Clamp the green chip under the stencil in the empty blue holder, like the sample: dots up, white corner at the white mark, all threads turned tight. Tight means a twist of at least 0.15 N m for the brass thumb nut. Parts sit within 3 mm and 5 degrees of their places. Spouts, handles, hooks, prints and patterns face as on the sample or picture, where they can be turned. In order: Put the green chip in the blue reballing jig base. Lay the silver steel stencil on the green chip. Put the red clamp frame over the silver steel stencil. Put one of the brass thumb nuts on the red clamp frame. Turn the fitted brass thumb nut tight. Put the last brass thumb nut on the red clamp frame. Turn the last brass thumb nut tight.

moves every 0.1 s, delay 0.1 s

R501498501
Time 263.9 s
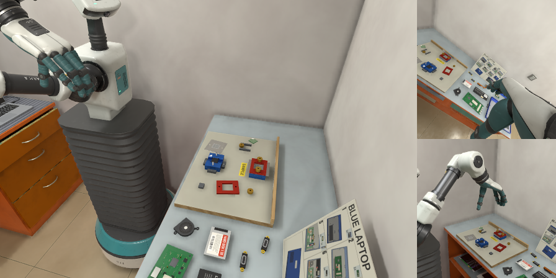C536 R425556380500600500597500476096t515488623i521606624m504606625r487607622l472604602e344561401

R501496501
R500490502e500496498
R500483502e500489497
R500476502e499481497
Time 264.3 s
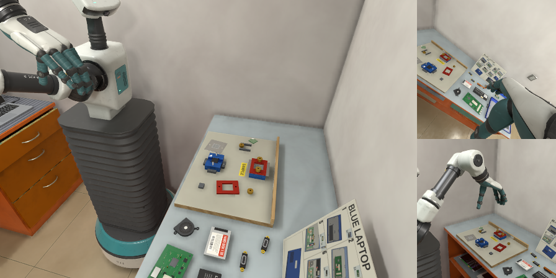C536 R425554380500600500597500476096t515488623i521606624m504606625r487607622l472604602e344559401

R501473501e498473501
R501470501e497468505
R502472501e498471503
R502475502e499477499
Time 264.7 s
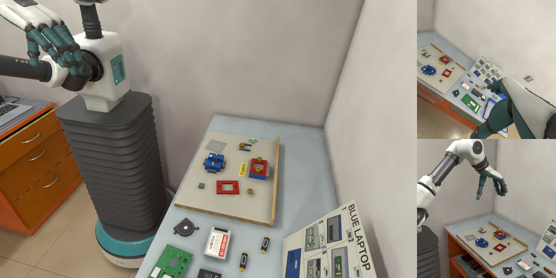C536 R424541380500600500597500476096t515488623i521606624m504606625r487607622l472604602e342543404

R503476501e500479498
R503477500e500480497
R503477500e500480497
R502479501e501483495
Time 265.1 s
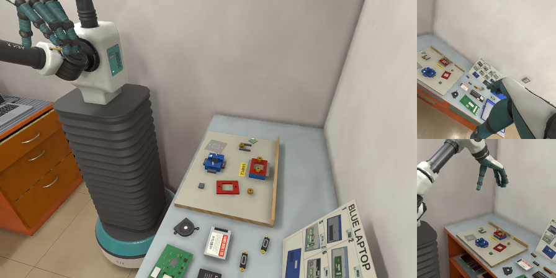C536 R424533380500600500597500476096t515488623i521606624m504606625r487607622l472604602e341534405

R502478501e500482497
R503479501e501484496
R503479501e501484495
R503482501e503491490
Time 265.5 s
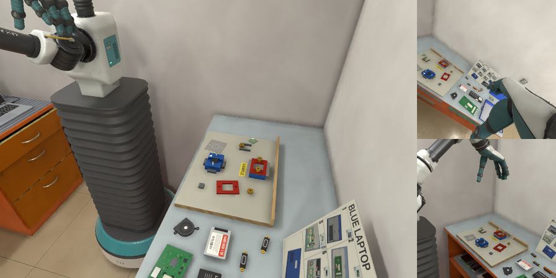C536 R424524380500600500597500476096t515488623i521606624m504606625r487607622l472604602e341525405

R503488501e504499488
hold
hold
hold
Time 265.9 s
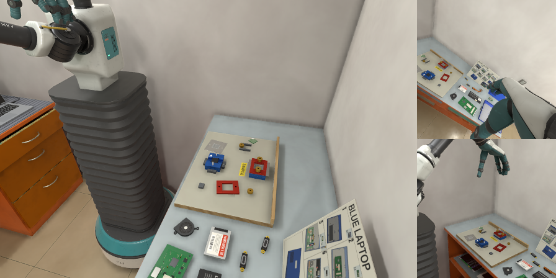C536 R425521380500600500597500476096t515488623i521606624m504606625r487607622l472604602e342522402

hold
R501497502
B500500501
B500500507
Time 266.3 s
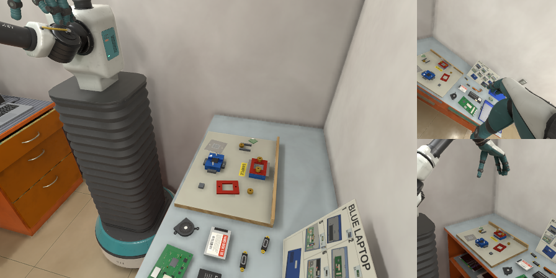C536 R425521380500600500597500476096t515488623i521606624m504606625r487607622l472604602e342522402

R502498501 B501499517
B501499529
B501498540
B501498549
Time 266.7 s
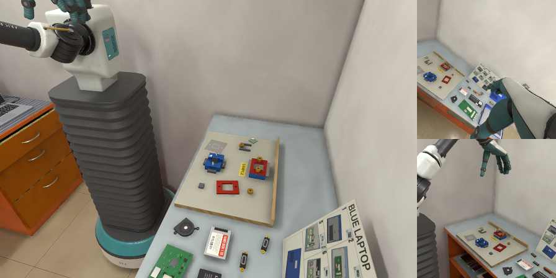C536 R435521382500600500599500483096t515488623i521606624m504606625r487607622l472604602e351522398

B502497558
B502497565
B502497571
B503497575
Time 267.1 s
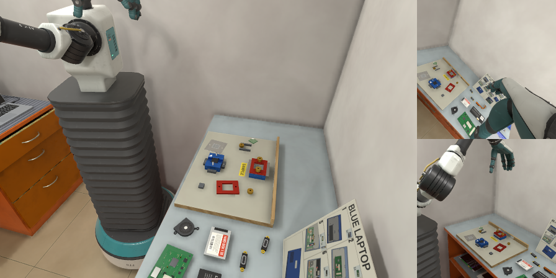C536 R459521392500600500600500502096t515488623i521606624m504606625r487607622l472604602e373522391

B503497578
B503497580
B502497580
B502497577
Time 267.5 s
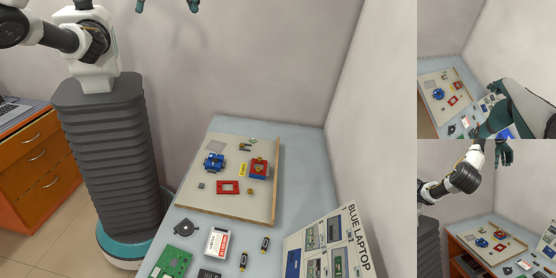C536 R487521410500600500597500526096t515488623i521606624m504606625r487607622l472604602e403522389

B502497574
B502497569
B502497561
B502498555
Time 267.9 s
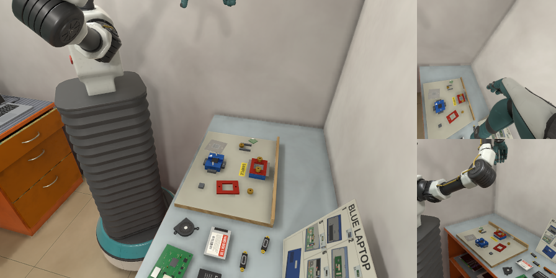C536 R506521431500600500589500546096t515488623i521606624m504606625r487607622l472604602e428522393

B502498545
B501499535
B501499525
B500499514
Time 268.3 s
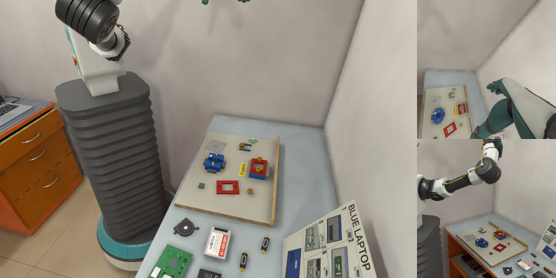C536 R515521444500600500583500555096t515488623i521606624m504606625r487607622l472604602e442522397

hold
hold
hold
hold
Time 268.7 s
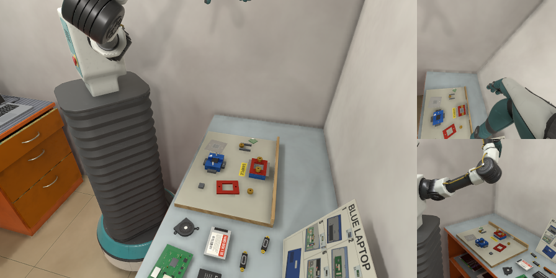C536 R515521444500600500583500556096t515488623i521606624m504606625r487607622l472604602e443522397

hold
hold
R501499502
R503500501
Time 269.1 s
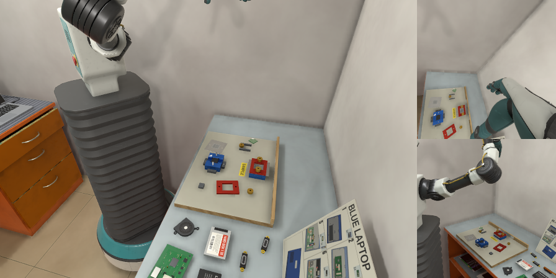C536 R515521444500600500583500556096t515488623i521606624m504606625r487607622l472604602e443522397

R505501501
R508503501
R512505501499501500500
R514507500
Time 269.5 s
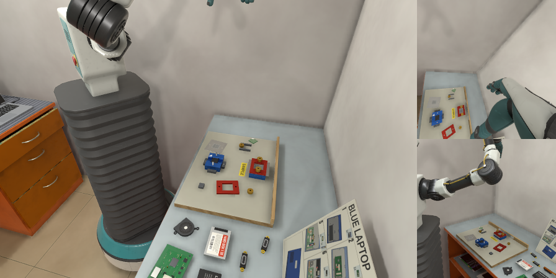C536 R517522444500600500583500556096t515488623i521606624m504606625r487607622l472604602e445524397

R517509500499501499500
R519511500499501499500
R521513500
R523516500499501500500
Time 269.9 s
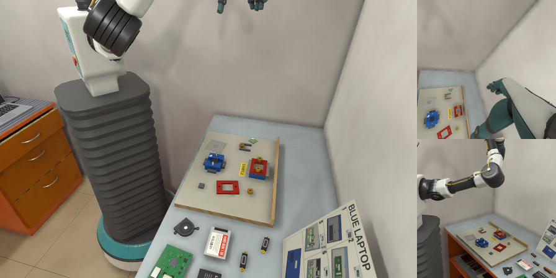C536 R525527443501600499584500554096t515488623i521606624m504606625r487607622l472604602e451529397

R525518501499502500500
R527520502498502500500
R528523503498502500500
R528526505498503500500
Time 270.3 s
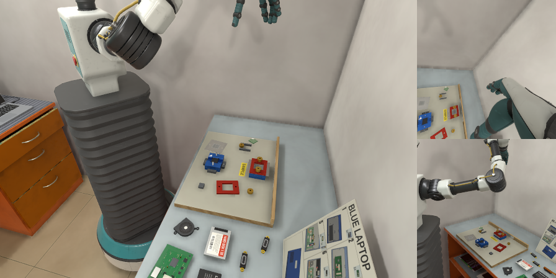C536 R536536442500600498585501552096t515488623i521606624m504606625r487607622l472604602e460537399

R528529507499503500500e532539514
R529531508499503500500e532541517
R528534510499504501500e529539520
R527536512498504502500e525537521
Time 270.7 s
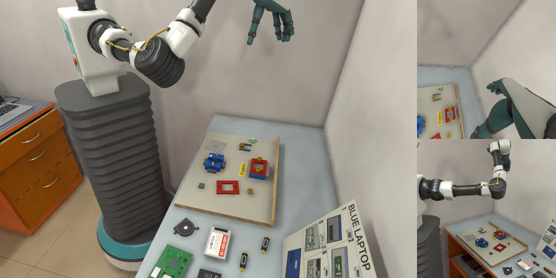C536 R549551445499600496588502548096t515488623i521606624m504606625r487607622l472604602e476555407

R524538515498504502500e523536523
R523540517498505502500e520537526
R520543518498505502500e518538528
R518543520498506502500e516538530
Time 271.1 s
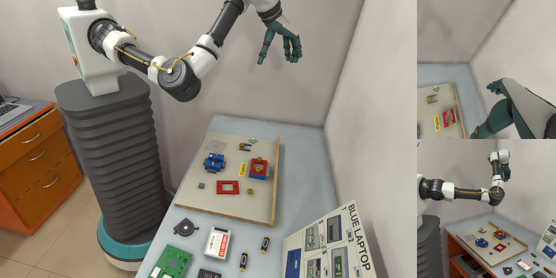C536 R558567450496600495590506542096t515488623i521606624m504606625r487607622l472604602e483567415

R516543521498507503500
R514542523499509503500
R512542524499510503500
R510541524499511503500
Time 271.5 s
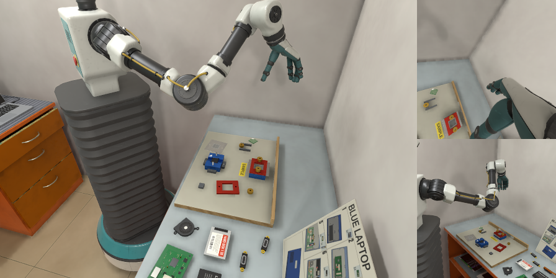C536 R565588460490599494595512530096t515488623i521606624m504606625r487607622l472604602e490587433

R508540526499513504500
R506539527499516504500
R504537527499518503500
R502537528499520502500
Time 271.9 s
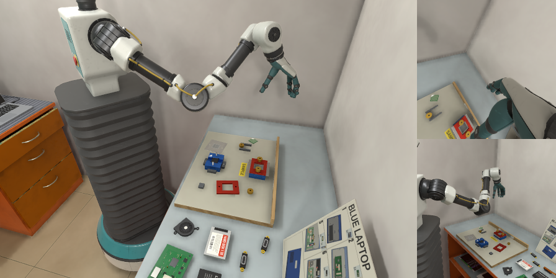C536 R569605471483598496598518508096t515488623i521606624m504606625r487607622l472604602e491599452

R499536527499521502500
R497535526499522501500
R496534524499522500500
R494533523498523499500
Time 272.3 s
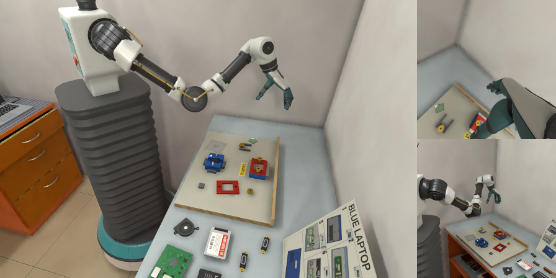C536 R568621483480598502595520476096t515488623i521606624m504606625r487607622l472604602e487608468

R493531522498522498500
R492529521498521497500
R491526519497519496500
R491523518497518495500
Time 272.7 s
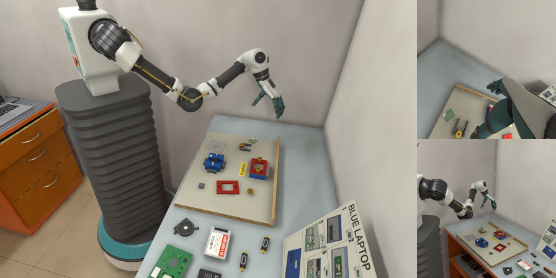C536 R566633491484599504586516451096t515488623i521606624m504606625r487607622l472604602e483613478

R490520517497516495500
R491517515497514495500
R491514513497512495500
R492512512498510495500
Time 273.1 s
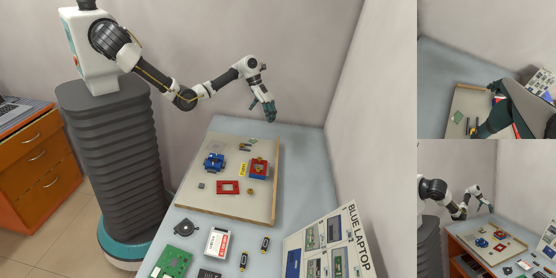C536 R563642498493600502571507430096t515488623i521606624m504606625r487607622l472604602e475617488

R493509511499507495500
R494507509499506496500
R494505507498505497500
R496502505499503498500
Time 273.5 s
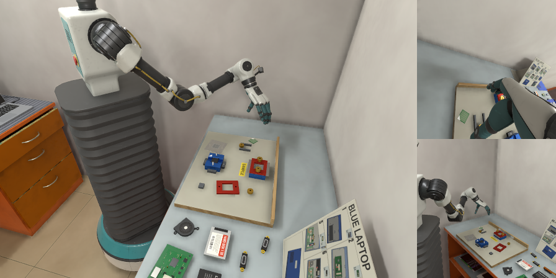C536 R561646501499600501565502424096t515488623i521606624m504606625r487607622l472604602e473619492

R497500503500502499500
R498499501
hold
hold
hold
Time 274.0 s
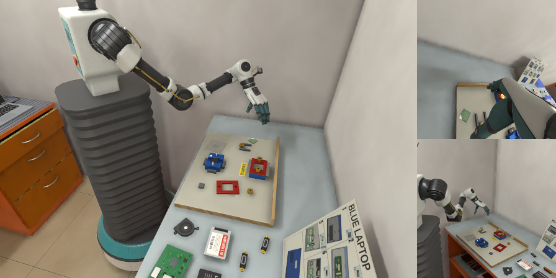C536 R560647502500600500563500423096t515488623i521606624m504606625r487607622l472604602e472619493

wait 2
R498496500
R497496500
hold
R498498501
hold
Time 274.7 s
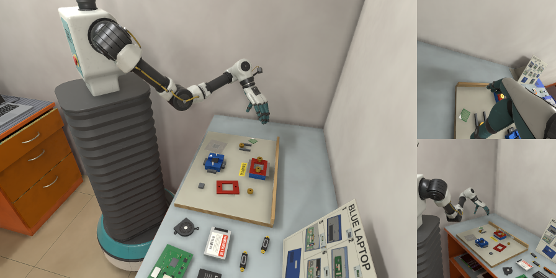C536 R560646502500600500563500423096t515488623i521606624m504606625r487607622l472604602e471619493

hold
R499498500m500498500
Ri498500500m500481499r500489501l500498501
Ri496500500m500456485r500458494l502476507
Ri495500500m502445462r502437467l506446496
Rm502459456r503450448l507439468
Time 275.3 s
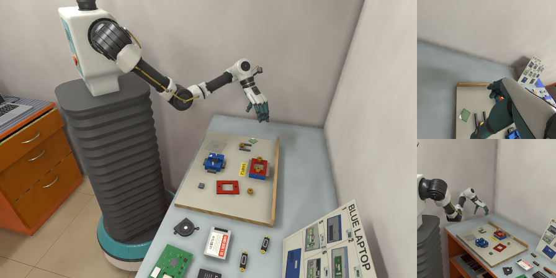C536 R560646502500600500563500423080t515488623i517606624m504561609r488562613l474577609e471619493

Ri498500500m502483469r502477457l505462455
Rl501490466
Rm500499494l500501484
Rt500501500i500499500m500500496r500501495
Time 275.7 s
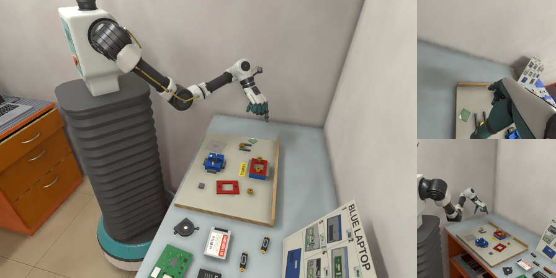C536 R560646502500600500563500423072t515488623i515605624m506544578r490539571l478539563e471619493

R498504500t500512501i500489501m500500497l501500496
R497514499t500514501i500488501
R496527499t500513499i500485495
R496538499t500511493i500486488
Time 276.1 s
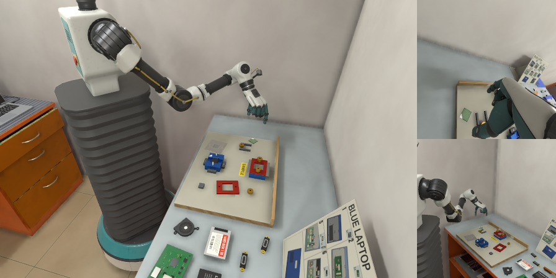C536 R560653502500600500563500423051t515502624i516591624m506544575r490540566l479539559e470620492

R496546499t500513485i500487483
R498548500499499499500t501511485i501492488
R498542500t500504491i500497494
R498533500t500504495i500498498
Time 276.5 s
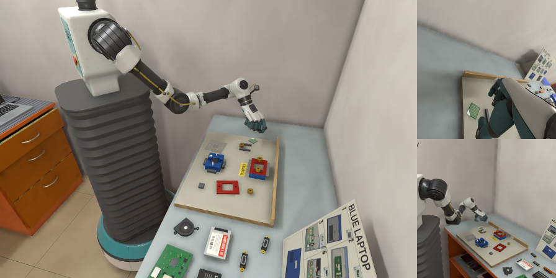C536 R559672502500600499564499423030t516515609i516577608m506544575r490540566l479539559e467622492

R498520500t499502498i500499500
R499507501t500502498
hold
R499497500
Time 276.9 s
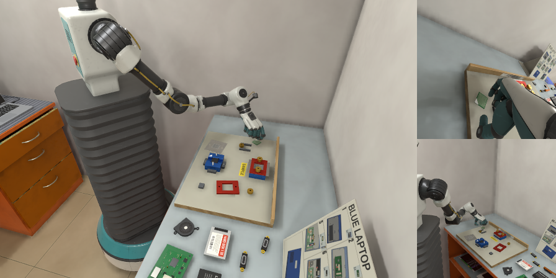C536 R559678502500600499564499423027t516518606i516576608m506544575r490540566l479539559e467622492

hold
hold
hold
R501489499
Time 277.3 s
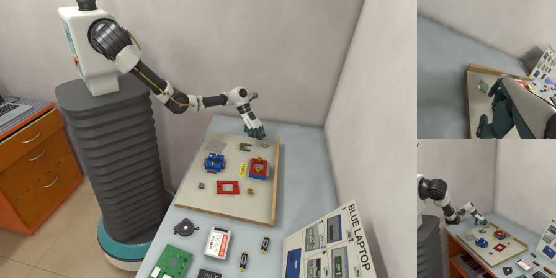C536 R559678502500600499564499423027t516518606i516576608m506544575r490540566l479539559e467622492

R505481496
R517482487501501500500
R526493480
R523506482
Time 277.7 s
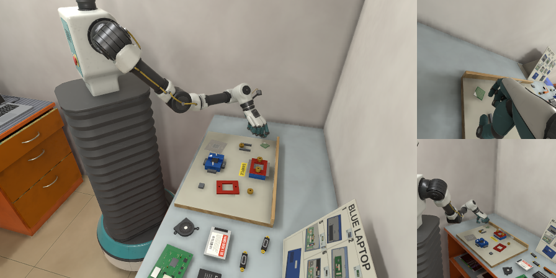C536 R566673497500600500563500423027t516518606i516576608m506544575r490540566l479539559e473619490

R512515491500501500500
R503512497
hold
hold
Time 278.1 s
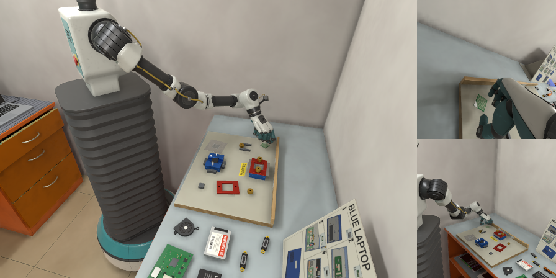C536 R569678494500600500563500422027t516518606i516576608m506544575r490540566l479539559e477615491

hold
hold
hold
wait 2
R502504498501499499500
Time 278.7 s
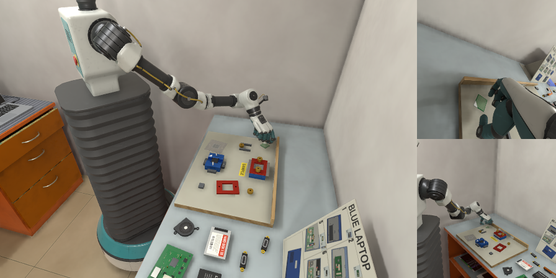C536 R569678494500600500563500422027t516518606i516576608m506544575r490540566l479539559e477615491

R505510495502499497500
R506512495502500497500
R504511497501500498500
R501509499
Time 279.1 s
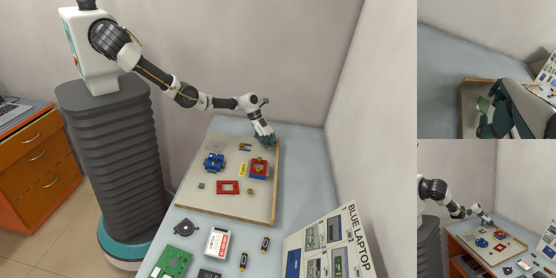C536 R571682493503600502563500422027t516518606i516576608m506544575r490540566l479539559e478614491

R499506500
hold
hold
R497500500
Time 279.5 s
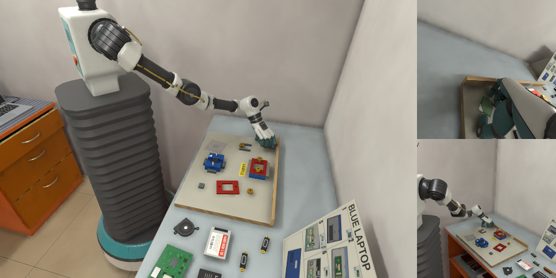C536 R572685492504600502563500423027t516518606i516576607m506544575r490540566l479539559e480612492

hold
Rt500499500i500501500
Rt501504500i501494500
Rt501511500i501488500
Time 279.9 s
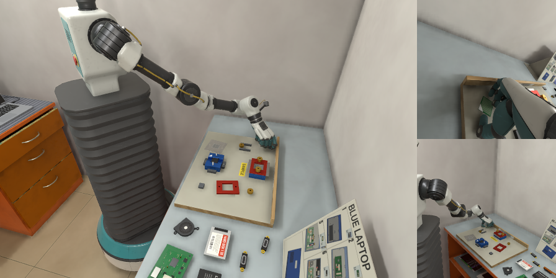C536 R572685493504600503563500423027t516518606i516576607m506544575r490540566l479539559e480612492

hold
R498499500t501509500
Rt500499500i500499500
Rt500498499i501497499m500500498r500500498l500500499
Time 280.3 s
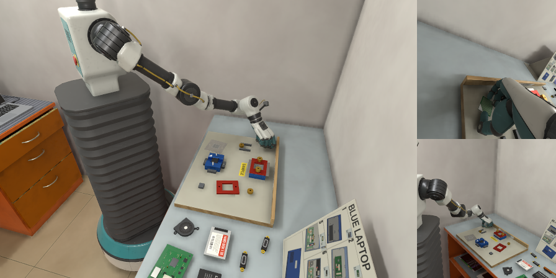C536 R572685493504600503563500423017t517524607i517568608m506544575r490540566l479539559e480612492

Rt500500498i501494497m500500497r500500497l500500497
Rt500502499m500500497r500500497
Rt501506498i501493498m500500497r500500497l501500497
Rm500500497r500500497
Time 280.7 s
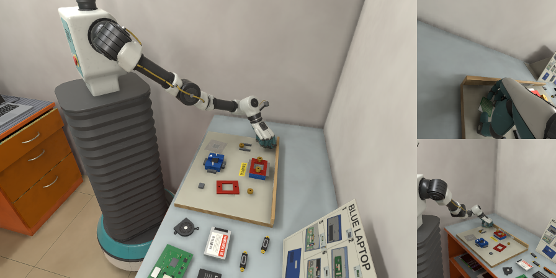C536 R572685493503600503563500423017t516523606i517567607m506544571r490540563l479539557e480612492

Rt500505498m500500497r500500497l501501498
R498499500m500500497r500500497l500501498
hold
R499497500m500500497r500501497l500500498
R498492500
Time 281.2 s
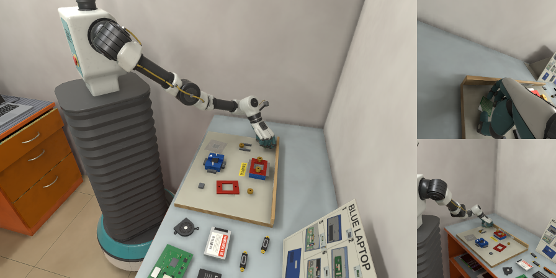C536 R572685493503600503563500423017t517524607i517568608m506544567r490540559l479540554e480612492

R498484500m500500497r500501498l500501498
R498472500
R497463499
R489463495500497500500i501492497m500501499r500501499l500501499
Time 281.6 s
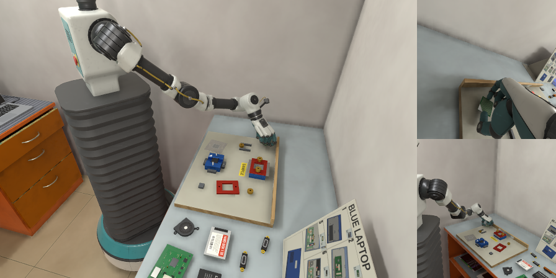C536 R572679493503600503563500423017t517524607i517568608m506544564r490541557l478541552e477615490

R481468490500495501500
R474474486500493501500
R466483481500490500500r499502499
R457492477499488500500
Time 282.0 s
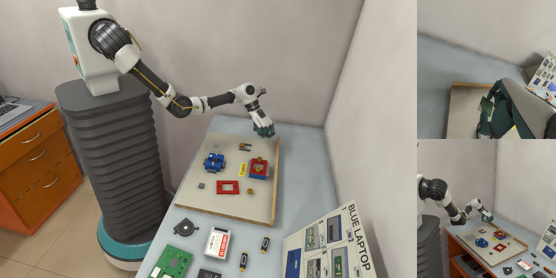C536 R564665488503600503569500428017t517524607i517568608m506545563r490542556l478542551e466626477

R452496474499486501500
R451497474499485501500
R451498473499485501500
R450498473499486501500
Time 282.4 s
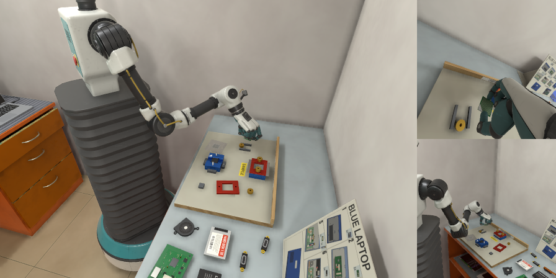C536 R544665477502600502583500444017t517524607i517568608m506545563r490543556l478542551e448633454

R451498474500486501500
R451499474500485501500
R452501474499486500500
R454505476499487500500
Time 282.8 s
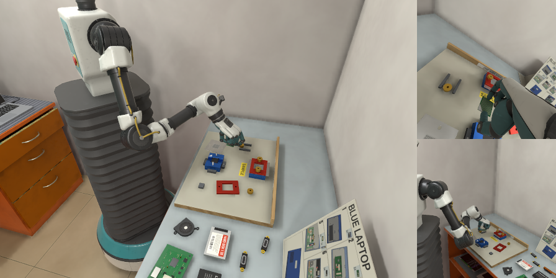C536 R526664466501600501592500460017t517524607i517568608m506545563r490543556l478542551e436628431

R466516484500490501500
R479526491500494501500
R491526497500497501500
R497520500
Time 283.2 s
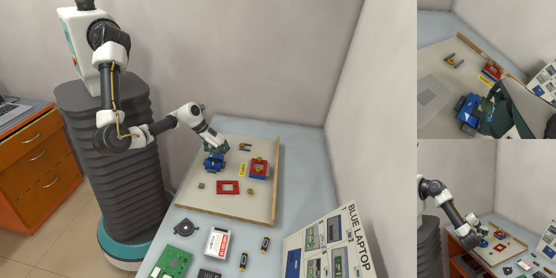C536 R511671458501600501596500474017t517524607i517568608m506545563r490543556l478542551e425616413

R501510501
hold
R500500501
hold
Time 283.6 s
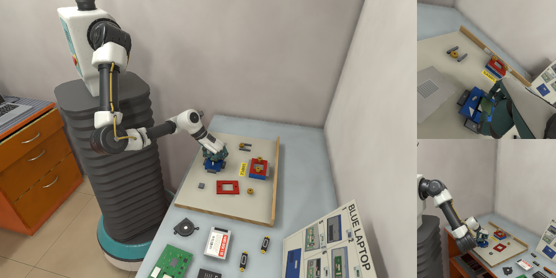C536 R510677458500600501597500475017t517524607i517568608m506545563r490543556l478542551e422619415

hold
hold
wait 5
R502499502
hold
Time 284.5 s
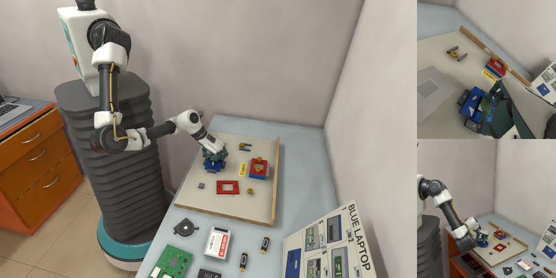C536 R510677458500600501597500475017t517524607i517568608m506545563r490543556l478542551e422619416

hold
hold
R500500502
R501501502
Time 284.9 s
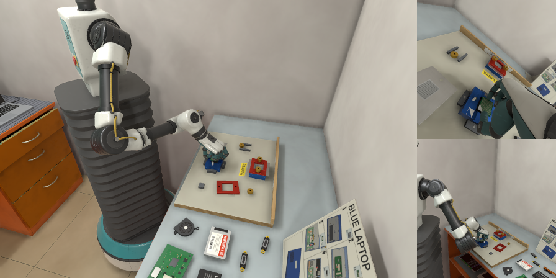C536 R511677458500600500597500475017t517524607i517568608m506545563r490543556l478542551e422619416

R501503502
R501503502
R500503502499500500500t498504498
R500503502
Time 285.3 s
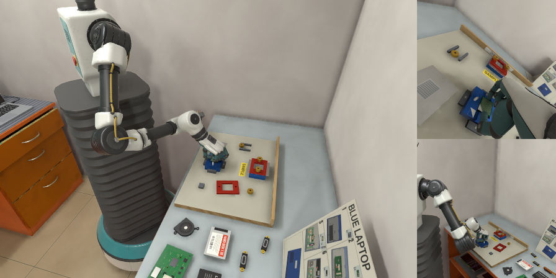C536 R511679459500600500597500475017t517524607i517568608m506545563r490543556l478542551e421621418

R500503501
R500499501
hold
hold
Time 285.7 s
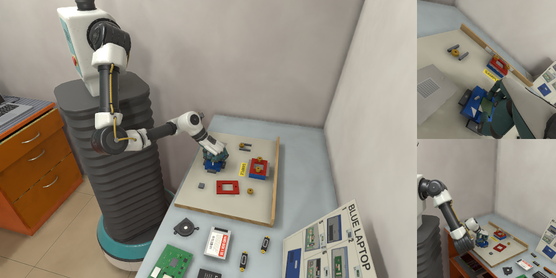C536 R511679458500600500597500475017t516524607i517568608m506545563r490543556l478542551e421621418

hold
hold
hold
Rt500503498i501493497
Rt500502499i500497499
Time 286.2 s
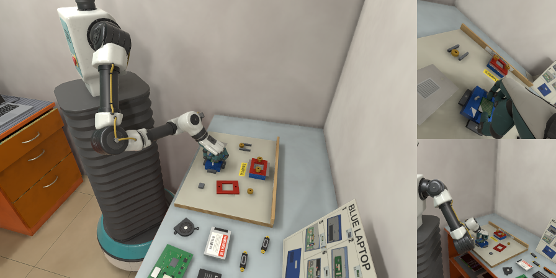C536 R511679458500600500597500475017t516524607i517568608m506545563r490543556l478542551e421621418

Rt500499500i500501500
R500498501t500497500i500503500
Rt499494501i499505500
Rt500496500i499506500m500499504r500498504l500498503
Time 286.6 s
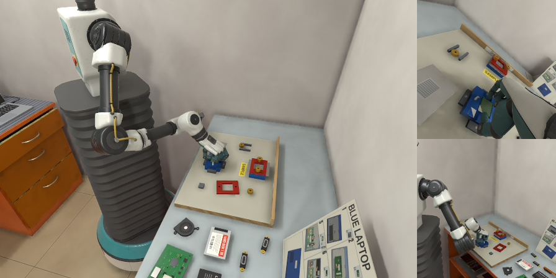C536 R511679458500600500597500475022t515521607i517570608m506545563r490543556l478542551e421621418

Rm500498507r500499503l500499503
Rt501500499m500498507r500498507l501498506
Rm500500506r500500504l501500504
Rm500501504r500500504l500500503
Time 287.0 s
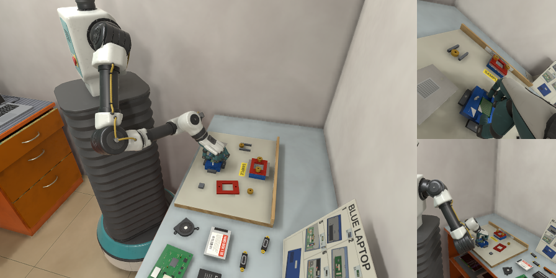C536 R511679458500600500597500475025t516519607i516574608m506543571r490541562l478540556e421621418

R501498502m500501503r500500502l500500502
Rr500500502
hold
R500499501r500499501l501500501
Rr500499501
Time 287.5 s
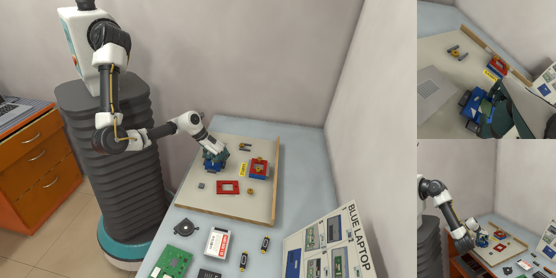C536 R511679458500600500597500475025t516519607i516574608m506544574r490540566l478539559e421621418

hold
Rr500499501l500499501
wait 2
R500488502t499494505i499509507
R500477502500498500500t500489513i499518517
R501472506500493500500t499483516i500514515
R501475511500488500500t500487511i500506507
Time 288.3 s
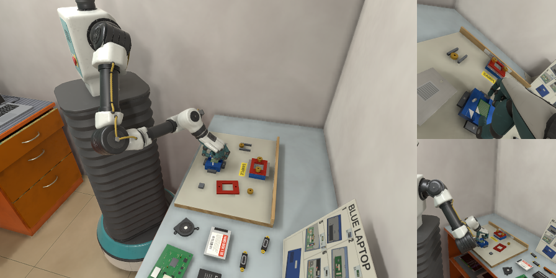C536 R511673459500600500597500477041t516511616i515589622m506544574r490540566l478539560e425615412

R501483515500484500500t502493505i500502502
R501492518500481500500t501498501
R501498518500480500500t499499500i500502500
R501499518500480500500
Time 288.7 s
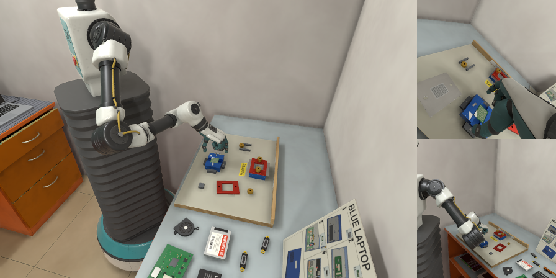C536 R511667464500600500600500501053t517501624i515593626m506544574r490540566l478539560e429610408

R501499518500481500500
R501499518500481500500
R501499517500481500500
R501499517500481500500
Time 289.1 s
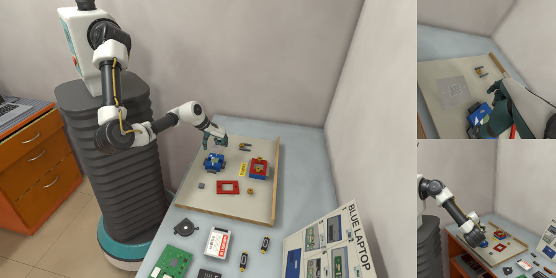C536 R512667471500600500596500529054t515500624i515593625m506544574r490540566l478539560e432610408

R501499517501480500500
R502499518501480500500
R502499518500481500500
R501499517500481501500
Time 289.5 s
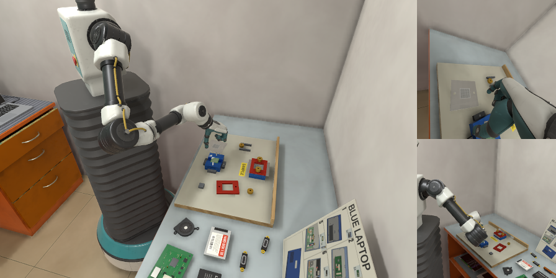C536 R512667478501600500583499555054t515500624i515594625m506544574r490540566l478539560e435610409

R500499517500481501500
R501499517500481500500
R501499517500481500500
R501500517500480500500
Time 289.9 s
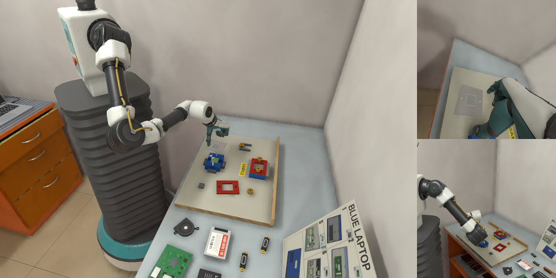C536 R512667484500600500568500574054t515500624i515594625m506544574r490540566l478539560e439612411

R501504517500481500500
R501510516500482500500
R500519511500488500500
R500524505500495500500
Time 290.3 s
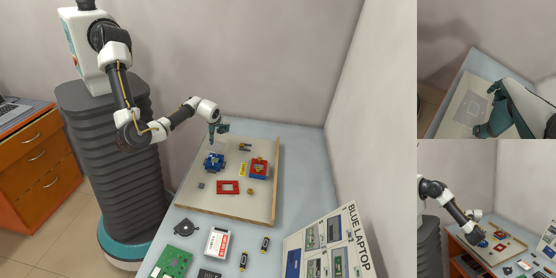C536 R513670490500600500545500589054t515500624i515594625m506544574r490540566l478539560e442618418

R499517502
hold
hold
hold
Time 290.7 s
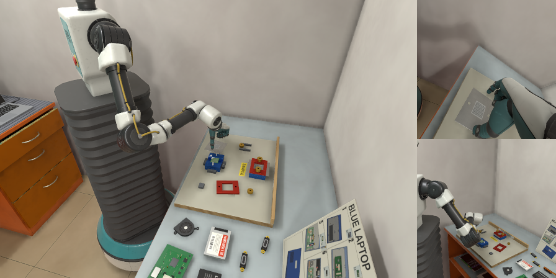C536 R513676492500600500541500591054t515500624i515594625m506544574r490540566l478539560e440623424

hold
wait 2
R500505500
R499511499
R499511500
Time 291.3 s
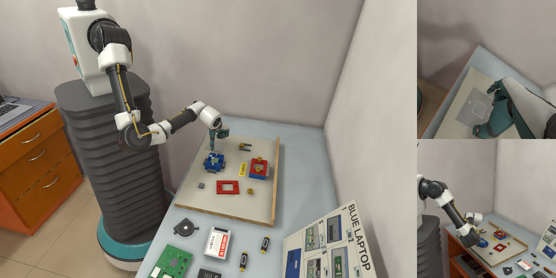C536 R513679491500600500541500591054t515500624i515594625m506544574r490540566l478539560e439623424

R500508500
R500503501
hold
hold
Rt500504500i500495498
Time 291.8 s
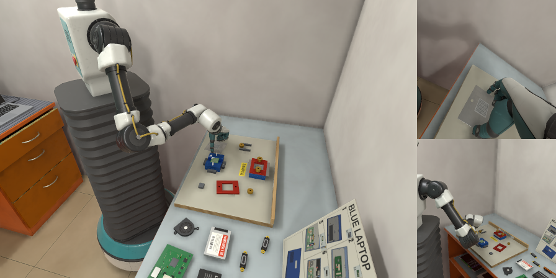C536 R513681491500600500541500591053t515500624i515593625m506544574r490540566l478539560e438624425

Rt500506500i500497501
R500502501t500508501i500494501m500500498r500501498l501500498
Rt500508500i500495501m500500497r500500497
R499502500i500496500m500500497r500500497l501500497
Rm500500497r500500497l500501498
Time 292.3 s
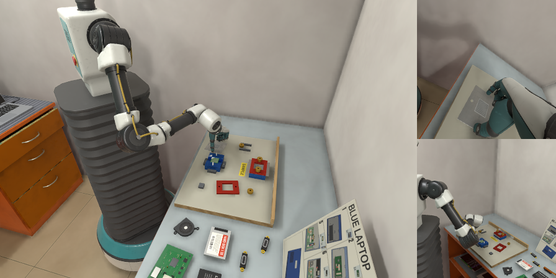C536 R513681491500600500541500591048t515504624i515590625m506544572r490540564l479539558e438624425

Rr500501498l500501498
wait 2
R502502502499503500500
R507502506499510500500
R511502508499515500500
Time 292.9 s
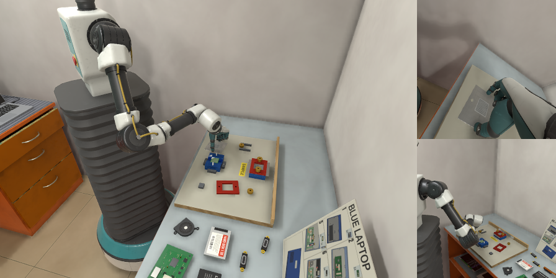C536 R513681492500600501543499590047t515504624i516588625m506544569r490541562l479540556e437626427

R513502509499518501500
R514502510499519501500
R514502510499519500500
R514502510499519500500
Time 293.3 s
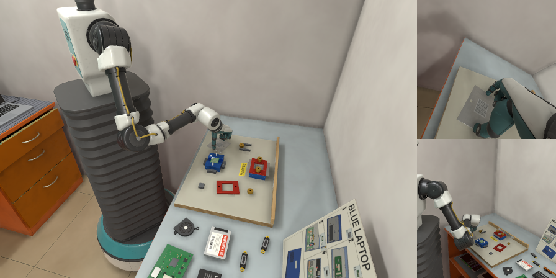C536 R518681495500600501564499577047t515503624i516587625m506544569r490541562l479540556e435631437

R513501510499519501500
R513501510499518501500
R513502511498518500500
R513502511498519500500
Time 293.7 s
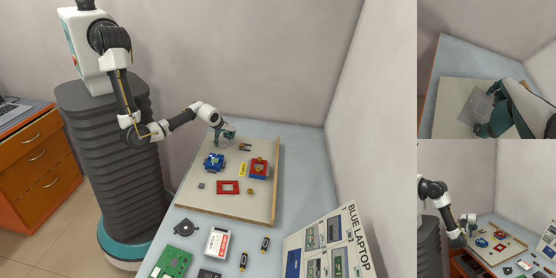C536 R523681499500600501580499560047t515503624i516587625m506544569r490541562l479540556e434635446

R513502510499519501500
R514502510499518501500
R514502510499519501500
R513502510499519501500
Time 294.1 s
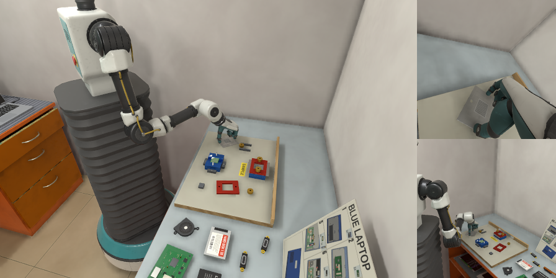C536 R529681503500600501594500535047t515503624i515587625m506544569r490541562l479540556e435638462

R513502510499519501500
R513502510499518501500
R513502510499518501500
R513502510499519501500
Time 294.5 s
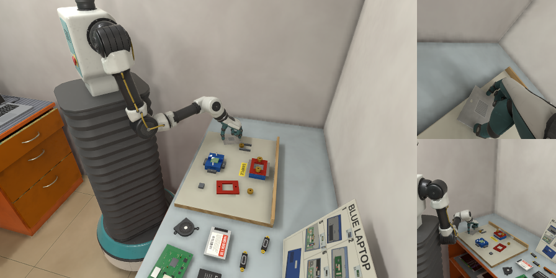C536 R534681507500600500600500509047t515503624i515587625m506544569r490541562l479540556e438638473

R513502511500519501500
R512502510500518501500
R511502509499517501500
R509502507499512501500
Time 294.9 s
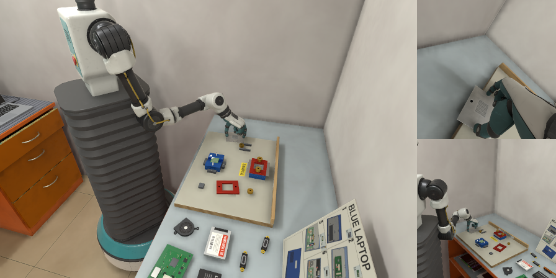C536 R539681511500600500599500483047t515503624i514587625m506544569r490541562l479540556e443636482

R505502504500506501500
hold
hold
R500497501500500500500t500504500i501500500
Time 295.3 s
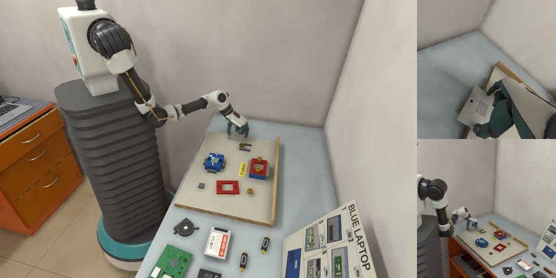C536 R541681512500600500597500475047t515503624i514587625m506544569r490541562l479540556e444635484

R500496501500500501500t500501500
R500496501t500498500i499500500
Rt500486500i499513500m500500502r500500502l500500502
Rt500484500i500518499m500500504l500499502
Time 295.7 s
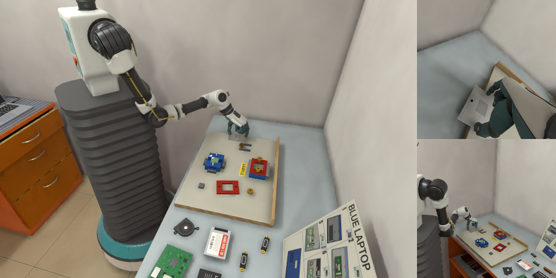C536 R541680512499600500597501475048t515503624i514588625m506544569r490541562l479540556e444635485

Rt500487499r500499503l500499503
Rm500500503r500500502l500500502
Rr500500502
R499498500i500501500l501500501
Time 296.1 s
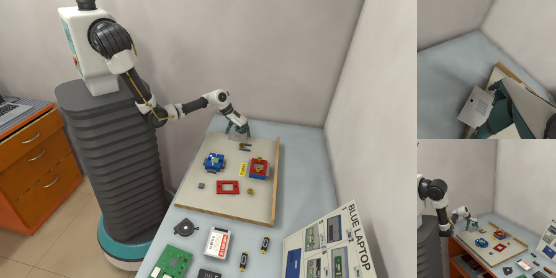C536 R541680512499600500597501475072t515487623i515605624m506544574r490540565l478539559e444635485

R498498499
R498498499
hold
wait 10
R501499508
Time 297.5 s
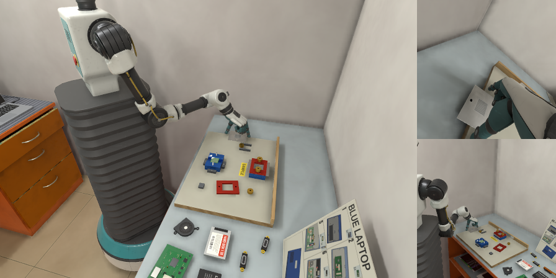C536 R541680512499600500597501475071t515487623i515604624m506544574r490540566l479539560e444635484

R503500514500500499500
R503504513
R500510507
R499510502
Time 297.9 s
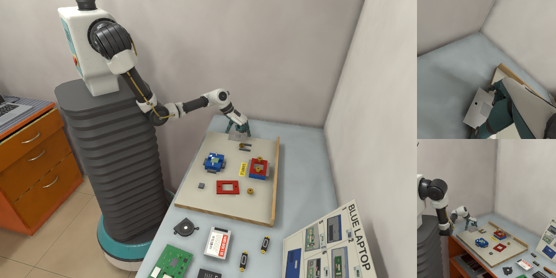C536 R542681516500600500597500475071t515487623i515604624m506544574r490540566l479539560e445634488

R499507500
R499503499
R499500500
hold
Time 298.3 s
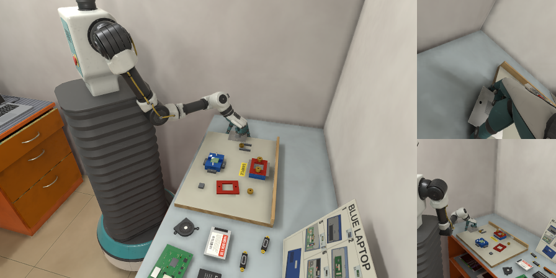C536 R542685516500600500597500475072t516487623i515604624m506544574r490540566l479539560e445634488

Rt499501500
Rt499506501i500495501
Rt499511501
Ri500495501
Rt500504501i500501500
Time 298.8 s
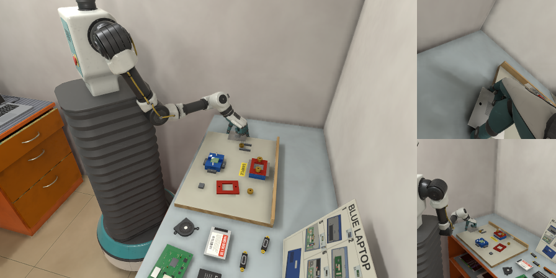C536 R542685516500600500597500475064t515492624i515599626m506544574r490540566l479539560e445634488

Rm500500499r500500499l500500499
R499499500m500500498r500500498l500500498
Rt499503501i500499500
hold
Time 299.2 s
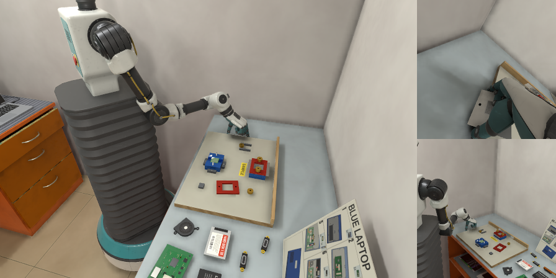C536 R542685516500600500597500475062t516494624i515600626m506544573r490540565l479539559e445634488

Rm500500499
Rt500502500
Rt500501500i500499500
Rt500498500i500501500m500500501
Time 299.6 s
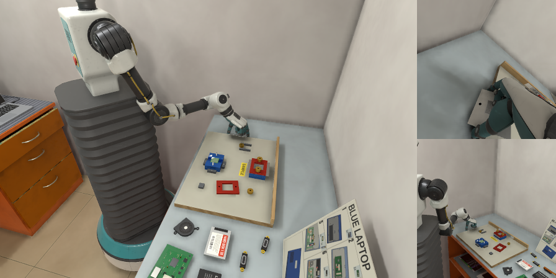C536 R542685516500600500597500475061t516495625i515600625m506544572r490540564l479539558e445634488

Rt500496500i500503500
Rt500495499i500505499
Rt499495499m500500501r500500501l500500501
Ri500503499m500500501r500500502
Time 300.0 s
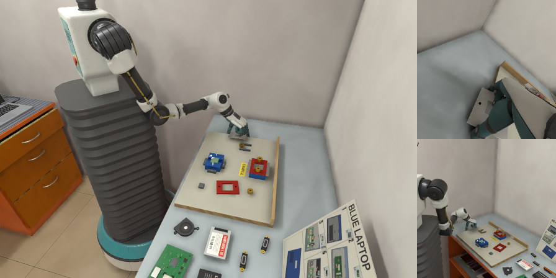C536 R542685516500600500597500475067t516491624i515603625m506544573r490540564l479539558e445634488

Rm500500501l500500501
Rt499499500m500500501l500500501
Rt499498500
hold
hold
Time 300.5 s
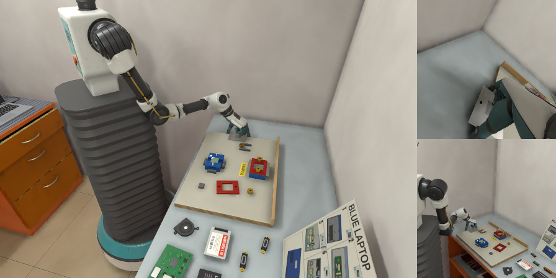C536 R542685516500600500597500475071t515488623i515605624m506544574r490540566l478539559e445634488

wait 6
Rt499500500
Rt499501500
Rt499502500
hold
Rt499503500
Rt500503501
hold
hold
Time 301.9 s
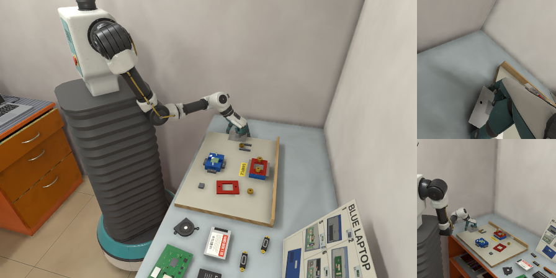C536 R542685516500600500597500475068t516491623i515605624m506544574r490540566l478539559e445634488

Rt499499500
Rt499497500
Rt499496500
hold
Rt499498499
hold
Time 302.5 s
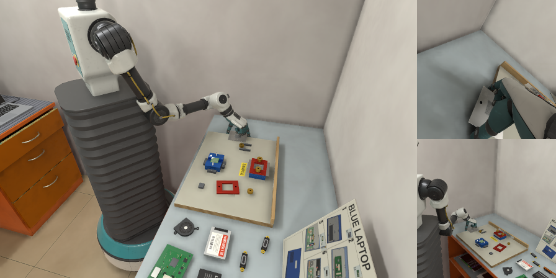C536 R542685516500600500597500475071t515488623i515605624m506544574r490540566l478539559e445634488

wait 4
Rt500500499
hold
Rt500501500
Rt499503501
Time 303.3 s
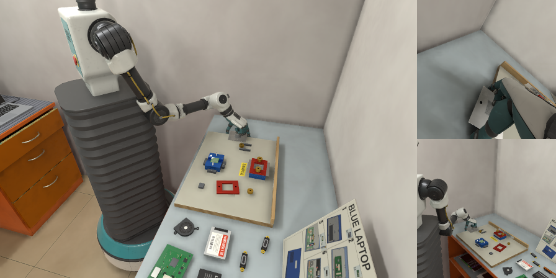C536 R542685516500600500597500475071t516488622i515605624m506544574r490540566l478539559e445634488

Rt499501502
hold
Rt499499500
hold
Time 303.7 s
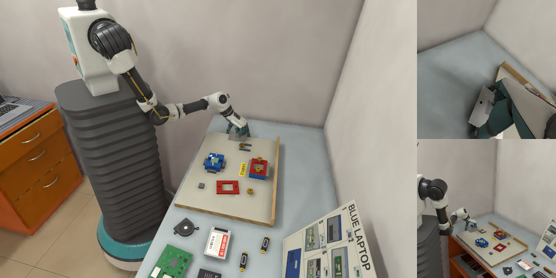C536 R542685516500600500597500475071t515489623i515605624m506544574r490540566l478539559e445634488

Rt499499499
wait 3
Rt500501500
Rt500502501
Rt500503501
Rt499501501
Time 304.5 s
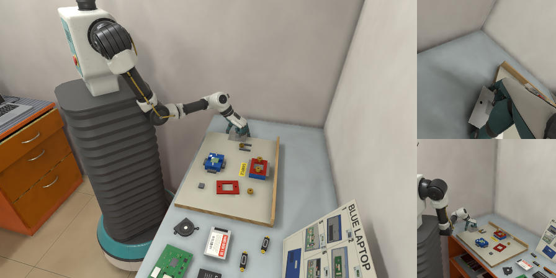C536 R542685516500600500597500475070t516489623i515605624m506544574r490540566l478539559e445634488

Rt499498500
hold
hold
R499491500t499499500
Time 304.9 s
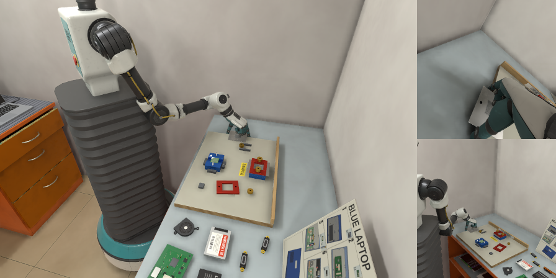C536 R542685516500600500597500475071t515488623i515605624m506544574r490540566l478539559e445634488

R499486500
R499492500t499499500
R499502500
R499506500
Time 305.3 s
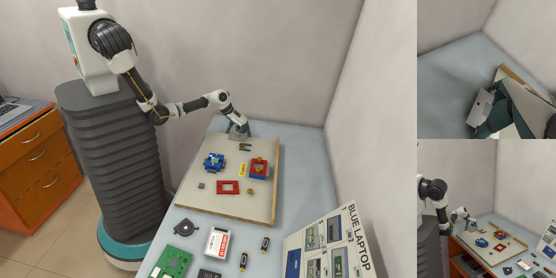C536 R542682516500600500597500475072t515488623i515605624m506544574r490540566l478539559e445634488

R499506500
R499503500
Rt499501500
R499499500
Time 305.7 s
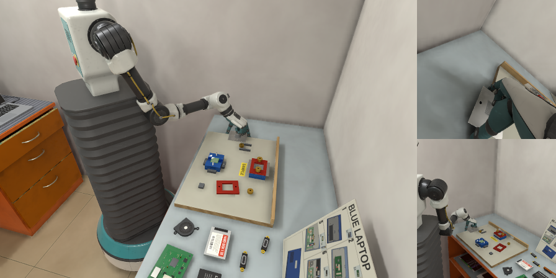C536 R542685516500600500597500475072t515487623i515605624m506544574r490540566l478539559e445634488

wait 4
Rt499505502i500498501
Rt499510502i500491502
Rt499508502i500498501m500500499r500500499l501500499
Rt499507501i500499501m500500498
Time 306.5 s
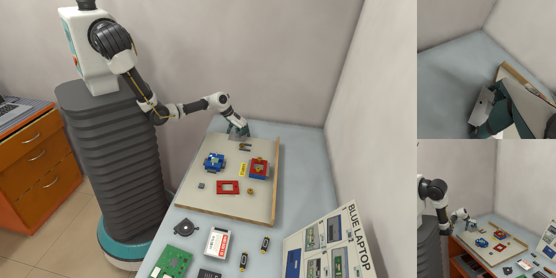C536 R542685516500600500597500475063t516494624i515600625m506544574r490540566l478539559e445634488

Rt499505500i500499500r500500498
Rl500500499
Rm500500499
hold
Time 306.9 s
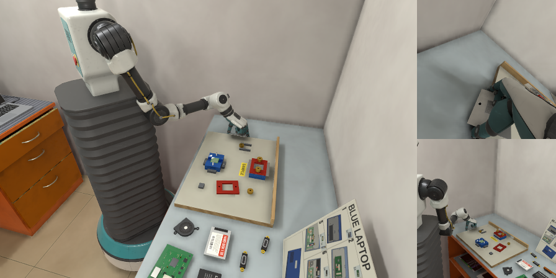C536 R542685516500600500597500475061t516496624i515599626m506544572r490540564l479539558e445634488

R499494501t500506501i500499500m500500498r500501499l500501499
R499486500r500501498l500501498
R499474500t499506501m500500498
R499464500i499500500m500500498r500500498
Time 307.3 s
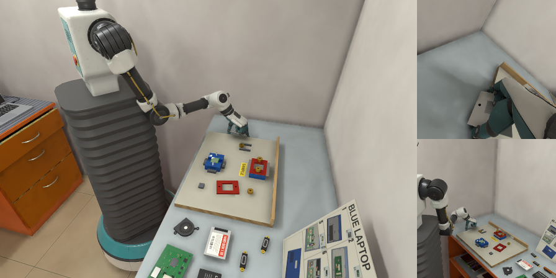C536 R542682516500600500597500475058t516497624i516597626m506544570r490541563l479540557e445634488

R494458492499500500500t500503500l500500499
R487458480t500497499i500507498m500500502r500500501l500499501
R481468470498500501500i500502499m500500506r500499505l500499504
R486485479
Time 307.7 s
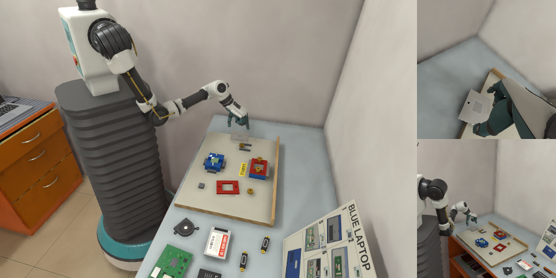C536 R539665511500600499597500475055t515501624i515597626m506544570r490541562l478539556e443636483

Rt500499500m500500503
hold
hold
R510502515501498500500t500489499i500512497
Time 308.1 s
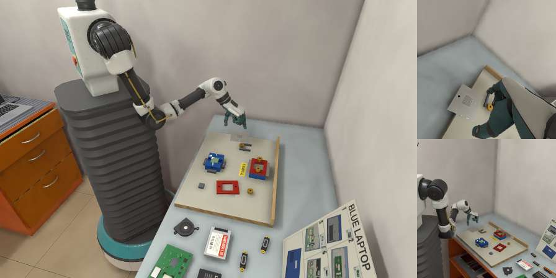C536 R537663507499600498597500475055t515498624i515593627m506544574r490540566l478539560e443636482

R520507528501496499500
R520520527501496499500
R513534518
R505535509501499500500
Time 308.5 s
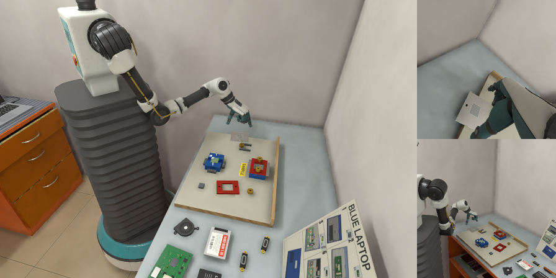C536 R544670516500600499598500479070t515488623i515604624m506544574r490540566l478539560e448633488

R500525503
R498512500
hold
hold
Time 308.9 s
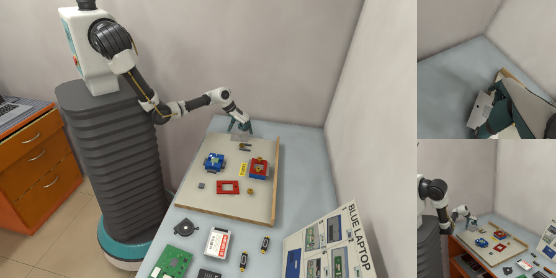C536 R545679517499600500598501480071t515488623i515604624m506544574r490540566l478539560e448633488

hold
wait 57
R499500500
R499505499
R499510499
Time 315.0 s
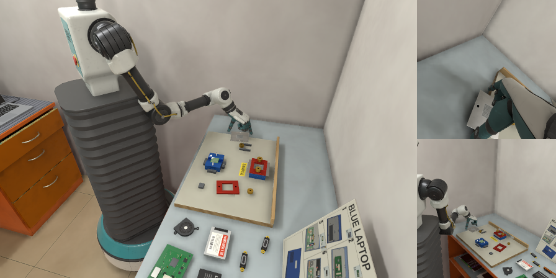C536 R545680517500600500598500480071t515488623i515604624m506544574r490540566l478539560e447633488

R498511499
R498509500
hold
R499500501
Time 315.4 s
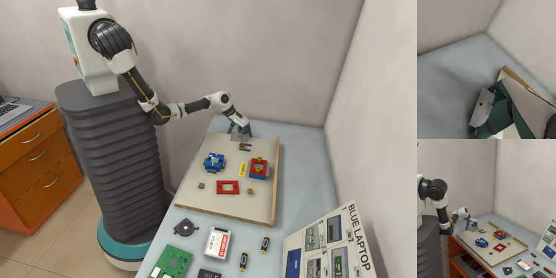C536 R544684517500600500598500480071t515488623i515604624m506544574r490540566l478539560e447633487

hold
R499499500
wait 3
Rt500506501i500496501
Rt500507502i500498501m500500499r500500499l501500499
Rt500507502i500498501m500500498r500501498
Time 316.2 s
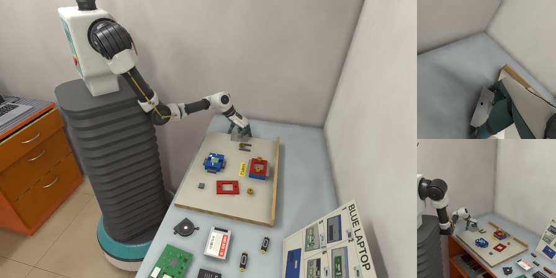C536 R544685517500600500598500480066t515491624i515600625m506544574r490540566l478539560e447633487

Rl500500498
Ri500499500m500500498r500500498
Rt499502500
hold
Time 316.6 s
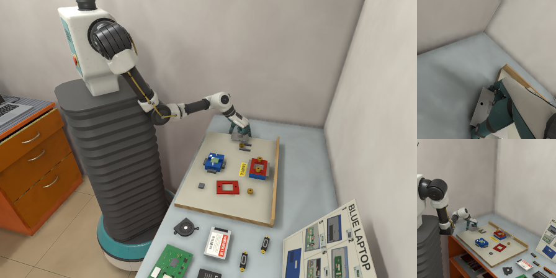C536 R544685517500600500598500480063t516494625i515601625m506544572r490540564l478539558e447633487

hold
Rt500502500i500497501
hold
Ri500498501
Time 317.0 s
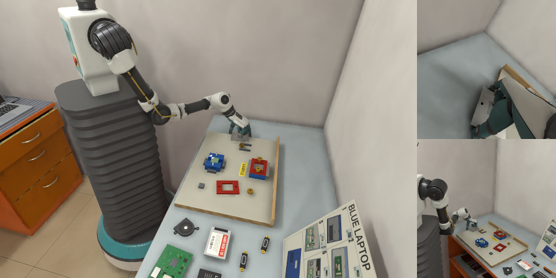C536 R544685517500600500598500480062t515495625i515600625m506544571r490540564l478539557e447633487

Rt500503500i500496501
R499494501i500495501m500500499r500501499l501501499
R499488501t500504501i500495501m500500498r499501498
R499480500t500505501i500499500m500500498l500501498
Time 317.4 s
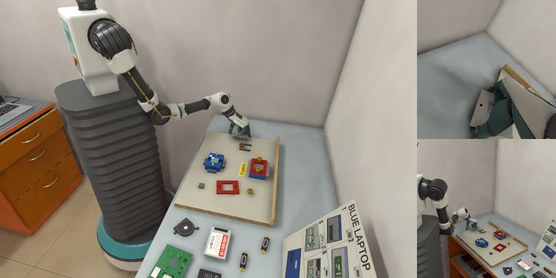C536 R544683517500600500598500480059t515495624i515596627m506544571r490541563l479540557e447633488

R498474499m500500498r500500498
R494465492l500500499
R488460483499501500500t500498499i500508498m500500505r500499505l501499504
R484469477498502500500i500506498
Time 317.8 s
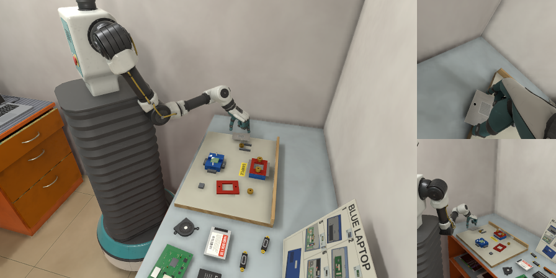C536 R543672514500600500598500480053t515500625i515592627m506544569r490541561l478540555e446634485

R489486485i500505498r500500504
Rl500500501
hold
Ri500506498
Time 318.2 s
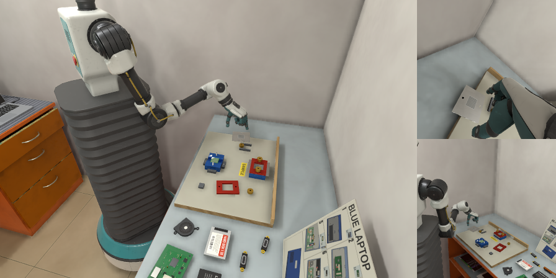C536 R540666509500600499598500478056t515497624i515593627m506544574r490540566l479539559e444635483

Rt500499500i500505498m500500501
Rt500497500i502508498m499501513
Rt500494500i505509498m499514535
Rt500493499i506511497m499545546
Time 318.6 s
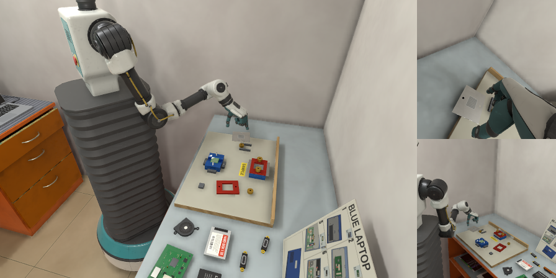C536 R540666509500600498598500478060t515495624i517596627m505543583r490540566l479539560e444635483

R499498500t500494499i506508498m501553535
Rm501543515
Rm501524502
Rm501512500
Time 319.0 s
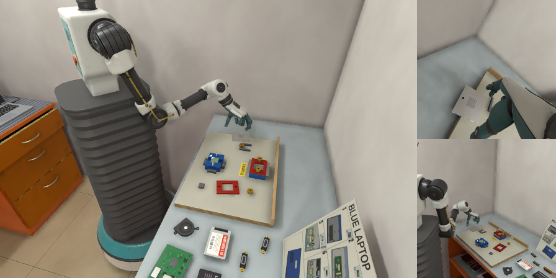C536 R540666509500600498598500478096t515488623i523605625m506598626r490540566l479539560e444635483

hold
R505497509501497500500m500502500
R514496521501493500500
R516507524501493500500
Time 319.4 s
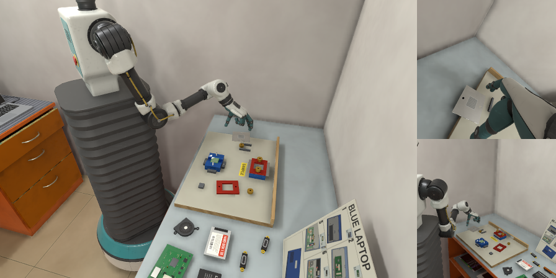C536 R541666511500600499598500481096t515488623i524605624m506606626r490540566l479539560e447634485

R512525518501495499500
R505534509501497499500
R501528503
R499516500
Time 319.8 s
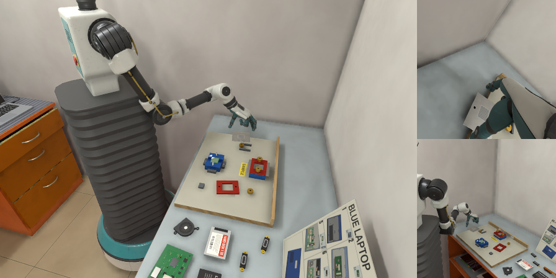C536 R546676518500600500599500488096t515488623i524605624m506606625r490540566l479539560e448633487

hold
R499500500500500500500
R499498501
hold
hold
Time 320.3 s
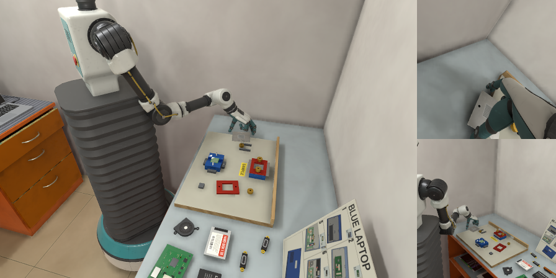C536 R546679518500600500599500488096t515488623i524605624m506606625r490540566l479539560e448633487

hold
R499504500
R499510500
R499511500
R499507500
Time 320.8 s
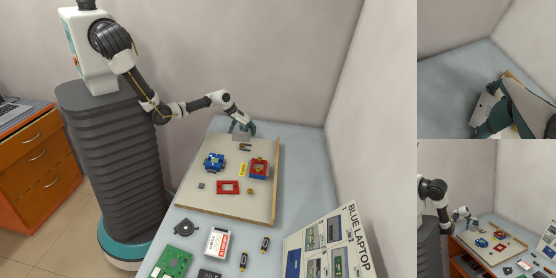C536 R546682518500600500599500488096t515488623i524605624m506606625r490540566l479539560e448633487

R499503500
hold
hold
hold
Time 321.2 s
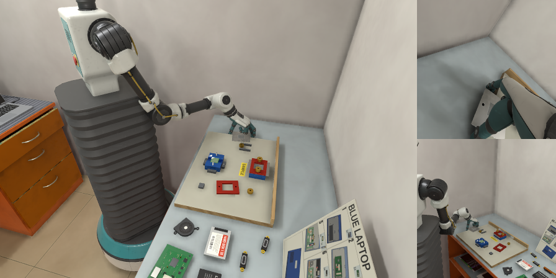C536 R546684518500600500599500488096t515488623i524605624m506606625r490540566l479539560e448633487

Rt500505501i500495501m500495500
hold
Rt500505501i500496501m500495500
Rt500504501m500499500
Rt500504501i500499500r500500499l500500499
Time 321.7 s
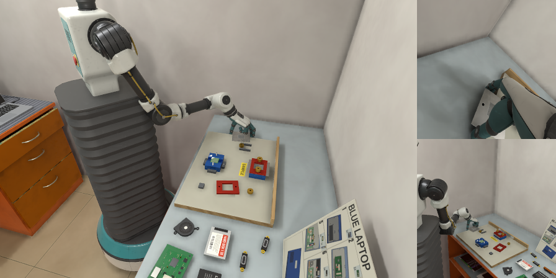C536 R546684518500600500599500488092t515494624i523600626m506601625r490540566l479539560e448633487

Rm500499500
hold
Rt500501500r500500499l500500499
Rr500500498
Rt500502500
Ri500498500m500499500l501500499
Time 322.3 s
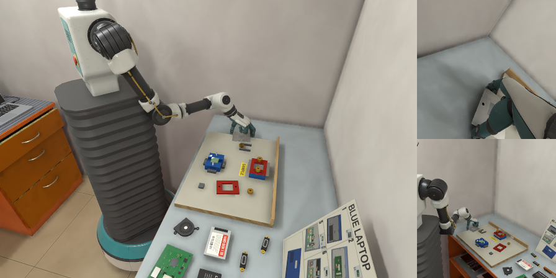C536 R546684518500600500599500488090t515495625i523600625m506600625r490540564l478539558e448633487

hold
Rr500501499
Rt499502500i500498501m500499500l500500499
hold
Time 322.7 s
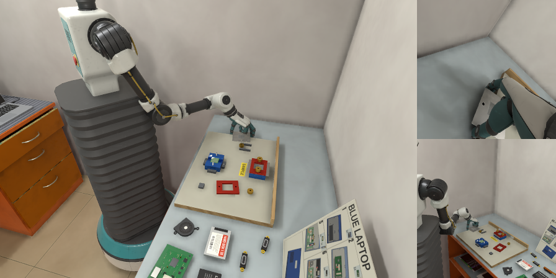C536 R546684518500600500599500488088t515496625i524599625m506599625r490541563l479539557e448633487

Rt500502500m500499500
Ri500497500
Rm500499500
Rt501504501r500500499
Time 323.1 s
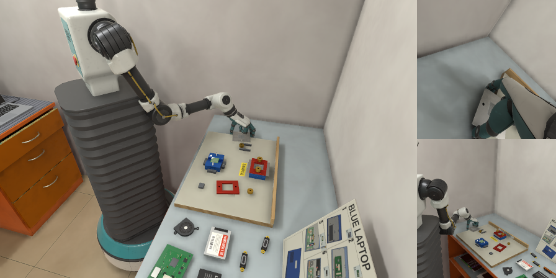C536 R546684518500600500599500488087t515496624i524599625m506598625r490541563l479539557e448633487

Rt501505501i500497501m500498500l500501499
Rt501505501m500498500
Rr500500499
hold
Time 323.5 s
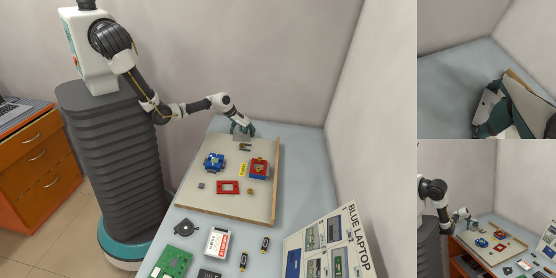C536 R546684518500600500599500488086t515497625i524599626m506597625r490541562l478540556e448633487

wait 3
Rt500507501i499494501m500498500r499500499l500500499
Rr499501498l500500498
Rr500501498
Rt501507501r500501498l500501498
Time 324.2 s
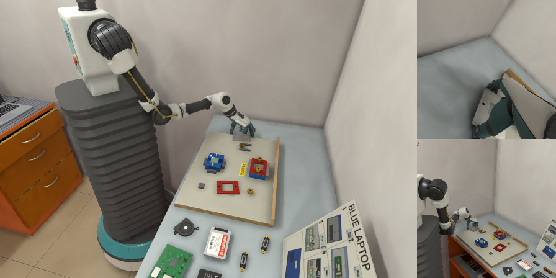C536 R546684518500600500599500488085t515497625i523598626m506596625r490542559l478540554e448633487

Rr500501498
R499497500
R499496500
R499494500
R498492500
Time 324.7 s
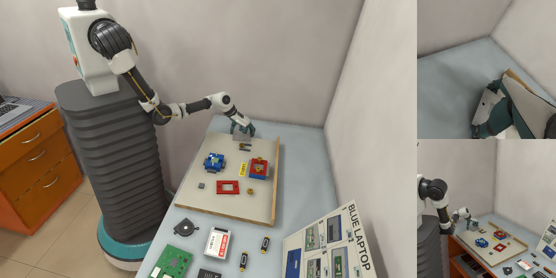C536 R546684518500600500599500488084t516497625i523598626m506596625r490543558l478541553e448633487

R498491501
R499490501
R499490501
R499492500
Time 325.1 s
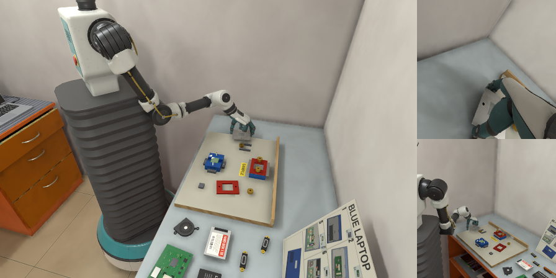C536 R546681518500600500599500488084t516497625i523598626m506596625r490543558l478541553e448633487

R499494500
hold
hold
hold
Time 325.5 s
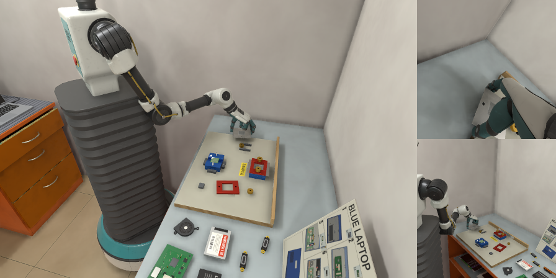C536 R546679518500600500599500488084t516497625i523598626m506596625r490543558l478541553e448633487

R499488501
R498476499
R492467489500501500500
R484467477499502500500
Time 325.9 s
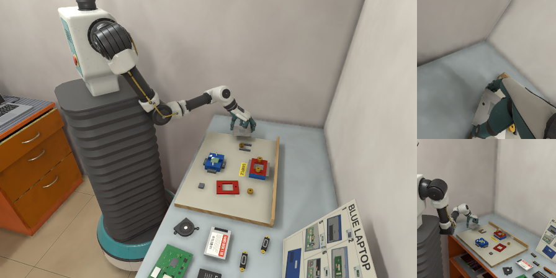C536 R546673517500600500599500488084t516497625i523598626m506596625r490543558l478541553e448634486

R475476464499503500500
R470488457500503500500
R468496452500504500500
R468498453500504500500t499507501
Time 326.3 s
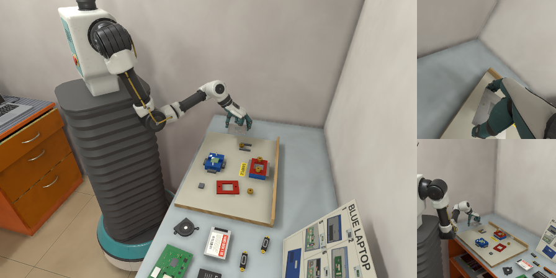C536 R537665504500600500599500484084t516497625i523598626m506595625r490543558l478541553e442637475

R468499453500504501500
R468499452500504501500
R468499452499504500500
R469501454499503500500
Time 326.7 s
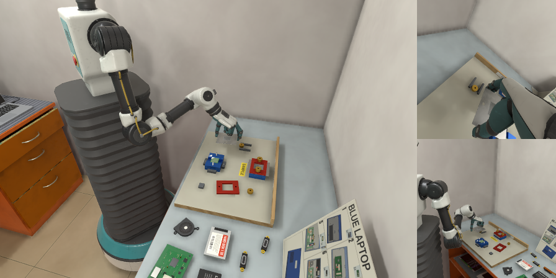C536 R522665481500600500597500477084t514498625i523598626m506595625r490543558l478541553e429634443

R473505461500503501500t502507501
R478509469500502501500
R488513483
R496514495499501500500
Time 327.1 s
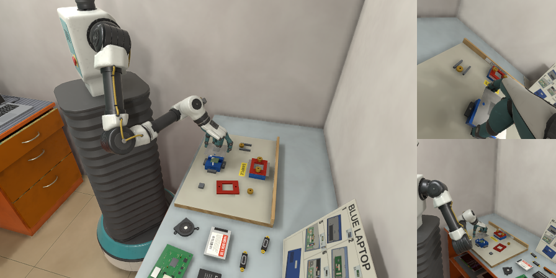C536 R511668465500600500597500474084t515498625i523598626m506595625r490543558l478541553e423624422

R500509502
R501503503
hold
R500499500
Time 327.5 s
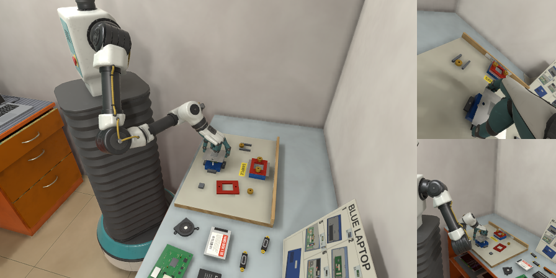C536 R511671465500600500596500473084t516498625i523598626m506595625r490543558l478541553e422625424

hold
hold
hold
hold
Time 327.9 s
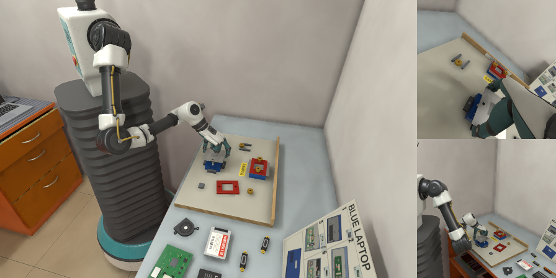C536 R511671464500600499596500473084t516498625i523598626m506595625r490543558l478541553e422625424

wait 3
R501499502
hold
R501499502t499507501i500494501
hold
hold
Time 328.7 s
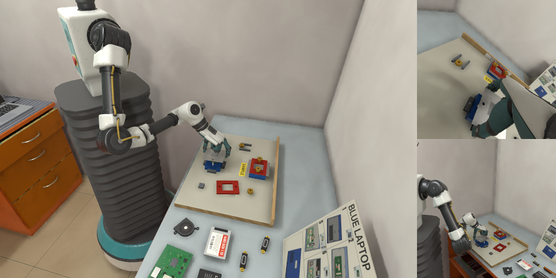C536 R512671465500600499596500473084t515498625i524598626m506595625r490543558l478541553e422625424

R500502501
R500504501
R500505502501500500500t502507501
R500505502
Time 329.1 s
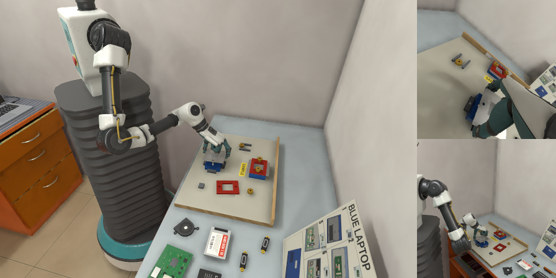C536 R512673465500600500596500473084t514497625i524598626m506595625r490543558l478541553e422626425

R500505501
R500505501
R500505501
R500505502
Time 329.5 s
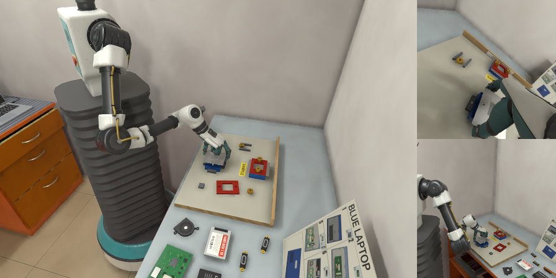C536 R512675465500600500596500473084t515497625i524598626m506595625r490543558l478541553e421626426

R500505502
R500505501
R500503501
hold
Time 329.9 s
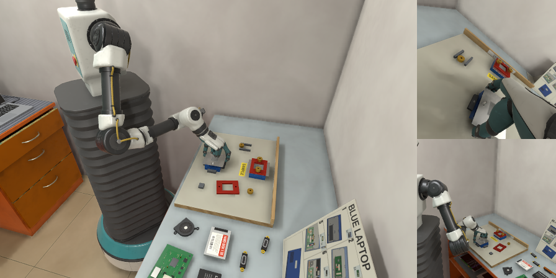C536 R512678465500600500596500473084t515497625i524598626m506595625r490543558l478541553e420627427

hold
Rt500504500i500497500
Rt500499500i500499500
Rt500498500i500502500m500502500
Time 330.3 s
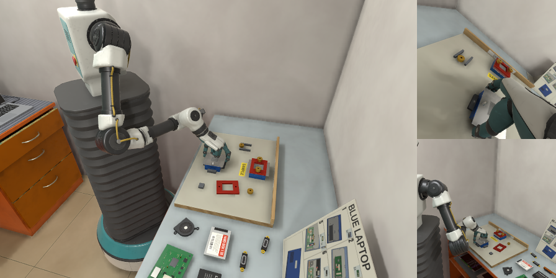C536 R512678465500600500596500473084t515497624i524598625m506595625r490543558l478541553e420627427

Rt500496500i500503500m500505500
Rt500492499i500507499m500512500r500500502l500500501
Rm500514500l500500503
Rm500507500r500497504l501498505
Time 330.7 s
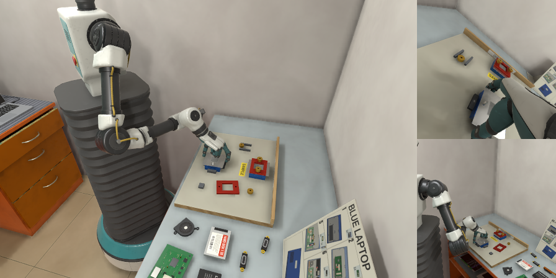C536 R511678465500600500596500473096t515490624i524605625m506604625r490542559l478541553e420627427

Rm500501500r500498504
Rm500498500r500500503l500500502
Rr500501503l500500502
Rr500500502
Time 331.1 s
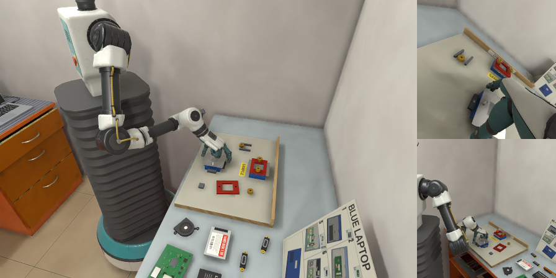C536 R511678465500600500596500473096t515488623i524606624m506607625r490541563l478540558e420627427

hold
Rr500499501
R500493501t500510501i500488501m500488500r500499501
R500483501
R501472499500502500500i500494500m500495500r500500501
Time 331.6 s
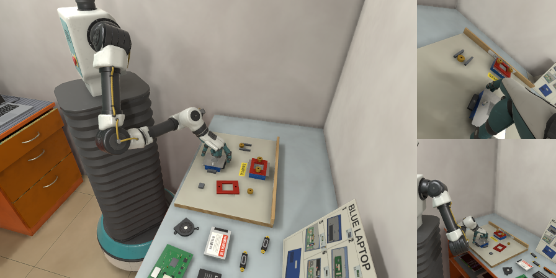C536 R512676465500600500596500473091t515493624i524599626m506600625r490540565l478540559e421626425

R501463495499506500500t500503501
R503465489499510500500t500513501i499494501m500494500r500501498l501500499
R504479484500515500500t500502500i500498500m500497500r500501500l501500501
R505491481500518500500r500500501
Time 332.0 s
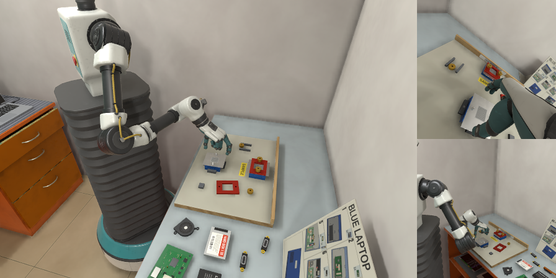C536 R513663461501600500593500463075t515504625i523593626m506594625r490540565l479540559e429619416

R506497481500519500500
R507498481499519500500t500497500
R506499481499519501500
R506499480499519501500
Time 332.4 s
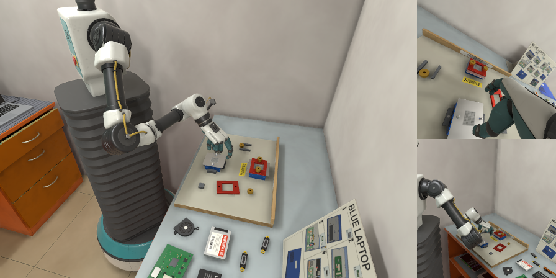C536 R515662452501600500579500439080t515499624i524595625m506595625r490540567l479539560e435616414

R506499480500519500500
R506499481500519500500
R505499481500519500500
R505498481499519500500
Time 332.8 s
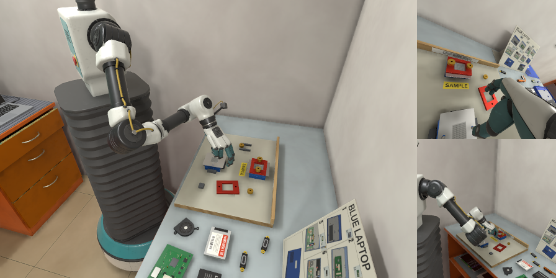C536 R517662443500600501559500419080t515499625i524595625m506595625r490540567l479539560e441611411

R505498480499519500500
R506499480500519500500
R506499480500519500500
R506499480500519501500
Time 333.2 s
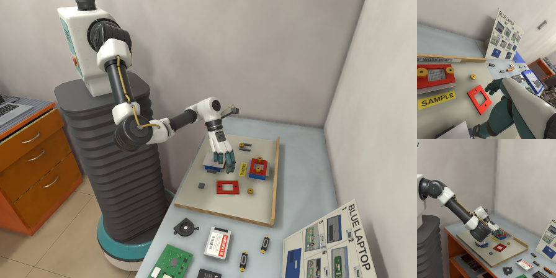C536 R520662434500600500534500406080t515499625i524595625m506595625r490540567l479539560e447606409

R505499481499519501500
R505504481499519500500
R505515482500517500500
R503524487500512500500
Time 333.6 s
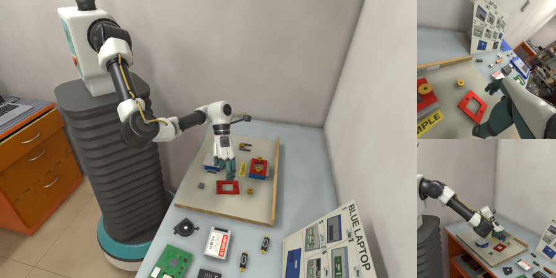C536 R522663427500600500510500401080t515499625i524595625m506595625r490540567l479539560e451605409

R501528495
R500522501
R499510502499500500500
hold
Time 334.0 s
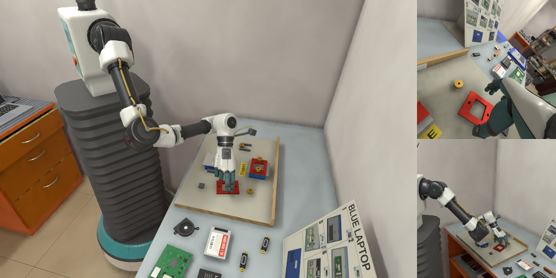C536 R523675423499600500499500400080t515499625i524595625m506595625r490540567l479539560e449615418

hold
hold
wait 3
R499506500
R498514500
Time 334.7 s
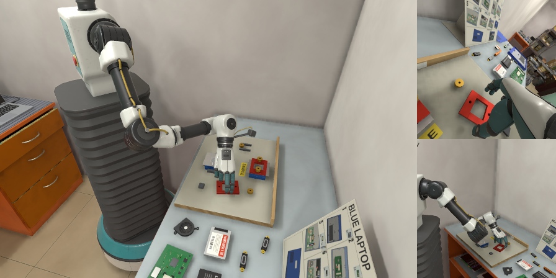C536 R523675423500600500499500400080t515499625i524595625m506595625r490540567l479539560e448616419

R498514501
R499509501500500499500
R500504501
hold
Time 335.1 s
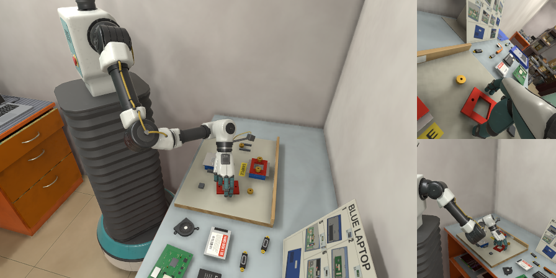C536 R522680423500600500499500400080t515499625i524595625m506595625r490540567l479539560e447619421

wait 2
R500500501
hold
R500500501m501499500
hold
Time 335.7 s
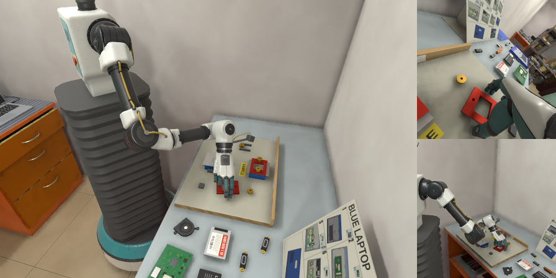C536 R522681423500600499499499400081t515499625i524595625m506594625r490540567l479539560e447619422

hold
R500500501501500500500t500511500i500487500m500488500
hold
Rt500511500i500488500m500488500
Rt500501500i499500500m500495500
Rt500498500i500501500m500495500
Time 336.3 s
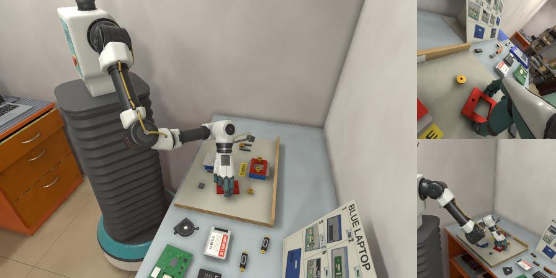C536 R522681423500600500499500400065t515505625i524585625m506586625r490540567l479539560e447619421

hold
hold
Rm500495500
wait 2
Rt500503500i500498500m500499500r500500499l500500499
Rt500508500i499496500m500496500r500500497l500500498
Rt500512500i499494500m500494499l500500497
Rr500500497
Rt501511500i500493500m500492499r500500497l501500497
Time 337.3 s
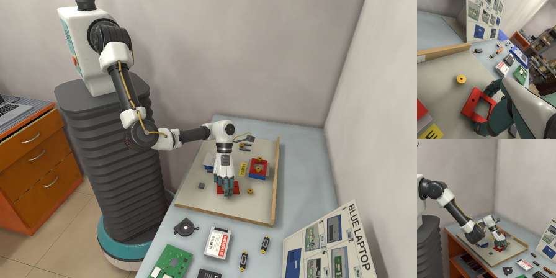C536 R522681423500600500499500400063t515506624i523584625m506584625r490540564l479540558e447619421

Rt501511500i500492500r500500497
Rr500500497l501501498
Rr500500497l500500498
hold
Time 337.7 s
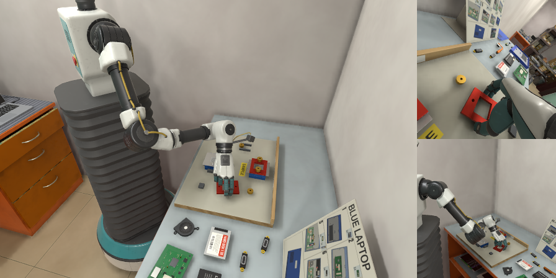C536 R522681423500600500499500400063t515506625i524584625m506583625r490540560l479540554e447619421

R500495502t500512500m500494500r500501497l500500498
R500486502
R500472502
R500458503500498500500t501512500i499494500r499501499l500501499
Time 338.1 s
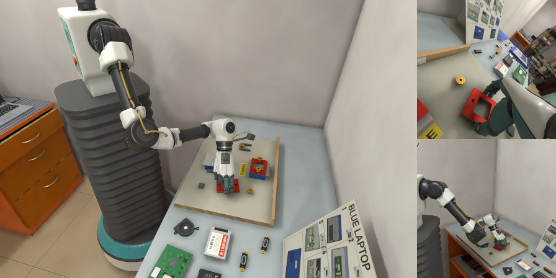C536 R522675423500600500499500400063t515506625i524583626m507583625r490541557l479540552e448615417

R497460507500493500500
R495476514500486500500
R494491518500482501500r500501499l500501499
R494497520500481501500
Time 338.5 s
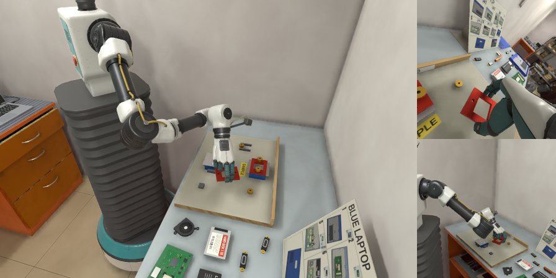C536 R521665427501600500513500401063t515505625i524583626m507583626r490542557l478541552e450605409

R494498520500481500500
R494499519500480500500
R494499519500480500500
R494499519500481500500
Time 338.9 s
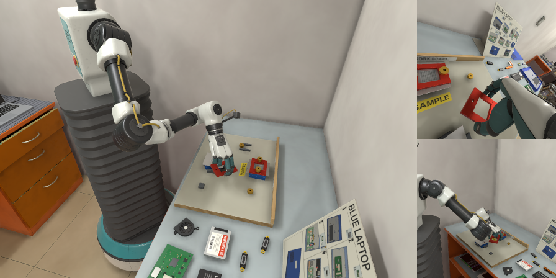C536 R518665434500600500541500409063t515505625i524583626m507583626r490542556l478542551e445607408

R494499520500481500500
R494499520500481500500
R494499520500480500500
R494499519500480500500
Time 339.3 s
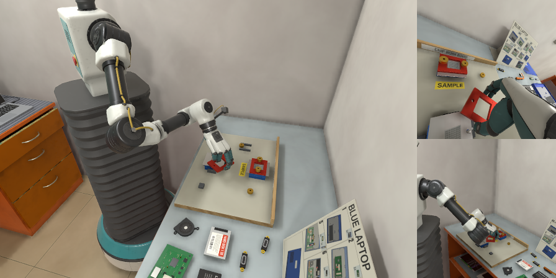C536 R516665442500600500564500423063t515505625i524583626m507583626r490542556l478542551e439609408

R494499519501481500500
R495499520501481500500
R495499520500481500500
R494498520500481500500
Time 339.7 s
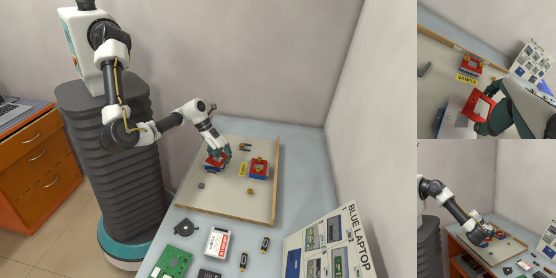C536 R514665450500600500583500445063t515505625i524583626m507583626r490542556l478542551e435609407

R494499520500481500500
R494501520500480500500
R495505516500485500500
R497511509500492500500
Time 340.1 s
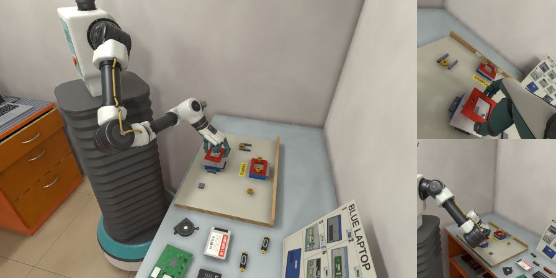C536 R511665457499600500595500470063t515505625i524583626m507583626r490542556l478542551e430610408

R500511504
R500506502501499500500
hold
hold
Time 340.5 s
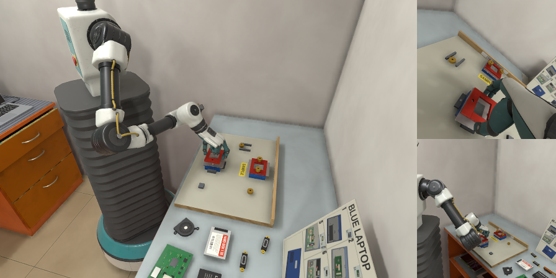C536 R510669458500600500597500475063t515505625i524583626m507583626r490542556l478542551e426614411

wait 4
R501499502
R501501501
R501503501499500500500
R501504501
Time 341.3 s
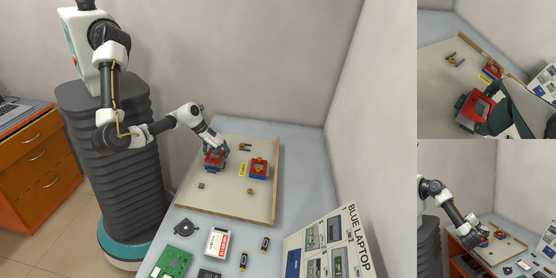C536 R511670458500600500597501475063t515505625i524583626m507583626r490542556l478542551e426614411

R501503502
R500503502
R500503501t500513500i501494500m499494499r500501500
R500504501
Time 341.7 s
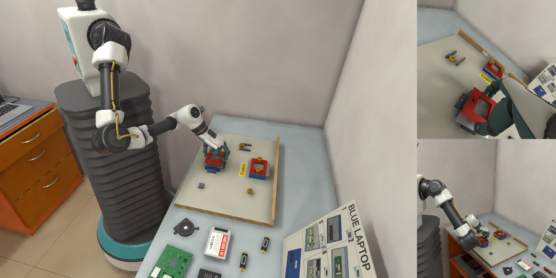C536 R511672458500600500597500475063t515505625i524583626m507583626r490542556l478542551e425616413

R500504502
R500504502
R500502501
hold
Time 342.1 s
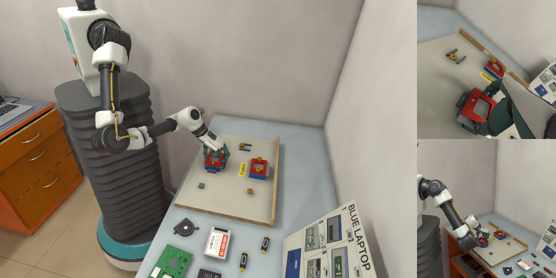C536 R511674458500600500597500475063t515505625i525583626m506583625r490543556l478542551e424618415

hold
Rt500506500i500497500m500497500
R500500501500500500500t500501500i499500500m500500501
Rt500498500i500502500m500502500
Rt500496500i500505500m500505500
Rt500494500i500510500m500511500r500499502l500499501
Rm500511500r500500504l500500503
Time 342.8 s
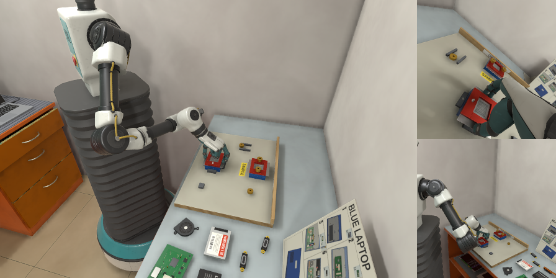C536 R511674458500600500597500475072t515501625i525589626m506587625r490543556l478542551e423618414

Rt501500500m500510500r500499504l500499503
R501499502t500502500i499501500m500503500r500497504l501498506
Rm500499500r500498504
R500497502m500497500r500498504l500500503
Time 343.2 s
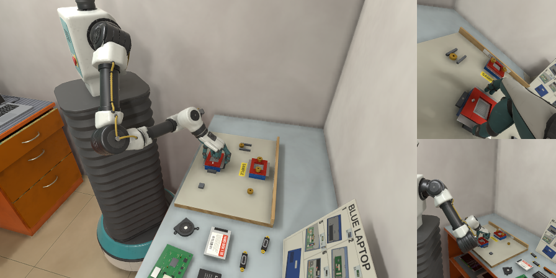C536 R511674458500600500597500475080t515500625i524594626m506596625r490540561l478540556e424618415

R500494501r500500502l500500502
R500491501r500500502
R500489501
R500489502r500500502
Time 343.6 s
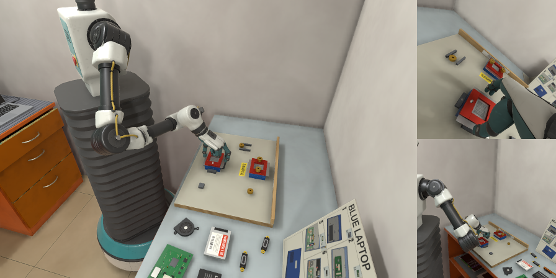C536 R511671458500600500597500475078t515500624i523594626m506593625r490540565l478539559e425616412

R500490502
R500494502
R501496501
hold
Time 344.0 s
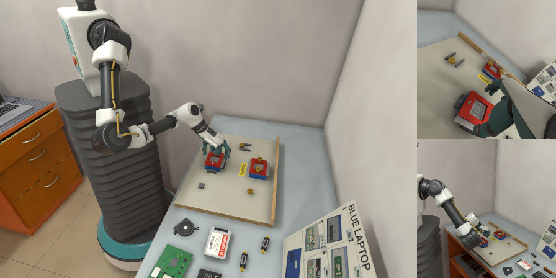C536 R511669458500600500597500475078t515500624i523594626m506593625r490540566l478539559e427614410

hold
hold
R500499502
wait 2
R501489503t500511500i500491500m500488500
R505480506
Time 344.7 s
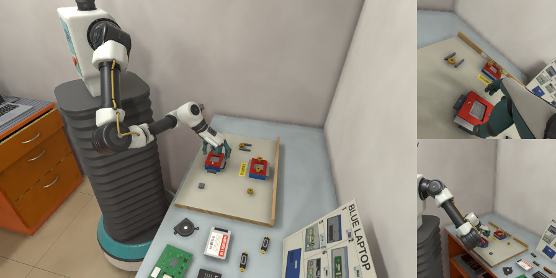C536 R511668458500600500597500475077t515501625i523593626m506593625r490540566l478539559e428612409

R517482516499501500500t500511500i500491500m500488500
R529490528500502500500t500510500i500491500m500488500
R536496538500502500500t500510500i500490500m500495500
R539497542500502500500t500509500i500489500m500495500
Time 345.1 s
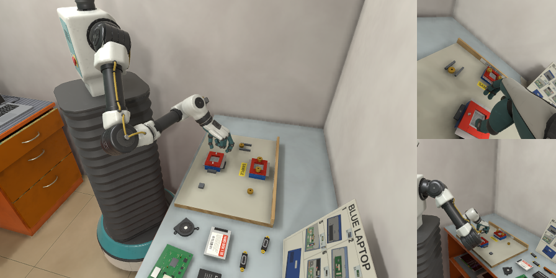C536 R519662466500600500596500473048t515515625i523580626m506576626r490540566l478539559e433626427

R541499543t500503499i500498499m500496499r500501499
R541499542500502500500i500496500m500497500r500501500
R536507537t500505499i500495499m500497499r500500499
R531517532499501499500t500500501i500497500m500499500r500500501
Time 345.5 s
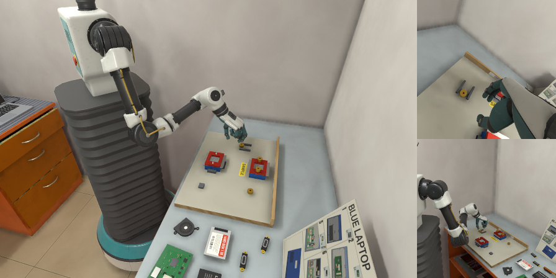C536 R536663483499600500595501470037t515520624i523573626m506572625r490540566l478539559e445635457

R519525519499501499500t500507499i500496499m500496499r500500499
R507526508t500499500i500502500m500501500r500500501
R500519500t500499500
Rm500502501
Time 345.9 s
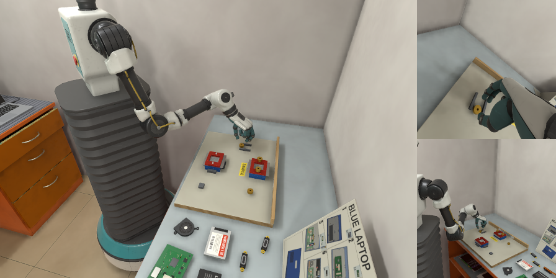C536 R544673490499600499595501470031t515524624i523570625m506570625r490540566l478539559e447635466

hold
hold
hold
R499499501
hold
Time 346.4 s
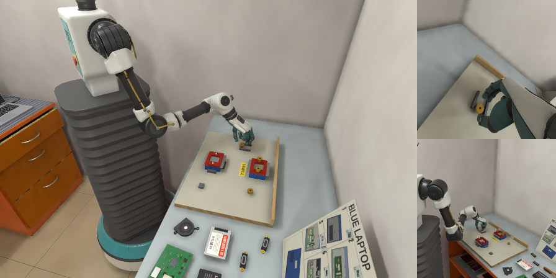C536 R543674490500600499595500469034t515522624i523572625m506572625r490540567l478539559e446636466

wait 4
R498498500
hold
hold
hold
R499506499
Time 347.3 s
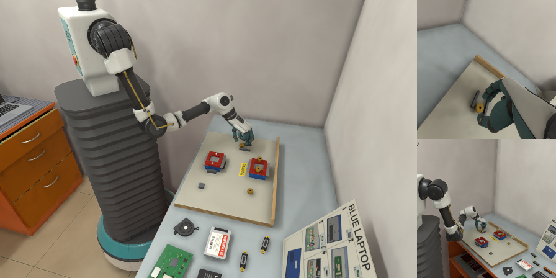C536 R543674490500600500595500469034t515522624i523572625m506572625r490540567l478539559e446636465

R499513499
R499514499501500500500
R499509500
R499504500
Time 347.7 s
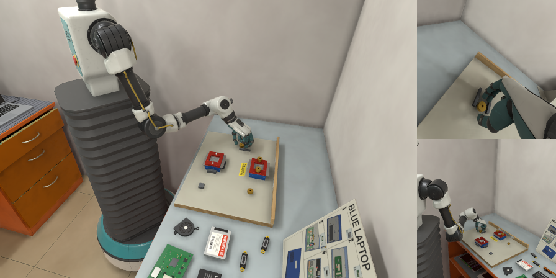C536 R543679489500600500595500469034t515522624i523572625m506572625r490540567l478539559e445636465

hold
R499499501
hold
Rt500506500i500495500m500494500
Rt500512500i500489500m500488500
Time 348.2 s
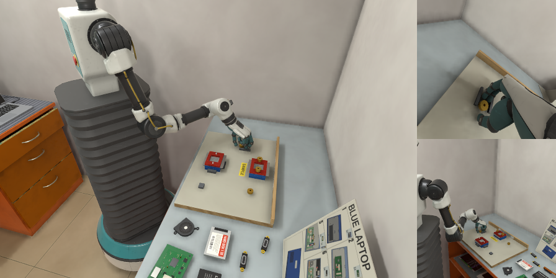C536 R543680489500600500595500469034t515522624i523572625m506571625r490540567l478539559e445636465

Rt500512500i500488500m500488500
Rt500502500i500499500m500498499r500500499
Rt501505498i499499498m500500498r500500498l501500499
Rt502509497i499497498m500499498r500500497l501500497
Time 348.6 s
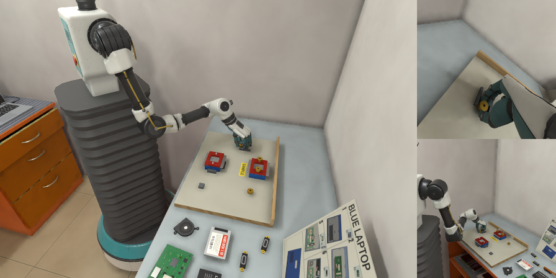C536 R543680489500600500595500469019t514530625i524565626m506562625r490540566l478539559e445636465

Rt501504498i500498499m500499499r500500497
Rt501503499i500496499m500498500r500500497
Rt501503499i499495499r500500497l500500498
Rt501505499r500500497l500500498
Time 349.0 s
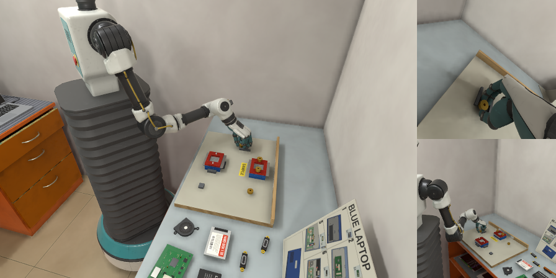C536 R543680489500600500595500469017t515531623i524565625m506562625r490540562l479540556e445636465

Rt501506499r500500497l500500498
R499497501r500500497l500501498
R499490501r500501498l500501498
R499482500i500495499
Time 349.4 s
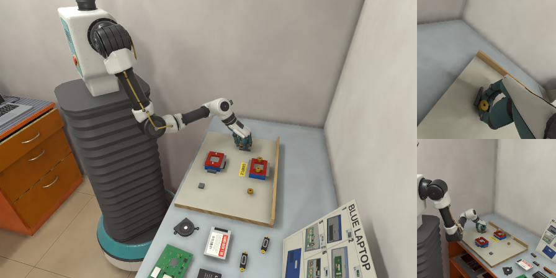C536 R543680490500600500595500469017t515531624i523565625m506562625r491540559l479540553e445636465

R500473500
R500469501r499501499l500501499
R499477501
hold
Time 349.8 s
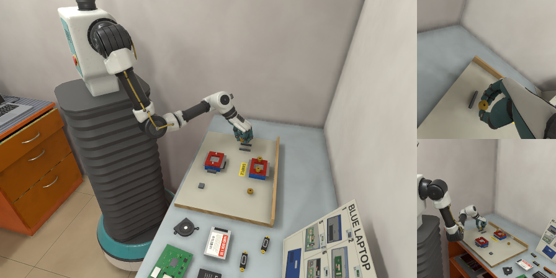C536 R543669490500600501595500469017t515531624i524565625m506562625r490541558l478541552e447635464

R499498500m500498500r500501499
hold
B499500499
B496504489
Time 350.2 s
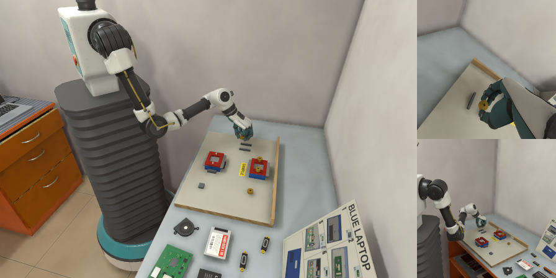C536 R543668489500600501595500469017t515531624i524564625m506561625r490542557l478542552e447635464

B490509472
B484514457
B482516452
B485514460
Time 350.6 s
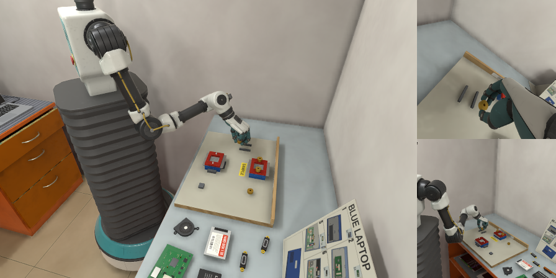C536 R535669477499600500592501461017t515531624i524564625m506561625r490542557l478542552e434635460

B491508476
hold
hold
hold
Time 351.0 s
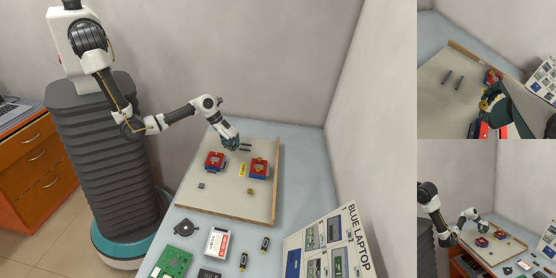C536 R527668469500600501589500455017t515531624i524564625m506561625r490542557l478542552e430635458

hold
hold
hold
hold
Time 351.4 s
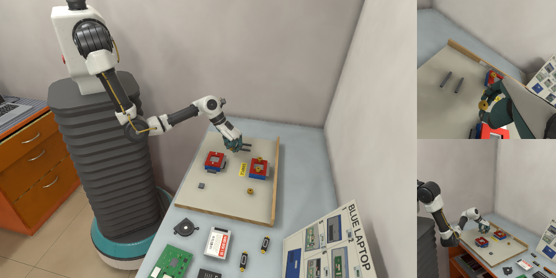C536 R528669469500600500590500455017t515531624i524564625m506561625r490542557l478542552e430635459

hold
hold
R493495500500496500500
R485491499500492500500
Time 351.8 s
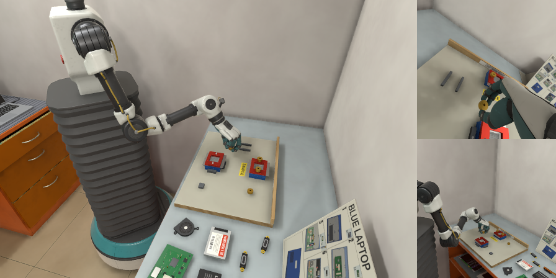C536 R528669469500600501590500455017t515531624i524564625m506561625r490542557l478542552e430635458

R477490497500487500500
R472491495500483500500
R470491495500483500500
R473492496500481500500t501507498i499494498r500501499
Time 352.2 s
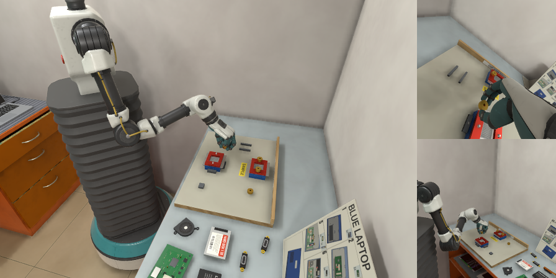C536 R518665467500600500597500475017t515531624i524564625m506561625r490542557l478542552e419635445

R483495498500468500500
R494498500500454500500t501508498m500498499
R500499501500450500500t501509498i499494499m500497499l500500499
R501498501501451500500t502511497i498493498
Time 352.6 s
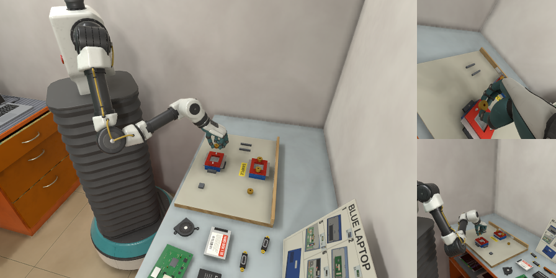C536 R512664466500600499599500517016t515531624i524564625m506561625r490543556l478542552e417627427

R501498501501453500500
R501498501501456500500
R502498501500457500500i499492498
R502498500500458501500
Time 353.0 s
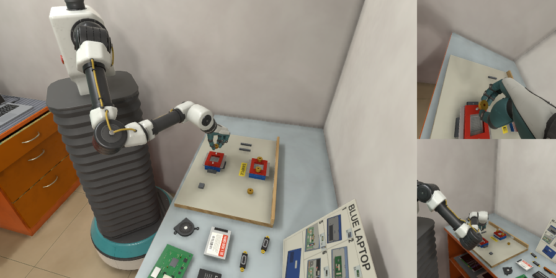C536 R512664466500600499559500581016t515532624i523564625m506561625r490543556l478542551e430609409

R501498501501458501500
R501497501501456500500
R501498501501452500500
R500498501500448500500
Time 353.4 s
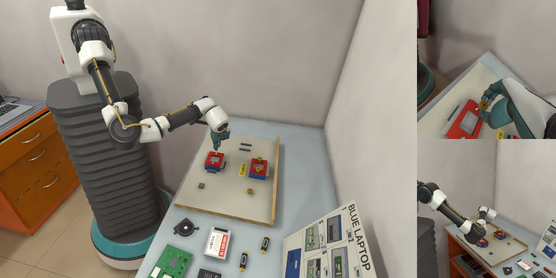C536 R512664466500600500500500600016t515532624i524564625m506561625r490543556l478542551e442612419

R500498502500446500500
R500498502500455501500
R499497502499476501500
R499498501499492501500
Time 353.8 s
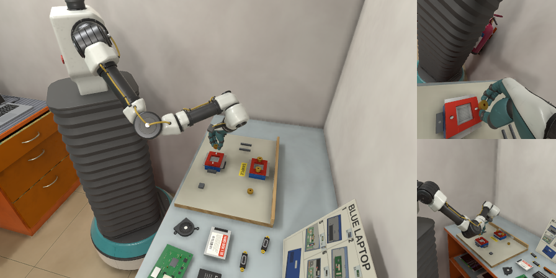C536 R513664467500600501437499578016t515532624i524564625m506561625r490543556l478542551e453617437

Rt501508498i499493498m500498499
Rt501506498i499494498m500499499
hold
R499498501
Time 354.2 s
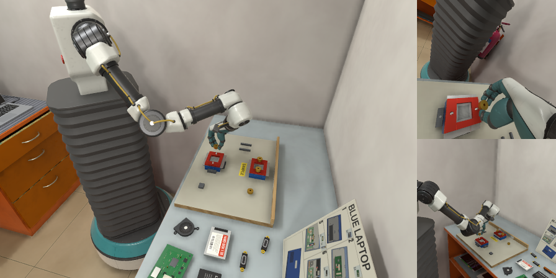C536 R513664466500600501435499576016t515531624i524564625m506561625r490543556l478542551e454617438

Rt502507499m500499500
hold
hold
hold
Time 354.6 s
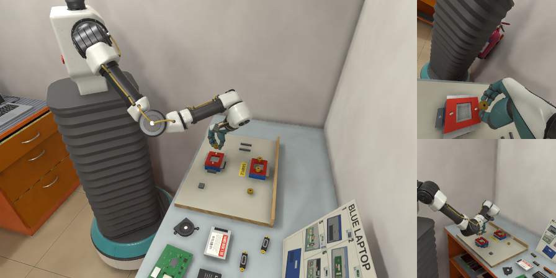C536 R513664467499600500435499576016t515531624i524564625m506561625r490543556l478542551e454617438

hold
hold
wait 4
R499505501
R500511502500500499500
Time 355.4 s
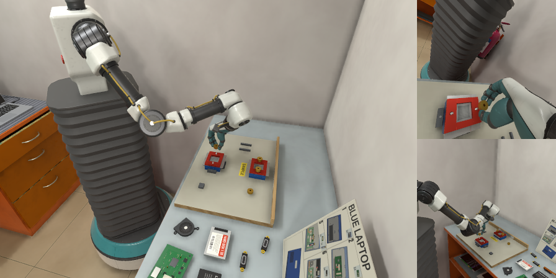C536 R513664466500600500436500576016t515531624i524564625m506561625r490543556l478542551e454617438

R500513502
R500511501
R499508501
R499505501
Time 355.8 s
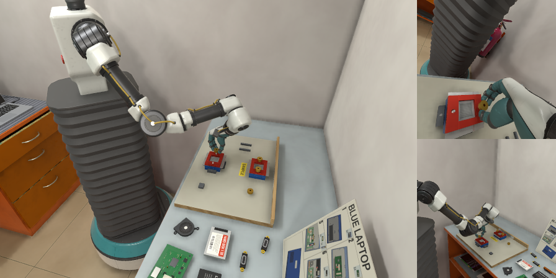C536 R513670467500600500436500576016t515531624i524564625m506561625r490543556l478542551e453619441

Rt501508498l501500501
hold
Rt501509498
Rt501510497i499493498
R499499500499501500500t501511496m500498499
R499499500499507500500t501511497
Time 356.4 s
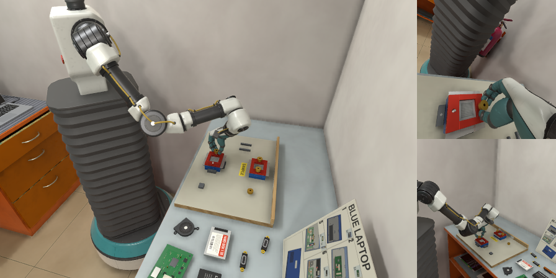C536 R513671467500600500436500577016t515532624i524564625m506561625r490543556l479542551e453619441

R499499500500515500500i499492498l500500499
R499498499500526500500t502509498m500498500
R499499499500536500500t502510497
R499499499500545499500m500497499
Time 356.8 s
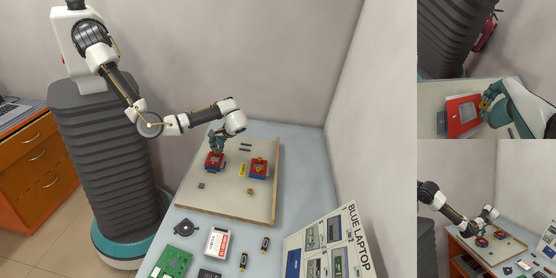C536 R513671466500600499459501591015t514532624i524564625m506561625r490543556l478542551e447618431

R498499499500551499500t503510497
R498499500500549499500
R498499500501547500500
R499499501501545500500
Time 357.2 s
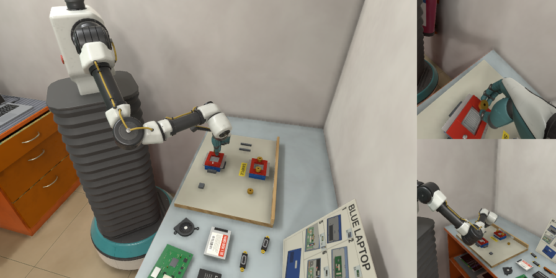C536 R513671466500600499527501596015t514532624i524564625m506561625r490543556l478542550e433614415

R499499501500544499500
R498499501499543499500
R499499501499544499500
R499499502500546500500
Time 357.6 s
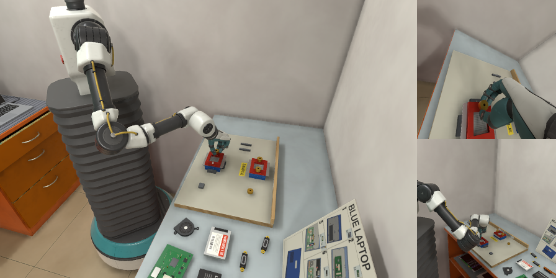C536 R512671466499600500574500567015t514532624i524564625m506561625r490543556l478542550e424617415

R499499502500549500500
R499499502499553500500
R500499502498554500500
R500499502498555500500
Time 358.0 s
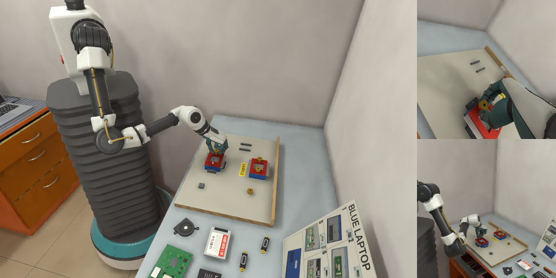C536 R512671466499600501600501494015t514532624i524564625m506561625r490543556l478542550e413634441

R500499502499555500500
R500499502499554500500t504511497m500499500
R500499502499554501500
R500498502499555501500
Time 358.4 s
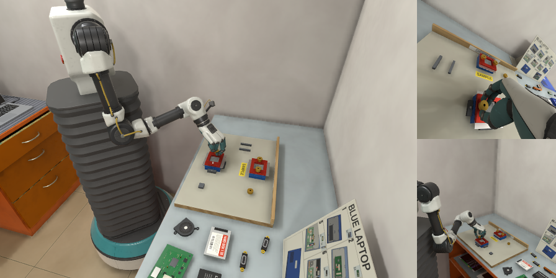C536 R512671466500600501566501425015t514531624i524563625m506560625r490543556l478542550e421638464

R501498502499554501500
R501498502499553501500
R500498501499537501500
R499498501499516501500
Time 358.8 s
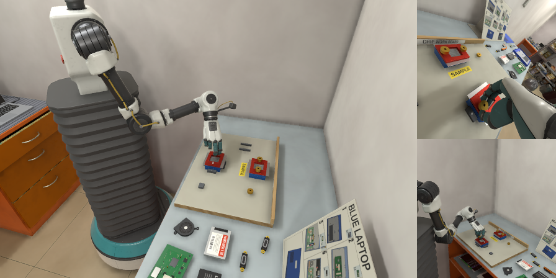C536 R512671467501600501498501400016t514531624i524563625m506561625r490543556l478542550e435634474

hold
hold
R499498500500497500500t504510497i498494498
R500499500500492500500t502504499i499497499
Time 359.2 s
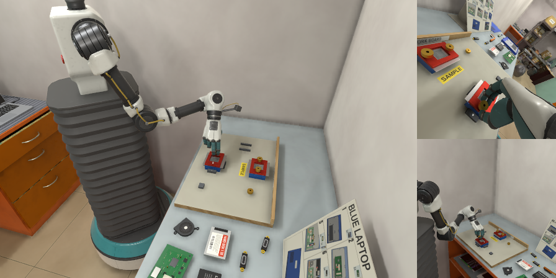C536 R512671467500600501491501400016t514531624i524563625m506560625r490543556l478542550e436633474

R500499500499482500500t500499500i500501500m500501500
R500499501499471500500t500498500i501503500m500503500
R500500501500458501500t500496500i501505500m500505500
R500500501500448501500m500504500
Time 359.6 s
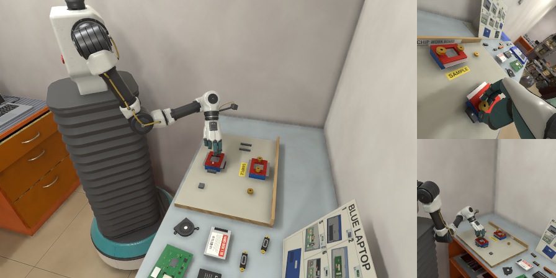C536 R512671467500600500523500403020t514529624i524565625m506563625r490543556l478542550e427636470

R499499500500444500500t500498500i500502500m500505500r500500501l500500501
R499498500500444499500t500499500r500498504l500499503
R499498500500444499500r500499503l501497504
R499499501501443500500t501499500r500498506l500499504
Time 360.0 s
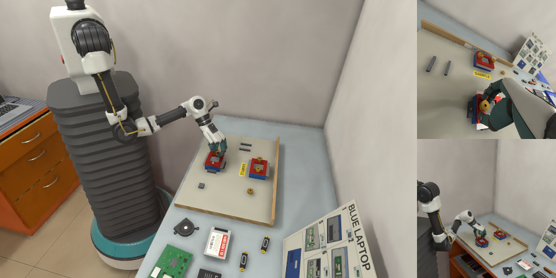C536 R512671466499600500580501440027t514526624i524568625m506568625r490542557l478541552e417638458

R500499501501443500500l500499502
R500498501501445500500r500500504l500500502
R500498502501447500500r500500502
R500498502501451500500r500500502l501500502
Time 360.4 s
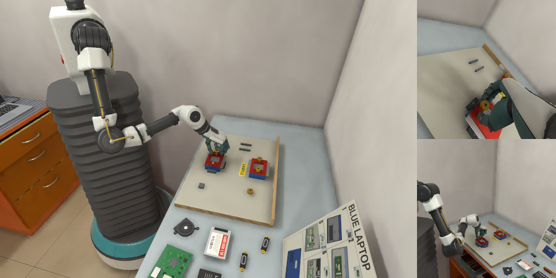C536 R512671466500600499598501518028t515525624i524568625m506568625r490541563l478539556e415629430

R500499501500454500500r500500502
R500499501500456500500r500500502l500500502
R501498501501457501500l500500502
R501498500500456501500
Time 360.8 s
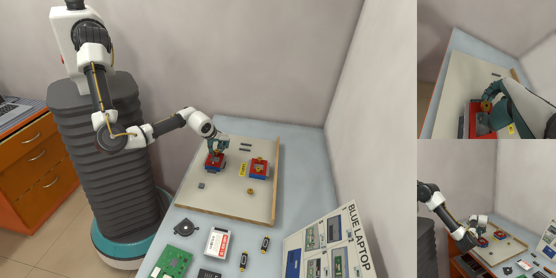C536 R512672466500600499559501581028t515525624i524568625m506568625r490541566l479539558e428615414

R501498500501455501500
R500498501501452501500
R500497502501448501500
R499498502500445500500
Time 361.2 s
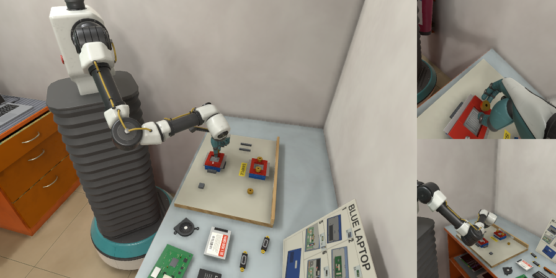C536 R512672466501600500495501600028t515525624i524568625m506568625r490541566l479539559e442617425

R499498502500444500500
R499497502500455501500
R498497502499477502500
hold
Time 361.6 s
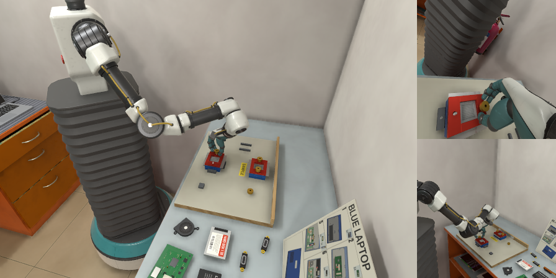C536 R513672467501600501436500577028t515525624i524568625m506568625r490541566l479539559e453619440

hold
hold
R499498500
Rt500504500i499496500m500495500
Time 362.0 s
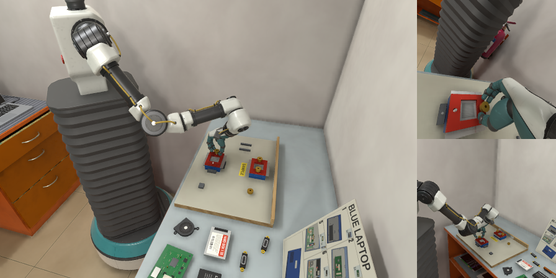C536 R512671467500600500432500573028t515525624i524568625m506568625r490541566l479539559e454619443

R500498501500503500500
R500498500500507500500i500496500m500495500
R499498500500517500500t500498500i500496500m500495500
R498498500500529500500i500496500
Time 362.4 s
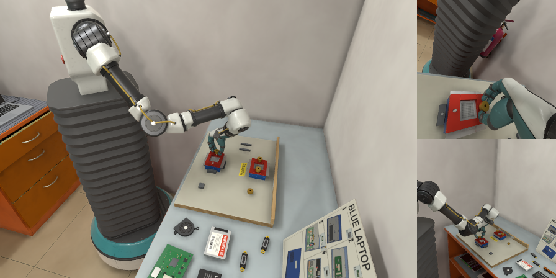C536 R513671467500600500437500578020t515528624i524564625m506563625r490541566l479539559e452619439

R498499499500542499500t500499500i500501500m500499500
R499499499500551499500t500505499i500500499m500498498r500500499
R499498500500552500500t501510498i499497499m500496498r500500497l500500498
R499498500500549500500t501512497i499495499m500494497l501500497
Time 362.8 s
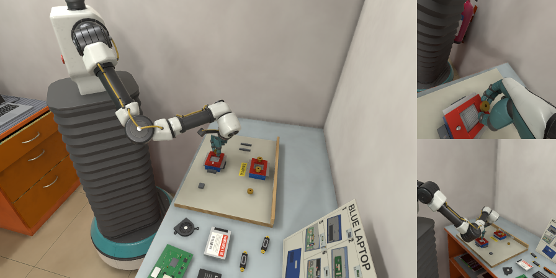C536 R513672466500600499486501599021t515527624i524564625m506563626r490541566l479539559e442617425

R499498501500546499500m500493497r500500497
R499498501500544499500i499495499r500500497l501501498
R499498501500544499500t500508498r500500497l501501498
R499498501500544499500r500500497l500500498
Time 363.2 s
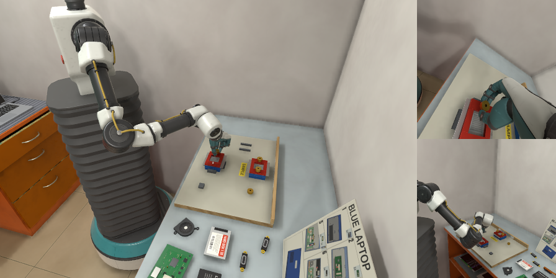C536 R513672466499600499551501586017t515531623i524563625m507562625r490541562l479539556e429615414

R499498501500545499500r500500497l500500498
R499498501500547499500
R500498501499551500500r500501497l500501498
R500498501499554500500
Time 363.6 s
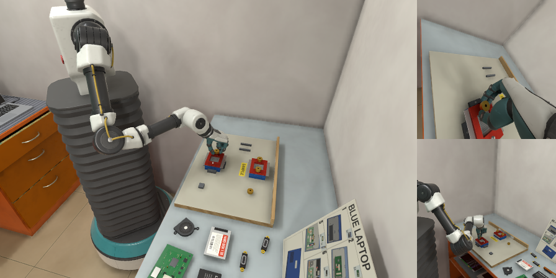C536 R512672466499600501596500529017t515530624i523562625m507562625r491540559l479540553e415629429

R500498501499556500500
R500498500498556500500r499501499l500501499
R500498501498557500500
R499498501499557500500
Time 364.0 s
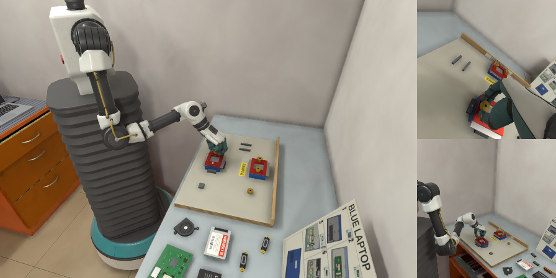C536 R512672466500600501587501451017t515530624i523562625m507562625r490542557l478541552e416638456

R499498501499557501500
R499498501499558501500
R499498502499557501500
R499497501499545501500
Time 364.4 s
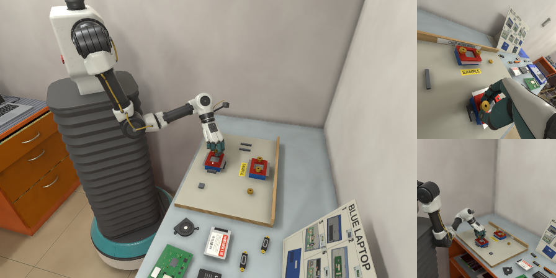C536 R512672466500600501523501403017t515530624i523562625m507562625r490542556l478542551e431635472

R499497501499524501500
Rt501507498i500497498m499495498r500501499
R498497501500501500500t501506499i500498499m499496499
hold
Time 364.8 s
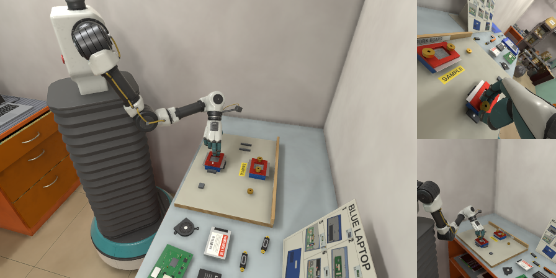C536 R512672466500600500491500400017t515530624i524562625m506562625r490542556l478542551e436633474

Rt500506499
hold
Rt500504499m500497499
R499498501500497500500t500502500i500499500m500499500
R499498501500493500500t500499500i500501500m500501500
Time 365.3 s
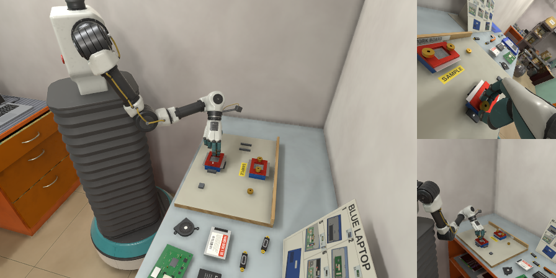C536 R512671467500600500492500400018t516530624i524563625m506562626r490543556l478542551e436633474

R499498501500484499500t500497500i500503500m500503500
R499498500500473499500t500496500i500504500m500504500
R499499500500460500500
R499499500500450500500m500504500r500499502l500499501
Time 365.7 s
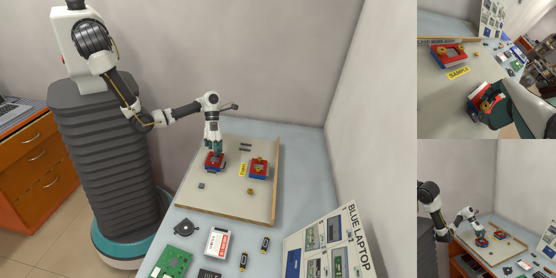C536 R512671467500600501521501402024t516527624i524566625m506566626r490543556l478542551e428636470

R499499500500444500500i500501500m500503499r500499504
R499498500500443499500m500502499l501498505
R499498500500443499500t499500500i500501500r500499506l500499504
R500498500501444500500l500499503
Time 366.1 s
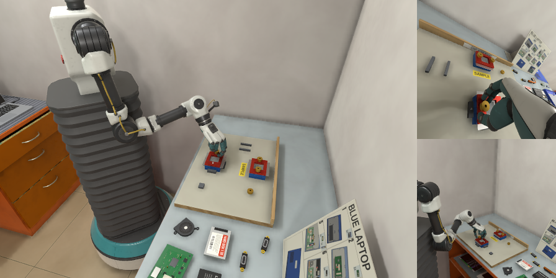C536 R512671466499600500585500448028t516525624i524568625m506569625r490542560l479540554e415637452

R500499501501445500500r500499505l500500502
R500499502501444500500r500500502
R500499502501447500500r500500502l501500502
R500498501501451500500
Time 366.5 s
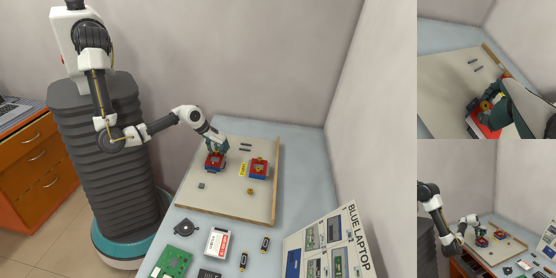C536 R512672466500600499597501526028t515525624i524568625m506569625r490540565l478540557e417626425

R500498501501453500500l500500502
R500498501501456501500
R501498500501457501500l500500501
R501498500501456501500
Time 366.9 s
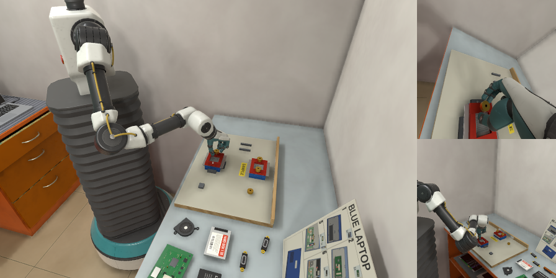C536 R512672466500600499560501580028t515525624i524568625m506569625r490541566l478539559e428615414

R501498501501456501500
R500498501501453500500
R500498501500449500500
R500498502500445500500
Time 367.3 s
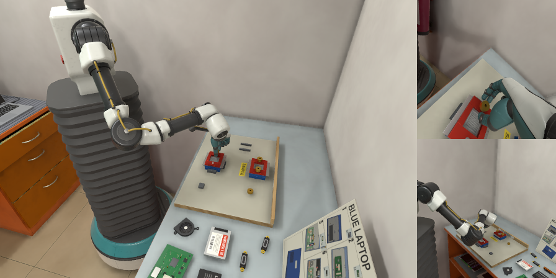C536 R512672466500600499507501600028t515525624i524568625m506569625r490541566l478539559e438615420

R500497502500443501500
R499497502500453502500
R498497502500475502500
R498498500499492501500
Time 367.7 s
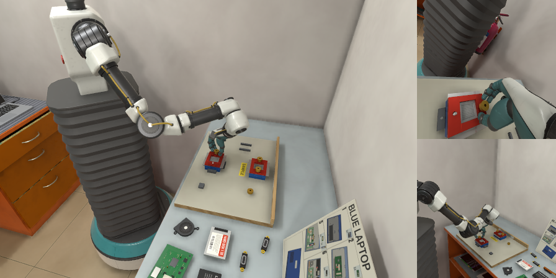C536 R513671467501600501437500577028t515525624i524568625m506569625r490541566l478539559e453619441

R498498499499499500500
hold
R498498500499502500500t500505500i500496500m500495500
R499498501499504500500
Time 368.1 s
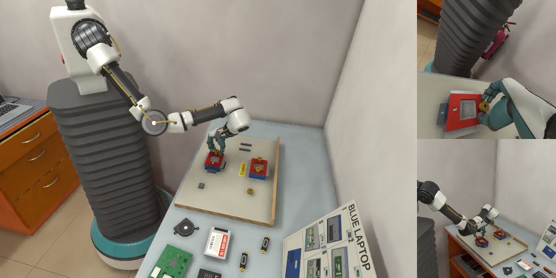C536 R512671467500600500432500573028t515526624i524568625m506569625r490541566l478539559e454619443

R499498500500511500500i500496500m500495500
R499498500500522499500t500499500i500496500m500495500
R498499500500535499500i500496500m501495500
R498499500500546500500t500501500i499500500m501500500
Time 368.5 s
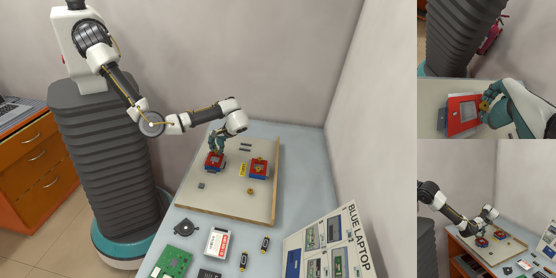C536 R513671467500600499450501587020t515528625i524563625m506562625r490541566l478539559e448618433

R499498500500552500500t501507499i499499499m500499499r500500499
R499498500500551500500t501511498i499497499m499497498r500500497l501500497
R499498500500548499500t501512497i499495499m499494498
R500498501500546499500t501510497r500500497
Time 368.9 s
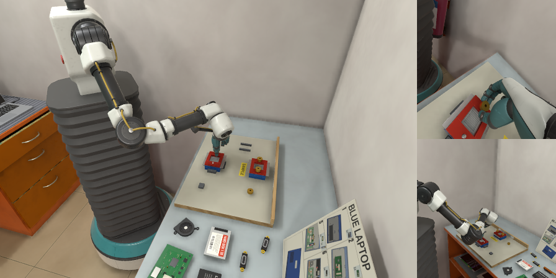C536 R512671466499600499519502598017t514531624i523563625m506563625r490540564l479539558e434615416

R500498501501544499500t501510497i499493498m500493497r500500497l501500498
R500499501500544499500l500500498
R499499501500544499500r500500497l500500498
R499498502500545499500m500494498l500500498
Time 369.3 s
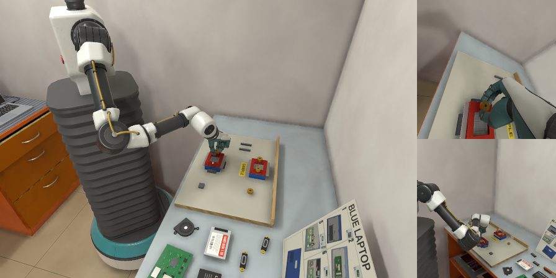C536 R512671466499600500575501567016t514531624i523562625m506562625r490540561l479540555e422619417

R499498501499548500500r500501497l500501498
R500498501499552500500
R500498501499555500500
R500499501499557500500r500501498l500501498
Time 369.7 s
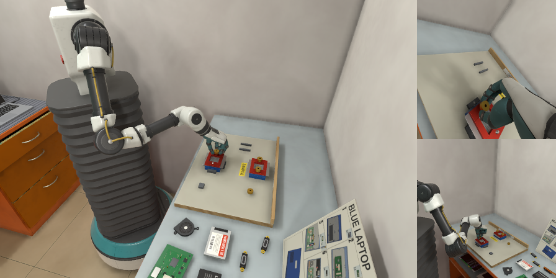C536 R512671466500600501600500502016t514531624i524562625m506562625r490541558l479540553e413633439

R499499501499557501500
R499499501499556501500
R499498501499557501500r499501499
R499498501499556501500
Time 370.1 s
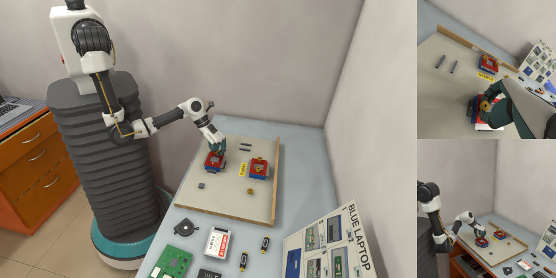C536 R512671466500600501569501428016t514531624i524562625m506562625r490542556l478541551e420638464

R499498502499556500500
R499498501499555500500
R499498501499537500500
R499497501500516501500
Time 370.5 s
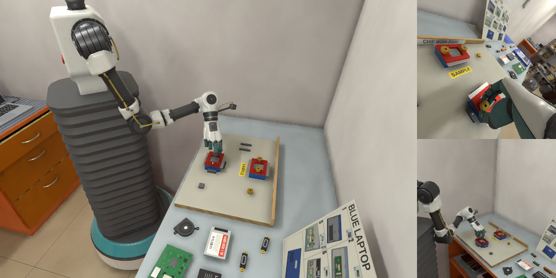C536 R512672466501600501505501400016t514531624i524562625m506562625r490542556l478541551e433635473

hold
hold
R499498501
hold
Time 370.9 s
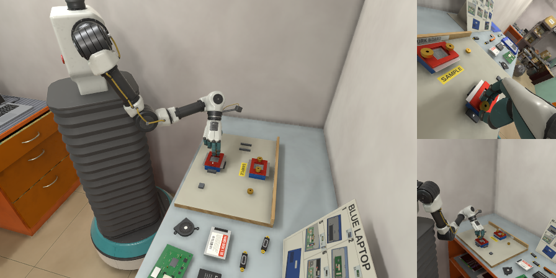C536 R512671466500600501491501400016t514531624i524562625m506562625r490542556l478541551e437633474

R499498501500499499500t501507498i500497499m500497498
R499498501500496499500t500501500i500499500m500499500
R499498501500490500500t500498500i500502500m500502500
R499498500500479500500t500496500i500504500m500504500
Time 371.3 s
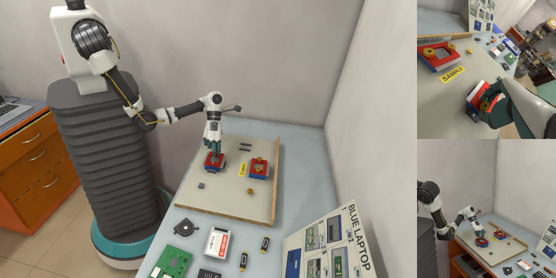C536 R512671467500600500495501400018t514530624i524563625m506563626r490542556l478541551e436633474

R499498500500467500500t500495500i500504500m500504500
R499499500500455500500m500503500
R499499500500447500500t500498500i500502500m500503500r500498503l501498502
R499499500500444499500r500498506l501498505
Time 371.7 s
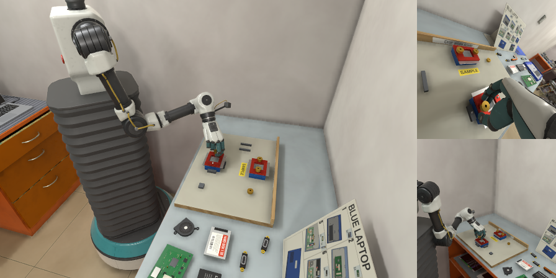C536 R512671467499600501555501416027t514525624i524567625m506568626r490542556l478541551e422638466

R499498500500443499500t501500500m500501500r500499505l501498505
R499498500501444500500r500500503
R500498501501444500500r500500502l500500502
R500499501501443500500r500500502l500500502
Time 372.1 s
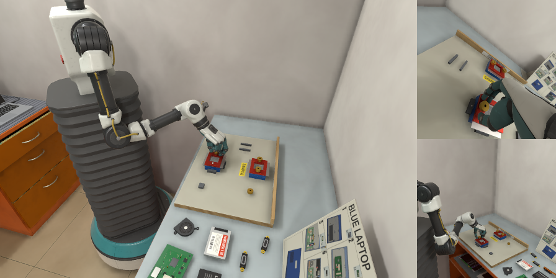C536 R512671466499600500599501483028t515525624i524568625m506569625r490541562l479539556e414635443

R500499501501445500500r500500502
R500498501501449500500r500500502l500500502
R500498502501452500500r500500502
R500498501501455500500r500500502
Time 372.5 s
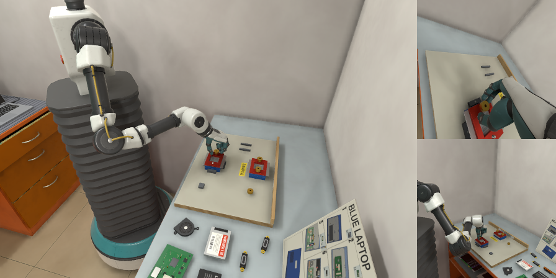C536 R512671466500600499583501556028t515525624i524568625m506569625r490541565l478539559e420621419

R501498501501456500500l501500501
R501498500500456501500
R500499501500456501500
R500498501501455501500
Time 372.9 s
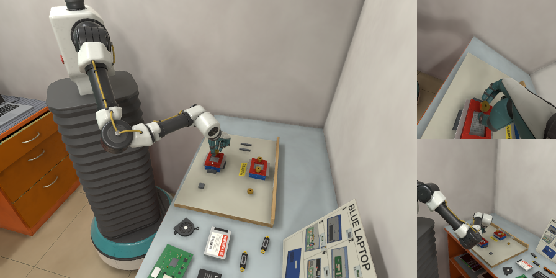C536 R512672466500600498533502594028t515525624i524568625m506569625r490541566l479539560e432615416

R500498501501451501500
R500498501501447501500
R500498502500445501500
R500497502500445501500
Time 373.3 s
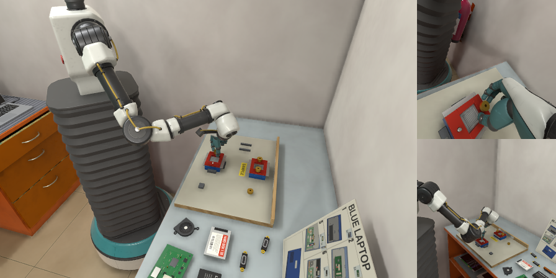C536 R512672466501600500460501592028t515525624i524568625m506569625r490541566l479539560e447618432

R499497502500461501500
R498497501499483501500
hold
hold
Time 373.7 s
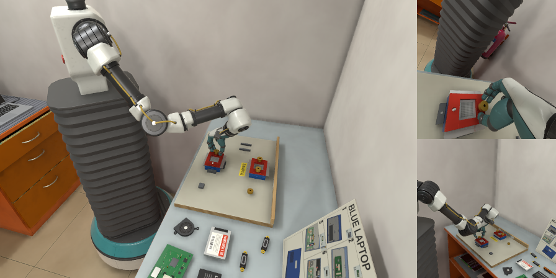C536 R512671467500600500431500572028t515525624i524568625m506569625r490541566l479539560e454619443

hold
hold
R499498501500503500500t500505500i500495500m500495500
R498498500500508500500
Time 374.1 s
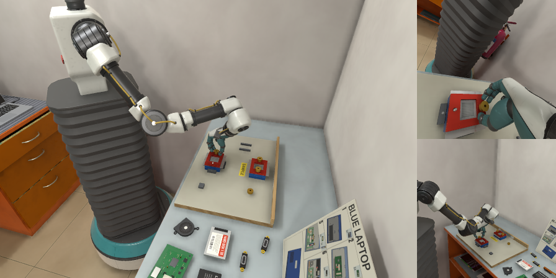C536 R512671467500600500432500574026t515526624i524567625m506568626r490541566l479539560e454619443

R498499499500518500500t500505500i500495500m500494500
R498499500500529500500t500499500i500495500m500495500
R499499499500542500500t501504499i499499499m500499499
R499498500500551499500t501508498i499498499m500498498r500500498l500500498
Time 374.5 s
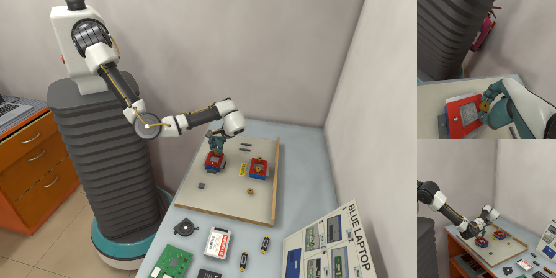C536 R512672466500600499466501594019t515528624i524562626m506562626r490541566l479539560e446618430

R499498500500552499500t501511497i499496498m500496497r500500497l501500497
R499498501501549499500
R499498501501547500500i499494498m500494498r500500497l501501497
R499498501500544499500r500500497
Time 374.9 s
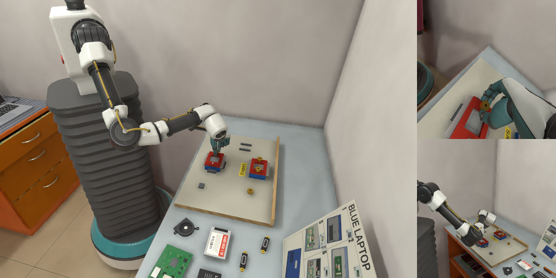C536 R512672466499600499537501593017t515531624i524563625m506563625r490540563l479539556e432614415

R499498501500544499500l500500498
R499497501500544499500r500500497l500500498
R500497501500545499500
R500498501499548499500r500501497l500501498
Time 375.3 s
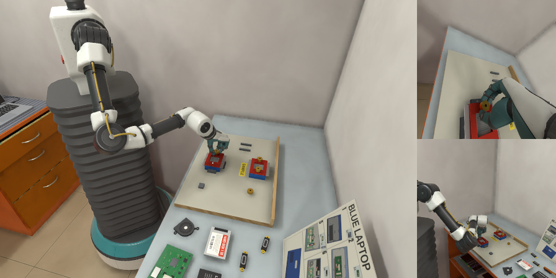C536 R512671466499600500585501553017t515531624i524562625m506563625r490540559l479540554e420621418

R500498501499551500500
R500498501499553500500
R500498501499556500500t501509498r500501498l500501499
R499498501499557500500
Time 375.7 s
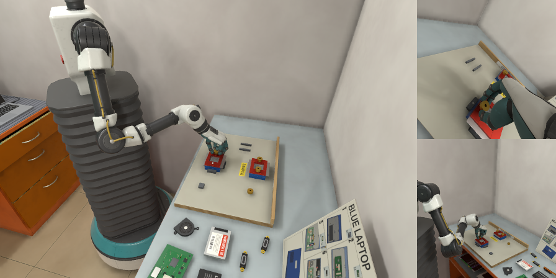C536 R512672466499600501598501480017t515531624i524563625m506562625r490541557l478541552e413635443

R499498501498557500500
R499498501498557500500
R499498501499557500500
R499498501499556500500
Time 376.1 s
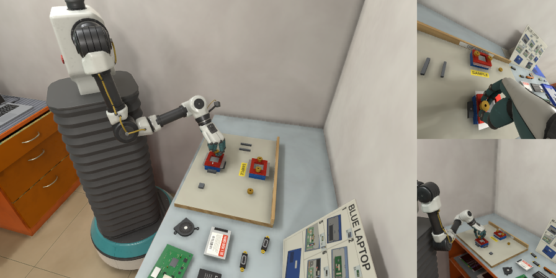C536 R512672466500600501552501414017t515531624i524562625m506562625r490542556l478541551e422638466

R499497501499557501500
R499497501499546501500
R499497500499524500500
hold
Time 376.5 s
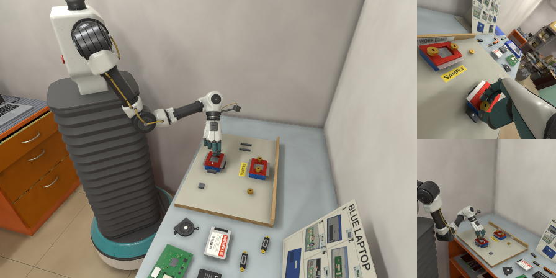C536 R512672466500600500492500400017t515531624i524562625m506562625r490542556l478541551e436633474

R498497500500501500500
hold
hold
R499497501500497500500t500506498i500497499m500498499r500501500
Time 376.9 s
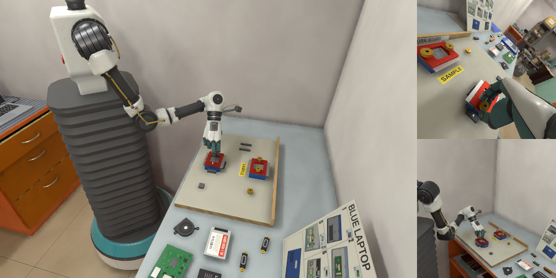C536 R512672466500600500491500400017t515530624i524562625m506562625r490542556l478541551e436633474

R499497501500492500500t500501500i500499500m500499500r500500499
R499498500500482499500t500498500i500502500m500502500r500499500
R499498500500471499500t500496500i500504500m500504500r500499500
R498498501500458500500i500504500
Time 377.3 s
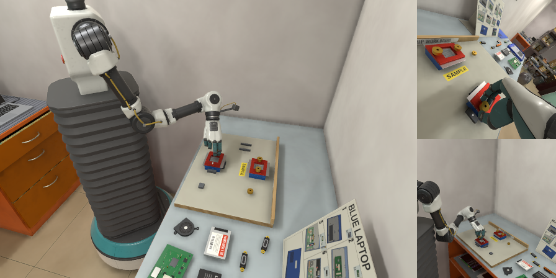C536 R512671466500600500516500401021t515528624i524564625m506564625r490541556l478541551e431635472

R498499501500449500500i500502500m500503500
R499499500500445500500t500499500i500501500m500503500r500499502l500499502
R499498499500443500500t500499500i500501500r500499506l501497503
R500498500501443500500i500502500r500500505l501498505
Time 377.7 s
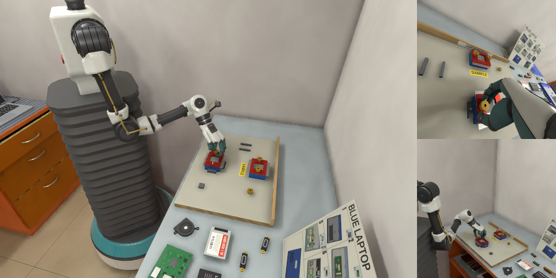C536 R512671466499600500581501441026t515526624i524567625m506568625r491540559l478540553e416638457

R500499501501444499500r500500503l500500504
R500499501501444499500r500500502l500500502
R499499502501445500500r500500502l500500502
R500498502501447500500
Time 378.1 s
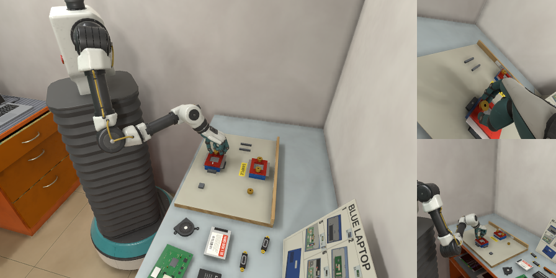C536 R512671466500600499598500518028t515525624i524568625m506568625r491540563l478539557e415629430

R500498501501451500500r500500502l500500502
R500498501501454501500r499500502
R500499501501456501500
R501499501501456501500r500500502
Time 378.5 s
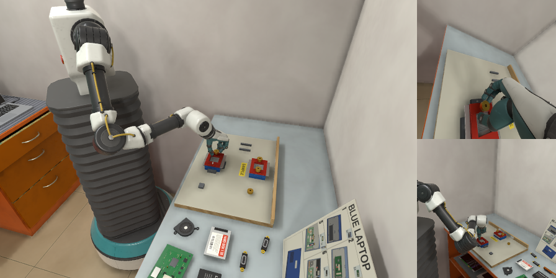C536 R512671466500600499565501576028t515525624i524568625m507568625r490541565l478539559e425616414

R501499500500456501500
R501497501501456501500
R500497501501453501500
R500498501501448500500
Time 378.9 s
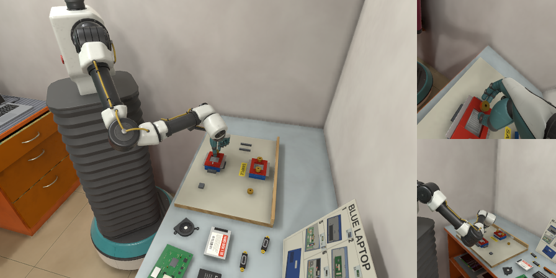C536 R512672466500600499505501600028t515525624i524568625m507568625r490540566l478539559e438615420

R500498502500445500500
R499498502500443501500
R499497502500455502500
R498497502500477502500
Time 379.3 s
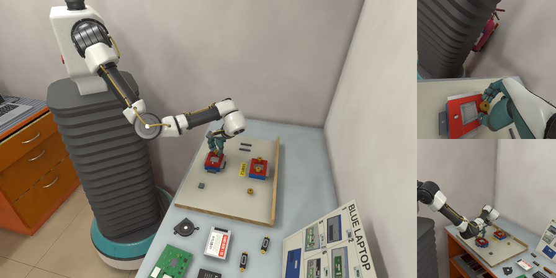C536 R512672467501600501435500576028t515525624i524568625m506568625r490540566l478539559e453619440

R498498500499494501500
R498498500
hold
R499498501499502500500t500504500i500491500m500495500
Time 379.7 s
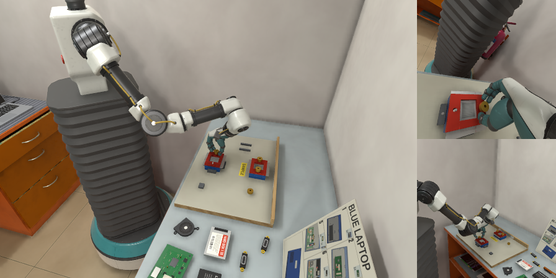C536 R512671467500600500431500573028t515525624i524568625m506568625r490540566l478539559e454619443

R499498501499505500500
R499498500500512499500t500504500i500496500m500495500
R499498500500523499500t500499500m500495500
R499499499500536500500t500502500i499499500m500499500
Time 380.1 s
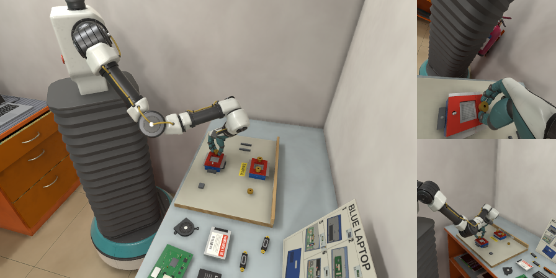C536 R512671467500600499446501584020t515528624i524563625m506562625r490540566l478539559e450619437

R499499499500547500500t501506498i499496499m500499499r500500498l501500499
R499498499500551500500t501511497i499494498m500497498r500500497l501501497
R499498500500550499500t501510497
R499498501500548499500t501509498i499493498m499495498r500500497l501500497
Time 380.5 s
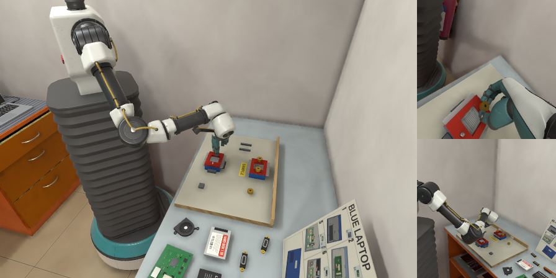C536 R512671466499600499512501599017t515530624i524562625m507563625r490540564l479540557e437615419

R499498501500546499500r500500497l500500498
R499498501500544499500l500500498
R499498501500543499500m500495498r500500497l500500498
R499498501500545499500
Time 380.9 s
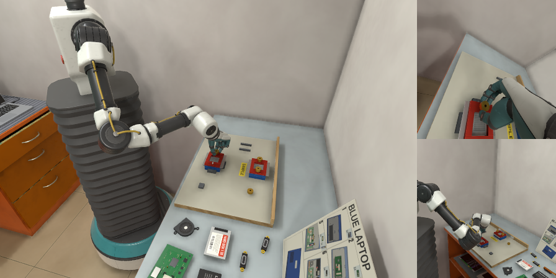C536 R512671466499600499564501577017t514530624i524562625m506563625r490540561l479540554e427615414

R499498501500546499500t502509498r500500497l500501498
R499498501499549500500
R500498501499553500500
R500498501499555500500r499501498l500501499
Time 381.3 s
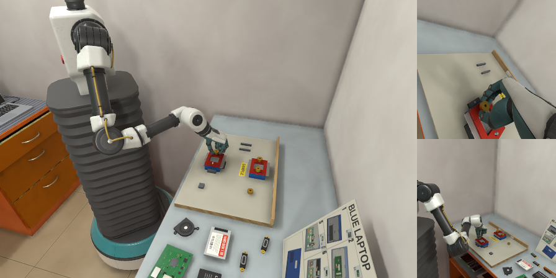C536 R512671466499600501598501519017t515531624i524562625m506563625r491540558l479541552e416627426

R499498500498556500500
R499498500498556500500
R499499501498557500500r500502499
R499498501499557501500
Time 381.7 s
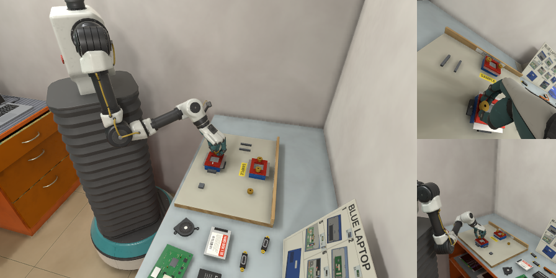C536 R512671466500600501575501434016t515530624i524562625m506562625r490542556l478541551e417638459

R499498501499557501500
R499498501499556501500
R499498501499554500500
R499498501499536500500
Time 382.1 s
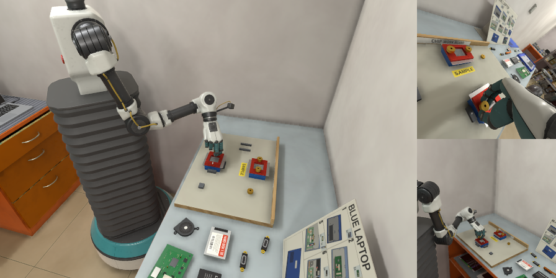C536 R512671466500600501504501400016t515530624i524562625m506562625r490543556l478541551e433635473

R499497501499515500500
Rt500507498m500497499l500500499
Rt500506499i499495499m500498500
hold
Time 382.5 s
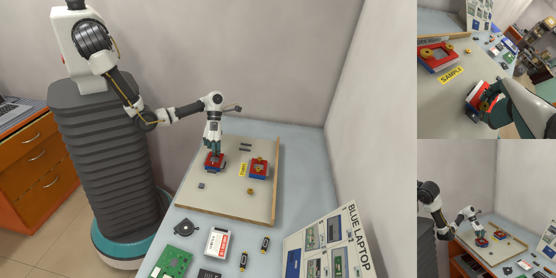C536 R512671466500600500491500400017t515530624i524562625m506562625r490543556l478541551e436633474

Rt500506498m500498499
R498498501l500500501
hold
Rt500507498i498494498
Rt501508498m500497499l501500500
Rt501509498i498493498m500496499
hold
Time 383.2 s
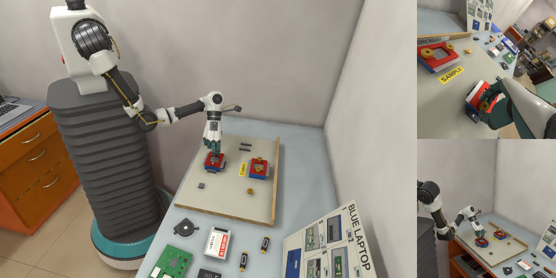C536 R512671466500600500491500400017t515530624i524562626m506562625r490543556l478542551e436633474

R498498501501499500500t500505499i499496499m500498499
R498498501501496500500t500501500i500499500m500500499l499500500
R498498501500489500500t500498500i500502500m500502500
R498498501500478500500t500496500i500504500m500504500
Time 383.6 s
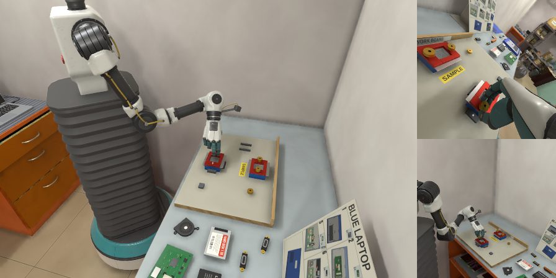C536 R512671466500600501495501400018t515529624i524563626m506563625r490543556l478541551e435634474

R499498501500466500500t500496499m500504500l501500500
R499498500500454500500t500498500l501500500
R499498499500447500500
R499499499500444499500i500502499m500501500r500499502l500500501
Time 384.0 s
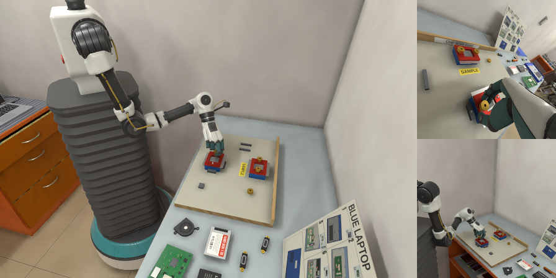C536 R512671466499600501556501417026t515526624i524567626m506567625r490543556l478542551e422638465

R500499500500443499500m500501500r500498504l501499504
R500498501500443499500t500499500i500502500r500499503l500499503
R500498501501444500500m500501500r500499506l501498505
R500499501501443500500l500500503
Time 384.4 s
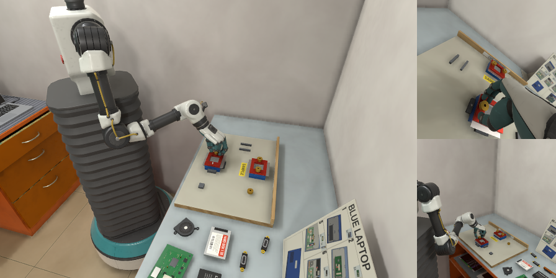C536 R512671466499600500599501485028t515526624i524569625m506568625r490541560l478540555e413635442

R500498501501445500500r500499505l500500503
R500498501501449500500r500500502l500500502
R500498501501453500500r500500502
R500498501501455501500
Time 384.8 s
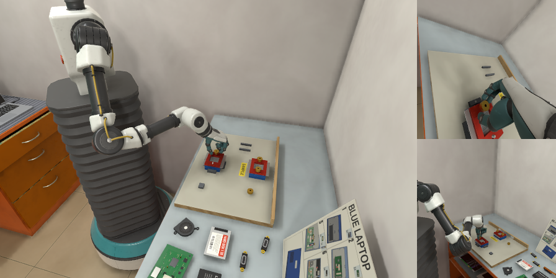C536 R512671466500600499582501557028t515525624i524569626m506568625r490541565l478540558e420621418

R501499501501456501500l501500501
R501499501500457501500
R501498500500456500500
R501497501501455500500l500499501
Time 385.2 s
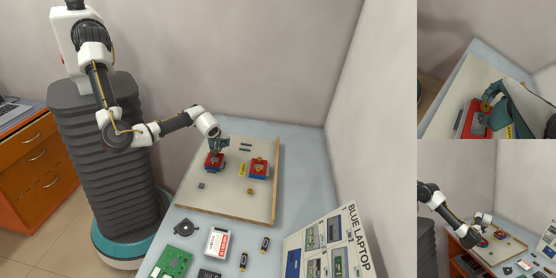C536 R512672466500600498532502595028t515525624i524569626m506568625r490541566l479540559e432614415

R500497501501450501500
R500498501500446501500
R500498502500444501500
R499498502500446501500
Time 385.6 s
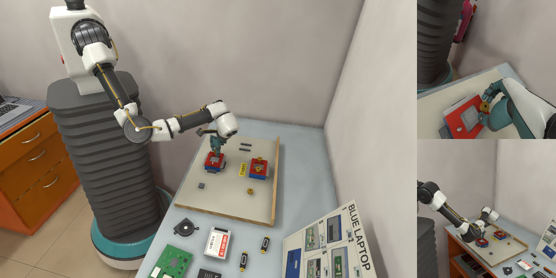C536 R512671466501600499459501591028t515525624i524569626m506568625r490541566l478539560e447618432

R499497502500464501500
R498497501499485501500
hold
hold
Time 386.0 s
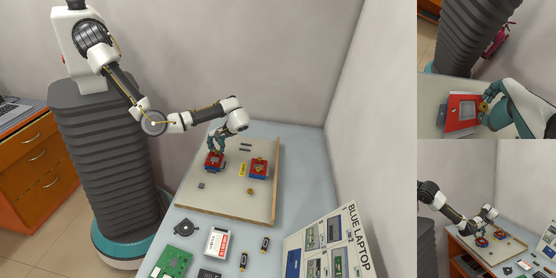C536 R512671467500600500431500573028t515525624i524569626m506568625r490541566l478539560e453619442

hold
hold
R500499501
R500499500
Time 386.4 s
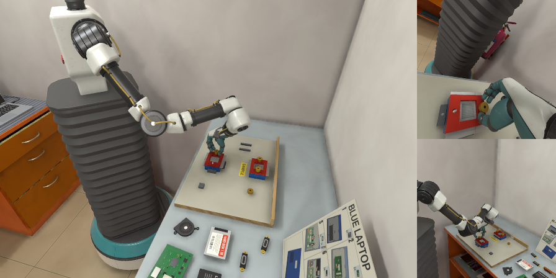C536 R512671467500600499432500573028t515525624i524569626m506568625r490541566l478539560e453619443

hold
hold
hold
R499498500500503500500t500509501i500494500m500496501
R500498500500508500500
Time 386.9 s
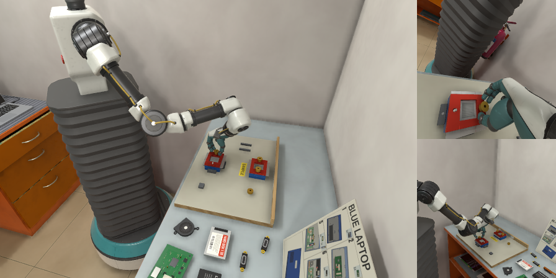C536 R512671466500600499432500573028t515525624i524569626m506568625r490541566l478539560e454619443

R500499500501518499500t500505500i500494500m500495500
R499499501501529499500t500498499i500495499m500494499
R498499500500541500500t500507498i499497499m500498499l501500499
R498498500500550500500t501512497i499496499m500498499r500500498l501501498
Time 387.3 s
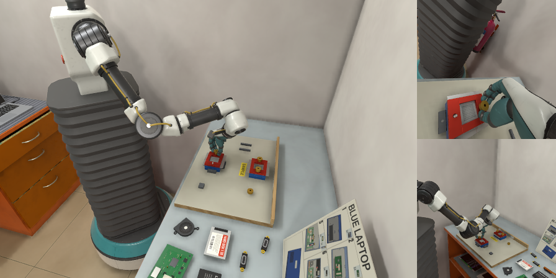C536 R513671466500600500452500588019t515529625i524563626m506563625r490541566l478539560e449618435

R499498500500552500500t502516496i499495498m500497498r500500497l501500497
R499498501500549499500t502514496r500500497l501500497
R499498502500546499500t503512497i499494498m500495498r500500497
R499498502500545499500i499493498r500500497l500500497
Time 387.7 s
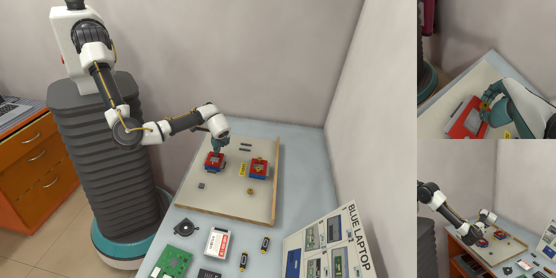C536 R512672466499600499529501596016t514532624i524563625m506563625r490540563l479539557e432614415

R500498502500544499500r500500497
R500498502500544499500
R500498502500545499500r500501497l500501498
R500498502500547499500
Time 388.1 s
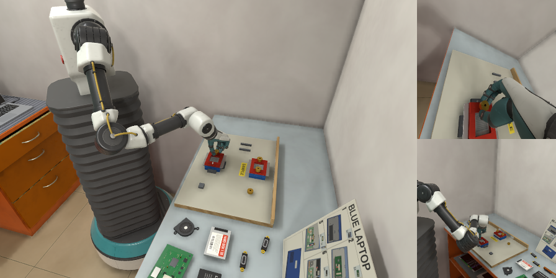C536 R512671466499600500581501559016t514532625i524563625m506563625r490540560l479539554e420621419

R500498501499551499500
R500498501499553500500t503513496r499501498l500501498
R500498501499555500500
R501498501498556500500
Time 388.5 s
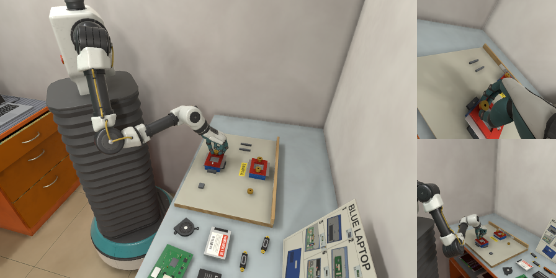C536 R512671466499600501599501490016t515532625i524563625m506563625r490542557l478541552e413635442

R501498501498557500500r500501499l500501499
R500498502498557501500
R500498501499557501500
R500498501499557501500
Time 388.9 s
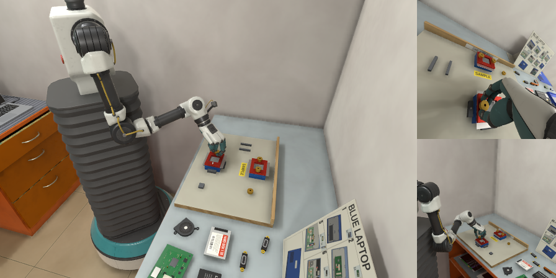C536 R512672466500600501561501420016t515532624i524563625m506563625r490542556l478542551e422638466

R499498501499557501500
R499497501498547501500
R499497501498526501500
hold
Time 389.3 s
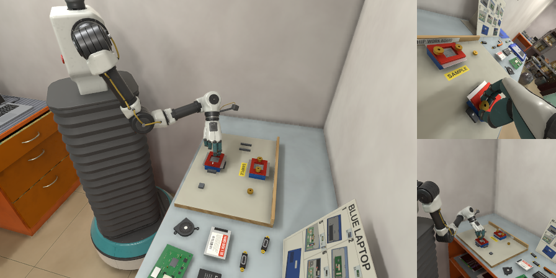C536 R512672466501600501498501400016t515532624i524563625m506562625r490542556l478542550e434634473

R498497500
hold
R499497500500499501500t502507498i499497499m500498499
R499497500500496501500t500501500i500499500m500499500
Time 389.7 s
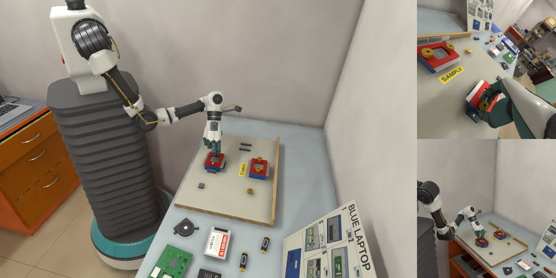C536 R512672466500600500491500400016t515531625i524563625m506562625r490542556l478542550e436633474

R499498500500489500500t500498500i500502500m500502500
R498498500500478500500t500497500i500504500m500504500
R498498501500465500500t500495500i500506500m500506500r500499502l500499501
R498499501500454500500t499495499i500504500r500499504l500499503
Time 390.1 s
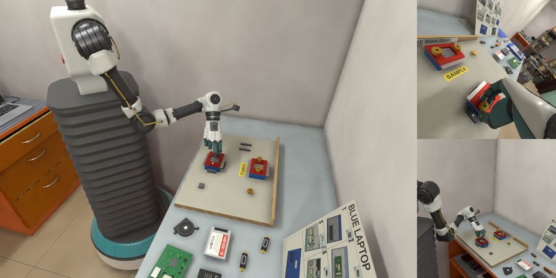C536 R512671466499600501514501401022t515528625i524566625m506565625r490542556l478542551e430636471

R499499500500447499500t500497499l501498506
R499498500500444499500i499500500r500499506l500500504
R499498500500444500500t500501500l500500502
R500498501500443500500r500500503l500500502
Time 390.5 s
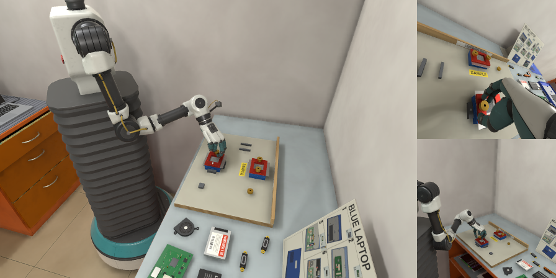C536 R512671466499600500579500438029t515524624i524569625m506569625r490541562l478540556e416638455

R500499501501443500500r500500502
R500499501501444500500r500500502
R500498501501446500500l501500502
R500498502501449500500r500500502
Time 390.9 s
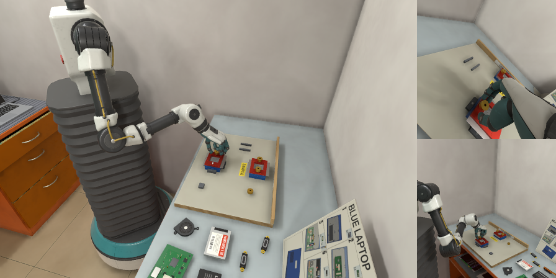C536 R512671466500600499599501515028t515525624i523569625m506569625r490541565l478540557e416628428

R500498502501452500500
R500499501501454501500l500499501
R500499500501456501500
R501498501501457501500
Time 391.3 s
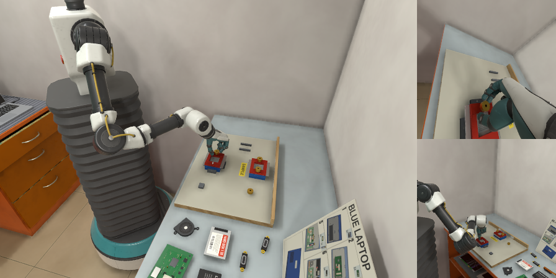C536 R512672466500600499566501575028t515525624i523569625m506569625r490541566l479539559e426616414

R501498501501457501500
R501497501501454501500
R500497501501451500500
R500498501500447500500
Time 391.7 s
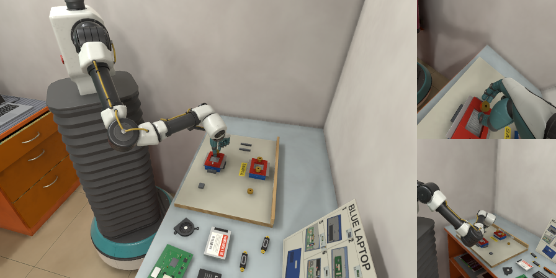C536 R512671466501600499507501600028t515525624i523569625m506569625r490541566l478539560e439616421

R500498502500444501500
R499498502500446501500
R498497502500464501500
R498497501499485501500
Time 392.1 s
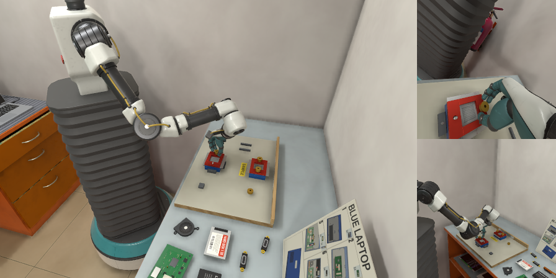C536 R512672466501600501442500582028t515525624i523569625m506569625r490541566l478539560e451619438

R498498500499497501500
R498498500
Rt500504500i500495500m500496500
R500498501499503500500
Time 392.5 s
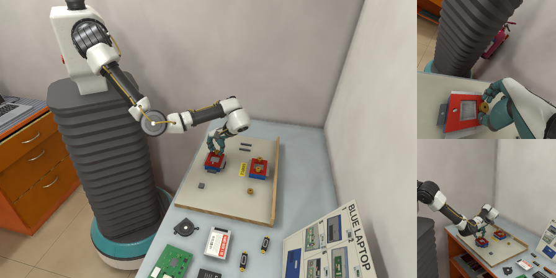C536 R512671466500600500432500573028t515525624i523568625m506569625r490541566l478539560e454619442

R501499502499507500500t500504500i500495500m500496500
R500499501500516500500t500499500i500495500m500496500
R499498500500528500500i500496500m500496500
R498498499500541500500t500501500i500499500m500498500
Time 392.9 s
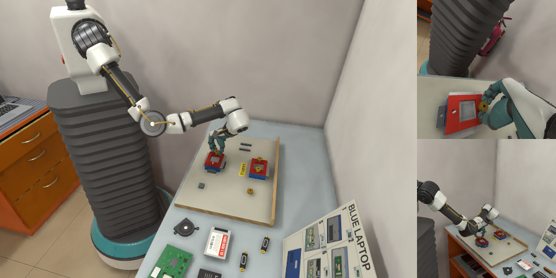C536 R513672467500600500445500583021t515527624i524562626m506563625r490541566l478539560e450619436

R499498499500550500500t500506499i500498499r500500499
R499498500500551500500t501510498i499496498m500499499r500500497l501500498
R499498501500550499500t501512497i499494498m500496498
R499499501500547499500t501510498r500500497l501501497
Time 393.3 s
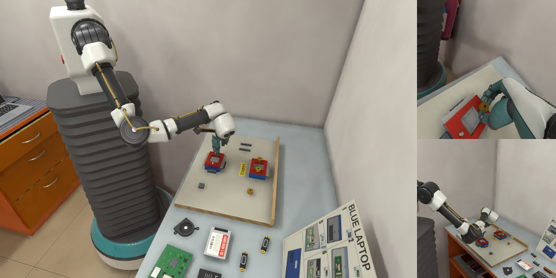C536 R512671466499600499511501599017t515530624i524562625m506563625r490541565l479539559e436615418

R499498501501545499500i499494499m500495498r500500497
R500498501501544499500r500500497l501500497
R500498501500544499500t503509497i499494498m499494498r500500497l500500498
R499498501499545499500t503510497r500500497l500500498
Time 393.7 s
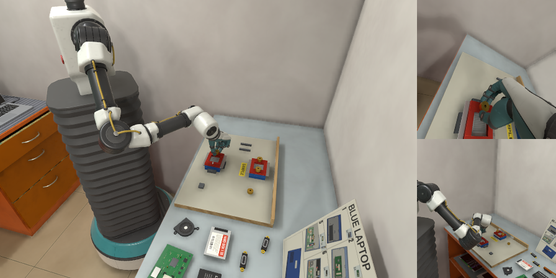C536 R512671466499600501569500572017t514530624i524561626m507562625r490540561l479540555e423618416

R499499501499547499500
R500499501499550500500m500495498r500501497l500501498
R500498501499554500500
R500498501499556500500
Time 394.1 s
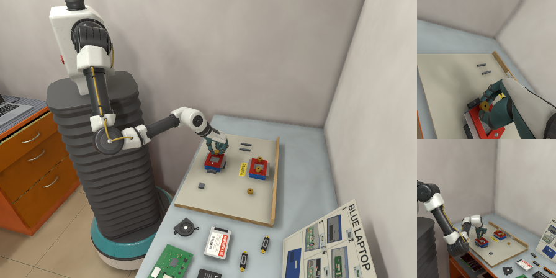C536 R512671466499600501599501511016t515530624i524561625m506562625r490541558l479540553e414632435

R500498501498556500500r499501499l500501498
R499498501498557500500
R499498501499557500500
R499498501499557501500r500501499
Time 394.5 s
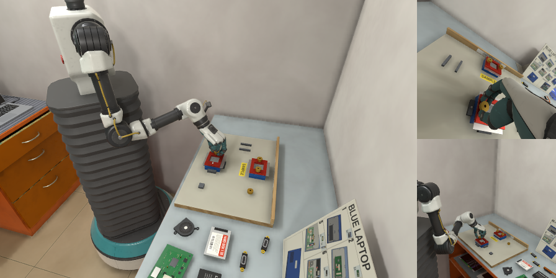C536 R512671466500600501583501444016t515530624i524561625m506562625r490542557l478541551e416638456

R500498502499557501500
R499498502499556501500
R499497502499548501500
R499497501499528501500
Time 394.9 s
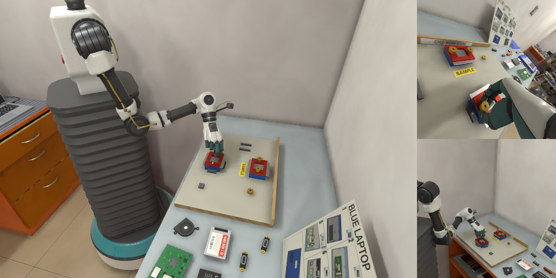C536 R512672466501600501507501400016t515530624i524561625m506562625r490543556l478542551e434634473

hold
hold
hold
hold
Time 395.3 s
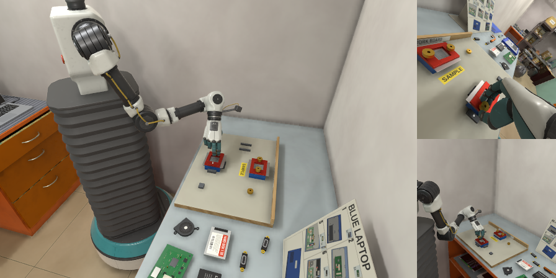C536 R512671466500600500492500400016t515530624i524561625m506562625r490543556l478542551e436633474

hold
hold
R498497501
hold
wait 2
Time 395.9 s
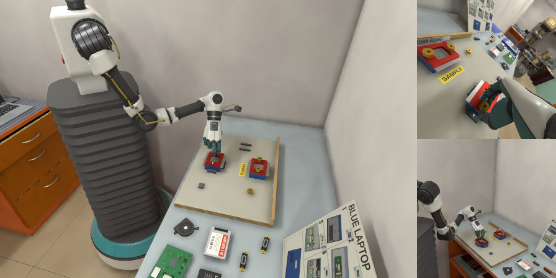C536 R512671467500600500492500400016t515530624i524561625m506562625r490543556l478542551e436633474

R499497501500498500500t501506499i499496499m500497499
R499497501500493500500t500501500i500499500m500499500
R499497501500482500500t500498500i500502500m500502500
R499498501500471500500t500496500i500504500m500504500
R499498500500459499500m500504500
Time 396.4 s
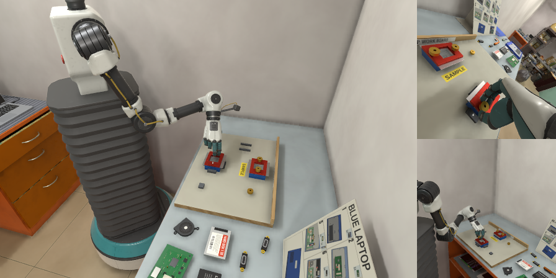C536 R512671467500600500510500401020t515529624i524563626m506564625r490543556l478542551e431635472

R499499500500450499500
R499499500500445500500i500503500m500502500r500498502l500499501
R499499500500444500500m500502500r500498506l501498505
R499499500500443500500r500500505l500499504
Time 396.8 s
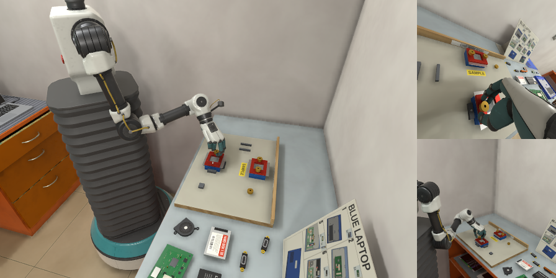C536 R512671467500600500566500425026t515526624i524566626m506567625r490542556l478541551e420638463

R499499500501443499500r500500503l501499506
R500498501501444500500r500500502
R500498501501445500500r500500502l501499504
R500498501501448500500r500500502l500500502
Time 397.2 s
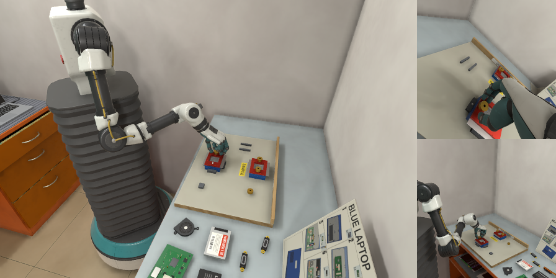C536 R512671466500600499600500507028t515526624i524568626m506568625r490541562l479539558e415630430

R500499501501451500500r500500502
R500499501501454501500r500500502
R500499501501455501500
R501498501501457501500r500499501
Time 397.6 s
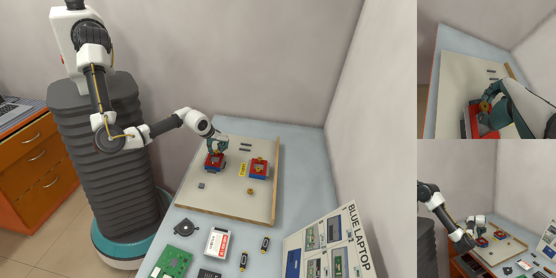C536 R512671466500600499571501570028t515526624i524568626m506568625r490541565l478539559e425616415

R501498500500456501500r500499501
R500498501501456500500
R500498501501453500500
R500498501500449501500
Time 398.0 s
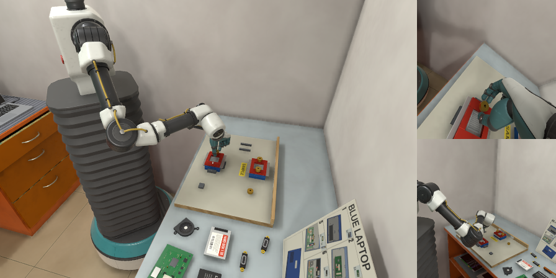C536 R512671466500600499523501597028t515526624i524568626m506568625r490540566l479539559e435614417

R500498502500445501500
R500498502500443501500
R499497502500455501500
R498497502500477501500
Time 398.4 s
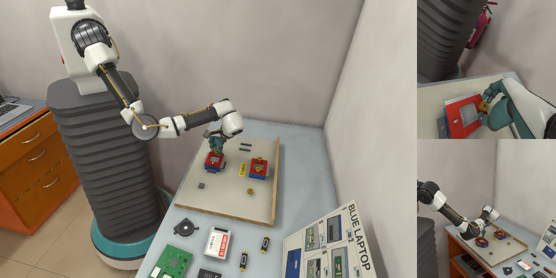C536 R513671467501600501441500581028t515526624i524568626m506568625r490540566l479539559e453619440

R498498500499493501500
R498498499
hold
R499498500500502500500t500504500i500494500m500495500
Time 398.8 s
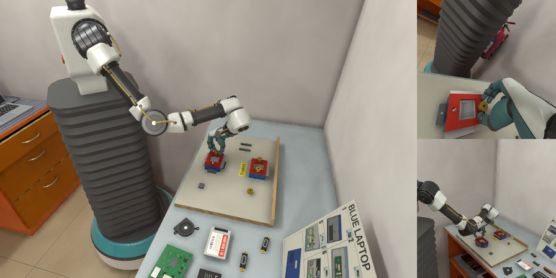C536 R512671467500600500432500573028t515526624i524568626m506568625r490540566l479539559e454619443

R499499500500505500500
R498499500499513500500t500504500i500494500m500495500
R498499500499523500500t500504500i500495500m500495500
R498499500500535500500t500503499i499498499m500499499
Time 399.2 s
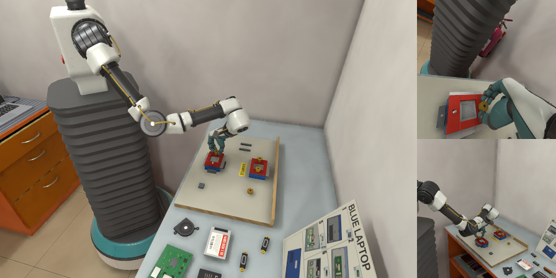C536 R512671467500600499442500582020t515528624i524563626m506563625r490540566l479539559e451619437

R499498500500547499500t501507498i499497499m500498499r500500498l500500498
R499498500500552499500t502511497i498495498m500497498r500500497l501500497
R499498500501551499500
R499498501501548500500i499493498m500495498r500500497l501501497
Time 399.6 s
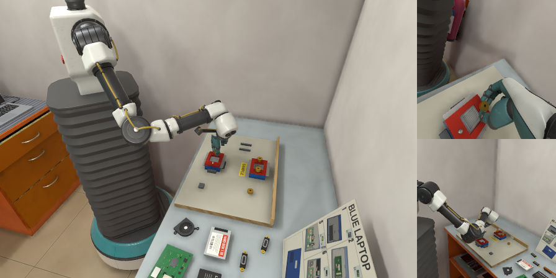C536 R512671466499600499504501600017t515531624i524563626m506563625r490540564l479539557e437615419

R499498501500546500500r500500497
R499498501500544499500l500500498
R499498501500544499500r500500497l500500498
R499498501500545499500
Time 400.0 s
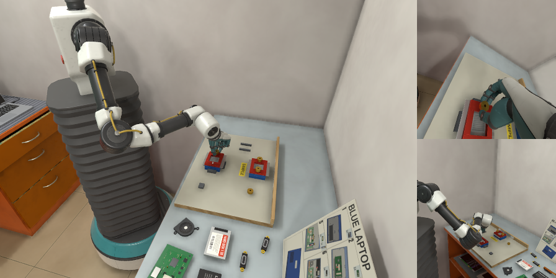C536 R512671466499600500565501576016t515531624i524562626m506562625r490540561l479540555e424617415

R499498501499545499500r500501497l500501498
R499498501499549499500
R500498501499553500500
R500498501499555500500r500501499l500501499
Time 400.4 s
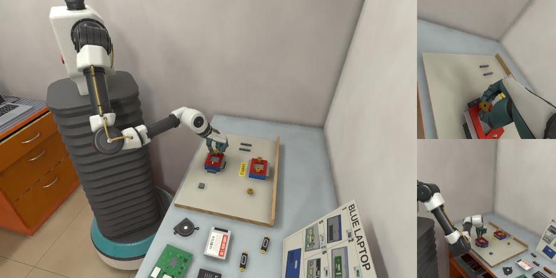C536 R512671466500600501598500518016t515531624i524562626m506562625r490541557l479541552e414631432

R500498501498556500500
R499498501498557500500
R499498501499557501500t502510497r499501499l500500499
R500498501499556501500
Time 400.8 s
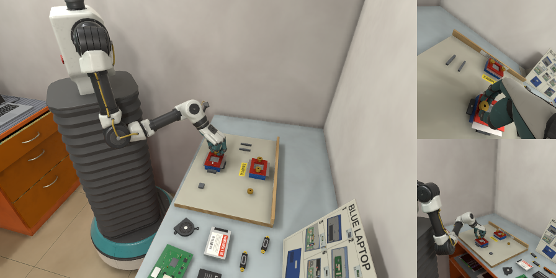C536 R512671466500600502581501441016t515531624i524562626m506562625r490542557l478542551e417638459

R499498501498556501500
R499498501498557501500
R499497501499554500500
R499497501499535500500
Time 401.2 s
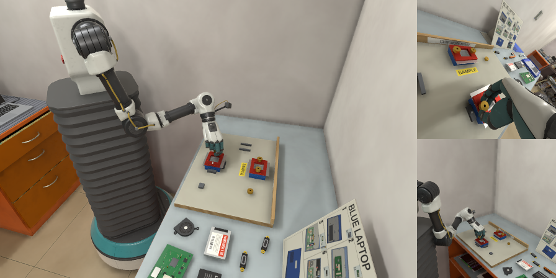C536 R512672466500600501513501401016t515530624i524562625m506562625r490542556l478542551e433635473

R499497500499515500500t502508498m500497499r500501500
R498497500500503500500t502507499i499495499
hold
Rt501506499i499496499m500498500
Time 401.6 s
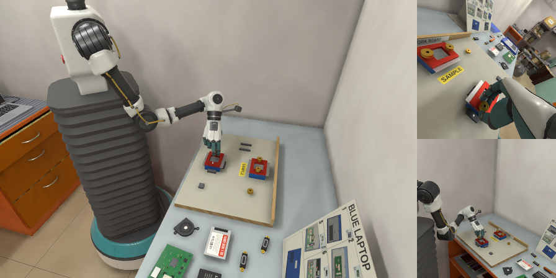C536 R512671466501600500491500400017t515530624i524562626m506562625r490543556l478542551e436633474

R499498501500497500500t500503499i500499499m500499500
R499498501500493500500t500499500i500501500m500501500
R499498501500482500500t500497500i500503500m500503500
R499498501500470500500t500496500i500504500m500505500
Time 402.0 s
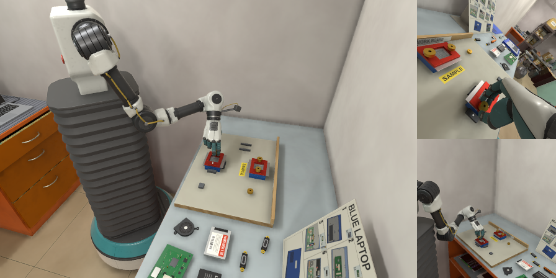C536 R512671466500600500498500400019t515529624i525563626m506562625r490543556l478542551e433634473

R499499500500458500500
R499499500500448500500t500499500i500504500m500503500r500499501l500500501
R499499500500443500500m500502500r500498503l500499504
R499498500500442499500i499502500r500497504l501497504
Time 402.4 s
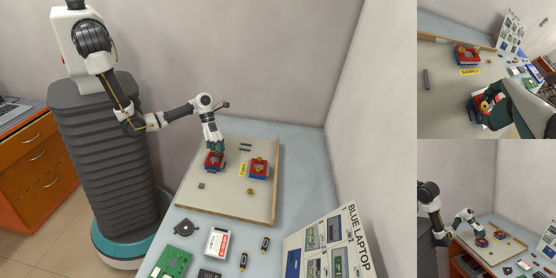C536 R512671467499600500559501419027t515526624i524568626m506567625r490542557l478541551e419638463

R500498500501443499500r500499506l501499504
R500498501501443500500t500499500
R500498501501444500500r500499503l500500502
R500499501501445500500r500500502l500500502
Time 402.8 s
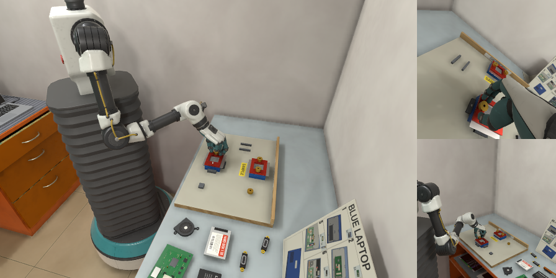C536 R512671466499600500599501490028t515525624i524569626m506568625r490541563l478540556e414632436

R500499502501448500500r500500502
R500498502501450500500r500500502l501500502
R500498501501453500500r500500502
R500498501501455501500
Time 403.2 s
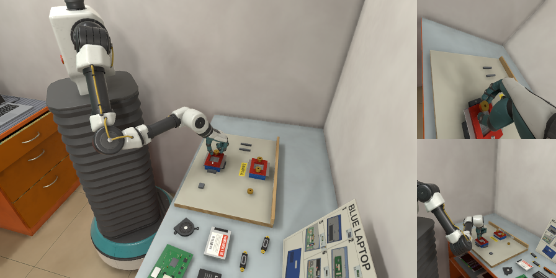C536 R512671466500600499585501553028t515525624i524569626m506568625r490540565l478540558e420622419

R501498501501456501500l500500501
R501498500501456501500
R501498501501455501500
R500497502501460500500
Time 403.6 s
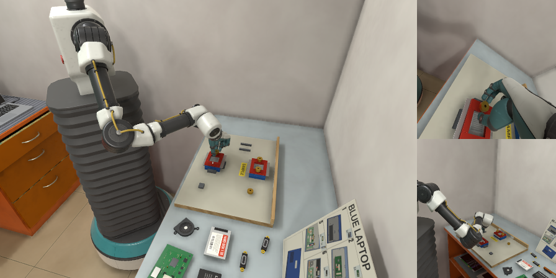C536 R512672466500600499528501596028t515525624i524569626m506568625r490540566l478539559e435615417

R499497502501477500500
hold
hold
hold
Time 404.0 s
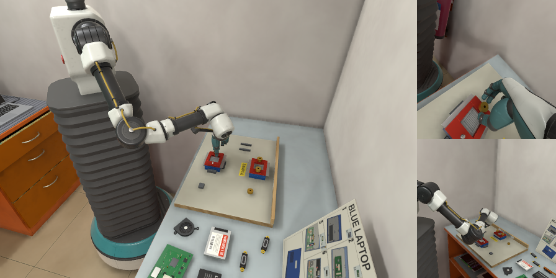C536 R512671467500600500499500600028t515525624i524569626m506568625r490540566l478539559e439616421

hold
hold
R501499501
R501500501
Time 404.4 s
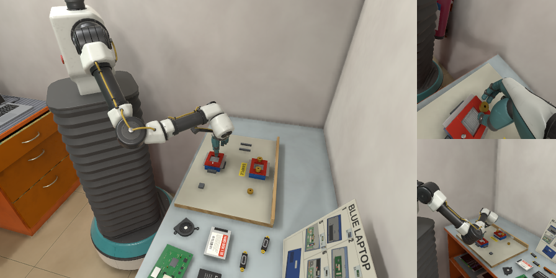C536 R512671466500600500500500600028t515525624i524569626m506568625r490540566l478539559e439616421

hold
hold
hold
R500498500500503500500t500505500i500494500m500495500
R500498500500507500500
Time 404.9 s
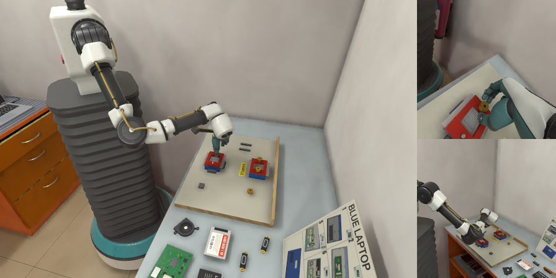C536 R512672466500600500500500600028t515525624i524569626m506568625r490540566l478539559e440616421

R499498500500518500500t500505500i500494500m500495500
R499499500499530500500t500505500i500495500m500495500
R499499500499538500500t500503499i500497499m500499499
R499498500500542499500t501507498i499495498m500498498r500500498l501500498
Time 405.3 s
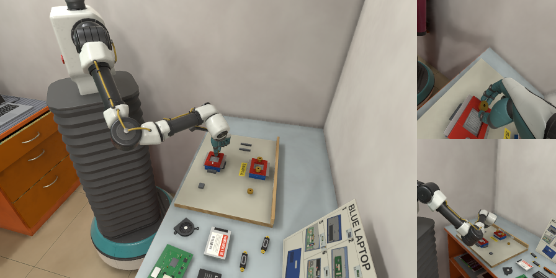C536 R513671466499600500525501597019t515530625i524564626m506563626r490540566l478539559e435614416

R499498501500544499500t502511497i498493498m500497498r500500497
R499499502500544500500t503510497i498493498l501500497
R499499502500544500500t503510497i499492498m500495499r500500497
R500499501500547500500t504511497r500500497l500500498
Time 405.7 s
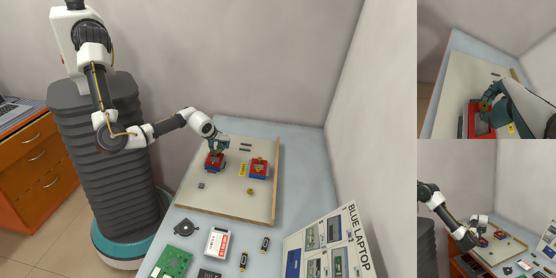C536 R512671466499600500576501564017t513531624i524563626m506562624r490540564l479540557e423619416

R500499501499550500500r500500497l500500498
R500499501499553500500m499494498r500500497l500500498
R500499501499556500500
R500499501499558500500t505510498i498493498r500501497l500501498
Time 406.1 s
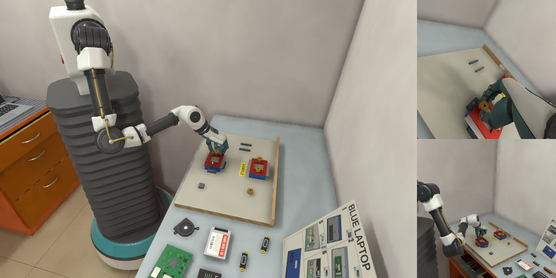C536 R512671466500600501600500499016t513531624i525562626m506562625r490540560l479540555e414632436

R500499502499558501500
R500499503499549501500t508511498m500497499r500501498l500501498
R500498503499534501500
R499499502499523501500t508511497m500498499r500501499l500501499
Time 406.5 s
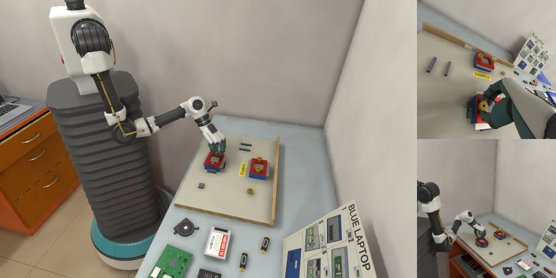C536 R512671466501600501566500425015t513531624i524562626m506560625r490541558l478541552e420638463

R499499501500520501500
R500499501500519501500
R500499502500519501500i498492497r499501499
R500499502500519501500
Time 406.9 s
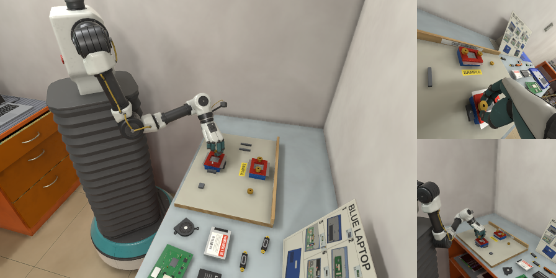C536 R512671466501600501542500409016t515531624i524562626m506561625r490542557l478542551e425637469

R500499501500519501500
R499499501500519500500
R499499501500520500500
R499499501500520501500
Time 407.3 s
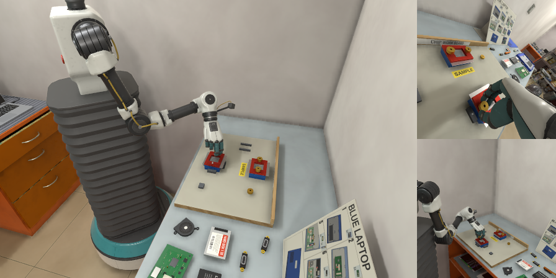C536 R512671466501600501515500401016t516530624i524562625m506562625r490542556l478542551e432635472

R499498501500519501500t502510497i498494498r500501499
R498498501499514500500t501508498m500497499
Rt502509498m500496499
Rt503511497
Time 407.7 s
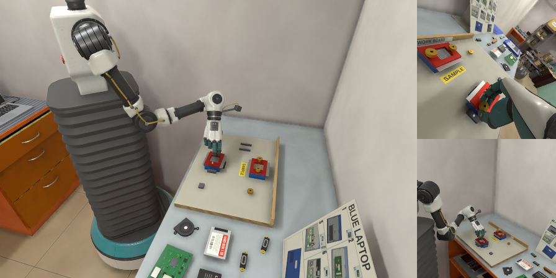C536 R513671466500600500492500400016t516530624i524562625m506562625r490543556l478542551e436633474

Rm500495498
Rt503511497
R498499500501498500500t501505499i500497499m500498499
R498499500501495500500t500499500i500501500m500501500
R498498500500487500500t500497500i500502500m500503500
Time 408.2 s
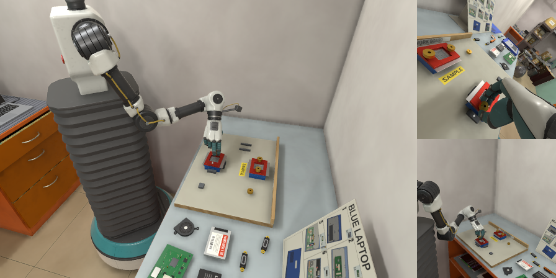C536 R513671466500600500493500400017t516530624i524562625m506562625r490543556l478542551e436634474

R499498501500476500500t500496500i500504500m500505500
R499499501500465500500t500496500i500504500m500505500
R499499500500456500500
R499498499500452500500i500502500r500499502l500500502
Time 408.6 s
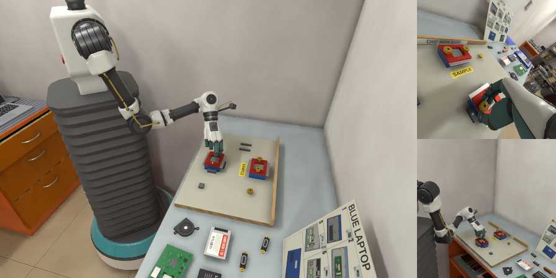C536 R512672466500600500533501406026t516526625i524567625m506567625r490543556l478542551e425637469

R499498500500450499500t499500500r500498506l501498505
R500498500500450499500i500501500r500499504l500499503
R500498501500450500500r500499503l501498505
R500498501500462500500r500498504l501499504
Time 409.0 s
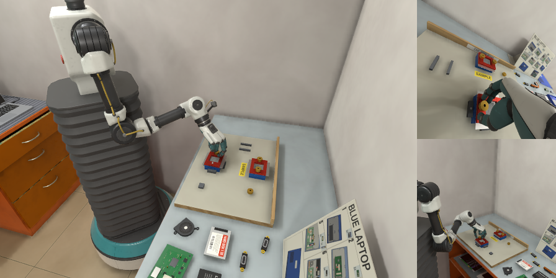C536 R512671466499600500587500451028t515525625i524568625m506568625r490541560l478540555e415637451

R499498501501482499500l501499503
Rl500500502
R500499502r500500502l500500501
Rt500502500i500499500m500499500r500501502
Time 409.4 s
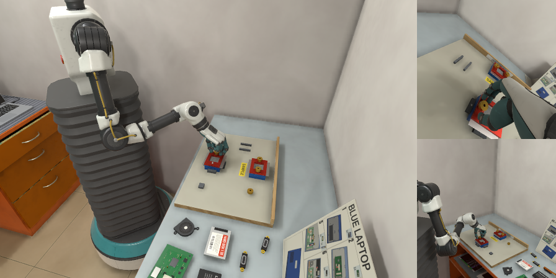C536 R512671466500600500597500474028t515525625i524568625m506568625r490539564l479539559e413636445

Rt500506500i500495500m500495500
hold
R500499500t500505500i500495500m500495500
Rt500500499i500495500m500495500
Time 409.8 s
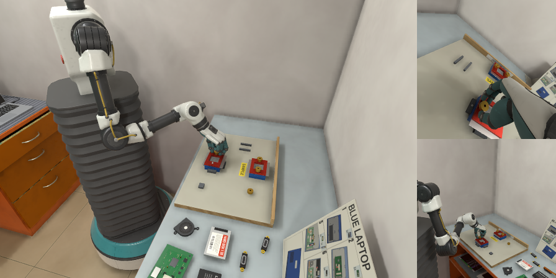C536 R512671466500600501597500474019t515529625i524564625m506564625r490540566l478539559e413636445

R500499501499502500500t500505498i499498499m500498499
R500499501499505500500t501514496i499495498m500495498r500500498l501500498
R499499501500509500500t502523493i498491497m500492496r500500497
R500499501500514500500t503524492i498490497r500500497l501500497
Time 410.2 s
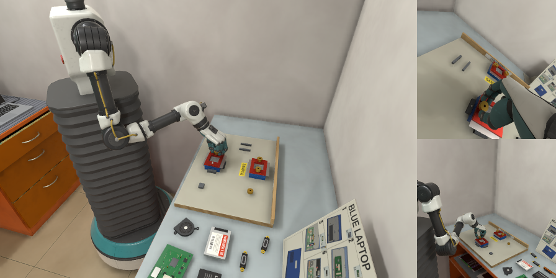C536 R512671466500600500595500469017t515531624i524563625m506562625r490540565l479539559e414636447

R500499501500518500500i498489497m500491496r500500497
R500499501500519500500r500500497l501500497
R500499500500518501500r500500497
R500498500500518501500r500500497l500500498
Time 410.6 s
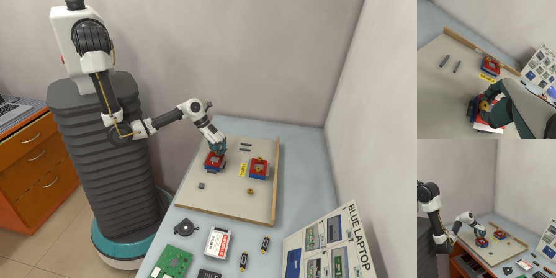C536 R512671466500600501583500444015t512532624i524562625m506562625r490540561l479539555e416638456

R499498500499516500500t506522492m499490495r500501497l500500498
R499499500499511500500
R499499500500507500500t508522492r500501498l500501498
R499498500500506500500
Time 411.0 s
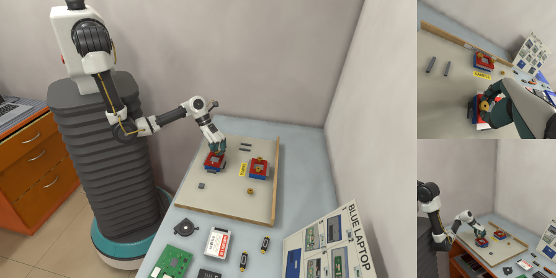C536 R512671466500600500572500431015t511532624i524562625m506562624r490541558l479540553e418638461

R499498500500506500500
R500498501500506500500t510522493i498489496m500491497r499501499l500501499
R500498501500510500500
R500498500500515500500
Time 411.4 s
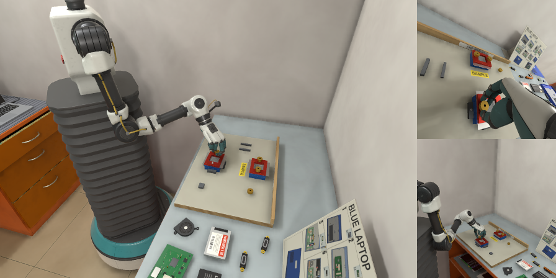C536 R512671466500600501564500423014t511533624i525562625m506561624r490541557l478541551e420638463

R500499500499517500500t510522492i497489496r500502499l500501499
R500499501499518500500
R500498501500514500500t511522492m500493497
hold
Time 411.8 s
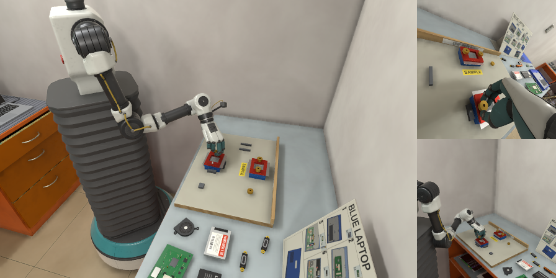C536 R512671466500600500545500411013t511533624i525562625m506559624r490543556l478542550e424637468

R501498502500502500500
Rt512522492i497487496m500495498
hold
R502499502500505500500
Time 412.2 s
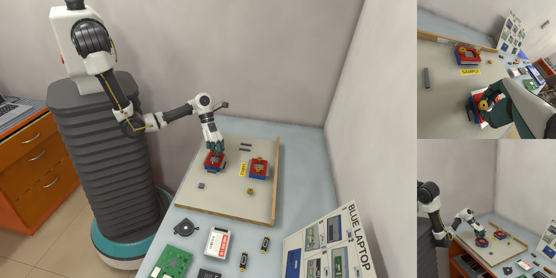C536 R512671466500600500543500410013t512533624i525563626m506559624r490543556l478542550e424637468

R502499502500512500500t513522492i496486495
R502499502500516500500
R502499502501518500500
R502498502501519500500
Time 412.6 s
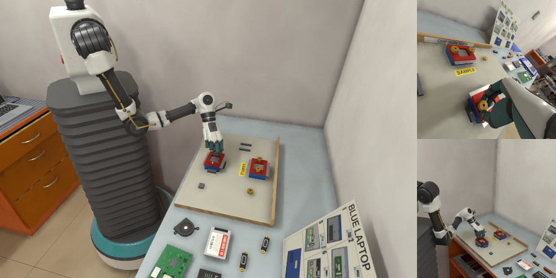C536 R512671466499600500527500404013t512533624i524563626m506559624r490543556l478542550e428636470

R502498502500519499500t514522491
R503498502500519499500
R504498502500518499500i498485494m500499499
R505498501500514500500
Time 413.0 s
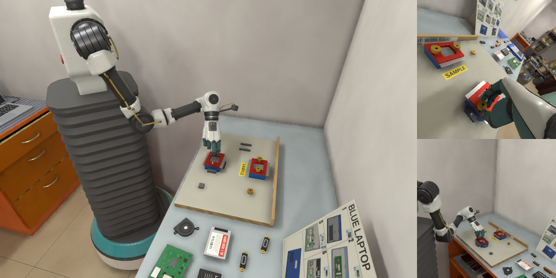C536 R511672466500600500497500400010t511535623i523564626m506556623r490543556l478542550e435634474

hold
Rt515518493m500497499
R505498500
R501499501500500500500
hold
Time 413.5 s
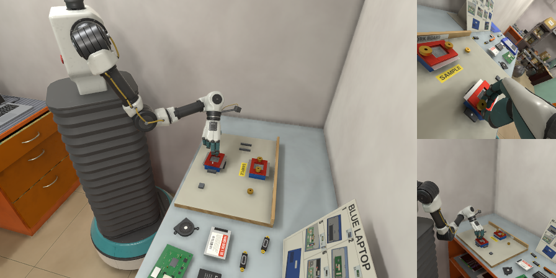C536 R511672466499600500491500400007t511536623i523563625m506553622r490543556l478542550e436633474

hold
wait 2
Rt507510497i499492497
R507498500500500498500t501501500i500499500
R508498500t500498500i500502500m500502500
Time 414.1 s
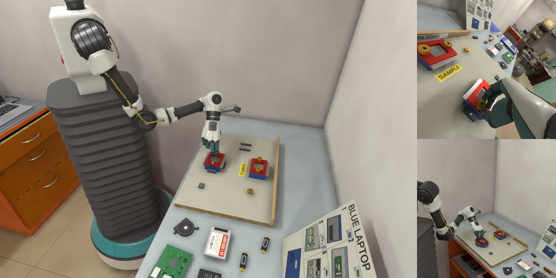C536 R510672466498600500491500400007t513536623i523563625m506553621r490543556l478542550e436633474

Rt502496500i500504500m500504500
R504498501501499499500t504493500i500507500m500511502r500499502l500499501
Rt505493500i500506500m501515503r500498504l500499503
Rt504493501i501501500m501515504r500497505l501498506
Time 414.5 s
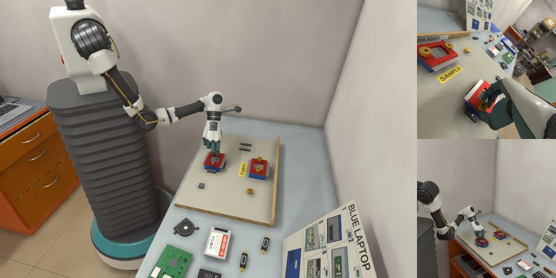C536 R512671466500600500491500400021t513529623i523569625m506560622r490542557l478541551e437633474

Rm500508502r500499506l501499504
Rt500499501m500501501
Rr500501503l500500502
Rm500498500r500500502
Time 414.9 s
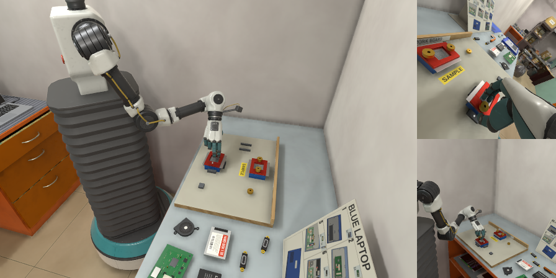C536 R513671466500600500491500400031t516524624i524569625m506570625r490541563l478540556e437633474

Rr500500502
Rt500501500l500500502
Rr500499501
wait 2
Rl501499501
hold
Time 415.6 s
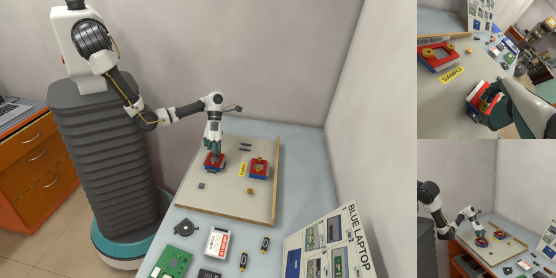C536 R512671466500600500491500400028t515525624i524569625m506569625r490540566l479539560e437633474

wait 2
R499498500500497500500
R499498500500493500500
R499498500500483500500
R499498501500471499500
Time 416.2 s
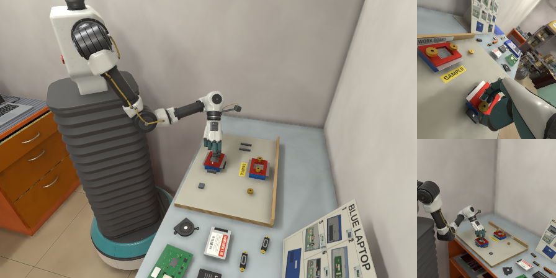C536 R512671466500600501499501400028t515525624i524569625m506569625r490540566l479539560e436634474

R499499501500460499500
R499498500500454500500
R499498500500451500500
R499498500500450499500
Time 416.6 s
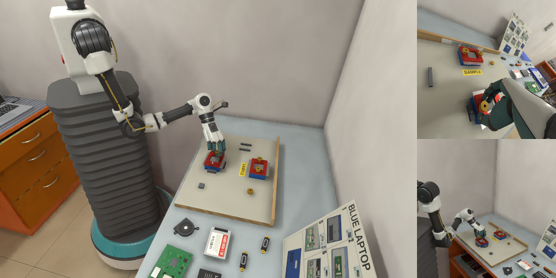C536 R512671466499600500562501422028t515525624i524569625m506569625r490540566l479539560e421638464

R499499501500450499500
R499499501500453500500
R499498501500470500500
R500498501501488500500
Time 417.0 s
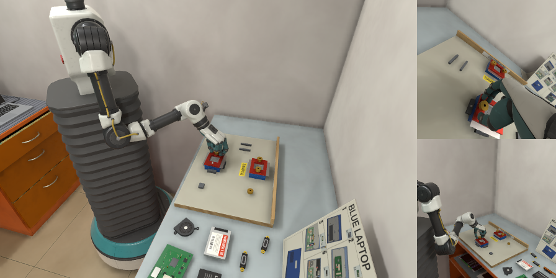C536 R512671466500600499596500472028t515525624i524569625m506569625r490540566l479539560e414636447

hold
hold
hold
hold
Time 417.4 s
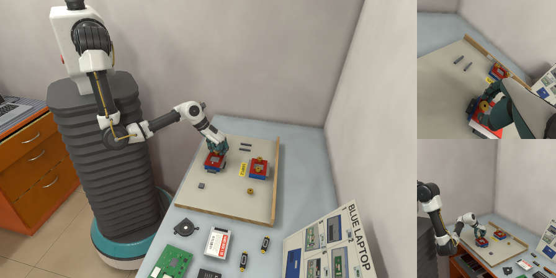C536 R512671466500600500597501474028t515525624i524569625m506569625r490540566l479539560e414636446

R500500500
hold
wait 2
R500498501t500505500i500496500m500496500
R500498500499500499500
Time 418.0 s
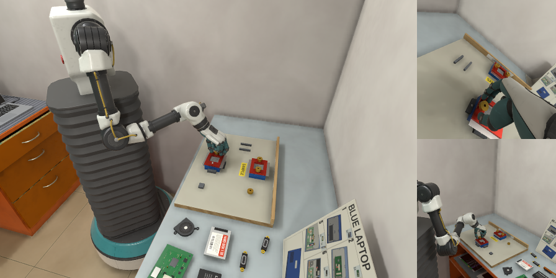C536 R512672466499600500597501474028t515525624i524569625m506569625r490540566l479539560e414636445

Rt500505500i500496500m500495500
R500499501500501500500t500504500i500496500m500495500
R500499501500504500500t500499500i500496500m500495500
R500499501500507500500i499500500m500495500
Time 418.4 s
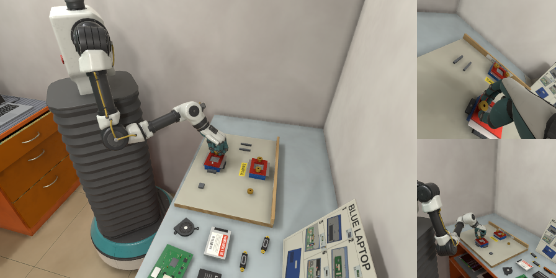C536 R513671466500600500596500473019t515529625i524564625m506563625r490540566l479539560e414636446

R500499501500511500500t500508498i499498499m500498499l500500499
R499499501500516500500t501518495i499494498m499495497r500501498l500500498
R499499502500518500500t502521493i499492497m499494496r500500497l501500497
R500498502499518500500t503520494i499491498m500493497r500500497
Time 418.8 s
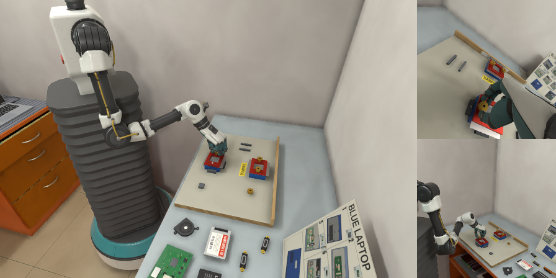C536 R512671466500600500590500456016t514531624i524563625m506561625r490540565l479539558e415637453

R501498501499518500500t505521493i498489497m500492497r500500497l501501497
R501498501500519500500t506523492i498488496m500491496r500500497
R501498501500519500500t507524491m499490495r500500497l500500498
R501498501500519500500t509524491r500500497l500500498
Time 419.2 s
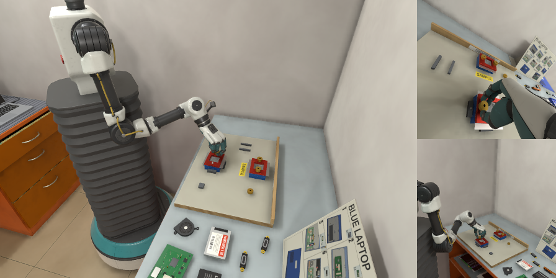C536 R512671466500600500575500434014t510532624i524562625m506561625r490540561l479540555e418638461

R500498501500518500500l500500498
R500498501499517500500t512524491m500491496r500501497l500501498
R501498501499511500500
Rt513523491i497487496m500494498l500501498
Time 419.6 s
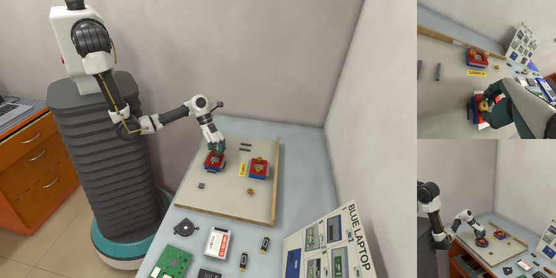C536 R512672466500600500558500419012t509533623i525562625m505558623r490540558l479540553e421638465

hold
Rt514523491r499501499l500501499
R502498502500501499500
R503498502500507499500i497486495m500495498r500502499
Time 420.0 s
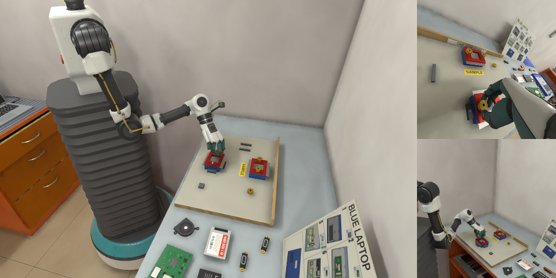C536 R512672466500600499554499416011t511534623i524563625m506557623r490541556l478541551e422638466

R503498502500513500500
R503498502500516500500
R503498502500517500500
R503498502500517500500t513523491i497485494m500497498
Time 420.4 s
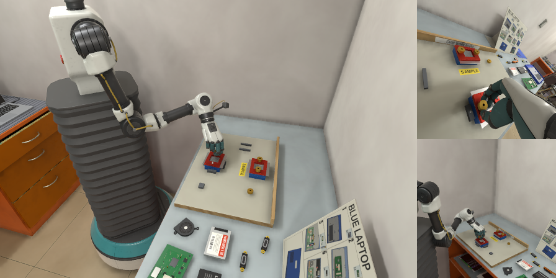C536 R512672466500600499538499408011t511534623i524563625m506557623r490543556l478542551e425637469

R503498501500517499500
R503498501500517499500t515523491
R504498502501517499500
R504498501501517500500
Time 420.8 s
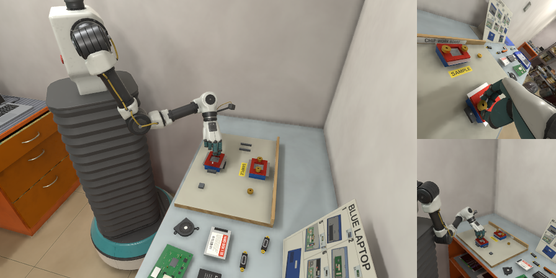C536 R511672466500600500512500401009t511535623i523563625m506555622r490543556l478542551e431635473

R505498501500516500500t516523491i498484494m500499500
R505498501500510499500
hold
hold
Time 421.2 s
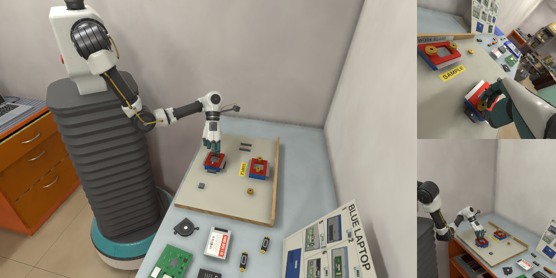C536 R511672466500600500497500400008t510536623i524563625m506555622r490543556l478542551e435634474

R500499501500500500500
hold
R502499501t517520491m500496498
hold
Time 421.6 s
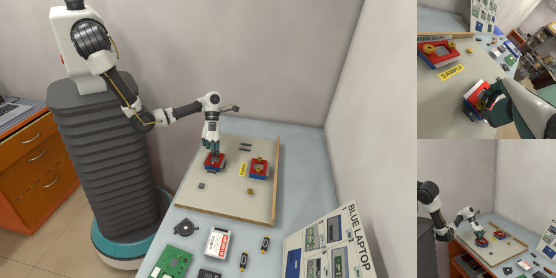C536 R510672466499600500497500400006t513537623i523563625m506554622r490543556l478542551e434634474

hold
Rt509512496i498489497m500501500
R508498500t502503500i500497500
R509497500t500499500i500502500m500503501
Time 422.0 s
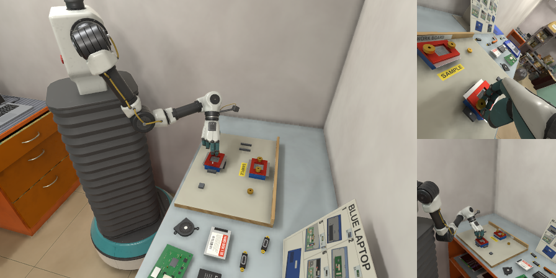C536 R511672466499600500497500400007t512536623i523563625m506552621r490543556l478542551e435634474

Rt502497500i500504500m500505501
Rt504493500i500507500m500509502r500500501l500500501
Rt506492501i500507500m501514503r500500503l500499504
Rt506493501i500501500m501515504r500499503l500499503
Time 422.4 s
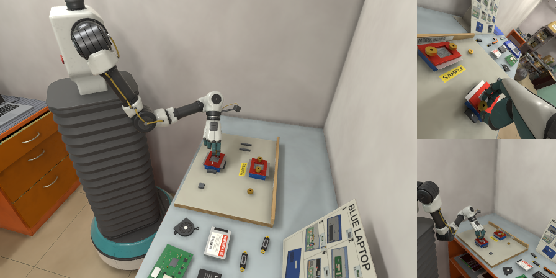C536 R512671466500600500497500400023t513528623i523570625m506562623r490543557l478541552e436634474

Rt504495501r500498506l501498505
Rt501499500m500502501r500499504l500500503
Rt499501500r499500504l500500503
Rr500500502l500500502
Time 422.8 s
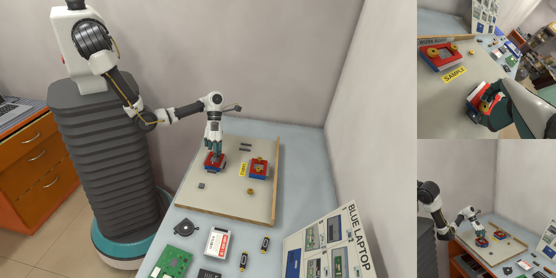C536 R513671466499600500497500400029t516525624i523569625m506570625r490541563l478540557e436634474

Rr500500502
Rr500500502
Rr500500502l501500501
Rr500499501
Rr500499501
Rl500499501
hold
hold
R499498501
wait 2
R499498501500497499500
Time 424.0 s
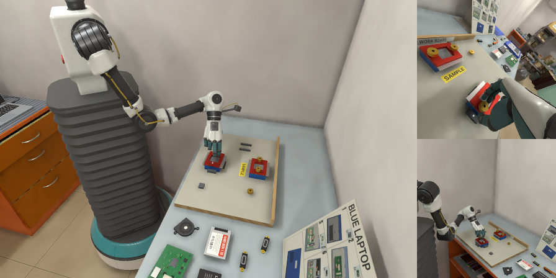C536 R513671466499600500497500400028t515525624i523569625m506569625r490540566l479539560e436634474

R499498501500493499500
R499499501500482500500
R499499501500471500500
R499498500500462500500
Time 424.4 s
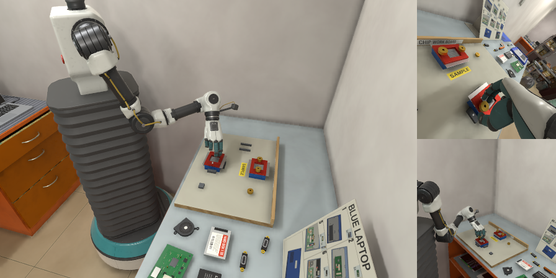C536 R513671467500600500516500401028t515525624i523569625m506569625r490540566l479539560e433635473

R499498500500456500500
R499498500500453500500
R499498500500452499500
R499499500500452499500
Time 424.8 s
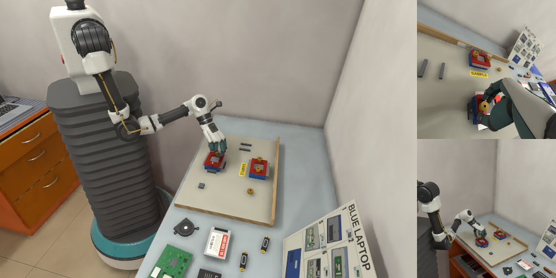C536 R513671466500600500578500437028t515525624i523569625m506569625r490540566l479539560e418638459

R499499501500456500500
R500498501501472500500
R500498501
hold
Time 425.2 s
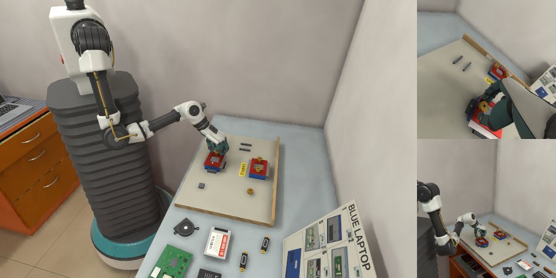C536 R513671466500600500597500475028t515525624i523569625m506569625r490540566l479539560e414636446

hold
hold
hold
R500500500
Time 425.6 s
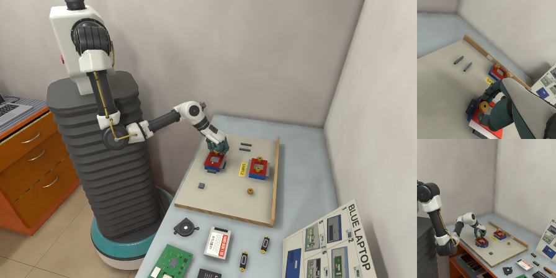C536 R513671466500600500597500474028t515525624i523569625m506569625r490540566l479539560e414636446

hold
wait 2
Rt500504500i501495500m500496500
R501499501499500500500
Rt500504500i500495500m500495500
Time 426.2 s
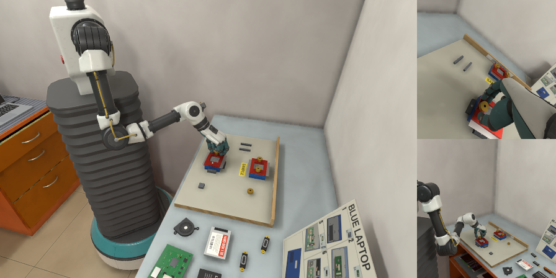C536 R513671466500600500597500474024t515527624i524566625m506567625r490540566l479539560e414636446

R500498501t500504500i500495500m500495500
R499498501500503500500t500499500i500495500m500495500
R500499501500507500500i500494500m500495500
R500499501500512500500t500507498i499496499m500498499
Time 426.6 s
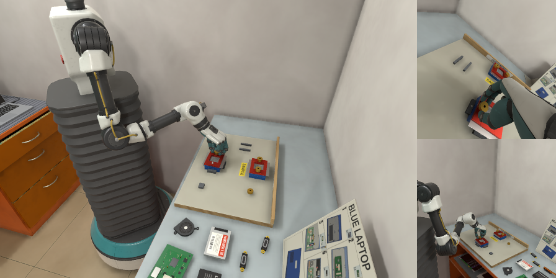C536 R513671466500600500596500471019t515528625i524561626m506562626r490540566l479539560e414636448

R499499502500516500500t502522493i498491496m500493496r500500497l501501498
R499499501500518500500t504535486i497486494m499487493l501500497
R500499501499518500500t506536484i497483493m499484492r500500497l501500497
R500498501499518500500m499483492r500500497l501500497
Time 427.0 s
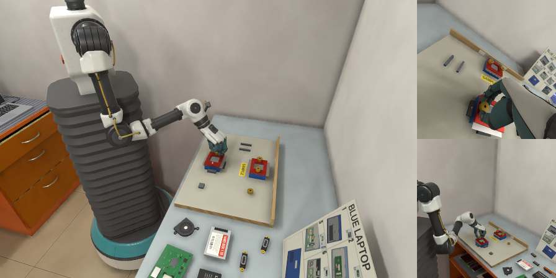C536 R513671466500600500587500450015t512531624i524560625m506562625r490540564l479539558e416638456

R500498500500518500500t509534485i496483493r500500497
R501498500500519500500t511533485r500500497l500500498
R501498500499519500500r500500497l500500498
R500498500499519500500
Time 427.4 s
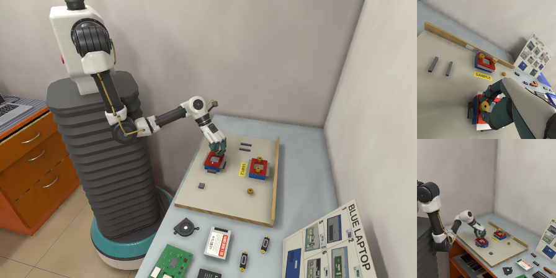C536 R513671467500600500570500429013t511531624i525558625m506561625r490540560l479539555e420638463

R499498500500517500500t511534484r500501497l500501498
R499498500500511500500
Rt513534484m499482491l500501498
hold
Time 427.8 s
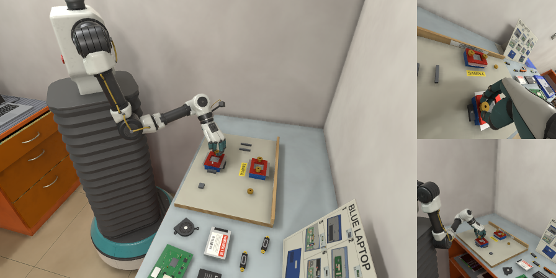C536 R513671467500600500555500417013t510532623i525558625m506562625r490541557l479540552e422638466

Rt514534484r499501499l500501499
R500498500500501500500
R500498500500507500500
R501498500500513500500t514534484i495482492m501486493r500502499
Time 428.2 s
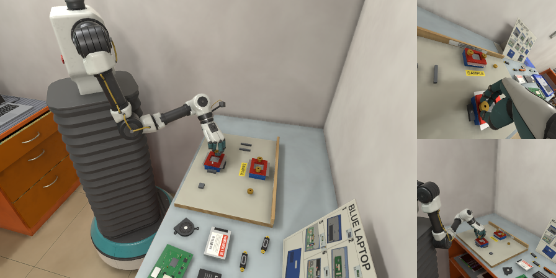C536 R513671466500600499555500416012t511532623i525559625m504559624r490541556l478541551e422638466

R501498500500516500500
R501498500500515500500
R501498501500510500500
Rt515535484
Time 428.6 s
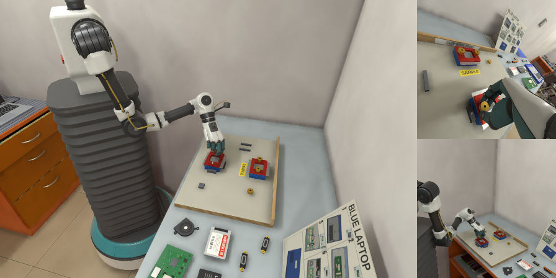C536 R513671466500600500536500407013t511531624i524560625m505559624r490543556l478541551e427637470

hold
R500498501500501500500
Rt516535483
Rt513527489i497485494m500489495
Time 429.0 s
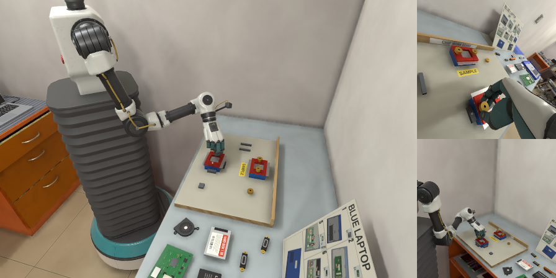C536 R513671466500600499534500406013t512531624i523561625m505559624r490543556l478541551e427636470

Rt504510498i500494498m500497499
Rt498499500i501500500m500503501
Rt498497500i500502500m500505501
R502499502t500496499i500504499m500506500
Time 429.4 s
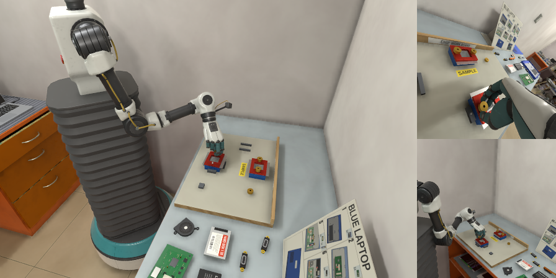C536 R512671466500600499534499406017t511529624i524562626m505560624r490543556l478541551e427636470

Rt503494500i500507500m500509500r500498504l500500503
Rt504496500i500505500m501508500r500499504l500499503
Rt503499501m501504501r500498507l501498506
Rm501500501r500500504
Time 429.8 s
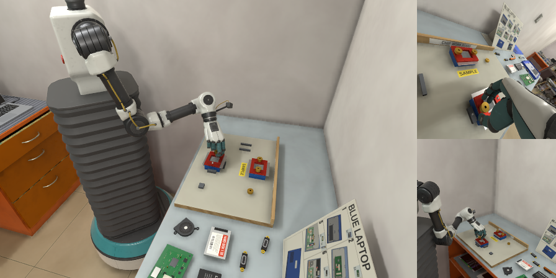C536 R513671466500600500534500406030t514524624i524568625m506570625r490541560l478540555e428636470

Rr500500503l500500503
Rm500499500r500500502l500500502
Rr500500502l500500502
hold
Rr500499501
Rr500499501
hold
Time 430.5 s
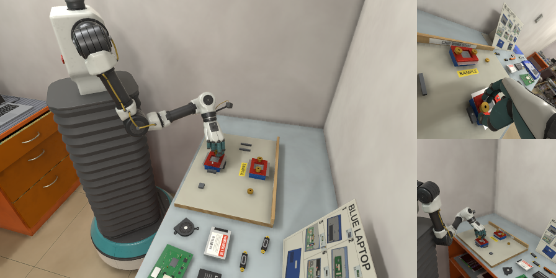C536 R513671466500600500534500406029t514525625i524568625m506569625r490540566l478539559e428636470

Rr500500501
hold
hold
R499498501
hold
R499498501
R499498501
hold
hold
Rt501496500i500504500m500504500
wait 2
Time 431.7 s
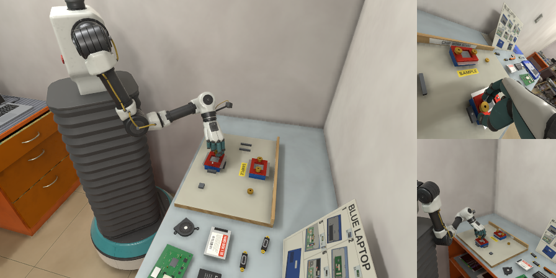C536 R513671466500600500534500406034t515522625i524571625m506571625r490540566l478539559e428636470

Rt500499500
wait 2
R500492500
R500482499
R507479489
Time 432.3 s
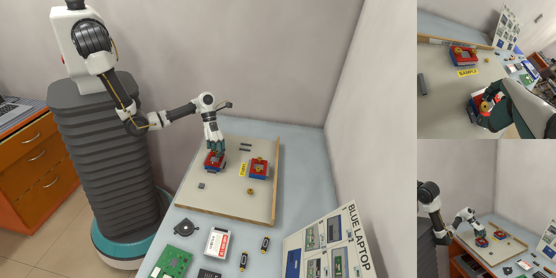C536 R513669466500600500534500406036t515521625i524572625m506572625r490540566l478539559e428636470

R517485472
R525492459
R529496453
R529498453
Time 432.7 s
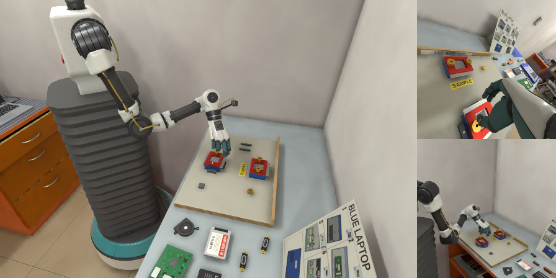C536 R521665454499600500534500406036t515521625i524572625m506572625r490540566l478539559e437632457

R529497453
R529497453
R529497452
R528501455
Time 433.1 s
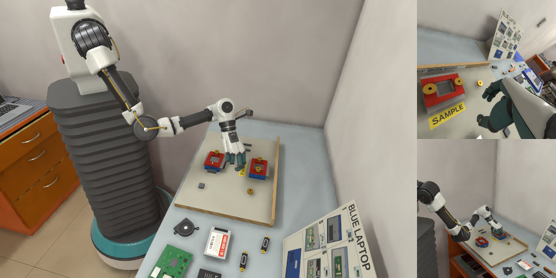C536 R534664433499600500534500406036t515521625i524572625m506572625r490540566l478539559e447624444

R527507456
R519514468
R509521485
R501520498
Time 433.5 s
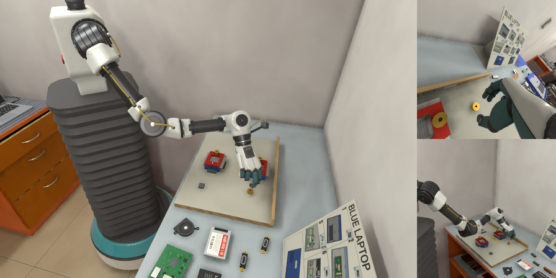C536 R543668418499600500534500406036t515521625i524572625m506573625r490540566l478539559e453619442

R498511502
hold
hold
hold
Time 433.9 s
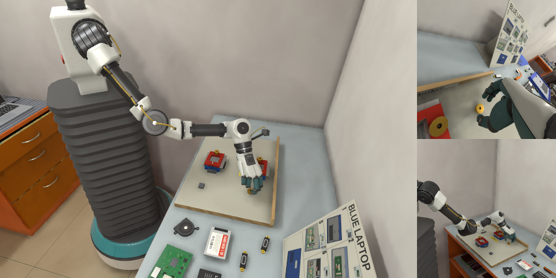C536 R544674417499600500534500406036t515521625i524572625m506572625r490540566l478539559e454619444

hold
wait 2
R498506500
R498513500
R498514500
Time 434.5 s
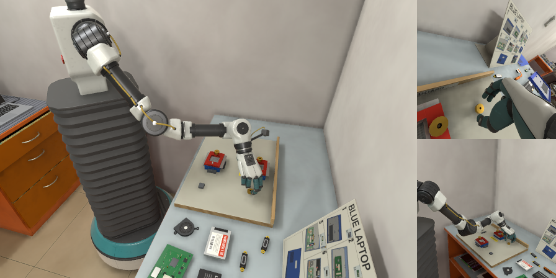C536 R544675417500600500534500406036t515521625i524572625m506572625r490540566l478539559e454619445

R499510501500500499500
hold
hold
hold
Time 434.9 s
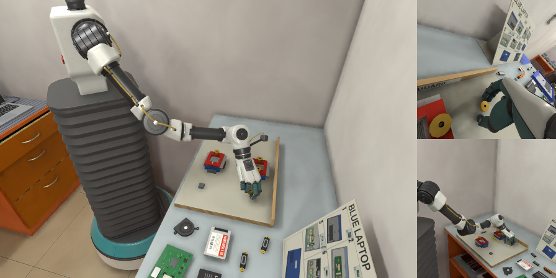C536 R544680417500600500534500406036t515521625i524572625m506572625r490540566l478539559e454620446

R498498500
Rt500507500i500494500m500494500
Rt500513500i500488500m500488500
Rt500513500i500488500m500488500
Rt500503499i500499499m500498499
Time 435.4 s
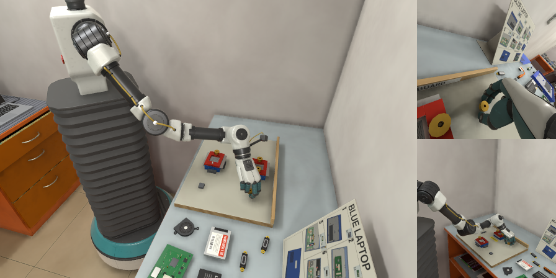C536 R544680417500600500534500406018t515530625i524563626m506563626r490540566l478539559e454620446

Rt501506498i499498499m500499499r500500498l501500499
Rt501511496i499497498m500497497r500500497l501500497
Ri499495499m500495498
Ri499494498m500495498r500500497l501500497
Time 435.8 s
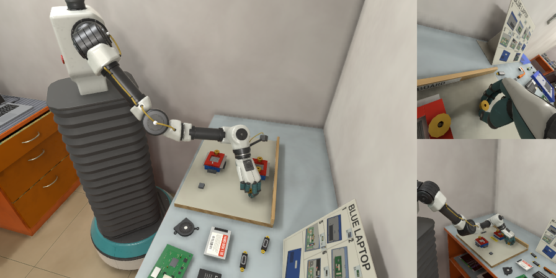C536 R544680417500600500534500406017t516532624i524564625m506563625r490540564l479539557e454620446

Rr500500497
Rl500500498
Rr500500497l500500498
R499497501
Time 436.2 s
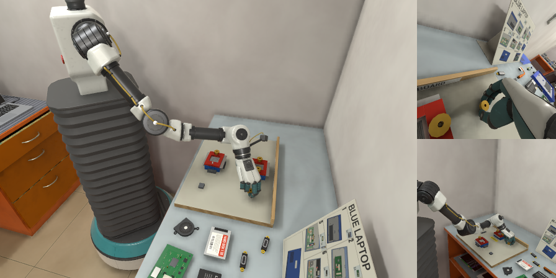C536 R544680417500600500534500406017t515531624i524564625m506563625r490540560l479540554e454620446

R499492501r500501497l500501498
R499488501
R499490500
R498494500r499501498l500501498
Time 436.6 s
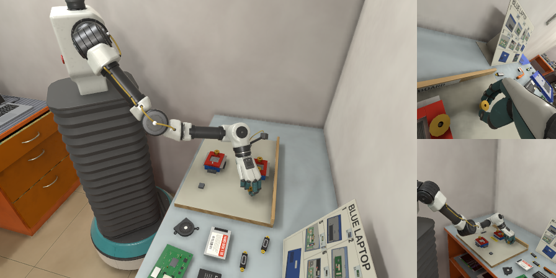C536 R544677417500600500534500406017t515531624i524564625m506563625r490541558l479541553e454620445

hold
hold
Rr500502499
B498499501
B497499502
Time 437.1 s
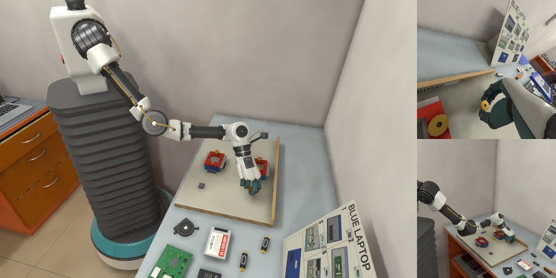C536 R544677417500600500534500406017t515531624i524564625m506563625r490542556l478541551e453620445

R499498500 B497499501
hold
hold
hold
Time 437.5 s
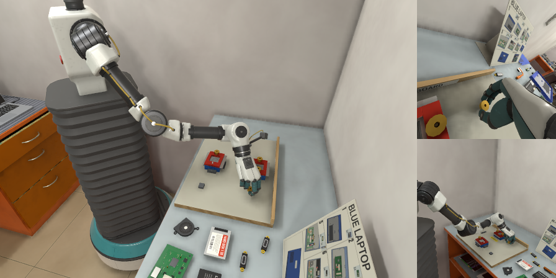C536 R543677416500600500534500406017t515531624i524564625m506563625r490543556l478541551e453620444

hold
B500500498
B501500496
B501499496
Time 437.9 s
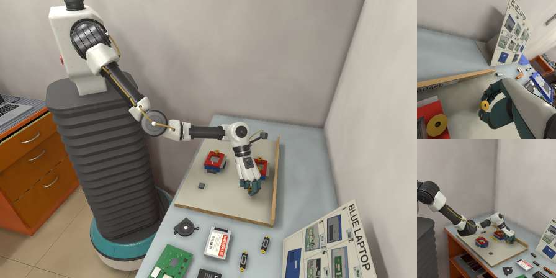C536 R543677416500600500534500406017t515531624i524564625m506563625r490543556l478541551e453620444

hold
hold
hold
hold
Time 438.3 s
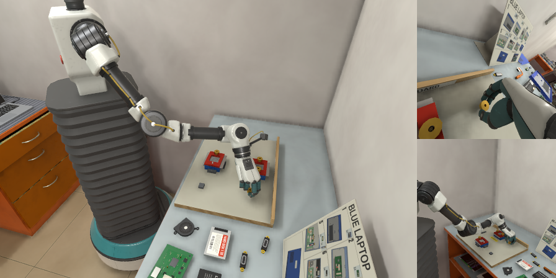C536 R543677415500600500533500406017t515531624i524564625m506563625r490543556l478541551e453620444

R498489501500499500500
R497481502500496500500t499509498
R496483504500490500500
R493490506500484500500
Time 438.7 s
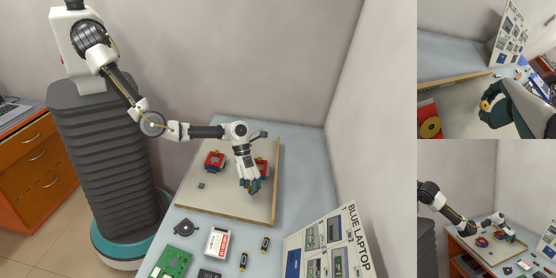C536 R542673415500600500537500407017t515531624i524563625m506563625r490543556l478541551e450620440

R492495507500481500500
R492496507500481500500
R493496507500481500500
R493497508501480500500
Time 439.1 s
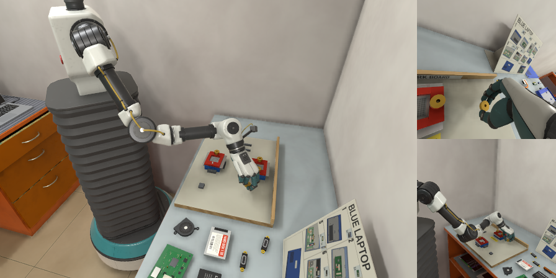C536 R539671418500600499561499421017t514531624i524563625m506563625r490543556l478541551e442622431

R493497507501481500500t501510497
R492496507500481500500
R492496507500481500500
R493496507500481500500
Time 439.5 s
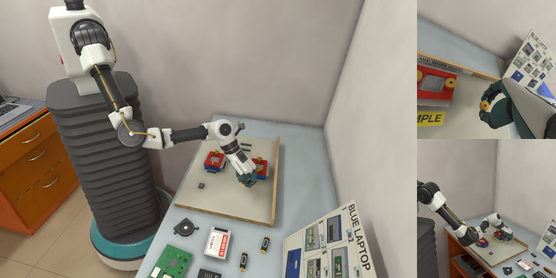C536 R537670421500600500581500441017t514531624i524563625m506563625r490543556l478541551e435619422

R493497508500480500500
R493497508500480500500
R493497507501481500500
R493496507501481500500
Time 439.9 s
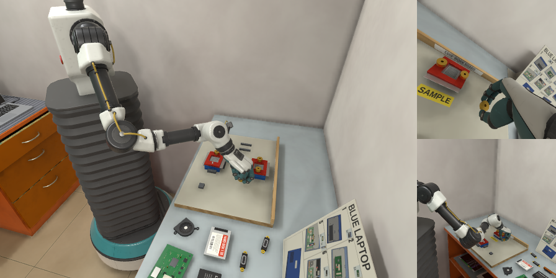C536 R534670424500600499594500467017t514531624i524563625m506563625r490543556l478541551e431614414

R493496508500481500500
R493497508500481500500
R493497508501481500500
R493496507501481500500
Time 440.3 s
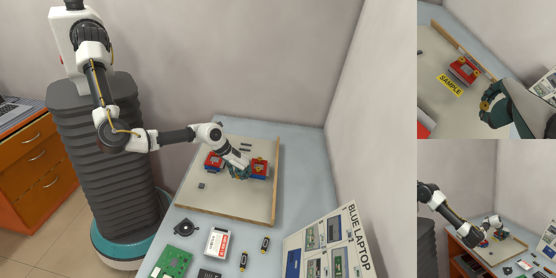C536 R531669427500600500600500494017t514531624i524563625m506563625r490543556l478541551e429608407

R493496507500481500500
R493497507500480500500
R494497508500480500500
R493497508500481500500t502510497
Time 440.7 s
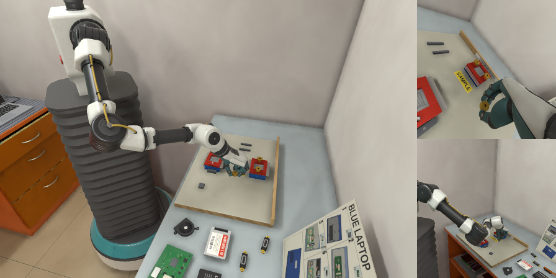C536 R529668429500600500598500519017t514531624i524563625m506563625r490543556l478541551e429602402

R493496508500481500500
R493496507500481500500
R493496508500481500500
R493497508500481500500
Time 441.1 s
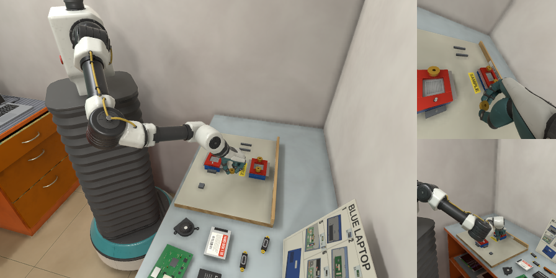C536 R526668432500600500589500546017t515532624i524563625m506563625r490543556l478541551e431595399

R493497508500480500500
R493496507500480500500
R493496508500481501500
R493496508500480501500
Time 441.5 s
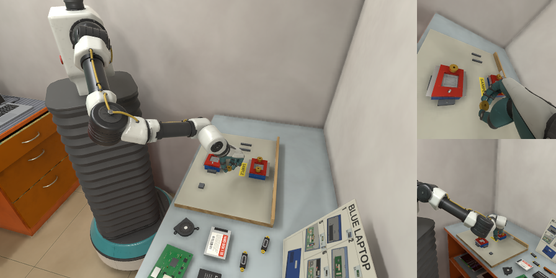C536 R523667435501600500573500569017t515532624i524564625m506563625r490543556l478541551e434591398

R493497508500480500500
R493497508500481500500
R492497508500481500500
R493496508500480500500
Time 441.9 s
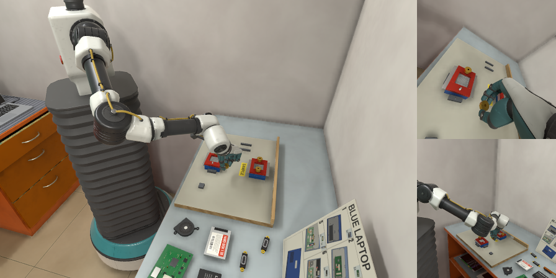C536 R520666438500600500550500586017t515532624i524564625m506563625r490543556l478541551e436592399

R493496508500480500500
R493497508500481500500
R493497507500481501500
R493497507500481501500
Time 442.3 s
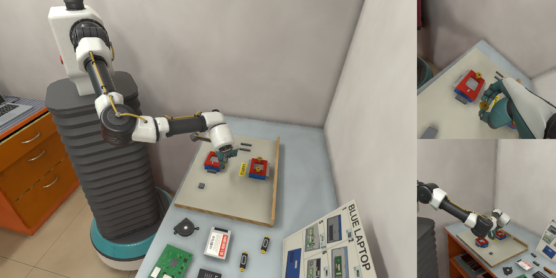C536 R517666441500600500520500598017t515532624i524564625m506563625r490543556l478541551e440598404

R493497508500480500500
R492497508500480500500
R493496508500481500500
R493496507499481500500
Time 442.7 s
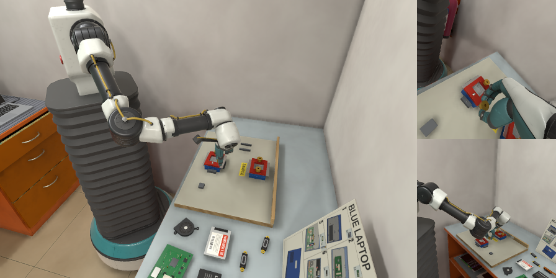C536 R514665444500600501491499600017t515532624i524564625m506563625r490543556l478541551e443603410

R493497507499481500500
R493497507500481500500
R493497508500481500500
R493497508500482500500
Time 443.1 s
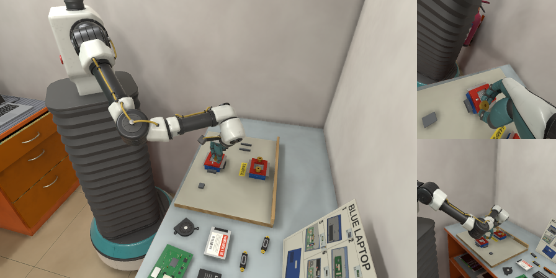C536 R512664446500600500467500595017t515532624i524564625m506563625r490543556l478541551e445606414

R495497505500489500500
hold
Rt500510497i500495499m499496499
R499498500499500501500
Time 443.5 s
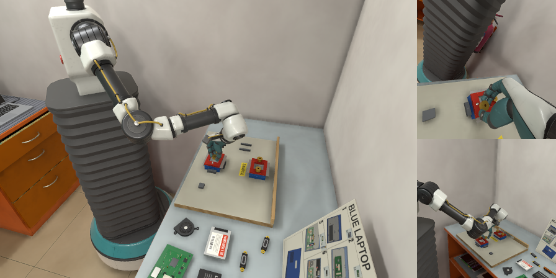C536 R510664448500600500452500588017t515532624i524564625m506563625r490543556l478541551e447608418

hold
R499498501500500500500
hold
hold
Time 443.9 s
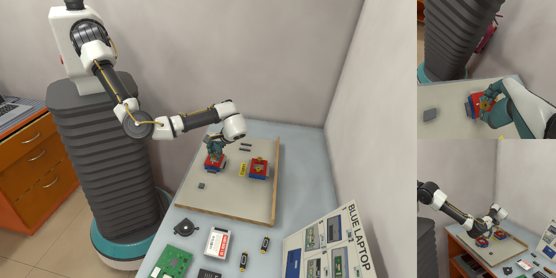C536 R510664448500600500452500588016t515532624i524563625m506564625r490543556l478541551e447609419

R496498504500492500500
R494497507500484500500
R493497509500481500500
R493497507500482500500
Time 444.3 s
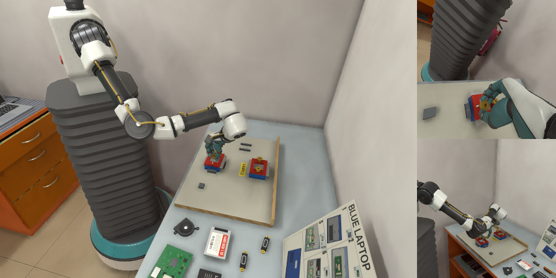C536 R509663449500600500439500580016t515532624i524563625m506564625r490543556l478541551e449611423

R495497505500488500500
hold
hold
hold
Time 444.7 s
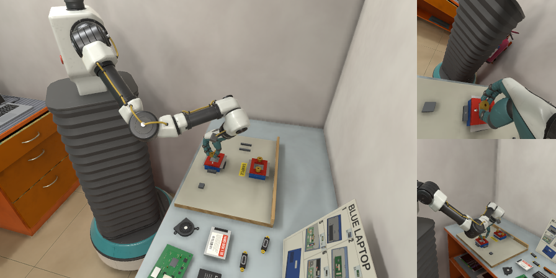C536 R508663451500600500429500570016t515532624i524563625m506564625r490543556l478541551e450613426

hold
hold
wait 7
R500503500
R500508499
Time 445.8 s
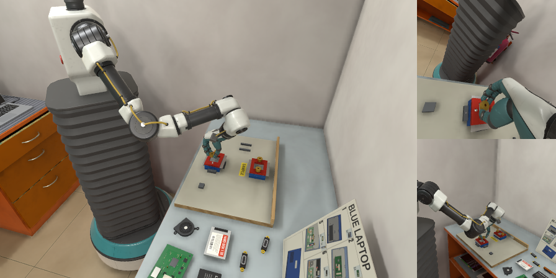C536 R508663451500600500429500570016t515532624i524563625m506564625r490543556l478541551e450613426

R500511499t500508498i498494499
R500510499499500499500
R500509500
R499507501
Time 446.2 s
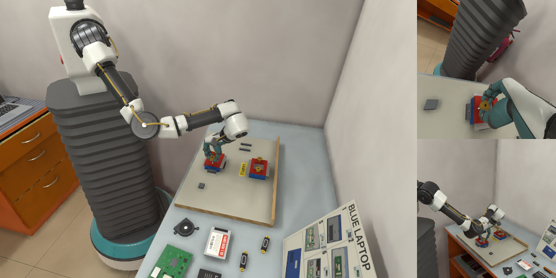C536 R508668450500600500429500570017t515532624i524563625m505563625r490543556l478541551e450615429

R499505501
R499503500
hold
hold
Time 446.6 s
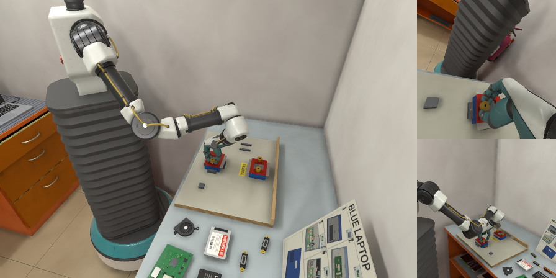C536 R508671450500600500429500570017t514532624i523563625m505563625r490543556l478541551e450615430

R499498500500507500500
R498498500500515500500
R498498500500526500500
R498499500500536500500
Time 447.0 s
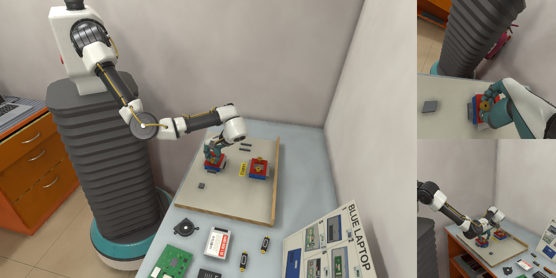C536 R508671450500600500436500577017t514532624i523563625m505563625r490543556l478541551e448614427

R498499500500544500500
R498498500500548499500
R498498500500547499500
R498499500500544500500
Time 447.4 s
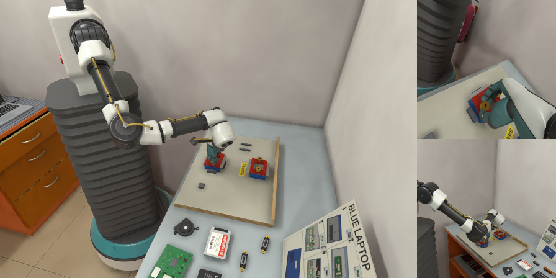C536 R508671450500600499499501600017t514532624i523563625m505564625r490543556l478541551e435602405

R499499501500540500500
R499499501500536500500
R499499501500533499500t503508498i499494498m501494498
R499499501500531499500
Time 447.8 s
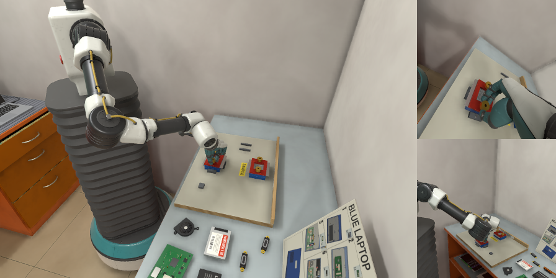C536 R508671450499600499552501585017t514532624i524563626m506564625r490543556l478541551e428594397

R498499502500532500500
R499499502500534500500
R499498502500535499500
R499498502500540499500
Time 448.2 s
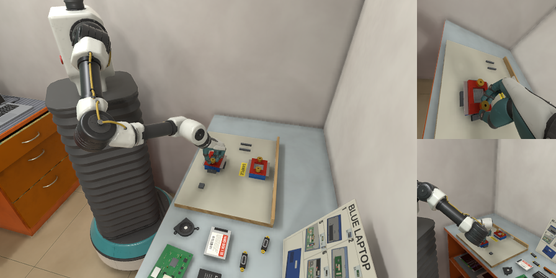C536 R508671450499600500585501552017t515532624i524563625m507563625r490543556l478541551e419603400

R499499502500548500500
R500499502499553500500
R500499502499555500500
R500499502499555500500
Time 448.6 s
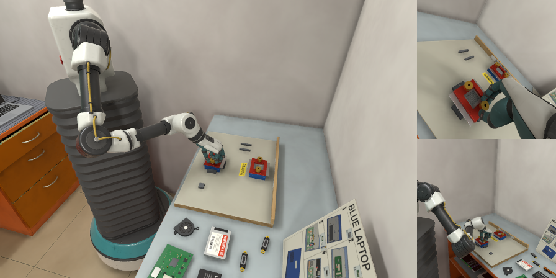C536 R508671451500600501599500487017t516532624i524563625m507563625r490543556l478541551e410625422

R501499502499556500500
R501498502499556501500
R501498502499555501500t500510497m500497499
R501499502499555500500
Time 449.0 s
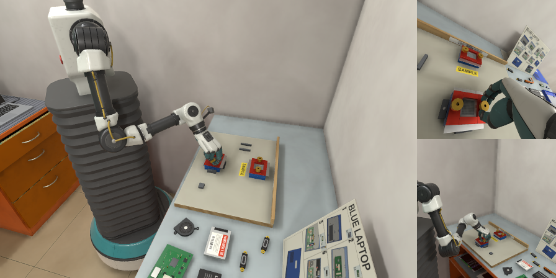C536 R508671451500600501559501419017t516531624i524563625m507563625r490543556l478541551e419636449

R501498501499555500500
R500498501499543500500
R500498501499522501500
hold
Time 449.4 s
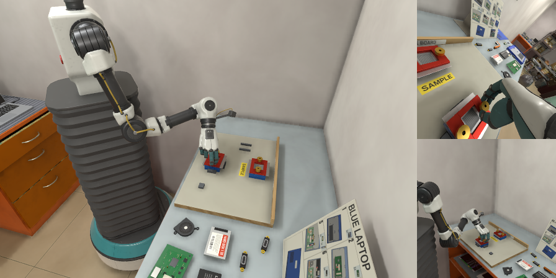C536 R508671451501600500497500400017t514531624i523562625m507563625r490543556l478541551e431635459

R499498501500501500500
hold
Rt503510497m499495498
R500498501500499500500t502505499i500498499m500498499
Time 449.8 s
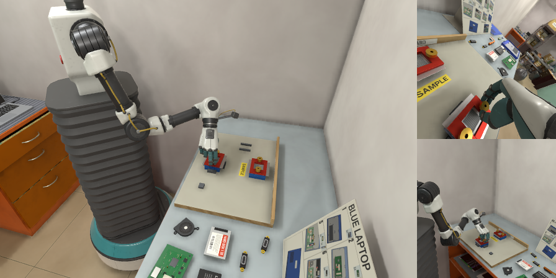C536 R508671451500600500495500400017t514531624i523562625m507563625r490543556l478541551e431635459

R500498501500496500500t499500500i500499500m501500500
R499499500500488500500t499498500i500502500m501502500
R499499500500477500500t500496500i500504500m500504500
R499500500500464500500t500496500i500504500m500504500
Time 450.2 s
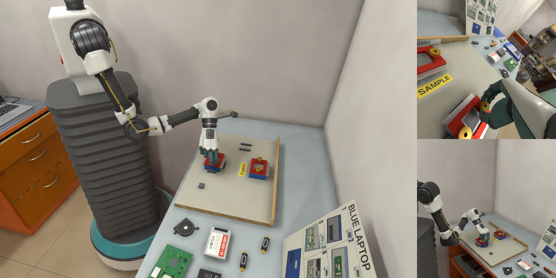C536 R508671451500600500507500400020t514529624i524564625m507565625r490543556l478541551e427636457

R499500500500453500500
R498499500500446500500i500502500m500501500r500498504l500500503
R498498500501444500500t501499500l500499503
R499499500501444500500r500498507l501498506
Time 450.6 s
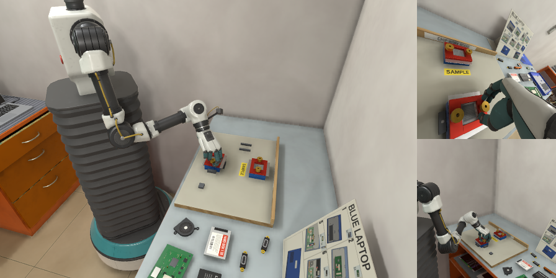C536 R508671451499600500569500428027t514526624i524568625m507568625r490542558l478541552e414634440

R500499500501444499500r500500504l500499504
R500499501501443499500r500500504l500500503
R499499502501443500500l500500502
R500498502501449500500r500500502
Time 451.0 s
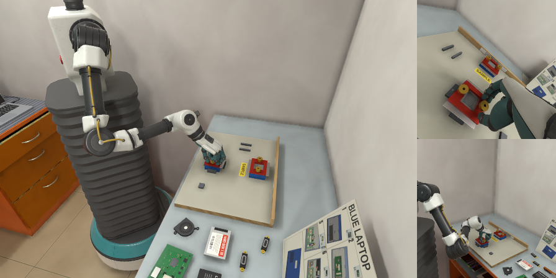C536 R508671450500600499600500502028t514526624i524568625m507568625r490541563l478540557e413616410

R501498502501457500500r500500502
R501498501501463500500l501500501
R501499501500465500500r500499501
R500499500500467501500
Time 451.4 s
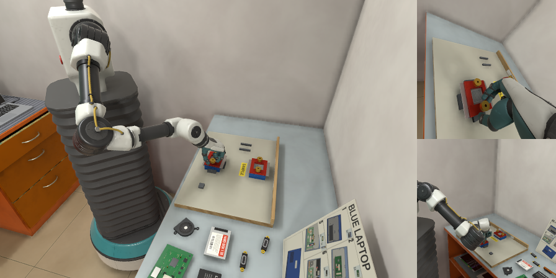C536 R508671450500600500580500560028t514526624i524568625m507568625r490541566l479540559e422599398

R501498500500468501500
R501498501500468500500
R500498502500465500500
R499498502501462500500
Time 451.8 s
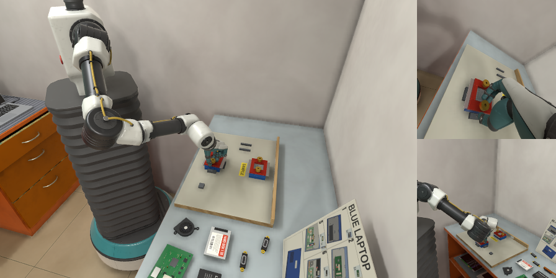C536 R508672450500600499545501590028t514526624i524568625m507568625r490540566l479540559e431597400

R500498502501460500500
R500498502500456500500
R499498502500452500500
R499499502500449501500
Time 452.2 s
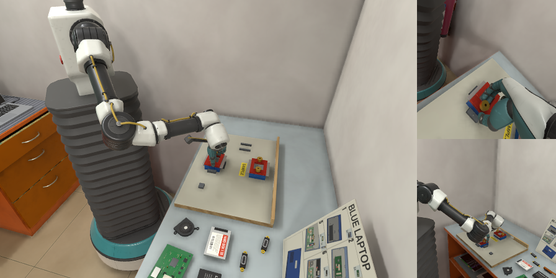C536 R508671450501600500494500600028t514526624i524568625m507568625r490540566l479540559e437606409

R499499502499447501500
R499498502499460501500
R499498501499482501500
hold
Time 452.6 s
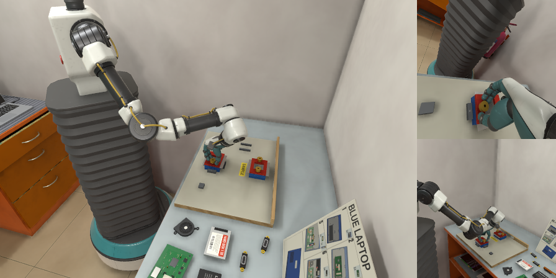C536 R508671451500600501430499572028t514525624i524568625m507568625r490540566l479540559e450615430

hold
hold
hold
R499499501499503499500t501505500i500496500m499495500
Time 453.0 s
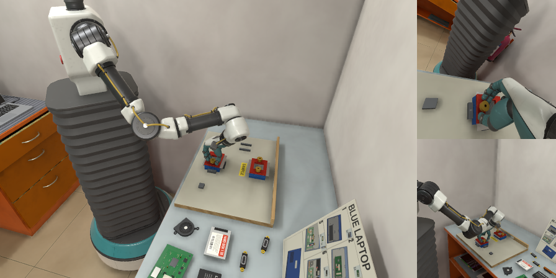C536 R508671451500600500429500571028t514525624i524568625m507568625r490540566l479540559e450615430

R499499501499507499500
R499499500500518499500i500496500m500495500
R499498500500529500500t500499500i500496500m500495500
R498498499500540500500i500496500
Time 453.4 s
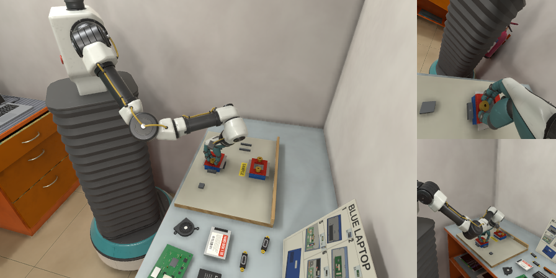C536 R508671451501600499439501579020t515529624i524564625m506563625r490540566l479540559e448615427

R499498499500547500500t500502499i500499500m500499499
R499498499500549499500t501509498i499498499m500497498r500500499l500500499
R500498499500548499500t501514497i499495498m500493497r500500497l500500497
R500498500500544499500t501513497i499494498m500492497
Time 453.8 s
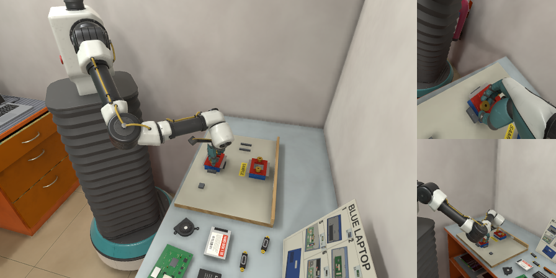C536 R508671450500600499506501600017t515531624i524563625m506563626r490540565l479540558e434602404

R500499501500538499500t501511497r500500497
R500499501500534499500m499491496r500500497l501501498
R500498501500533500500l501501498
R500498501500532500500m499492497r500500497l500501498
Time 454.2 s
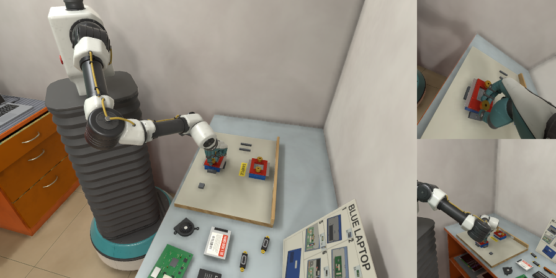C536 R508671450499600499557501582016t516532624i524563625m506563625r490540561l479540555e427596398

R500498501501533499500
R500498501500533499500m500493497r500501497l500500498
R500498501500536500500
R500498501499543500500r500501498l500501498
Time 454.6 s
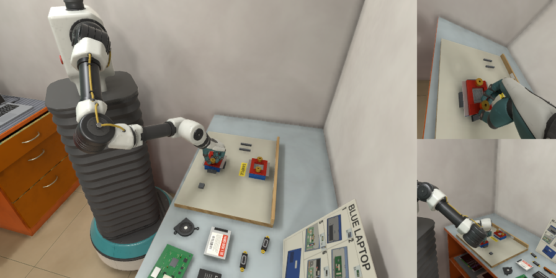C536 R508671450499600500588501547016t516532624i524563625m506562625r490541558l479541553e418606402

R500498501499550499500
R500498501499554499500r499501499
R500498500499555500500
R501498500499556500500
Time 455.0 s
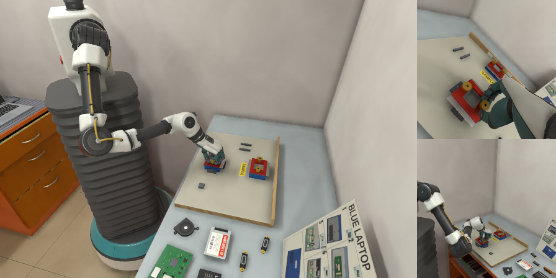C536 R508671451499600501597501476016t516532624i524563625m506562625r490542557l478542551e410628426

R500498500499556500500t499511496r500501499l500500499
R500498500499556500500
R500498500499556501500
R500498500499556501500
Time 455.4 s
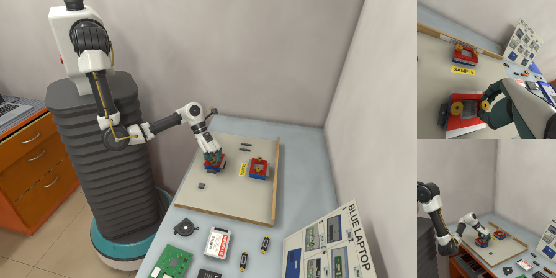C536 R508671451500600502549501413016t515531624i524562625m506562625r490542556l478542551e421636451

R499498500499549501500
R499497500499529500500
hold
Rt502513497m500495498r500501500
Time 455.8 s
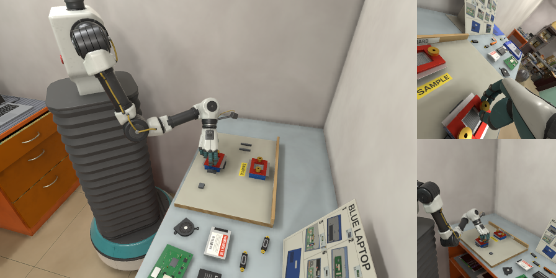C536 R508672451500600501496501400016t514531624i524562625m506562625r490542556l478542551e431635459

hold
Rt501509498i499497499m500496499
R499498500500497500500t500502499i500499500m500499500r500499500
R499498500500491500500t500498500i500501500m500501500
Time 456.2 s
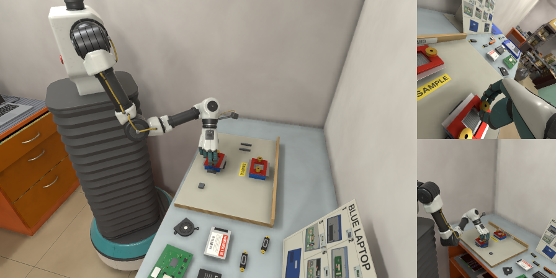C536 R508671451500600501495501400016t514531624i524562625m506562625r490543556l478542551e431635459

R499498500500480500500t500496500i500504500m500503500
R499498500500468500500m500504500
R499499500500456500500
R499499500500448500500m500503500
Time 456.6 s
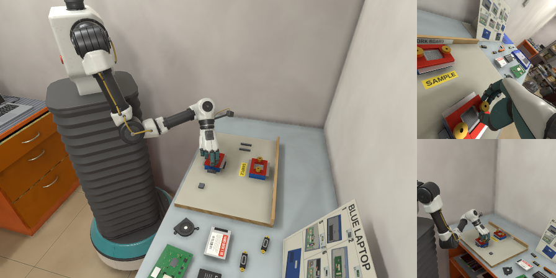C536 R508671450500600501531501405024t514526624i524566625m506565625r490542556l478542551e421636452

R499499501500444500500i500502500r500499502l500499501
R499498501500444499500t500499500m500502500r500498506l501498505
R500498501501444499500l500499504
R500499502501444500500t501499500l500500504
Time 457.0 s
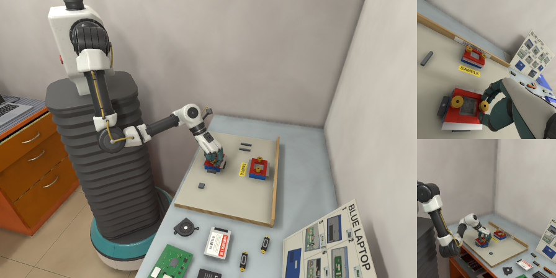C536 R508671450499600499590500456027t514526624i524568625m506568625r490540560l478540554e411628427

R500499502501444500500r500500502l500499504
R500499502501447500500r500500502l501499504
R500498502501454500500r500500502l501499503
R500498502501461500500r500500502
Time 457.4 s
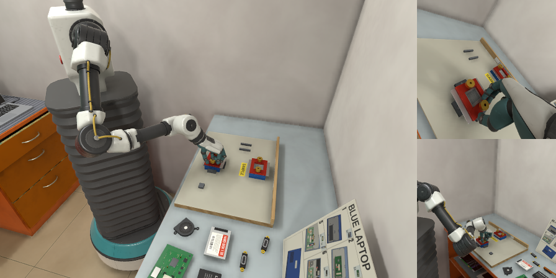C536 R508671450500600499594501533028t515525624i524568625m506568625r490540563l478539558e417607403

R501498501501465501500r500500502
R501499500501467501500r500500502
R501499501501468500500
R500498501500469500500
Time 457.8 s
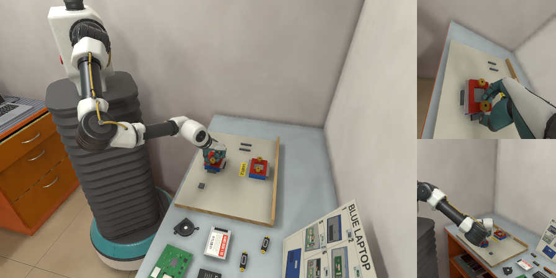C536 R508672450499600499566501575028t515525624i524568625m506568625r490540566l479539559e426596398

R500498501500466500500
R500498501500463500500
R500498502500460500500
R500498502500456500500
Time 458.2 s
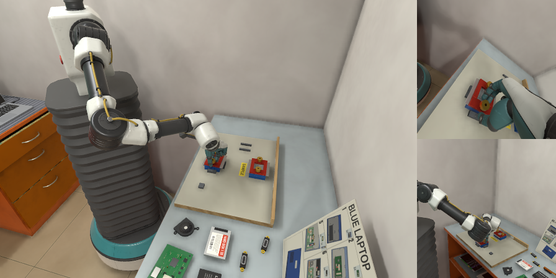C536 R508671450500600499522501598028t515525624i524568625m506568625r490540566l479539559e434601404

R499498502500452501500
R499499502500448501500
R499499502499446500500
R499498502499456501500
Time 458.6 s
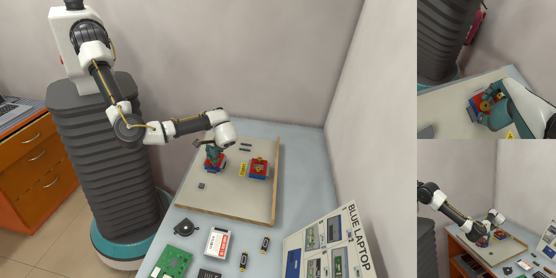C536 R508671450501600500453500588028t515525624i524568625m506568625r490540566l479539559e446614423

R499498502499477501500
hold
hold
hold
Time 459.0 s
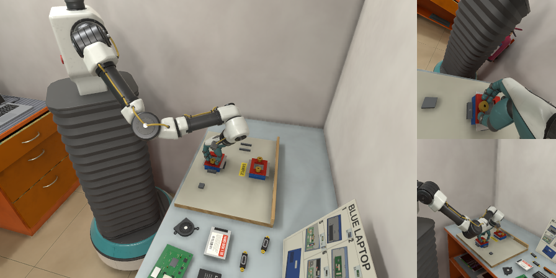C536 R508671451500600500429500570028t515525624i524568625m506568625r490540566l479539559e450616430

hold
R499498501500503500500t500504501i500496501m500495500
R499499500500508500500
R499499499500518500500t500504500i500495500m500495500
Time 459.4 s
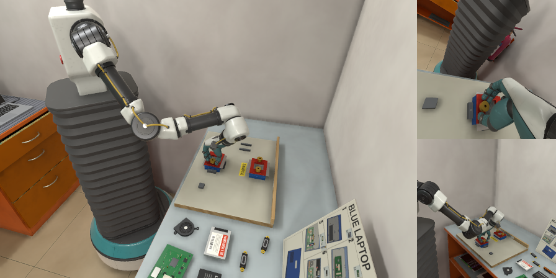C536 R508671451500600500431500572024t515527625i524566626m506566626r490540566l479539559e449615429

R499498500500529500500t500506500i500494500m500495500
R499498500500539500500t500504499i500497499m500499499
R499498500500547500500t501508497i499496498m500497498r500500498l500500499
R499498500500549499500t502513496i498494498m500494497r500500497l501500497
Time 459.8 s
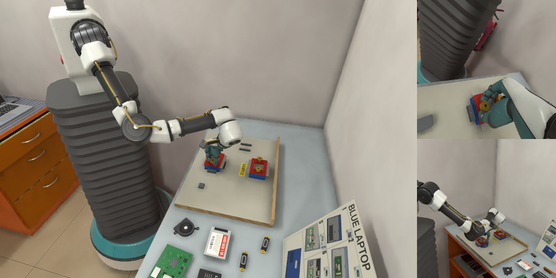C536 R508672451500600499470501595018t514530625i524563626m506563625r490540566l479539559e440609413

R499498500500547499500t502513496i498493498
R500498500500544499500i499492498r500500497l501501497
R500498500500539500500m500493497r500500497
R500498501500534499500r500500497l500500498
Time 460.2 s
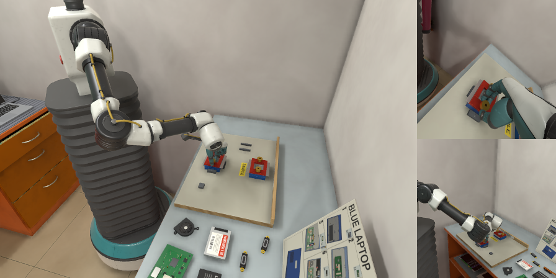C536 R508672450499600499529501596016t515532624i524563626m506563625r490540563l479539556e432599402

R500498501500532499500r500500497l500500498
R499498501500533499500
R499498501500533499500r500501497l500501498
R500498501500533500500
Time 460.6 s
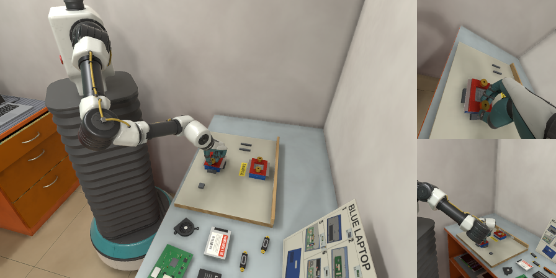C536 R508672450499600500574501567016t515532624i525563626m507563625r490540559l479540553e422599398

R500498501500536500500
R500498501499543500500r499501499l500501499
R500498501499550500500
R500498500499555499500
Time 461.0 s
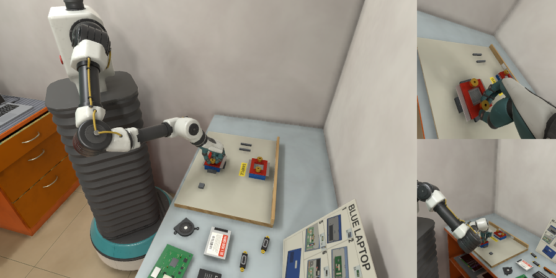C536 R508672450499600500599501516016t515532624i525563626m507563625r490541557l479541552e412617411

R500498500499555499500i498492497r500501499l500501499
R500498500499556500500
R500498500499556501500
R500498500499556501500
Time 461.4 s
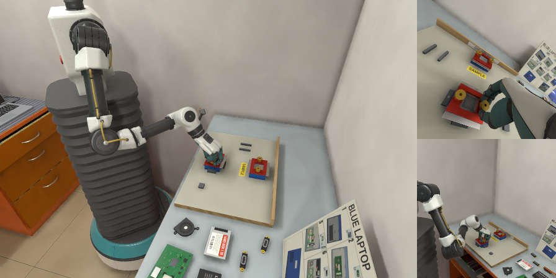C536 R508672451500600502580501439016t515531624i524562625m507562625r490542556l478542551e414634440

R500498500499556500500
R499497500499556500500
R499497500499550501500
R499497500499529501500
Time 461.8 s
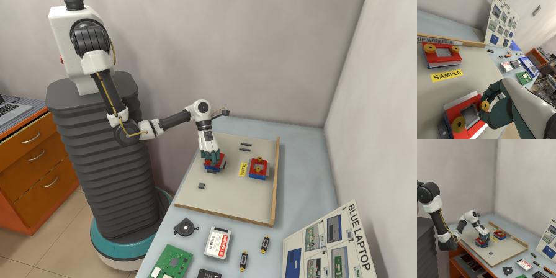C536 R508672451501600501511501401016t515531624i524562625m507562624r490542556l478542551e429635458

R499497500
Rt503514496m499495498r500501500
hold
Rt502509498i499496499m500497499
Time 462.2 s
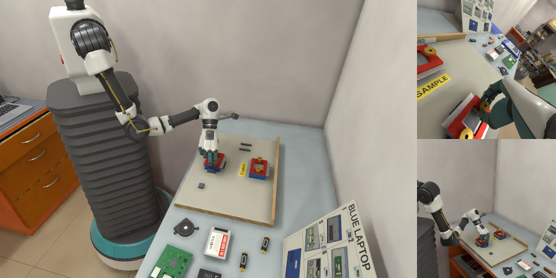C536 R508672451500600501495501400016t515531624i524562625m506562624r490542556l478542551e431635459

R499497500499497500500t500502500i500499500m501499500r500499500
R499497500500491500500t499498500i500501500m501502500
R499498500500480500500t499497500i500504500m500504500
R499498500500468500500t499497500i500504500m500505500
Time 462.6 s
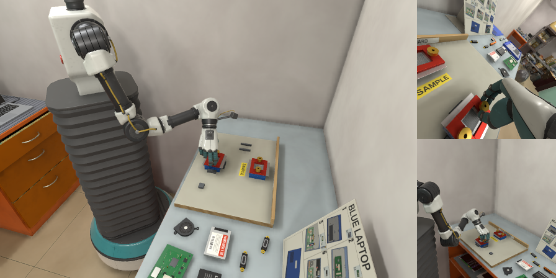C536 R508671451500600501504501400020t515528625i524563625m507563625r490542556l478542551e428635457

R499499500500456500500
R499499500500447500500
R499499500501445499500i500502500m500501500r500500503l500498503
R500498501501443499500t500499500m500501500r500499503l501497505
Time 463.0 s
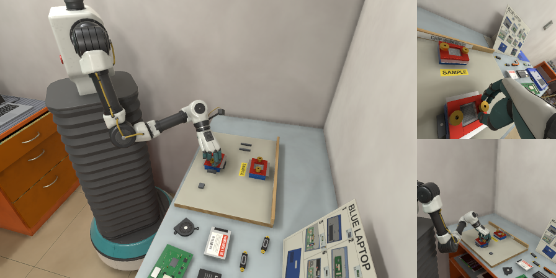C536 R508671450499600500556501417026t515526625i524566625m507567625r490542556l478542551e418636447

R500498502501443500500r500499507l500499503
R500499502501444500500l501498503
R500499502501444500500l501498503
R500499502501446500500r500500502
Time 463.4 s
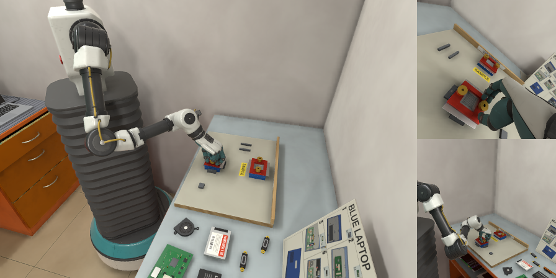C536 R508671450499600499600501495028t515525625i524568625m507568625r490540563l479539556e412618412

R500498502501454500500r500500502l500500502
R500498501501462500500r500500502
R501498501501465500500
R501499501501467500500l500501501
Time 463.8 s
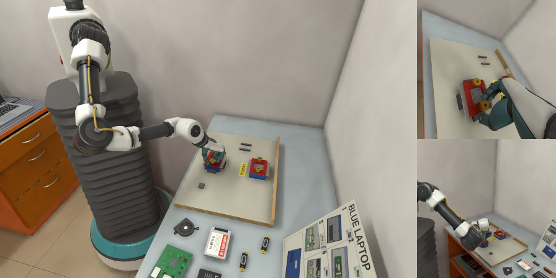C536 R508671450500600499582501557028t515525625i524568625m507568625r490540565l479538558e422600399

R501499501500468500500
R500498500500468501500
R500498501500466501500
R500498502501463500500
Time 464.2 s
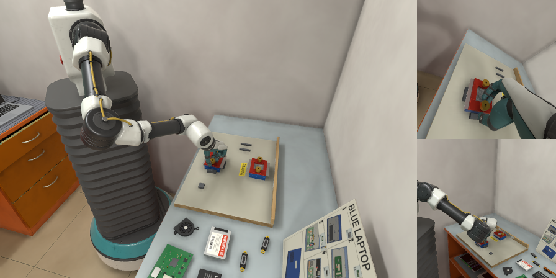C536 R508671450499600499547501588028t515525625i524568625m507568625r490540566l479539559e430597399

R499498502501461500500
R500498502500457500500
R500499502500453500500
R499499502500450500500
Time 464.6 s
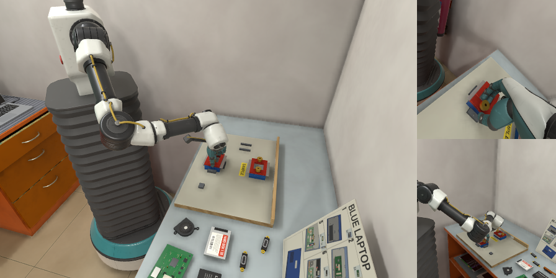C536 R508671450501600500490500600028t515525625i524568625m507568625r490540566l479539559e439608412

R499499502499446500500
R499498502499454501500
R499498502499475501500
hold
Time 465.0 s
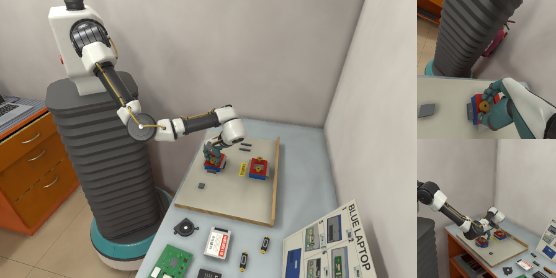C536 R508671451501600501434500575028t515525625i524568625m507568625r490540566l479539559e449615428

hold
hold
hold
R499498501499503500500t500506500i499495500m500496500
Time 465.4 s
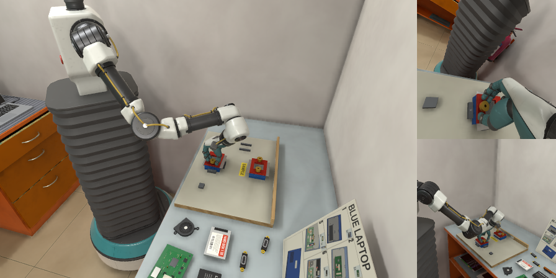C536 R508671451500600500429500570028t515525625i524568625m507568625r490540566l479539559e450616430

R499498501499508500500
R499499500500518500500t500506500i500495500m500496500
R499499499500528500500t500500499i500495500m500496500
R498498499500539500500i500499500m500496500
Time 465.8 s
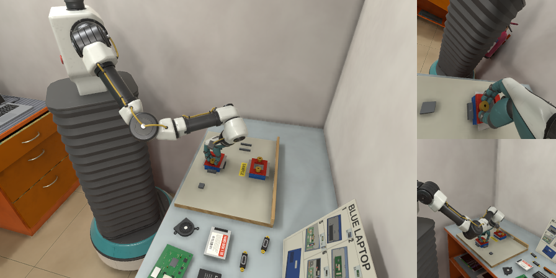C536 R508671451500600499439501579020t514529625i524564625m507564625r490540566l479539559e448615427

R499498500500548499500t501506498i499498499m499499499
R499498499500550499500t502512497i499496498m499497498r500500498l500500498
R500498499500549500500t502516496i499493498m499494497r500500497l501500497
R500498500500544500500i499492498
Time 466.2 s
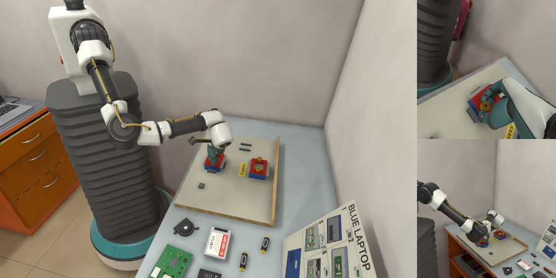C536 R508672450499600499506501600017t515532624i524564625m506564625r490540565l478539558e434602404

R500498501500539499500t501512497m500492497r500500497l501501498
R500498501500534499500i498491497r500500497l500500498
R500498501500532499500l500500498
R500499501500532499500r500500497l500500498
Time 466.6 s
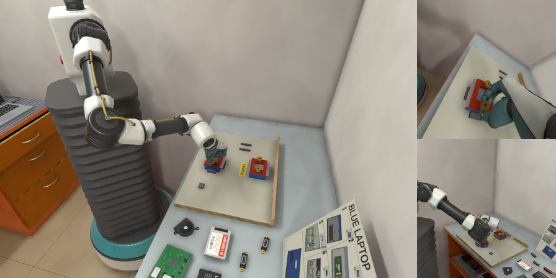C536 R508671450499600499557501582016t515533624i524563625m506564625r490540561l479540555e427596398

R500498501500532499500
R500498501500532499500r500501497l500501498
R500498501500536500500
R500498500500543500500
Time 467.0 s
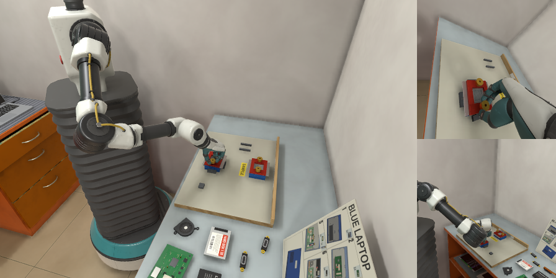C536 R508671450499600500585501553016t515532624i524563625m506563625r490541559l479540553e420602399

R501498500499550500500t500513496m500494498r499501498l500501499
R501498500499553499500
R500498500499556499500
R500498500498557500500
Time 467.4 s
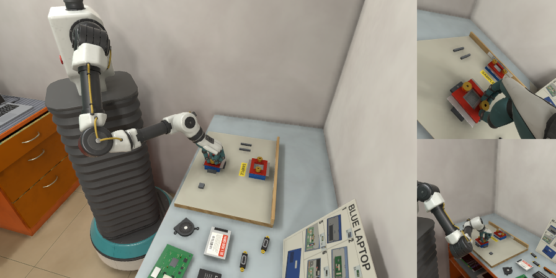C536 R507671451500600502597501477016t515532624i524563625m506563625r490542556l478541551e410628425

R501498500498556501500
R500498499499556501500
R499498499499556500500
R499498499499556500500i499493498r500501500
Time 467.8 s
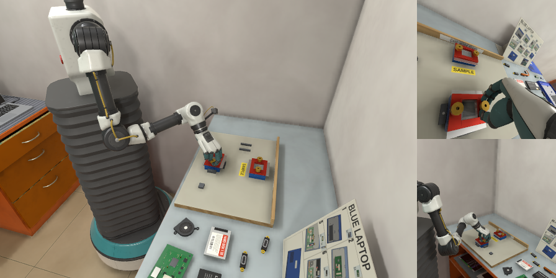C536 R508671451500600502549502413016t515531624i523562625m506563625r490542556l478541551e421636451

R499498499499549501500
R499498499499529501500
hold
hold
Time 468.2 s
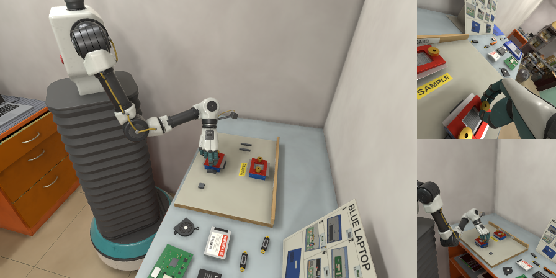C536 R508672451500600501494501400016t514531624i524562625m506563625r490543556l478541551e431635459

R498498499500496500500t501513496i499495498m500496498
R498498499500492500500t500506498i500498499m500498499
R498498499500482500500t500499500i500501500m500501500
R499498499500470500500t499497500i500502500m500503500
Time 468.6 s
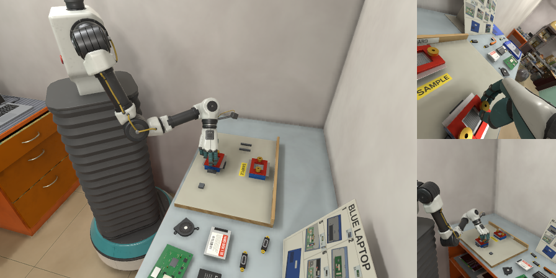C536 R508672451500600501502501400017t514531624i524563625m507563625r490543556l478541551e428635457

R498498499500457500500t499496500i500504500m500505500
R498498499500448499500t500497500i500504500
R499499500500443499500t500498500
R500499501500442499500r500499502l500499502
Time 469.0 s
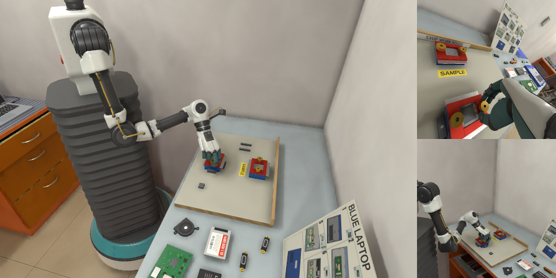C536 R508671450500600501560501420026t514526624i524567625m507568625r490543556l478541551e415635443

R500498501500442500500t501499500i500501500r500498506l501497503
R499498502501442500500l501498505
R499498503501441500500
R499498503501443500500r500500502l500500503
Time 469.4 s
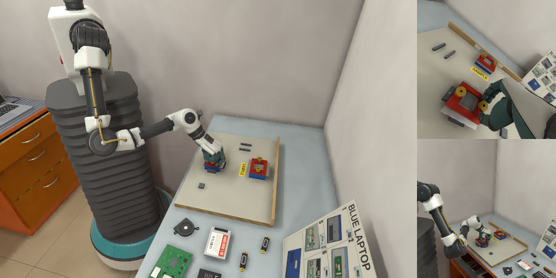C536 R508672450499600500599501490028t514525624i524568625m507568625r490541562l479539556e412619413

R499497503501451500500r500500502
R500497503502460500500r500500502l500500502
R500498503501464500500r500500502
R500498503501465500500r500500502l501500502
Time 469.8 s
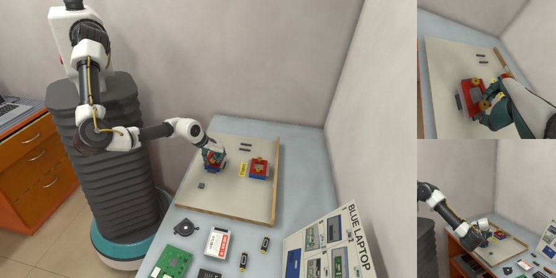C536 R508671450499600499585501553028t514525624i524568625m507568625r490541564l478539558e421600399

R499498502501467500500
R500498502501468500500
R500498501500467500500
R500498502500463500500
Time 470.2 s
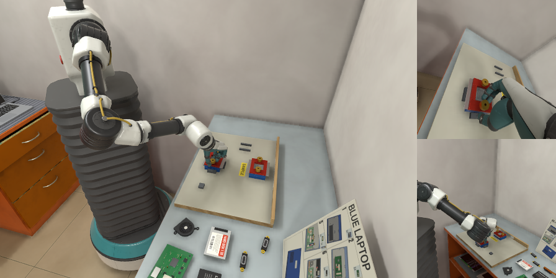C536 R508672450499600499551501586028t514525624i524568625m507568625r490541566l479539560e430596399

R499498503501461500500
R499498503501458500500
R499498502500455500500
R499499502500452500500
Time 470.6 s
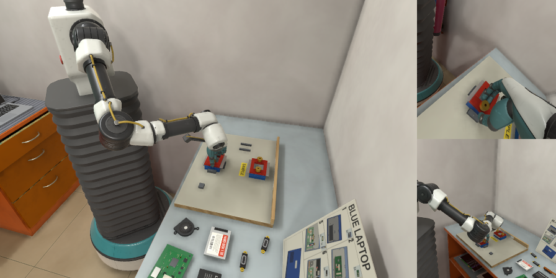C536 R508671450500600500495500600028t514525624i524568625m507568625r490541566l479539560e438607411

R499499502500447500500
R499499502499449500500
R499498501499469501500
R499498500498489501500
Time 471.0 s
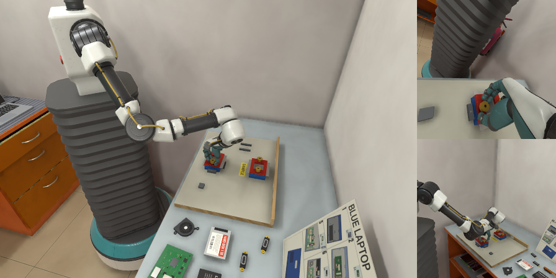C536 R508671451501600501431500573028t514525624i524568625m507568625r490541566l479539560e450615430

hold
hold
hold
R499499501500501500500t501501500m500499500
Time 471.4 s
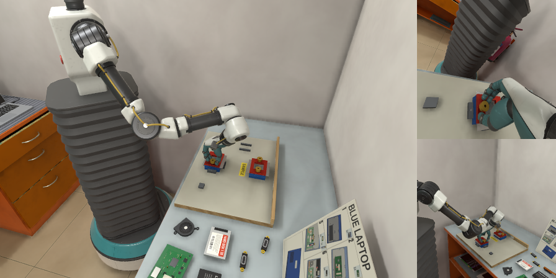C536 R508671451500600500429500570028t514525624i524568625m507568625r490541566l479539560e450616431

R499499501500503500500t501505500i500496500m500496500
R499499500500507500500
R499498500500518499500t500504500i500496500m500495500
R499498500500529499500t500499500i500496500m500495500
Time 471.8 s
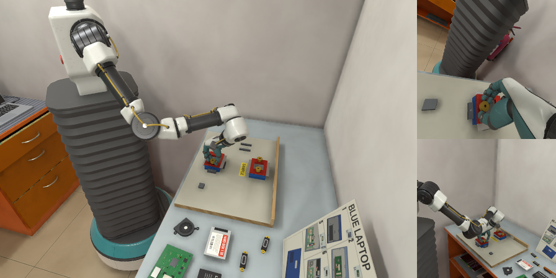C536 R508672451500600500432500573022t515529624i524565625m507565625r490541566l479539560e449615429

R499498500500540500500i500496500
R499498500500547500500t500503499i499500500m500499499
R499498499500549499500t501509498i499498499m500497498r500500499l500500499
R500499499500549499500t501514496i499496498m499494497r500500497l500500497
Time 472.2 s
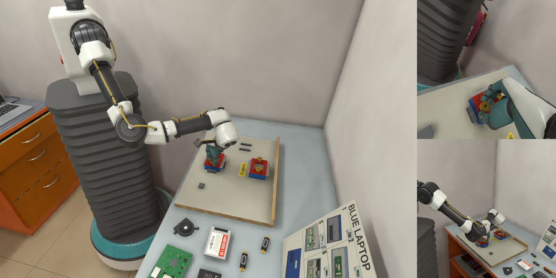C536 R508672450499600499488501599019t515529624i524563625m507563625r490541566l479539560e437605408

R500499500500545499500t501513497i499493498m499492497l501500497
R500498501500539499500r500500497
R500498501500534499500i499492498r500500497l501501497
R500498501500533500500
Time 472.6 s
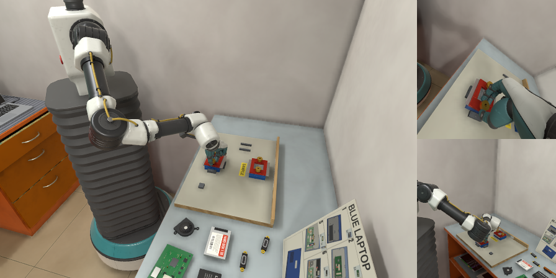C536 R508672450499600499542501591016t515532624i524563625m506563625r490541563l479539557e430597399

R500498501500532500500r500500497l500500498
R500498501501532499500r500501497l500500498
R500498501500532499500
R499498501500536499500
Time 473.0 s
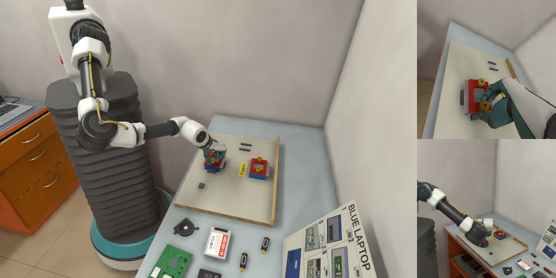C536 R508671450499600500582500557016t515532624i524563625m506563625r490541559l479540553e420602400

R500499501499543500500i498493498r500501498l500501498
R500499501499549500500
R500498501499553500500
R500498500499556499500r499501499l500501499
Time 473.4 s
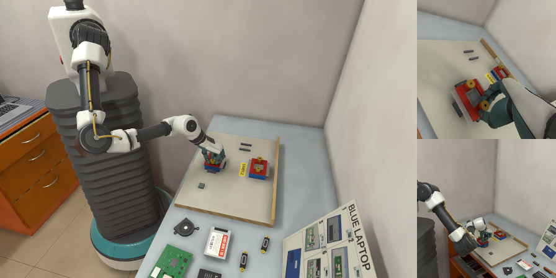C536 R508671450499600501600501497016t516532624i524563625m506562625r490542557l479541551e411623418

R500498500499556500500
R500498500499556500500
R500499500499556501500t499512496m500494498
R500498500499556501500
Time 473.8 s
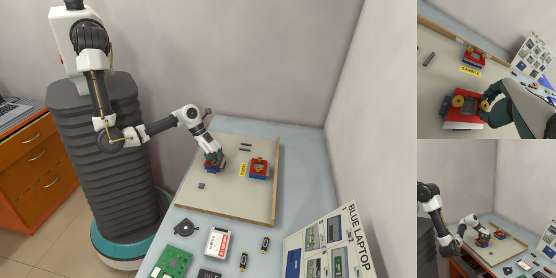C536 R508672451500600502566501425016t516531624i524563625m506562625r490543556l478541551e417636446

R500498500499557501500
R499498500499550500500
R499498500499529500500
R499498500499510500500
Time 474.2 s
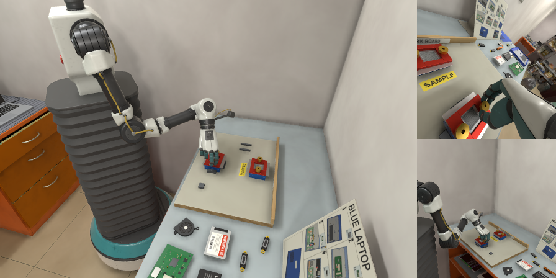C536 R508672451501600501498501400016t514531624i524562625m506562625r490543556l478541551e431635459

hold
R498498500
R498498500500499500500t501509498i499497499m500497499
R498498500500496501500t500502500i500499500m500499500
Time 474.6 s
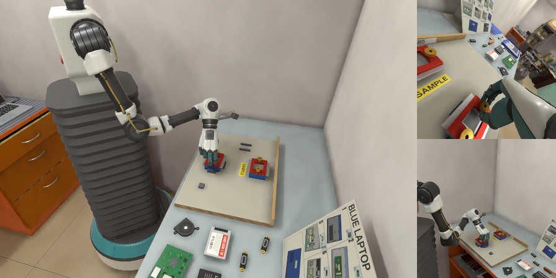C536 R508672451501600500494500400016t514530624i523562625m506562625r490543556l478541551e431635459

R499498500500490501500t500498500i500501500m500502500
R499498500500480500500t499497500i500503500m500504500
R499498500500468499500t499496500i500505500m500505500
R498499500500456499500i500504500
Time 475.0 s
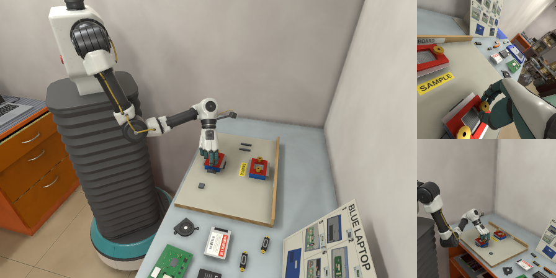C536 R508671451499600500515500401022t514527624i524564625m506565625r490543556l478541551e425636455

R499499500500448500500m500503500
R500498500500445500500t501499500i500501500r500498504l501498503
R500498501501444499500r500499504l500498505
R500498502501443499500t501500500i500501500r500498507l500499504
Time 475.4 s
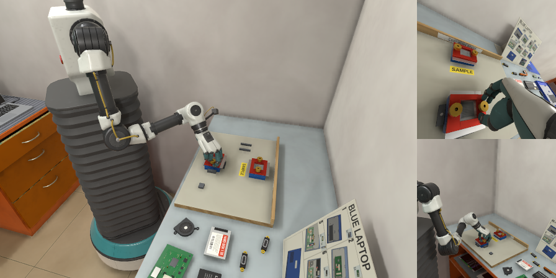C536 R508671450499600500579500438028t514525625i524568625m506568625r490541558l479540552e412632435

R500498502501443500500l500499505
R500498502501443500500r500499505
R500499502501446500500r500500502l501500503
R500498502501455500500r500500502
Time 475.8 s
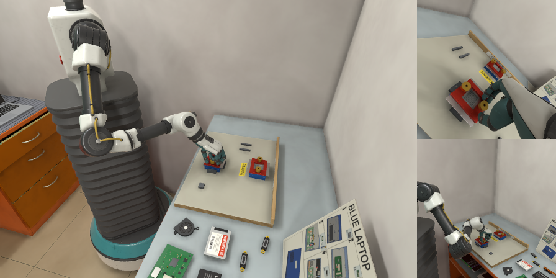C536 R508671450500600499599501516028t514525625i524568625m506569625r490540565l478539558e414612406

R501498502501462500500l501500501
R501498502501466500500
R501499501501467501500
R501499500500468501500
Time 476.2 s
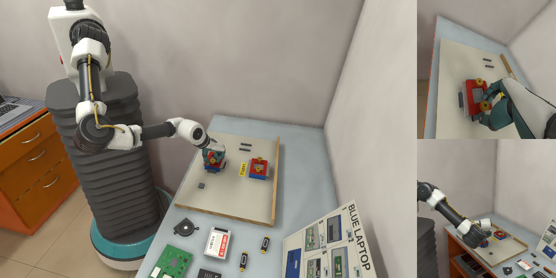C536 R508672450500600499579500561028t514525625i524568625m506569625r490540566l479539559e421600399

R501498500500468500500
R500498501500467500500
R500498502500463500500
R499498503501460500500
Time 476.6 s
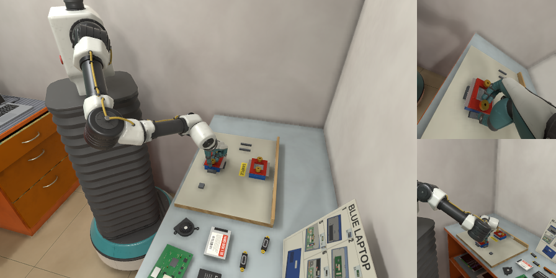C536 R508672450500600499537501593028t514525625i524568625m506569625r490540566l479539559e432599401

R499498502501457500500
R500498502500454500500
R500498502500450500500
R499499502499447501500
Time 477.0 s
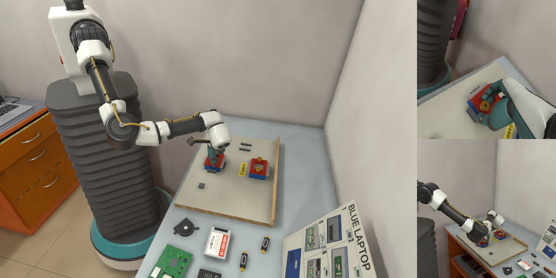C536 R508671450501600500483500599028t514525625i524568625m506569625r490540566l479539559e439608411

R499499502499453501500
R499498502499473501500
hold
R498499499499499500500
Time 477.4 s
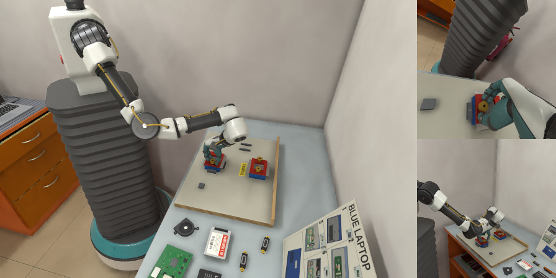C536 R508671451500600501429499570028t514525625i524568625m506569625r490540566l479539559e450615430

R498499499
hold
R499499500499501500500t501506500i500496500m500495500
R499499501499504500500
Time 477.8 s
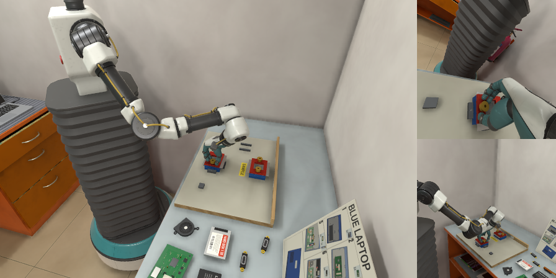C536 R508671451500600500429500570028t515525625i524568625m506568625r490540566l479539559e450615430

R499499500499510500500i500495500m500495500
R499498500499521500500t500500499i500495500m500495500
R499498500500532499500t500499500i500495500
R499498500500542499500t500505499i500499500m500498499
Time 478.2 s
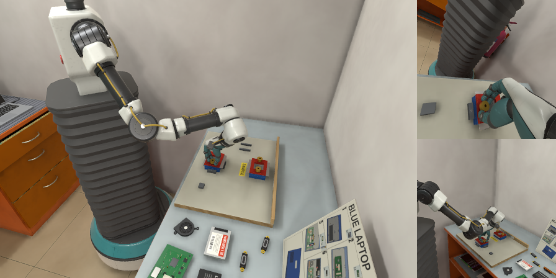C536 R508672451500600499446501584019t515529624i524563626m506563626r490540566l479539559e445613422

R499498499500548499500t501511498i499497499m500497498r500500497l500501498
R499498499500550500500t501516496i499495498m500494497l501500497
R500498500500549500500t501513496i499493497m500492496r500500497l501500497
R500498500500544499500r500500497l501501498
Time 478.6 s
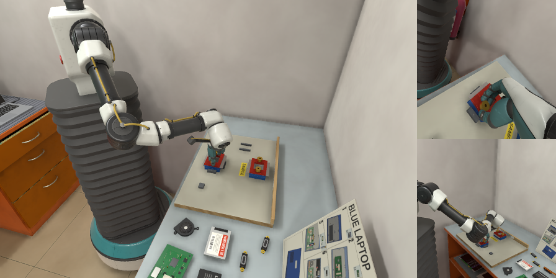C536 R508672450499600499510502599016t515532624i524563626m506564626r490540564l479539557e434601404

R499498500500537499500r500500497l501500498
R500498501500533499500r500500497l500500498
R500498501500532499500r500500497l500500498
R500498501500532499500
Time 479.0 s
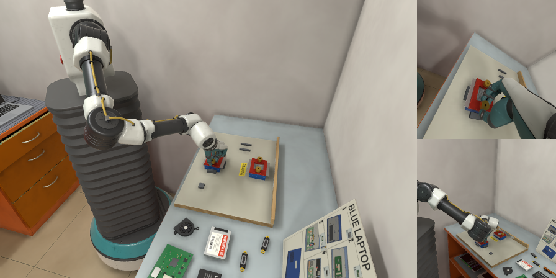C536 R508672450498600499560502580016t515532624i524563625m506563625r490540560l479539554e426596398

R500498501500532499500i498493498r500501497l500501498
R500498501500533499500
R500498501500538500500
R500498500499545500500r500501499l500501499
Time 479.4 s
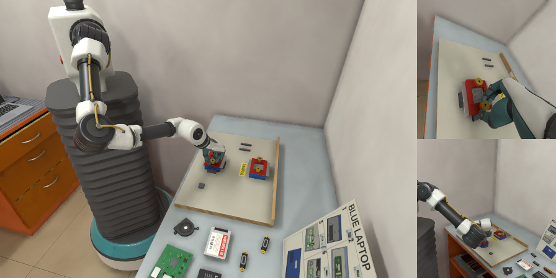C536 R508672450499600500590501544016t516532624i524563625m506563625r490541557l478540552e417607403

R500498500499543499500
R500497500499532499500
R500497500499522500500m500493498r500501499l500501499
R500498500499518500500
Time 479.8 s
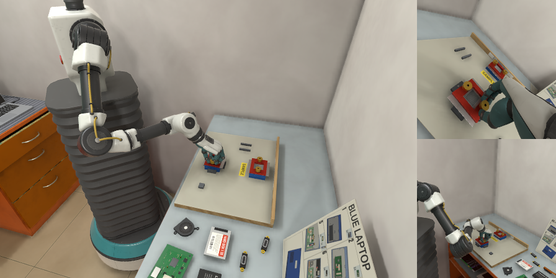C536 R507672450499600501600501494016t516532624i524563625m506563625r490541557l478541551e411620415

R500498500499518500500
R500498500500519500500
R500498500500527500500
R500498500499541500500
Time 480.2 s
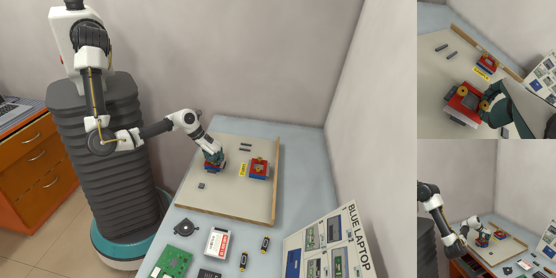C536 R508672450499600501593501463016t516531624i524563625m507562625r490542556l478542551e411630429

R500498500499551500500
R500498500499555500500
R500498500499556501500t498514496i499494498m499495498r499501500
R499498500499557501500
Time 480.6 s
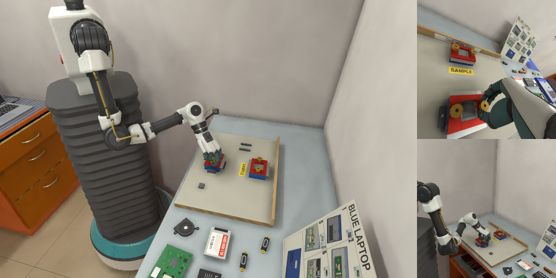C536 R508672451500600502544501410016t516531624i524562625m507561625r490542556l478542551e422636452

R499497500499544501500
R499497500499522500500
hold
hold
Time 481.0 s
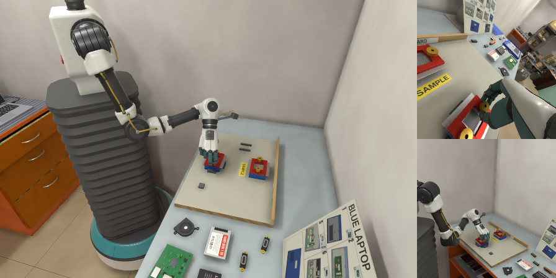C536 R508672451500600501495501400016t514531624i524562625m506562625r490543556l478542551e431635459

R498498499500497500500t501511497i499497499m500496498
R498498499500492500500t500504499i500499499m500499499
R498498499500481500500t500499500i500501500m500501500
R499498499500470500500t499497500i500503500m500503500
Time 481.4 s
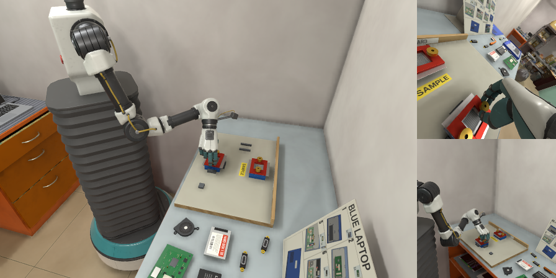C536 R508672451500600501502501400017t514530624i524562624m506562625r489543556l478542551e428635457

R499498499500457500500t499496499i500505500m500505500
R499498500500448500500i500503500
R498499500500443500500t500498500
R499498501501442500500m500502500r500499502l501499502
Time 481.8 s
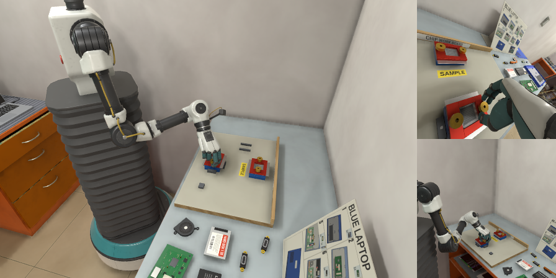C536 R508671450499600500560501420026t514526624i524566624m506567625r489543556l478542551e415635443

R500498502501441500500i500501500r501497504l500499503
R500498503501442499500t501500500i500502501r500498506l501498506
R499498503501442499500t501501500r500499503l500499503
R499498504501444500500m501500500r500500502
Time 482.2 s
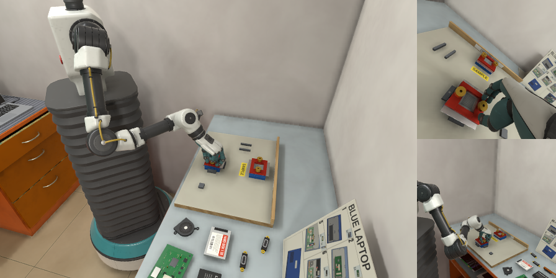C536 R508672449499600500599501490029t514524624i524568625m506568625r490540561l478540555e412619413

R499498504501451500500r500500502l501499503
R500497504501460500500
R499498503501464500500r500500502l501499503
R499498503501465500500r500500502l500500502
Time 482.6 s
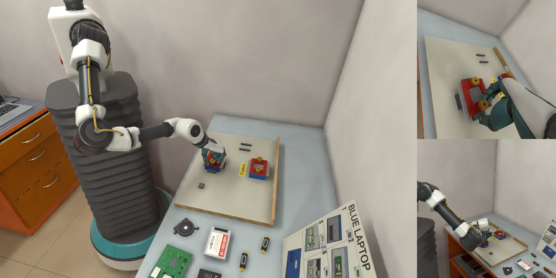C536 R508671450499600499585502553028t515525624i524568625m507568625r490540563l479539558e421601399

R499499502501467500500r500500502
R500498502501468500500r500500502
R500498501501467500500
R500498502500463500500
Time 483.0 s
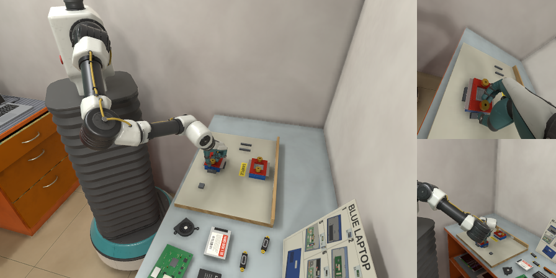C536 R508672450499600499551501586028t515525624i524568625m507568625r490540566l479539560e430596399

R500498503500461500500
R499498503501458500500
R499498502501455500500
R499498502500451500500
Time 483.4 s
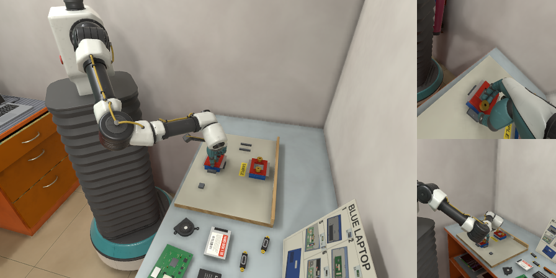C536 R508672450500600499503501600028t515525624i524568625m507568625r490540566l479539560e436604407

R499499502499447500500
R499499502499450501500
R499498502499469501500
hold
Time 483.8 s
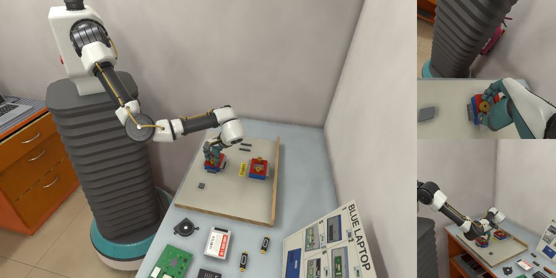C536 R508671451500600501432500573028t515525624i524568625m507568625r490540566l479539560e450615430

R498499498499498500500
hold
R499499500
R500498501499501500500t500505500i500495500m500495500
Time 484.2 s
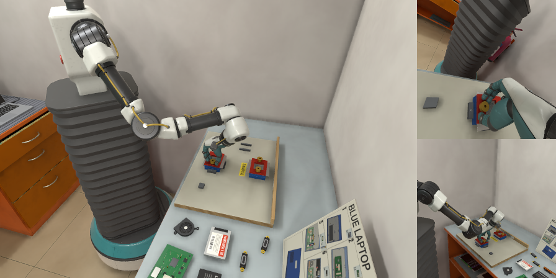C536 R508671450500600500428500570028t515525624i524568625m507568625r490540566l479539560e450616430

R500498501499504500500
R499499501499509500500i500494500m500495500
R498499500500519500500t500504500i500495500m500495500
R499498500500529499500t501503499i500498499m500499499
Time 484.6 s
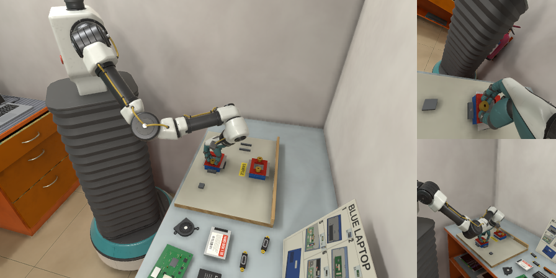C536 R508672451500600499436501576019t515529624i524563626m507563625r490540566l479539560e448614426

R499498499500540499500t501509498i499497499m499497499r500500498l500500498
R499498499500547500500t502513496i499495498m499495497r500500497l501500497
R499498499500549500500i499494498m499494497
R499498500500549499500t502512496i499491497m500492497r500500497l501501497
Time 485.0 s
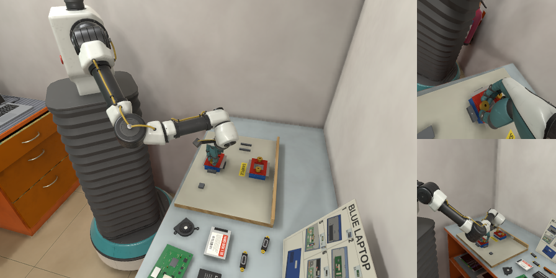C536 R508672450499600499481501598017t514532624i524563626m506563625r490540564l479539558e440609413

R499498500500545499500r500500497
R500498501500538499500t502511497l500500498
R500498501500534499500r500500497l500500498
R500498500500532499500l500500498
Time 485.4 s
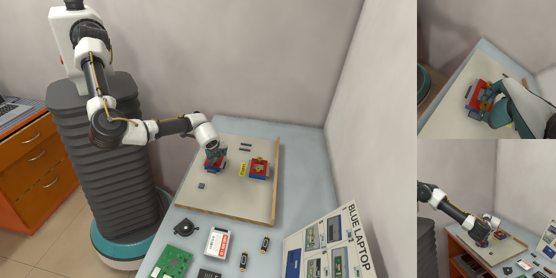C536 R508672450499600499548502587016t515532624i525563625m506563625r490540561l479540555e428596398

R499498500500532500500
R499498501500533499500r500501498l500501498
R500498501500534499500
R499498501500538500500
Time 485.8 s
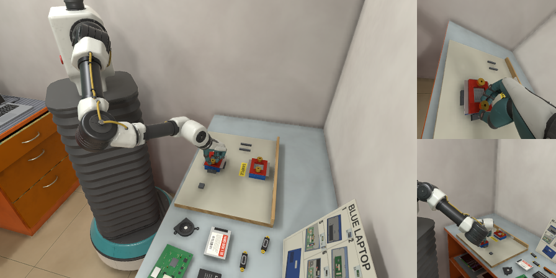C536 R508672450499600500583501556016t515532624i525562625m506562625r490541558l479541552e420602400

R500498501499544500500i498492498r500501499l500501499
R500498500499551500500
R500498500499554500500
R500498500499556500500t500513496m500494498r499501499
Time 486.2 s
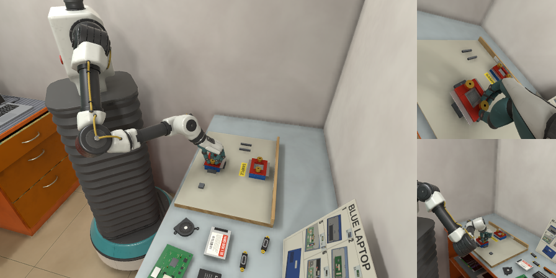C536 R508672450499600501600501492016t516531624i525563626m506562625r490542557l478542551e411623419

R500498500499556500500
R500498500499556500500
R500498500498556500500
R500498500498557501500
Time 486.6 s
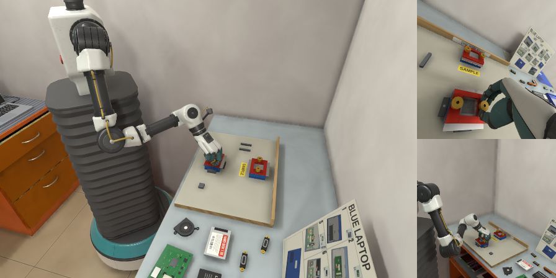C536 R508672450500600502562502422016t515531624i524562625m506561625r490542556l478542551e417636447

R500498500499556501500
R499498500499546500500t501513496i498494498m500496498r500501499
R499497500499525500500t502514496i498493498m500495498
Rt502512497i499494498m500496498
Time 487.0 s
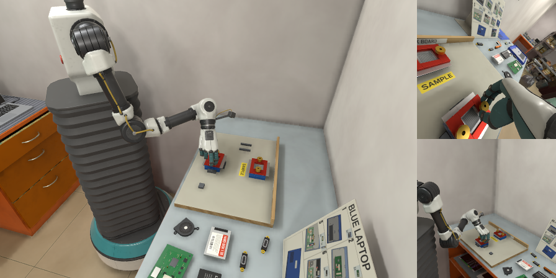C536 R508672451501600501496501400016t514530624i524562625m507561625r490543556l478542551e431635459

Rt502510498i499495499m500497499
hold
R499498500500498500500t501506498i499497499m500498499
R499498500500496500500t500501500i500500499m500499500
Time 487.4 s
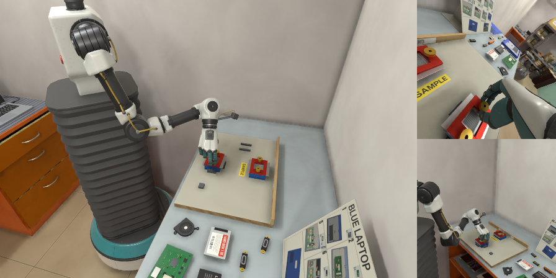C536 R508671451501600501495501400017t514530624i524562626m507562625r490543556l478542551e431635459

R499498500500489500500t500498500i500502500m500502500
R499498500500478500500t500497500i500504500m500504500
R499499500500465500500t500496500i500506500m500506500r500499502l500499501
R499499500500454500500t500496500m500505500r500498504l501498503
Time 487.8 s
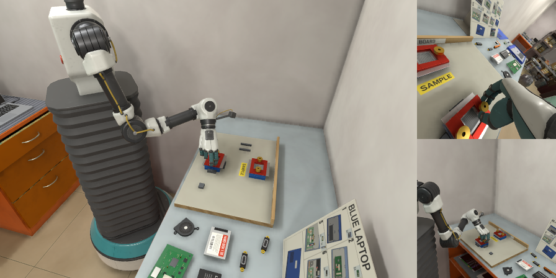C536 R508671450500600501518501402023t514527625i524565626m507564625r490543556l478542551e424636454

R499499500500446500500t500498500r500499503l501498506
R499498500501443499500r500499506
R500498501501444499500t501501500
R500498502501443500500r500500504l500500502
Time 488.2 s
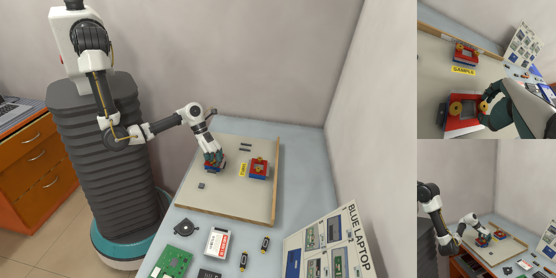C536 R508671450499600500575501434029t514524625i524569625m507568625r490541560l479540556e414634439

R500499502501443500500r500500502l500500502
R500499502501443500500r500500502
R500499502501448500500
R500498502501457500500
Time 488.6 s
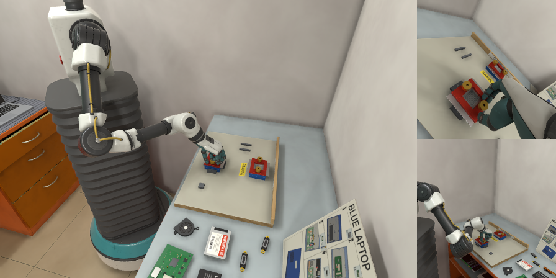C536 R508671450499600499598501520028t515525625i524569625m507569625r490541565l478540559e415610405

R500498502501464500500r500499501
R501499501501466500500l501499501
R501499500500467501500
R501498500500468500500
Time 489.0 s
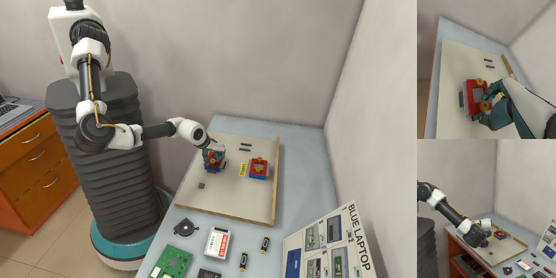C536 R508672450499600499574501568028t515525625i524569625m507569625r490540566l479539560e425597398

R501498501500468500500
R500498501500466500500
R499498502501462501500
R499498502501459501500
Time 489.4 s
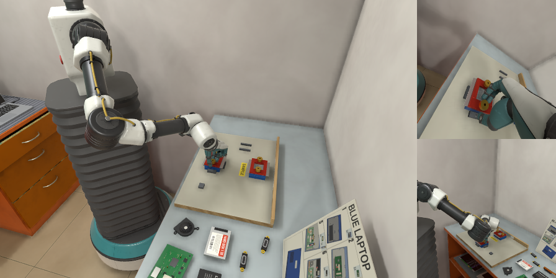C536 R508672450500600498541502591028t515525625i524569625m507569625r490540566l479539560e430597400

R500498503501456500500
R500499503500452500500
R499499502499447500500
R499499502499445500500
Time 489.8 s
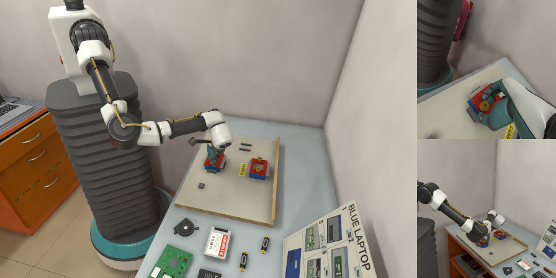C536 R508672450500600500469500595028t515525625i524569625m507569625r490540566l479539560e443612419

R499498502499458501500
R499498502499480501500
hold
hold
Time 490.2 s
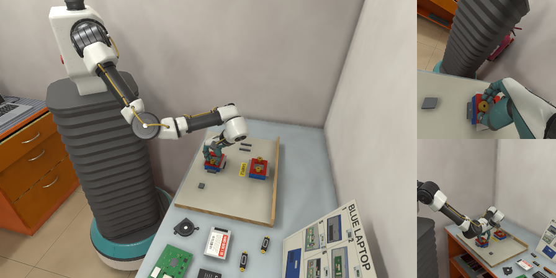C536 R508671451500600500429500570028t515525625i524569625m507569625r490540566l479539560e450616430

hold
R499498500
R499498501500501500500t500506500i500495500m500495500
R499498500500503500500
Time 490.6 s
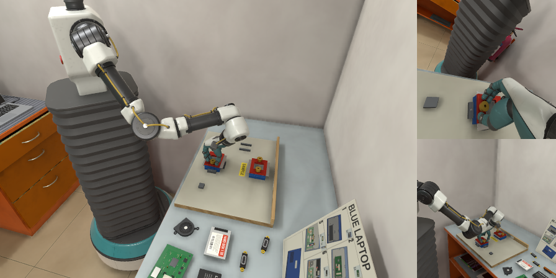C536 R508671451500600499429501570028t515525625i524569625m507568625r490540566l479539560e450616430

R499498500500508500500i500495500m500495500
R499498500500519500500t500500499i500495500m500495500
R499499500500530500500t500504499i499498500m500499500
R498499500500541500500t501510497i499497498m499497498r500501498l500501498
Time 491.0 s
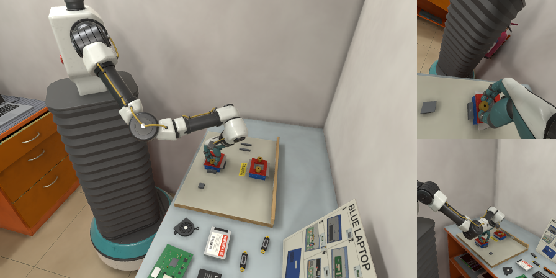C536 R508671451500600499443500582019t515529624i524563626m507563626r490540566l479539560e446613423

R499498499500548500500t502515496i499495498m499495497r500500497l501500497
R499498500500549500500t502514496i499494498m499494497r500500497l501500497
R499498500500549499500r500500497l501500497
R499498501500545499500t502511497i499493498m500493497r500500497
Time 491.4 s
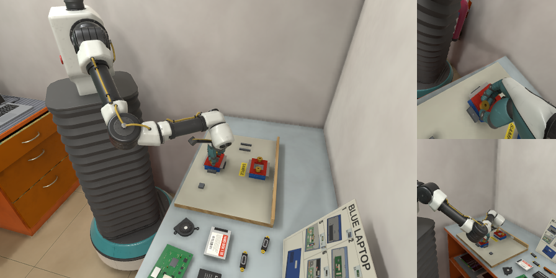C536 R508672450499600499507501600016t515533624i524564625m506564625r490540563l479539557e434602404

R499498501500538499500r500500497l500500498
R500498501500534499500r500500497l500500498
R500498501500533499500
R500498501500532499500r500501497l500501498
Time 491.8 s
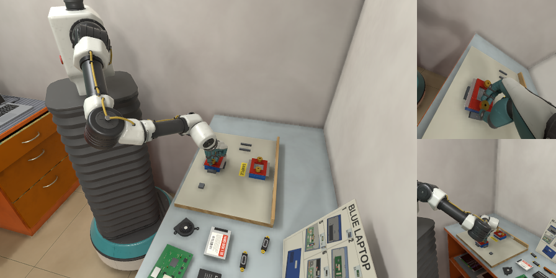C536 R508672450499600499553501585016t515533624i524564625m506564625r490540560l479539554e428596398

R500498501500532499500
R500498501500532499500
R500498501500537500500t500511497m500494498r500501499l500501499
R500498501500544500500
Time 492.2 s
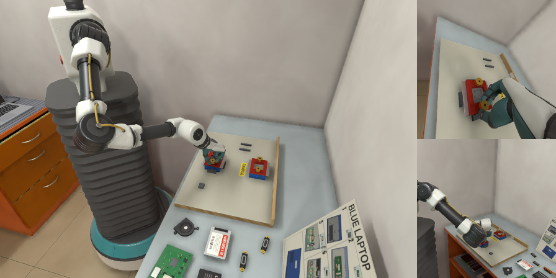C536 R508672450499600500586501552016t516532624i524564625m506563625r490541558l479540552e420602400

R500498501499550500500
R500498500499554499500i498492498r499501499l500501499
R500498500499555499500
R500498500499557500500
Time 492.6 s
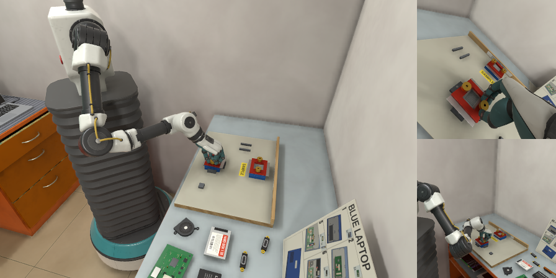C536 R507672450499600501599501485016t516532624i524563625m506563625r490541557l478541552e410623418

R500498500499556501500t500508498i499495499m500497499r500501499
R500498500499556501500i499495498
R500498500499557501500i499496498
R499498500499556501500r500501500
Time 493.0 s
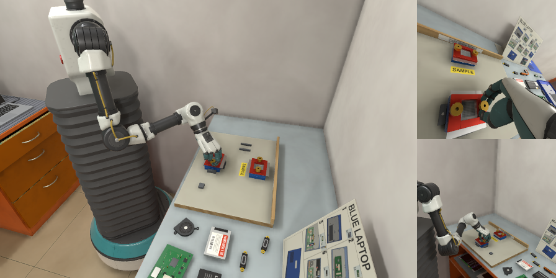C536 R508671451500600502547502412017t514531624i524562625m506562625r490543556l478542551e421636451

R499498500498548500500
R500498500498526500500t505511497i499495499
Rt507513497
R499498499500501500500t508514496i499494498m500496498
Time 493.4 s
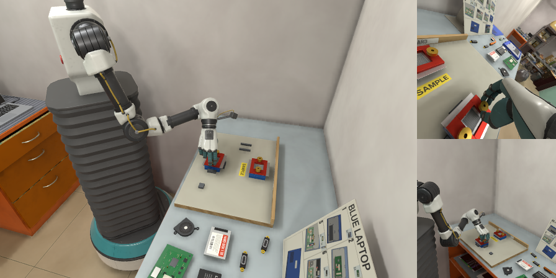C536 R508671451500600500495500400016t511531624i524563625m506562625r490543556l478542551e431635459

hold
hold
R500498499500496500500t505508498i499496499m500498499
R500498499500491500500t501501500i500499500m500499500
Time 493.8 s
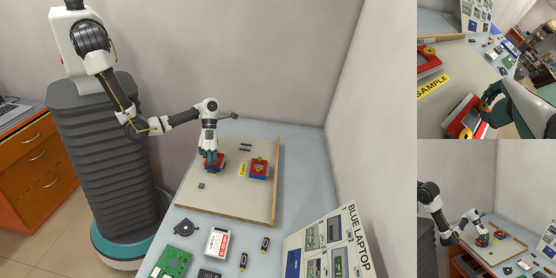C536 R507671451500600500495500400016t512531624i524563625m506561624r490543556l478542551e430635459

R500498499501481500500t500498500i500502500m500502500
R500498499501468500500t500496500i500504500m500504500
R500499499500455500500t500496500i500505500m500505500
R499499500500448500500i500502500
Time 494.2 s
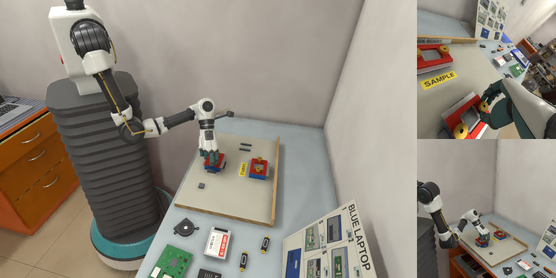C536 R508671450500600501529501404022t512528624i524566625m506564624r490543556l478542551e421636452

R499499501500444499500
R499498501501442499500t501499500i499500500m500501500r500499502l500499501
R499498501501441500500t502499500m500501501r500500504l501498505
R500499501501443500500t503499500i500501501m500501501r500499504l500499504
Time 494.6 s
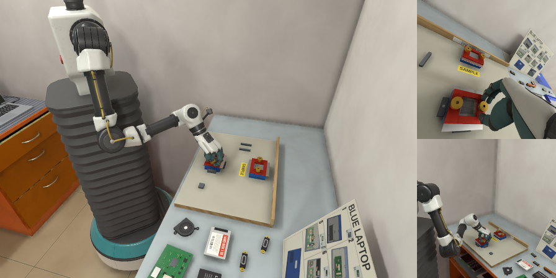C536 R508671450499600500589501455026t512526624i524567625m506567624r490543557l478541552e411628426

R500499502501444500500m500501501r500497504l501498504
R500499502501445500500i500501500m500501500r500497504l501498503
R500498502501452500500t501500500r500499505l501499503
R500498502501461500500
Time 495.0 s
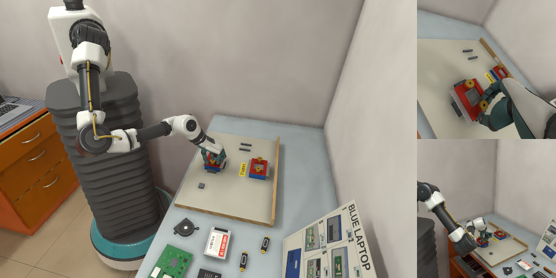C536 R508671450499600499594501533028t514525624i524568625m507568625r490540563l479538557e417606402

R500498502501465500500r500500502l500500501
R500499501501467500500r500500501l500500501
R500499500500468500500r500500501l500500501
R500498501500468500500
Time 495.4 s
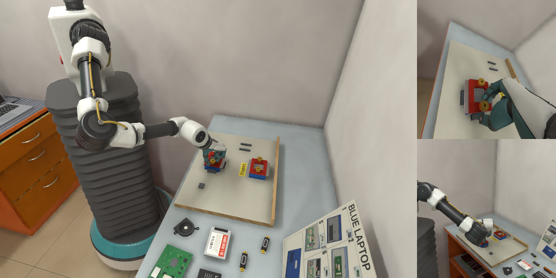C536 R508672450499600500567501575029t515525624i524569625m507569625r490540565l479539559e426596397

R500498502500468500500
R500498502500464501500
R500498502500459501500
R500498502501462500500
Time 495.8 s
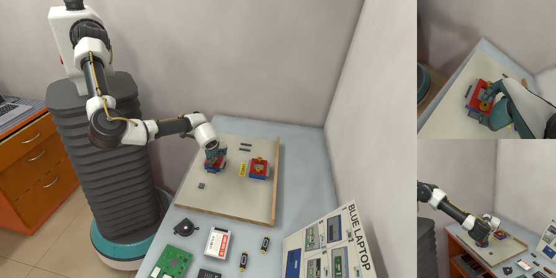C536 R508671450499600499523501597029t515525624i524569625m507569625r490540566l479539559e434601404

R499498502501478500500
R499498502500493500500
hold
R499499500
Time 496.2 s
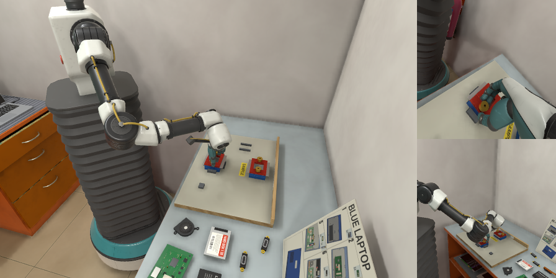C536 R508671450500600500495500600029t515525624i524569625m507569625r490540566l479539559e437605408

R499499501500501500500t500505500i500491500m500495500
R500499502500504500500
R500499503500511500500t500505500i500495500m500495500
R500499501499523500500t500504500i500501500m500495500
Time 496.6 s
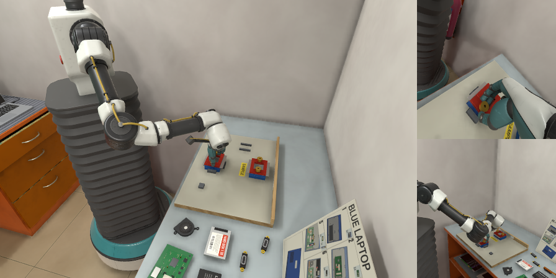C536 R508671451500600500500500600020t515528625i524562626m507564625r490540566l479539559e436604407

R500499500499531500500t500504499i500498499m500499499
R499499501500534500500t501509497i499494498m500498498r500500498l500501498
R499499501500533500500t503513496i498490497m499495497r500500497l501500497
R499499501500533500500l501501497
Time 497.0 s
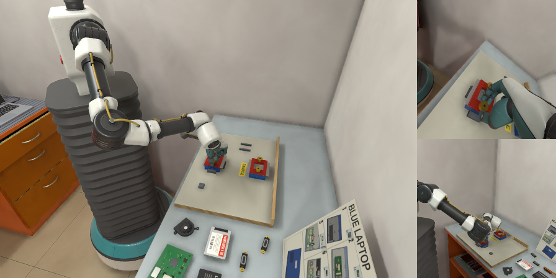C536 R508672450499600499542501591017t513530624i524562625m507563624r490540565l478539558e429597399

R499498502500533499500t505513497r500500497l501501497
R500498502500532499500t505508498i499494498m500497499r500500497
R500498501500533499500i499494499r500500497l500500498
R500498501500531500500t505509498m500496499r500500497l500500498
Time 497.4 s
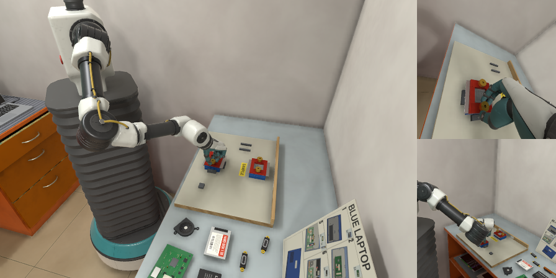C536 R508671451499600500578501562016t513530624i524561625m506562624r490540561l479540555e421601399

R500498501500525500500t505511497l500500498
R501499501500519500500t505512497i498493498m500494498r500501497l500501498
R501499500499517500500t504513496m500493497
R501499500499517500500l500501499
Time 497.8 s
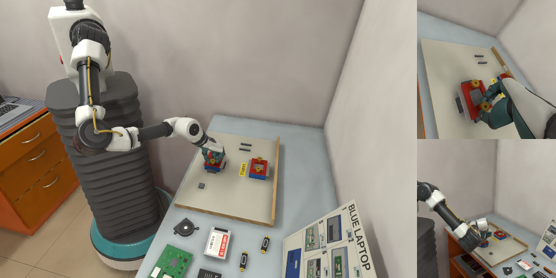C536 R508671451499600501595500532016t515531624i524560625m506564625r490541558l479541552e415610405

R501499499499517500500m500492497r499501499l500501499
R500499499499516500500t502512497
R500499499499516500500
R500499499499518500500r500501499
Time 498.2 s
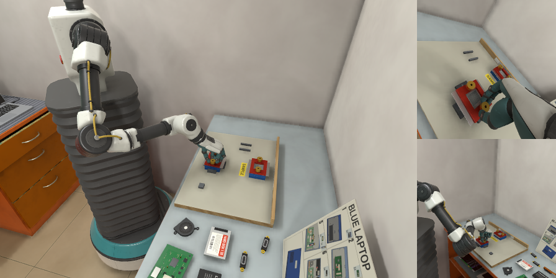C536 R508671451500600501600500509016t515531624i524560625m507564625r490542557l478542551e412618412

R500499500500519500500
R499499500500519500500
R499499500499519500500
R499499500499519500500
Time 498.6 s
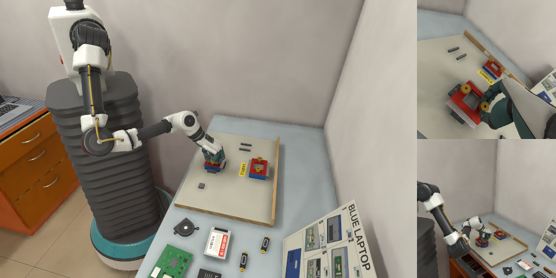C536 R508671451500600501599500485016t513530624i524561626m507563625r490542556l478542551e410623419

R499499501499519501500t506513496i499493497m499494497
R499499500500519501500
R499499501500496500500
hold
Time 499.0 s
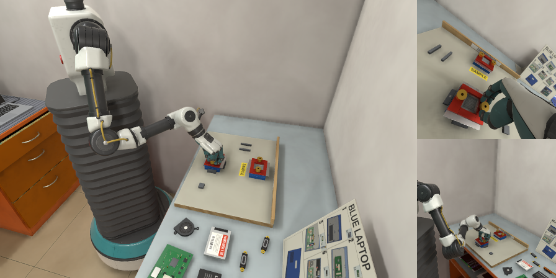C536 R508671451500600501591501458015t516531624i524560625m506564625r490542556l478542551e410629428

R499498499t501511497m500492498
hold
hold
R500499501500500500500
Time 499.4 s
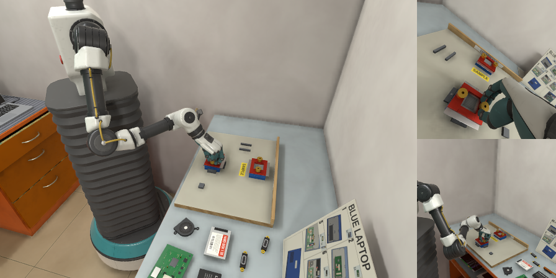C536 R508671451500600501595500468015t518531624i524560625m506563625r490542556l478542551e410628426

hold
Rt499512496m500493497
hold
R500499501500500500500
hold
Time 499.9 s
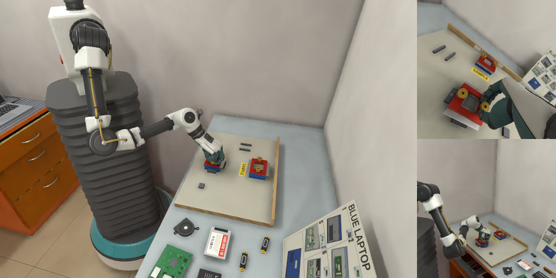C536 R508671451500600501595500467015t517531624i524560625m507563625r490542556l478542551e410628426

hold
Rt499512497i499495499
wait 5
R499499500499497500500t499506498i499498499m500497498
R499499500498493500500t500499500i500499500m500499500
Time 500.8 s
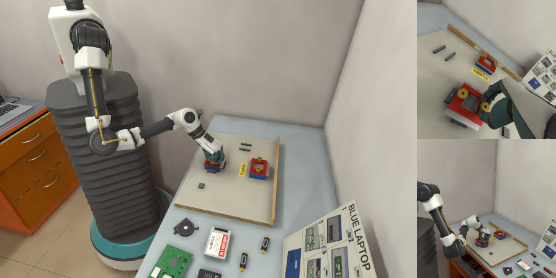C536 R508671451500600501595500469016t517531624i524560625m507563625r490542556l478542551e410628426

R499499500499491500500t500498500i500502500m500502500
R499499500500491500500t500496500i500504500m500504500
Rt499496500i500504500m500505500
Ri500503500m500503500
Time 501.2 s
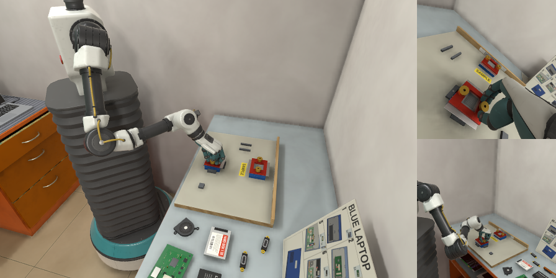C536 R508671451500600500598500480024t517527624i524564625m507567625r490542556l478542551e410625422

R500498502t500499500
Ri500504500r500498502l500499501
Rt499500500r500498506l500499503
Rm500501500l500499503
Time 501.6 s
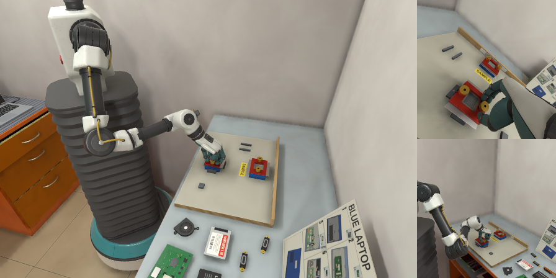C536 R508671451500600500598500480027t516525624i524568625m507568625r490541558l478541552e410625422

R501499501i499501500l501498506
Rr500500502
R501499501r500500502l500500503
Rr500500502l500500502
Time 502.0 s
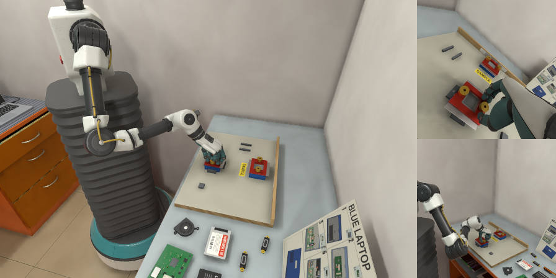C536 R508671451500600500598500480028t516525624i524569625m507569625r490540563l479539558e410626422

Rr500500502
Rr500500502
Rt499504500i500495500m500496500r500500502
hold
Rt500504500i500495500m500496500
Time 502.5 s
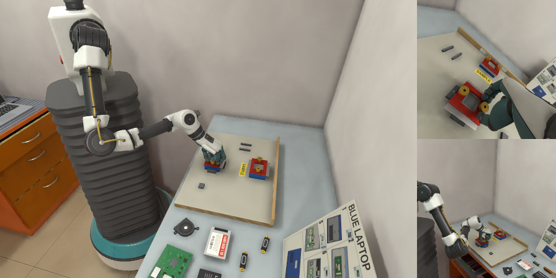C536 R508671451500600500598500480023t515527624i523565625m507566625r490540566l478539559e410626422

Rt500499500i500495500m500495500
R500499501500501500500i500495500
R500499501500504500500i500494500m500495500
R499499501499509500500t501507499i500497499m499497499
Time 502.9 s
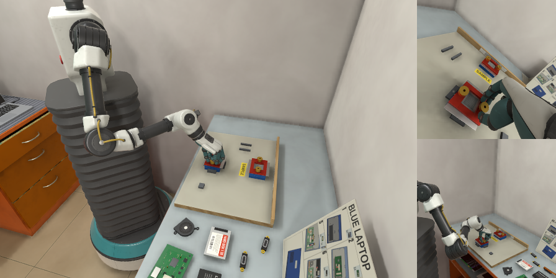C536 R508671451500600500597500477020t515526624i524560626m507562626r490540566l478539559e410626423

R499499501499514500500t502521494i498491496m499492496r500500497l501500498
R499499501500517500500t503533487i497485493m499486492
R500499501500518500500t504534485i497483492m499484491r500500497l501501497
R500499501500519500500t505534486i497482493m499482492r500500497
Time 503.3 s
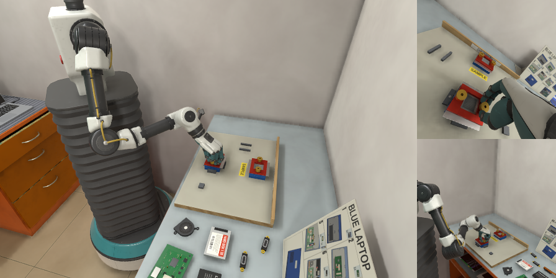C536 R508671451500600500590500456014t514531624i524559625m506561625r490540563l479539557e411631432

R500498500500519500500r500500497l500500498
R500498500499518500500t507533486i496484494r500500497l500500498
R500499500499518500500t508533485m500482491r500500497l500500498
R500499500500519500500
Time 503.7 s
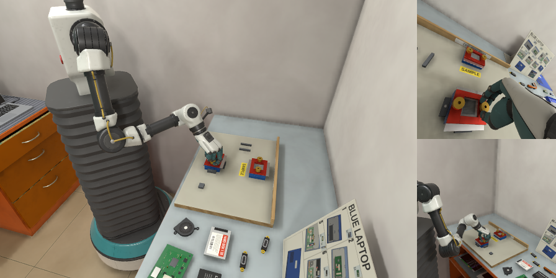C536 R508671451500600500577499436013t511531624i525557625m506561625r490540560l479540555e413634439

R500499500500519500500t511533485r500501497l500501498
R499499500500514501500
R499499501500507501500t514534485l500501498
hold
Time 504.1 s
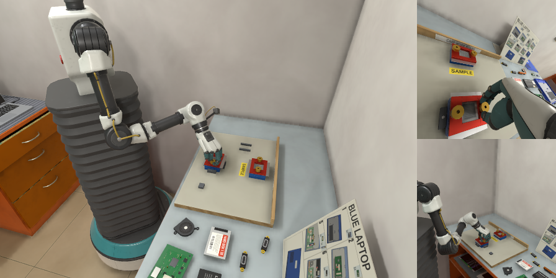C536 R508671451500600500560500420013t509531623i525557625m508562625r490541557l478541552e417636447

Rt515534484i496485493m497481490r500501499l500501499
hold
R499499500500503500500
R500498500500509500500t516534484r499502499
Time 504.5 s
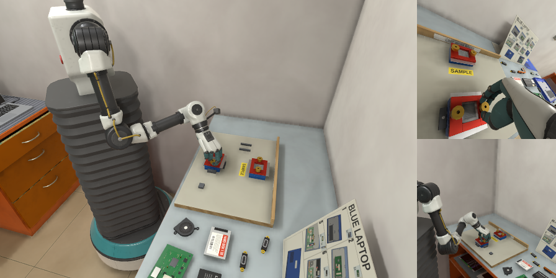C536 R508671451500600500559500420013t510531623i526557625m506561625r490542556l478542551e417636447

R500498501499513500500
R500498501499514500500i494483492
R501498501500511500500m500484492
R501499500500506500500
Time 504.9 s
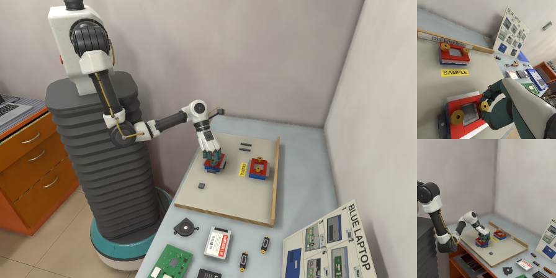C536 R508671451500600499546500411013t511532623i524560625m505560624r490543556l478542551e419636451

hold
hold
Rt514535484i499479491m498487493
R503498503500503500500
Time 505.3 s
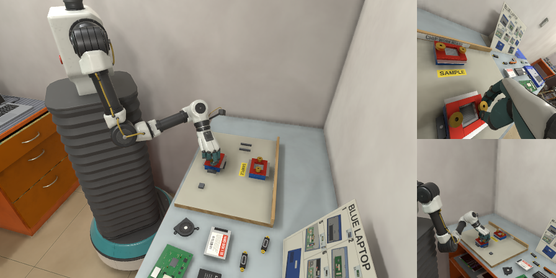C536 R508671450499600499543500410014t514531624i522561626m506557623r490543556l478542551e420636451

R503498503500508500500
R503499503500512499500i496478490m500490495
R503499503500513499500t512533484i495476489m501492496
R503499502500513499500
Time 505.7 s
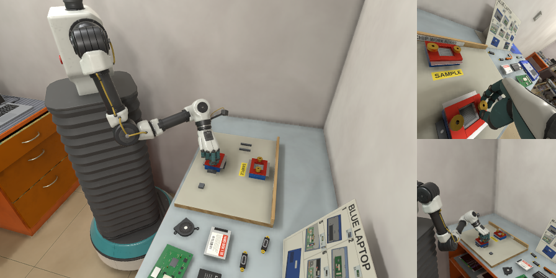C536 R507671450500600499530499405011t513532623i524562626m505555623r490543556l478542551e423636454

R503499502500513500500
R504499502500510500500
hold
hold
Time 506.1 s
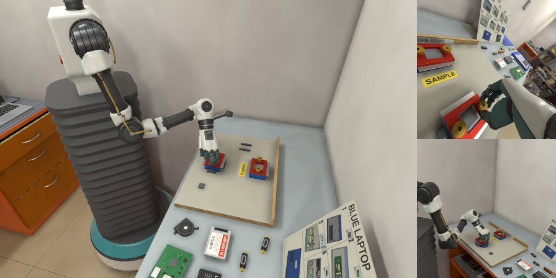C536 R507671450499600499517499401010t512533623i527561625m506556623r490543556l478542551e426636457

R503499502t516532485i493475489
hold
R501499501500500500500
Rt515532484i499475489m500494497
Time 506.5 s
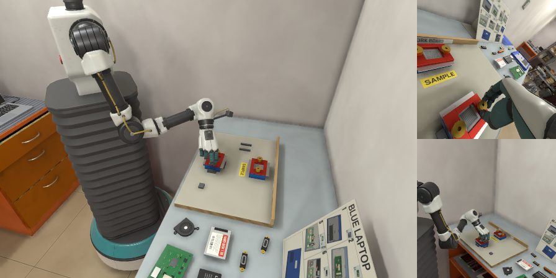C536 R507671450499600499517499401010t513533623i519563626m506554622r490543556l478542551e426636457

hold
Rt502528486i498479491m500497498
Rt501525488i490481493
Rt504525489i490477492m499494498
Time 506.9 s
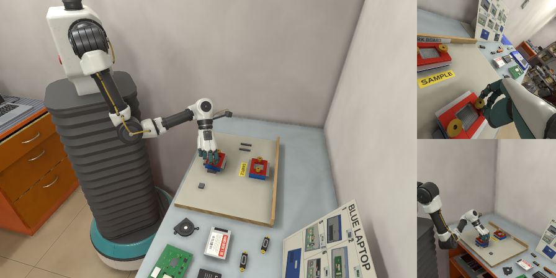C536 R506671450499600499516499401000t514542620i527563626m506549619r490543556l478542551e426636456

hold
Rt506521490i494478492m499494498
Rt503508496i495490497m500498499
R506500505501500499500t501496499i498501500m500502500
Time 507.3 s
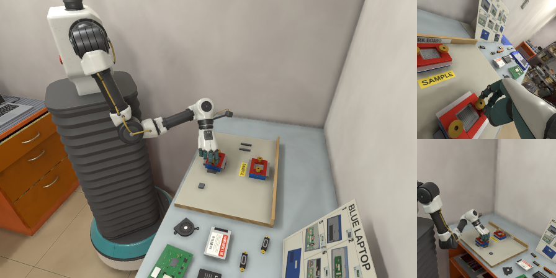C536 R507671449499600499516499401000t511544620i529562627m504550621r490543556l478542551e426636456

R506500505t502494499i499504500m501504500
Rt502493499i500505499m500506500
Rt505486502i498507498m501512502r500499502l500499501
Rt507485504i497505499m500513504r500498506l501498505
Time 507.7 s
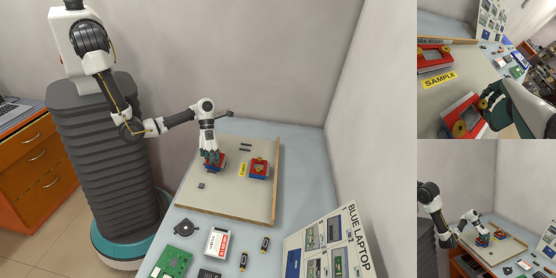C536 R508671451500600500516500401014t511533620i528568626m505557621r490543556l478542551e427636457

Rt506486504i496502499m501514504r500499504l500499503
Rt502494503i498499500m501509503r501497504l501499505
Rt500500501i499498500m501503501r500498504l501499504
Rt499503500
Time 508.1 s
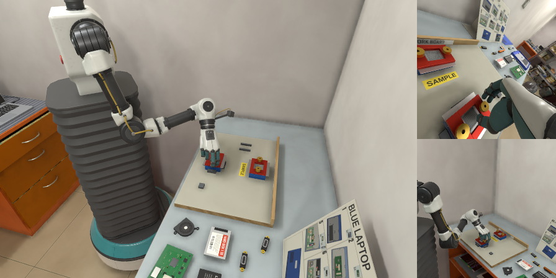C536 R509671451500600500516500401034t516521624i524570625m506571626r490540561l478540556e427636457

Rt499503500m500498500r500500502l500499502
Rr500500502
Rl500500501
Rr500501501
Rr500501501
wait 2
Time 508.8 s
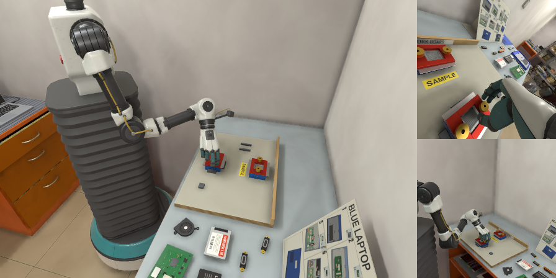C536 R508671451500600500516500401029t515524624i524569625m506569626r490540566l478539560e427636457

hold
hold
R499498501
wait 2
R498499500500497500500
R498499500500492500500
R498499500500479500500
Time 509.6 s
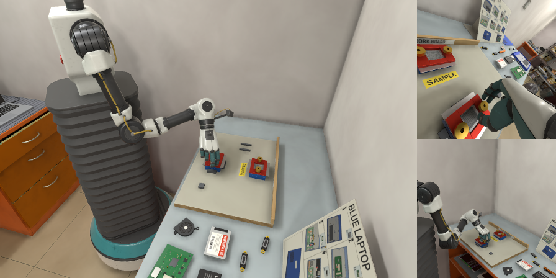C536 R508671450499600500519500402029t515524624i524569625m506569626r490540566l478539560e426636457

R499498501500466500500
R499499500500454500500
R499498500501447499500
R499498500501443499500
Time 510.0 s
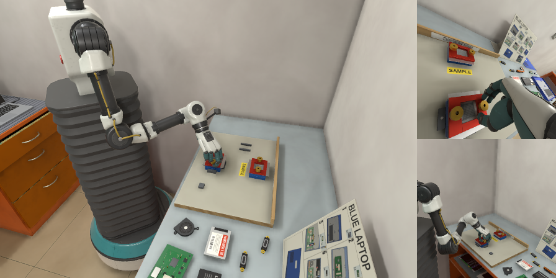C536 R508672450499600499566500425029t515524624i524569625m506569626r490540566l478539560e417636447

R499498501500446500500
R500498502500466500500
hold
hold
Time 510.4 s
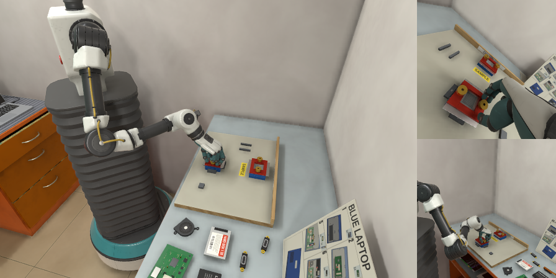C536 R508671450500600499598500478029t515524624i524569625m506569626r490540566l478539560e410626423

R500499502
hold
hold
R500500500
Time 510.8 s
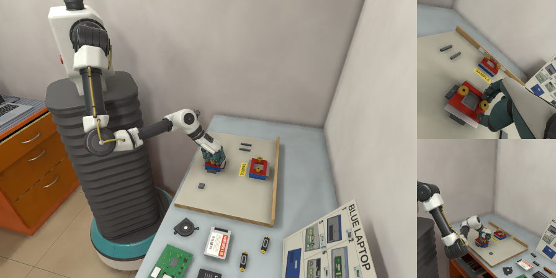C536 R508671450500600500597500478029t515524624i524569625m506569626r490540566l478539560e410626422

R501500500
hold
hold
hold
R501498501t500504500i500495500m501494499
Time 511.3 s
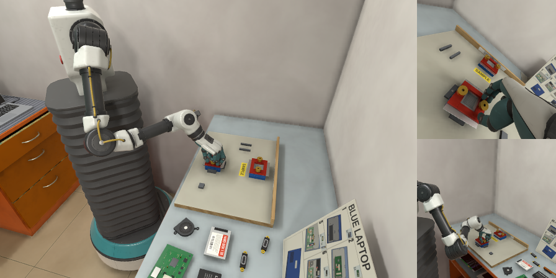C536 R508671450500600500597500478029t515524624i524569625m506569626r490540566l478539560e410626422

R502498501
Rt500504500i500495500m500495500
R501499502t500504500i500495500m500496500
R500499502500503500500i500495500m500496500
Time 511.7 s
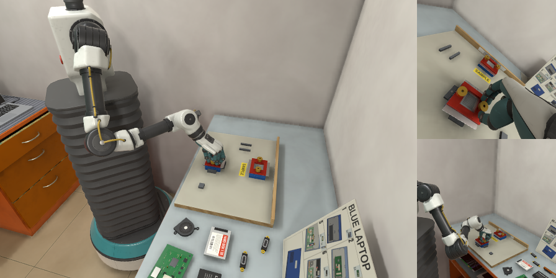C536 R508671450500600500597500478020t515528624i524563626m506563625r490540566l478539560e411626422

R500499501500506500500t500499500i499497500m500495500
R500499501500512500500t501506499i499496499m500497499
R500499502500516500500t502521493i498490496m499491495r500500498l501500498
R500499502500518500500t504534486i497484493m499486492r500500497
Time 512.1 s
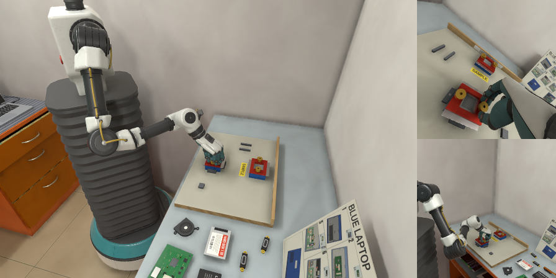C536 R509671450500600500593500463017t514529624i524561626m506561625r490540566l479539559e411629428

R500499501500518500500t506535484i497483493m499484492l501500497
R500498501500518500500t508535485i497482493r500500497
R501498501500519500500t509534485r500500497l501500497
R501498501499519500500r500500497
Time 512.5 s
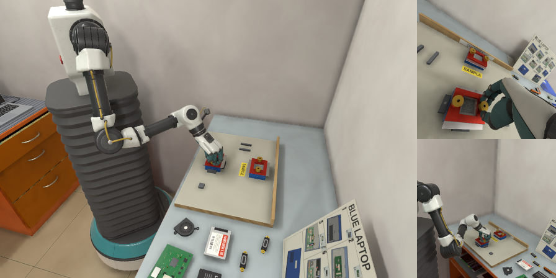C536 R508671450500600500580500439013t510532623i526560625m506560624r490540562l479539556e413633438

R501498502499518500500t511534485i495483493r500500497l500500498
R501498501500518500500t513534484m499484492r500501497l500500498
R501498501500517500500
R501498501500511500500t514534484r500501498l500501498
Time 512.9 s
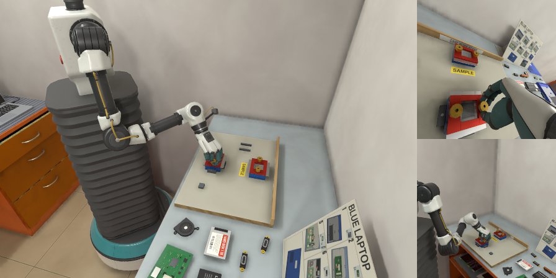C536 R508671450500600500564500423013t509532623i525559625m507560624r490540559l479539553e416635444

hold
hold
R501498501500507500500t515534484i495482493r499501499l500501499
R502498501500513500500
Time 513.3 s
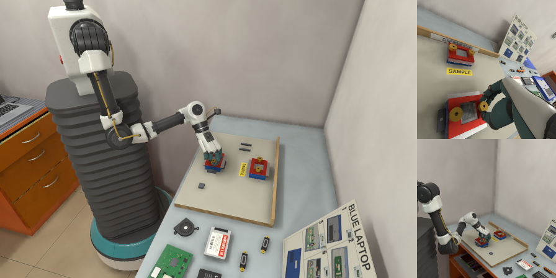C536 R508671450500600500556500417013t510532624i525560625m508560624r490541557l479540552e418636448

R502498501499516500500
R502499501499516500500t515535484i497481492r500501499l500501499
R502499501500516500500
R502499501500515500500
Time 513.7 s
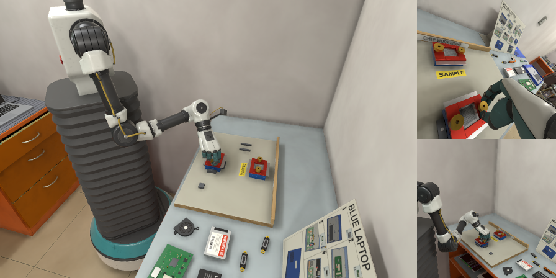C536 R508671450500600500538500408014t511531624i523561626m508559624r490542556l478542551e421636452

R502499501500510500500
Rt516535483r500501500
hold
hold
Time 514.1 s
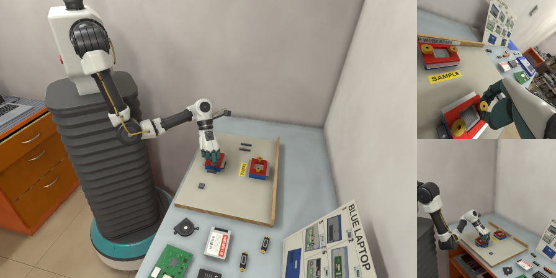C536 R508671450499600500527500404014t511531624i524561625m508559624r490543556l478542550e424636455

R500499501500500500500
Rt517536482
hold
hold
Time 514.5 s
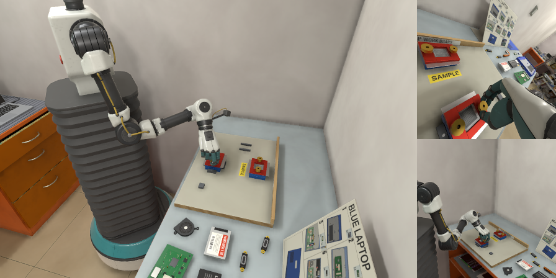C536 R508671450499600500528500404014t513531624i524561626m508559624r490543556l478542550e424636454

Rt514532486i497482492m497486493
R503499501t507515495i498491497m498494497
R504498500500501499500t499499500i499500500m501501500
Rt499497500i499502500m502505501
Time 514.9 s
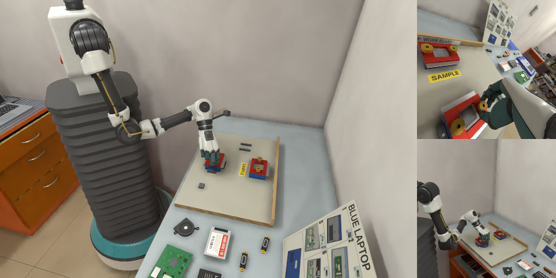C536 R508671450500600500527500404015t513530624i524562626m506558624r490543556l478542550e424636454

Rt500496500i500504500m502506501
R502499501t502495500i500508500m500509501r500499502l500499501
Rt503497500i500506500m500509501r500500504l501498505
Rt502499500i500503500m499505500r500499504l500498504
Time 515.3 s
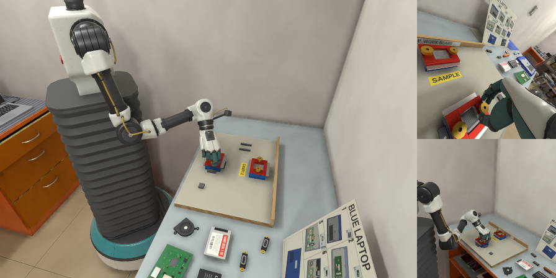C536 R509671450500600500527500404027t513524624i524568626m508566625r490543557l478541551e425636455

Rt501501500m499501500r500497504l501499506
Rm499499500r500497504
Rr500499505l501499504
Rl500500502
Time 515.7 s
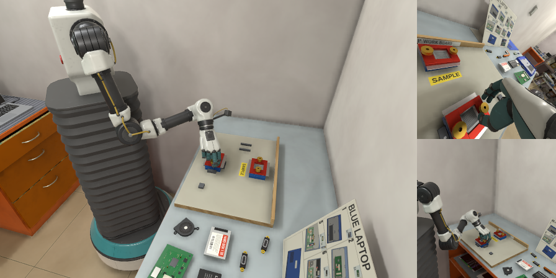C536 R509671450500600500527500404029t515525624i524569626m507569625r490540563l479539558e425636455

Rr500500502
Rr500500501
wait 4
R499498501
R499498502
hold
hold
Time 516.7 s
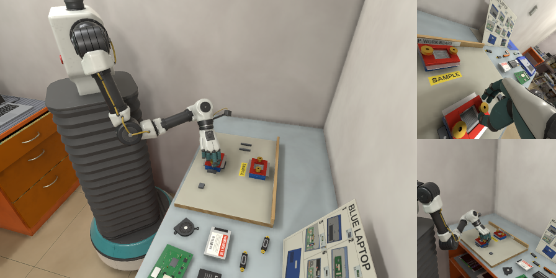C536 R509671450500600500527500404029t515525624i524569626m507568625r490540566l478539559e425636455

hold
Rt500492500i500508500m500509500
Rt500491500i500509500
hold
hold
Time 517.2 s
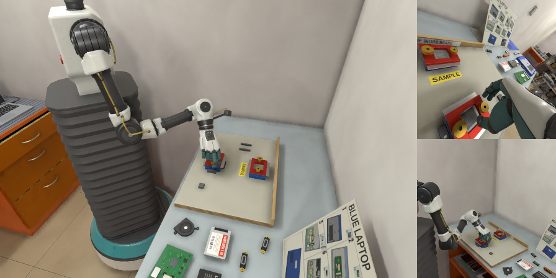C536 R509671450500600500527500404045t515517624i524577626m507577625r490540566l478539559e425636455

hold
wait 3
R500496501500499500500
R499490501500497500500
R496484500500495500500
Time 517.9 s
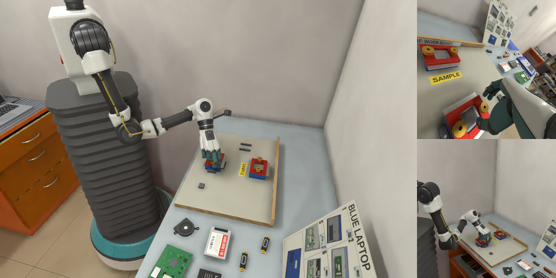C536 R509670451500600500529500404047t515516624i524578626m507577625r490540566l478539559e425636454

R487479497500492500500
R476477494500490500500
R464476490500488500500
R458476489500488500500
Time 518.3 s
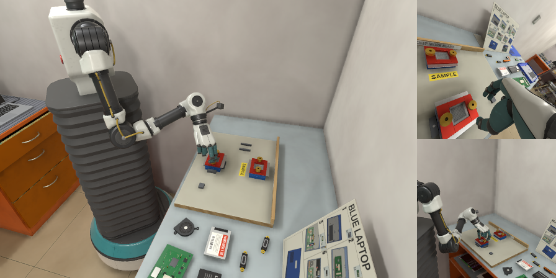C536 R500661448500600500542500409047t515516624i524578626m507577625r490540566l478539559e416635445

R460479490500489500500
R470484493500492500500
R485491497500496501500
hold
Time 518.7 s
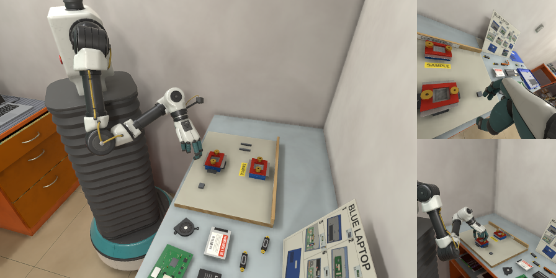C536 R487655444500600500552500415047t515516624i524578626m507577625r490540566l478539559e405631431

R501499502
hold
R500499502
hold
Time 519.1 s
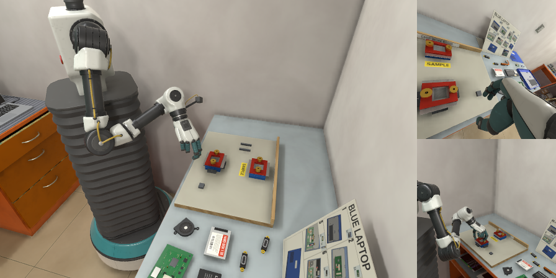C536 R487655444500600500552500415047t515516624i524578626m507577625r490540566l478539559e405631431

hold
hold
hold
hold
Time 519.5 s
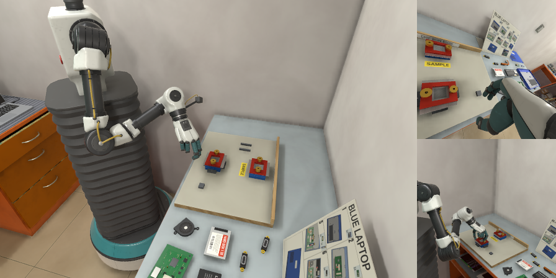C536 R487655444500600500552500415047t515516624i524578626m507577625r490540566l478539559e405631431

hold
hold
hold
hold
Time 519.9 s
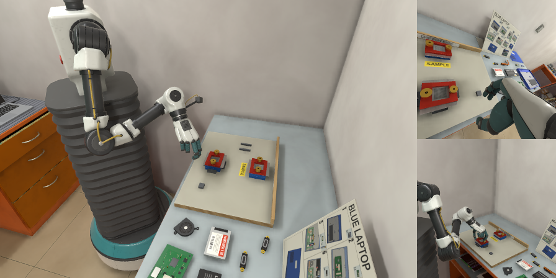C536 R487655444500600500552500415047t515516624i524578626m507577625r490540566l478539559e405631431

done
